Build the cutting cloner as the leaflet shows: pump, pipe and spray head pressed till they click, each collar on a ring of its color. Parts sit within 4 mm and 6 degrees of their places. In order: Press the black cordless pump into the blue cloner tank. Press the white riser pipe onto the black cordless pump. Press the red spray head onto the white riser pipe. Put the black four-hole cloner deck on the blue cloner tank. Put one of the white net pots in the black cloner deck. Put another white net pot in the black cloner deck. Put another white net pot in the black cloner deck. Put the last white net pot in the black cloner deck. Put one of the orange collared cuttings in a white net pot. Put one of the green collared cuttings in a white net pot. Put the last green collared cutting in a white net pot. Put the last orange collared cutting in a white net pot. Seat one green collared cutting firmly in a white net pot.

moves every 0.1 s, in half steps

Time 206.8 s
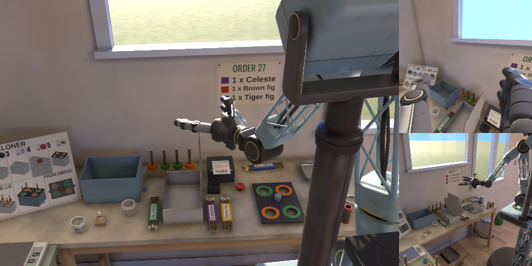C531 R503641519442507581582502558152t500408676i530590678m500590678r470590678e585542409

hold
B503500504
B510500515
B519501530
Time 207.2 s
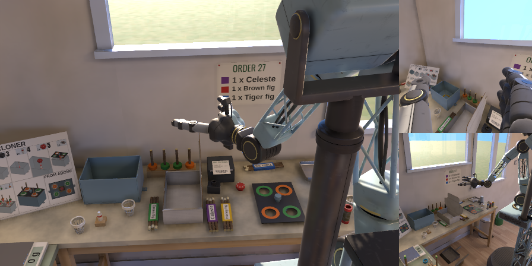C531 R499640518440507580580502560152t500408676i530590678m500590678r470590678e584542411

R498502502 B528501545
R496500500 B535502555
B541502563
R498500498 B544503569
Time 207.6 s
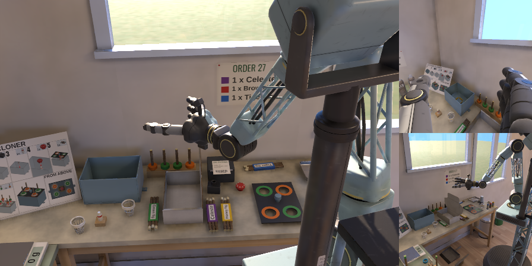C531 R477640516429507570571502571152t500408676i530590678m500590678r470590678e576542422

B545503570
B543503567
R500500500 B539502559
B532502550
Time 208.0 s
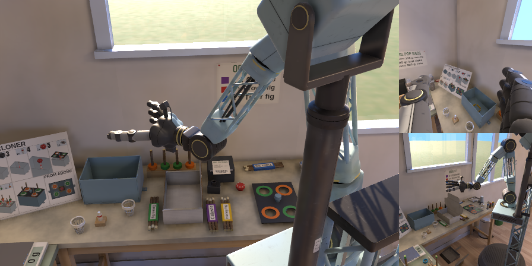C531 R446641507416507554554502584152t500408676i530590678m500590678r470590678e564542434

B524501538
R502498500 B515501523
R504498502
hold
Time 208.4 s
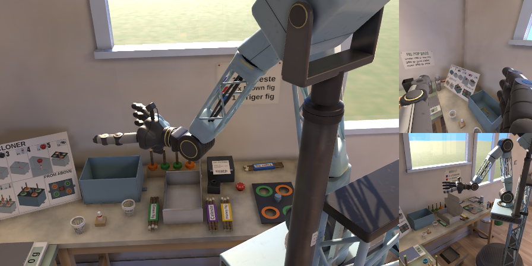C531 R438641503413507549549502587152t500408676i530590678m500590678r470590678e558542439

R504498500
hold
hold
hold
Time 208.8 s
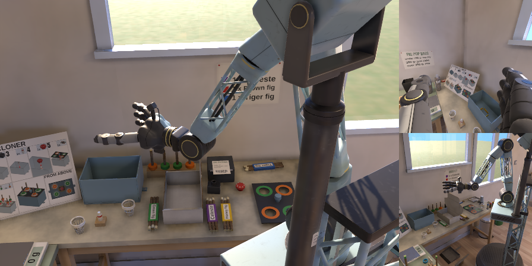C531 R439641503413507549549502587152t500408676i530590678m500590678r470590678e559542439

R514492509498500496500
R525484519494502490500t500504500i500496500m500496500r500496500
R531482521487504479500t500507500i500493500m500493500r500493500
R527490519483506471500t500510500i500490500m500490500r500490500
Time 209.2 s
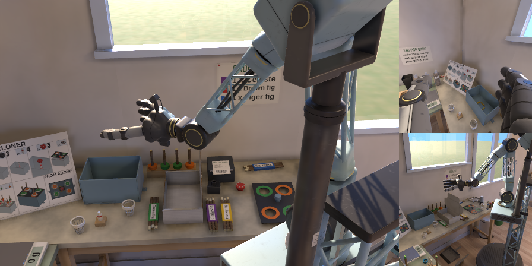C531 R442639506414515550550502586152t500411676i530586679m500586679r470586679e566541433

R525494519479510467500t500510500i500490500m500490500r500490500
R525496519479510465500t500509499i500489499m500489499r500489499
R525496519479510465500t500508499i500489499m500489499r500489499
R523498521479510467500t500507500i500490500m500490500r500490500
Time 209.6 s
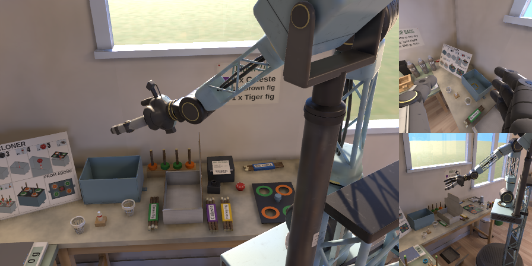C531 R448639511426544551557501582124t500424676i530571678m500571678r470571678e576540423

R519500517481510475500t500506500i500490500m500490500r500490500
R514500511487506481500t500507500i500489500m500489500r500489500
R512500508489506486500t500508500i500488500m500488500r500488500
R512500508491506488500t500509499i500488500m500488500r500488500
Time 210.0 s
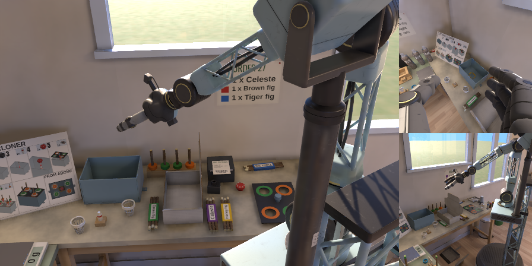C531 R451639513435558549561502579104t500431676i530558678m500558678r470558678e576540420

R513500513489506484500t500509499i500488500m500488500r500488500
R517502515483508477500t500509500i500488500m500488500r500488500
R523502521477512473500t500510500i500488500m500488500r500488500e485500515
R525502523475514473500t500511500i500488500m500488500r500488500
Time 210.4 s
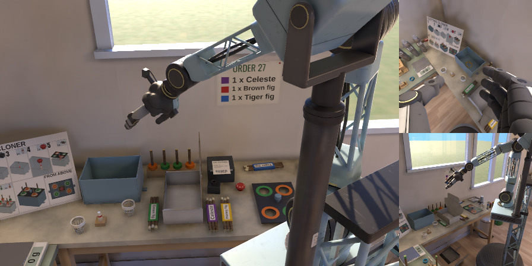C531 R455640515447571545566502575083t500440676i530546678m500546678r470546678e573540419

R527502525475516473500t500511500i500488500m500488500r500488500
R527504525475516473500t500510500i500489500m500489500r500489500
R525506525475516473500t500510500i500495500m500495500r500495500
R527506527473518475500t500511500i500496500m500496500r500496500
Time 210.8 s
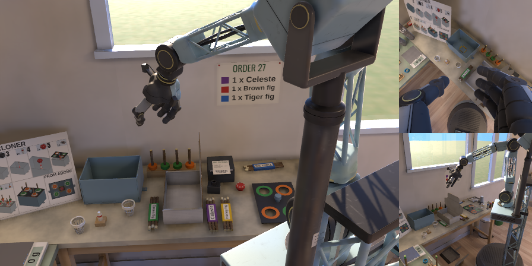C531 R462641521469589534575501566058t500453676i530533678m500533678r470533678e569540429

R529508527473520477500t500512500
R529508527473520479500t500512500
R531510529473522479500t500506499i500496499m500496499r500496499
R533510531473524481500t500501500i500499500m500499500r500499500
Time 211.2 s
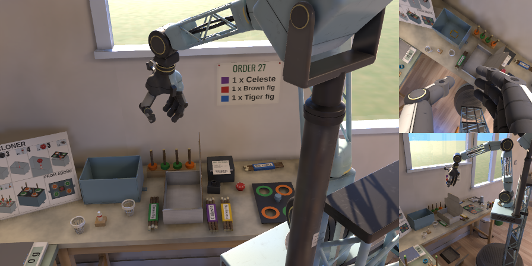C531 R468642525485597521584501555045t500463676i530531678m500531678r470531678e564542442

R537512534475526485500t500502500
R543514534477528487500t500506499i500498500m500498500r500498500
R547514536478530489500t500516496i500493498m500493498r500493498
R548514540482534493500t500501500i500501500m500501500r500501500
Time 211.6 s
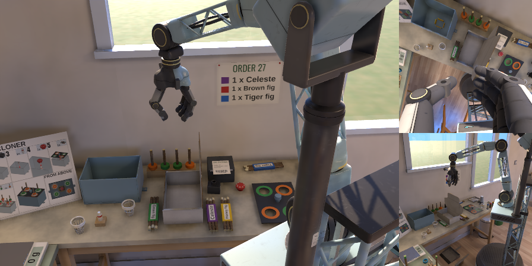C531 R476645532497600506593501537037t500468675i530528677m500528677r470528677e561544453

R552514542488536496500t500498501
R556514540494538498500
R554516540498540498500
R556516540502540500500
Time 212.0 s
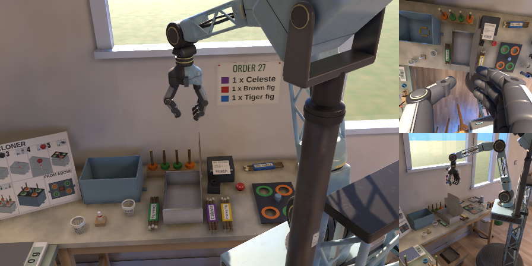C531 R489648542499600500600501506041t500467676i530531678m500531678r470531678e561545458

R556518540506538500500
R556520538508538498500
R554522538508538498500
R554530540506538498500
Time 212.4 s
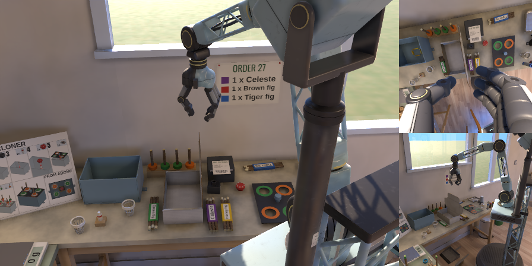C531 R499652549500600504598501482041t500467676i530531678m500531678r470531678e563545458

R556536540504540498500
R554544540500540500500
R550554538496538502500e504512542
R549564534490536504500
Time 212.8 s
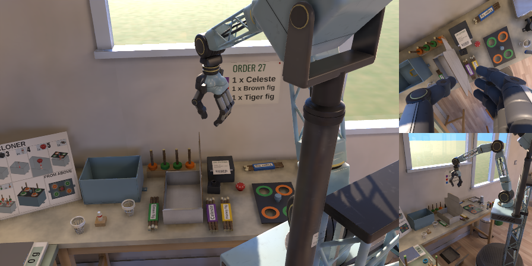C531 R512663558501600503588500452041t500467676i530531678m500531678r470531678e563547463

R543572532486534507500
R535580527484532511500
R527588521483528513500
R521598515486520511500
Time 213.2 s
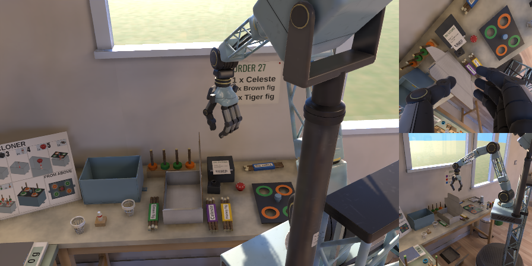C531 R518678563494600493576500435041t500467676i530531678m500531678r470531678e564552477

R514604511490512510500
R506610504e503534564
R504614502
R502614500
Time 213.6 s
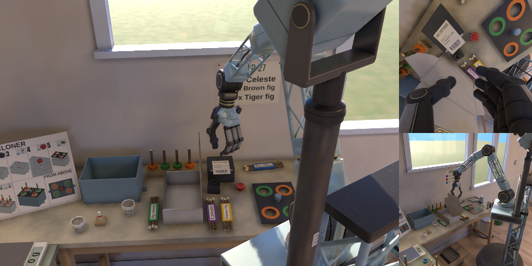C531 R520704564489599488573500431041t500467676i530531678m500531678r470531678e564560491

R502612500
R500606498
R500594500e492542552
R502578500e494538544
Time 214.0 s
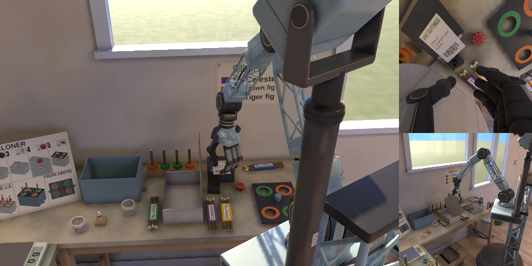C531 R520725564489599488573500431041t500467676i530531678m500531678r470531678e561569504

R504562500e495530536
R500546500e493522526
R498532500e495516516
Re498508506
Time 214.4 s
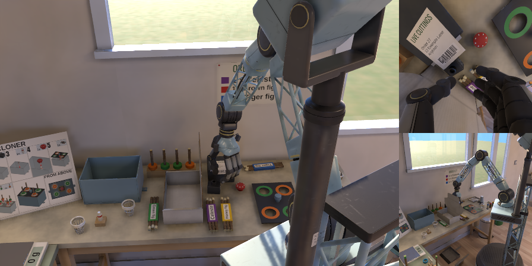C531 R520734565489599488573500431041t500467676i530531678m500531678r470531678e560574510

hold
hold
hold
R486510509500502500500t500503500i500498500m500498500r500498500
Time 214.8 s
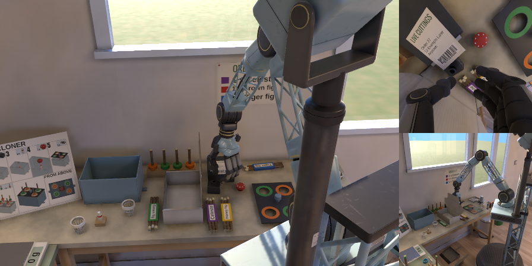C531 R520734565489599488573500431041t500467676i530531678m500531678r470531678e560574510

R471520521500504500500t500505500i500496500m500496500r500496500
R463528526500504498500
R467530527502504498500t500505500i500496500m500496500r500496500
R477538517t500501500i500501500m500501500r500501500
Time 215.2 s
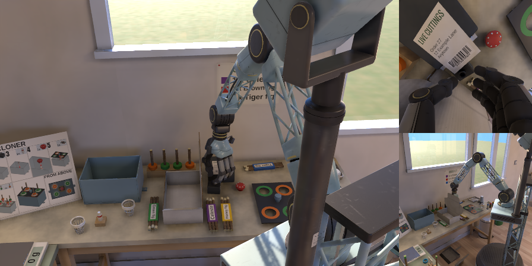C531 R513740570490599489570499429032t500472676i530527678m500527678r470527678e554580514

R488544509t500508497i500496499m500496499r500496499
R496538504t500501500i500499500m500499500r500499500
R498526500t500502500i500499500m500499500r500499500
R500512500t500510497i500495499m500495499r500495499
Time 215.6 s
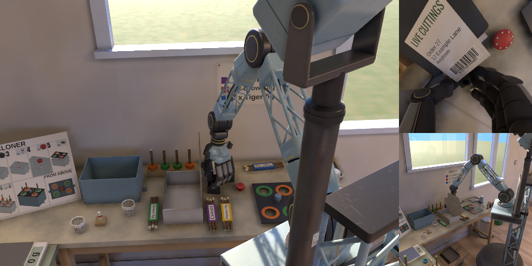C531 R512747571489599489570500429027t500476675i530526677m500526677r470526677e551585518

Rt500520493i500490497m500490497r500490497
Rt500516495i500492498m500491498r500492498
R502504498t500511497i500494499m500494499
Rt500506499r500500501
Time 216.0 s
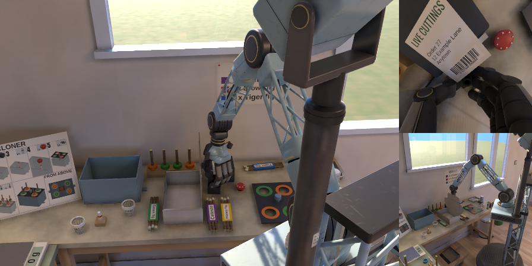C531 R512747571489599490570500429019t500481674i530523677m500523677r470518675e551585518

Rt500506498
R502504498t500507498
R502502498
R502498498
R502490492t500509497i500493498m500493499r500498500e514492497
R502476488t500507498m500494499r500499500e514482489
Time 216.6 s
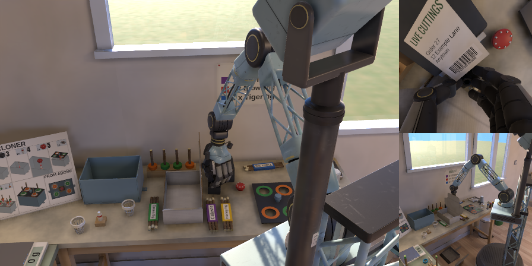C531 R512746570490599489570500429019t500481674i530523678m500524678r470518676e552585518

R505458482t500504499i500495499m500494499r500501500
R505446476
R511440476
R517438483r500499500
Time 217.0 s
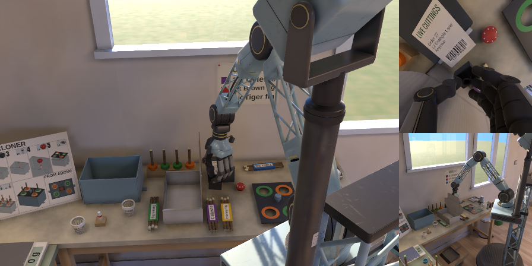C531 R513736566489599490570500429020t500481675i530522678m500523678r470519676e554577511

R518440489r500499501
R518444495t500504499r500500501
R516452499t500503499i500497499
R514462499t500502499m500496499r500501500e521482483
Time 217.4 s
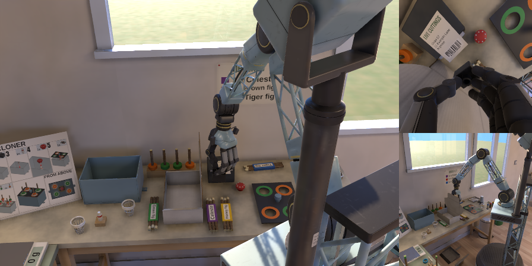C531 R517724564489599490570500429020t500480675i530522678m500523678r470519677e558569504

R508478498t500501500i500498500m500497499r500502500e516490493
Ri500499500e506498498
Rt500501500
Rt500501500
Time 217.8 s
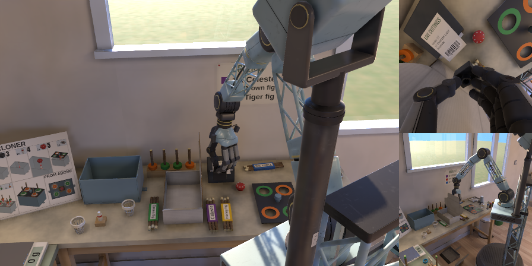C531 R518722564490599489570500429021t500479675i530522678m500523678r470520677e560568502

Rt500502499
R500498500t500506498i500497499m500496499r500499500
R500496500t500510496i500495498m500494498r500496499
Rt500510496m500493498
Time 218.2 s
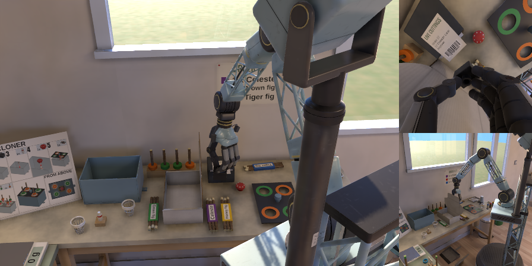C531 R518722564490599489570500429019t500481675i530521678m500523678r470519677e560568502

Rt500510496i500494498m500492498r500496499
Rt500508497
Rm500490497
R500494500t500507498m500489497
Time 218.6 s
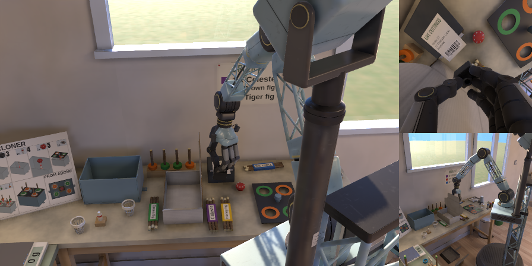C531 R518722564490599489570500429019t500482674i530516676m500524679r470516676e560568502

R500478500i500499500
R500456500
R502432500
R502414500t500505498m500491497
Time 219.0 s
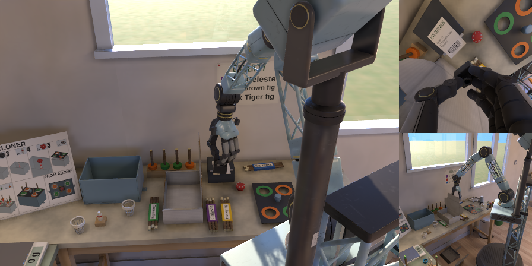C531 R518711564489599490570500429019t500482675i530515676m500524679r470516676e561564497

R502398500t500504499i500501501m500492498r500501501
R502390500498498500500t500503499
R500386500498498498500i500502501e516466447
R496388500t500502499m500493498r500501500
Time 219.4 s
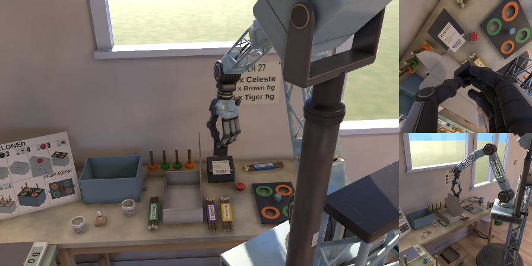C531 R518692564490599489571500430019t500482675i530517677m500524679r470517677e563556486

R486388501t500501499i500502500m500494498r500502500
R472392501498498498500t500501500
R450406502t500501500
R428422501t500504499m500493498r500499500
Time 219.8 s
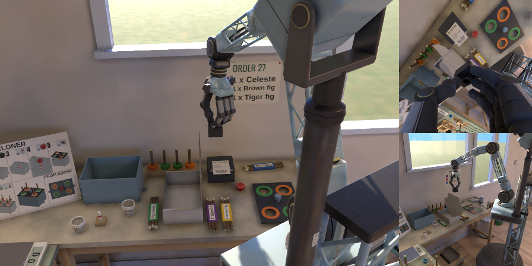C531 R511668564491599489572498430020t500480676i530518677m500523678r470519677e563552477

R408446502500498498500t500507498i500498500m500493498
R394470504500496498500
R388496503t500496501i500501501m500501501r500501501e458526536
R392510504500498500500e458530540
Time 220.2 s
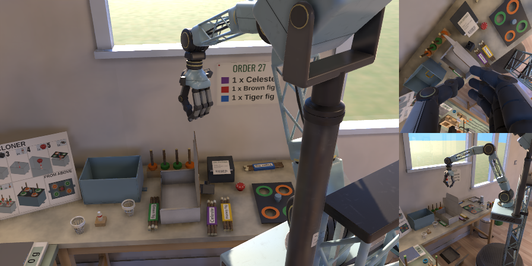C531 R489662565493599488573497432011t500483675i530518677m500518677r470518678e555555481

R432510503e471520527
R474504501
hold
hold
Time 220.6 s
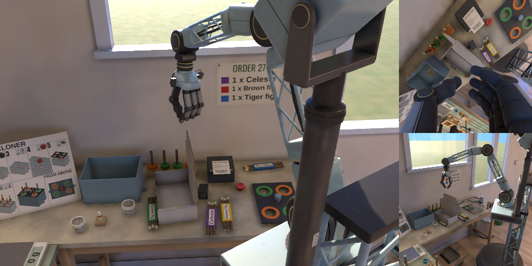C531 R483663565493599489573498432017t500479676i530519678m500519678r470519678e551558484

hold
hold
hold
R516498499500504500500t500497500i500503500m500502500r500503500
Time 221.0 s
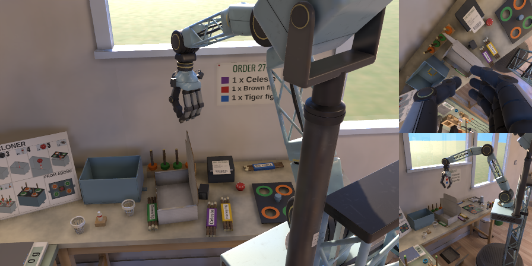C531 R483663565493599489573498432017t500479676i530519678m500519678r470519678e552558484

R534498495500508500500t500494500i500506500m500506500r500506500
R554516492500512500500t500491500i500509500m500509500r500509500
R564544491500518500500t500489500i500511500m500511500r500511500
R562570493498522500500t500488500i500512500m500512500r500512500
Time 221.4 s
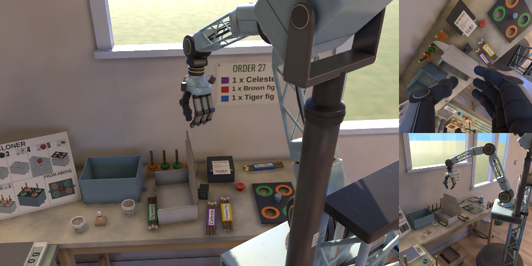C531 R495669564491599490565498424036t500470676i530529678m500529678r470529678e555555481

R556580494500526500500t500487500i500512500m500512500r500512500
R542584496500528500500t500487500i500512500m500512500r500512500
R528584495500528500500t500488500i500511500m500511500r500511500e482510511
R520584497500528500500i500508500m500508500r500508500e456512506
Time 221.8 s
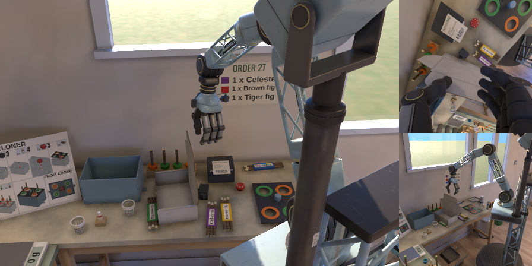C531 R503687563489599491549497413063t500456676i530542678m500542678r470542678e555556482

R514584499500526500500e440516504
R510586498500528498500e436520507
R508592498500530498500e433528513
R506598498500530500500e433532519
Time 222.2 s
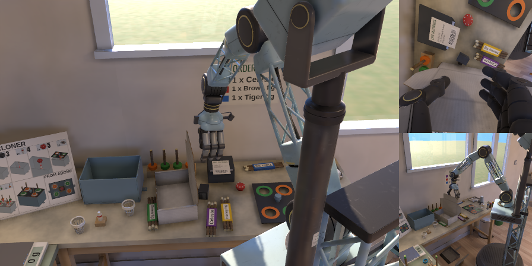C531 R505706563488599492529496405069t500453676i530545678m500545678r470545678e542561485

R504600498502528500500e437538525
R504596498502526500500e441540528
R502588498502522500500e441542524
R502578498500516500500e443542520
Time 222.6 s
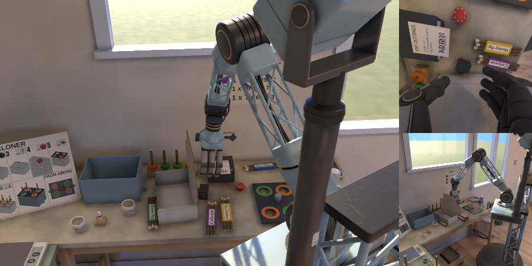C531 R505725562486599495512496401069t500453676i530545678m500545678r470545678e529569490

R502564500500512500500e449540516
R502552502502508500500e459532512
R500538500502504500500e472524509
R500526498e482518507
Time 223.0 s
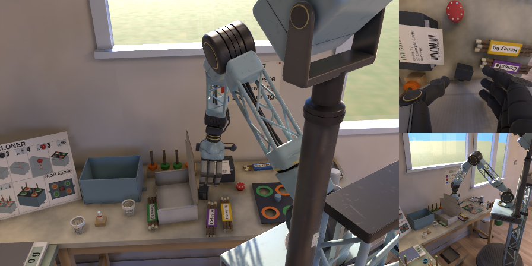C531 R506736562486599496507497400069t500453676i530545678m500545678r470545678e521576493

R500512500
hold
hold
R494514502t500501500i500499500m500499500r500499500e480514503
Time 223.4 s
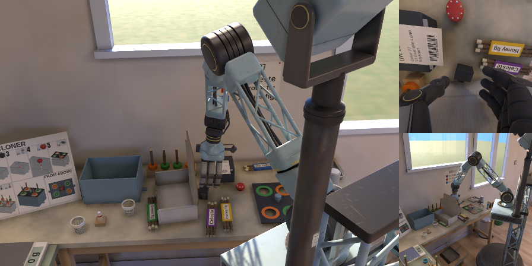C531 R506737563486599496507497400069t500453676i530545678m500545678r470545678e520577494

R486532503t500502500e464528506
R482544503500498500500t500506500i500497500m500497500r500497500e465534513
R486544503t500501500i500499500m500499500r500499500e479532517
R492542502i500499500m500499500r500499500e489528522
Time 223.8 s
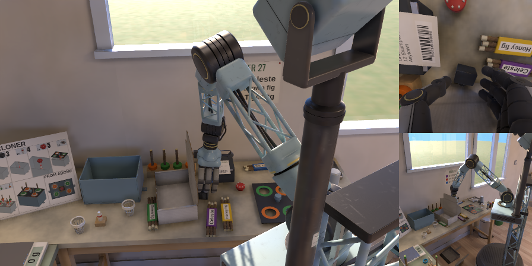C531 R502746563486599495508496400065t500456676i530544678m500544678r470544678e513584496

R494542502e493526522
R496532500e495520518
R498524500e498514512
Re500506508
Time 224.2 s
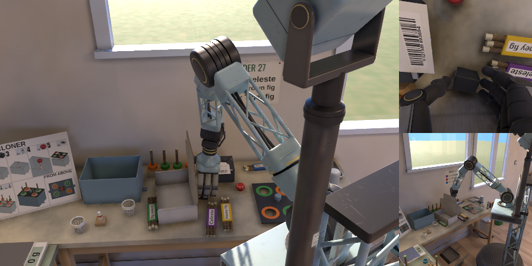C531 R502751563486599495508496400066t500455676i530544678m500544678r470544678e512588500

R500504500
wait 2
Rt500502500i500498500m500498500r500498500
Rt500505500i500495500m500495500r500495500
Rt500509500i500491500m500492500r500491500
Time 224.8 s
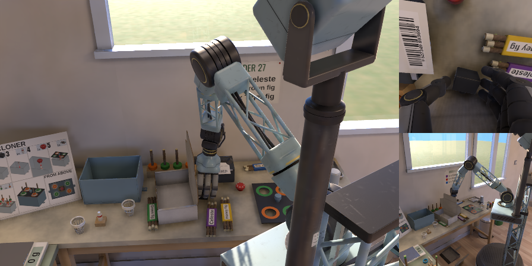C531 R502752563486599496508497400065t500455676i530543678m500543678r470543678e512589500

Rt500511500i500489500m500489500r500489500
Rt500511500i500488500m500501500r500488500
Rt500505498i500499499m500498499r500499499
Rt500514496i500498499m500491498r500497498
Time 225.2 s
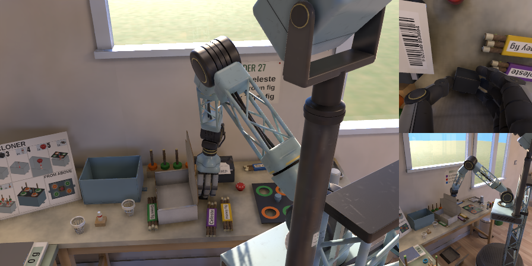C531 R502752563486599496508497400055t500462677i530531678m500540679r470533679e512588500

Rt500522493i500495498m500484497r500492497
Rt500522493i500493498m500484497r500489497
Rt500523493i500491498m500479496r500486497
Rt500523493i500493499r500485497
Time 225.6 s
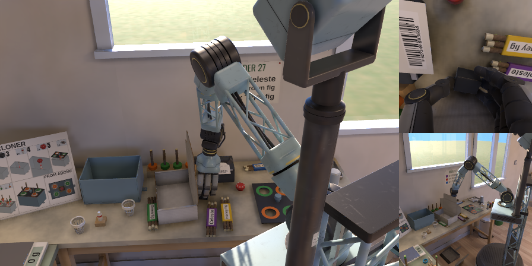C531 R502752563486599496508497400052t500465675i530526676m500540678r470534678e512589501

Rm500478496
hold
hold
R504480498
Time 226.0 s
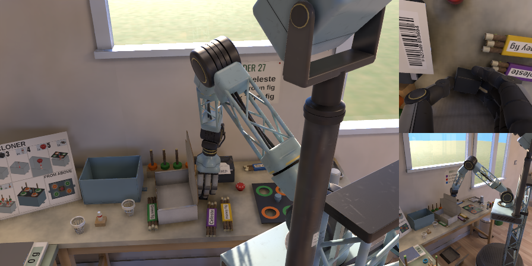C531 R502752563486599496508497400052t500465675i530521675m500540678r470534678e512589501

R508456496500498500500
R514434491500492500500
R519426487500484500500
R521434487500474500500
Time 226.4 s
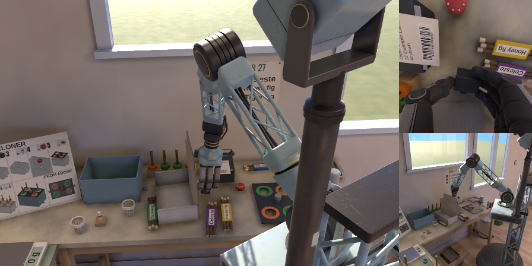C531 R504743562486599495512497401051t500466675i530521675m500540679r470534678e515581494

R524446489500464498500
R530462491498460498500
R534474493498462500500
R538484496498462500500
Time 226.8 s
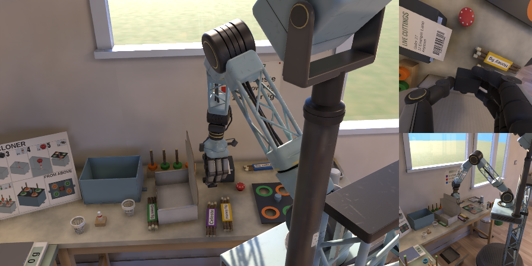C531 R510732560488599492539497408051t500466675i530521675m500540679r470534678e521574492

R540492500500462500500
R538500502500462500500
R538504502498462500500
R538506502498462500500
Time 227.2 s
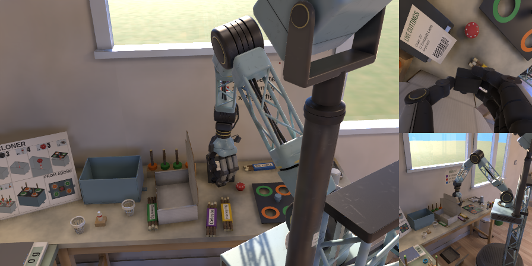C531 R517731559491599489560497420051t500466675i530521675m500540679r470534678e527573494

R538506502500462498500
R538506502500462498500
R538504502500462500500
R540506502500462500500
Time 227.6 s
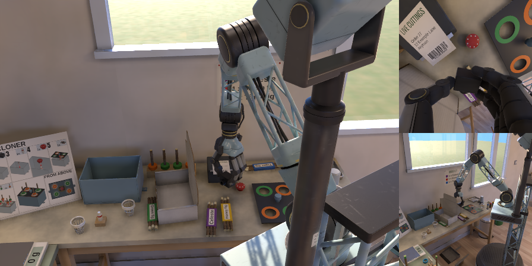C531 R526733560495599487582497443051t500466675i530521675m500540679r470534678e531574497

R542510502500462500500
R540518502498462500500
R538528502498462500500
R532544501500466500500e519522533
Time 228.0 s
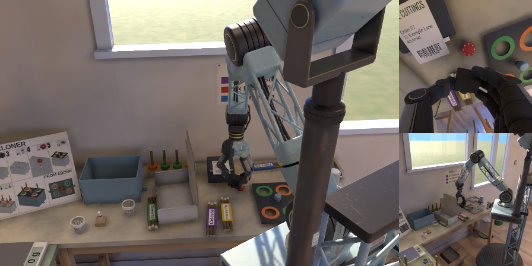C531 R534736560498599485594497465051t500466675i530521675m500540679r470534678e535575502

R524556501500470500500e514530539
R516558501500482500500
R510554500
R502540500
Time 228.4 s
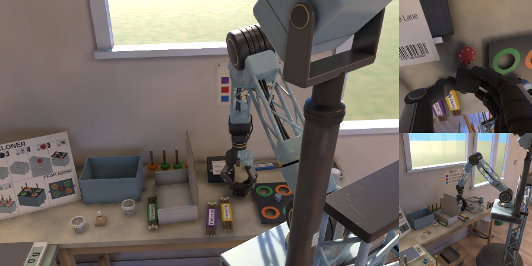C531 R538749560501599485598497482051t500466675i530521675m500540679r470534678e537582510

R502526500
R502512500
hold
hold
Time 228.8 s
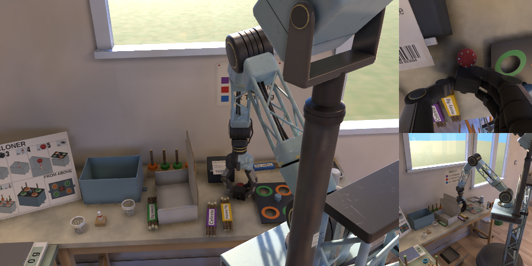C531 R539752560501599486598497482051t500466675i530521675m500540679r470534678e537584512

R500502500t500517496m500483497r500489498
Rt500506499m500494499r500496499
Rt500499500m500501500r500501500
Ri500501500
Rt500499500i500502500
Rt500499500m500501500r500501500
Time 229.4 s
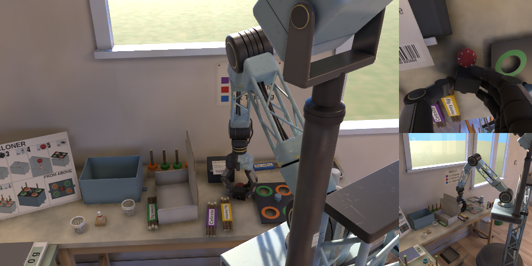C531 R539752560501599486598497482055t500464675i530522675m500542679r470536678e537584512

Rt500497500i500504500m500503500r500503500
Rt500493500i500510501m500507500r500507500
Rt500487500i500519502m500509500r500510500
Rt500491500i500518502m500506499r500507499
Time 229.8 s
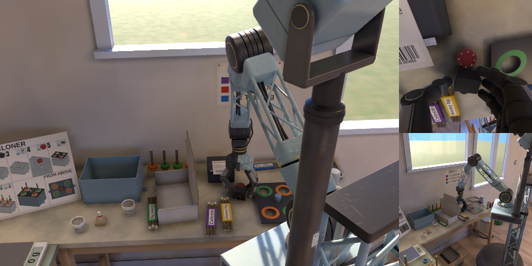C531 R539752560501599485598497482070t500456675i530535677m500549679r470543678e537584512

Ri500514502m500502500r500503500
Rm500498500
Rm500497500
Rt500500501m500497500
Rm500497500
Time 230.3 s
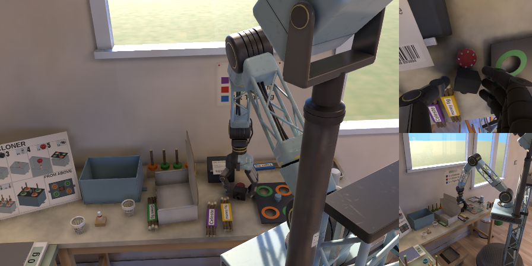C531 R539752560501599485598497482071t500453676i530544678m500547678r470545678e537584512

Rm500497500
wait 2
R500498500502502500500
R500494494508510498500
R498490490516518497500
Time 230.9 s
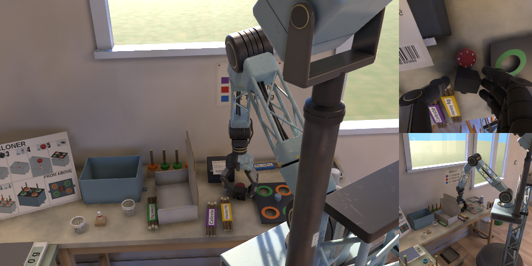C531 R539752560501599488598497479069t500453676i530544678m500545678r470545678e536583511

R497490488524518493500
R495494488528514491500
R494496490530510491500
R496498490532506489500
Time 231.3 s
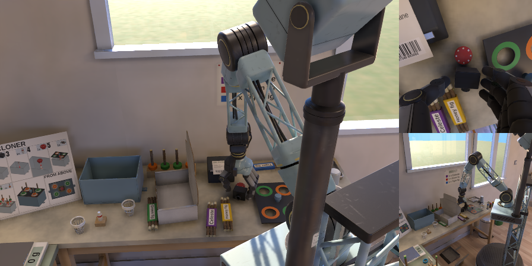C531 R538751558505600506595497468069t500453676i530544678m500545678r470545678e530578502

R498498490533504487500
R496500490533504487500
R496502492533502487500
R496502492533502487500
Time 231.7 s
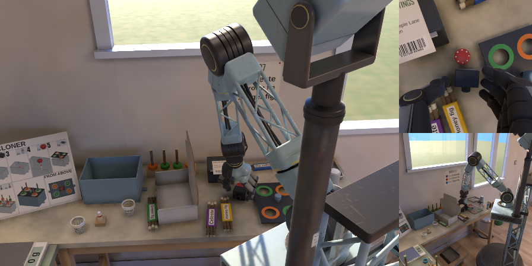C531 R538750557514595528593497464069t500453676i530544678m500545678r470545678e517578493

R496502490535500487500
R496504490535500487500
R496506492533500485500
R496506494533500485500
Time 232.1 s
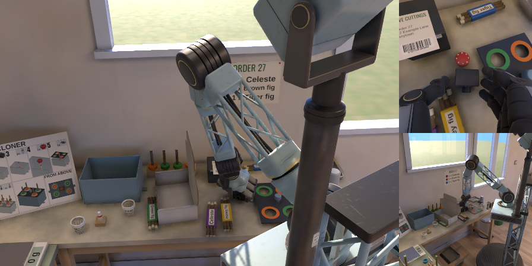C531 R538751556520586547593498463069t500453676i530544678m500545678r470545678e501585484

R494506492535500487500e400568448
R498506492533500487500
R498506494520498491500
hold
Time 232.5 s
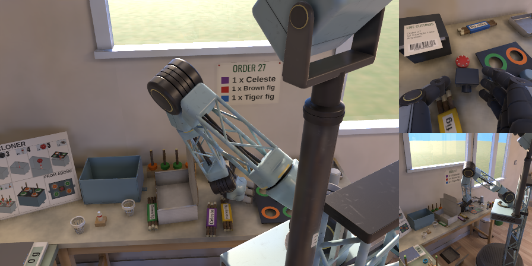C531 R537752554527571565593497463069t500453676i530544678m500545678r470545678e484597476

hold
R500500500
hold
hold
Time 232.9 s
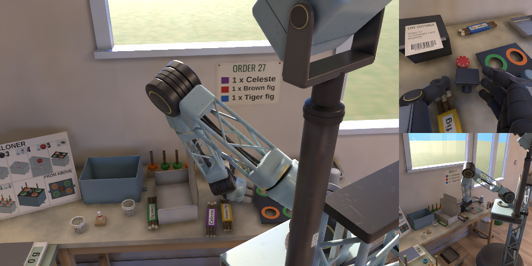C531 R537752555528571565593497464069t500453676i530544678m500545678r470545678e484598475

R502504498500502500500t500504500i500496500m500496500r500496500
R502506496t500507500i500493500m500493500r500493500
R502506496500502500500t500510500i500490500m500490500r500490500
Rt500511500i500489500m500489500r500489500
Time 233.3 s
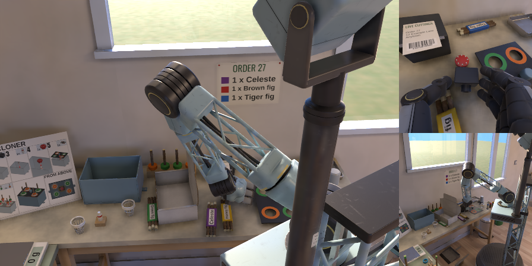C531 R538753554528571565593497462058t500458676i530539678m500540678r470539678e483599475

Rt500507498i500497499m500497499r500497499
Rt500514496i500495498m500493498r500495498
Rt500524492i500491497m500487496r500491497
Rt500525492i500490497m500484496r500489497
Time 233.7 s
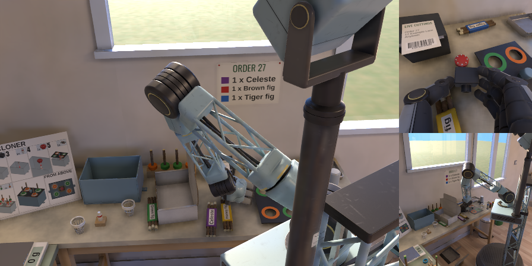C531 R538753554529571565593497462051t500466675i530531677m500540678r470531677e483599475

Rt500525492i500488498m500477495r500488498
Ri500491498m500472494r500491498
R500496500t500519494i500495500m500470494r500493499
R502482500496498502500t500517495i500499500m500476496r500494499
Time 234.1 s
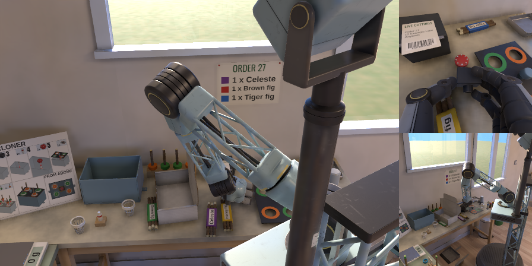C531 R538753554529571565593497462050t500470674i530520674m500543678r470525676e483599475

R502468498492496504500t500514496i500502501m500478496r500496499
R506464496482490507500t500512497i500504501m500480497r500498500
R506468494472486509500t500509498i500505502m500482497r500499500
R506472494466484511500t500508498r500500501
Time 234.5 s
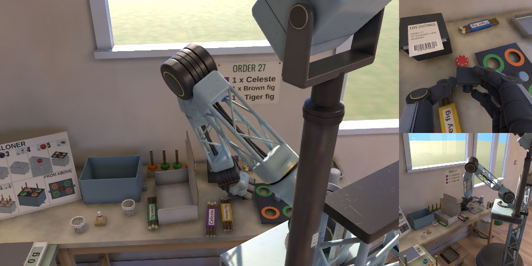C531 R538747553523577559594497467050t500469675i530522675m500542679r470525676e497584479

R506476494464482510500t500507498i500503501m500483497
R504480492464482508500t500507499i500502501
R506482492464482506500t500505499i500502500m500484497r500501500
R504486490466482507500i500502500m500483497r500502500
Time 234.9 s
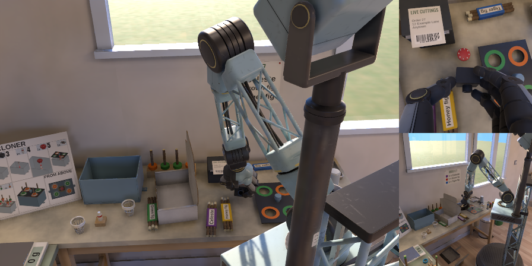C531 R539742551511592538598496481051t500467675i530525677m500541679r470525677e521571485

R504488492466484507500t500505499i500502500m500487498
R506490492464484505500t500506499m500484497
R504490492464482503500t500509498m500484497
R502492490464482503500t500510498i500499500m500484497r500499500
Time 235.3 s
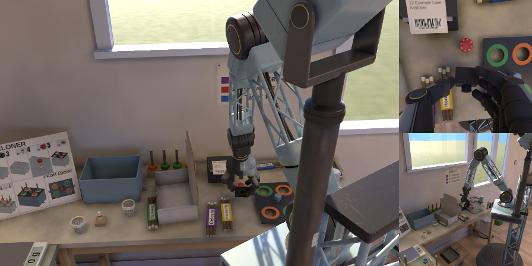C531 R539740549505599516600496495051t500465676i530527677m500540679r470527677e537566491

R502494488464482501500t500511498i500498500m500483497r500498500
R502496488462482498500
R502500488462484498500t500510498i500499500m500486498r500499500e526522543
R502502488464484497500t500508498i500501500m500487498r500501500
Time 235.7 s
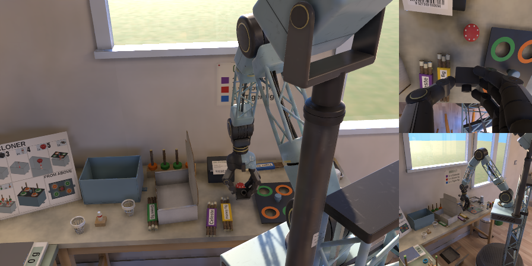C531 R540739546505600494600496507051t500466676i530525677m500540679r470526677e544569498

R504500488464484497500t500506498i500502500r500502500
R500502488464482495500t500505499i500503501m500488498
R500502488464482493500t500504499r500502501
R503504486464482491500t500506498i500501500m500486497r500501500
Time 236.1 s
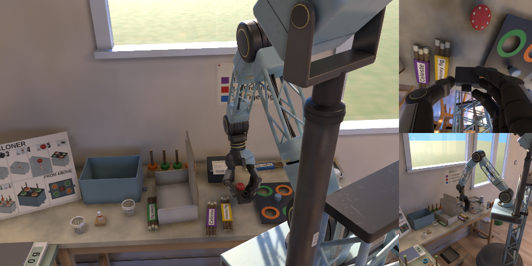C531 R541740543511594468597496522052t500465676i530528677m500540679r470527677e543576506

R501506486464484491500t500508498i500499500m500485497
R501510486466484489500t500509498r500499500
R501512484467482487500t500512498i500498500m500485497r500498500
R501516482467482487500t500513497i500498499r500497499
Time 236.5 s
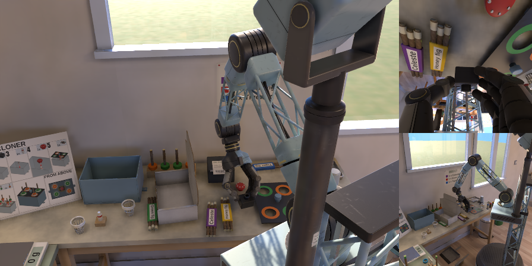C531 R541741539524582448594495535051t500465676i530527677m500539679r470527677e538587515

R501520484469484487500t500512497r500498499
R502526488476488489500t500509498i500500499m500487498r500500499
R500530490t500508498i500501500r500502500
R500522492t500507499i500502501m500488498r500502501
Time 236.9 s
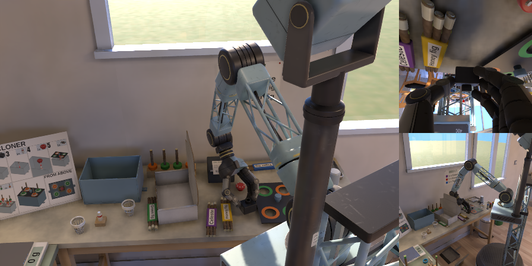C531 R541746536534571438590495544051t500465676i530526676m500540679r470526676e532598521

R500508498500500500500m500485497
Rt500508498
hold
Rt500507498m500488497
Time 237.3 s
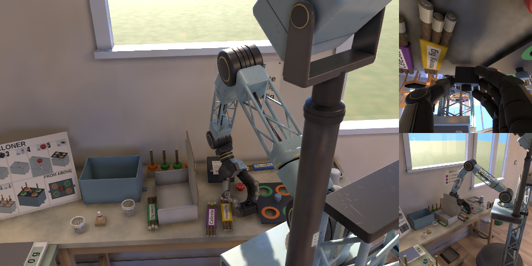C531 R541747536534571438590495544051t500465676i530527677m500539679r470527677e532599522

R502508500498500500500
R502520500496500502500
R500524502t500508498m500485497
R500520502t500510498i500499500r500499500e507516514
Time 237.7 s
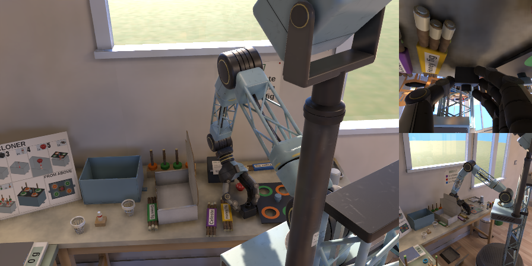C531 R541751536534570437590497544051t500465676i530527677m500539679r470527677e532602524

Re508510508
R502504500
Rt500509498m500487498
hold
Rt500507499i500501500m500489498
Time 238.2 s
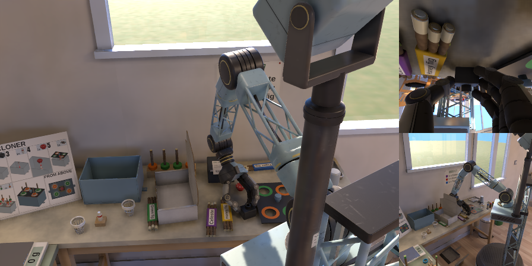C531 R542752536533570437590497544051t500465676i530526677m500539679r470527677e533603525

R500500500500500500500t500503499i500501500m500495499
Rt500499500i500501500m500500499
Rm500501500r500501500
Rt500499500i500501500r500502500
Rt500499500m500501500
Rt500497500i500503500m500502500r500503500
Rt500493500i500508500m500505500r500508500
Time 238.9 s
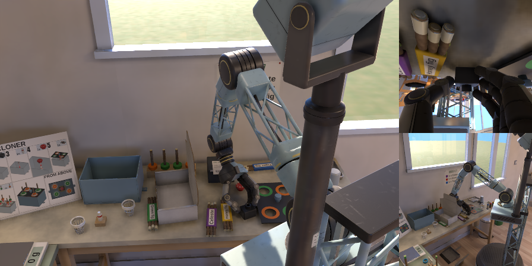C531 R542752536533570437590497544057t500462676i530529677m500542679r470529677e533603525

Rt500491500i500514501m500507500r500513501
Rt500492500i500514501m500507500r500514501
Rm500504499
Ri500505500m500501499
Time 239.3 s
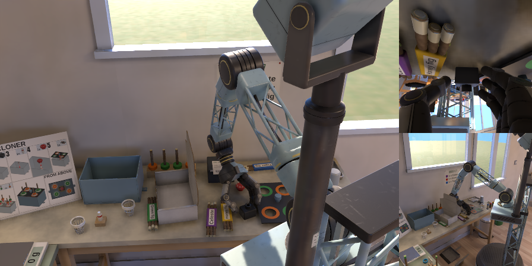C531 R542752536533570437590497544071t500454676i530543678m500549679r470543678e533603525

Rm500498499
hold
Rm500497500
Rm500497500
hold
R502498496510500504500
R504496492520500511500
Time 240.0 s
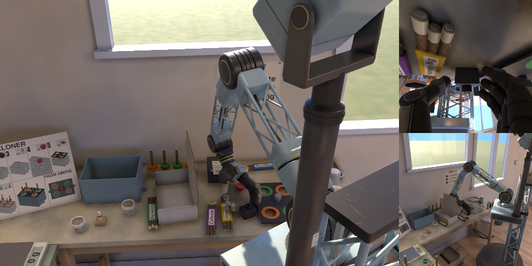C531 R542752536533571438590497544068t500454676i530544678m500545678r470544678e533602524

R504492488527500515500
R504494490529500515500
R504496492531500513500
R504496492531500513500
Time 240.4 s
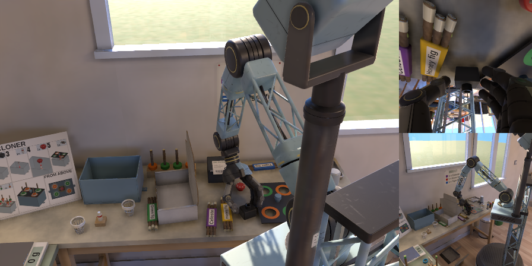C531 R542752534526584452590497543068t500454676i530544678m500545678r470544678e537589516

R504496492529500515500
R504498492529500515500
R504500492529500513500
R502500490529500513500
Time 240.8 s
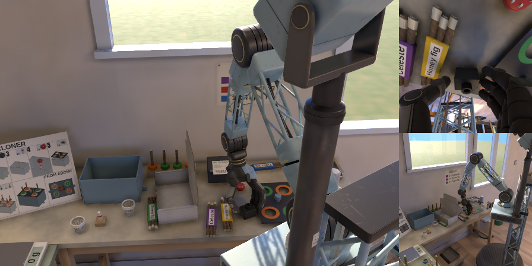C531 R543752533516595474590497543068t500454676i530544678m500545678r470544678e541579509

R504500490529500515500
R506500490531500515500
R506500490531500513500
R504502490529500513500
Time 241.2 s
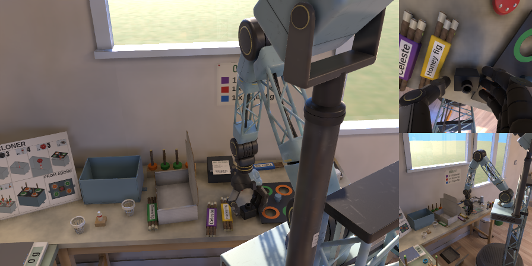C531 R544752532506600495591497542068t500454676i530544678m500545678r470544678e545572503

R502502492520500509500
hold
hold
hold
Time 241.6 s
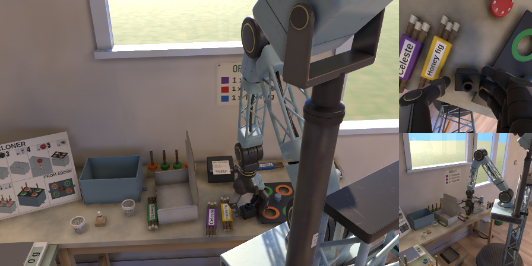C531 R544752531502600504591496542068t500454676i530544678m500545678r470544678e547571501

R504502502500502500500t500501500i500499500m500499500r500499500
R504502502500504500500t500505500i500495500m500496500r500495500
R504502502t500508500i500492500m500492500r500492500
Rt500511500i500489500m500489500r500489500
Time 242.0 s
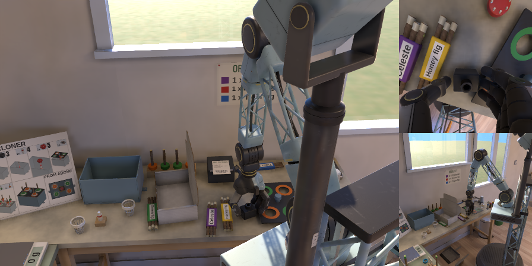C531 R545752531502600504592496540062t500457676i530541678m500542678r470540678e547571502

R500500500t500512500i500489500m500488500r500488500
Rt500512500i500488500m500488500r500488500
Rt500505498i500499499m500498499r500500499
Rt500511496i500497498m500495498r500500498
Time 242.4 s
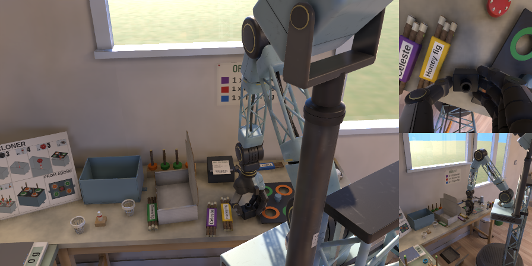C531 R545752531502600504592496540052t500462677i530534679m500537679r470528678e547571502

Rt500516494i500494497m500492497r500499498
Rt500515496
R500494500t500515496i500490498m500487497r500496499
R500472500m500487498r500497500
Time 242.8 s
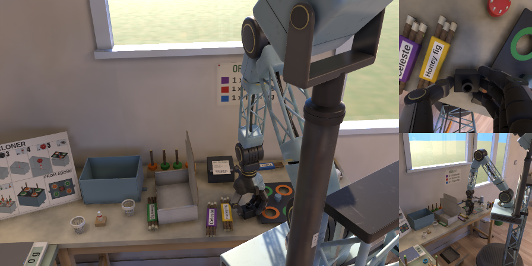C531 R545752531502600504592496540051t500465675i530536678m500539678r470528676e547571502

R500446500500502500500
R500416500
R500396500498502500500
R498386500498504500500e540432400
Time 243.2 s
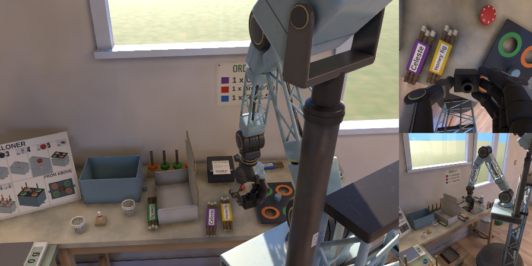C531 R545740531502600504592496539051t500465675i530535678m500538678r470526676e552560488

R498384500500504500500
R496384502500504500500
R492384502500504500500
R486386505498504500500
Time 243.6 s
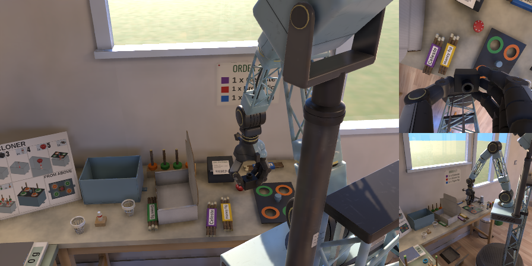C531 R544716531502600504593497536051t500465675i530535678m500538678r470526676e560548466

R480388507498504500500
R470390509498504500500
R459392512498506500500
R445400518500506500500
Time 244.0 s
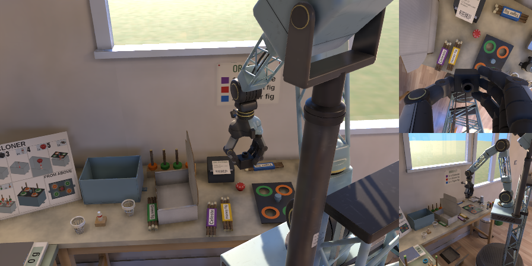C531 R538689533502600504594497533051t500465675i530535678m500538678r470526676e565543450

R431412521500504500500
R417424523500504500500
R411436526498506500500
R403452530498506500500
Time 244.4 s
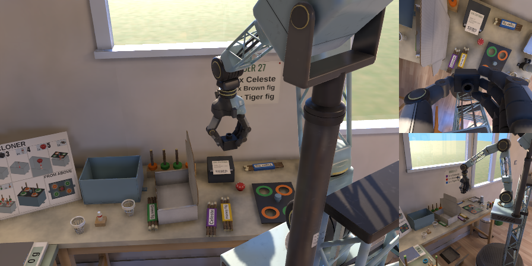C531 R522673538502600504596497529051t500465675i530535678m500538678r470526676e564543447

R395464532500506500500
R391478531500506500500
R391488531500506500500
R391498533
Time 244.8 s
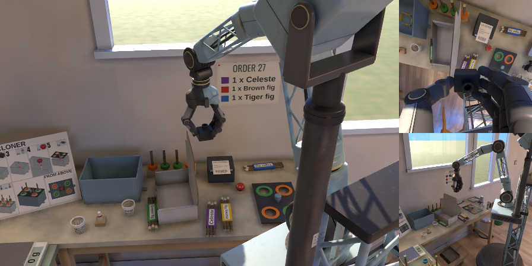C531 R500667544503600503597496525051t500465675i530535678m500538678r470526676e554546456

R391504533502506502500
R391508531502506502500
R391512531502506502500
R391514531502506502500e438538553
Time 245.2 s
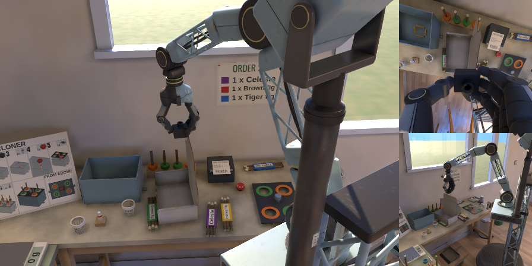C531 R480668550503600503598496521051t500465675i530535678m500538678r470526676e541553467

R391514529500506500500
R393514532500506500500
R391518531502506502500
R391524529
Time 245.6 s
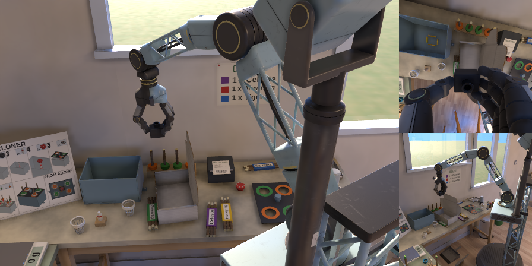C531 R454672557504600502599496516051t500465675i530535678m500538678r470526676e526563478

R395530530502504502500
R397540530502506502500
R399548530502506502500
R405554528t500513497m500486497
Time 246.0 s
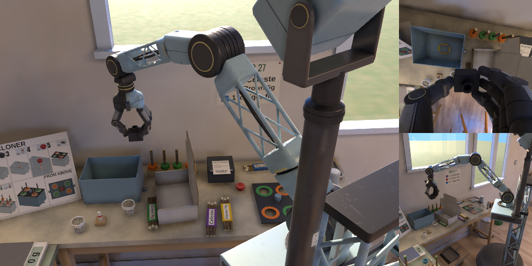C531 R432680564504600502599496512051t500465675i530535678m500538678r470526676e510578486

R411562526502504502500
R419574525502506502500
R425582521
R435592519500504502500
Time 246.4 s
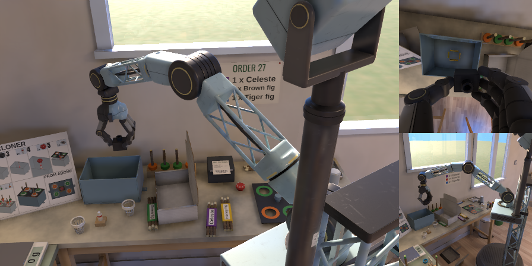C531 R414695569504600502599496509051t500464675i530535678m500538678r470526676e496597493

R445598518
R455604514502504502500
R464604510e467580521
R474600507502502500500e477574519
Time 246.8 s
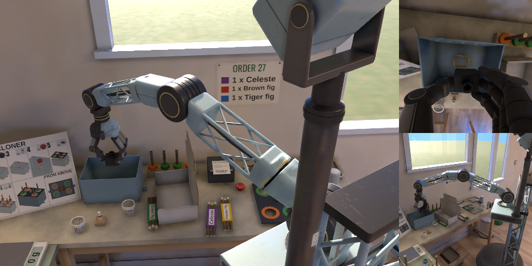C531 R404716572504600502600496506051t500464675i530535678m500538678r470526676e487617498

R484596507
R492582504502502502500
R494566502
R498546502
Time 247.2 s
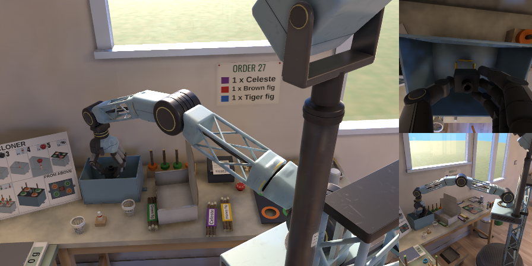C531 R401734573504600503600496505051t500464675i530535678m500538678r470526676e483629501

R500534502
R500514500500500500500
hold
hold
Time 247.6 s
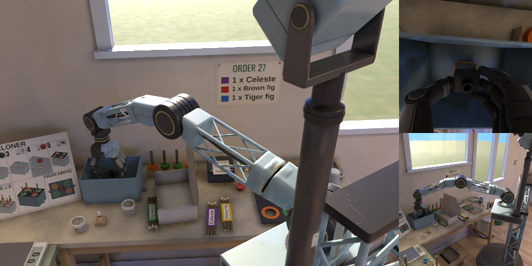C531 R401738573503600503600496505051t500464675i530535678m500538678r470526676e483632501

hold
R502520500500502496500
R504540502502506494500
R502554502502504494500
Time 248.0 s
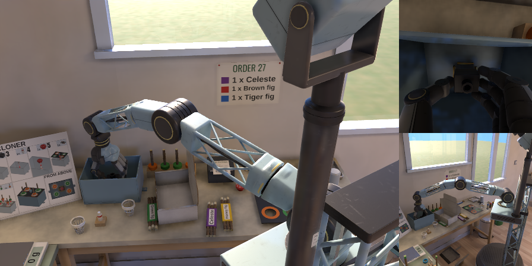C531 R401743573506600503600494503051t500464675i530535678m500538678r470526676e481636501

R502546502
R502536500
R500524500
R502512500
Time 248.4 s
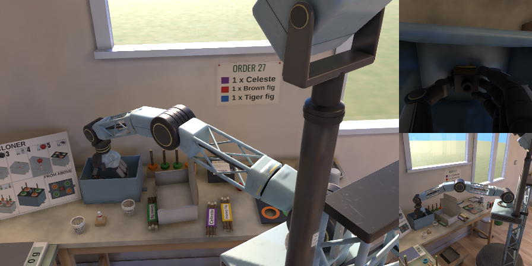C531 R401751573507600504600493503051t500464675i530535678m500538678r470526676e480641501

R502504500
hold
hold
R502506500t500524493i500485496m500481495r500495498
R502512500t500536486i500478494m500475493r500488496
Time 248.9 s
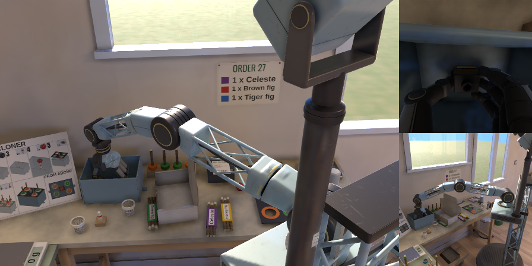C531 R401751573506600504600493503050t500465675i530535678m500538678r470524676e480641501

R502516498t500536486m500474493r500488496
R502518498t500536486i500477493m500472492
R504522498t500535487i500476494
R504526498t500534487
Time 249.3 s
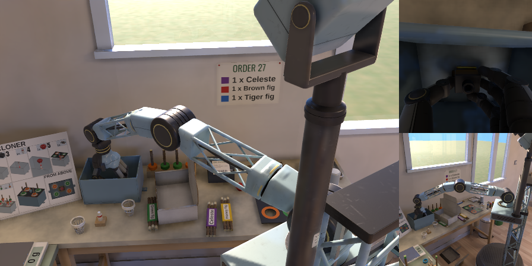C531 R401751573506600504600494503049t500467674i530535678m500539678r470514673e480642501

R504530498t500536485i500477494m500474494r500499500
R504534498
hold
hold
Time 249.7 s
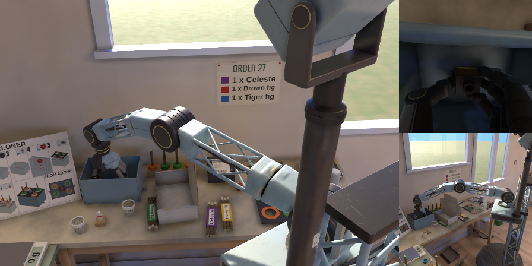C531 R401752574507600504600493503049t500468674i530536678m500540678r470513673e479643501

hold
R508524496
R508518496
R508514496
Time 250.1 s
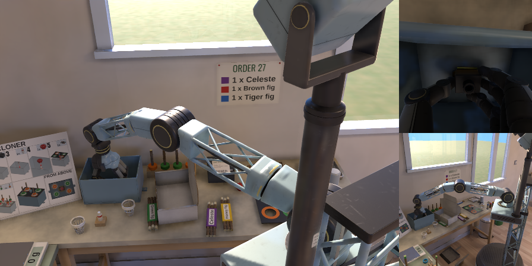C531 R401752574507600504600493503049t500468674i530536678m500540678r470513673e479643501

R508508498
R506502498
R506496498
hold
hold
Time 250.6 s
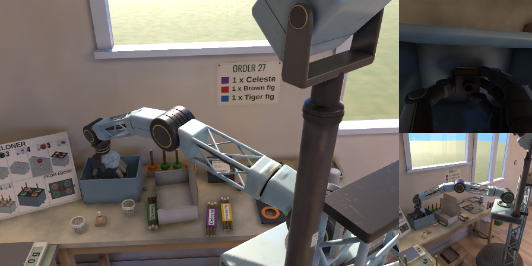C531 R401751574507600504600493503049t500468674i530536678m500540678r470513673e480643501

R502496500
hold
hold
hold
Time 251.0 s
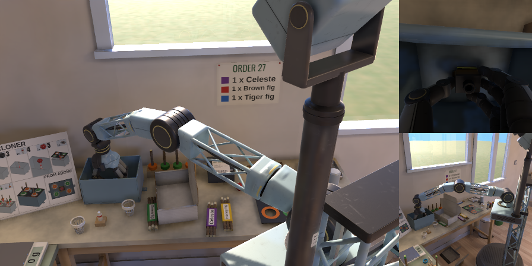C531 R401751574507600503600493503049t500468674i530536678m500540678r470513673e479643501

R500498500
hold
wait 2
Rt500533487i500477494m500474495
R504498498t500516495i500489498m500487498
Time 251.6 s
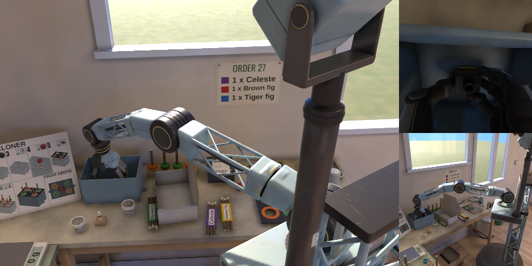C531 R401751574507600503600493503049t500468674i530536678m500541678r470513673e479644501

R506498496t500499500i500499500m500499500
R508498496i500501500m500501500r500501500
hold
Rt500502499i500502500m500502500r500502500
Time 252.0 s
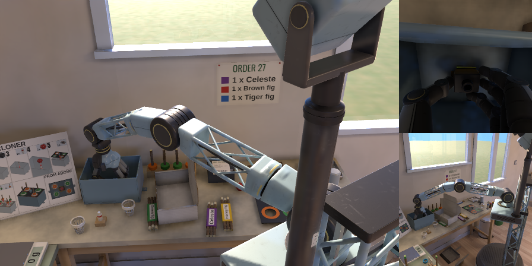C531 R401751573507600504600493503054t500464675i530537678m500541678r470513673e480642501

R502500498t500501499i500502500m500502500r500503500
Rt500498500i500506500m500505500r500508501
Rt500492501i500510500m500508500r500518504
Rt500490501i500507500r500522505
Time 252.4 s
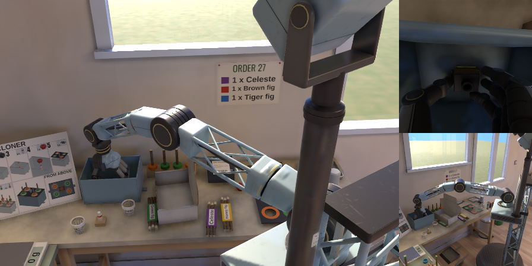C531 R402751573507600504600493503061t500461675i530542678m500545678r470521674e480642501

Rt500491501i500502500m500503500r500520504
Rt500496501i500498500r500513502
Rm500498500r500507501
Rm500497500r500504500
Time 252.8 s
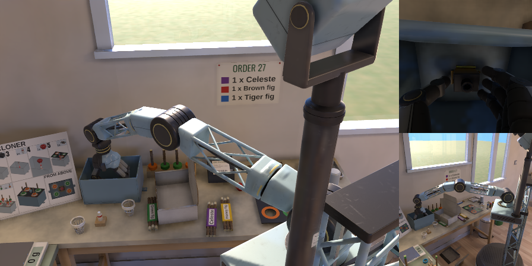C531 R402751573507600503600493503072t500454676i530544678m500548678r470541678e480642501

Rm500497500
R500484500m500497500
R500458500500498500500m500497500
R500426498500488500500
R500404494500478500500
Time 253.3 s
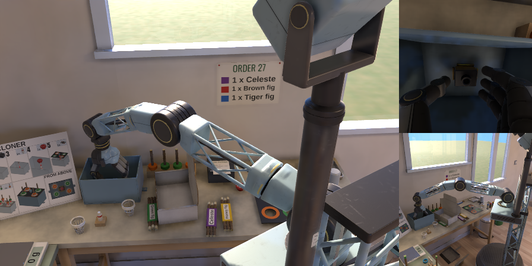C531 R402743573507600504600493506068t500454676i530544678m500544678r470543678e481636500

R500396488500468500500
R501398478500464500500
R499408466500462498500
R498420454500460498500
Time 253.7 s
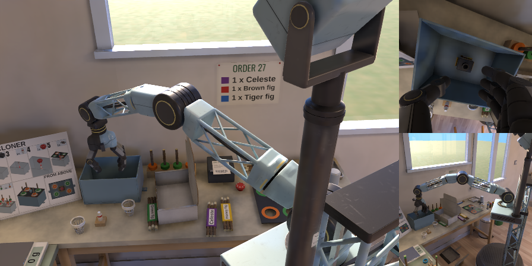C531 R402723569505600506595493530067t500454676i530544678m500544678r470543678e484619496

R497442438498460500500
R497460428498462500500
R497482420500462500500
R495498416500462500500e515446469
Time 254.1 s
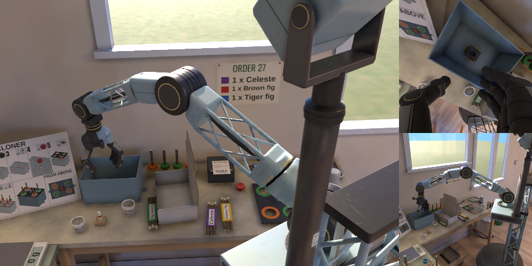C531 R401714554503600508582493556067t500454676i530544678m500544678r470543678e488603489

R496514412500460500500e513456473
R496524412500460498500e509466474
R496536412500462500500e503474474
R497544416498466500500
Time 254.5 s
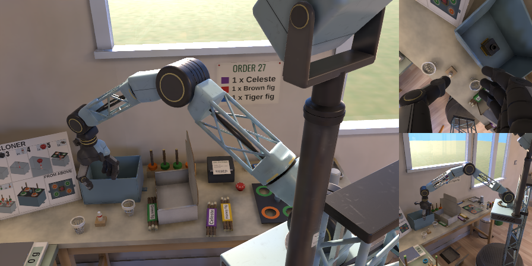C531 R400717538501600509565492575067t500454676i530544678m500544678r470543678e490596483

R499552430498472500500
R498554446500478500500
R499550464500486500500
R501538478
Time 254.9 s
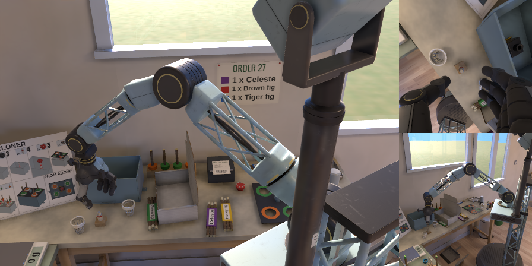C531 R399729524499600509549493587067t500454676i530544678m500544678r470543678e488596480

R498524490
hold
hold
R502498500
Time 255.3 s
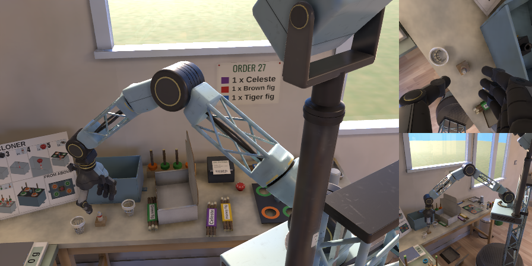C531 R399732522499600509549493587067t500454676i530544678m500544678r470543678e486597479

hold
R500504500t500504500i500496500m500496500r500496500
R498508500t500505500i500495500m500495500r500495500
R498514500t500505500i500495500m500495500
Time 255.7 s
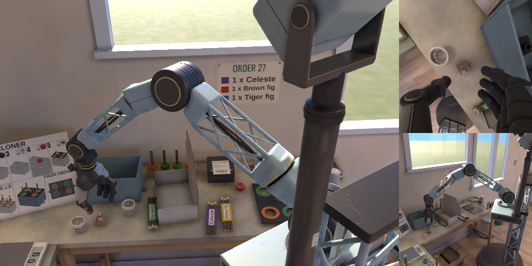C531 R399733522499600509549493587064t500455676i530542678m500542678r470542678e486598480

R498516500t500505500i500494500m500495500r500495500
R498520500500498500500t500506500i500494500m500495500r500495500
R498524500i500494500m500495500r500495500
R498524500t500506500i500494500m500495500r500495500
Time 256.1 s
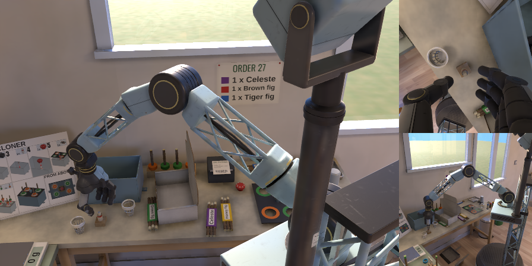C531 R398737522499600509548493587053t500461676i530536679m500537678r470536678e485600480

R498522500t500506500i500494500m500495500r500495500
R498520500t500506500i500494500m500495500r500495500
R500520500t500506500i500494500m500495500r500495500
R500518502t500506500i500494500m500495500r500495500
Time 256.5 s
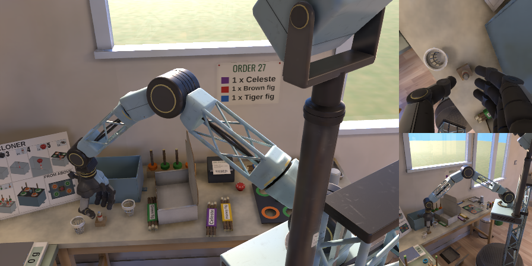C531 R398742522499600509548493587039t500468676i530528679m500530678r470530678e483603481

R502516502t500506500i500494500m500495500r500495500
R500514500t500506500i500494500m500495500r500495500
R500512500t500506500i500494500m500495500r500495500
R500510500t500506500i500494500m500495500r500495500
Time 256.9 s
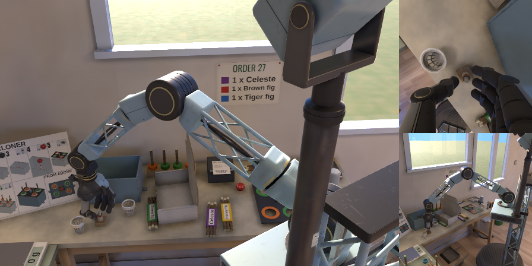C531 R398745522499600509548493587027t500474676i530521679m500525678r470524678e482605481

R502508500t500506500i500494500m500495500r500495500
R502506500t500506500i500494500m500495500r500495500
Rt500506500i500494500m500495500r500495500
Rt500506500i500494500m500495500r500495500
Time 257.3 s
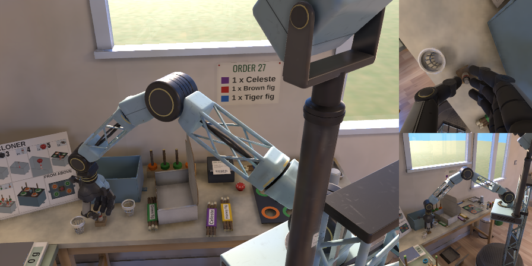C531 R398746522499600509548493587017t500480676i530515679m500520678r470519678e482606481

Rt500506500i500494500m500495500r500495500
Rt500506500i500494499m500495500r500495500
Rt500501499m500499499r500495500
Rt500500499r500495500
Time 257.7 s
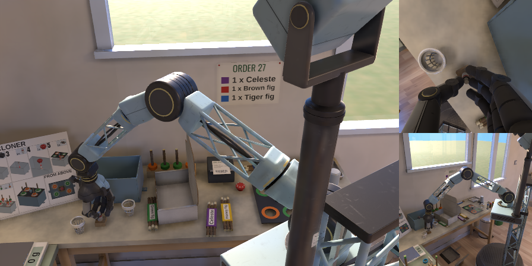C531 R398746522499600509548493587009t500485677i530508678m500517679r470513678e482606481

Rm500499499r500495500
Rt500502499r500498500
Rt500506498i500498499m500497499r500499499
Rt500509497i500497499m500495499r500499499
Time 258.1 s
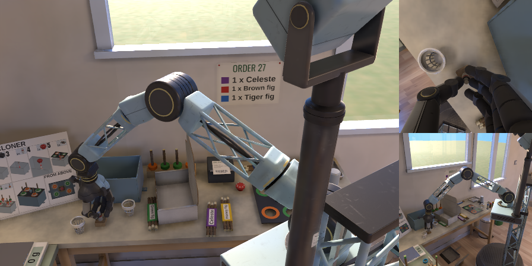C531 R398746522499600509548493587010t500485676i530507678m500517678r470509678e482606481

Rt500507498
hold
Rm500493498
Rt500505498m500492497r500499499
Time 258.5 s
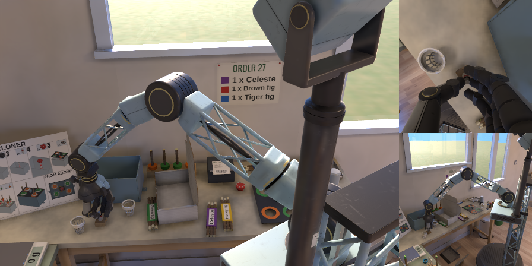C531 R398746522499600509548493587008t500487676i530504677m500518679r470508677e482606481

Ri500499500
Rt500506498
Rr500499500
hold
Ri500499499m500492497
Rt500507497m500491497r500499500
Ri500499499
Ri500499500
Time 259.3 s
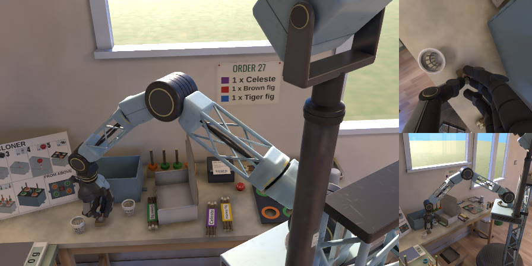C531 R398746522499600509548493587007t500487676i530502676m500518679r470506676e482606481

hold
Rt500508497m500490497r500499500
Ri500499500
hold
Rm500489496r500499499
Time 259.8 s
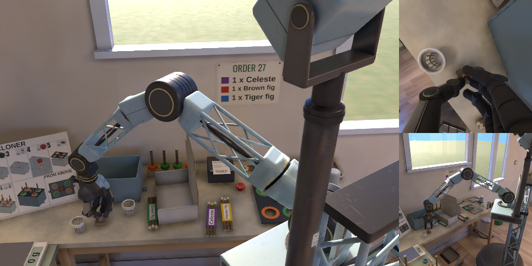C531 R398746522499600509548493587007t500488676i530501676m500518679r470505676e482606481

Rt500508497i500499500m500488496
hold
Rt500509496r500499500
Ri500499499
R500482500
R500458500t500509496m500487495e518476503
R502428510500502502500t500510496i500499500r500499500e526464505
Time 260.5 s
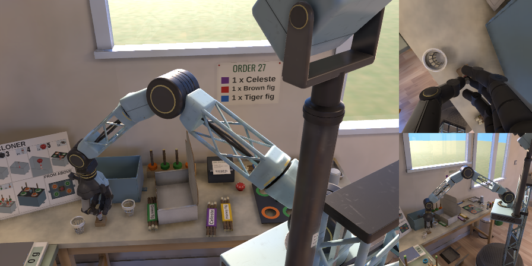C531 R398741522499600509548493587007t500488675i530500675m500518679r470504676e483603481

R503408528498504500500
R502402546498506500500m500486495
R505406564500508500500
R507414578500510500500
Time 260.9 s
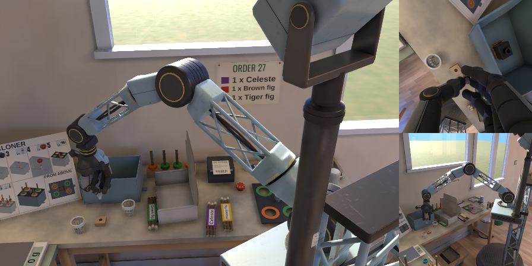C531 R399721533499600509553493585006t500489675i530499675m500518679r470503676e489596483

R507420584500510500500
R508430590500510498500
R508438594500510500500
R508458602500510500500
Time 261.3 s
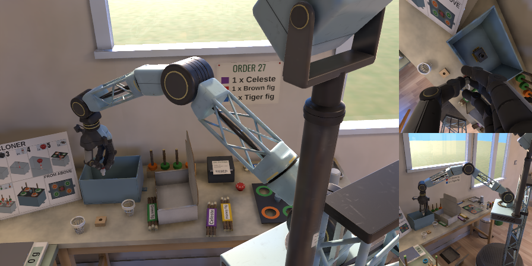C531 R400707552499600508559494581006t500489675i530499675m500518679r470503676e492597489

R508482608500510500500
R508522596500508500500
R507560572500506500500
R504578544502506500500
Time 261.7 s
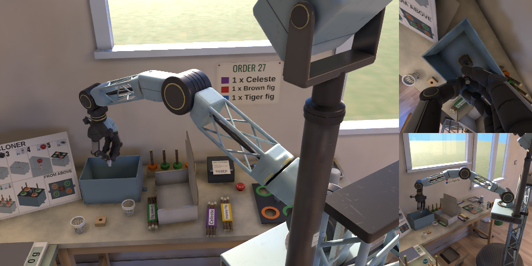C531 R402713571500600507563494577006t500489675i530499675m500518679r470503676e491610498

R501576524e491546524
R500562510502502500500
R502546506
R502528502
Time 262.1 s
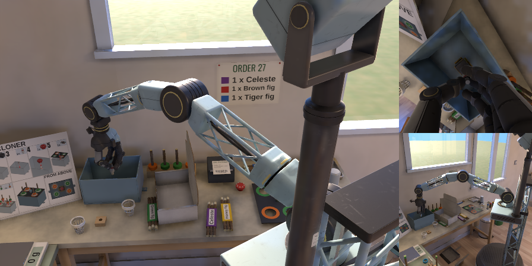C531 R402725573501600508564493576006t500489675i530499675m500518679r470503676e489618502

R500510500
hold
hold
R500502500
R498516498504500496500
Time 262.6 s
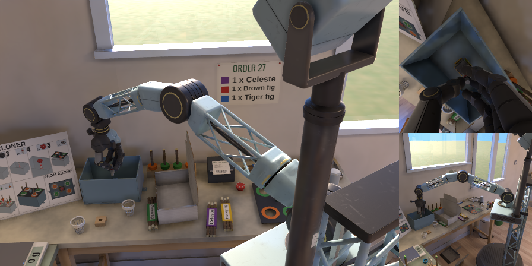C531 R402726573501600508564493576006t500489675i530499675m500518679r470503676e489619502

R496532496506500494500
R494542494504500494500
R498538498m500485494
R502530500
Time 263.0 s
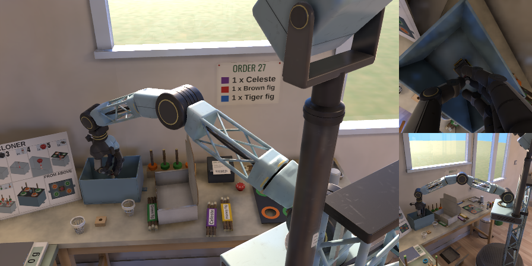C531 R401733572504599511564489576006t500489675i530499675m500518679r470503676e485624500

R502522500
hold
hold
hold
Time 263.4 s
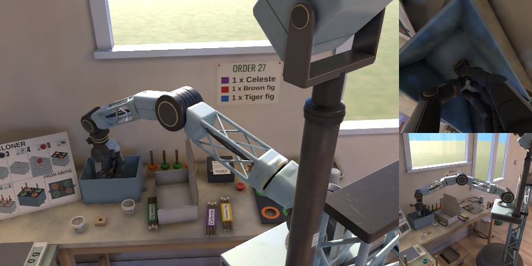C531 R401736572504599511564489576006t500489675i530499675m500518679r470503676e485625501

hold
R500508500
R500512500
R500518500
R502522500
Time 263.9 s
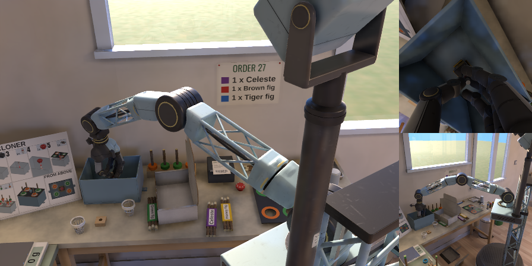C531 R401736572504599512564489576006t500490675i530499675m500519678r470503676e485625501

R502526500t500508497m500485495
R502530500t500511495m500488497
R502534500t500509496m500489498
R504538500t500505499i500502501m500490499r500502501
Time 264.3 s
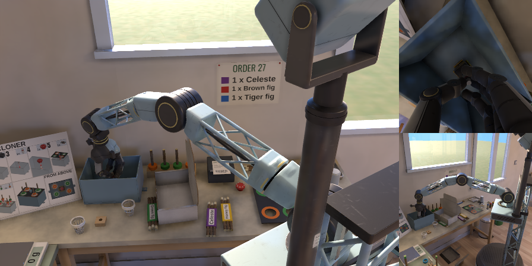C531 R401737572504599512564488576006t500491674i530499675m500520678r470503676e484626501

Rt500501500i500504501m500491499r500504501
hold
hold
R502528500
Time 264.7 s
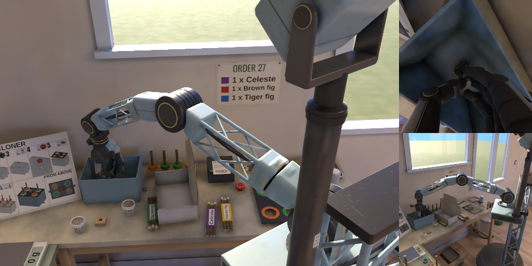C531 R401737572504599512564488576006t500491674i530503676m500520678r470507677e484626500

R502520500
R502512500
R502506500
R502500500
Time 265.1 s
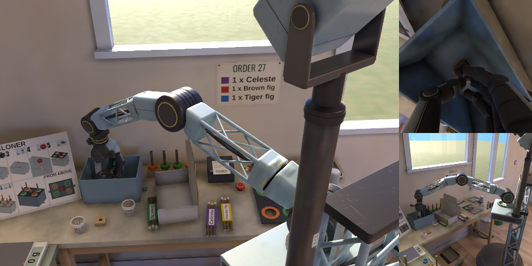C531 R401736572504599512564488576007t500489674i530503676m500519679r470507677e485625500

R502494500
R500494502
Rt500505498i500499500r500499500
Rt500506498
Rt500507497m500492497
Rt500506498m500493498r500499500
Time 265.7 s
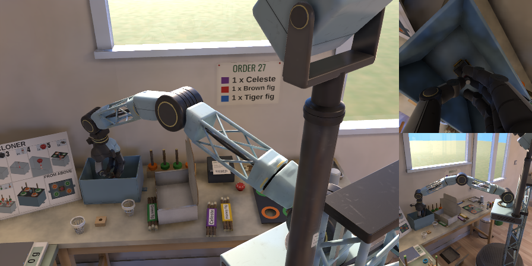C531 R401736572504599511564489576007t500489675i530502676m500519680r470506677e485625501

Rt500502499m500498499r500501500
Rt500499500i500501500m500501500
Ri500502500r500502500
Rt500498500r500502500
Ri500502500m500501500r500502500
Rt500496499i500504500m500503499r500504500
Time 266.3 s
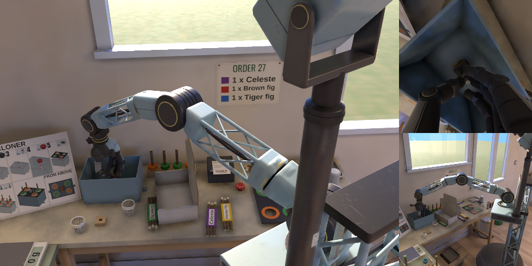C531 R401735572504599511564489576011t500487675i530504676m500521680r470508677e485625501

Rt500493500i500510501m500506499r500509501
Rt500490500i500516501m500507498r500512501
Rt500488501i500518501m500508499r500514501
Rt500487501i500517501m500509500r500514501
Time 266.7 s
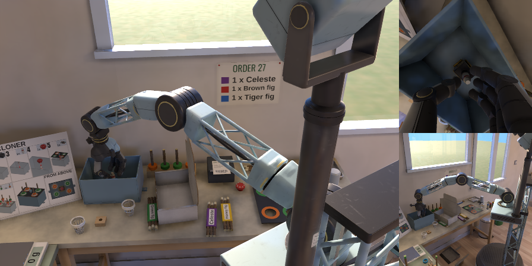C531 R401735572504599511564489576029t500477676i530520677m500529678r470521678e485625501

Rt500487501i500515501m500510500r500513501
Rt500487500i500513501m500511500r500513500
Rt500487500i500512500m500511500r500512500
Rt500487500i500512500m500511500r500512500
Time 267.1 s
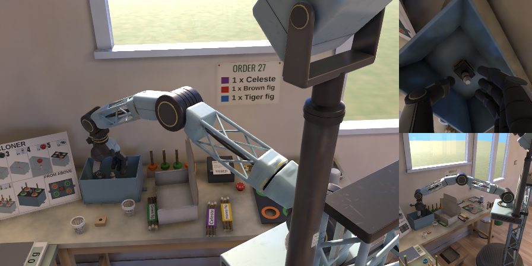C531 R401735572504599511564489576056t500462676i530536678m500541678r470536678e485625501

Rt500489500i500511500m500510500r500510500
Rm500506500r500507500
Rm500502500
Rm500499500
Rm500498500
Rm500497500
hold
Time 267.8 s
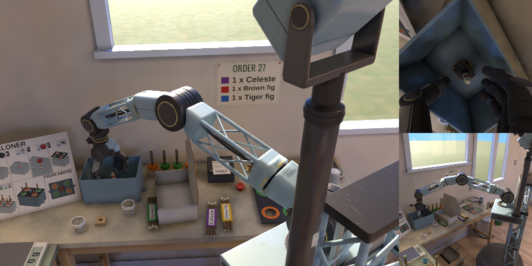C531 R401735572504599511564489576070t500453676i530545678m500546678r470544678e485625501

R502496500
R502472500500502500500
R502444500
R508414498500504500500
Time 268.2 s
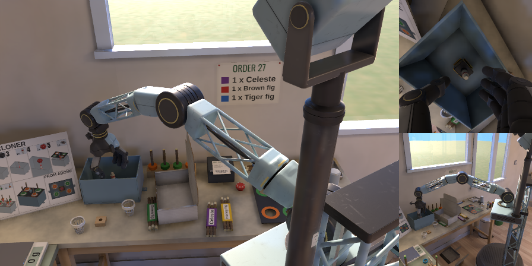C531 R402728572504599511565489575069t500453676i530545678m500545678r470544678e486622500

R516398499500506500500
R530390499500510500500
R544392500498510500500e542424494
R558400500498510500500
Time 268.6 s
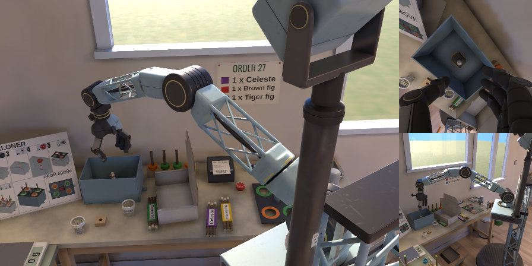C531 R409706572504599511570489571069t500453676i530545678m500545678r470544678e492607497

R570406501498512500500
R582416499498514500500
R592426502498514500500
R600438500496514500500
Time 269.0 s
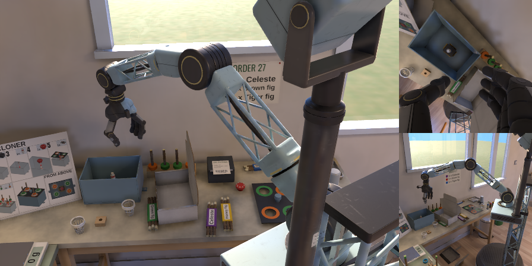C531 R426689572504599510576490564069t500453676i530545678m500545678r470544678e505589493

R604446498496514500500
R608456498498514500500
R612462501498514500500
R614468501496516500500
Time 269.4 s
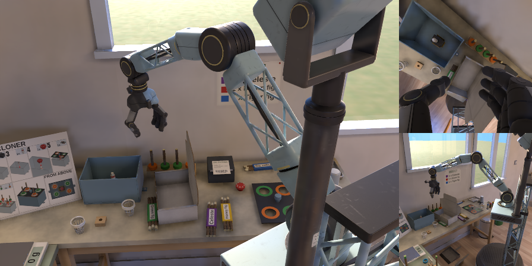C531 R446681572504600509582492557069t500453676i530545678m500545678r470544678e519574488

R614472501496516500500e569450481
R614476499498516500500e569454479
R616478497498516500500
R616482499498516500500
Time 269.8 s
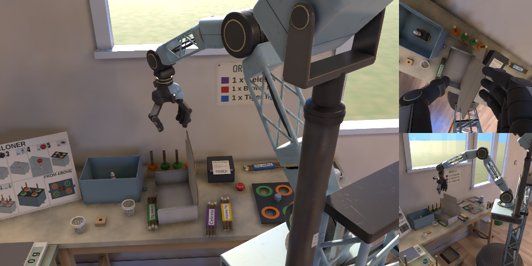C531 R473675571504600507588493546069t500453676i530545678m500545678r470544678e533563483

R616484499498516500500
R616488501498516500500
R616492499498516502500
R616504499498516502500
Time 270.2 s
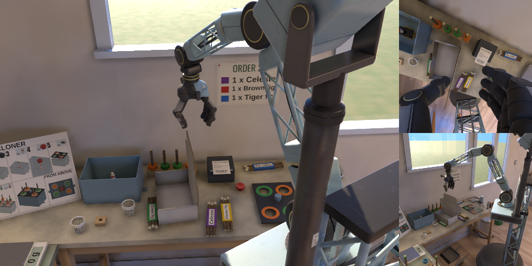C531 R497674571503600505593495536069t500453676i530545678m500545678r470544678e545556477

R618512499498516500500
R612526499498516500500
R606540498498516500500
R600556498498514500500
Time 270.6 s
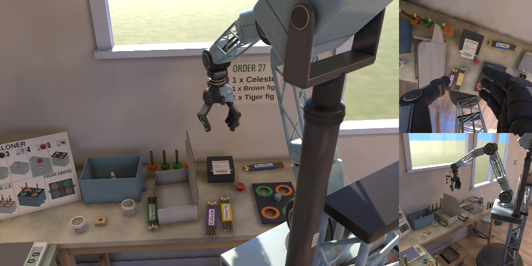C531 R520680571503600504597496525069t500453676i530545678m500545678r470544678e553553475

R592570500500514500500
R578584499500514500500
R564594499500512500500
R550604498500512500500e504526552
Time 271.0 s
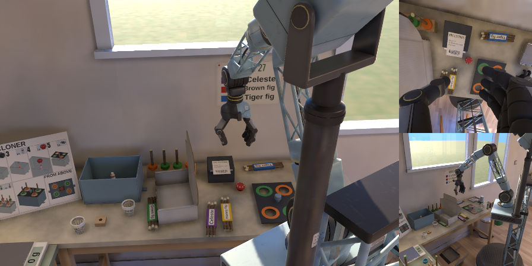C531 R536698571503600503599497516069t500453676i530545678m500545678r470545678e555555481

R538610500500512502500e500532560
R526612501500512502500e491538566
R516614499500510500500
R510608498500508500500
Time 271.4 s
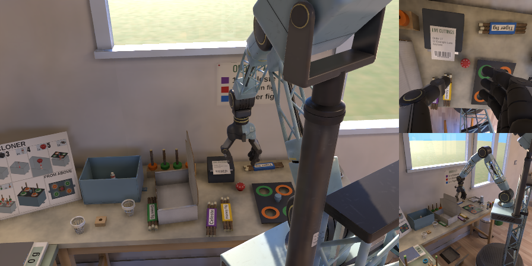C531 R541722570502600502600498508069t500453676i530545678m500545678r470545678e554563494

R506600498500506500500
R504584500502504500500
R500570500502502500500
R500550498
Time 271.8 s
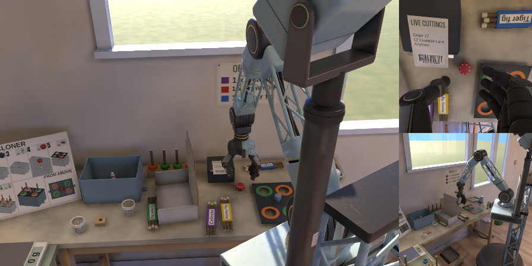C531 R541739570502600502600498505069t500453676i530545678m500545678r470545678e550573505

R502536498
R500518500
hold
hold
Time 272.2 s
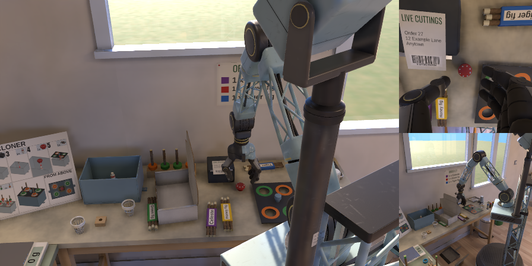C531 R541742570502600502600498505069t500453676i530545678m500545678r470545678e550576508

hold
R500510500500502500500t500502500i500498500m500498500r500498500
R500522500t500505500i500495500m500495500r500495500
R500532500500502500500
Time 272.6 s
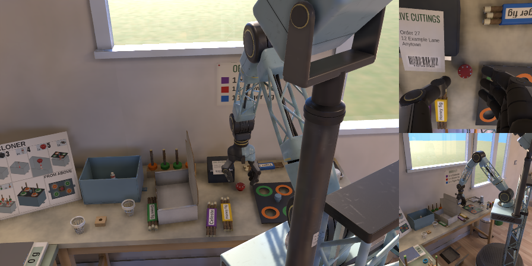C531 R541745571502600502600498504064t500455676i530542678m500543679r470542678e549577510

R500534500500502502500t500505500i500495500m500495500r500495500
R500536498t500505500i500495500m500494500r500495500
R500532500500502500500t500505500i500495500m500494500r500495500
R500528498t500504499i500498499m500498499r500498499
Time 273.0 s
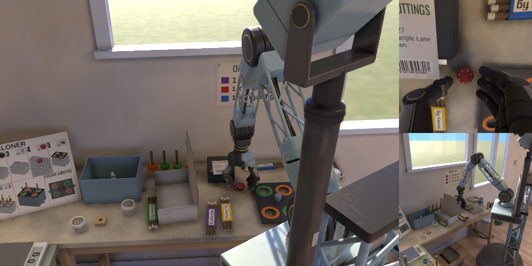C531 R541752570502600502600498502053t500461676i530537678m500537679r470537678e548581514

R500522498t500502500i500499500m500498500r500499500
R502518500t500503499i500498499m500498499r500498499
R500514500t500507498i500496499m500495499r500496499
Rt500501500i500499500m500499500r500499500
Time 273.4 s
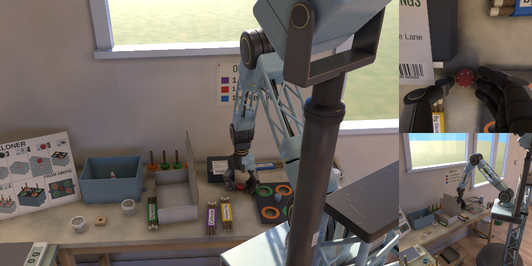C531 R541756570502600502600498502046t500465675i530534677m500534677r470534677e547584516

hold
Ri500501501
hold
R500500500t500501500i500499500m500498500r500499500
Rt500505500i500495500m500495500r500495500
hold
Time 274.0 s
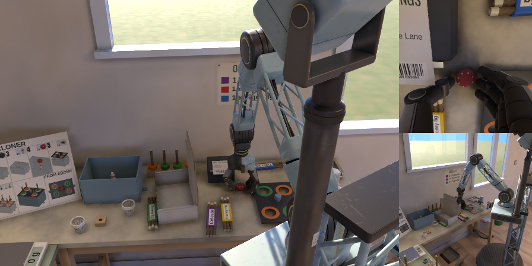C531 R541756570502600502600498502047t500464676i530535678m500534678r470535678e547584516

Ri500495500m500495500
Rt500505500i500495500m500495500r500496500
Ri500495500m500495500r500496500
Rt500504500i500495500m500495500r500496500
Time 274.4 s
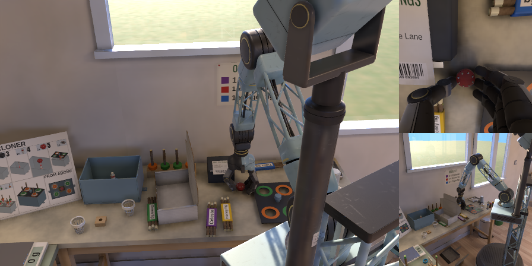C531 R541756570502600502600498502035t500470676i530528678m500528678r470528678e547584516

Rt500499500i500495500m500500499r500496500
Ri500495500m500500499r500496500
Ri500495500r500496500
Ri500495500r500496500
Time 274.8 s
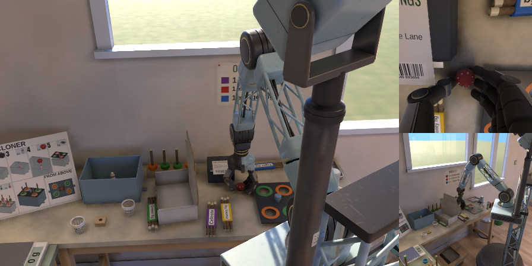C531 R541756570502600502600498502036t500469676i530523678m500528678r470524678e547584516

Ri500499500m500501500r500496500
Ri500501500r500496501
Rr500496501
Rr500495500
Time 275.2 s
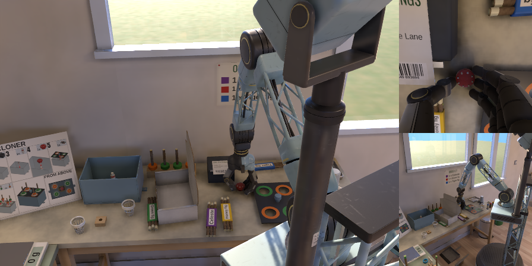C531 R541756570502600502600498502037t500468676i530523678m500528678r470520679e547584516

Rr500494500
Rr500494500
Rr500494500
Rr500494500
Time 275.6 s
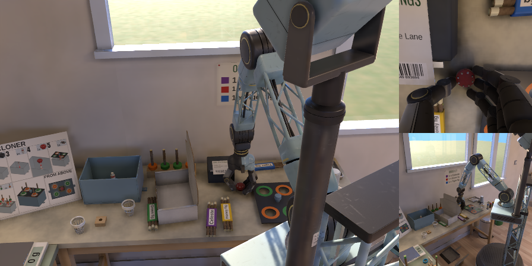C531 R541756570502600502600498502037t500468676i530523678m500529678r470513679e547584516

Rr500494500
Rt500508498i500495498m500497499r500496498
Rt500522493i500487496m500489498r500490495
Rt500533486i500481493m500483495r500485492
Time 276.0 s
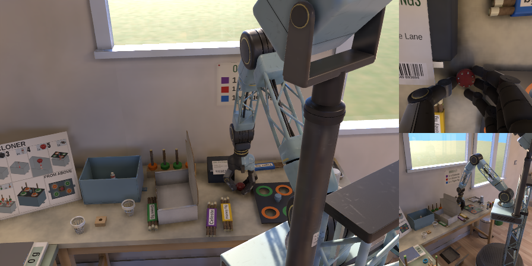C531 R541756570502600502600498502034t500470675i530522678m500528677r470507678e547584516

Rm500483495
Ri500479493m500480494
Rt500527488i500478492m500479493
Ri500477492r500499500
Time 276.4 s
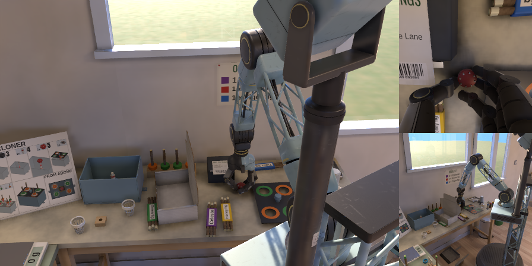C531 R541756570502600502600498502030t500475674i530523678m500529678r470494671e547584516

Rt500522492i500480493m500481495r500502502
Rt500521492
hold
hold
R500474500e515482487
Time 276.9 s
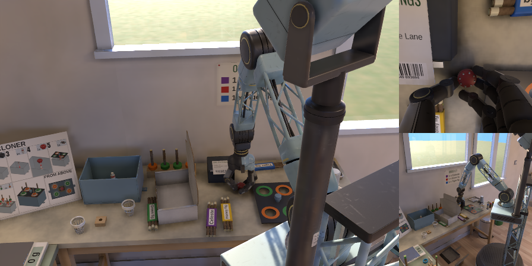C531 R541756570502600502600498502031t500475674i530523678m500529678r470495672e547584516

R500444500500498500500e519462469
R500412500500496500500t500523491i500480493m500481494r500500499e518444451
R500396500500494500500t500521492e519436439
R500386502500494500500t500525490i500478492m500479493r500499499
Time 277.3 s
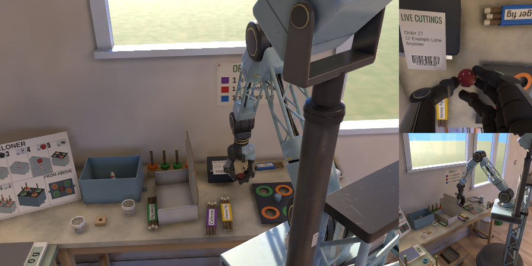C531 R541743570502600502600498504031t500475674i530523678m500529678r470495672e551574507

R500382500498494500500t500528488i500477491m500477492r500497499
R496382500498494500500t500532485i500475490m500476491r500496498
R492384502498492500500r500496498
R484386501500490500500m500475491
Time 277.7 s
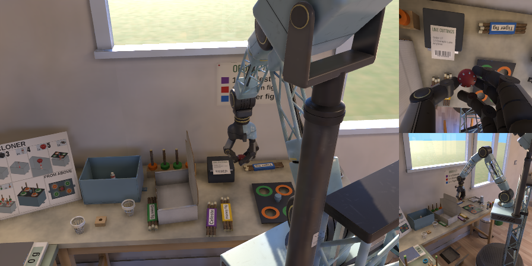C531 R540715570501600502599498510030t500475674i530523678m500529678r470492670e555562492

R476388501500490500500t500531486
R464390501498490500500
R452394500498490500500
R436404501498490500500
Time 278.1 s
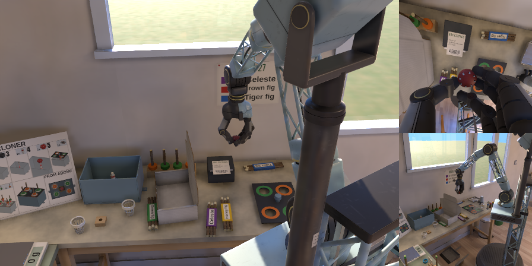C531 R534692570501600503599498517030t500476674i530523678m500529678r470491670e557554479

R422416501498490500500
R408432502500490500500e487496487
R400448502500490500500
R392464502500488500500
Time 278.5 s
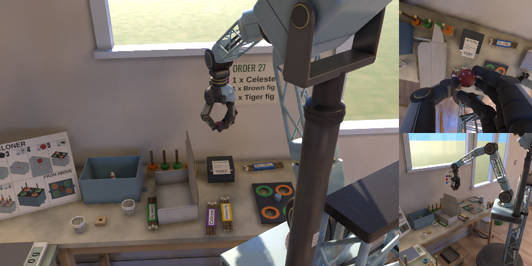C531 R516677570501600503597498524030t500476674i530523678m500529678r470491670e554553475

R384480501500488500500t500527489i500476491m500477492r500502501
R382494501500488500500t500522491i500479492m500479493r500504502
R384504499500488502500t500520493i500480493m500481494r500505503
R384512501500488502500
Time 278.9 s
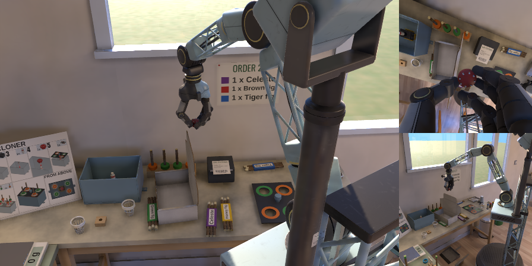C531 R491675571501600503594498533030t500475675i530523678m500528678r470494671e545557479

R386518499500490500500t500522492m500480493r500501501
R384522499500490500500t500525490i500479492m500479492r500499499
R386524501500488502500t500527488i500478491m500478492r500498498
R388524501500488502500t500528488i500477491r500497498
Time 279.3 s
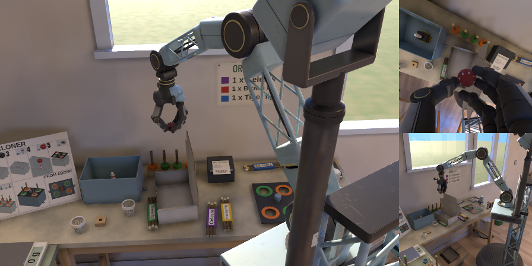C531 R470678570501600502592498539030t500474675i530522678m500528678r470495672e532565486

R388526501502490502500t500532485i500475490m500476491r500496498e443548532
R386530499502490502500t500530487i500476491m500477492r500498500
R388534499502490502500r500499500
R390540499500490500500t500531486i500475490m500475491r500499500
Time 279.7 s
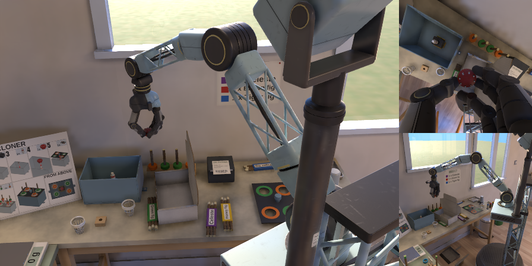C531 R447684571501600502589498546030t500475675i530522678m500528678r470492670e519576492

R392544500500490500500r500499499
R396552500502492502500
R400558500502492502500t500527488i500477491m500477492r500501500
R406568498502492502500t500531486i500475490m500475491r500501500
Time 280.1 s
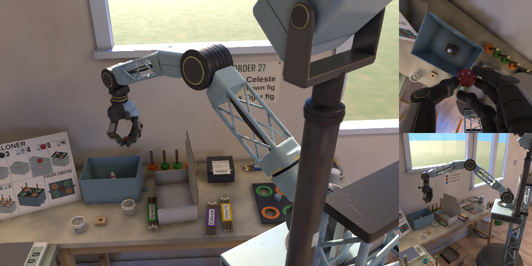C531 R422695571501600502585498552030t500475675i530522678m500528678r470491670e504592496

R414578500500492502500
R430582499500494502500
R446582500502496502500r500499500
R464576501502496502500
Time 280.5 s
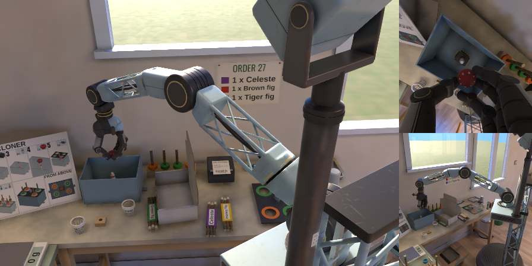C531 R406712571501600502583498556030t500475675i530522678m500528678r470492670e492610500

R478564501
R490550502
R494534500t500526489i500477491m500477492r500502501
R498518500t500521492i500480492m500480493r500505502
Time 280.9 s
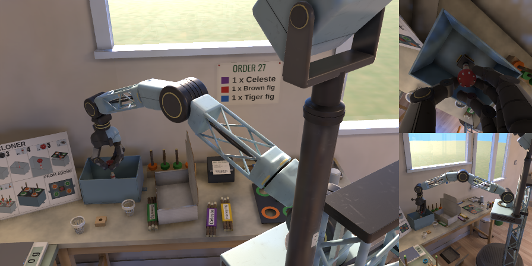C531 R403723571500600502582498557030t500475675i530522678m500528678r470491670e489618501

Rt500520493i500480493r500505503
hold
hold
hold
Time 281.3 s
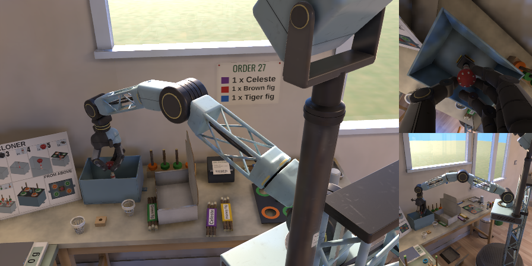C531 R403724571500600502582499557031t500474675i530522678m500527678r470496673e488618501

hold
R500514500502500494500
R500530500502500490500e484534501
R500542500502500492500t500524490r500499499
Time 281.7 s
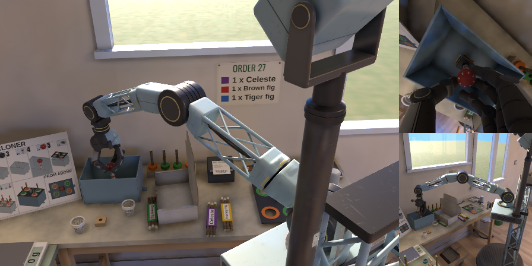C531 R403727571504600503582495557031t500474676i530522678m500527678r470496673e487622501

R502536504
R502526500
R500518498t500523491
R502510500t500525490i500479492m500479493
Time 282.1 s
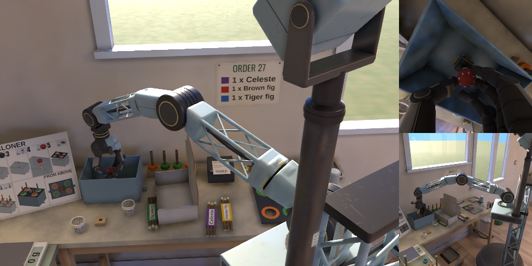C531 R403732571505600504582494557030t500474675i530522678m500528678r470495672e486625501

Rt500528488i500477491m500477492r500498499
Rt500532486i500475490m500475491r500496498
hold
hold
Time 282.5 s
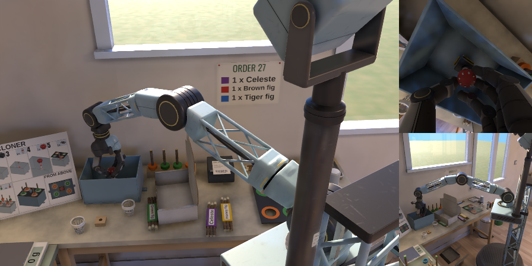C531 R403732571504600504582494557030t500475675i530522678m500528678r470492670e486625501

R500512500t500531486
R500516500
R502520498
R502522498
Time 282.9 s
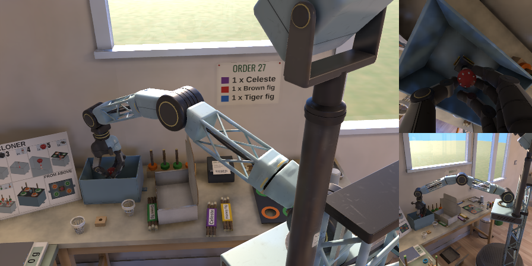C531 R403733571504600504582494557030t500475675i530522678m500528678r470491670e485625501

R502526500
R502528500t500533483i500477492m500479494
R502532500
R502534500
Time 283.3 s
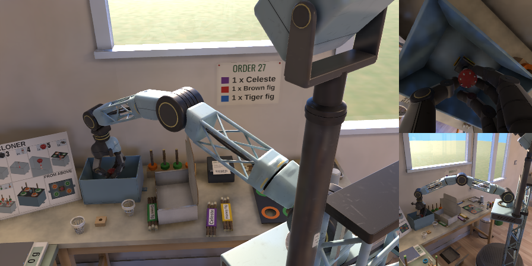C531 R403734571504600505582494557030t500477673i530524679m500530678r470491670e485626501

hold
hold
R504522500
R504516500
R504512500
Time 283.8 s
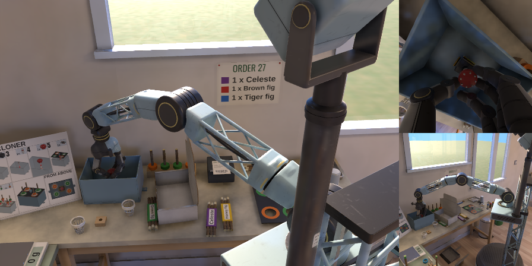C531 R403734571504600505582493557030t500477673i530524679m500530678r470491670e485625501

R504506500
R504502502
R504498502
hold
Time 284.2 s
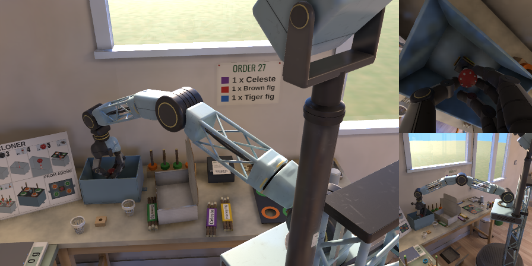C531 R403734571505600505582493557030t500477673i530524679m500530678r470491670e485626501

R504498502
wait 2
Rt500516494i500487496m500488497
Rt500499500i500499500m500499500
Ri500501500m500501500r500501500
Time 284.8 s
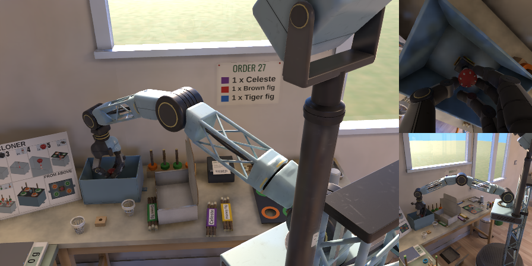C531 R403734571505600504582494557033t500475674i530525679m500531679r470491670e485626501

hold
R502500500t500501500i500501500m500501500r500502501
Rt500500499i500501500m500501500r500502501
Rt500496500i500505500m500505500r500507501
Rt500489501i500509499m500508500r500519505
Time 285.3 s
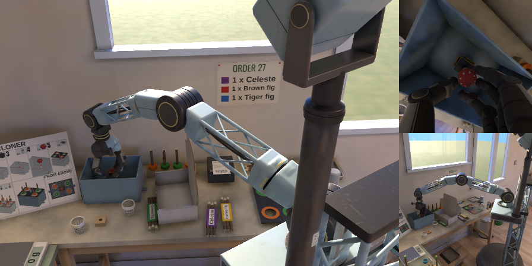C531 R403734571505600504582494557039t500472674i530528680m500534679r470496671e485625502

Rt500484501i500510498m500508499r500527506
Rt500488502i500506499r500526506
Rt500495501i500502499m500501499r500523503
Rt500500501i500499500m500499500r500517502
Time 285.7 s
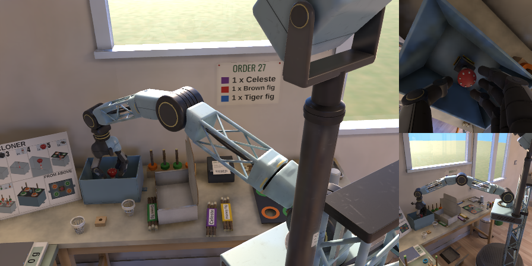C531 R403734571505600504582494557057t500460676i530535678m500540678r470525677e485626502

Rt500503500m500497500r500512501
Rt500503500m500497500
Rm500497500
Rm500497500
hold
R500484500t500496500i500504500m500503500r500505500
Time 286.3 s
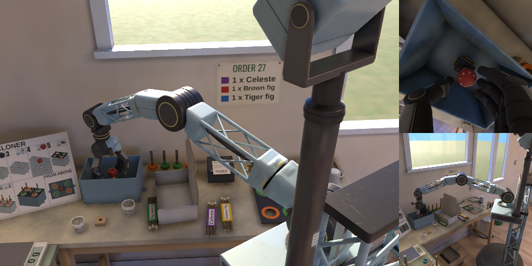C531 R403734571505600504582494557050t500463676i530535678m500536678r470534678e485626502

R502460500i500505500
R504428500502504500500t500496500r500505500
R508406498502508500500
R512392498502510502500
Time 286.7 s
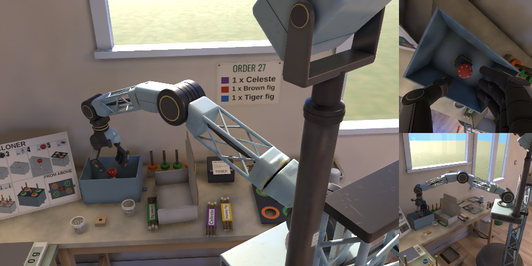C531 R404724571505600505583494555056t500459676i530539678m500539678r470539678e487618499

R518388497502510502500
R528388495502512502500
R538392494502514502500e541422480
R552398494504516500500e549418478
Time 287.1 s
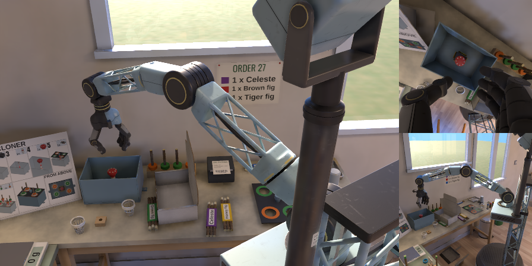C531 R409698570503600506588494547057t500459676i530539678m500539678r470539678e494602495

R564406495504516500500e553414472
R575414489504516502500
R585424487504516502500
R597438488504516500500
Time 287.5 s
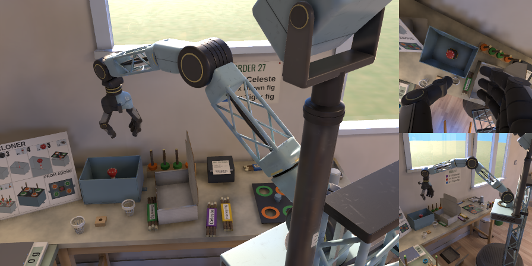C531 R422682569502600509593494537057t500459676i530539678m500539678r470539678e507582488

R603452488504518500500
R607464486504518500500
R611472485504518500500
R613484485504520500500
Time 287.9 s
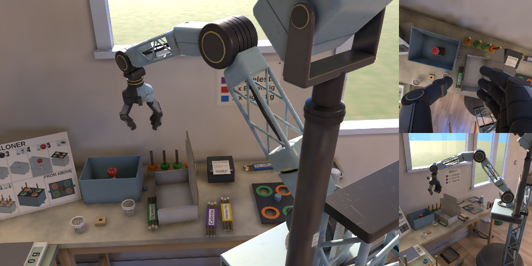C531 R446672565502599513597494524057t500459676i530539678m500539678r470539678e521566478

R615492485506520500500
R615498485506520500500
R615500485506520500500
R613504485504522500500
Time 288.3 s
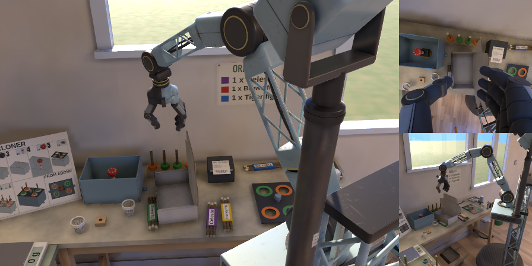C531 R470671562503598517599495509057t500459676i530539678m500539678r470539678e534556468

R613506485504522498500
R613506485506520498500
R613506485506520498500
R615504485506520498500
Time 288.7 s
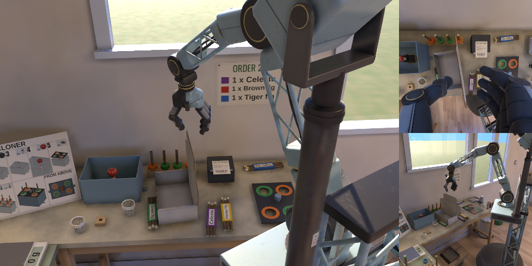C531 R494672559506598521600495494057t500459676i530539678m500539678r470539678e545549460

R613504485506520498500
R613506485506520498500
R613508485504522498500
R613512485504520496500
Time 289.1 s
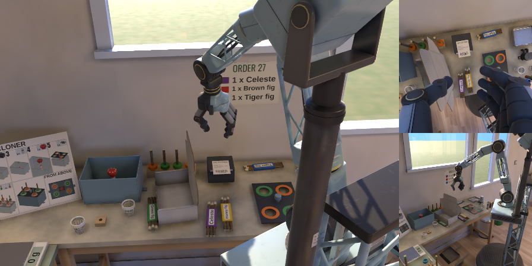C531 R518674556510597523598495479057t500459676i530539678m500539678r470539678e555545452

R611518485506520496500
R609524484506520496500
R607532484506520498500
R605544486504518496500
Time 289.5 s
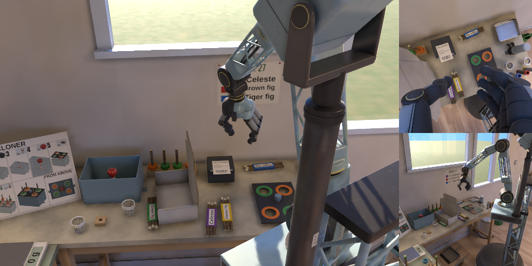C531 R538678553514596526594495467057t500459676i530539678m500539678r470539678e561543448

R601552486504516496500
R593562488504516496500
R585572487504516496500
R577584489504516496500e478514549
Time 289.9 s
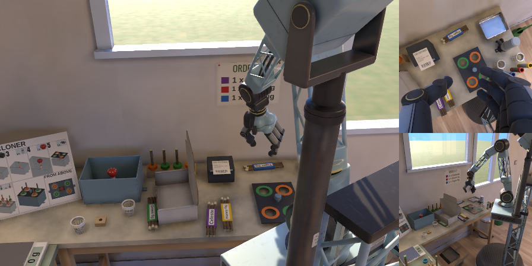C531 R559690550519595526589495455057t500459676i530539678m500539678r470539678e561544452

R566592491504516496500e467522563
R554596492504514496500e449530574
R542600494504512498500
R530600495504510498500
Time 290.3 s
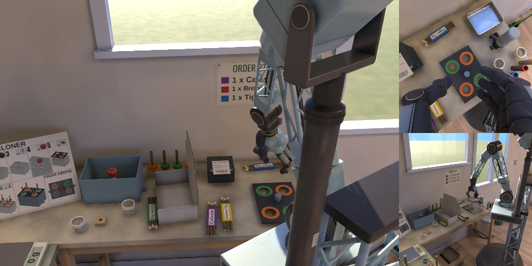C531 R572709548523594527584495446057t500459676i530539678m500539678r470539678e552550467

R524594497504508498500
R514584499504506498500
R508574500502504498500
R504562500
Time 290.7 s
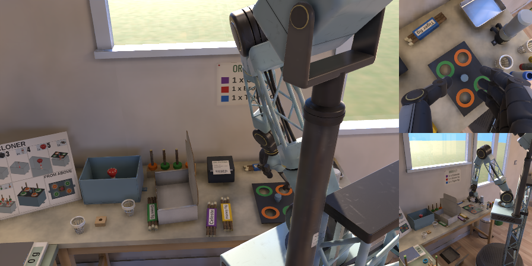C531 R576728548525593527580495441057t500459676i530539678m500539678r470539678e535562483

R502544500
R502528498
hold
hold
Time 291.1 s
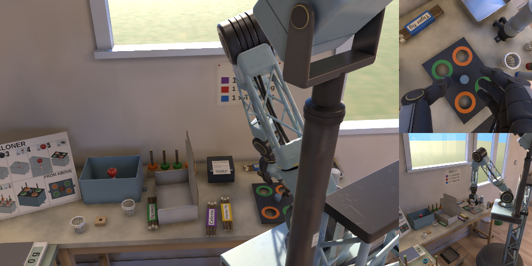C531 R577737548526593527580495440057t500459676i530539678m500539678r470539678e530568489

R500500500
hold
R500508500t500503500i500497500m500498500r500497500
R498526500t500506500i500494500m500494500r500494500
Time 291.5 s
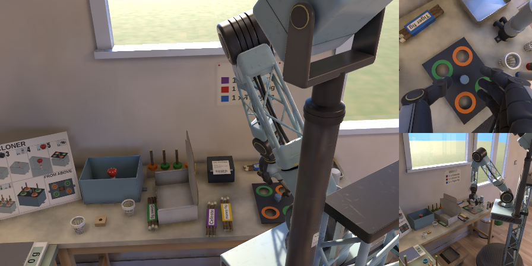C531 R577737548526593527580495441057t500459676i530539678m500539678r470539678e530569489

R498544500t500509500i500491500m500491500r500491500e476538537
R498552502t500511500i500489500m500489500r500489500e476544543
R500550500t500512500i500488500m500488500r500488500e480542541
R498542500t500512500i500488500m500488500r500488500e487534533
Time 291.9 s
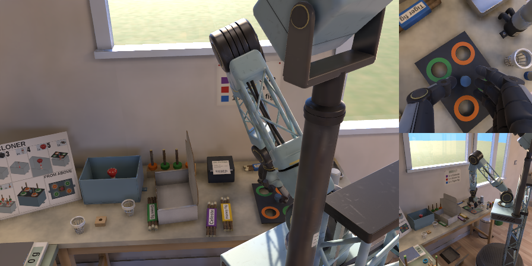C531 R577746548526593527580495440039t500468676i530530678m500530678r470530678e525577497

R500528500t500512500i500489500m500489500r500489500e493524524
R500512500t500502500i500499500m500499500r500499500e498510510
Rt500504498i500500499m500499499r500500499e500502504
Rt500508496i500499498m500496497r500499498
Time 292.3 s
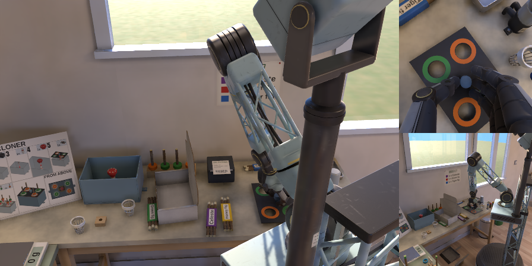C531 R576751548526593527580495440025t500476676i530521678m500524678r470521678e524580500

Rt500510495i500497498m500494497r500497498
Rt500511496i500494499m500491498r500494499
Rm500490498
Rr500497500
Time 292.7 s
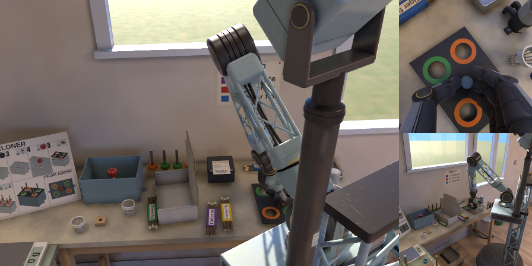C531 R576751548526593527580495440022t500479674i530517676m500525678r470517676e523580500

Rm500488497
Rr500499500
Ri500499500m500487497
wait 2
R500472500
R500442500
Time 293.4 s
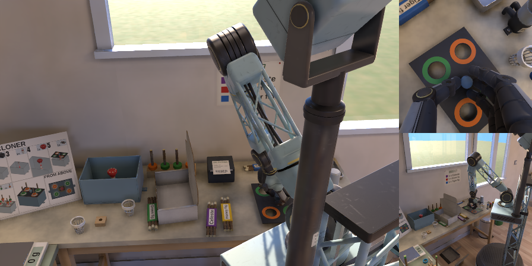C531 R576749548526593527580495440022t500479674i530514676m500524679r470514676e524579499

R500412498
R498396500
R494386502
R490382500
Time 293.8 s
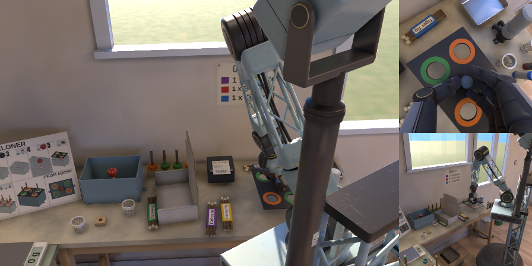C531 R576729548526593527580495441022t500479674i530514676m500525679r470514676e533562482

R482384501
R476386503i500499500m500486496r500499500
R466394505
R460400504
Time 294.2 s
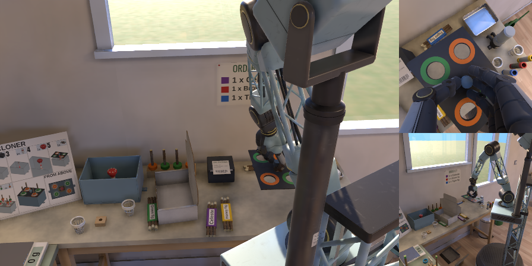C531 R571705548525593527580495441022t500479674i530513676m500524679r470514676e542550459

R446406506500498498500
R436408507500494498500
R424416509500488500500
R414424508500480500500
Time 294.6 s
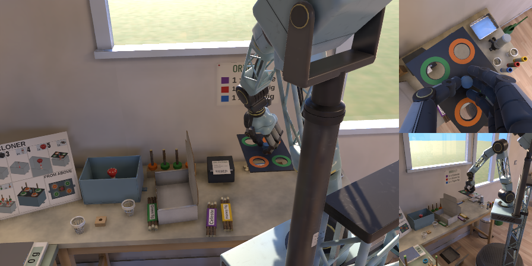C531 R558686549524593528583495444022t500479674i530513676m500524679r470514676e552544445

R406436508500474500500
R398446508500470500500t500509498m500485495
R394458510500466500500
R392468510500462500500
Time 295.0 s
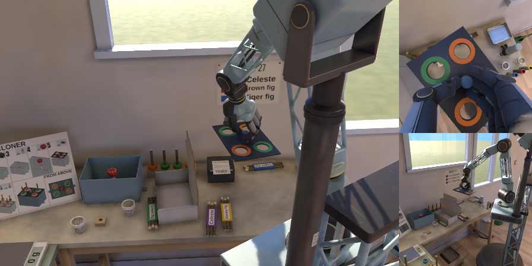C531 R537675551518593533593495463022t500479675i530513676m500524679r470513676e556543440

R390476509500462500500
R392484510500462502500t500510497i500499500m500484495r500498500
R394490510500460502500
R396492510500458502500
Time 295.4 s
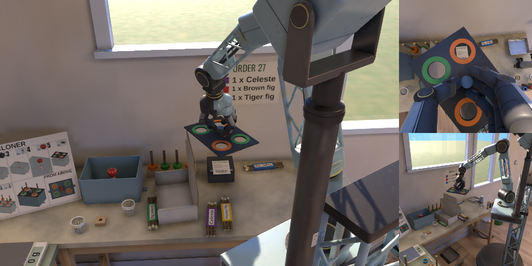C531 R514671553509593537599495490022t500480676i530512676m500524679r470512676e551544441

R398492510500460502500
R398494508500460502500
R400494510500460502500t500511496i500499499m500483494
R400496510500460502500
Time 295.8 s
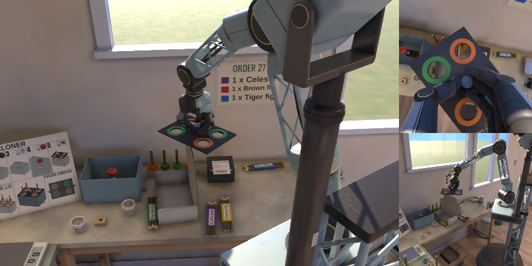C531 R493670555498593537598495519022t500480676i530512676m500525679r470512676e544546444

R398496510500460502500
R396496510500460502500
R393498512502460502500
R391502512502460502500
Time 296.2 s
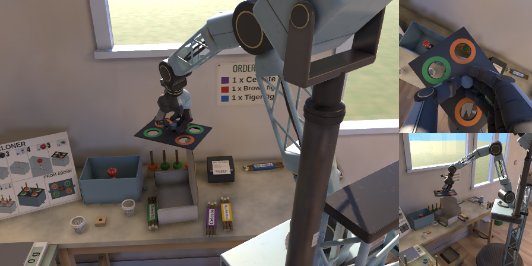C531 R470669557487593535589495546022t500480676i530511675m500525679r470512676e537549449

R389508511500460500500
R389514511500462502500
R389524511500466502500
R393534512500468502500
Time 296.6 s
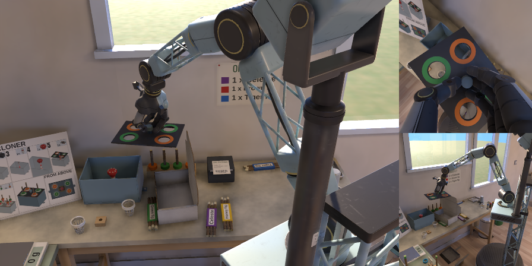C531 R447672559478593530573495568022t500480676i530511675m500525679r470512676e527555458

R398546510500472502500
R403558512500476502500
R414572508500484502500
R426586507
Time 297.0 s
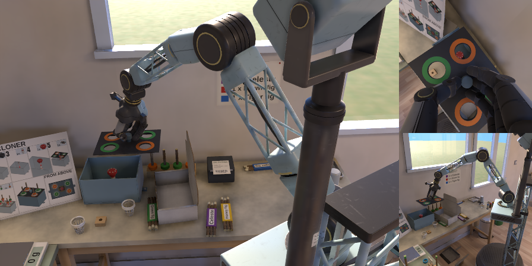C531 R426684561474593526560495580022t500480676i530511675m500525679r470512676e515565469

R444592506502498502500
R460592504
R478582503
R490570504
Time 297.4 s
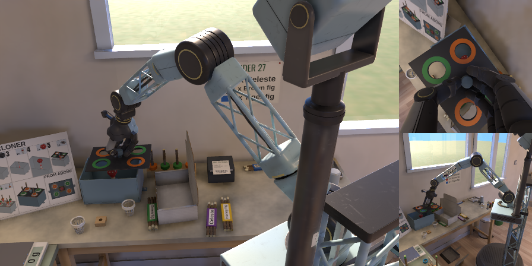C531 R416702561473593526559495580022t500480676i530511675m500525679r470512676e504576474

R496552502
R498538502t500510497m500482494
R500520500
hold
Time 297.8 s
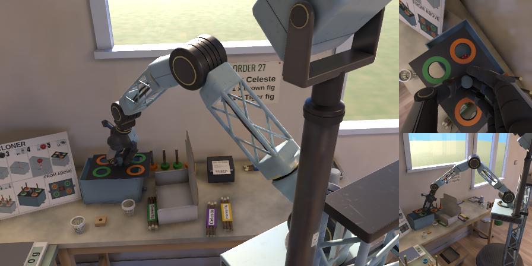C531 R415711562473593526560495580022t500480676i530511675m500524679r470512676e500580477

hold
R500498500
hold
R486500509
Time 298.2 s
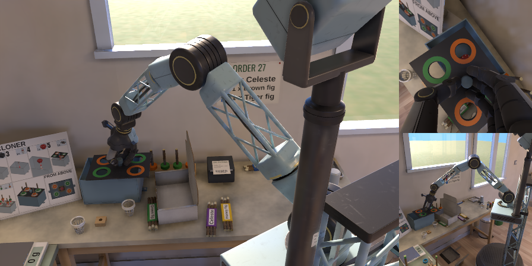C531 R415711562473593526560495580022t500480676i530511675m500524679r470512676e500580477

R469502523502502498500
R452506536502504498500
R444508540504504498500
R457520534
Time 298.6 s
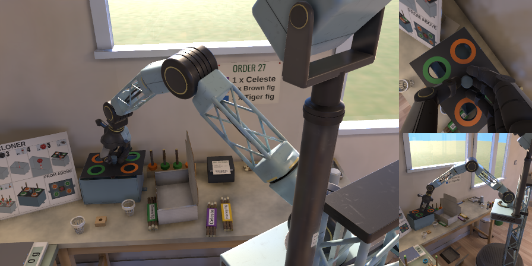C531 R407713568474593528561493579022t500480676i530511675m500524679r470512676e493588479

R473534519502502500500
R490536510
R498526502
R502512500
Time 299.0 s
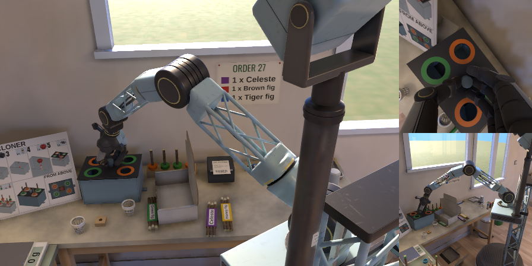C531 R403719571475592528562493578021t500480676i530511675m500525679r470512676e489595481

hold
hold
R500498500500500500500t500509497m500481493r500499499
hold
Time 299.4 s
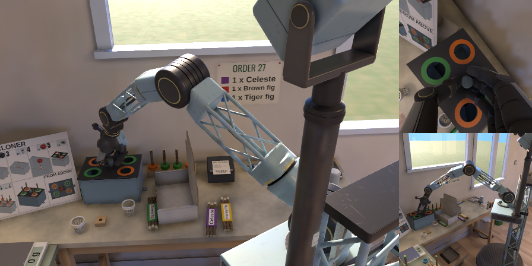C531 R403719571474592528562493578021t500480676i530511675m500525679r470511676e489594481

R500500500
hold
hold
R500498500
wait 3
R502502500t500505498m500488496
R504506500t500501500m500498500
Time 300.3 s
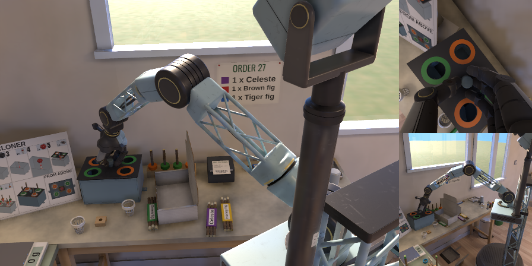C531 R403719571474592529562493578022t500480676i530511675m500525679r470510675e489595481

R504508498t500499500m500501500
Ri500501500r500501500
R502508500t500499500i500502500m500501500r500502500
Rt500499500i500503500r500503500
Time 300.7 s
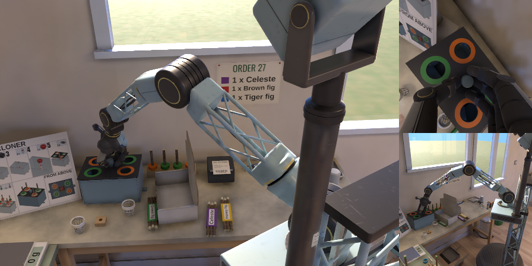C531 R403720571474592529562493578026t500478676i530512675m500527680r470511675e489595481

Rt500496500i500505501m500504500r500506501
Rt500491500i500511502m500506499r500515503
Rt500488500i500515502m500508498r500523503
R502502500t500488500i500517502m500509499r500529503
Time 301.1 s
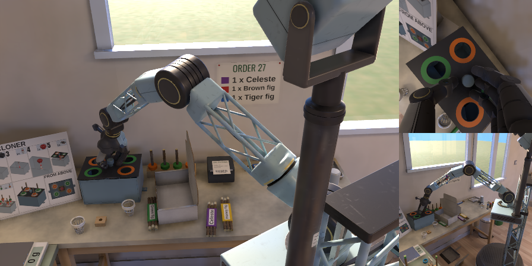C531 R403720571474592529562493578040t500470676i530524677m500533679r470525676e489595481

Rt500488499i500516501m500509499r500530501
Rt500492500i500511501m500506500r500524501
Rm500502500r500516500
Ri500503500m500499500r500496501
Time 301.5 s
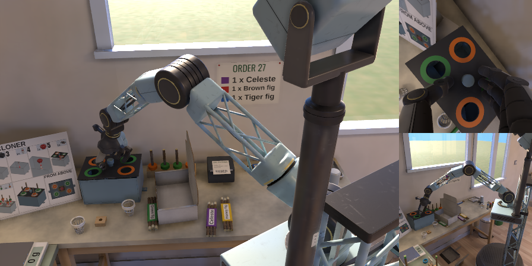C531 R403720571474592529562493578056t500461676i530537678m500540678r470552678e489595481

R500498500r500488501
Rt500499500r500487500
R502490500r500491500
R506472498r500493500
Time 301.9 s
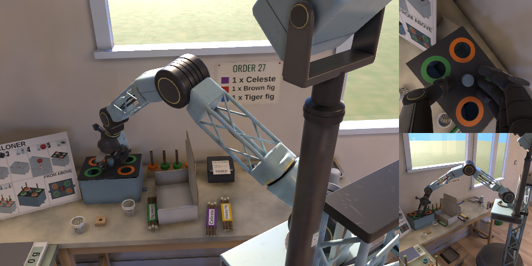C531 R403719571474592529562493578055t500460676i530538678m500539678r470539678e489594481

R522458497500504502500r500497500
R556462490498510502500r500499500
R589480484498514504500r500501500
R605496482498518506500
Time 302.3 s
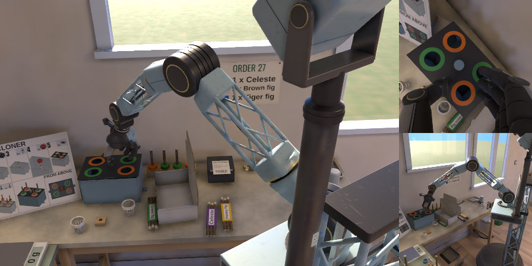C531 R417713569474592530568495573056t500460676i530538678m500539678r470537678e496585478

R609506481496522506500
R607512480496524506500
R605518480496524508500
R603528480498524508500
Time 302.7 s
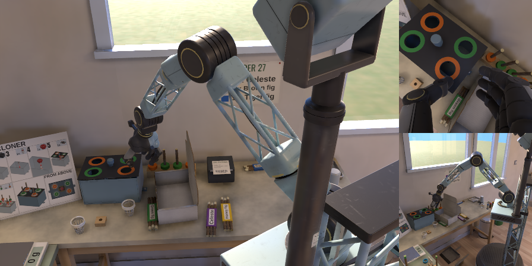C531 R436715565474591532578500563056t500460676i530538678m500539678r470537678e506574475

R593548484498524506500
R571572485498524506500
R550590490498522506500
R530594495500518506500
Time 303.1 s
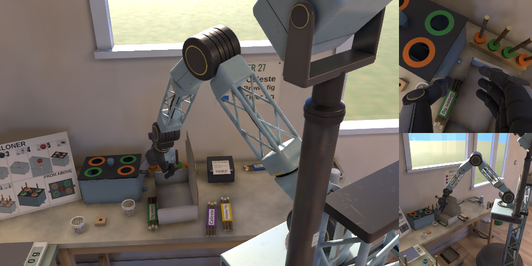C531 R452731562475590535588506547056t500460676i530538678m500539678r470538678e509575479

R514588497500514504500
R506576498500512504500
R504560500
R504544500500504502500
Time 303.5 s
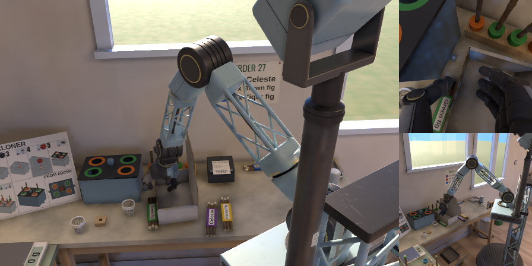C531 R454746562476590537591508541056t500460676i530538678m500539678r470538678e505584488

R504530498
hold
hold
hold
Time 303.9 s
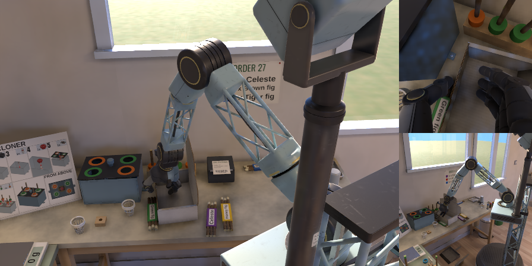C531 R454748562476590537591508540056t500460676i530538678m500539678r470538678e504586490

hold
R510502500
R520500503
R526500503
R526498505
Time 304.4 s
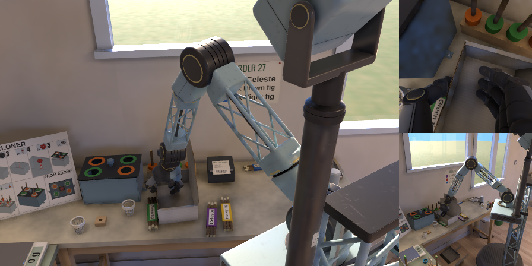C531 R457749562476590537591508540056t500460676i530538678m500539678r470538678e507585492

R526500503
R528500503
R526500503
R526500503
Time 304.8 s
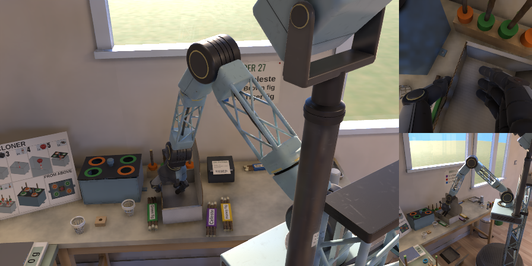C531 R462749562476590537591508540056t500460676i530538678m500539678r470538678e511584495

R524500503
R520500503
R512500502
hold
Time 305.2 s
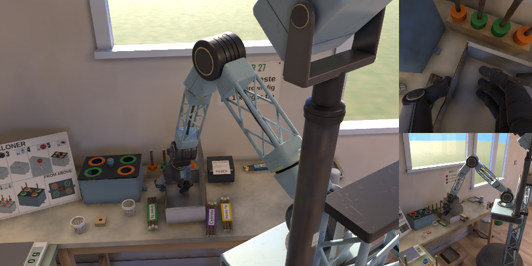C531 R467749563476589537591508540056t500460676i530538678m500539678r470538678e514583497

R502500498
hold
R500500500
R492498500
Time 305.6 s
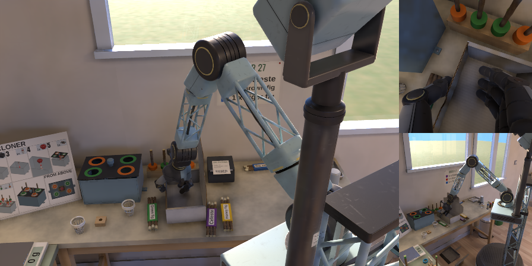C531 R467749563476590537591508540056t500460676i530538678m500539678r470538678e514583497

R486492499
R488470498
R490446500
R488418502500498498500
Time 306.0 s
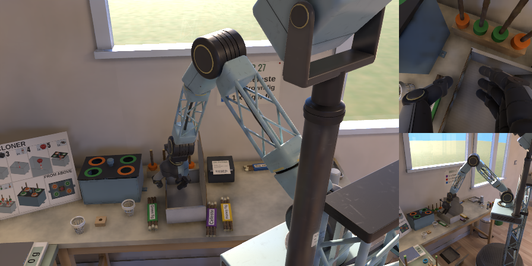C531 R464741563476590537591508540056t500460676i530538678m500539678r470538678e514580492

R480402503500496498500
R460398506500490496500
R443404514500486494500e492470442
R423418519500482492500e482488457
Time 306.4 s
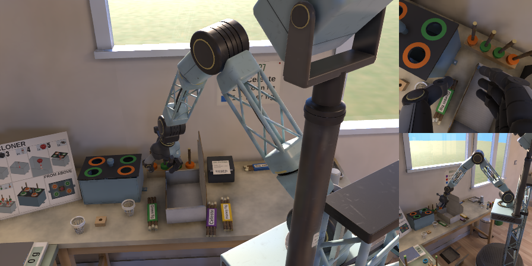C531 R455721565475590535588505547056t500460676i530538678m500539678r470538678e514571479

R413430522500480492500e473504473
R403440522500476492500
R399446524500476492500
R397454522502476492500
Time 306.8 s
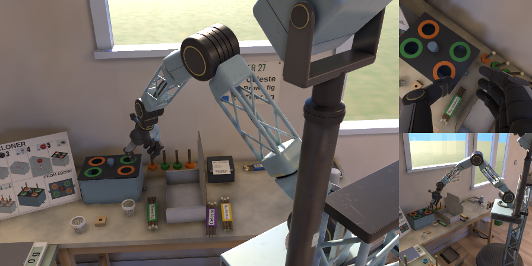C531 R435708569476592531579500561056t500460676i530538678m500539678r470538678e508573475

R395462520502478492500
R395476514502480494500
R402488510502484496500
R416498507502488496500
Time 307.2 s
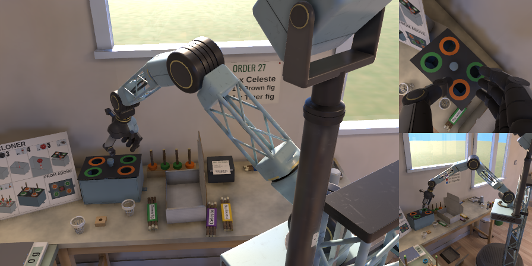C531 R414704572476593529570496571056t500460676i530538678m500539678r470538678e499582477

R428502503502490498500
R446504502
R464504501
R482500499
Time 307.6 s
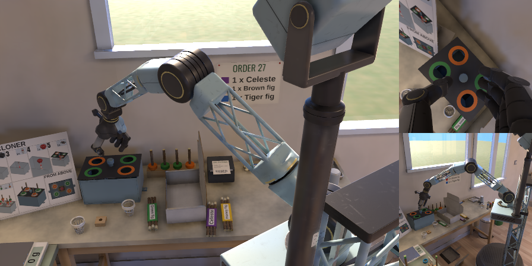C531 R404705572476593529567495574056t500460676i530538678m500539678r470538678e492589478

hold
R500500500
R500500500
R500504500t500502500i500499500m500498500r500498500
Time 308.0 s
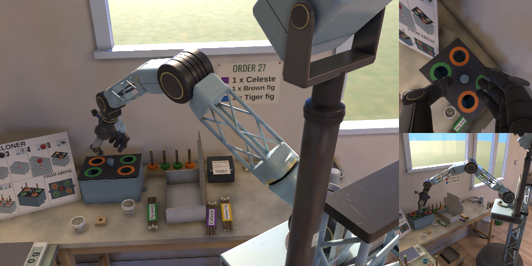C531 R403705572475593529568495574056t500460676i530538678m500539678r470538678e492589478

R500520500t500505500i500495500m500494500r500494500
R500540498t500509500i500492500m500491500r500491500
R498554498t500511500i500489500m500489500r500489500
R498554500t500512500i500488500m500488500r500489500
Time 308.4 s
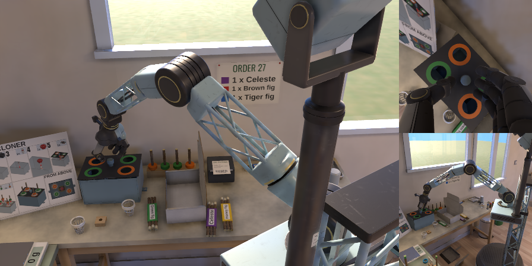C531 R403712572476593529568495574041t500467676i530531678m500531678r470530678e490592479

R500546500t500512500i500488500m500488500r500488500
R502534500t500505500i500497500m500497500r500498500
R502516498t500504498i500499499m500498499r500498499
R500506498t500507497i500499499m500496498r500498498
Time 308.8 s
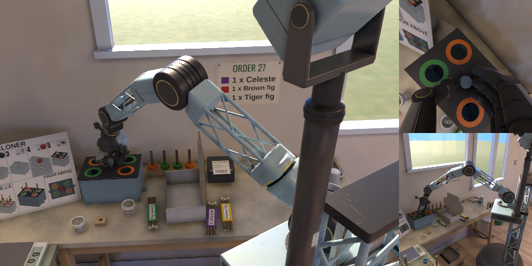C531 R403719572476593529568495573025t500475676i530523678m500524679r470522678e488596480

Rt500511495i500495498m500493497r500494497
Rm500493498r500495499
Rt500510497i500495499m500491498r500495499
hold
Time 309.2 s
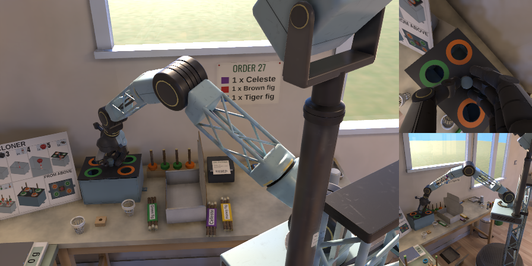C531 R403719572476593529568495574022t500479674i530518676m500524678r470517676e488596480

hold
Rm500489497r500498500
Rt500509497i500499500m500488497
hold
Ri500499500r500499500
Ri500499500m500487497
Ri500499500
R500496500502502500500
R500492500504502500500
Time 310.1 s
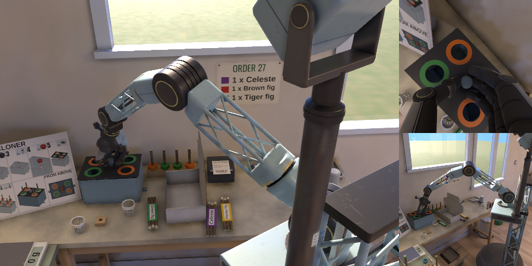C531 R403719572476592529568495573022t500479675i530515676m500524679r470513676e488596480

R498490498508504500500
R500490500508504500500
R498492498506504500500
R500494502
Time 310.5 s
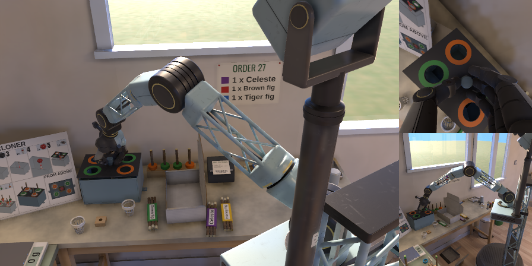C531 R402718572477591535570491571022t500479675i530515676m500524679r470513676e486595476

R500496500t500510497i500499500m500486495r500499500
hold
hold
R500498500502502498500
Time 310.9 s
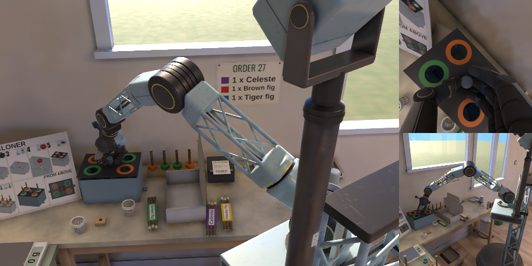C531 R402717572477591535570491571022t500480675i530514676m500524679r470512676e486595475

R500498500504504496500
R498498498504504496500
R498498498504502496500
hold
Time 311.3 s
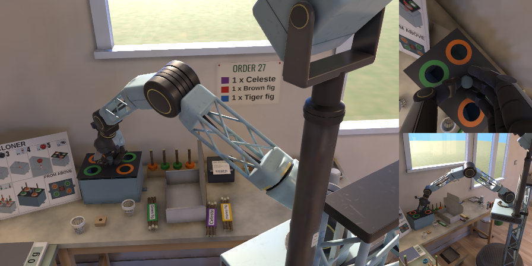C531 R402717572480590538571487569022t500480675i530514676m500524679r470512676e483596472

R500498498
R500498498500502500500
R502498500i500499500m500485495r500499500
R500498500
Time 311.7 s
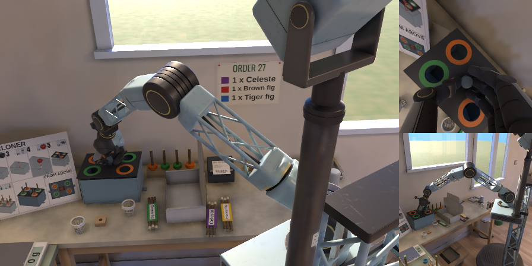C531 R402717572480590538572487568022t500480675i530514676m500524679r470512676e482597471

hold
R502498500500498502500
R502500500
R502502500500498502500
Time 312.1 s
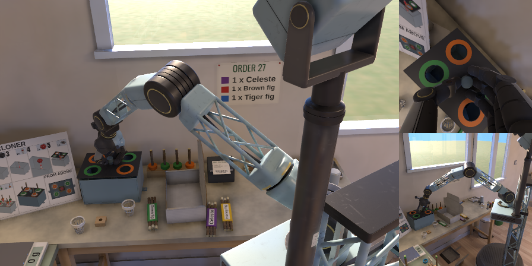C531 R402717572479590538571487569022t500480675i530513676m500524679r470512676e483596472

R500506500
R500508500
R502510500
R502510498
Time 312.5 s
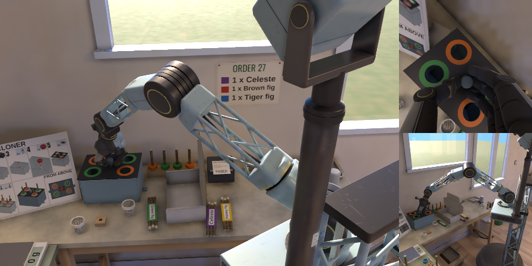C531 R402720572479590538571488569022t500480675i530513676m500524679r470512676e483597473

R502506498
R500502500
hold
Rm500484494
hold
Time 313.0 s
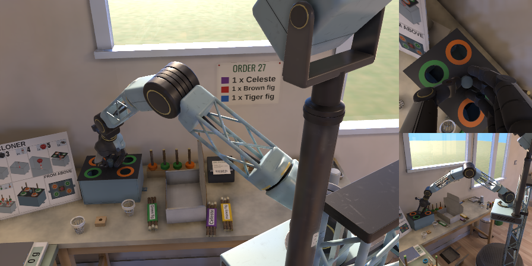C531 R402720572479590538571488569022t500480675i530513676m500524679r470512676e483597473

Rt500509498i500501500m500484495
Rt500500502i500515505m500495500r500515505
Rt500473508i500541509m500520505r500550509
R502500500t500446506i500589494m500541505r500580500
Rt500434499i500592480m500552501r500589483
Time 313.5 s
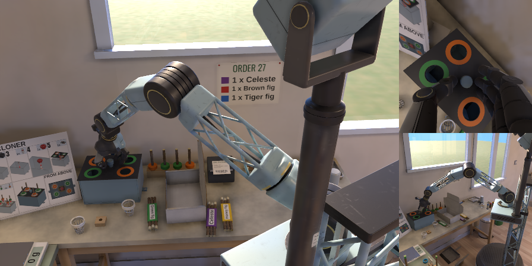C531 R402720572479590538571488569057t500460682i530553685m500540684r470554685e483597473

Rt500449494i500561480m500541496r500561479
Rt500468492i500533481m500531493r500531484
Ri500516488m500518495r500515489
Ri500510492m500511497r500512490
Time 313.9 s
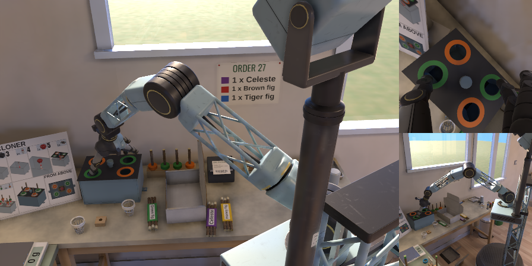C531 R402721572479590538571488569148t500413678i530618662m500584680r470614666e483597473

Rt500496498
R500500500i500503497e509496514
Re519494527
Re523492531
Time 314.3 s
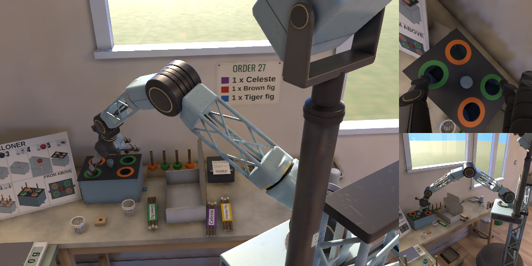C531 R402720572479590538571488569152t500408676i530622660m500590678r470624657e485597475

Rt500499500r500501500e521494529
R500500500i500504496e521494529
R502502500498500500500e521496529
Re521496531
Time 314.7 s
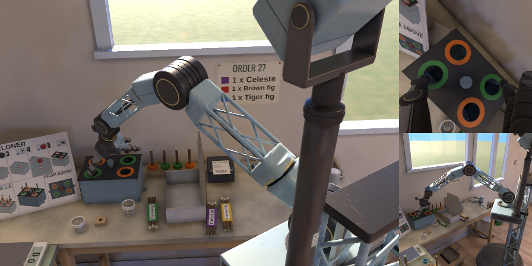C531 R402720572479590538571488569152t500407676i530622659m500590678r470625656e489595481

Ri500503497e523498531
R500500500e523498529
R500486500t500504500i500503497m500497500e521492521
R502460500t500507500m500493500e522480507
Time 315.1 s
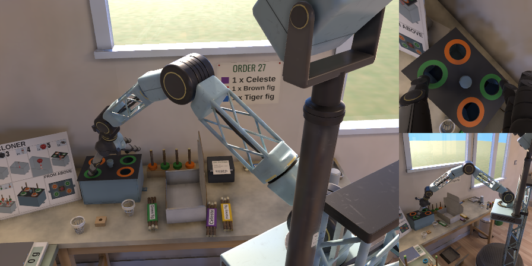C531 R402720572479590537571488569152t500408676i530621660m500590678r470625657e493594486

R506430498500502500500t500510500m500490500e526464493
R516408499500506500500t500511500m500490500
R532400497500508500500t500510500m500490500
R550402494498508500500t500508499m500490499
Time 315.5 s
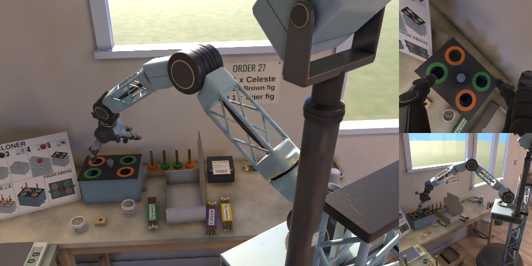C531 R406703572480590538573488567133t500420676i530621660m500577679r470625657e499585483

R566412491498508500500t500507499m500490499
R581424489498508500500t500506499m500490499
R591438486498508500500t500507500m500490500
R601450486498508500500t500507500m500489500
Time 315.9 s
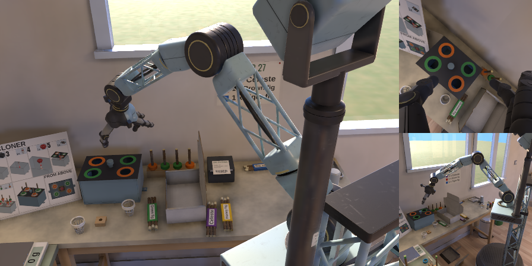C531 R422686569481590539577489563113t500428676i530621660m500564678r470625657e512570476

R607462486498510500500t500508500m500489500
R609468486498512500500t500509500m500495500e569448469
R609476484498512500500t500509500m500495500e567454469
R611482487498512500500t500509500m500496500e563458469
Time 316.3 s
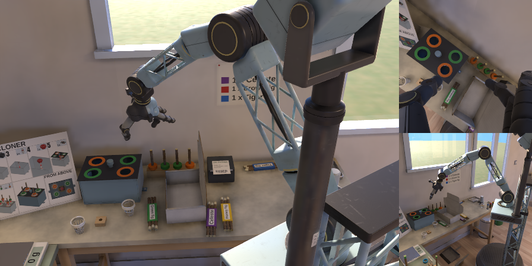C531 R444679566483590540582490557096t500437676i530621660m500555678r470625657e527559469

R613488485498512500500t500509500e559462466
R613492485498512500500t500499500m500496500e563466471
R613496485498512498500t500503500i500501499m500489499r500497502e563470473
R611496485498512498500t500499500i500504496m500499500r500499500
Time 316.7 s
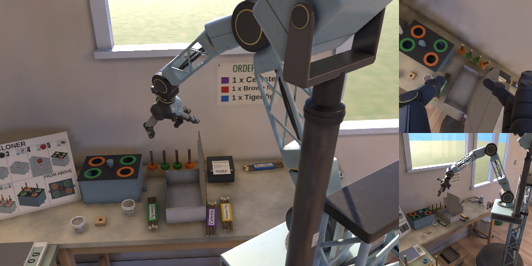C531 R465678563486590540586491551087t500442676i530621660m500551678r470625657e540552462

R611496485498512500500t500504500i500504496m500502500r500501499
R613496485498514500500t500504500
R613498485498514500500
R611498485498514500500
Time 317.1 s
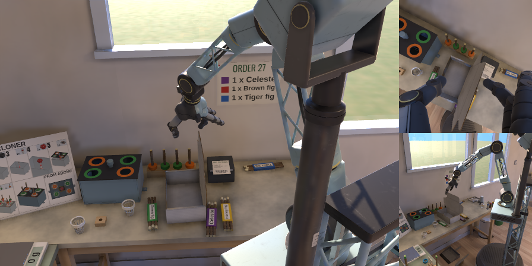C531 R488677560489591541590492543083t500444676i530620661m500551678r470625656e552546455

R611496485498514500500
R611496485500514500500t500501500
R611496485500514500500
R613498483498514500500
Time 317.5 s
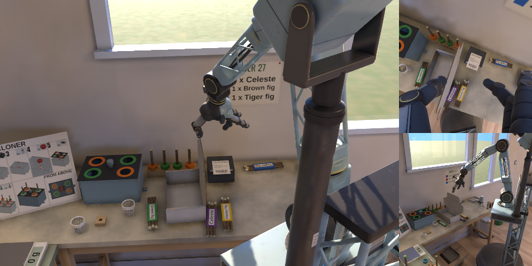C531 R511676557492591542594493534082t500446676i530620661m500551678r470625656e562543447

R613496485498514500500
R611496485498514500500
R611496485498514500500
R611498485498514500500
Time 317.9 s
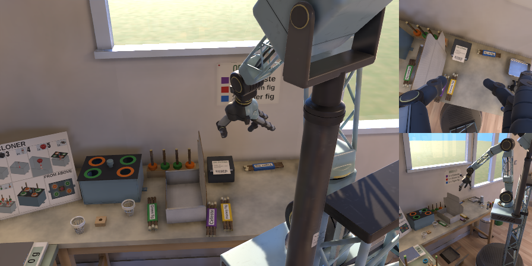C531 R535676553495591541597494525082t500446676i530620661m500551678r470625656e571541439

R613498485500514500500
R611498485500514500500
R613496483498516500500
R613496485498514500500
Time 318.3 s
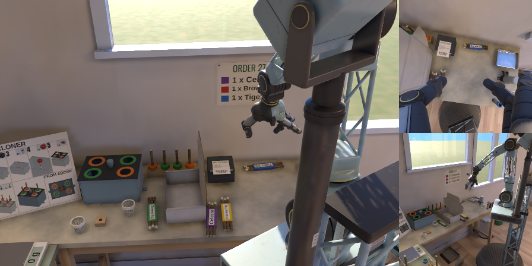C531 R558675550498591541599495515082t500446676i530620661m500551678r470625656e577540432

R611498485500514500500
R611498485500514500500
R611498485500514500500
R613500485498514500500
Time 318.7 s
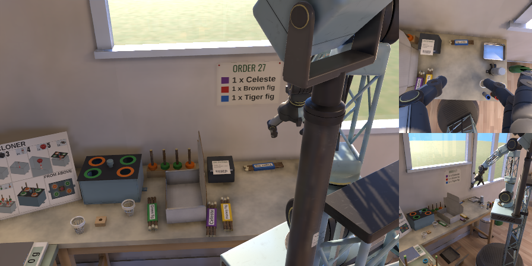C531 R581675547502591541600496505082t500446676i530620661m500551678r470625656e581540427

R613504485498512500500
R611508487500512498500
R611516485500512498500
R609526484500512500500
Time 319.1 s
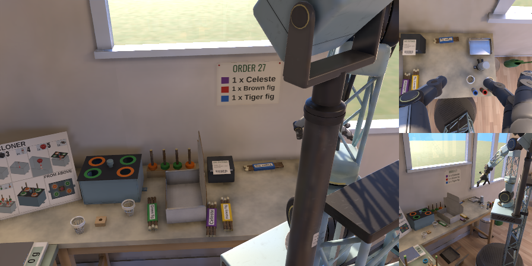C531 R605676544505591541600497496082t500446676i530620661m500551678r470625656e582540428

R605534486500512500500
R597542488500512498500
R589548488500510498500
R575554489500508500500
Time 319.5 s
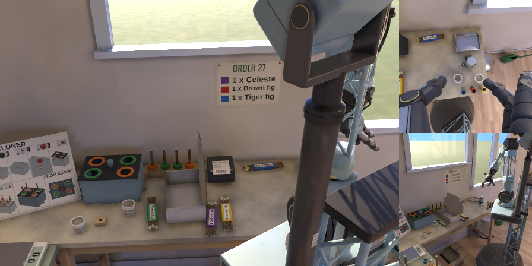C531 R628684540507591540599497488082t500446676i530620661m500551678r470625656e580541441

R564558491500508500500
R554560492500506498500e506518586
R546564494500506498500
R540566496500506500500
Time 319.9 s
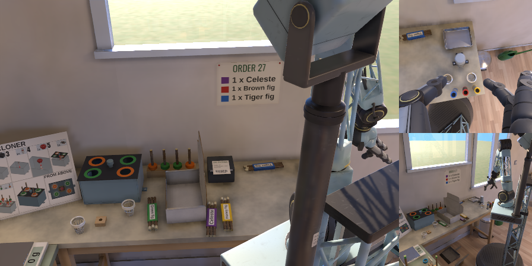C531 R640697539509591539599498483082t500446676i530620661m500551678r470625656e582545459

R536570494500506500500
R532576495500506500500
R526580497500506500500
R520580499502504500500
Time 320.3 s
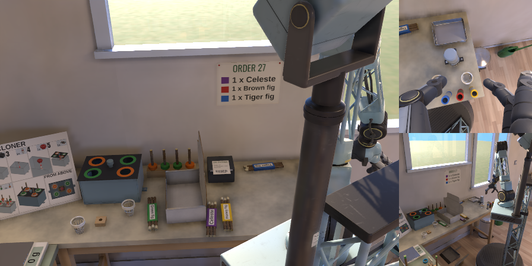C531 R647713538510592538598498479082t500446676i530620661m500551678r470625656e591551475

R516576497502504500500e531542577
R510570498e517544579
R504562500
R504548498
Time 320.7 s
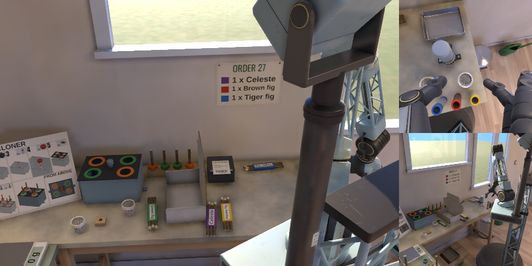C531 R649727538510592539597499477082t500446676i530620661m500551678r470625656e596560491

R504534498
R502518500500500498500
hold
hold
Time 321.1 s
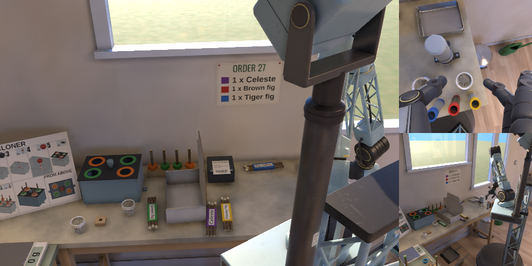C531 R650733537511591539597498477082t500446676i530620661m500551678r470625656e597564496

hold
R498520498t500501500m500499500
R498540498t500505500m500495500
R498552498t500508500m500492500
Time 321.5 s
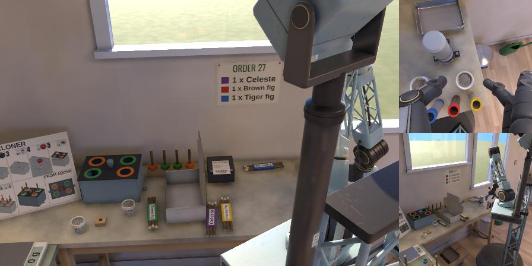C531 R650737537511592539597498477081t500447676i530620661m500550678r470625656e596568501

R498552498t500511500m500489500
R498544498502502500500t500512500m500488500
R500532500t500512500m500488500
R500516498t500512500m500490500
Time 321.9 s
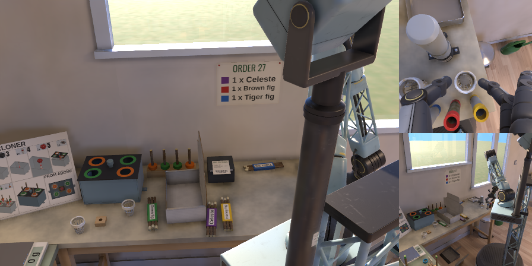C531 R649746537511591539597498476056t500459676i530620661m500537678r470625656e596576511

Rt500503500i500504496m500496500r500498502
Rt500504499i500500499m500493499r500493506
Ri500497503
Rt500505499i500495504m500491498r500493506
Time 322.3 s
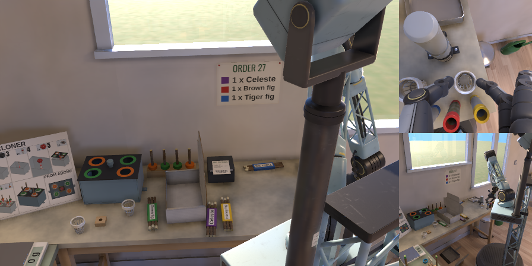C531 R649747537511591539597498476049t500462676i530617664m500534678r470620661e596577512

R500500500t500505499i500496503r500492506
Ri500496503r500492506
Ri500496502r500493505
R500496500i500497502r500493505
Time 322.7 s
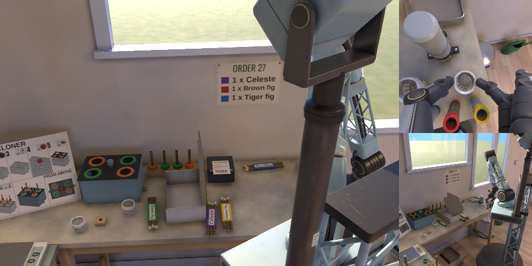C531 R649747537511591539597498476048t500462676i530613667m500534678r470613667e596577512

R498474500500498500500i500497502
R496446500i500494503
R492418502500496500500i500496503e473432425
R484402503500494500500e445428420
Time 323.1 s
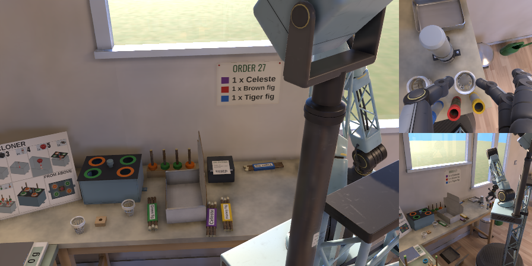C531 R649737537511591540597498477048t500462676i530606671m500534678r470607671e594568502

R472400505498492500500i500496502e440430413
R464404503498492500500i500501499e456432400
R454412504500492500500
R442414506500490500500i500499500
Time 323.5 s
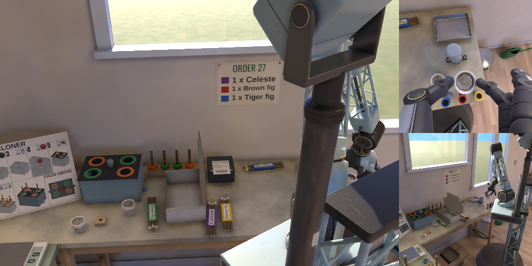C531 R641717537509591540599498483048t500462676i530606671m500534678r470607671e584554482

R434422507500490500500
R434434509500492502500
R434446509498492502500i500496502
R430452509498490502500e485478421
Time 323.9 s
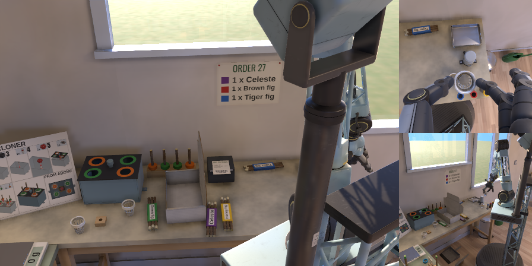C531 R628702539506591540599498489048t500462676i530603673m500534678r470607671e578545461

R426456507500490500500e497480420
R424458507500490500500e503484424
R415460511500490502500e503486432
R409462512500488502500e502490440
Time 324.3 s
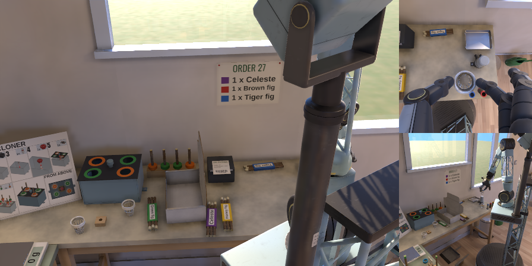C531 R614694541504591541600497496048t500462676i530600674m500534678r470607671e578542445

R402464510500486500500
R395466512498486500500
R391470512498486502500
R391472514500486502500
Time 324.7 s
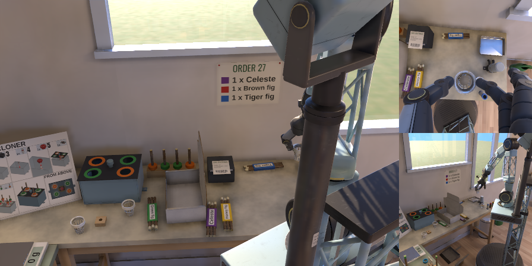C531 R590686543500591540600497506048t500462676i530600674m500534678r470607671e578541436

R391474512500486502500
R390474509500486502500
R389474511500484502500
R389474511500484502500
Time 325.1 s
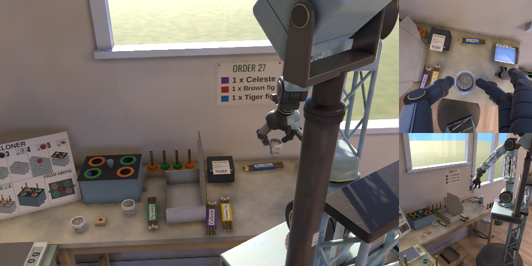C531 R570682545496591540599498515048t500462676i530600674m500534678r470607671e578540433

R389474511500484502500
R389474511500484500500
R389474513500484500500
R391476514500484502500
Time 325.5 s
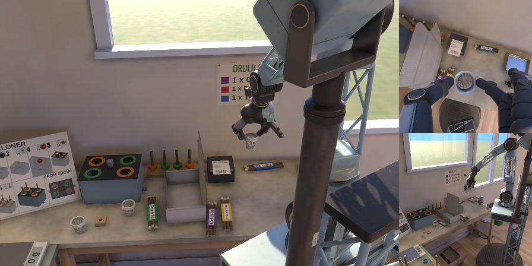C531 R547676548492591540596497526048t500462676i530600674m500534678r470607671e575540434

R391476514500484502500
R391476512500484502500
R389474511500484502500
R389476511500484502500
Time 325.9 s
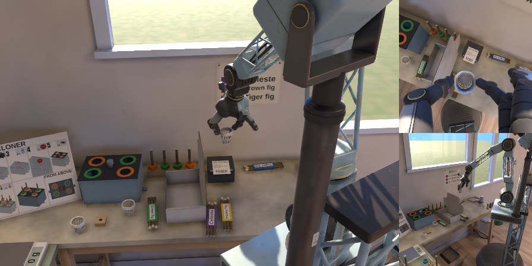C531 R524671550487592538593497537048t500462676i530600674m500534678r470607671e569541439

R389474513502484502500
R391474514502484502500
R391474512500484502500
R391476512500486500500
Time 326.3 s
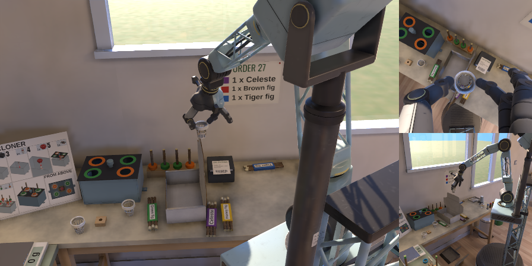C531 R498665553482591536587498548048t500462676i530600674m500534678r470607671e562542444

R389476513500486500500
R391478514500486502500
R391480512500486502500
R391484514502486502500
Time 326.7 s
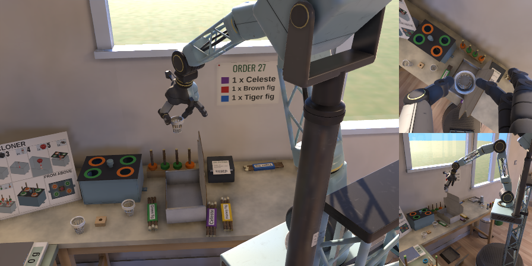C531 R475660556479592534582498557048t500462676i530600674m500534678r470607671e552545451

R387492513502486502500
R387502513500486502500
R389512511500488500500
R391524512500488502500
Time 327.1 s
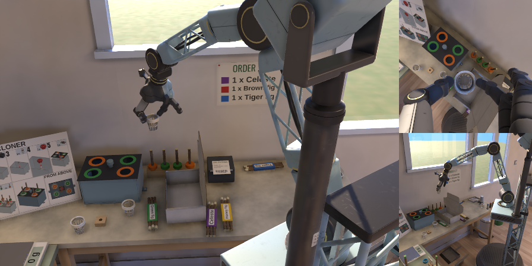C531 R451660559476592532576498564048t500462676i530600674m500534678r470607671e539550459

R398542510502488502500
R407558512502490502500
R419574511502490502500
R432586507500490502500
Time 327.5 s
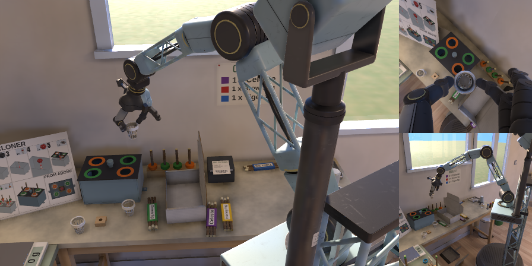C531 R431672561473592530571498570048t500462676i530600674m500534678r470607671e525559468

R448598506500490502500
R460602506502492502500
R474600505502492502500e464542541
R484592501e472538537
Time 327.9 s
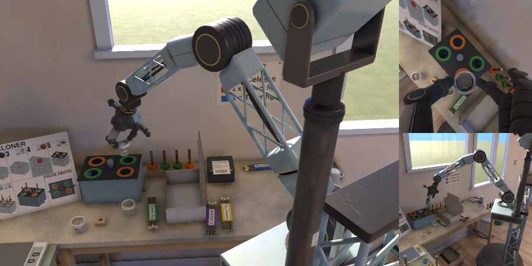C531 R421692562471592528567498575048t500462676i530600674m500534678r470607671e515569476

R494578502
R498564500500498500500
R498546500
R500530502
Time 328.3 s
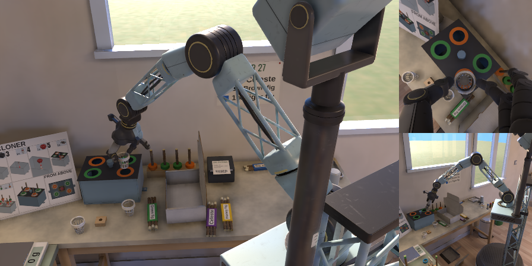C531 R420706562471592528565498576048t500462676i530600674m500534678r470607671e510575481

R502514500
R502504498
hold
hold
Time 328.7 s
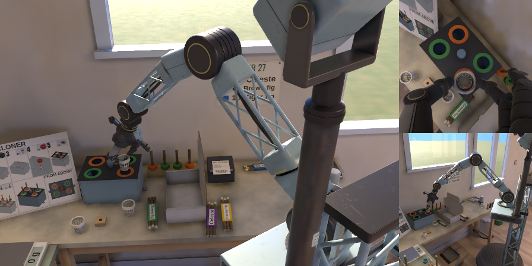C531 R420708562471591528565498576048t500462676i530600674m500534678r470607671e510576481

R498522502
R498544504500500502500
R498558504
R500554502
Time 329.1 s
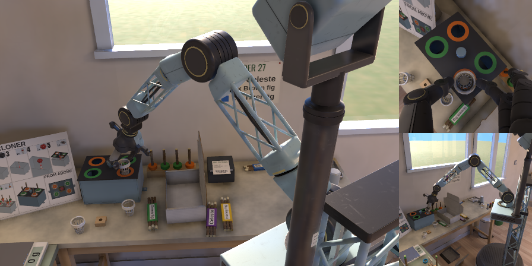C531 R420714563470591528566499576048t500462676i530600674m500534678r470607671e507579484

R500540500502500500500
R500528498
R500514498
hold
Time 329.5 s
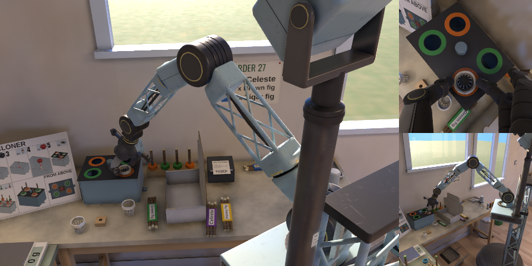C531 R420722562470591528566498575048t500462676i530600674m500534678r470607671e505582485

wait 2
Rt500503499m500496499
Rt500501500m500499500
Rt500499500m500501500
Rt500499500
Rt500498500m500501500
Rt500498500m500501500
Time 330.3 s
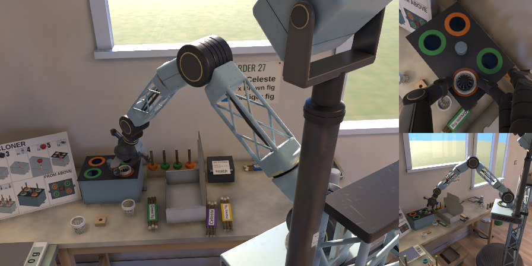C531 R420722562470591528566498575052t500461676i530600674m500536678r470607671e504582485

Rt500494500i500502499m500505500r500501499
Rt500492500i500513492m500509500r500509493
Rt500489500i500516490m500511500r500511492
Rt500489500i500516489m500512500r500513490
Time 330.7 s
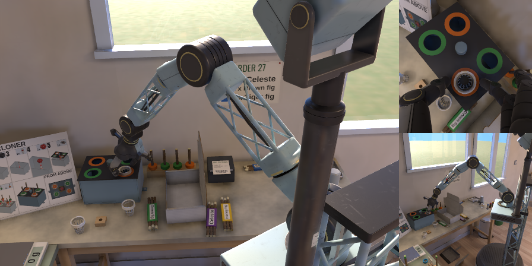C531 R420722562470591528566498575069t500452676i530613666m500545678r470615665e504582485

Rt500492500i500513490r500510492
Ri500509493r500507494
Ri500506495r500505496
hold
Ri500501499
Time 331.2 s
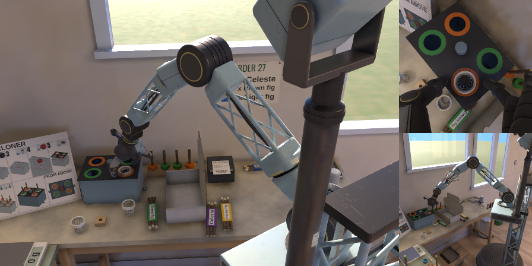C531 R420722562470591528566498575081t500447676i530624658m500551678r470625657e504582485

Ri500501499
R500488500
R500464500
R491442488500498500500
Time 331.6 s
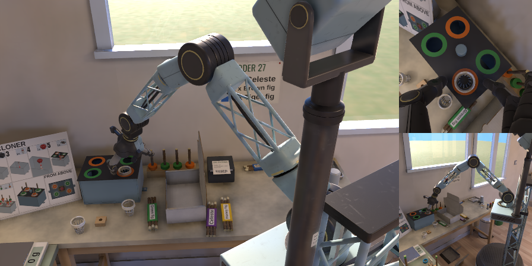C531 R420717562470591528566498575081t500446676i530624657m500551678r470625657e505581484

R475434465500494500500
R456448442500490500500
R443472426500488500500
R435496417500488502500
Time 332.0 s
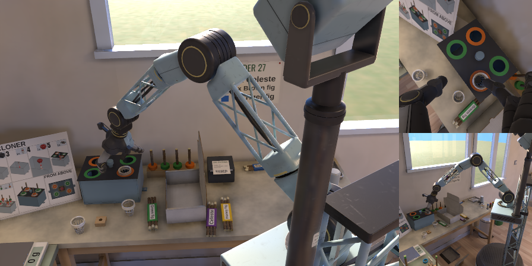C531 R410708550468591526560498580081t500446676i530624657m500551678r470625657e506576477

R433512415500486502500e473506471
R435520415502486502500e469510475
R437526417502486502500
R437534415500486500500
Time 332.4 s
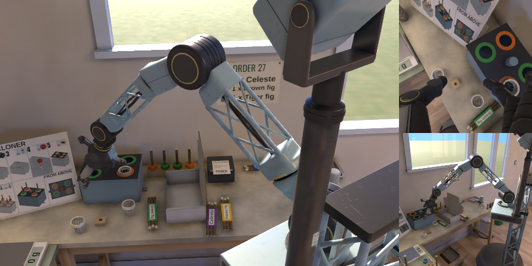C531 R396713532464590524552498586081t500446676i530624657m500551678r470625657e499577471

R439542419500486500500
R443546426500486502500
R451552434500488502500
R460554446500492502500
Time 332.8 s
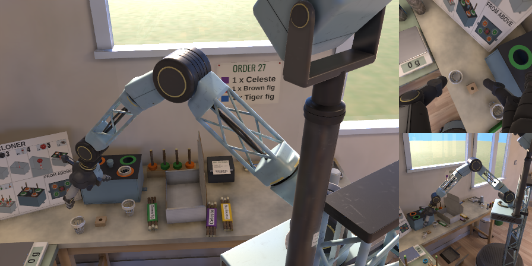C531 R385723517462590520544498590081t500446676i530624657m500551678r470625657e490584466

R470552461502494502500
R481544473
R489536484500498502500
R492522492
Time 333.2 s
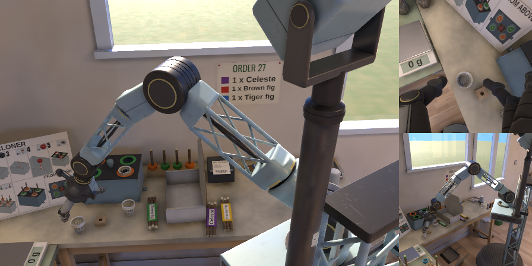C531 R381732512461590520542498591081t500446676i530624657m500551678r470625657e484590463

R498510498
hold
hold
hold
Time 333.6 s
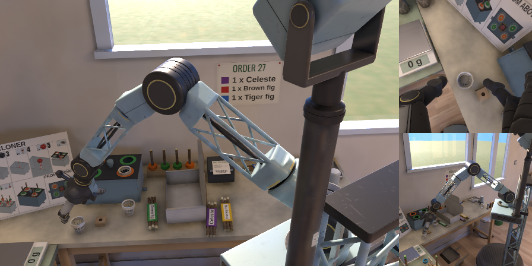C531 R381733512461590520542498591081t500446676i530624657m500551678r470625657e484590464

R500518500t500503500m500496500
R502540500500498500500t500507500m500493500
R502554502t500510500m500490500
R502552502t500512500m500489500
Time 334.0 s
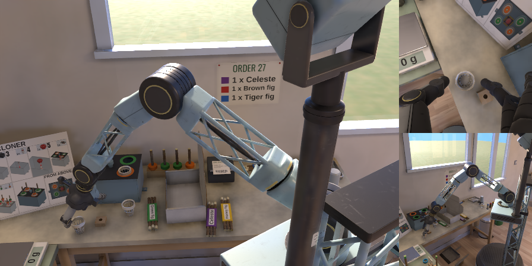C531 R381741512461590519541498591068t500453676i530624657m500544678r470625657e481594465

R500540500500500500500t500512500m500488500
R502532498t500512500m500488500
R502516500t500502499i500499501m500497499
R502506500t500505499i500494505m500493498r500496503
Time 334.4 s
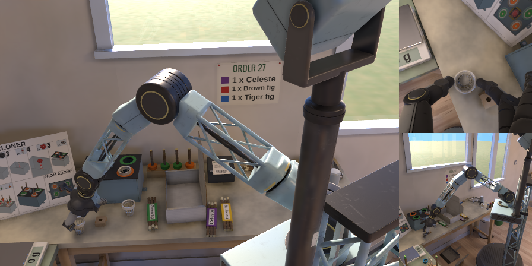C531 R381746512461590519541498591049t500462676i530624657m500534678r470625657e479598466

Ri500493506m500493498r500492506
Rt500505499i500492506r500492507
Ri500492506r500492506
Ri500492506r500492506
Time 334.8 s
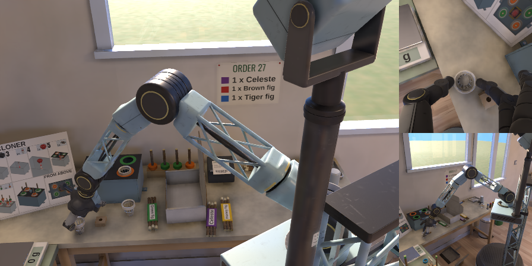C531 R381746512461590520541498591048t500463675i530615665m500534677r470615665e478598466

Ri500492505r500494504
Ri500492505
R500496500i500492505r500504497
R500478500i500493504
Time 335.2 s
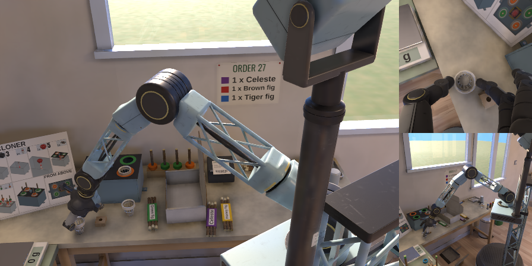C531 R381746512461590519541498591048t500463675i530605671m500534677r470606672e479598466

R500452502i500494504
R500422504
R502406508e540448500
R501398514
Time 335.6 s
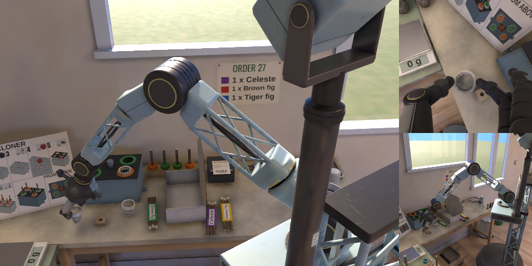C531 R381730513461590520541498591048t500463675i530601674m500534677r470606672e484590465

R503396526
R504400540500496498500
R506412556500494498500
R509432576498490500500
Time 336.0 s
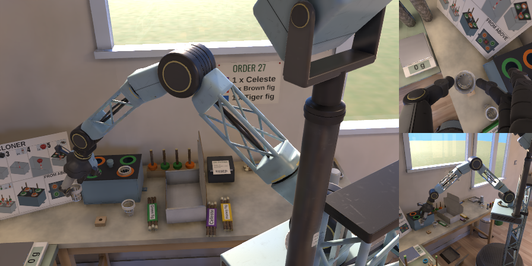C531 R382710522461590519538497592048t500463675i530600674m500534677r470606672e493582468

R510452593498484500500
R512474605498480500500
R512488607500480500500
R512498601500482502500
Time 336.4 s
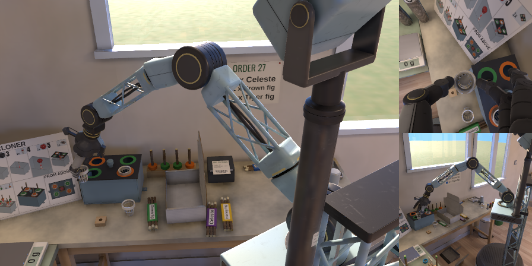C531 R384705543459590513525497597048t500463675i530600674m500534677r470606671e501585485

R510502593500486502500
R509508576498490500500
R507510562500492500500e514538553
R506512546
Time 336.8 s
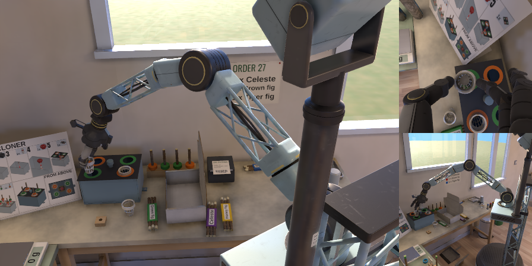C531 R386706558458590510518498598048t500463675i530600674m500534677r470606671e505593498

R505510534
R501506516
hold
hold
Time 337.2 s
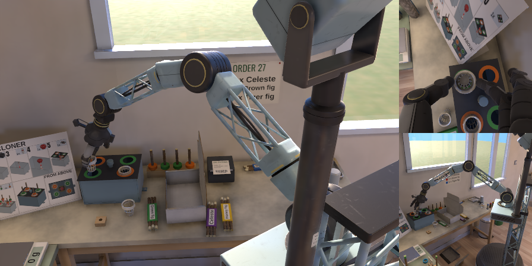C531 R386707562458590510518498598048t500463675i530600674m500534677r470606671e505596501

R500498500
hold
hold
R502524500
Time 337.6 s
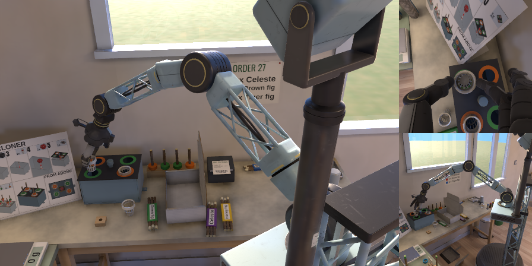C531 R386707562458590510518498598048t500463675i530600674m500534677r470606671e505596501

R500548500498500502500
R500562500
R502554502
R502542500
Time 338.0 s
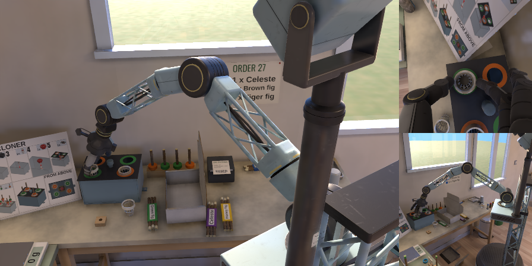C531 R386719562457590509518499598048t500463675i530600674m500534677r470606671e504601504

R500530500
R500516500
hold
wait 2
Rm500495500r500504497
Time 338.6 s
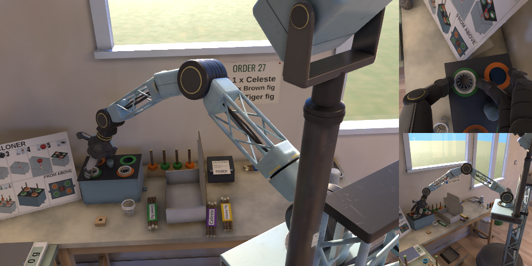C531 R386722562457590509518499598048t500463675i530600674m500534677r470606671e503603505

Rt500501500m500498500r500501499
Rt500499500m500501500r500501500
hold
Rt500499500
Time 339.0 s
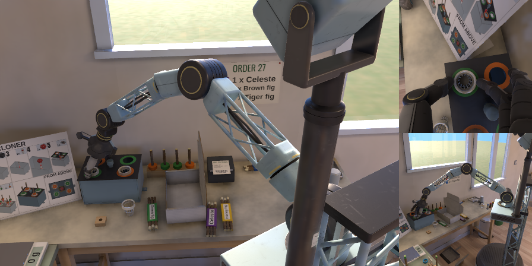C531 R386722562457590509518499598050t500462676i530600674m500535678r470605672e503603505

Rt500498500m500501500
Rt500496500i500502499m500504500
Rt500493500i500509495m500508500r500507495
Rt500490500i500515490m500511500r500512491
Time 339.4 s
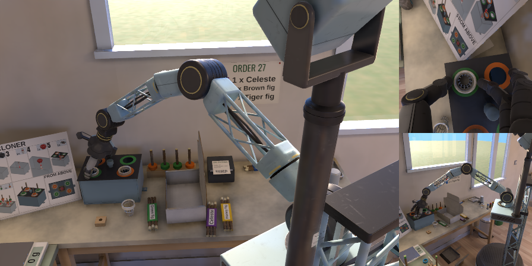C531 R386722562457590509518499598057t500459676i530603673m500538678r470608670e503603505

Rt500488500i500518488m500512500r500512491
Ri500513490m500509500r500511491
Ri500510492m500506500r500508493
Ri500506495
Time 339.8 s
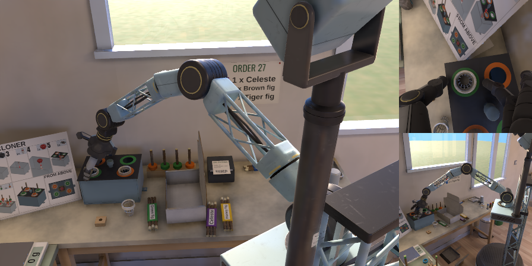C531 R386722562457590509518499598079t500448676i530620661m500550678r470621660e503603505

Rr500503497
Ri500502498
Rr500501499
R500494500
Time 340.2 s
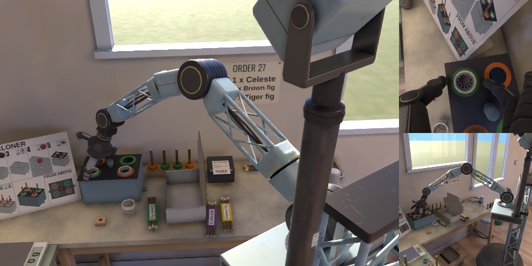C531 R386722562457590509518499598081t500447676i530624657m500551678r470624657e503603505

R502472500
R502446500500502500500
R506418498500504500500
R512400497500508500500
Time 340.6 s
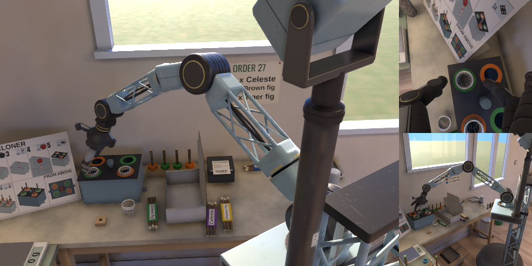C531 R387712562457590510520499598081t500447676i530624657m500551678r470624657e505597502

R522392493500510500500
R532392491500510500500
R545398488500510498500
R559406486500512498500
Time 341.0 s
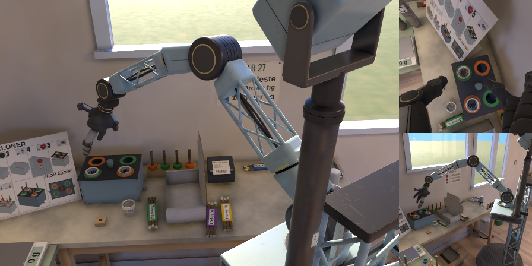C531 R395688560458590514528498596081t500447676i530625657m500551678r470624657e512583494

R573418481500512500500e562424459
R585430478500512500500
R595444476498514498500
R599456472498514498500
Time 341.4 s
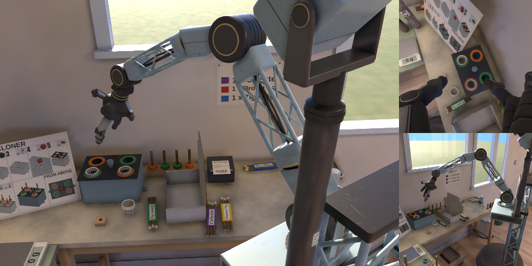C531 R413674555459590518537498593081t500447676i530625657m500551678r470624657e525567483

R603470472498514498500
R609482475500514498500
R609490473500516498500
R609496471498516498500
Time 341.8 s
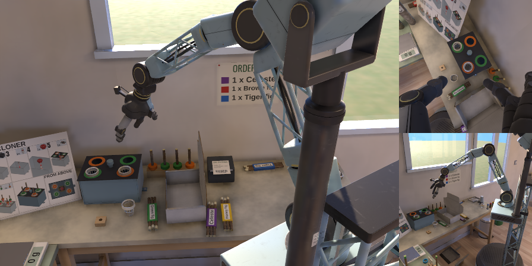C531 R435670549462589523547498588081t500447676i530625657m500551678r470624657e539555471

R609502471498516500500
R609506473498516500500
R609508473498518498500
R609508473500518498500
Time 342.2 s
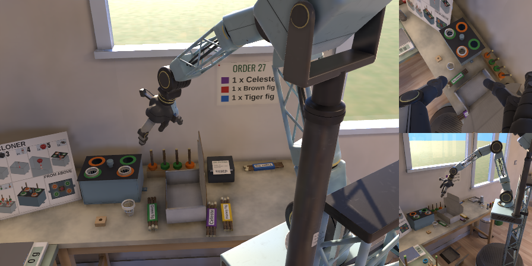C531 R458672543464590527558499581081t500447676i530625657m500551678r470624657e551547459

R609510475500518498500
R611510477498518498500
R609510479498518498500
R609510479500518498500
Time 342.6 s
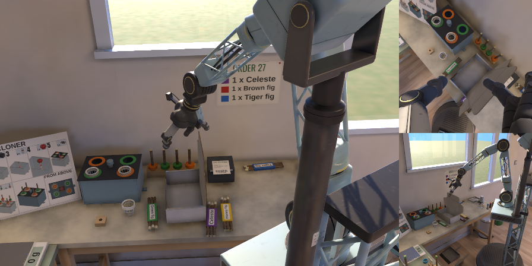C531 R481674538468590531568499573081t500447676i530625657m500551678r470624657e561543447

R611510481500518498500
R611510481498518498500
R611510485498518498500
R611510487500518498500
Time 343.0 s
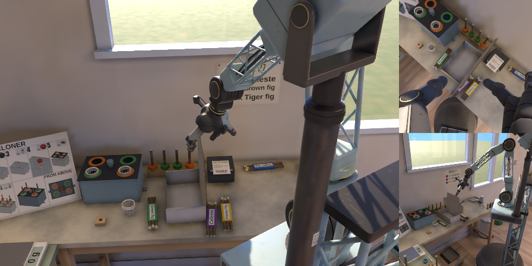C531 R504676535473590535577498564081t500447676i530625657m500551678r470624657e570541436

R611510489500520498500
R610512491498520498500
R612512493498518498500
R612512495500518498500
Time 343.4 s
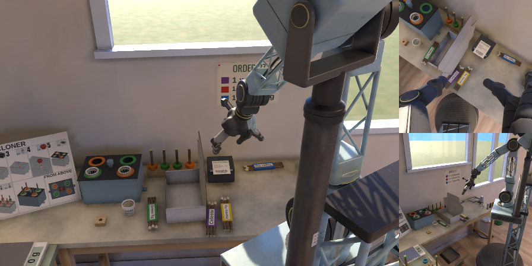C531 R528678533478590538585499553081t500447676i530625657m500551678r470624657e576540427

R612510499500518498500
R612512501500518498500
R612512503500518498500
R612512505500518498500
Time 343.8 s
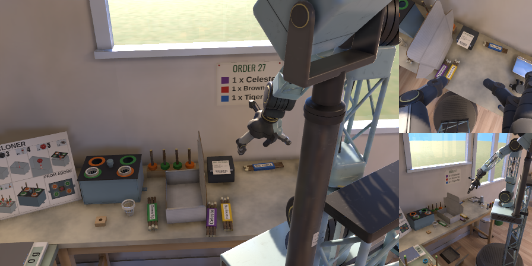C531 R551681532483590541591499541081t500447676i530625657m500551678r470624657e580540422

R612512507500516498500
R612514511500516498500
R614518513500516498500
R612524513500516498500
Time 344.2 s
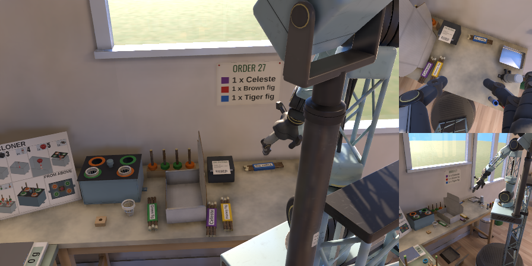C531 R574684534487590543595499531081t500447676i530625657m500551678r470624657e581540423

R610532513500516498500
R606538512500516498500
R594542512500514498500
R580544509500510496500
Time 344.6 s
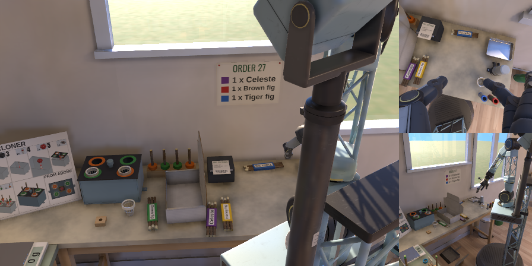C531 R595691537491590543598499521081t500447676i530625657m500551678r470624657e580540434

R570546507500510496500
R560548506500508498500
R552552506500508498500
R546554506500508498500
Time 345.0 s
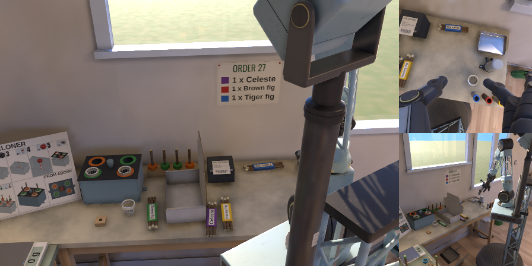C531 R607702538495590543599498516081t500447676i530625657m500551678r470624657e577543451

R540558504500508498500
R536564503500506500500
R534570503500506500500
R530578503502508498500e518542603
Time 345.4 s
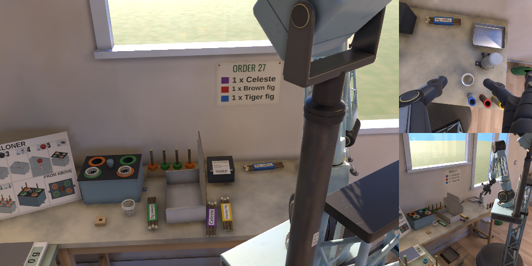C531 R615716539497590543599498511081t500447676i530625657m500551678r470624657e578549472

R522580501502506498500e528546597
R516572501500504500500e520548589
R510558500e505544578
R504544500e498536560
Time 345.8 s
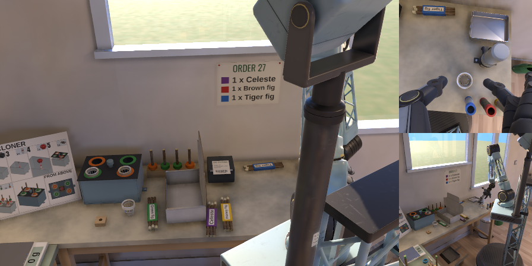C531 R617730539498590543600498509081t500447676i530625657m500551678r470624657e582559491

R502528498e496526540
R502514500e495512518
Re498504506
hold
hold
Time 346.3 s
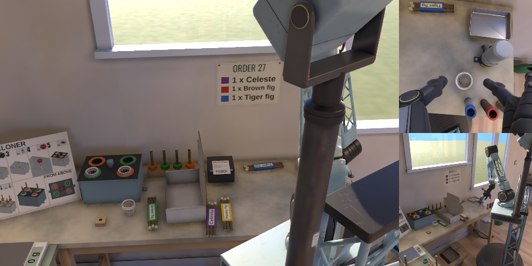C531 R618733539498590543600498508081t500447676i530625657m500551678r470624657e582562496

R498520498t500503500m500497500
R498540498502500498500t500506500m500494500
R498552500t500510500m500491500
R498550498t500512500m500489500
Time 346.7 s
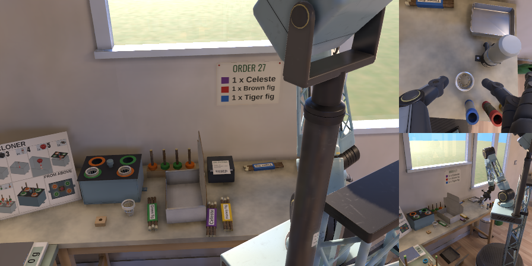C531 R617740539499590544600497509072t500451676i530625657m500546678r470624657e580569505

R500540498t500512500m500488500
R500530500t500512500m500488500
R500516500t500502500m500498500
Rt500505499i500495505m500493499r500496503
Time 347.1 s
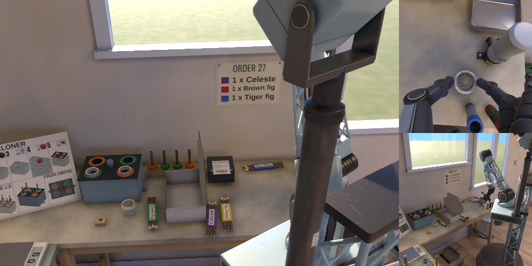C531 R617746538499590544600497508050t500463676i530625657m500535678r470624657e579576513

Rt500504499i500493506m500493498r500493506
Ri500493506r500492506
Rt500505500i500491507m500493499r500492506
Ri500495504r500492506
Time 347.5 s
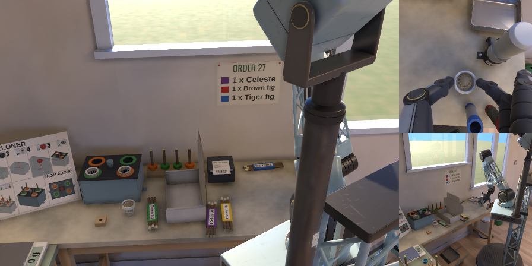C531 R617746538499590544600497508048t500463675i530614666m500534677r470616663e579576513

Rt500505499r500493505
R500502500r500493505
R500498500r500492505
R500474500e509470468
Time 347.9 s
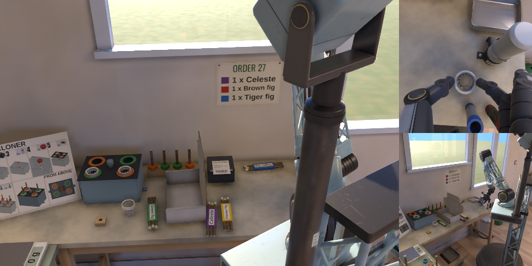C531 R617747538499590544600497508048t500464676i530611668m500534678r470609668e579576513

R498446500i500499500r500493504e507442436
R500414500500498500500e484424409
R498398500500496500500r500496503e462422396
R494400502500496500500i500496503e466428393
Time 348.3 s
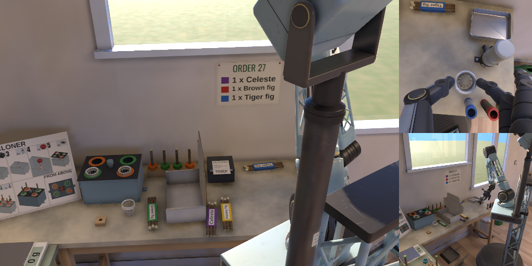C531 R617731538498590544599497510048t500464675i530610668m500535678r470602673e576562496

R494412502500496502500i500493504r500498501e491436390
R492420504498496502500i500494503e509442386
R488420503498496500500i500499501e513448386
R484420503500496500500i500497501e509454390
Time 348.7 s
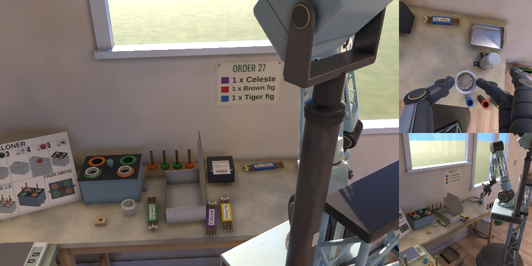C531 R616715539497590544599498512048t500464675i530604672m500535678r470599674e576549472

R480426503500496500500
R478432505500496500500i500501499
R472436505500496500500i500498501
R470438505498496500500
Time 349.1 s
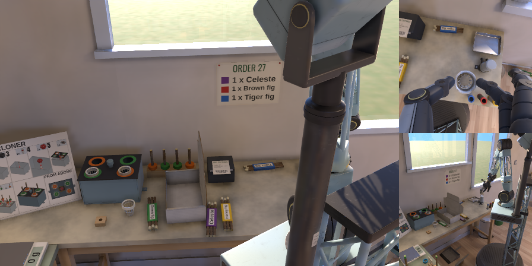C531 R611700539496590544599497515048t500464675i530603672m500535678r470600674e577543451

R466442507
R462444508500496500500
R458448508500496502500
R450446508500496502500
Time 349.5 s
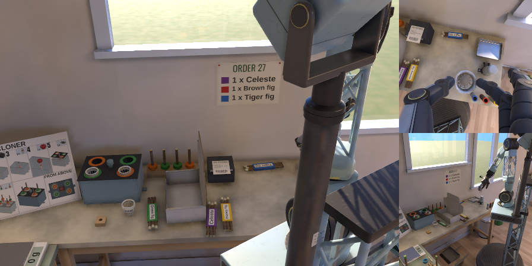C531 R603686541494590544598497518048t500464675i530600674m500535678r470600674e580541436

R437444511498494500500
R425442515498494500500
R411448516500494500500e500500462
R401456520500492500500e493500476
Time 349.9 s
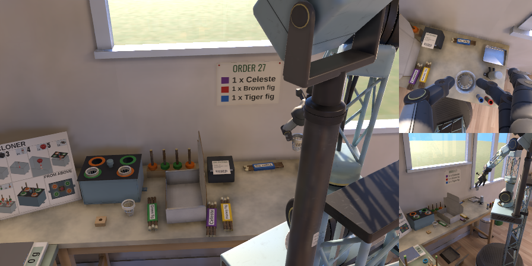C531 R587675544493590544598497522048t500464675i530600674m500535678r470600674e583540424

R393464520500492502500
R389472521500492502500
R389482519500492502500
R387488521500490502500
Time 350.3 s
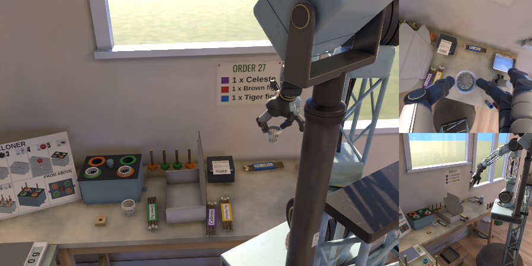C531 R565668548491590543596497527048t500464675i530600674m500535678r470600674e580540424

R387492521500490502500
R387494521500492502500
R387496521500492502500
R387496521502490500500
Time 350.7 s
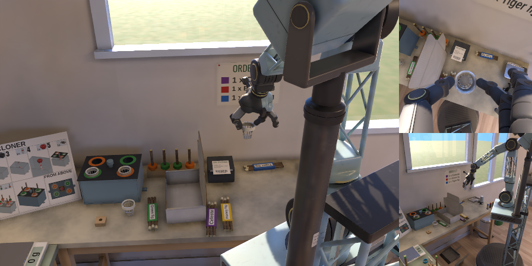C531 R541667553488590542594497533048t500464675i530600674m500535678r470600674e576540432

R387498521502490500500
R387496521500492502500
R387496521500492502500
R387496521500490502500
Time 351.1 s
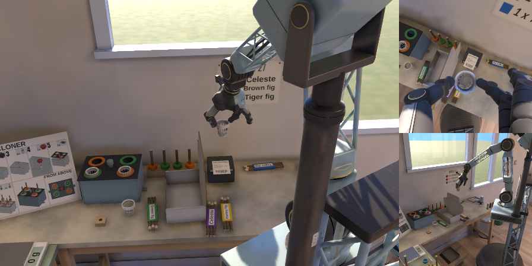C531 R518666557486590541592497539048t500464675i530600674m500535678r470600674e568541441

R389496521502490502500
R387498521502492502500
R387496521502492500500
R387496521500490500500
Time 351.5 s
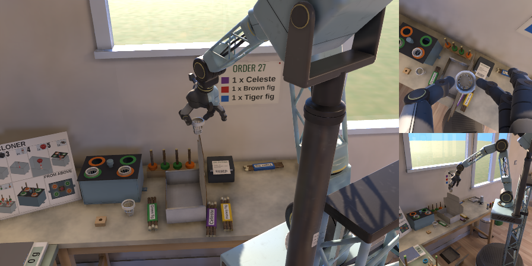C531 R497666561483590540590497543048t500464675i530600674m500535678r470600674e559544450

R389496521500490502500
R389498521500492502500
R389496521502492502500
R387496521502492502500
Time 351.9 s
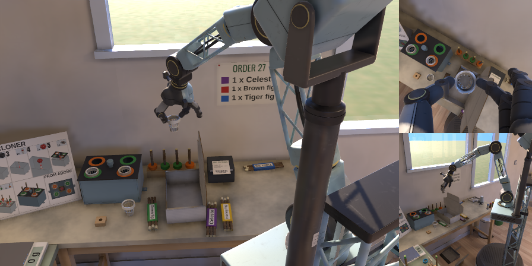C531 R470665566480590539587497550048t500464675i530600674m500535678r470600674e548549460

R389496521502492500500
R389498521502492500500
R387498519500492502500
R387500519500492502500
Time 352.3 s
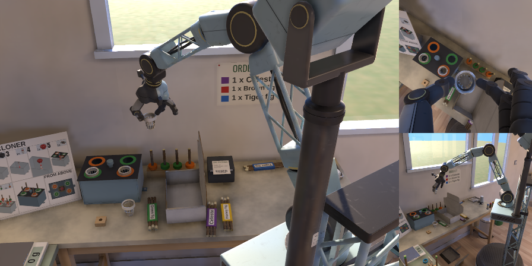C531 R450664570479590538584497554048t500464675i530600674m500535678r470600674e535555468

R389504521502492502500
R387510521502492502500
R389516521502494502500
R391522521502494500500
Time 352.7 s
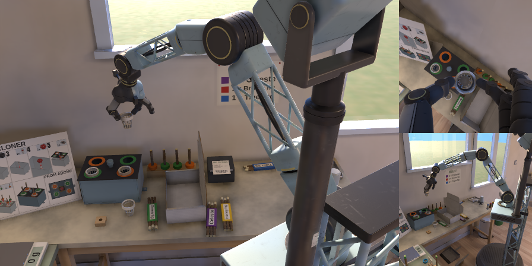C531 R423666575476590537581498559048t500464675i530600674m500535678r470600674e520566476

R393532520502494500500
R397544518502494502500
R405558518500494502500
R413568516500494502500
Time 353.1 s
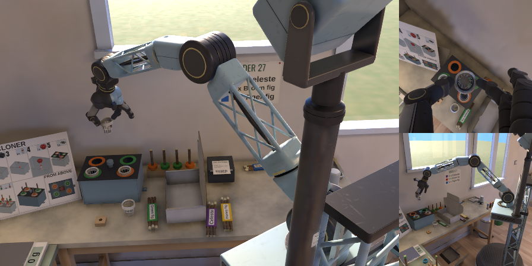C531 R404673578475590536579497561048t500464675i530600674m500535678r470600674e505581484

R423582515502496502500
R437590511502496502500
R456592508502496502500
R472586507
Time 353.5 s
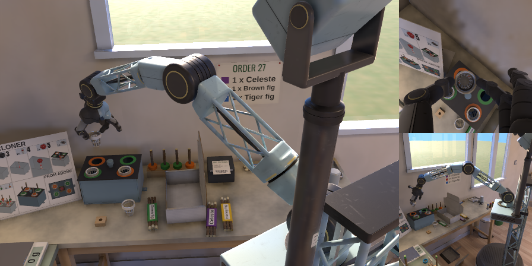C531 R389690581474590535577497564048t500464675i530600674m500535678r470600674e493597489

R486572503502498502500
R492558502
R498542502
R500530500
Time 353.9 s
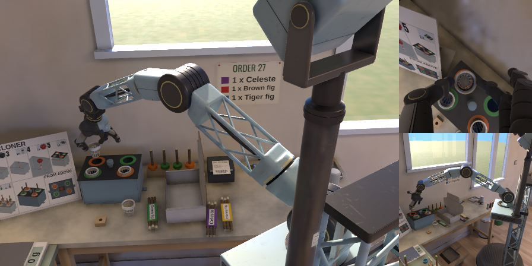C531 R385705582474590535576497565048t500464675i530600674m500535678r470600674e489604491

R500512500
hold
hold
hold
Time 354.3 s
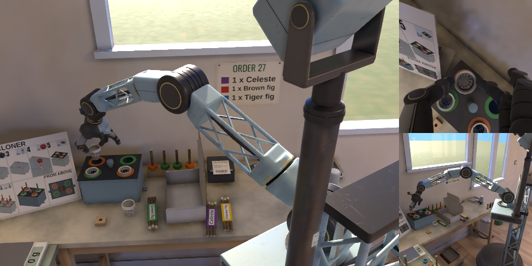C531 R385707582473590535576497565048t500464675i530600674m500535678r470600674e489605491

R500524500
R500548502
R500562502
R500556502502500502500e494522512
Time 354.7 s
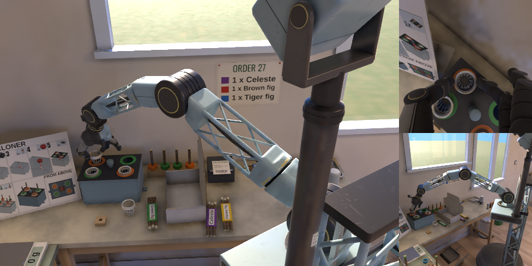C531 R385717582473590535576497565048t500464675i530600674m500535678r470600674e487608492

R500542500
R502530500
R500516500
hold
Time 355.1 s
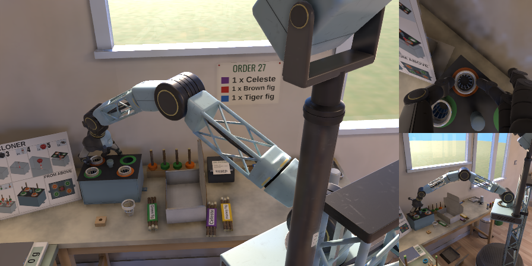C531 R385722582473589536576497565048t500464675i530600674m500535678r470600674e486611494

hold
Rt500503500m500494499
Rt500501500m500498500
Rt500499500m500501500
hold
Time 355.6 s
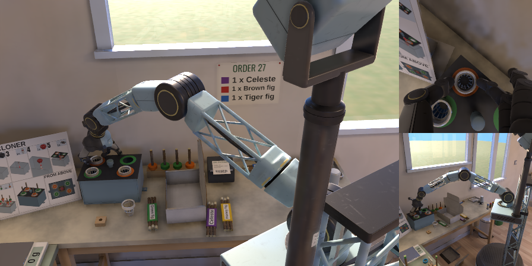C531 R385722582473589536576497565050t500463676i530600674m500536678r470600674e486611493

Rt500499500m500501500
Rt500499500m500501500
Rt500497500m500503500
Rt500493500i500508495m500506500r500508496
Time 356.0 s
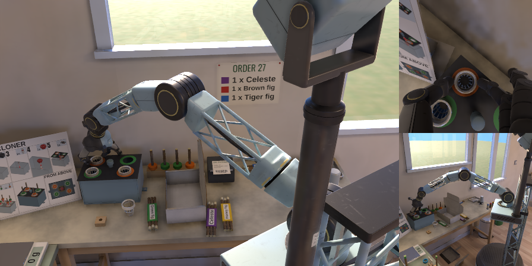C531 R385722582473589536576497565053t500461676i530600674m500538678r470600674e486611493

Rt500490500i500516490m500509500r500515491
Rt500488500i500516490m500511500r500516490
Rt500489500i500515489m500510500r500516489
Ri500510492r500511491
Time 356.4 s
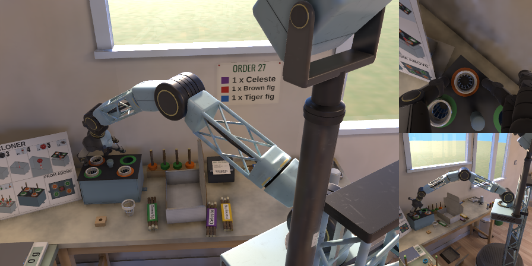C531 R385722582473589536576498565077t500449676i530618662m500549678r470619662e486611493

Ri500507494r500508494
Ri500505496r500504496
hold
Rr500501499
R500494500
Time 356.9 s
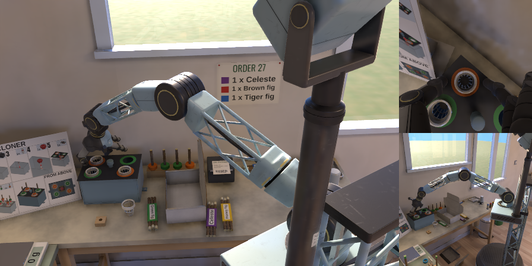C531 R385722582473589536576498565081t500447676i530625657m500551678r470624657e486611493

R502474498
R508450492
R527434469500502500500
R546436446
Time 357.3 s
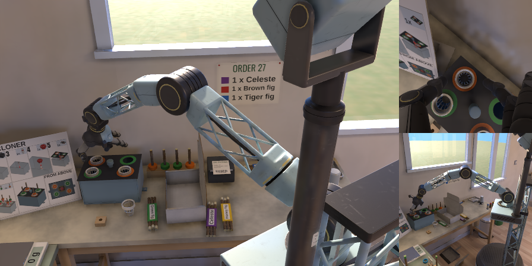C531 R387714580473589536577498564081t500447676i530625657m500551678r470624657e489604491

R561446426498504500500
R571460419498504498500
R576474415498504498500
R576482413498504498500
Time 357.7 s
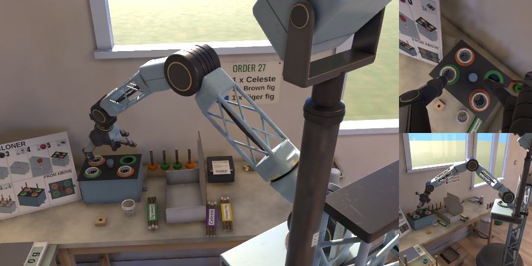C531 R399706566473589536578498563081t500447676i530625657m500551678r470624657e497583477

R576496413498506498500e537434439
R574512413498506498500
R569536419498506498500
R561558426498504498500
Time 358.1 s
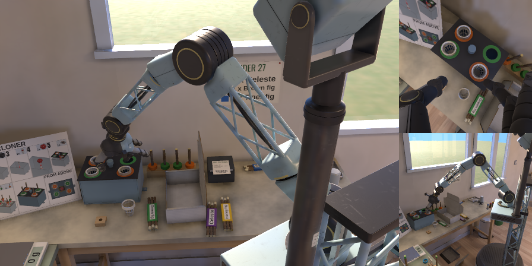C531 R416707546474589537580498560081t500447676i530625657m500551678r470624657e503572465

R546578444498504498500
R534586459
R521582475498502498500
R513570487
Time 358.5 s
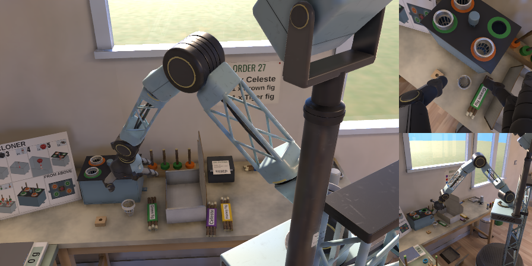C531 R424722537476590537581498558081t500447676i530625657m500551678r470624657e497575460

R508554494
R504538496
R502520496
hold
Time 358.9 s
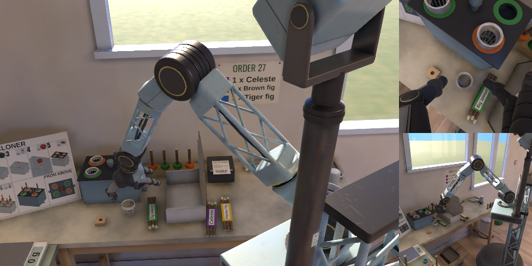C531 R425732535476590536582498558081t500447676i530625657m500551678r470624657e493579460

hold
hold
R500520500502502500500t500502500m500498500
R500542500t500505500m500495500
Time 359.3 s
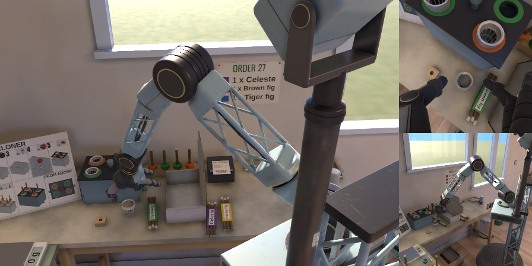C531 R425735535477590537582498557080t500447676i530625657m500550678r470624657e491580460

R498556498t500509500m500491500
R500552500t500511500m500489500
R502544498t500512500m500488500
R500532498t500512500m500488500
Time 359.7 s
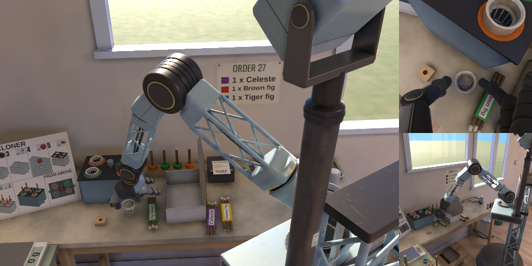C531 R425744535477590537582498557060t500457676i530625657m500540678r470624657e485587460

R500518500t500501500m500498500
Rt500504499i500498502m500494498r500497503
Rt500505499i500494506m500492498r500493506
Ri500491508r500493506
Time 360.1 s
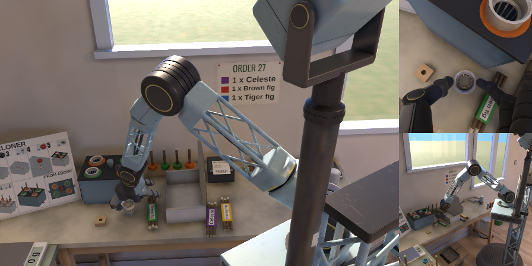C531 R425747535477590537582498557050t500461676i530623659m500534677r470622659e484589460

Ri500492507r500492506
Ri500492506r500492506
Rr500492506
Rr500492505
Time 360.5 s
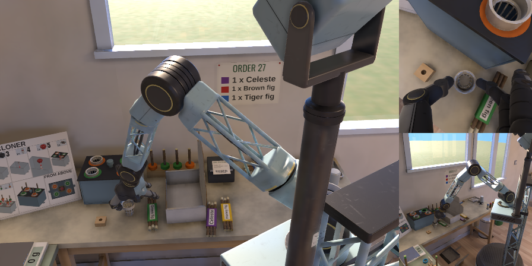C531 R425747535477590537582498557049t500462676i530609670m500534678r470612667e484589460

R500496500r500492505
R500474500
R500446500i500504497r500493504
R502416500500498500500
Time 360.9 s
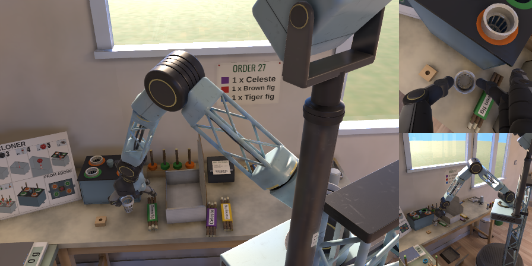C531 R425739535476590537582498557049t500462676i530607671m500534678r470603672e486585459

R502398502500496500500e566434503
R500388510500494500500
R499386518500494500500
R497390530498492500500
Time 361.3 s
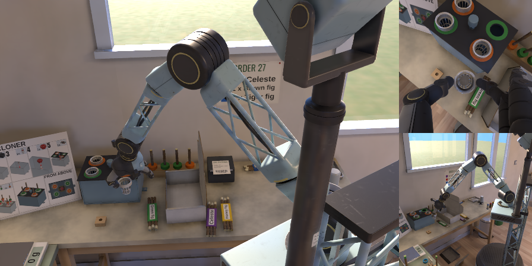C531 R425716537475590537579498561049t500462676i530607671m500534678r470601673e501572460

R494396546498492500500
R493414572498492500500
R488438590500492500500
R488468606500494500500
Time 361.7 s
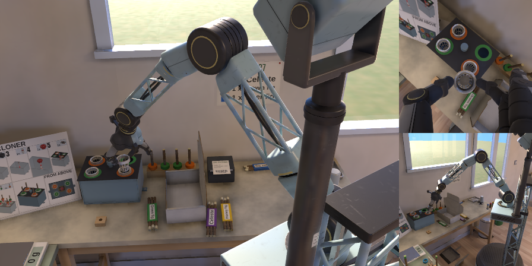C531 R423700553473590535576497565049t500462676i530607671m500534678r470601673e512567469

R487492612500494500500
R487508610500494500500
R488520600500494500500e503550584
R491526582e501548572
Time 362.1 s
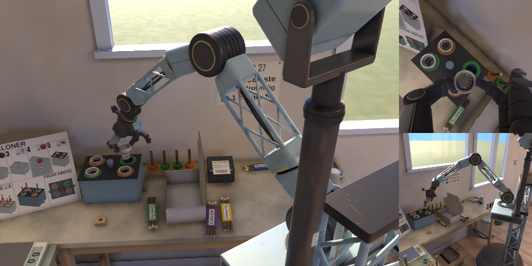C531 R420702575472590533573497568049t500462676i530607671m500534678r470601673e513576486

R493530566500496502500e496542554
R494528544e493534536
R495524530e493524524
R499514516e496512512
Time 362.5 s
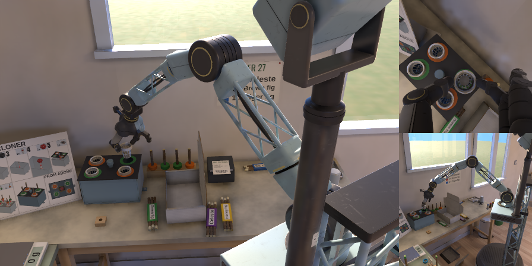C531 R419707584471590533572498569049t500462676i530607671m500534678r470601673e512584495

Re498504502
hold
hold
R500522500
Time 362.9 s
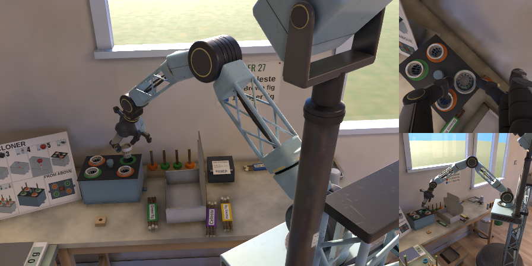C531 R419708584471590533572498569049t500462676i530607671m500534678r470601673e512584495

R500544500502500500500
R500558500
R500552500
R502540500
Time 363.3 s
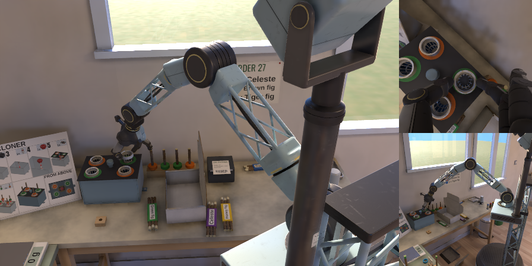C531 R419719584471590534572497569049t500462676i530607671m500534678r470601673e508589497

R500526500
R500514498
hold
hold
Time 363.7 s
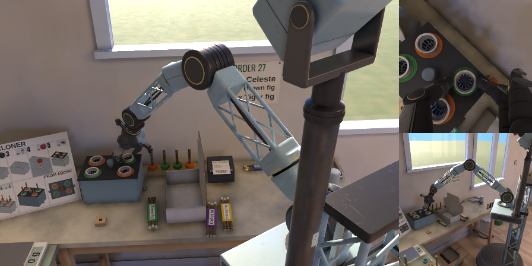C531 R419722584471590534572497569049t500462676i530607671m500534678r470601673e507590497

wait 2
Rt500504499i500503498m500495499r500499500
Rt500501500i500501499m500498500
Rt500499500i500501500m500501500r500501500
Rr500501500
Rt500499500i500502499m500501500
R500500500t500498500m500501500
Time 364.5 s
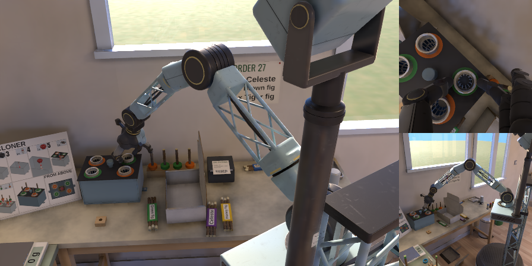C531 R419721584471590534572497569052t500461676i530606671m500536678r470601674e507590497

Rt500496500m500503500
hold
Rt500498500i500505497m500503500r500506496
Ri500510492r500515491
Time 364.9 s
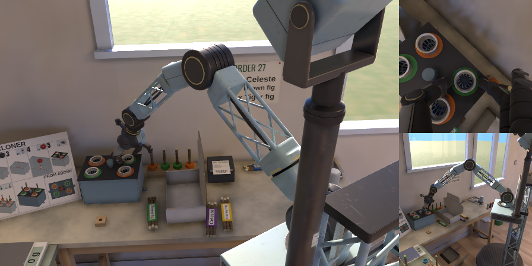C531 R419722584471590534572497569057t500458676i530607671m500538678r470601674e507590497

Ri500508494r500516489
Ri500512490m500501500r500515489
R500494500i500512490r500506495
R502478500500504500500i500511491r500510491
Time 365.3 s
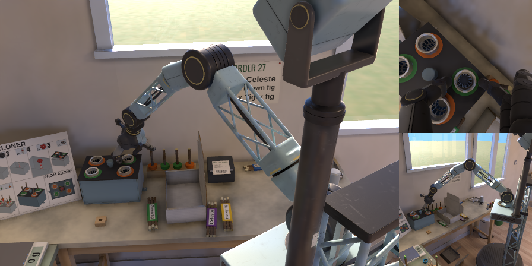C531 R419721584471590534572497569059t500458676i530615665m500539678r470616664e507590497

R504460502500512500500
R508456506500522500500i500507494
R515466513498532498500r500505496e479490467
R517476517498536498500i500504496r500505496e473498467
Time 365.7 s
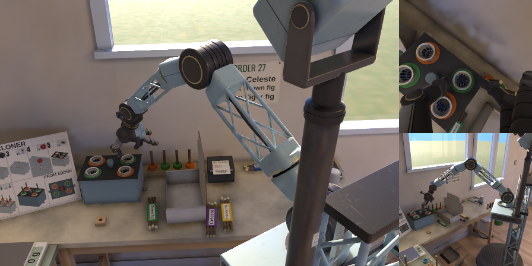C531 R421714585476590537581498558059t500458676i530623659m500540678r470621661e505587492

R521482519500538498500i500502498r500505496e467504467
R519486517502538498500r500502498
R517488515500538498500i500504497
R517492515500538498500
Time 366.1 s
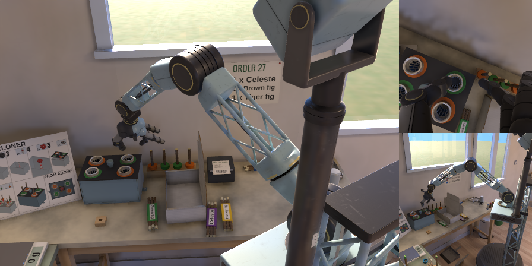C531 R425711589488590541594497534059t500458676i530623659m500540678r470624657e498588485

R519492517500538498500i500502498
R517496515500538498500
R517496517500538498500
R517498517500538498500
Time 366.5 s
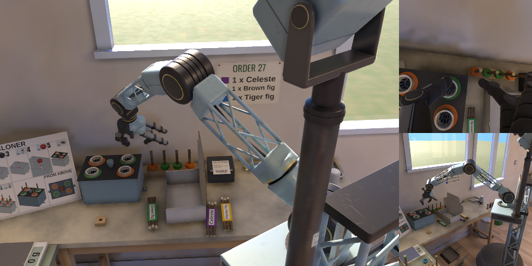C531 R430710592500591542600497506059t500458676i530625657m500540678r470625657e492593482

R517500517500538500500
R519502517500536500500
R521506517500536498500
R519508517500538498500
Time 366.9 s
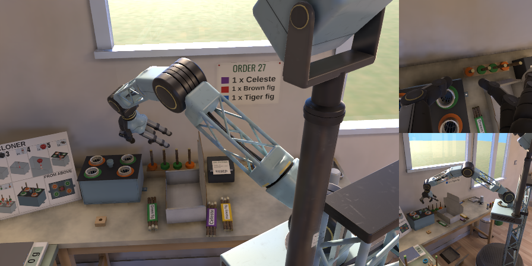C531 R434710596512591540598496479059t500458676i530625657m500540678r470625657e487599482

R519512519500538500500
R521516521500538500500
R523520521498536500500
R519524517498528500500
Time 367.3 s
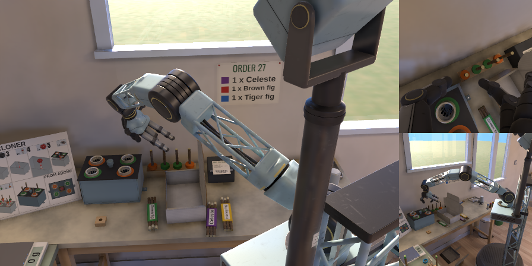C531 R439713599522591534588496453059t500458676i530625657m500540678r470625657e483608486

R517522515500518500500
R512512508
hold
R502500500500500500500
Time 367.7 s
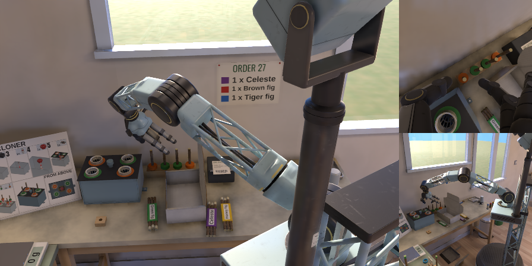C531 R441716601525591532584496446059t500458676i530625657m500540678r470625657e482612488

hold
R500502502t500501500m500499500
R500508502t500505500m500495500e504502508
R502516500
R502524500t500505500m500495500
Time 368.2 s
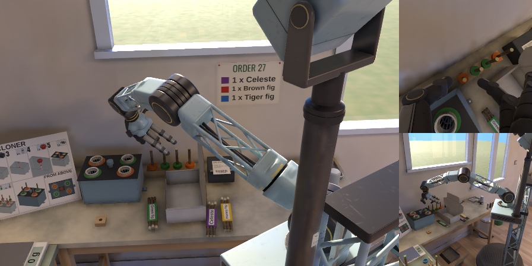C531 R441718602525591532584496446055t500460676i530625657m500538678r470625657e483613489

R502528500500500498500t500505500m500495500
R502532500t500505500m500495500
R502530500t500505500m500495500
R500528498t500505500m500495500
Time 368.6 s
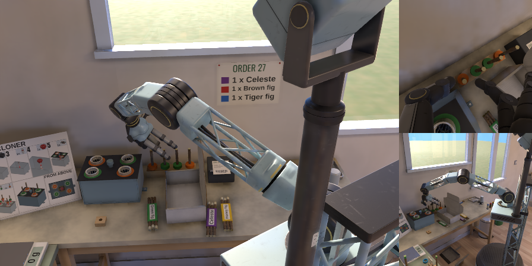C531 R441724602526591532584495446044t500465676i530625657m500532678r470625657e481616490

R500526500t500505500m500496500e488518496
R500522500t500505500m500496500e486518493
R500518500t500505500m500496500e488516494
R502514500t500505500m500496500
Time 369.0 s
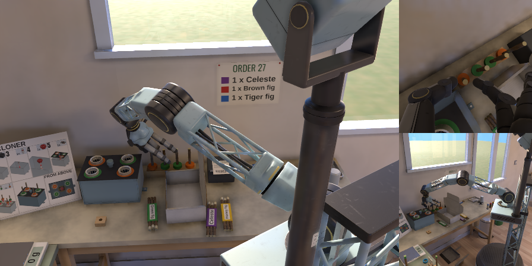C531 R441729602526591532584495446032t500471676i530625657m500526678r470625657e479620489

R500512500t500505500m500496500
R500506500t500505500m500496500
Rt500504500m500496500
Rt500504500m500496500
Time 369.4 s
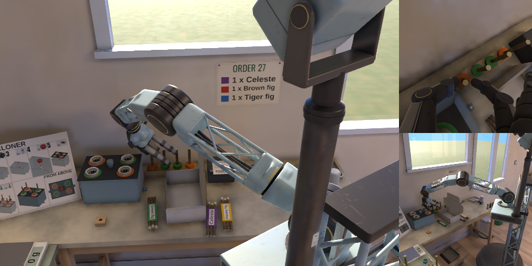C531 R441731602526591532584495446022t500476676i530625657m500522678r470625657e479621489

Rt500504500m500496500
Rt500504500m500496500
Rt500504500m500496500
Rt500504500m500496500
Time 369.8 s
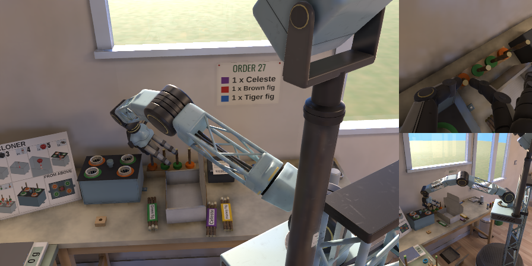C531 R441731602526591532584495446014t500480676i530625657m500517678r470625657e479621489

Rt500504500m500496500
Rt500504500m500496500
Rt500501500m500499500
Rt500502499i500498502m500495498r500498502
Rt500505498i500493506m500490496r500493506
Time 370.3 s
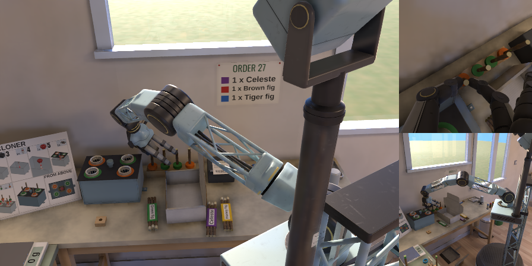C531 R441731602526591532584495446008t500483676i530624658m500515678r470624657e479621489

Rt500507497m500489495
Ri500492506r500493506
Rt500508497i500492506m500489496r500492506
Ri500492506r500492506
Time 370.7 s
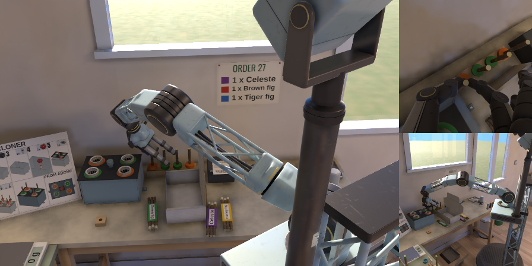C531 R441731602526591532584495446007t500484675i530614665m500513677r470615665e479621489

Ri500492505r500492506
R500496500i500492505r500492505
R500474500i500492505
R500446500500498500500i500492505r500497502
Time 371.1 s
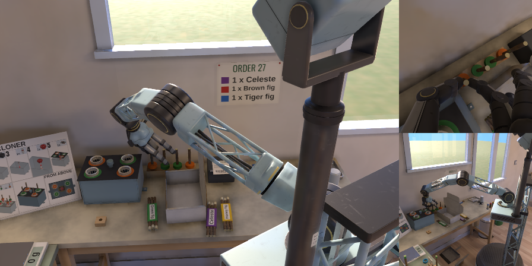C531 R441728602526591532584495446007t500484675i530605671m500514678r470605671e479620489

R502416498500488500500i500492504r500496502
R502402498500476500500
R500398498500468500500
R498408496498462498500i500496502r500497502
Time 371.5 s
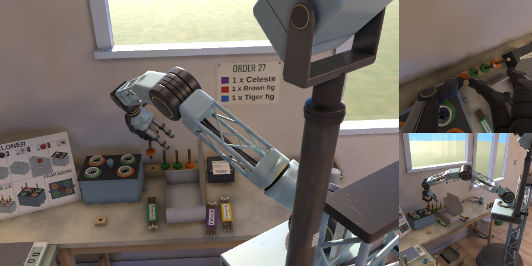C531 R441708601519591536593495462007t500484675i530598675m500514678r470602673e484606485

R488420494498460498500r500496502
R478428491500460500500
R467440487500462500500r500499500
R457452482500462500500r500499500
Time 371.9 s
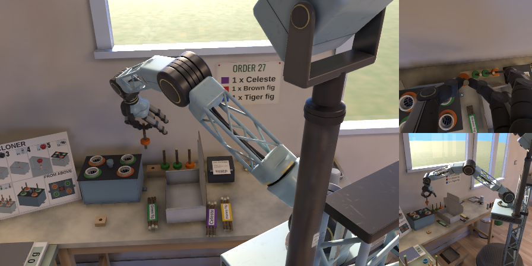C531 R437695600510591540599495487007t500484675i530595676m500514678r470598675e491593482

R447468480498462500500r500498500
R443476478498460500500
R439484477500460502500r500497501
R437488475500460502500
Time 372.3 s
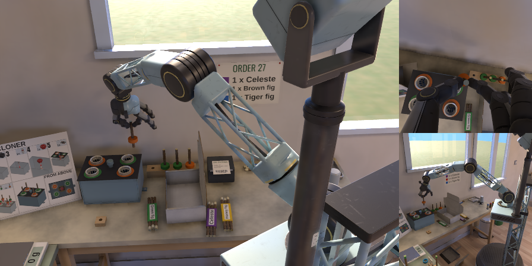C531 R423689595497591541598495519007t500484675i530595677m500514678r470596676e494590481

R435490473500460500500
R431494473500460500500
R425496473500460502500
R423498473498462502500
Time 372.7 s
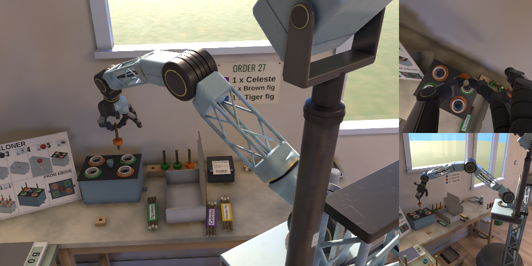C531 R408688589485591539588494547007t500484675i530595677m500514678r470595676e494590482

R429504473498470500500
R435508475500476500500
R449510480500486502500e490520510
R467510487500494502500e492514508
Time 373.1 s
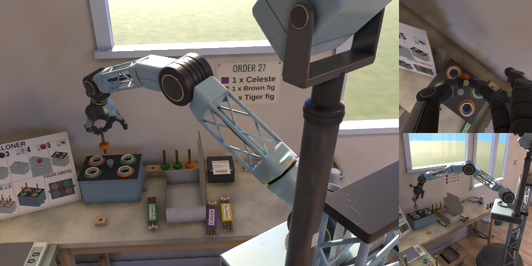C531 R395689584480591536581495559007t500484675i530595677m500514678r470595676e492595485

R484506493
hold
hold
hold
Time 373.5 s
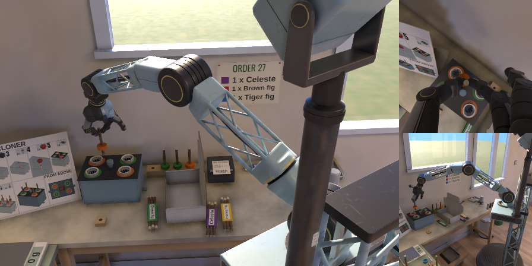C531 R394690584480591536580495559007t500484675i530595677m500514678r470595676e491596485

R482510497502498500500
R464524495
R456542492504500498500
R462550494
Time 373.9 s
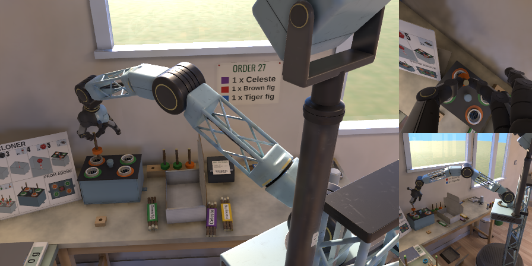C531 R387696582480591537580493560007t500484675i530595677m500514678r470595676e487601485

R476550497
R492548500
R500536500
R500524500
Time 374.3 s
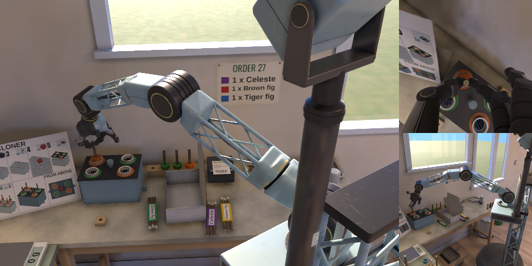C531 R385705582480591538580493559007t500484675i530595677m500514678r470595676e483607485

R500510500
hold
hold
hold
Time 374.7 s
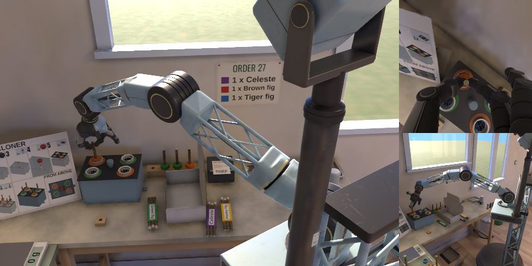C531 R385706582480591538580493559007t500484675i530595677m500514678r470595676e483608485

Rt500505498m500492497
R502500500t500502499m500497499
Rt500499500m500501500
R500502500
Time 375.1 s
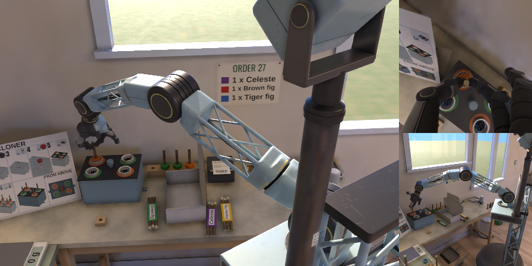C531 R385706582480591538580493559008t500483676i530595677m500515678r470595676e483608485

Rt500499500m500501500
Rt500499500
Rt500497500m500503500
Rt500493500i500510495m500507500r500510495
Rt500490500i500517491m500510500r500519489
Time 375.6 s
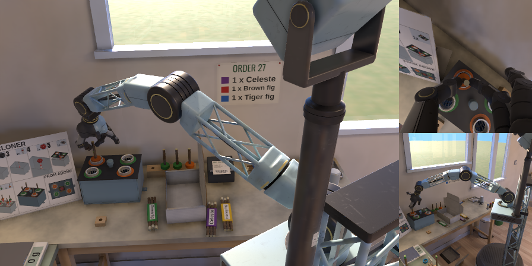C531 R385706582480591538580493559015t500480676i530596676m500518678r470596675e483608485

Rt500488500i500521487m500512500r500520488
Rt500489500i500519487m500510500r500519487
Rr500513491
Ri500509493r500508494
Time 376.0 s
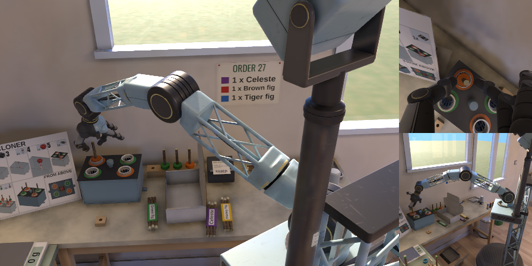C531 R385706582480591538580493559039t500468676i530620661m500530678r470620661e483608485

Rr500504497
Ri500503497r500501499
R500498500r500503498
R500494500r500502498
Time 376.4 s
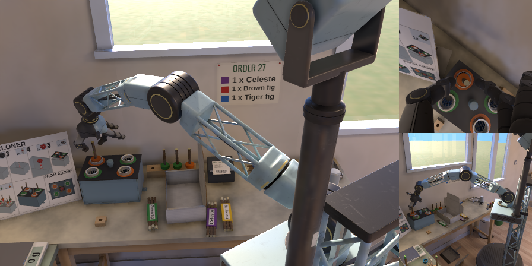C531 R385706582480591538580493559042t500466676i530622659m500531678r470623658e483608485

R502474500i500503497
R504452500i500504496
R518430505500510500500
R536428509500520500500
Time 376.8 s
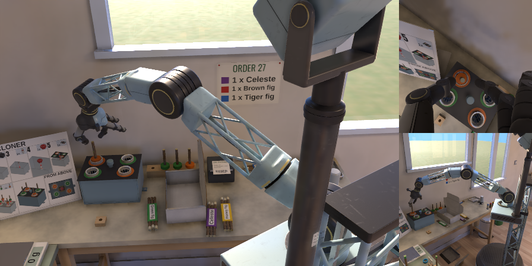C531 R386697583481590538582493557042t500466676i530622660m500531678r470624657e484604484

R557452516500528500500i500503497
R577484523500534500500
R581508525500538500500
R575518521498538500500
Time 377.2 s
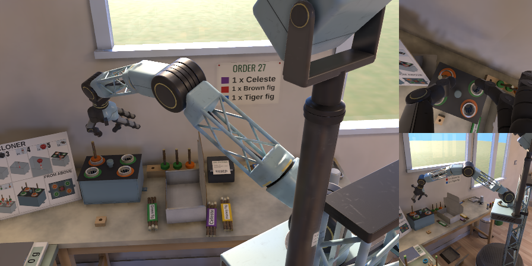C531 R403693587491590542594494534042t500466676i530621660m500531678r470625657e487597480

R567522517498536500500
R563526519500536498500i500503497
R561526519500538498500
R559526518500538500500
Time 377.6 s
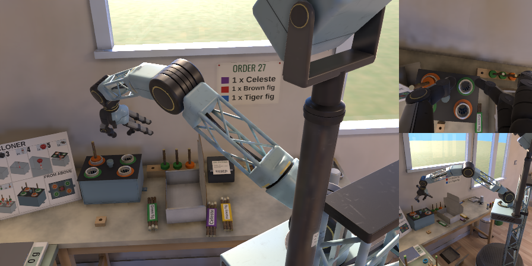C531 R416698591502591542600494508042t500466676i530620661m500531678r470625657e486598479

R559526518500536500500i500503497e496512506
R561530517500536500500
R561532517500538500500
R561530519500538500500i500503497
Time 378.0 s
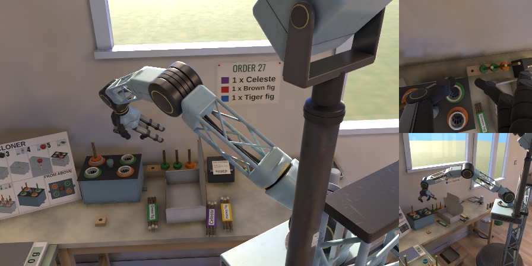C531 R429704595513591539598495481042t500466676i530619662m500531678r470625657e485600480

R565528521500536500500
R571532521500536500500i500503497
R573536521500534500500i500503497
R573536523500532500500
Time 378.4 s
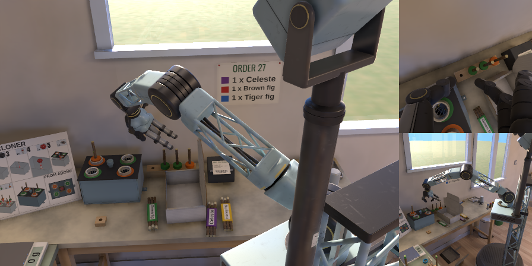C531 R444711599522591535590495457042t500466676i530616664m500531678r470625657e484604483

R565530521500524500500
R557526516500518500500
R542520510500510498500i500506495
R530514509
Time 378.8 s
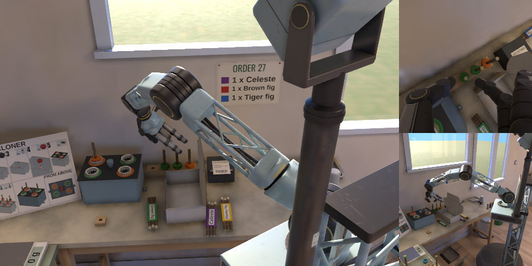C531 R454716602526591532584495447042t500466676i530616665m500531678r470625657e484606486

R516506505
R506502502500500500500i500505496
Ri500505496
Ri500505496
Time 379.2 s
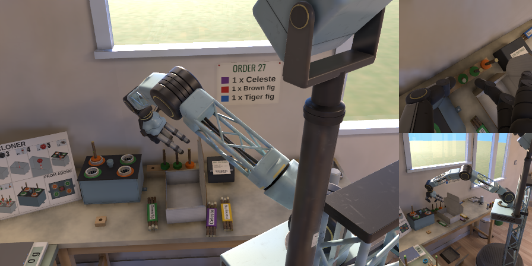C531 R456717602526591532584495447042t500466676i530620661m500531678r470625657e485606486

R500502500t500501500i500504496m500498500
R500518498t500505500m500495500
R500538498
R500550498500500502500t500505500m500495500
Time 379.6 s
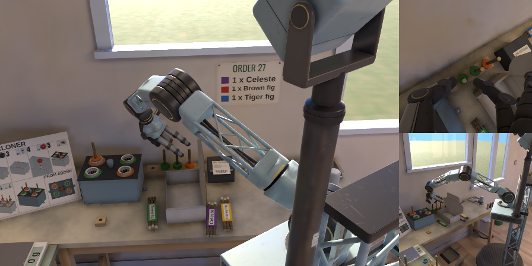C531 R456722602526591532584495447034t500470676i530624657m500527678r470625657e484608487

R500550500t500505500m500495500
R500542500t500505500m500495500
R498532500t500505500m500495500
R500518500t500505500m500495500
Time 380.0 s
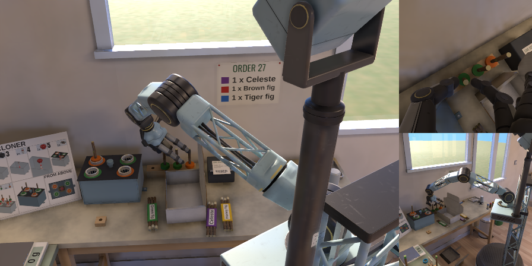C531 R456731602525591532584495446023t500475676i530624657m500521678r470625657e482612488

Rt500505500m500495500
Rt500504500m500495500
Rt500504500m500495500
Rt500504500m500495500
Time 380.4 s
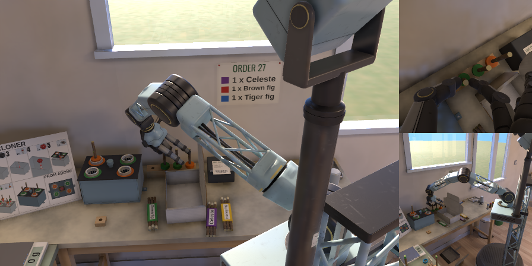C531 R456731602525591532584495446013t500480676i530624657m500516678r470625657e482612488

Rt500504500m500495500
Rt500504500m500495500
Rt500501500m500498499
Rt500503499i500498502m500494497r500498502
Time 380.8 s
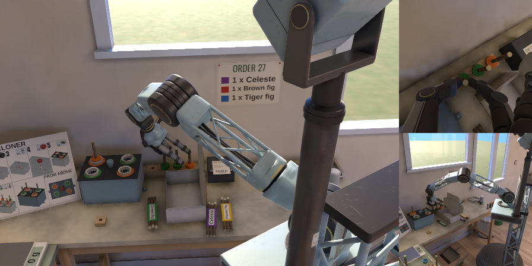C531 R456731602525591532584495447009t500482676i530624657m500514679r470625657e482612488

Rt500506497i500493506m500490495r500493506
Rt500507497m500488495
Ri500492506r500493506
Rt500507497i500492506r500492506
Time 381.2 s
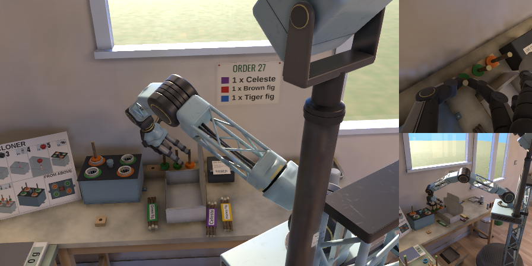C531 R456731602525591532584495447007t500483675i530618663m500513678r470618663e482612488

Ri500492506r500492506
Ri500492505r500492506
R500494500i500492505r500492505
R500474500i500492505
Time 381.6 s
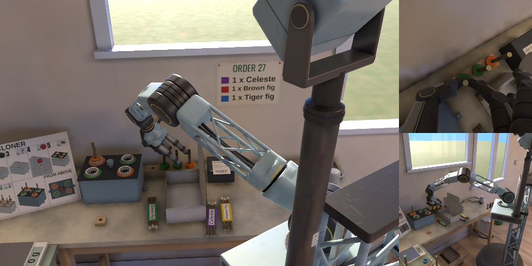C531 R456730602525591532584495447007t500483675i530607670m500513678r470607671e482612488

R500450498i500492505r500498501e514470495
R496422496500492500500i500492505r500496502e522450489
R490404494500484500500i500494503r500495503
R479398485500474500500
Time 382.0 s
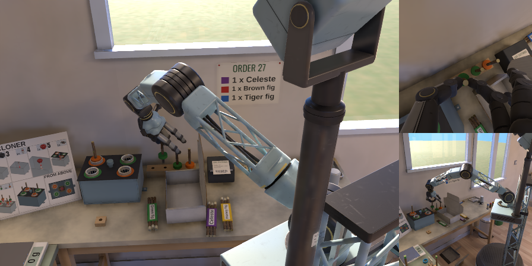C531 R454713601522591534588496453007t500483675i530598675m500513678r470602673e486603485

R467404477498468500500
R453416472498464498500i500497501r500498501
R445428468500462498500
R441444464500462500500
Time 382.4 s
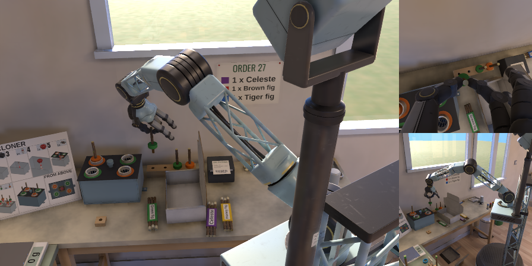C531 R444697595513591539598495479007t500483675i530595676m500513678r470600675e491591479

R441452464500462500500
R439460465500462500500
R435466463498462500500
R434470461498462502500
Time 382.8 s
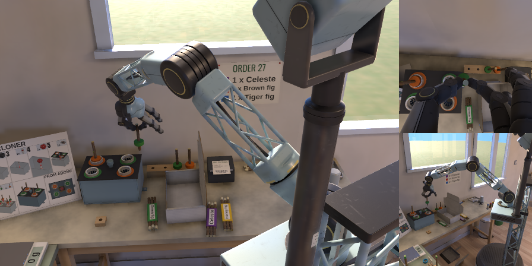C531 R430689587502591540600495506007t500483675i530595676m500513678r470600675e495584474

R434472461500462502500
R432474459500462500500
R428478457500462500500e512488502
R424482457498462502500e510494506
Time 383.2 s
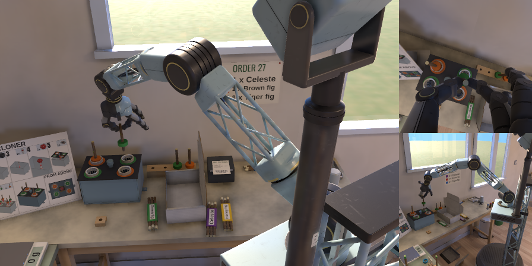C531 R417684580493591540595495530007t500483675i530595676m500513678r470600675e497581473

R422486457498462502500e502500504
R420500455500466500500e492510504
R422512455500470500500e488516505
R437526463500476502500
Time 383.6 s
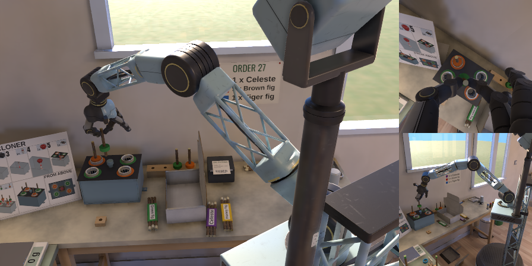C531 R399684569482591536584495555007t500483675i530595676m500513678r470600675e495583474

R455532474500484502500
R471534483500492502500
R482528489
R494518496
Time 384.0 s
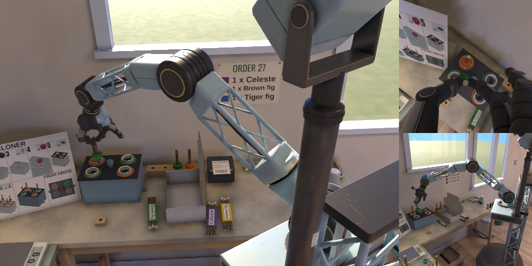C531 R393690566480591535581495559007t500483675i530595676m500513678r470600675e492587474

hold
hold
hold
hold
R486508489500498498500
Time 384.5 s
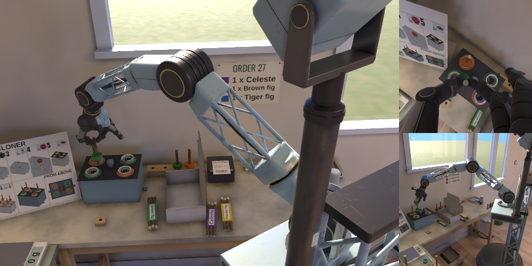C531 R393691566479591535581495559007t500483675i530595676m500513678r470600675e492587474

R471520477502498498500
R463538470502500498500
R467548475502500498500
R483552487502500498500
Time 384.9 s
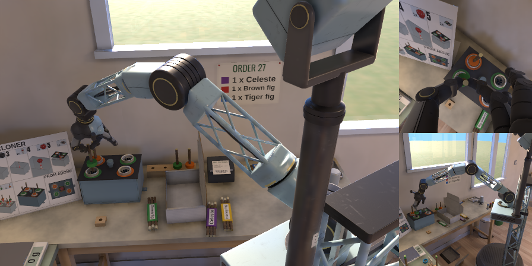C531 R387698561481591536580493559007t500483675i530595676m500513678r470600675e486592472

R492548494
R500536498
R502522500
R502512500
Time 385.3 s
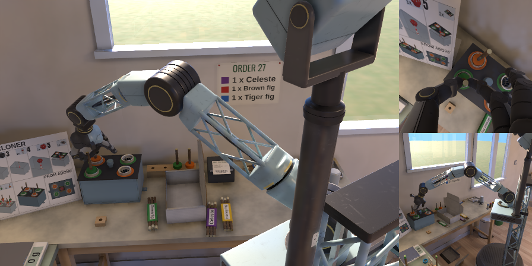C531 R386705561481591537580493559007t500483675i530595676m500513678r470600675e483596472

hold
hold
hold
Rt500503500i500499500m500493498r500499500
Rt500482507i500498501m500510503r500497501
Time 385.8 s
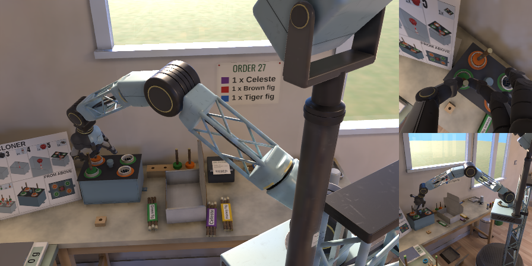C531 R386706560481591537580493559007t500483675i530595676m500513678r470599675e483596472

Rt500457509i500497501m500539507r500494502
Rt500436503i500497501m500570502r500493502
Rt500439496i500497501m500554501r500494502
Rt500458492m500541494
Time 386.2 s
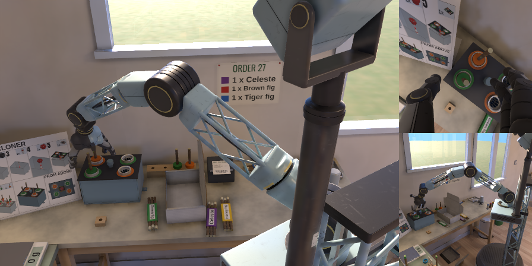C531 R386706560481591537580493559128t500422682i530591677m500573683r470591677e483596472

Rt500478493m500521494r500499501
Rt500490496
hold
R502486502t500501498i500495500m500498499r500495500
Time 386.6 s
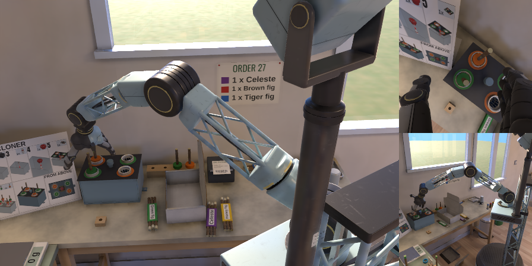C531 R386706560481591537580493559152t500408676i530591678m500589678r470591678e483596472

R504466502t500506499i500492500m500493499r500492500
R514448507t500509499i500490500m500490500r500490500
R528442511t500510500i500490500m500490500r500490500
R541448518t500510500i500489500m500490500r500490500
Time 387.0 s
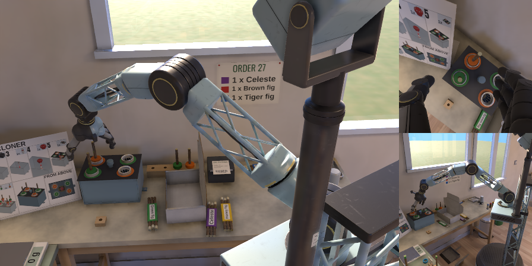C531 R388697562481591537580493559139t500417676i530580678m500579678r470580678e487591471

R553462522498496500500t500508500i500489500m500489500r500489500
R561476525498492498500t500507500i500489500m500489500r500489500
R565488527498488498500t500506500i500489500m500489500r500489500
R565496525496484498500t500507500i500489500m500489500r500489500
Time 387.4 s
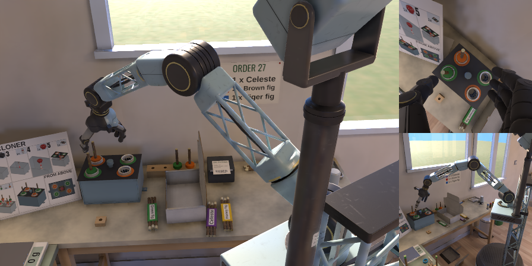C531 R402691567479591535576493565114t500427676i530565678m500564678r470565678e496583474

R567504527496482498500t500508500i500488500m500488500r500489500
R567506529496478498500t500508499i500488500m500488500r500489500
R567508527496476496500t500509499i500488500m500488500r500489500
R565506529496476496500t500510500i500488500m500488500r500489500e560484547
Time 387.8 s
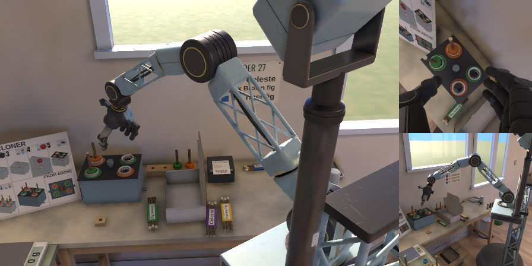C531 R414692572476592530566493575094t500435676i530552678m500552678r470554678e507577481

R565508527496476496500t500510500i500488500m500488500r500488500
R567510529496474496500t500511500i500488500m500488500r500488500
R567510527496474496500t500511500i500488500m500488500r500488500
R565510529496474496500t500510500i500490500m500490500r500488500
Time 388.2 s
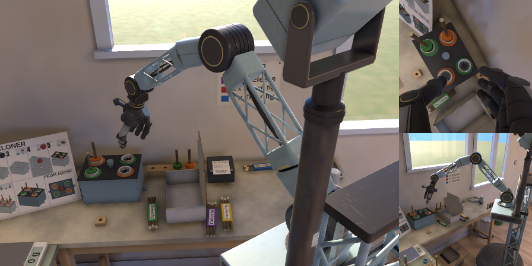C531 R429694578474594523549492587066t500447676i530537678m500537678r470538678e519575490

R565512529494472496500t500510500i500495500m500495500r500494500
R563514529496472496500t500511500i500496500m500496500r500495500
R563516531496474496500t500512500i500498500m500498500
R561516531496474496500t500512500
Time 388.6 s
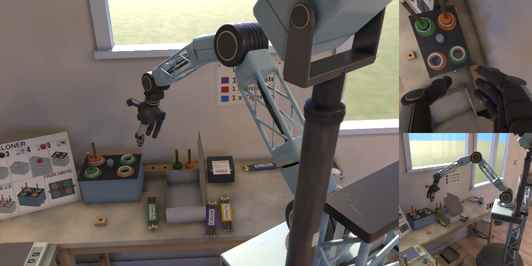C531 R442697584473595516530493595049t500459676i530532678m500532678r470532678e529576499

R561518533498474496500t500502500i500498500m500498500r500498500
R563520533498474496500t500501500i500500501m500500499r500500499
R561522531498474494500t500502500i500501500m500501500
R557524534498476496500i500499500m500499500r500499500
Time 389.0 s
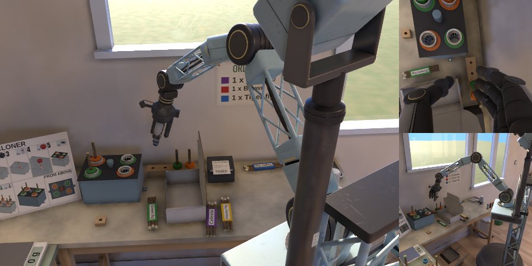C531 R455702591474596510511493599046t500463676i530532678m500531678r470531678e538579507

R555528534498478496500t500506499i500498499m500498500r500498500e538524540
R553532532498482496500t500503500i500500499m500500501r500500501e536526540
R551536532500484496500i500501500m500501500r500501500e530526537
R545540532500486498500e523526533
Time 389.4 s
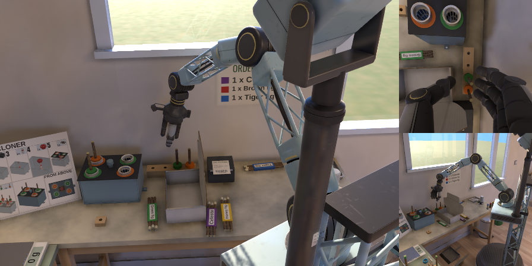C531 R466708598475597506498493600042t500466676i530531678m500531678r470531678e546584515

R539542530500488498500e517530531
R529540523
R517534517
R510522510
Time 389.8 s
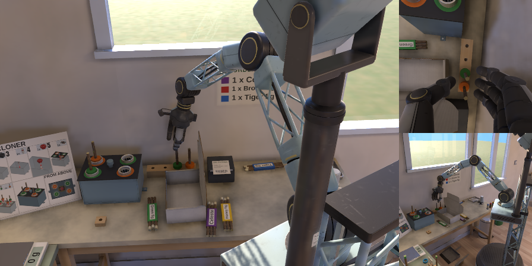C531 R471716602475597505494493600042t500466676i530532678m500531678r470532678e548589521

R504510504500500500500
hold
hold
R500500500
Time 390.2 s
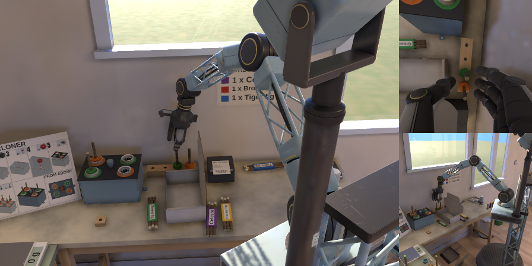C531 R471717602475597505494493600042t500466676i530532678m500531678r470532678e548590521

R500504500t500502500i500498500m500499500r500498500
R500518502t500506500i500495500m500495500r500495500
R500534504
R500546504t500506500i500495500m500495500r500495500
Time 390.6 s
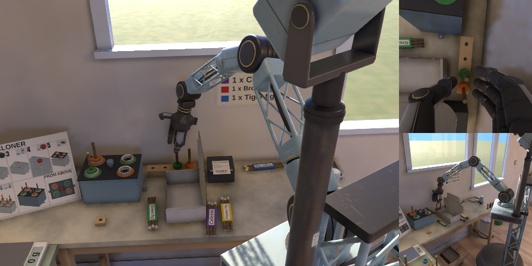C531 R471720603475597505494494600035t500470676i530528678m500528678r470528678e548592523

R498548502t500505500i500495500m500495500r500495500
R498540500502500500500t500505500i500495500m500495500r500495500
R500528500t500505500i500495500m500495500r500495500
R502516500t500505500i500495500m500495500r500495500
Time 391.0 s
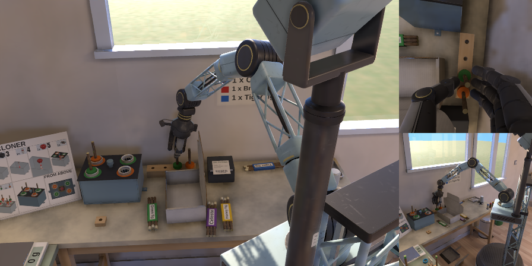C531 R471729603475597505494493600024t500475676i530523678m500523678r470523678e546596525

Rt500505500i500495500m500495500r500495500
R500500500t500505500i500495500m500495500r500495500
Rt500505500i500495500m500495500r500495500
Rt500505500i500495500m500495500r500495500
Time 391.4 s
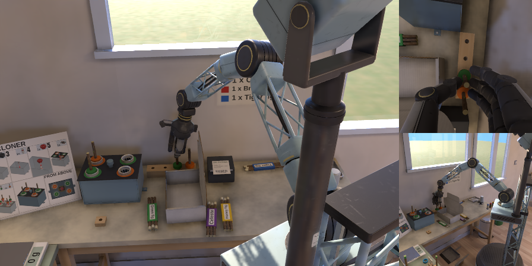C531 R471730603475597505494493600012t500482676i530516678m500516678r470516678e546596525

Rt500505500i500495500m500495500r500495500
Rt500505500i500495500m500495500r500495500
Rt500500499i500495500m500500499r500495500
Rt500499499i500495500m500500499r500495500
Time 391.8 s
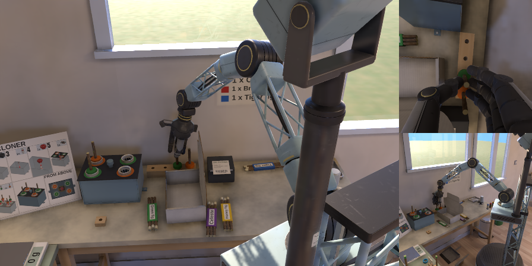C531 R471729603475597505494493600009t500483676i530511678m500516679r470511678e546596525

Rt500502499i500498500m500498499r500498500
Rt500506498i500499499m500495499r500499499
Rt500510497i500499498m500494498r500499498
Rt500511496i500497498m500492498r500497498
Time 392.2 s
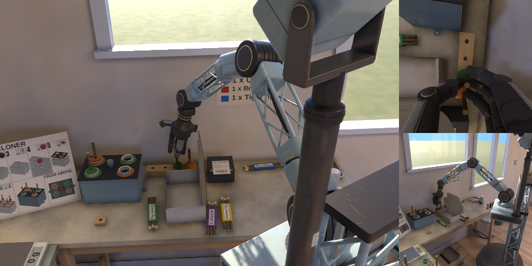C531 R471730603475597505494493600007t500486675i530508677m500516679r470508677e546596525

Ri500498499r500498499
Rm500491497
R500496500
R500476500t500507497
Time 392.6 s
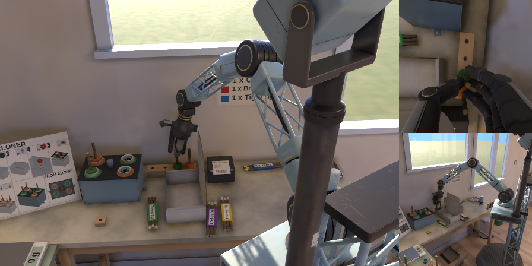C531 R471729603475597505494493600007t500487675i530507676m500517679r470507676e546596525

R498454498
R486432491500506500500
R469422487500512500500
R447420478500520500500
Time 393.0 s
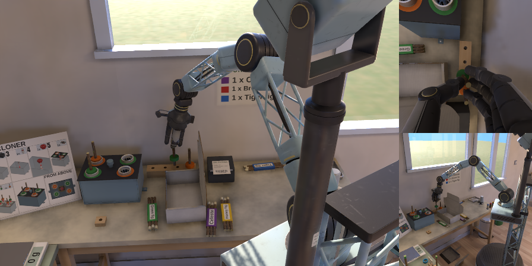C531 R467715601476597507500493600007t500487675i530507676m500517679r470507676e545590520

R433426471500526500500
R425432467500532500500
R423436465500534498500
R421438465500536498500
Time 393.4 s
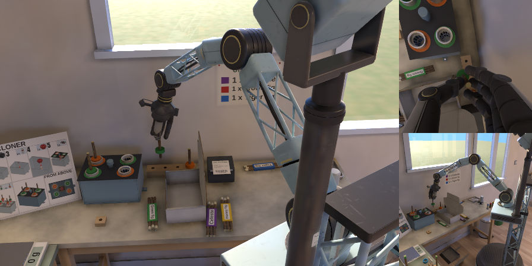C531 R451701595478597512523493597007t500487675i530507676m500517679r470507676e534582509

R419442465500536500500e444484452
R421450467500530500500
R429460469502524500500
R435476471502518500500m500489496
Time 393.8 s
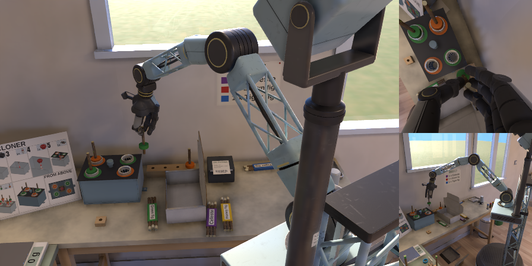C531 R436691588481597516542493590007t500487675i530507676m500517679r470507676e523580500

R445486476500514500500
R459498482500508500500
R470504489
hold
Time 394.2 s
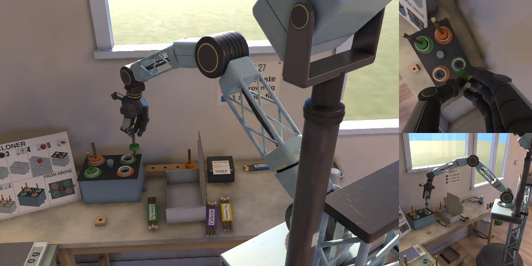C531 R427691584482597517547493588007t500487675i530507676m500517679r470507676e516582497

R496500498
hold
hold
R480506497504500498500
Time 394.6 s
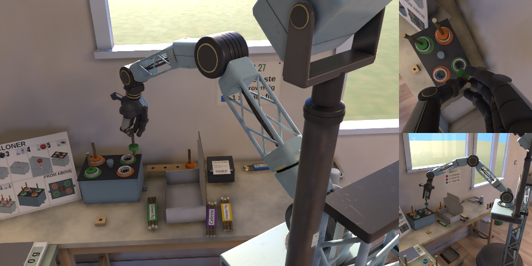C531 R427691584482597518547493588007t500487675i530507676m500517679r470507676e516582496

R462514496510500494500
R450530494510500492500
R456542494508500494500
R474548499506500498500
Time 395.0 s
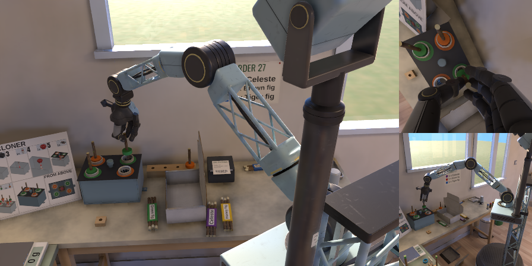C531 R419697583486596523546486587007t500487675i530507676m500517679r470507676e507587494

R490546500
R498534500
R502524500
R500512500t500506498
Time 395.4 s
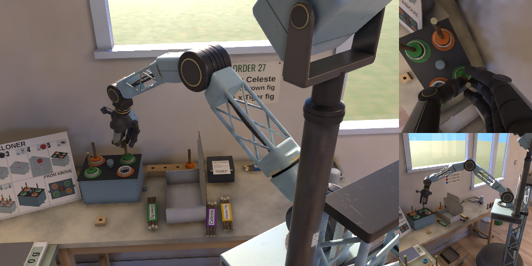C531 R418705584486596524546485587007t500487675i530507676m500517679r470507676e504590495

hold
hold
R502498500
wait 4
R502498500
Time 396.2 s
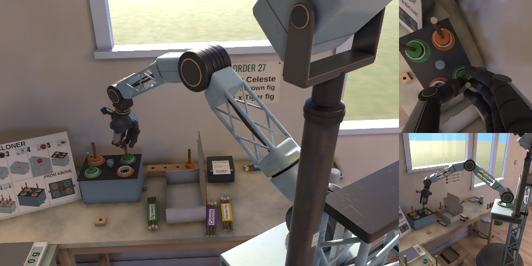C531 R418705583486596524546485587007t500487675i530507676m500517679r470507676e504591495

hold
hold
Rm500488495
Rt500503499m500494498
R500500500t500501500m500500501
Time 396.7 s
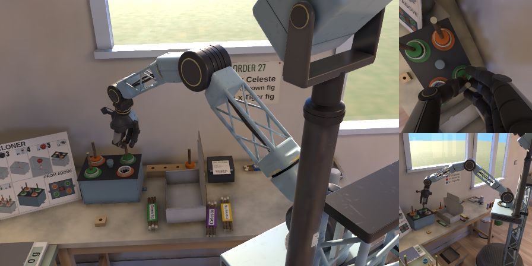C531 R418705584486596524546485587007t500487675i530507676m500516679r470507676e505590495

Rt500499500i500501500m500501500r500501500
hold
R500500500t500499500i500502500m500500499r500502500
Rt500498499i500502500m500501499r500502500
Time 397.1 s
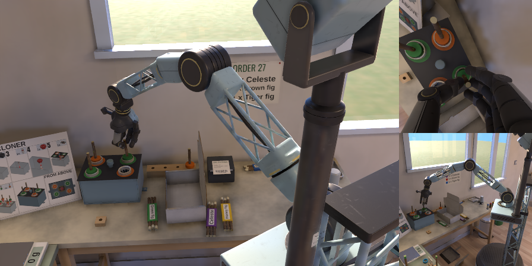C531 R418705584486596524546485587010t500485676i530508676m500518679r470507676e504590495

Rt500494499i500506500m500505499r500506500
Rt500491500i500512501m500508499r500512501
Rt500489501i500515502m500509500r500515502
Rt500488501i500516502m500509500r500516502
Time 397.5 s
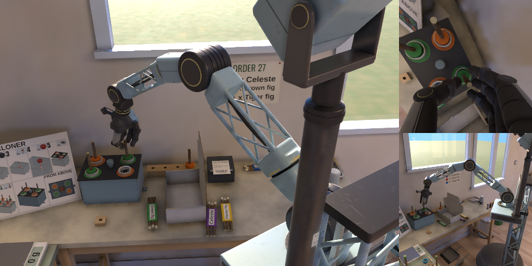C531 R418705584486596524546485587024t500478676i530518677m500525678r470518677e504591495

Rt500489500i500513501m500509500r500514501
Rt500492500m500505500
Ri500505500m500502500
hold
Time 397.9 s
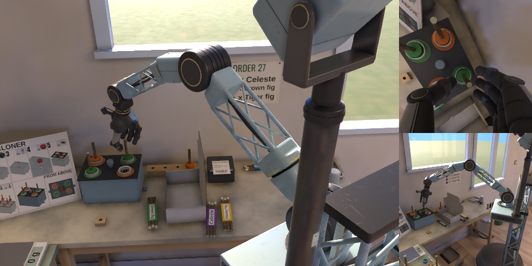C531 R418705584486596524546485587041t500468676i530530678m500532678r470530678e504591495

Rm500499500
hold
R500486500
R500462500
R516444503498498498500
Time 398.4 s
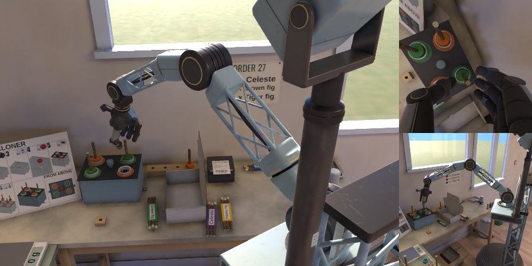C531 R418700584486596524546485587042t500467676i530531678m500532678r470532678e505589495

R542442512496492496500
R571462523494486496500
R593492530492480494500e563480535
R601520532490476492500e562492543
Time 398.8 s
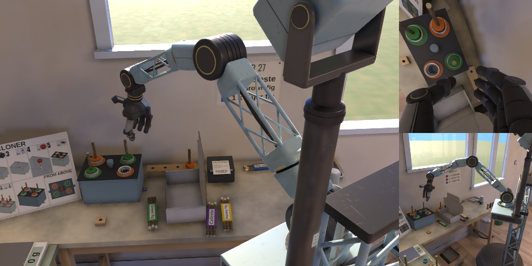C531 R431694587487597520538486592042t500467676i530531678m500531678r470532678e515584497

R603532534490474490500e556502546
R601538530491474488500
R601538530491472486500
R599542530491472486500
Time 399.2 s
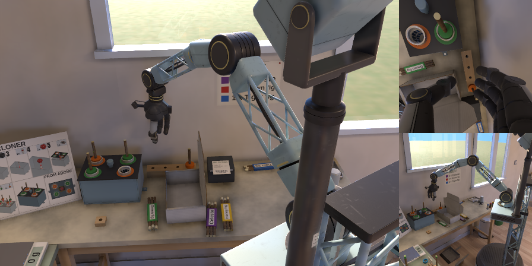C531 R452701594492599512518490598042t500467676i530531678m500531678r470532678e525584506

R599542532493472488500
R595540530495474488500
R591538528494478490500
R579534523496484490500
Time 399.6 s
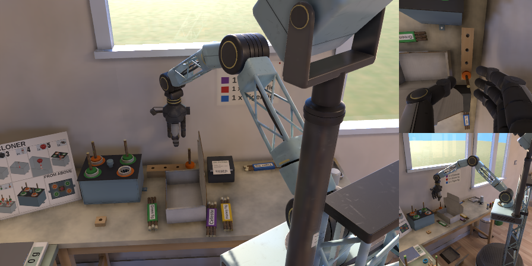C531 R474711600499600506497494600042t500467676i530531678m500531678r470532678e533587513

R567530521498488492500
R551522514498492496500
R538518512
R526510509
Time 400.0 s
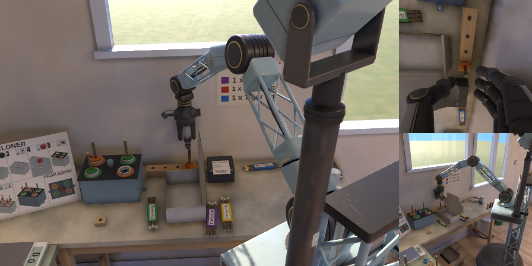C531 R484715604501600505492495600042t500467676i530531678m500531678r470532678e538589516

R510504502
hold
hold
hold
R500520500t500504500i500496500m500496500r500497500
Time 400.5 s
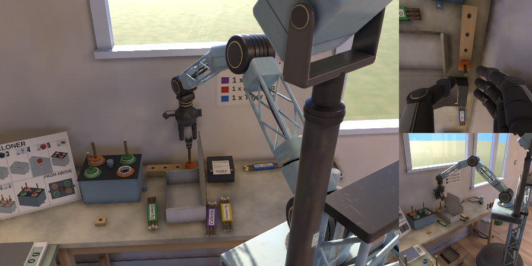C531 R485716604501600505492495600042t500467676i530531678m500531678r470532678e538589516

R500540500t500505500i500495500m500494500r500495500
R500554500500500498500t500505500i500495500e495526520
R500552500t500505500i500495500m500494500r500495500e495524518
R500544500t500505500i500495500m500494500r500495500
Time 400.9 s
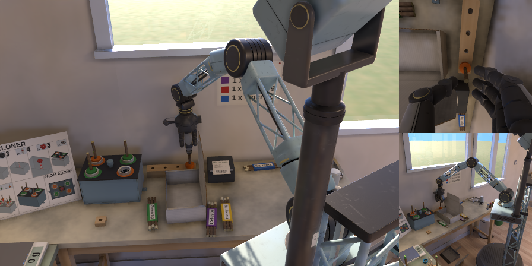C531 R485724604502600505492495600032t500471676i530527678m500526678r470527678e537593520

R500534500t500505500i500495500m500494500r500495500
R500516500t500505500i500495500m500494500r500495500
Rt500505500i500495500m500494500r500495500
Rt500505500i500495500m500494500r500495500
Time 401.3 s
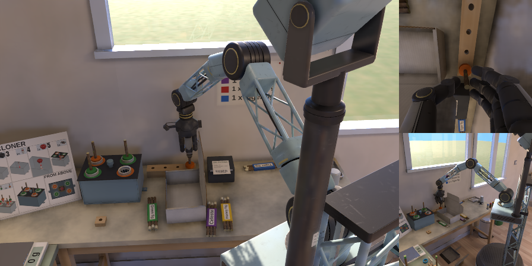C531 R485729604502600505492495600020t500477676i530521678m500519678r470522678e536595521

R500500500t500505500i500495500m500494500r500495500
Rt500505500i500495500m500494500r500495500
Rt500505500i500495500m500494500r500495500
Rt500501500i500495500m500499499r500495500
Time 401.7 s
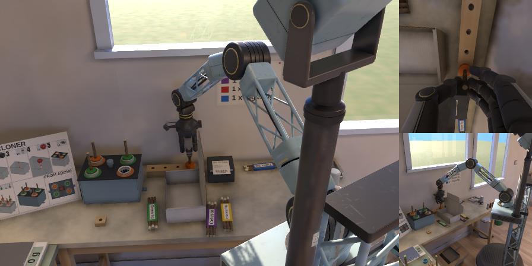C531 R485729604502600505492495600009t500482676i530515678m500514679r470515678e536595521

Ri500495500r500495500
Rt500499500i500495500r500495500
Ri500495500r500495500
Rt500503499i500499500r500499500
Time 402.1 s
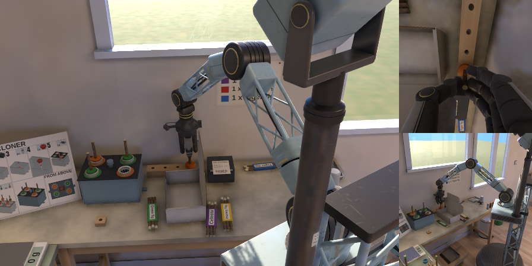C531 R485729604502600505492495600010t500481676i530509678m500514678r470510678e536595521

Rt500507498i500499499m500497499r500499499
hold
Rt500505498r500500499
Ri500499500m500495499
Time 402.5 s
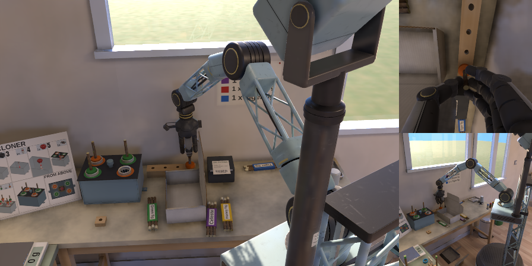C531 R485729604502600505492495600008t500484676i530508677m500515678r470509677e536595521

Rr500499500
Rt500504499m500494498
R500486500
R500462500m500494498
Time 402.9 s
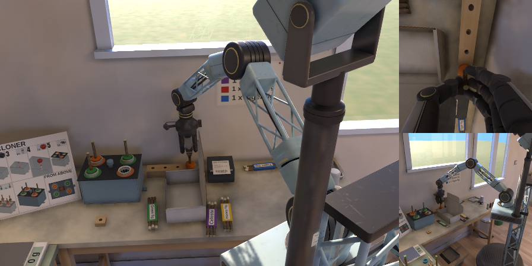C531 R485728604502600505492495600008t500484676i530507678m500515679r470508677e536595521

R500432500t500505498i500499499
R500408500500504500500t500506498m500493498r500499500
R492396496500508500500
R480392489500510500500
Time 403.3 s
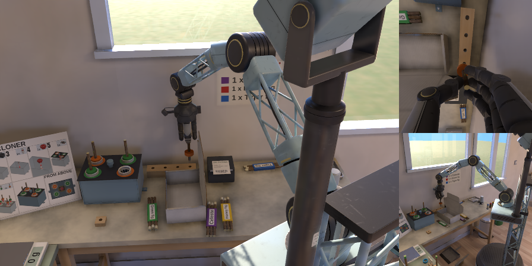C531 R484709603502600506495494600007t500485676i530506677m500515679r470507677e538587515

R461402476500510500500t500506498i500499500m500491497r500499499
R440422461500512500500t500507497r500499499
R420444451498514500500t500508497i500498499m500490496r500498499
R408464446498514500500
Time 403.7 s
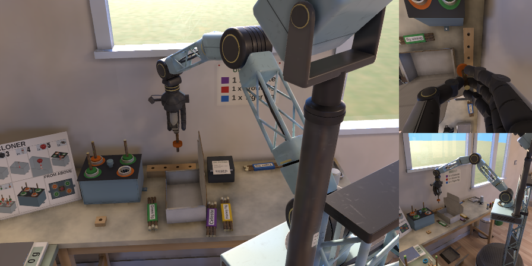C531 R470694595502600505505495600007t500485675i530505676m500515679r470506676e534580507

R404476444500514500500e455500474
R404482440500514498500e455504474
R404480440500514500500
R404482442500514500500
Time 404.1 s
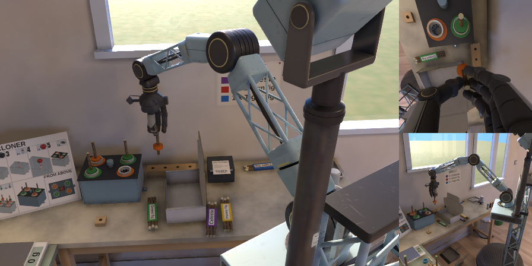C531 R450689583503600505515495599007t500486675i530505676m500515679r470505676e524581501

R406484444500512500500
R412488446500510500500
R422496453500508502500
R436504459500506502500
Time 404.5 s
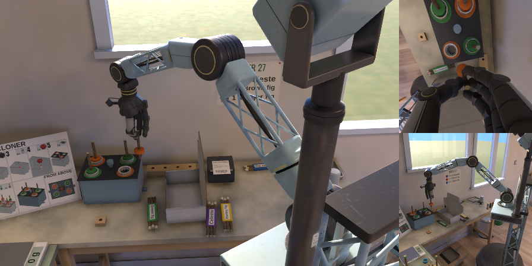C531 R433688572503600505522495597007t500486675i530504676m500515679r470505676e514584496

R449508468
R463510476
R477508487500500500500
hold
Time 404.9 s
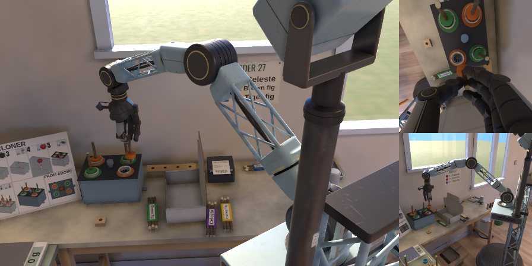C531 R426690568504600505523495597007t500486675i530504676m500515679r470505676e509586495

hold
R502498498m500489495
hold
R492504494504500500500
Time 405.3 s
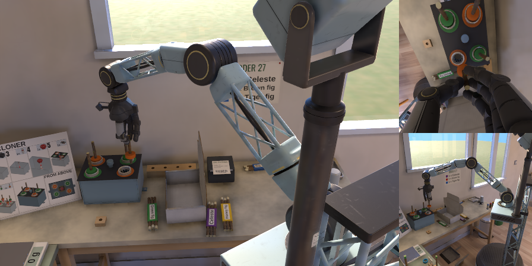C531 R426690568503600505523494597006t500486675i530504676m500515679r470505676e508586495

R477514483508500496500
R465528473510500496500
R461542472510500496500
R473550481508500496500
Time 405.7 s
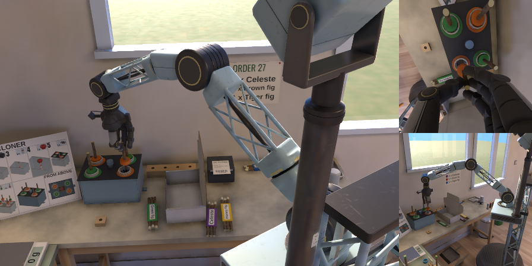C531 R419696563506599511523488597006t500486675i530504676m500515679r470505676e503588491

R486550489
R496542498502500500500
R502530500
R502516500
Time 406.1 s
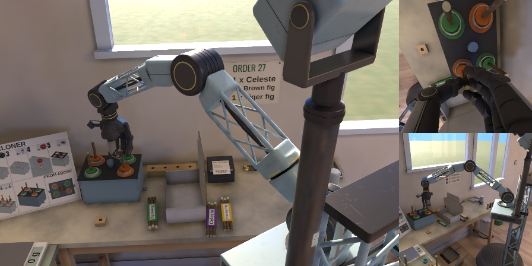C531 R418704562507599512523486596006t500486675i530504676m500515678r470505676e499591490

R500508500
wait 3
Rt500503499m500494498
Rt500501500m500499500
Rt500499500i500501500m500501500r500501500
hold
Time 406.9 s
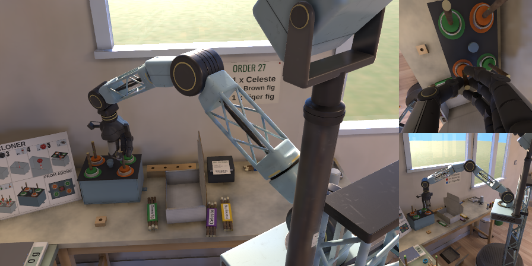C531 R418705562506599513523486596009t500485676i530505676m500517679r470505676e499592491

Rt500499499i500502500m500501499r500502500
Rt500498499i500502500r500502500
Rt500494499i500506500m500505499r500506500
Rt500491500i500513501m500507499r500513501
Rt500489501i500517502m500510500r500517502
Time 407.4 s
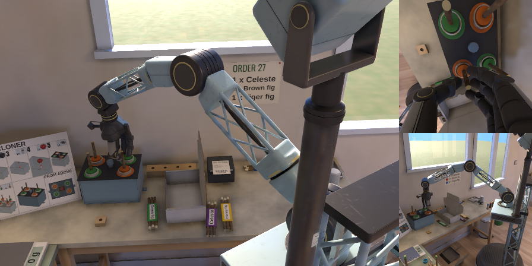C531 R418705562506599513523486596020t500478675i530513676m500522678r470514676e499592491

Rt500488501i500518502m500510500r500517502
Rt500487500i500516501m500511500r500515501
Rt500487500i500514500m500511500r500514500
Rt500487500i500513500m500512500r500513500
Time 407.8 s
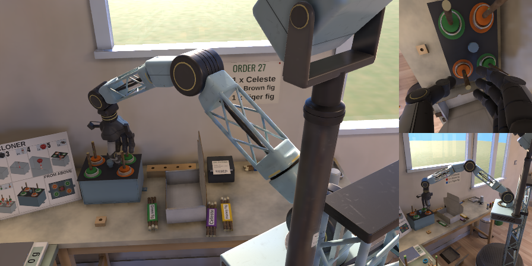C531 R418705562506599513523486596047t500465676i530532678m500535678r470532678e499592491

Rt500487500i500512500m500512500r500513500
Rt500488500i500511500m500511500r500511500
Rt500493500m500506500
hold
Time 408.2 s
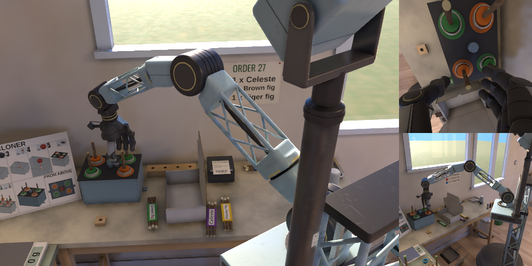C531 R418705562506599513523486596069t500453676i530544678m500546678r470544678e499592491

Rr500502500
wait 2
R500486500
R500464500
R508442492500502504500e530464491
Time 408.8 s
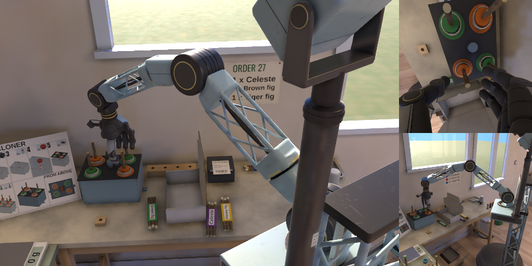C531 R418702562506599513523486596070t500453676i530545678m500546678r470545678e500590490

R525428481499504514500
R543428470499506524500e587410478
R552440462501508530500e607406478
R554454456501510532500e609412475
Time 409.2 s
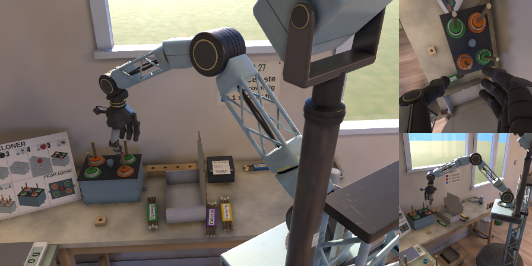C531 R425688557492599513528489595070t500453676i530545678m500546678r470545678e516574486

R556462456501510534500e604418460
R558464452501510534500e596424446
R560470450501510534500
R560476452501508532500
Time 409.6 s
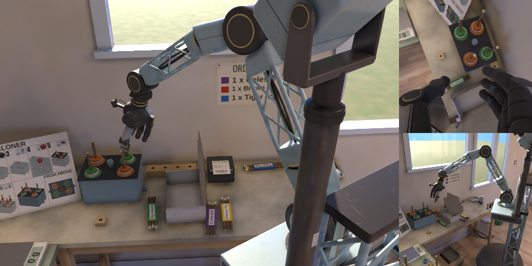C531 R436681547470594516537496593070t500453676i530545678m500546678r470545678e537558476

R556488456501506524500
R548496462501506516500
R533506471502504510500
R523508481
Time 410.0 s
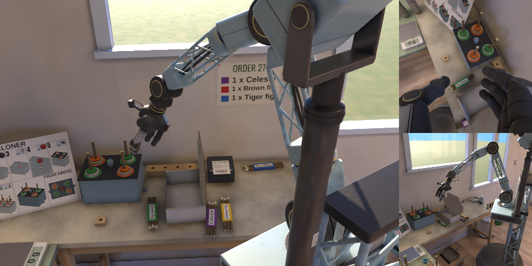C531 R445679539459589520541499591070t500453676i530545678m500546678r470545678e549551468

hold
R502502498
hold
hold
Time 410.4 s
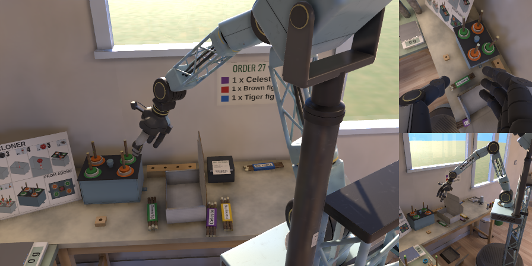C531 R447680538458588520541499591070t500453676i530545678m500546678r470545678e550551467

R478502507500502500500t500503500i500498500m500497500r500497500
R455504514500506500500t500506500i500494500m500494500r500494500
R429506523502512498500t500510500i500491500m500491500r500491500e445522520
R415504530504518496500t500512500i500489500m500489500r500489500e435530525
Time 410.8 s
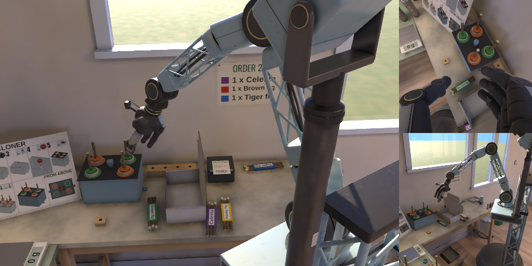C531 R439681540459589522545499589061t500457676i530540678m500541678r470541678e544553470

R405506534506522496500t500502500i500499500m500499500r500499500e425536525
R401510534506526496500t500505499i500498500m500497500r500497500e417542523
R401508532506528496500t500502500i500499500m500498500r500498500e413546520
R403508534506528494500t500504500i500496500m500495500r500495500e407552512
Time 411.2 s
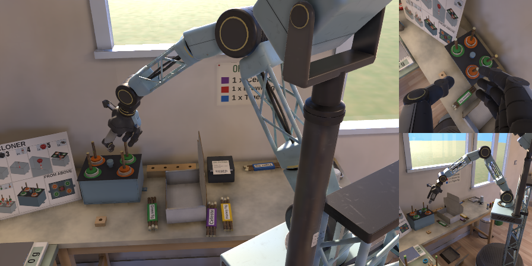C531 R421682547465589529558496581051t500463676i530536678m500537678r470536678e527562476

R403512534508528494500i500496500e398558502
R401516532508528494500t500503500i500499500m500499500r500499500e394566496
R407518530506524496500t500501500m500499500r500499500e396568492
R417520529504520496500
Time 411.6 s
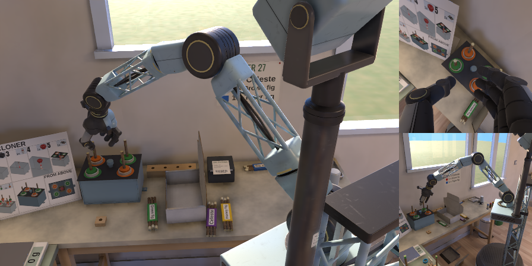C531 R399686555477589538574490567043t500466676i530533678m500533678r470532678e506575477

R429520523504514498500t500504499i500498500m500497500r500497500
R443522518504510498500t500500501m500499500r500499500
R461522514504506500500
R472518511t500498500r500501500
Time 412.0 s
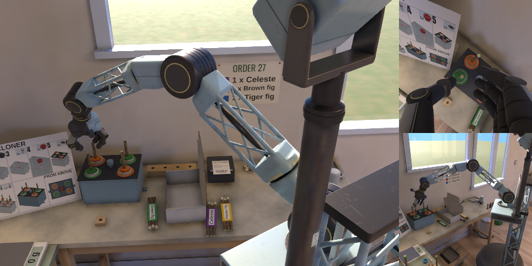C531 R387690559482589541579488560041t500467676i530532678m500531678r470531678e493587477

R486510507t500499500
hold
R500500498500500500500
hold
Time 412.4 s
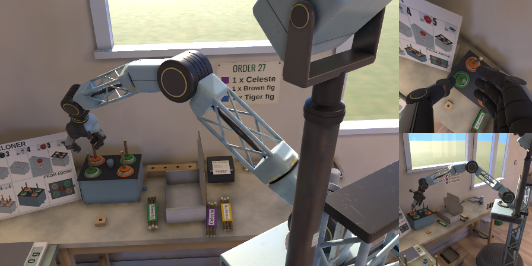C531 R385692560482589542579488560042t500466676i530531678m500531678r470531678e492590478

hold
R502520502t500501500m500499500r500499500
R502540502t500505500i500496501m500495500r500495500
R500556500
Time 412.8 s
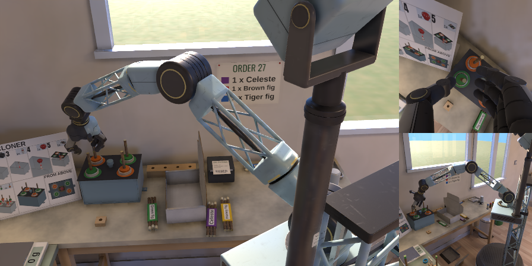C531 R385696560482589542579487560040t500467676i530531678m500530678r470530678e490591478

R498552500t500505500i500496500m500495500r500495500
R502544498t500505500i500494500m500495500r500495500
R502534500t500505500i500494500m500495500r500495500
R502516500t500505500m500495500r500495500
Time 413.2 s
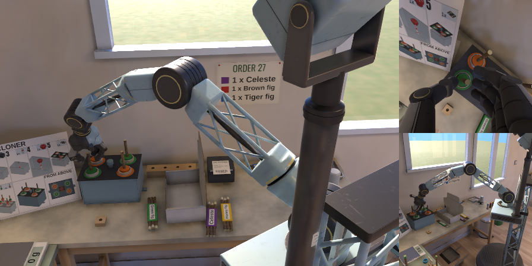C531 R385705560482589542579487560028t500473676i530525678m500524678r470524678e488595478

Rt500505500i500495500m500495500r500495500
Rt500505500i500494500m500495500r500495500
Rt500505500m500495500r500495500
Rt500505500i500494500m500495500r500495500
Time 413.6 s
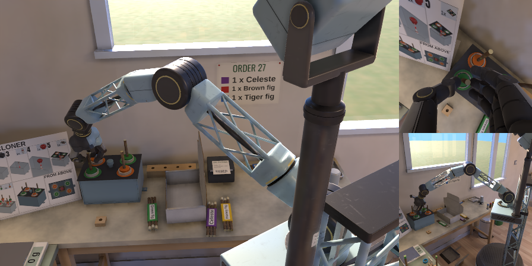C531 R385706560482589542579487560017t500478676i530518678m500518678r470518678e488595479

Rt500505500i500494500m500495500r500495500
Rt500505500i500494500m500495500r500495500
Rt500505500i500494500m500495500r500495500
Rt500499500i500494500m500500499r500495500
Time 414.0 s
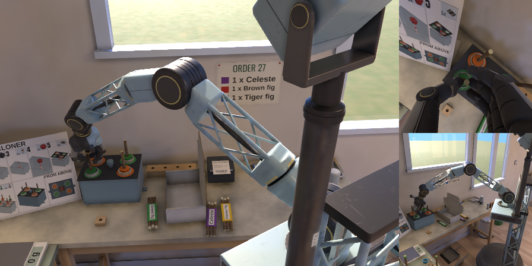C531 R385706560482589542579487560009t500483676i530512678m500515679r470513678e488595479

Rt500499500i500495500r500495500
Rt500501499i500499499m500498499r500498500
Rt500505499i500499499m500496500
Rt500508498i500498499m500495500r500499499
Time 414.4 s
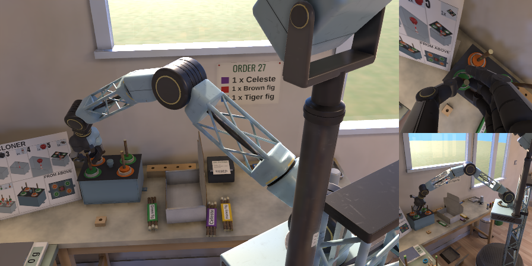C531 R385706560482589542579487560009t500483676i530508678m500515678r470509678e488595479

Rt500509497i500497499m500494499
Rm500493498
R500500500t500507497i500498499m500492497r500498499
hold
Rm500491497
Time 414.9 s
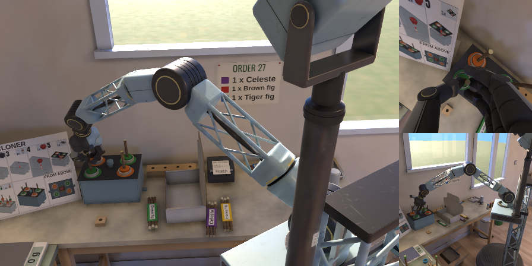C531 R385706560482589542579487560007t500485675i530505677m500515679r470507677e488595479

R502500502
R504500504
R504500504
R504500504
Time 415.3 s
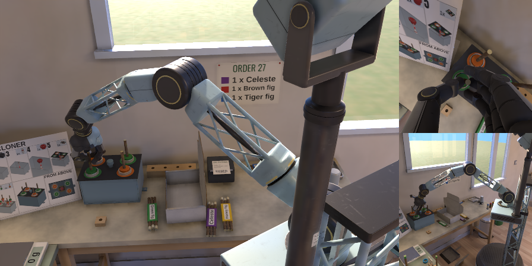C531 R385706560482589542579487560007t500486675i530505677m500515679r470507677e488595479

hold
hold
hold
R502500500
R502498500
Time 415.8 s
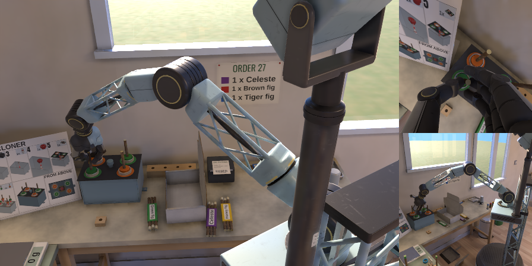C531 R386706561482589542579487560007t500486675i530505677m500515679r470507677e488595479

R502496500
hold
R500496500
hold
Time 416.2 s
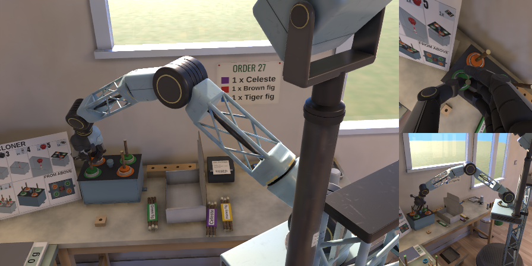C531 R386705561482589542579487560007t500486675i530505677m500515679r470507677e488594479

hold
hold
R500500500502502498500
R500500500504502496500
R498500498504500496500
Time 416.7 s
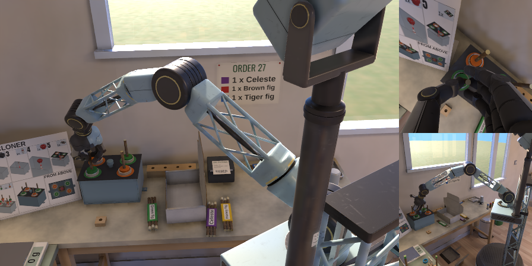C531 R386705561484589543579486559007t500486675i530505677m500516679r470507677e487595478

R500498498504500496500t500506498m500490496
R500498498504500496500
R500500498504500496500
R500500500
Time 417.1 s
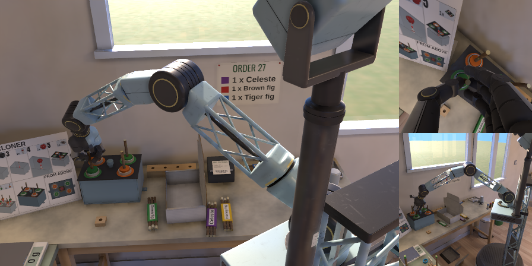C531 R386705560486588545579482559007t500485676i530505677m500515679r470507677e486595476

R500500500502500500500
hold
hold
hold
R500500498
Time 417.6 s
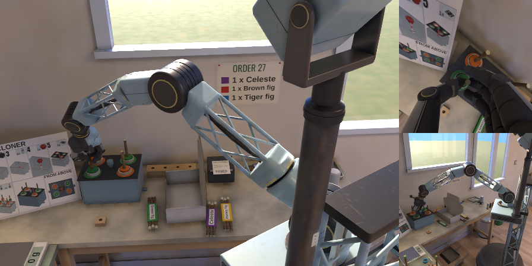C531 R386705560486588546579481559007t500485676i530505677m500515679r470507677e485595475

R500502496
R500504498
hold
hold
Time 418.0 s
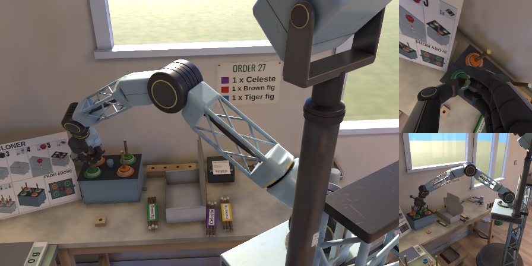C531 R386706560486588546579481559007t500485676i530505677m500515679r470507677e485596475

hold
Rt500504499m500492497
Rt500501500m500497499
Rt500499500m500501500
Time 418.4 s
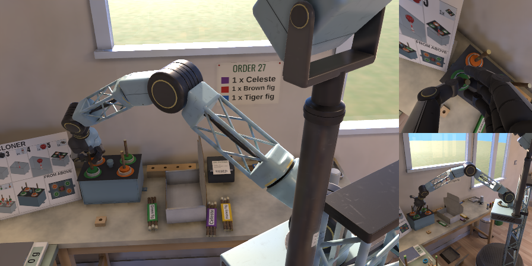C531 R386706560486588546579481559008t500485676i530505677m500516679r470507677e485596475

Ri500501500r500501500
Ri500502500m500501500r500502500
Rt500499500m500501500
Rt500497499i500504500m500503499r500504500
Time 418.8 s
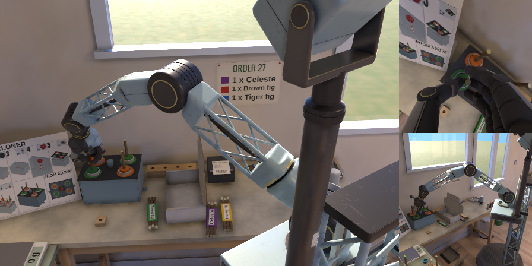C531 R386706560486588546579481559011t500484676i530507677m500518679r470508677e485596475

Rt500493500i500510501m500506499r500510501
R500500500t500490500i500515501m500507499r500513501
Rt500488500i500517501m500509499r500515501
Rt500487500i500516501m500510500r500514501
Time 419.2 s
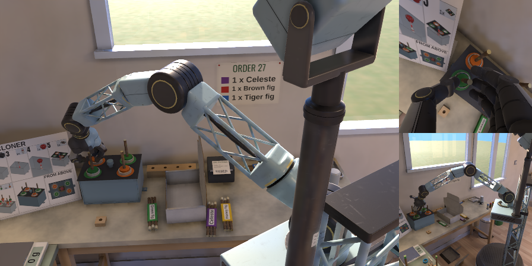C531 R386706560486588546579481559029t500474676i530522677m500526678r470522678e485596475

Rt500487500i500514501m500511500r500514501
Rt500487500i500513500m500511500r500513500
Rt500487500i500512500m500511500r500513500
Rt500488500i500512500m500512500r500512500
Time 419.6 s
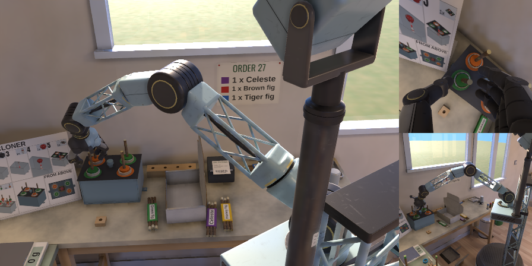C531 R386706560486588546579481559056t500459676i530537678m500538678r470537678e485596475

Rt500490500i500510500r500510500
Rt500495500
hold
Rt500499500
hold
R500496500
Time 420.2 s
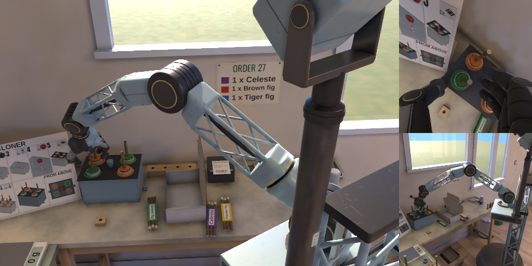C531 R386706560486588546579481559069t500453676i530545678m500545678r470545678e485596475

R500476500
R502454496
R511434482498498502500e532458495
R520428463496496506500
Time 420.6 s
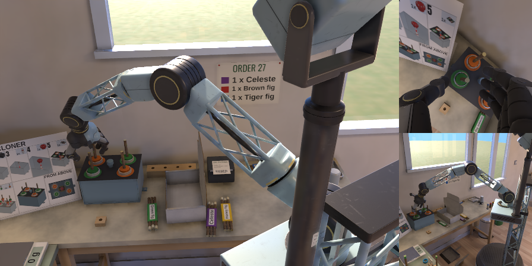C531 R386698558485588546578482559070t500453676i530545678m500545678r470545678e488591474

R532432443494494508500
R541442428494492510500
R545452420492490512500
R545458418490490512500
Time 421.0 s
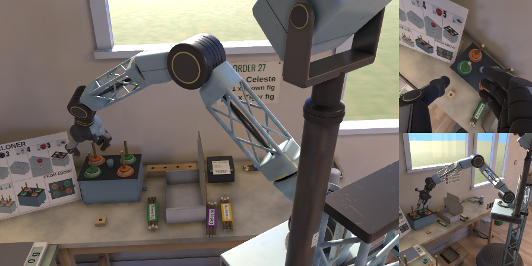C531 R393685544476588541576490564070t500453676i530545678m500545678r470545678e502574467

R543466422490492510500
R539476426492494508500
R535486435494494506500e549462482
R528496447
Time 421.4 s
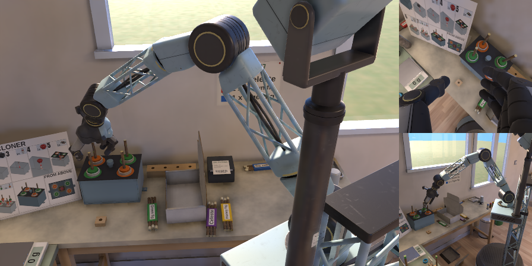C531 R402680528468588536573498569070t500453676i530545678m500545678r470545678e514563461

R522504461496498502500
R513508471
R509504484
hold
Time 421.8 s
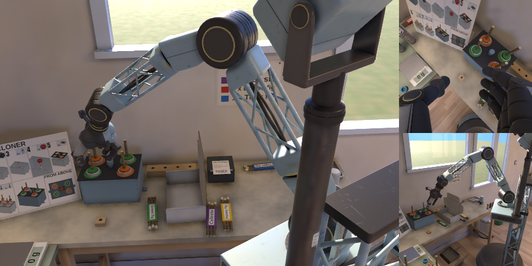C531 R405681522467588534572500569070t500453676i530545678m500545678r470545678e518560458

hold
hold
hold
hold
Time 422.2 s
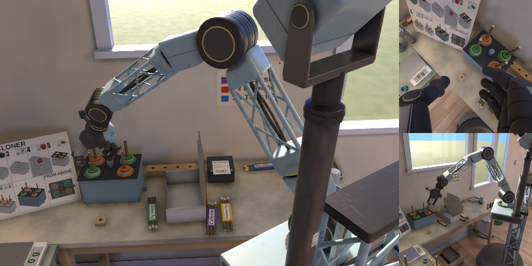C531 R405681522467588534572500569070t500453676i530545678m500545678r470545678e518560459

hold
hold
R500500500
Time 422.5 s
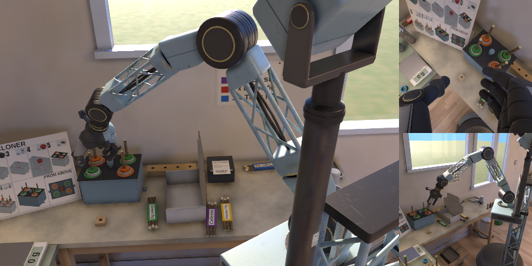C531 R405681522467588534572500569070t500453676i530545678m500545678r470545678e518560459

done
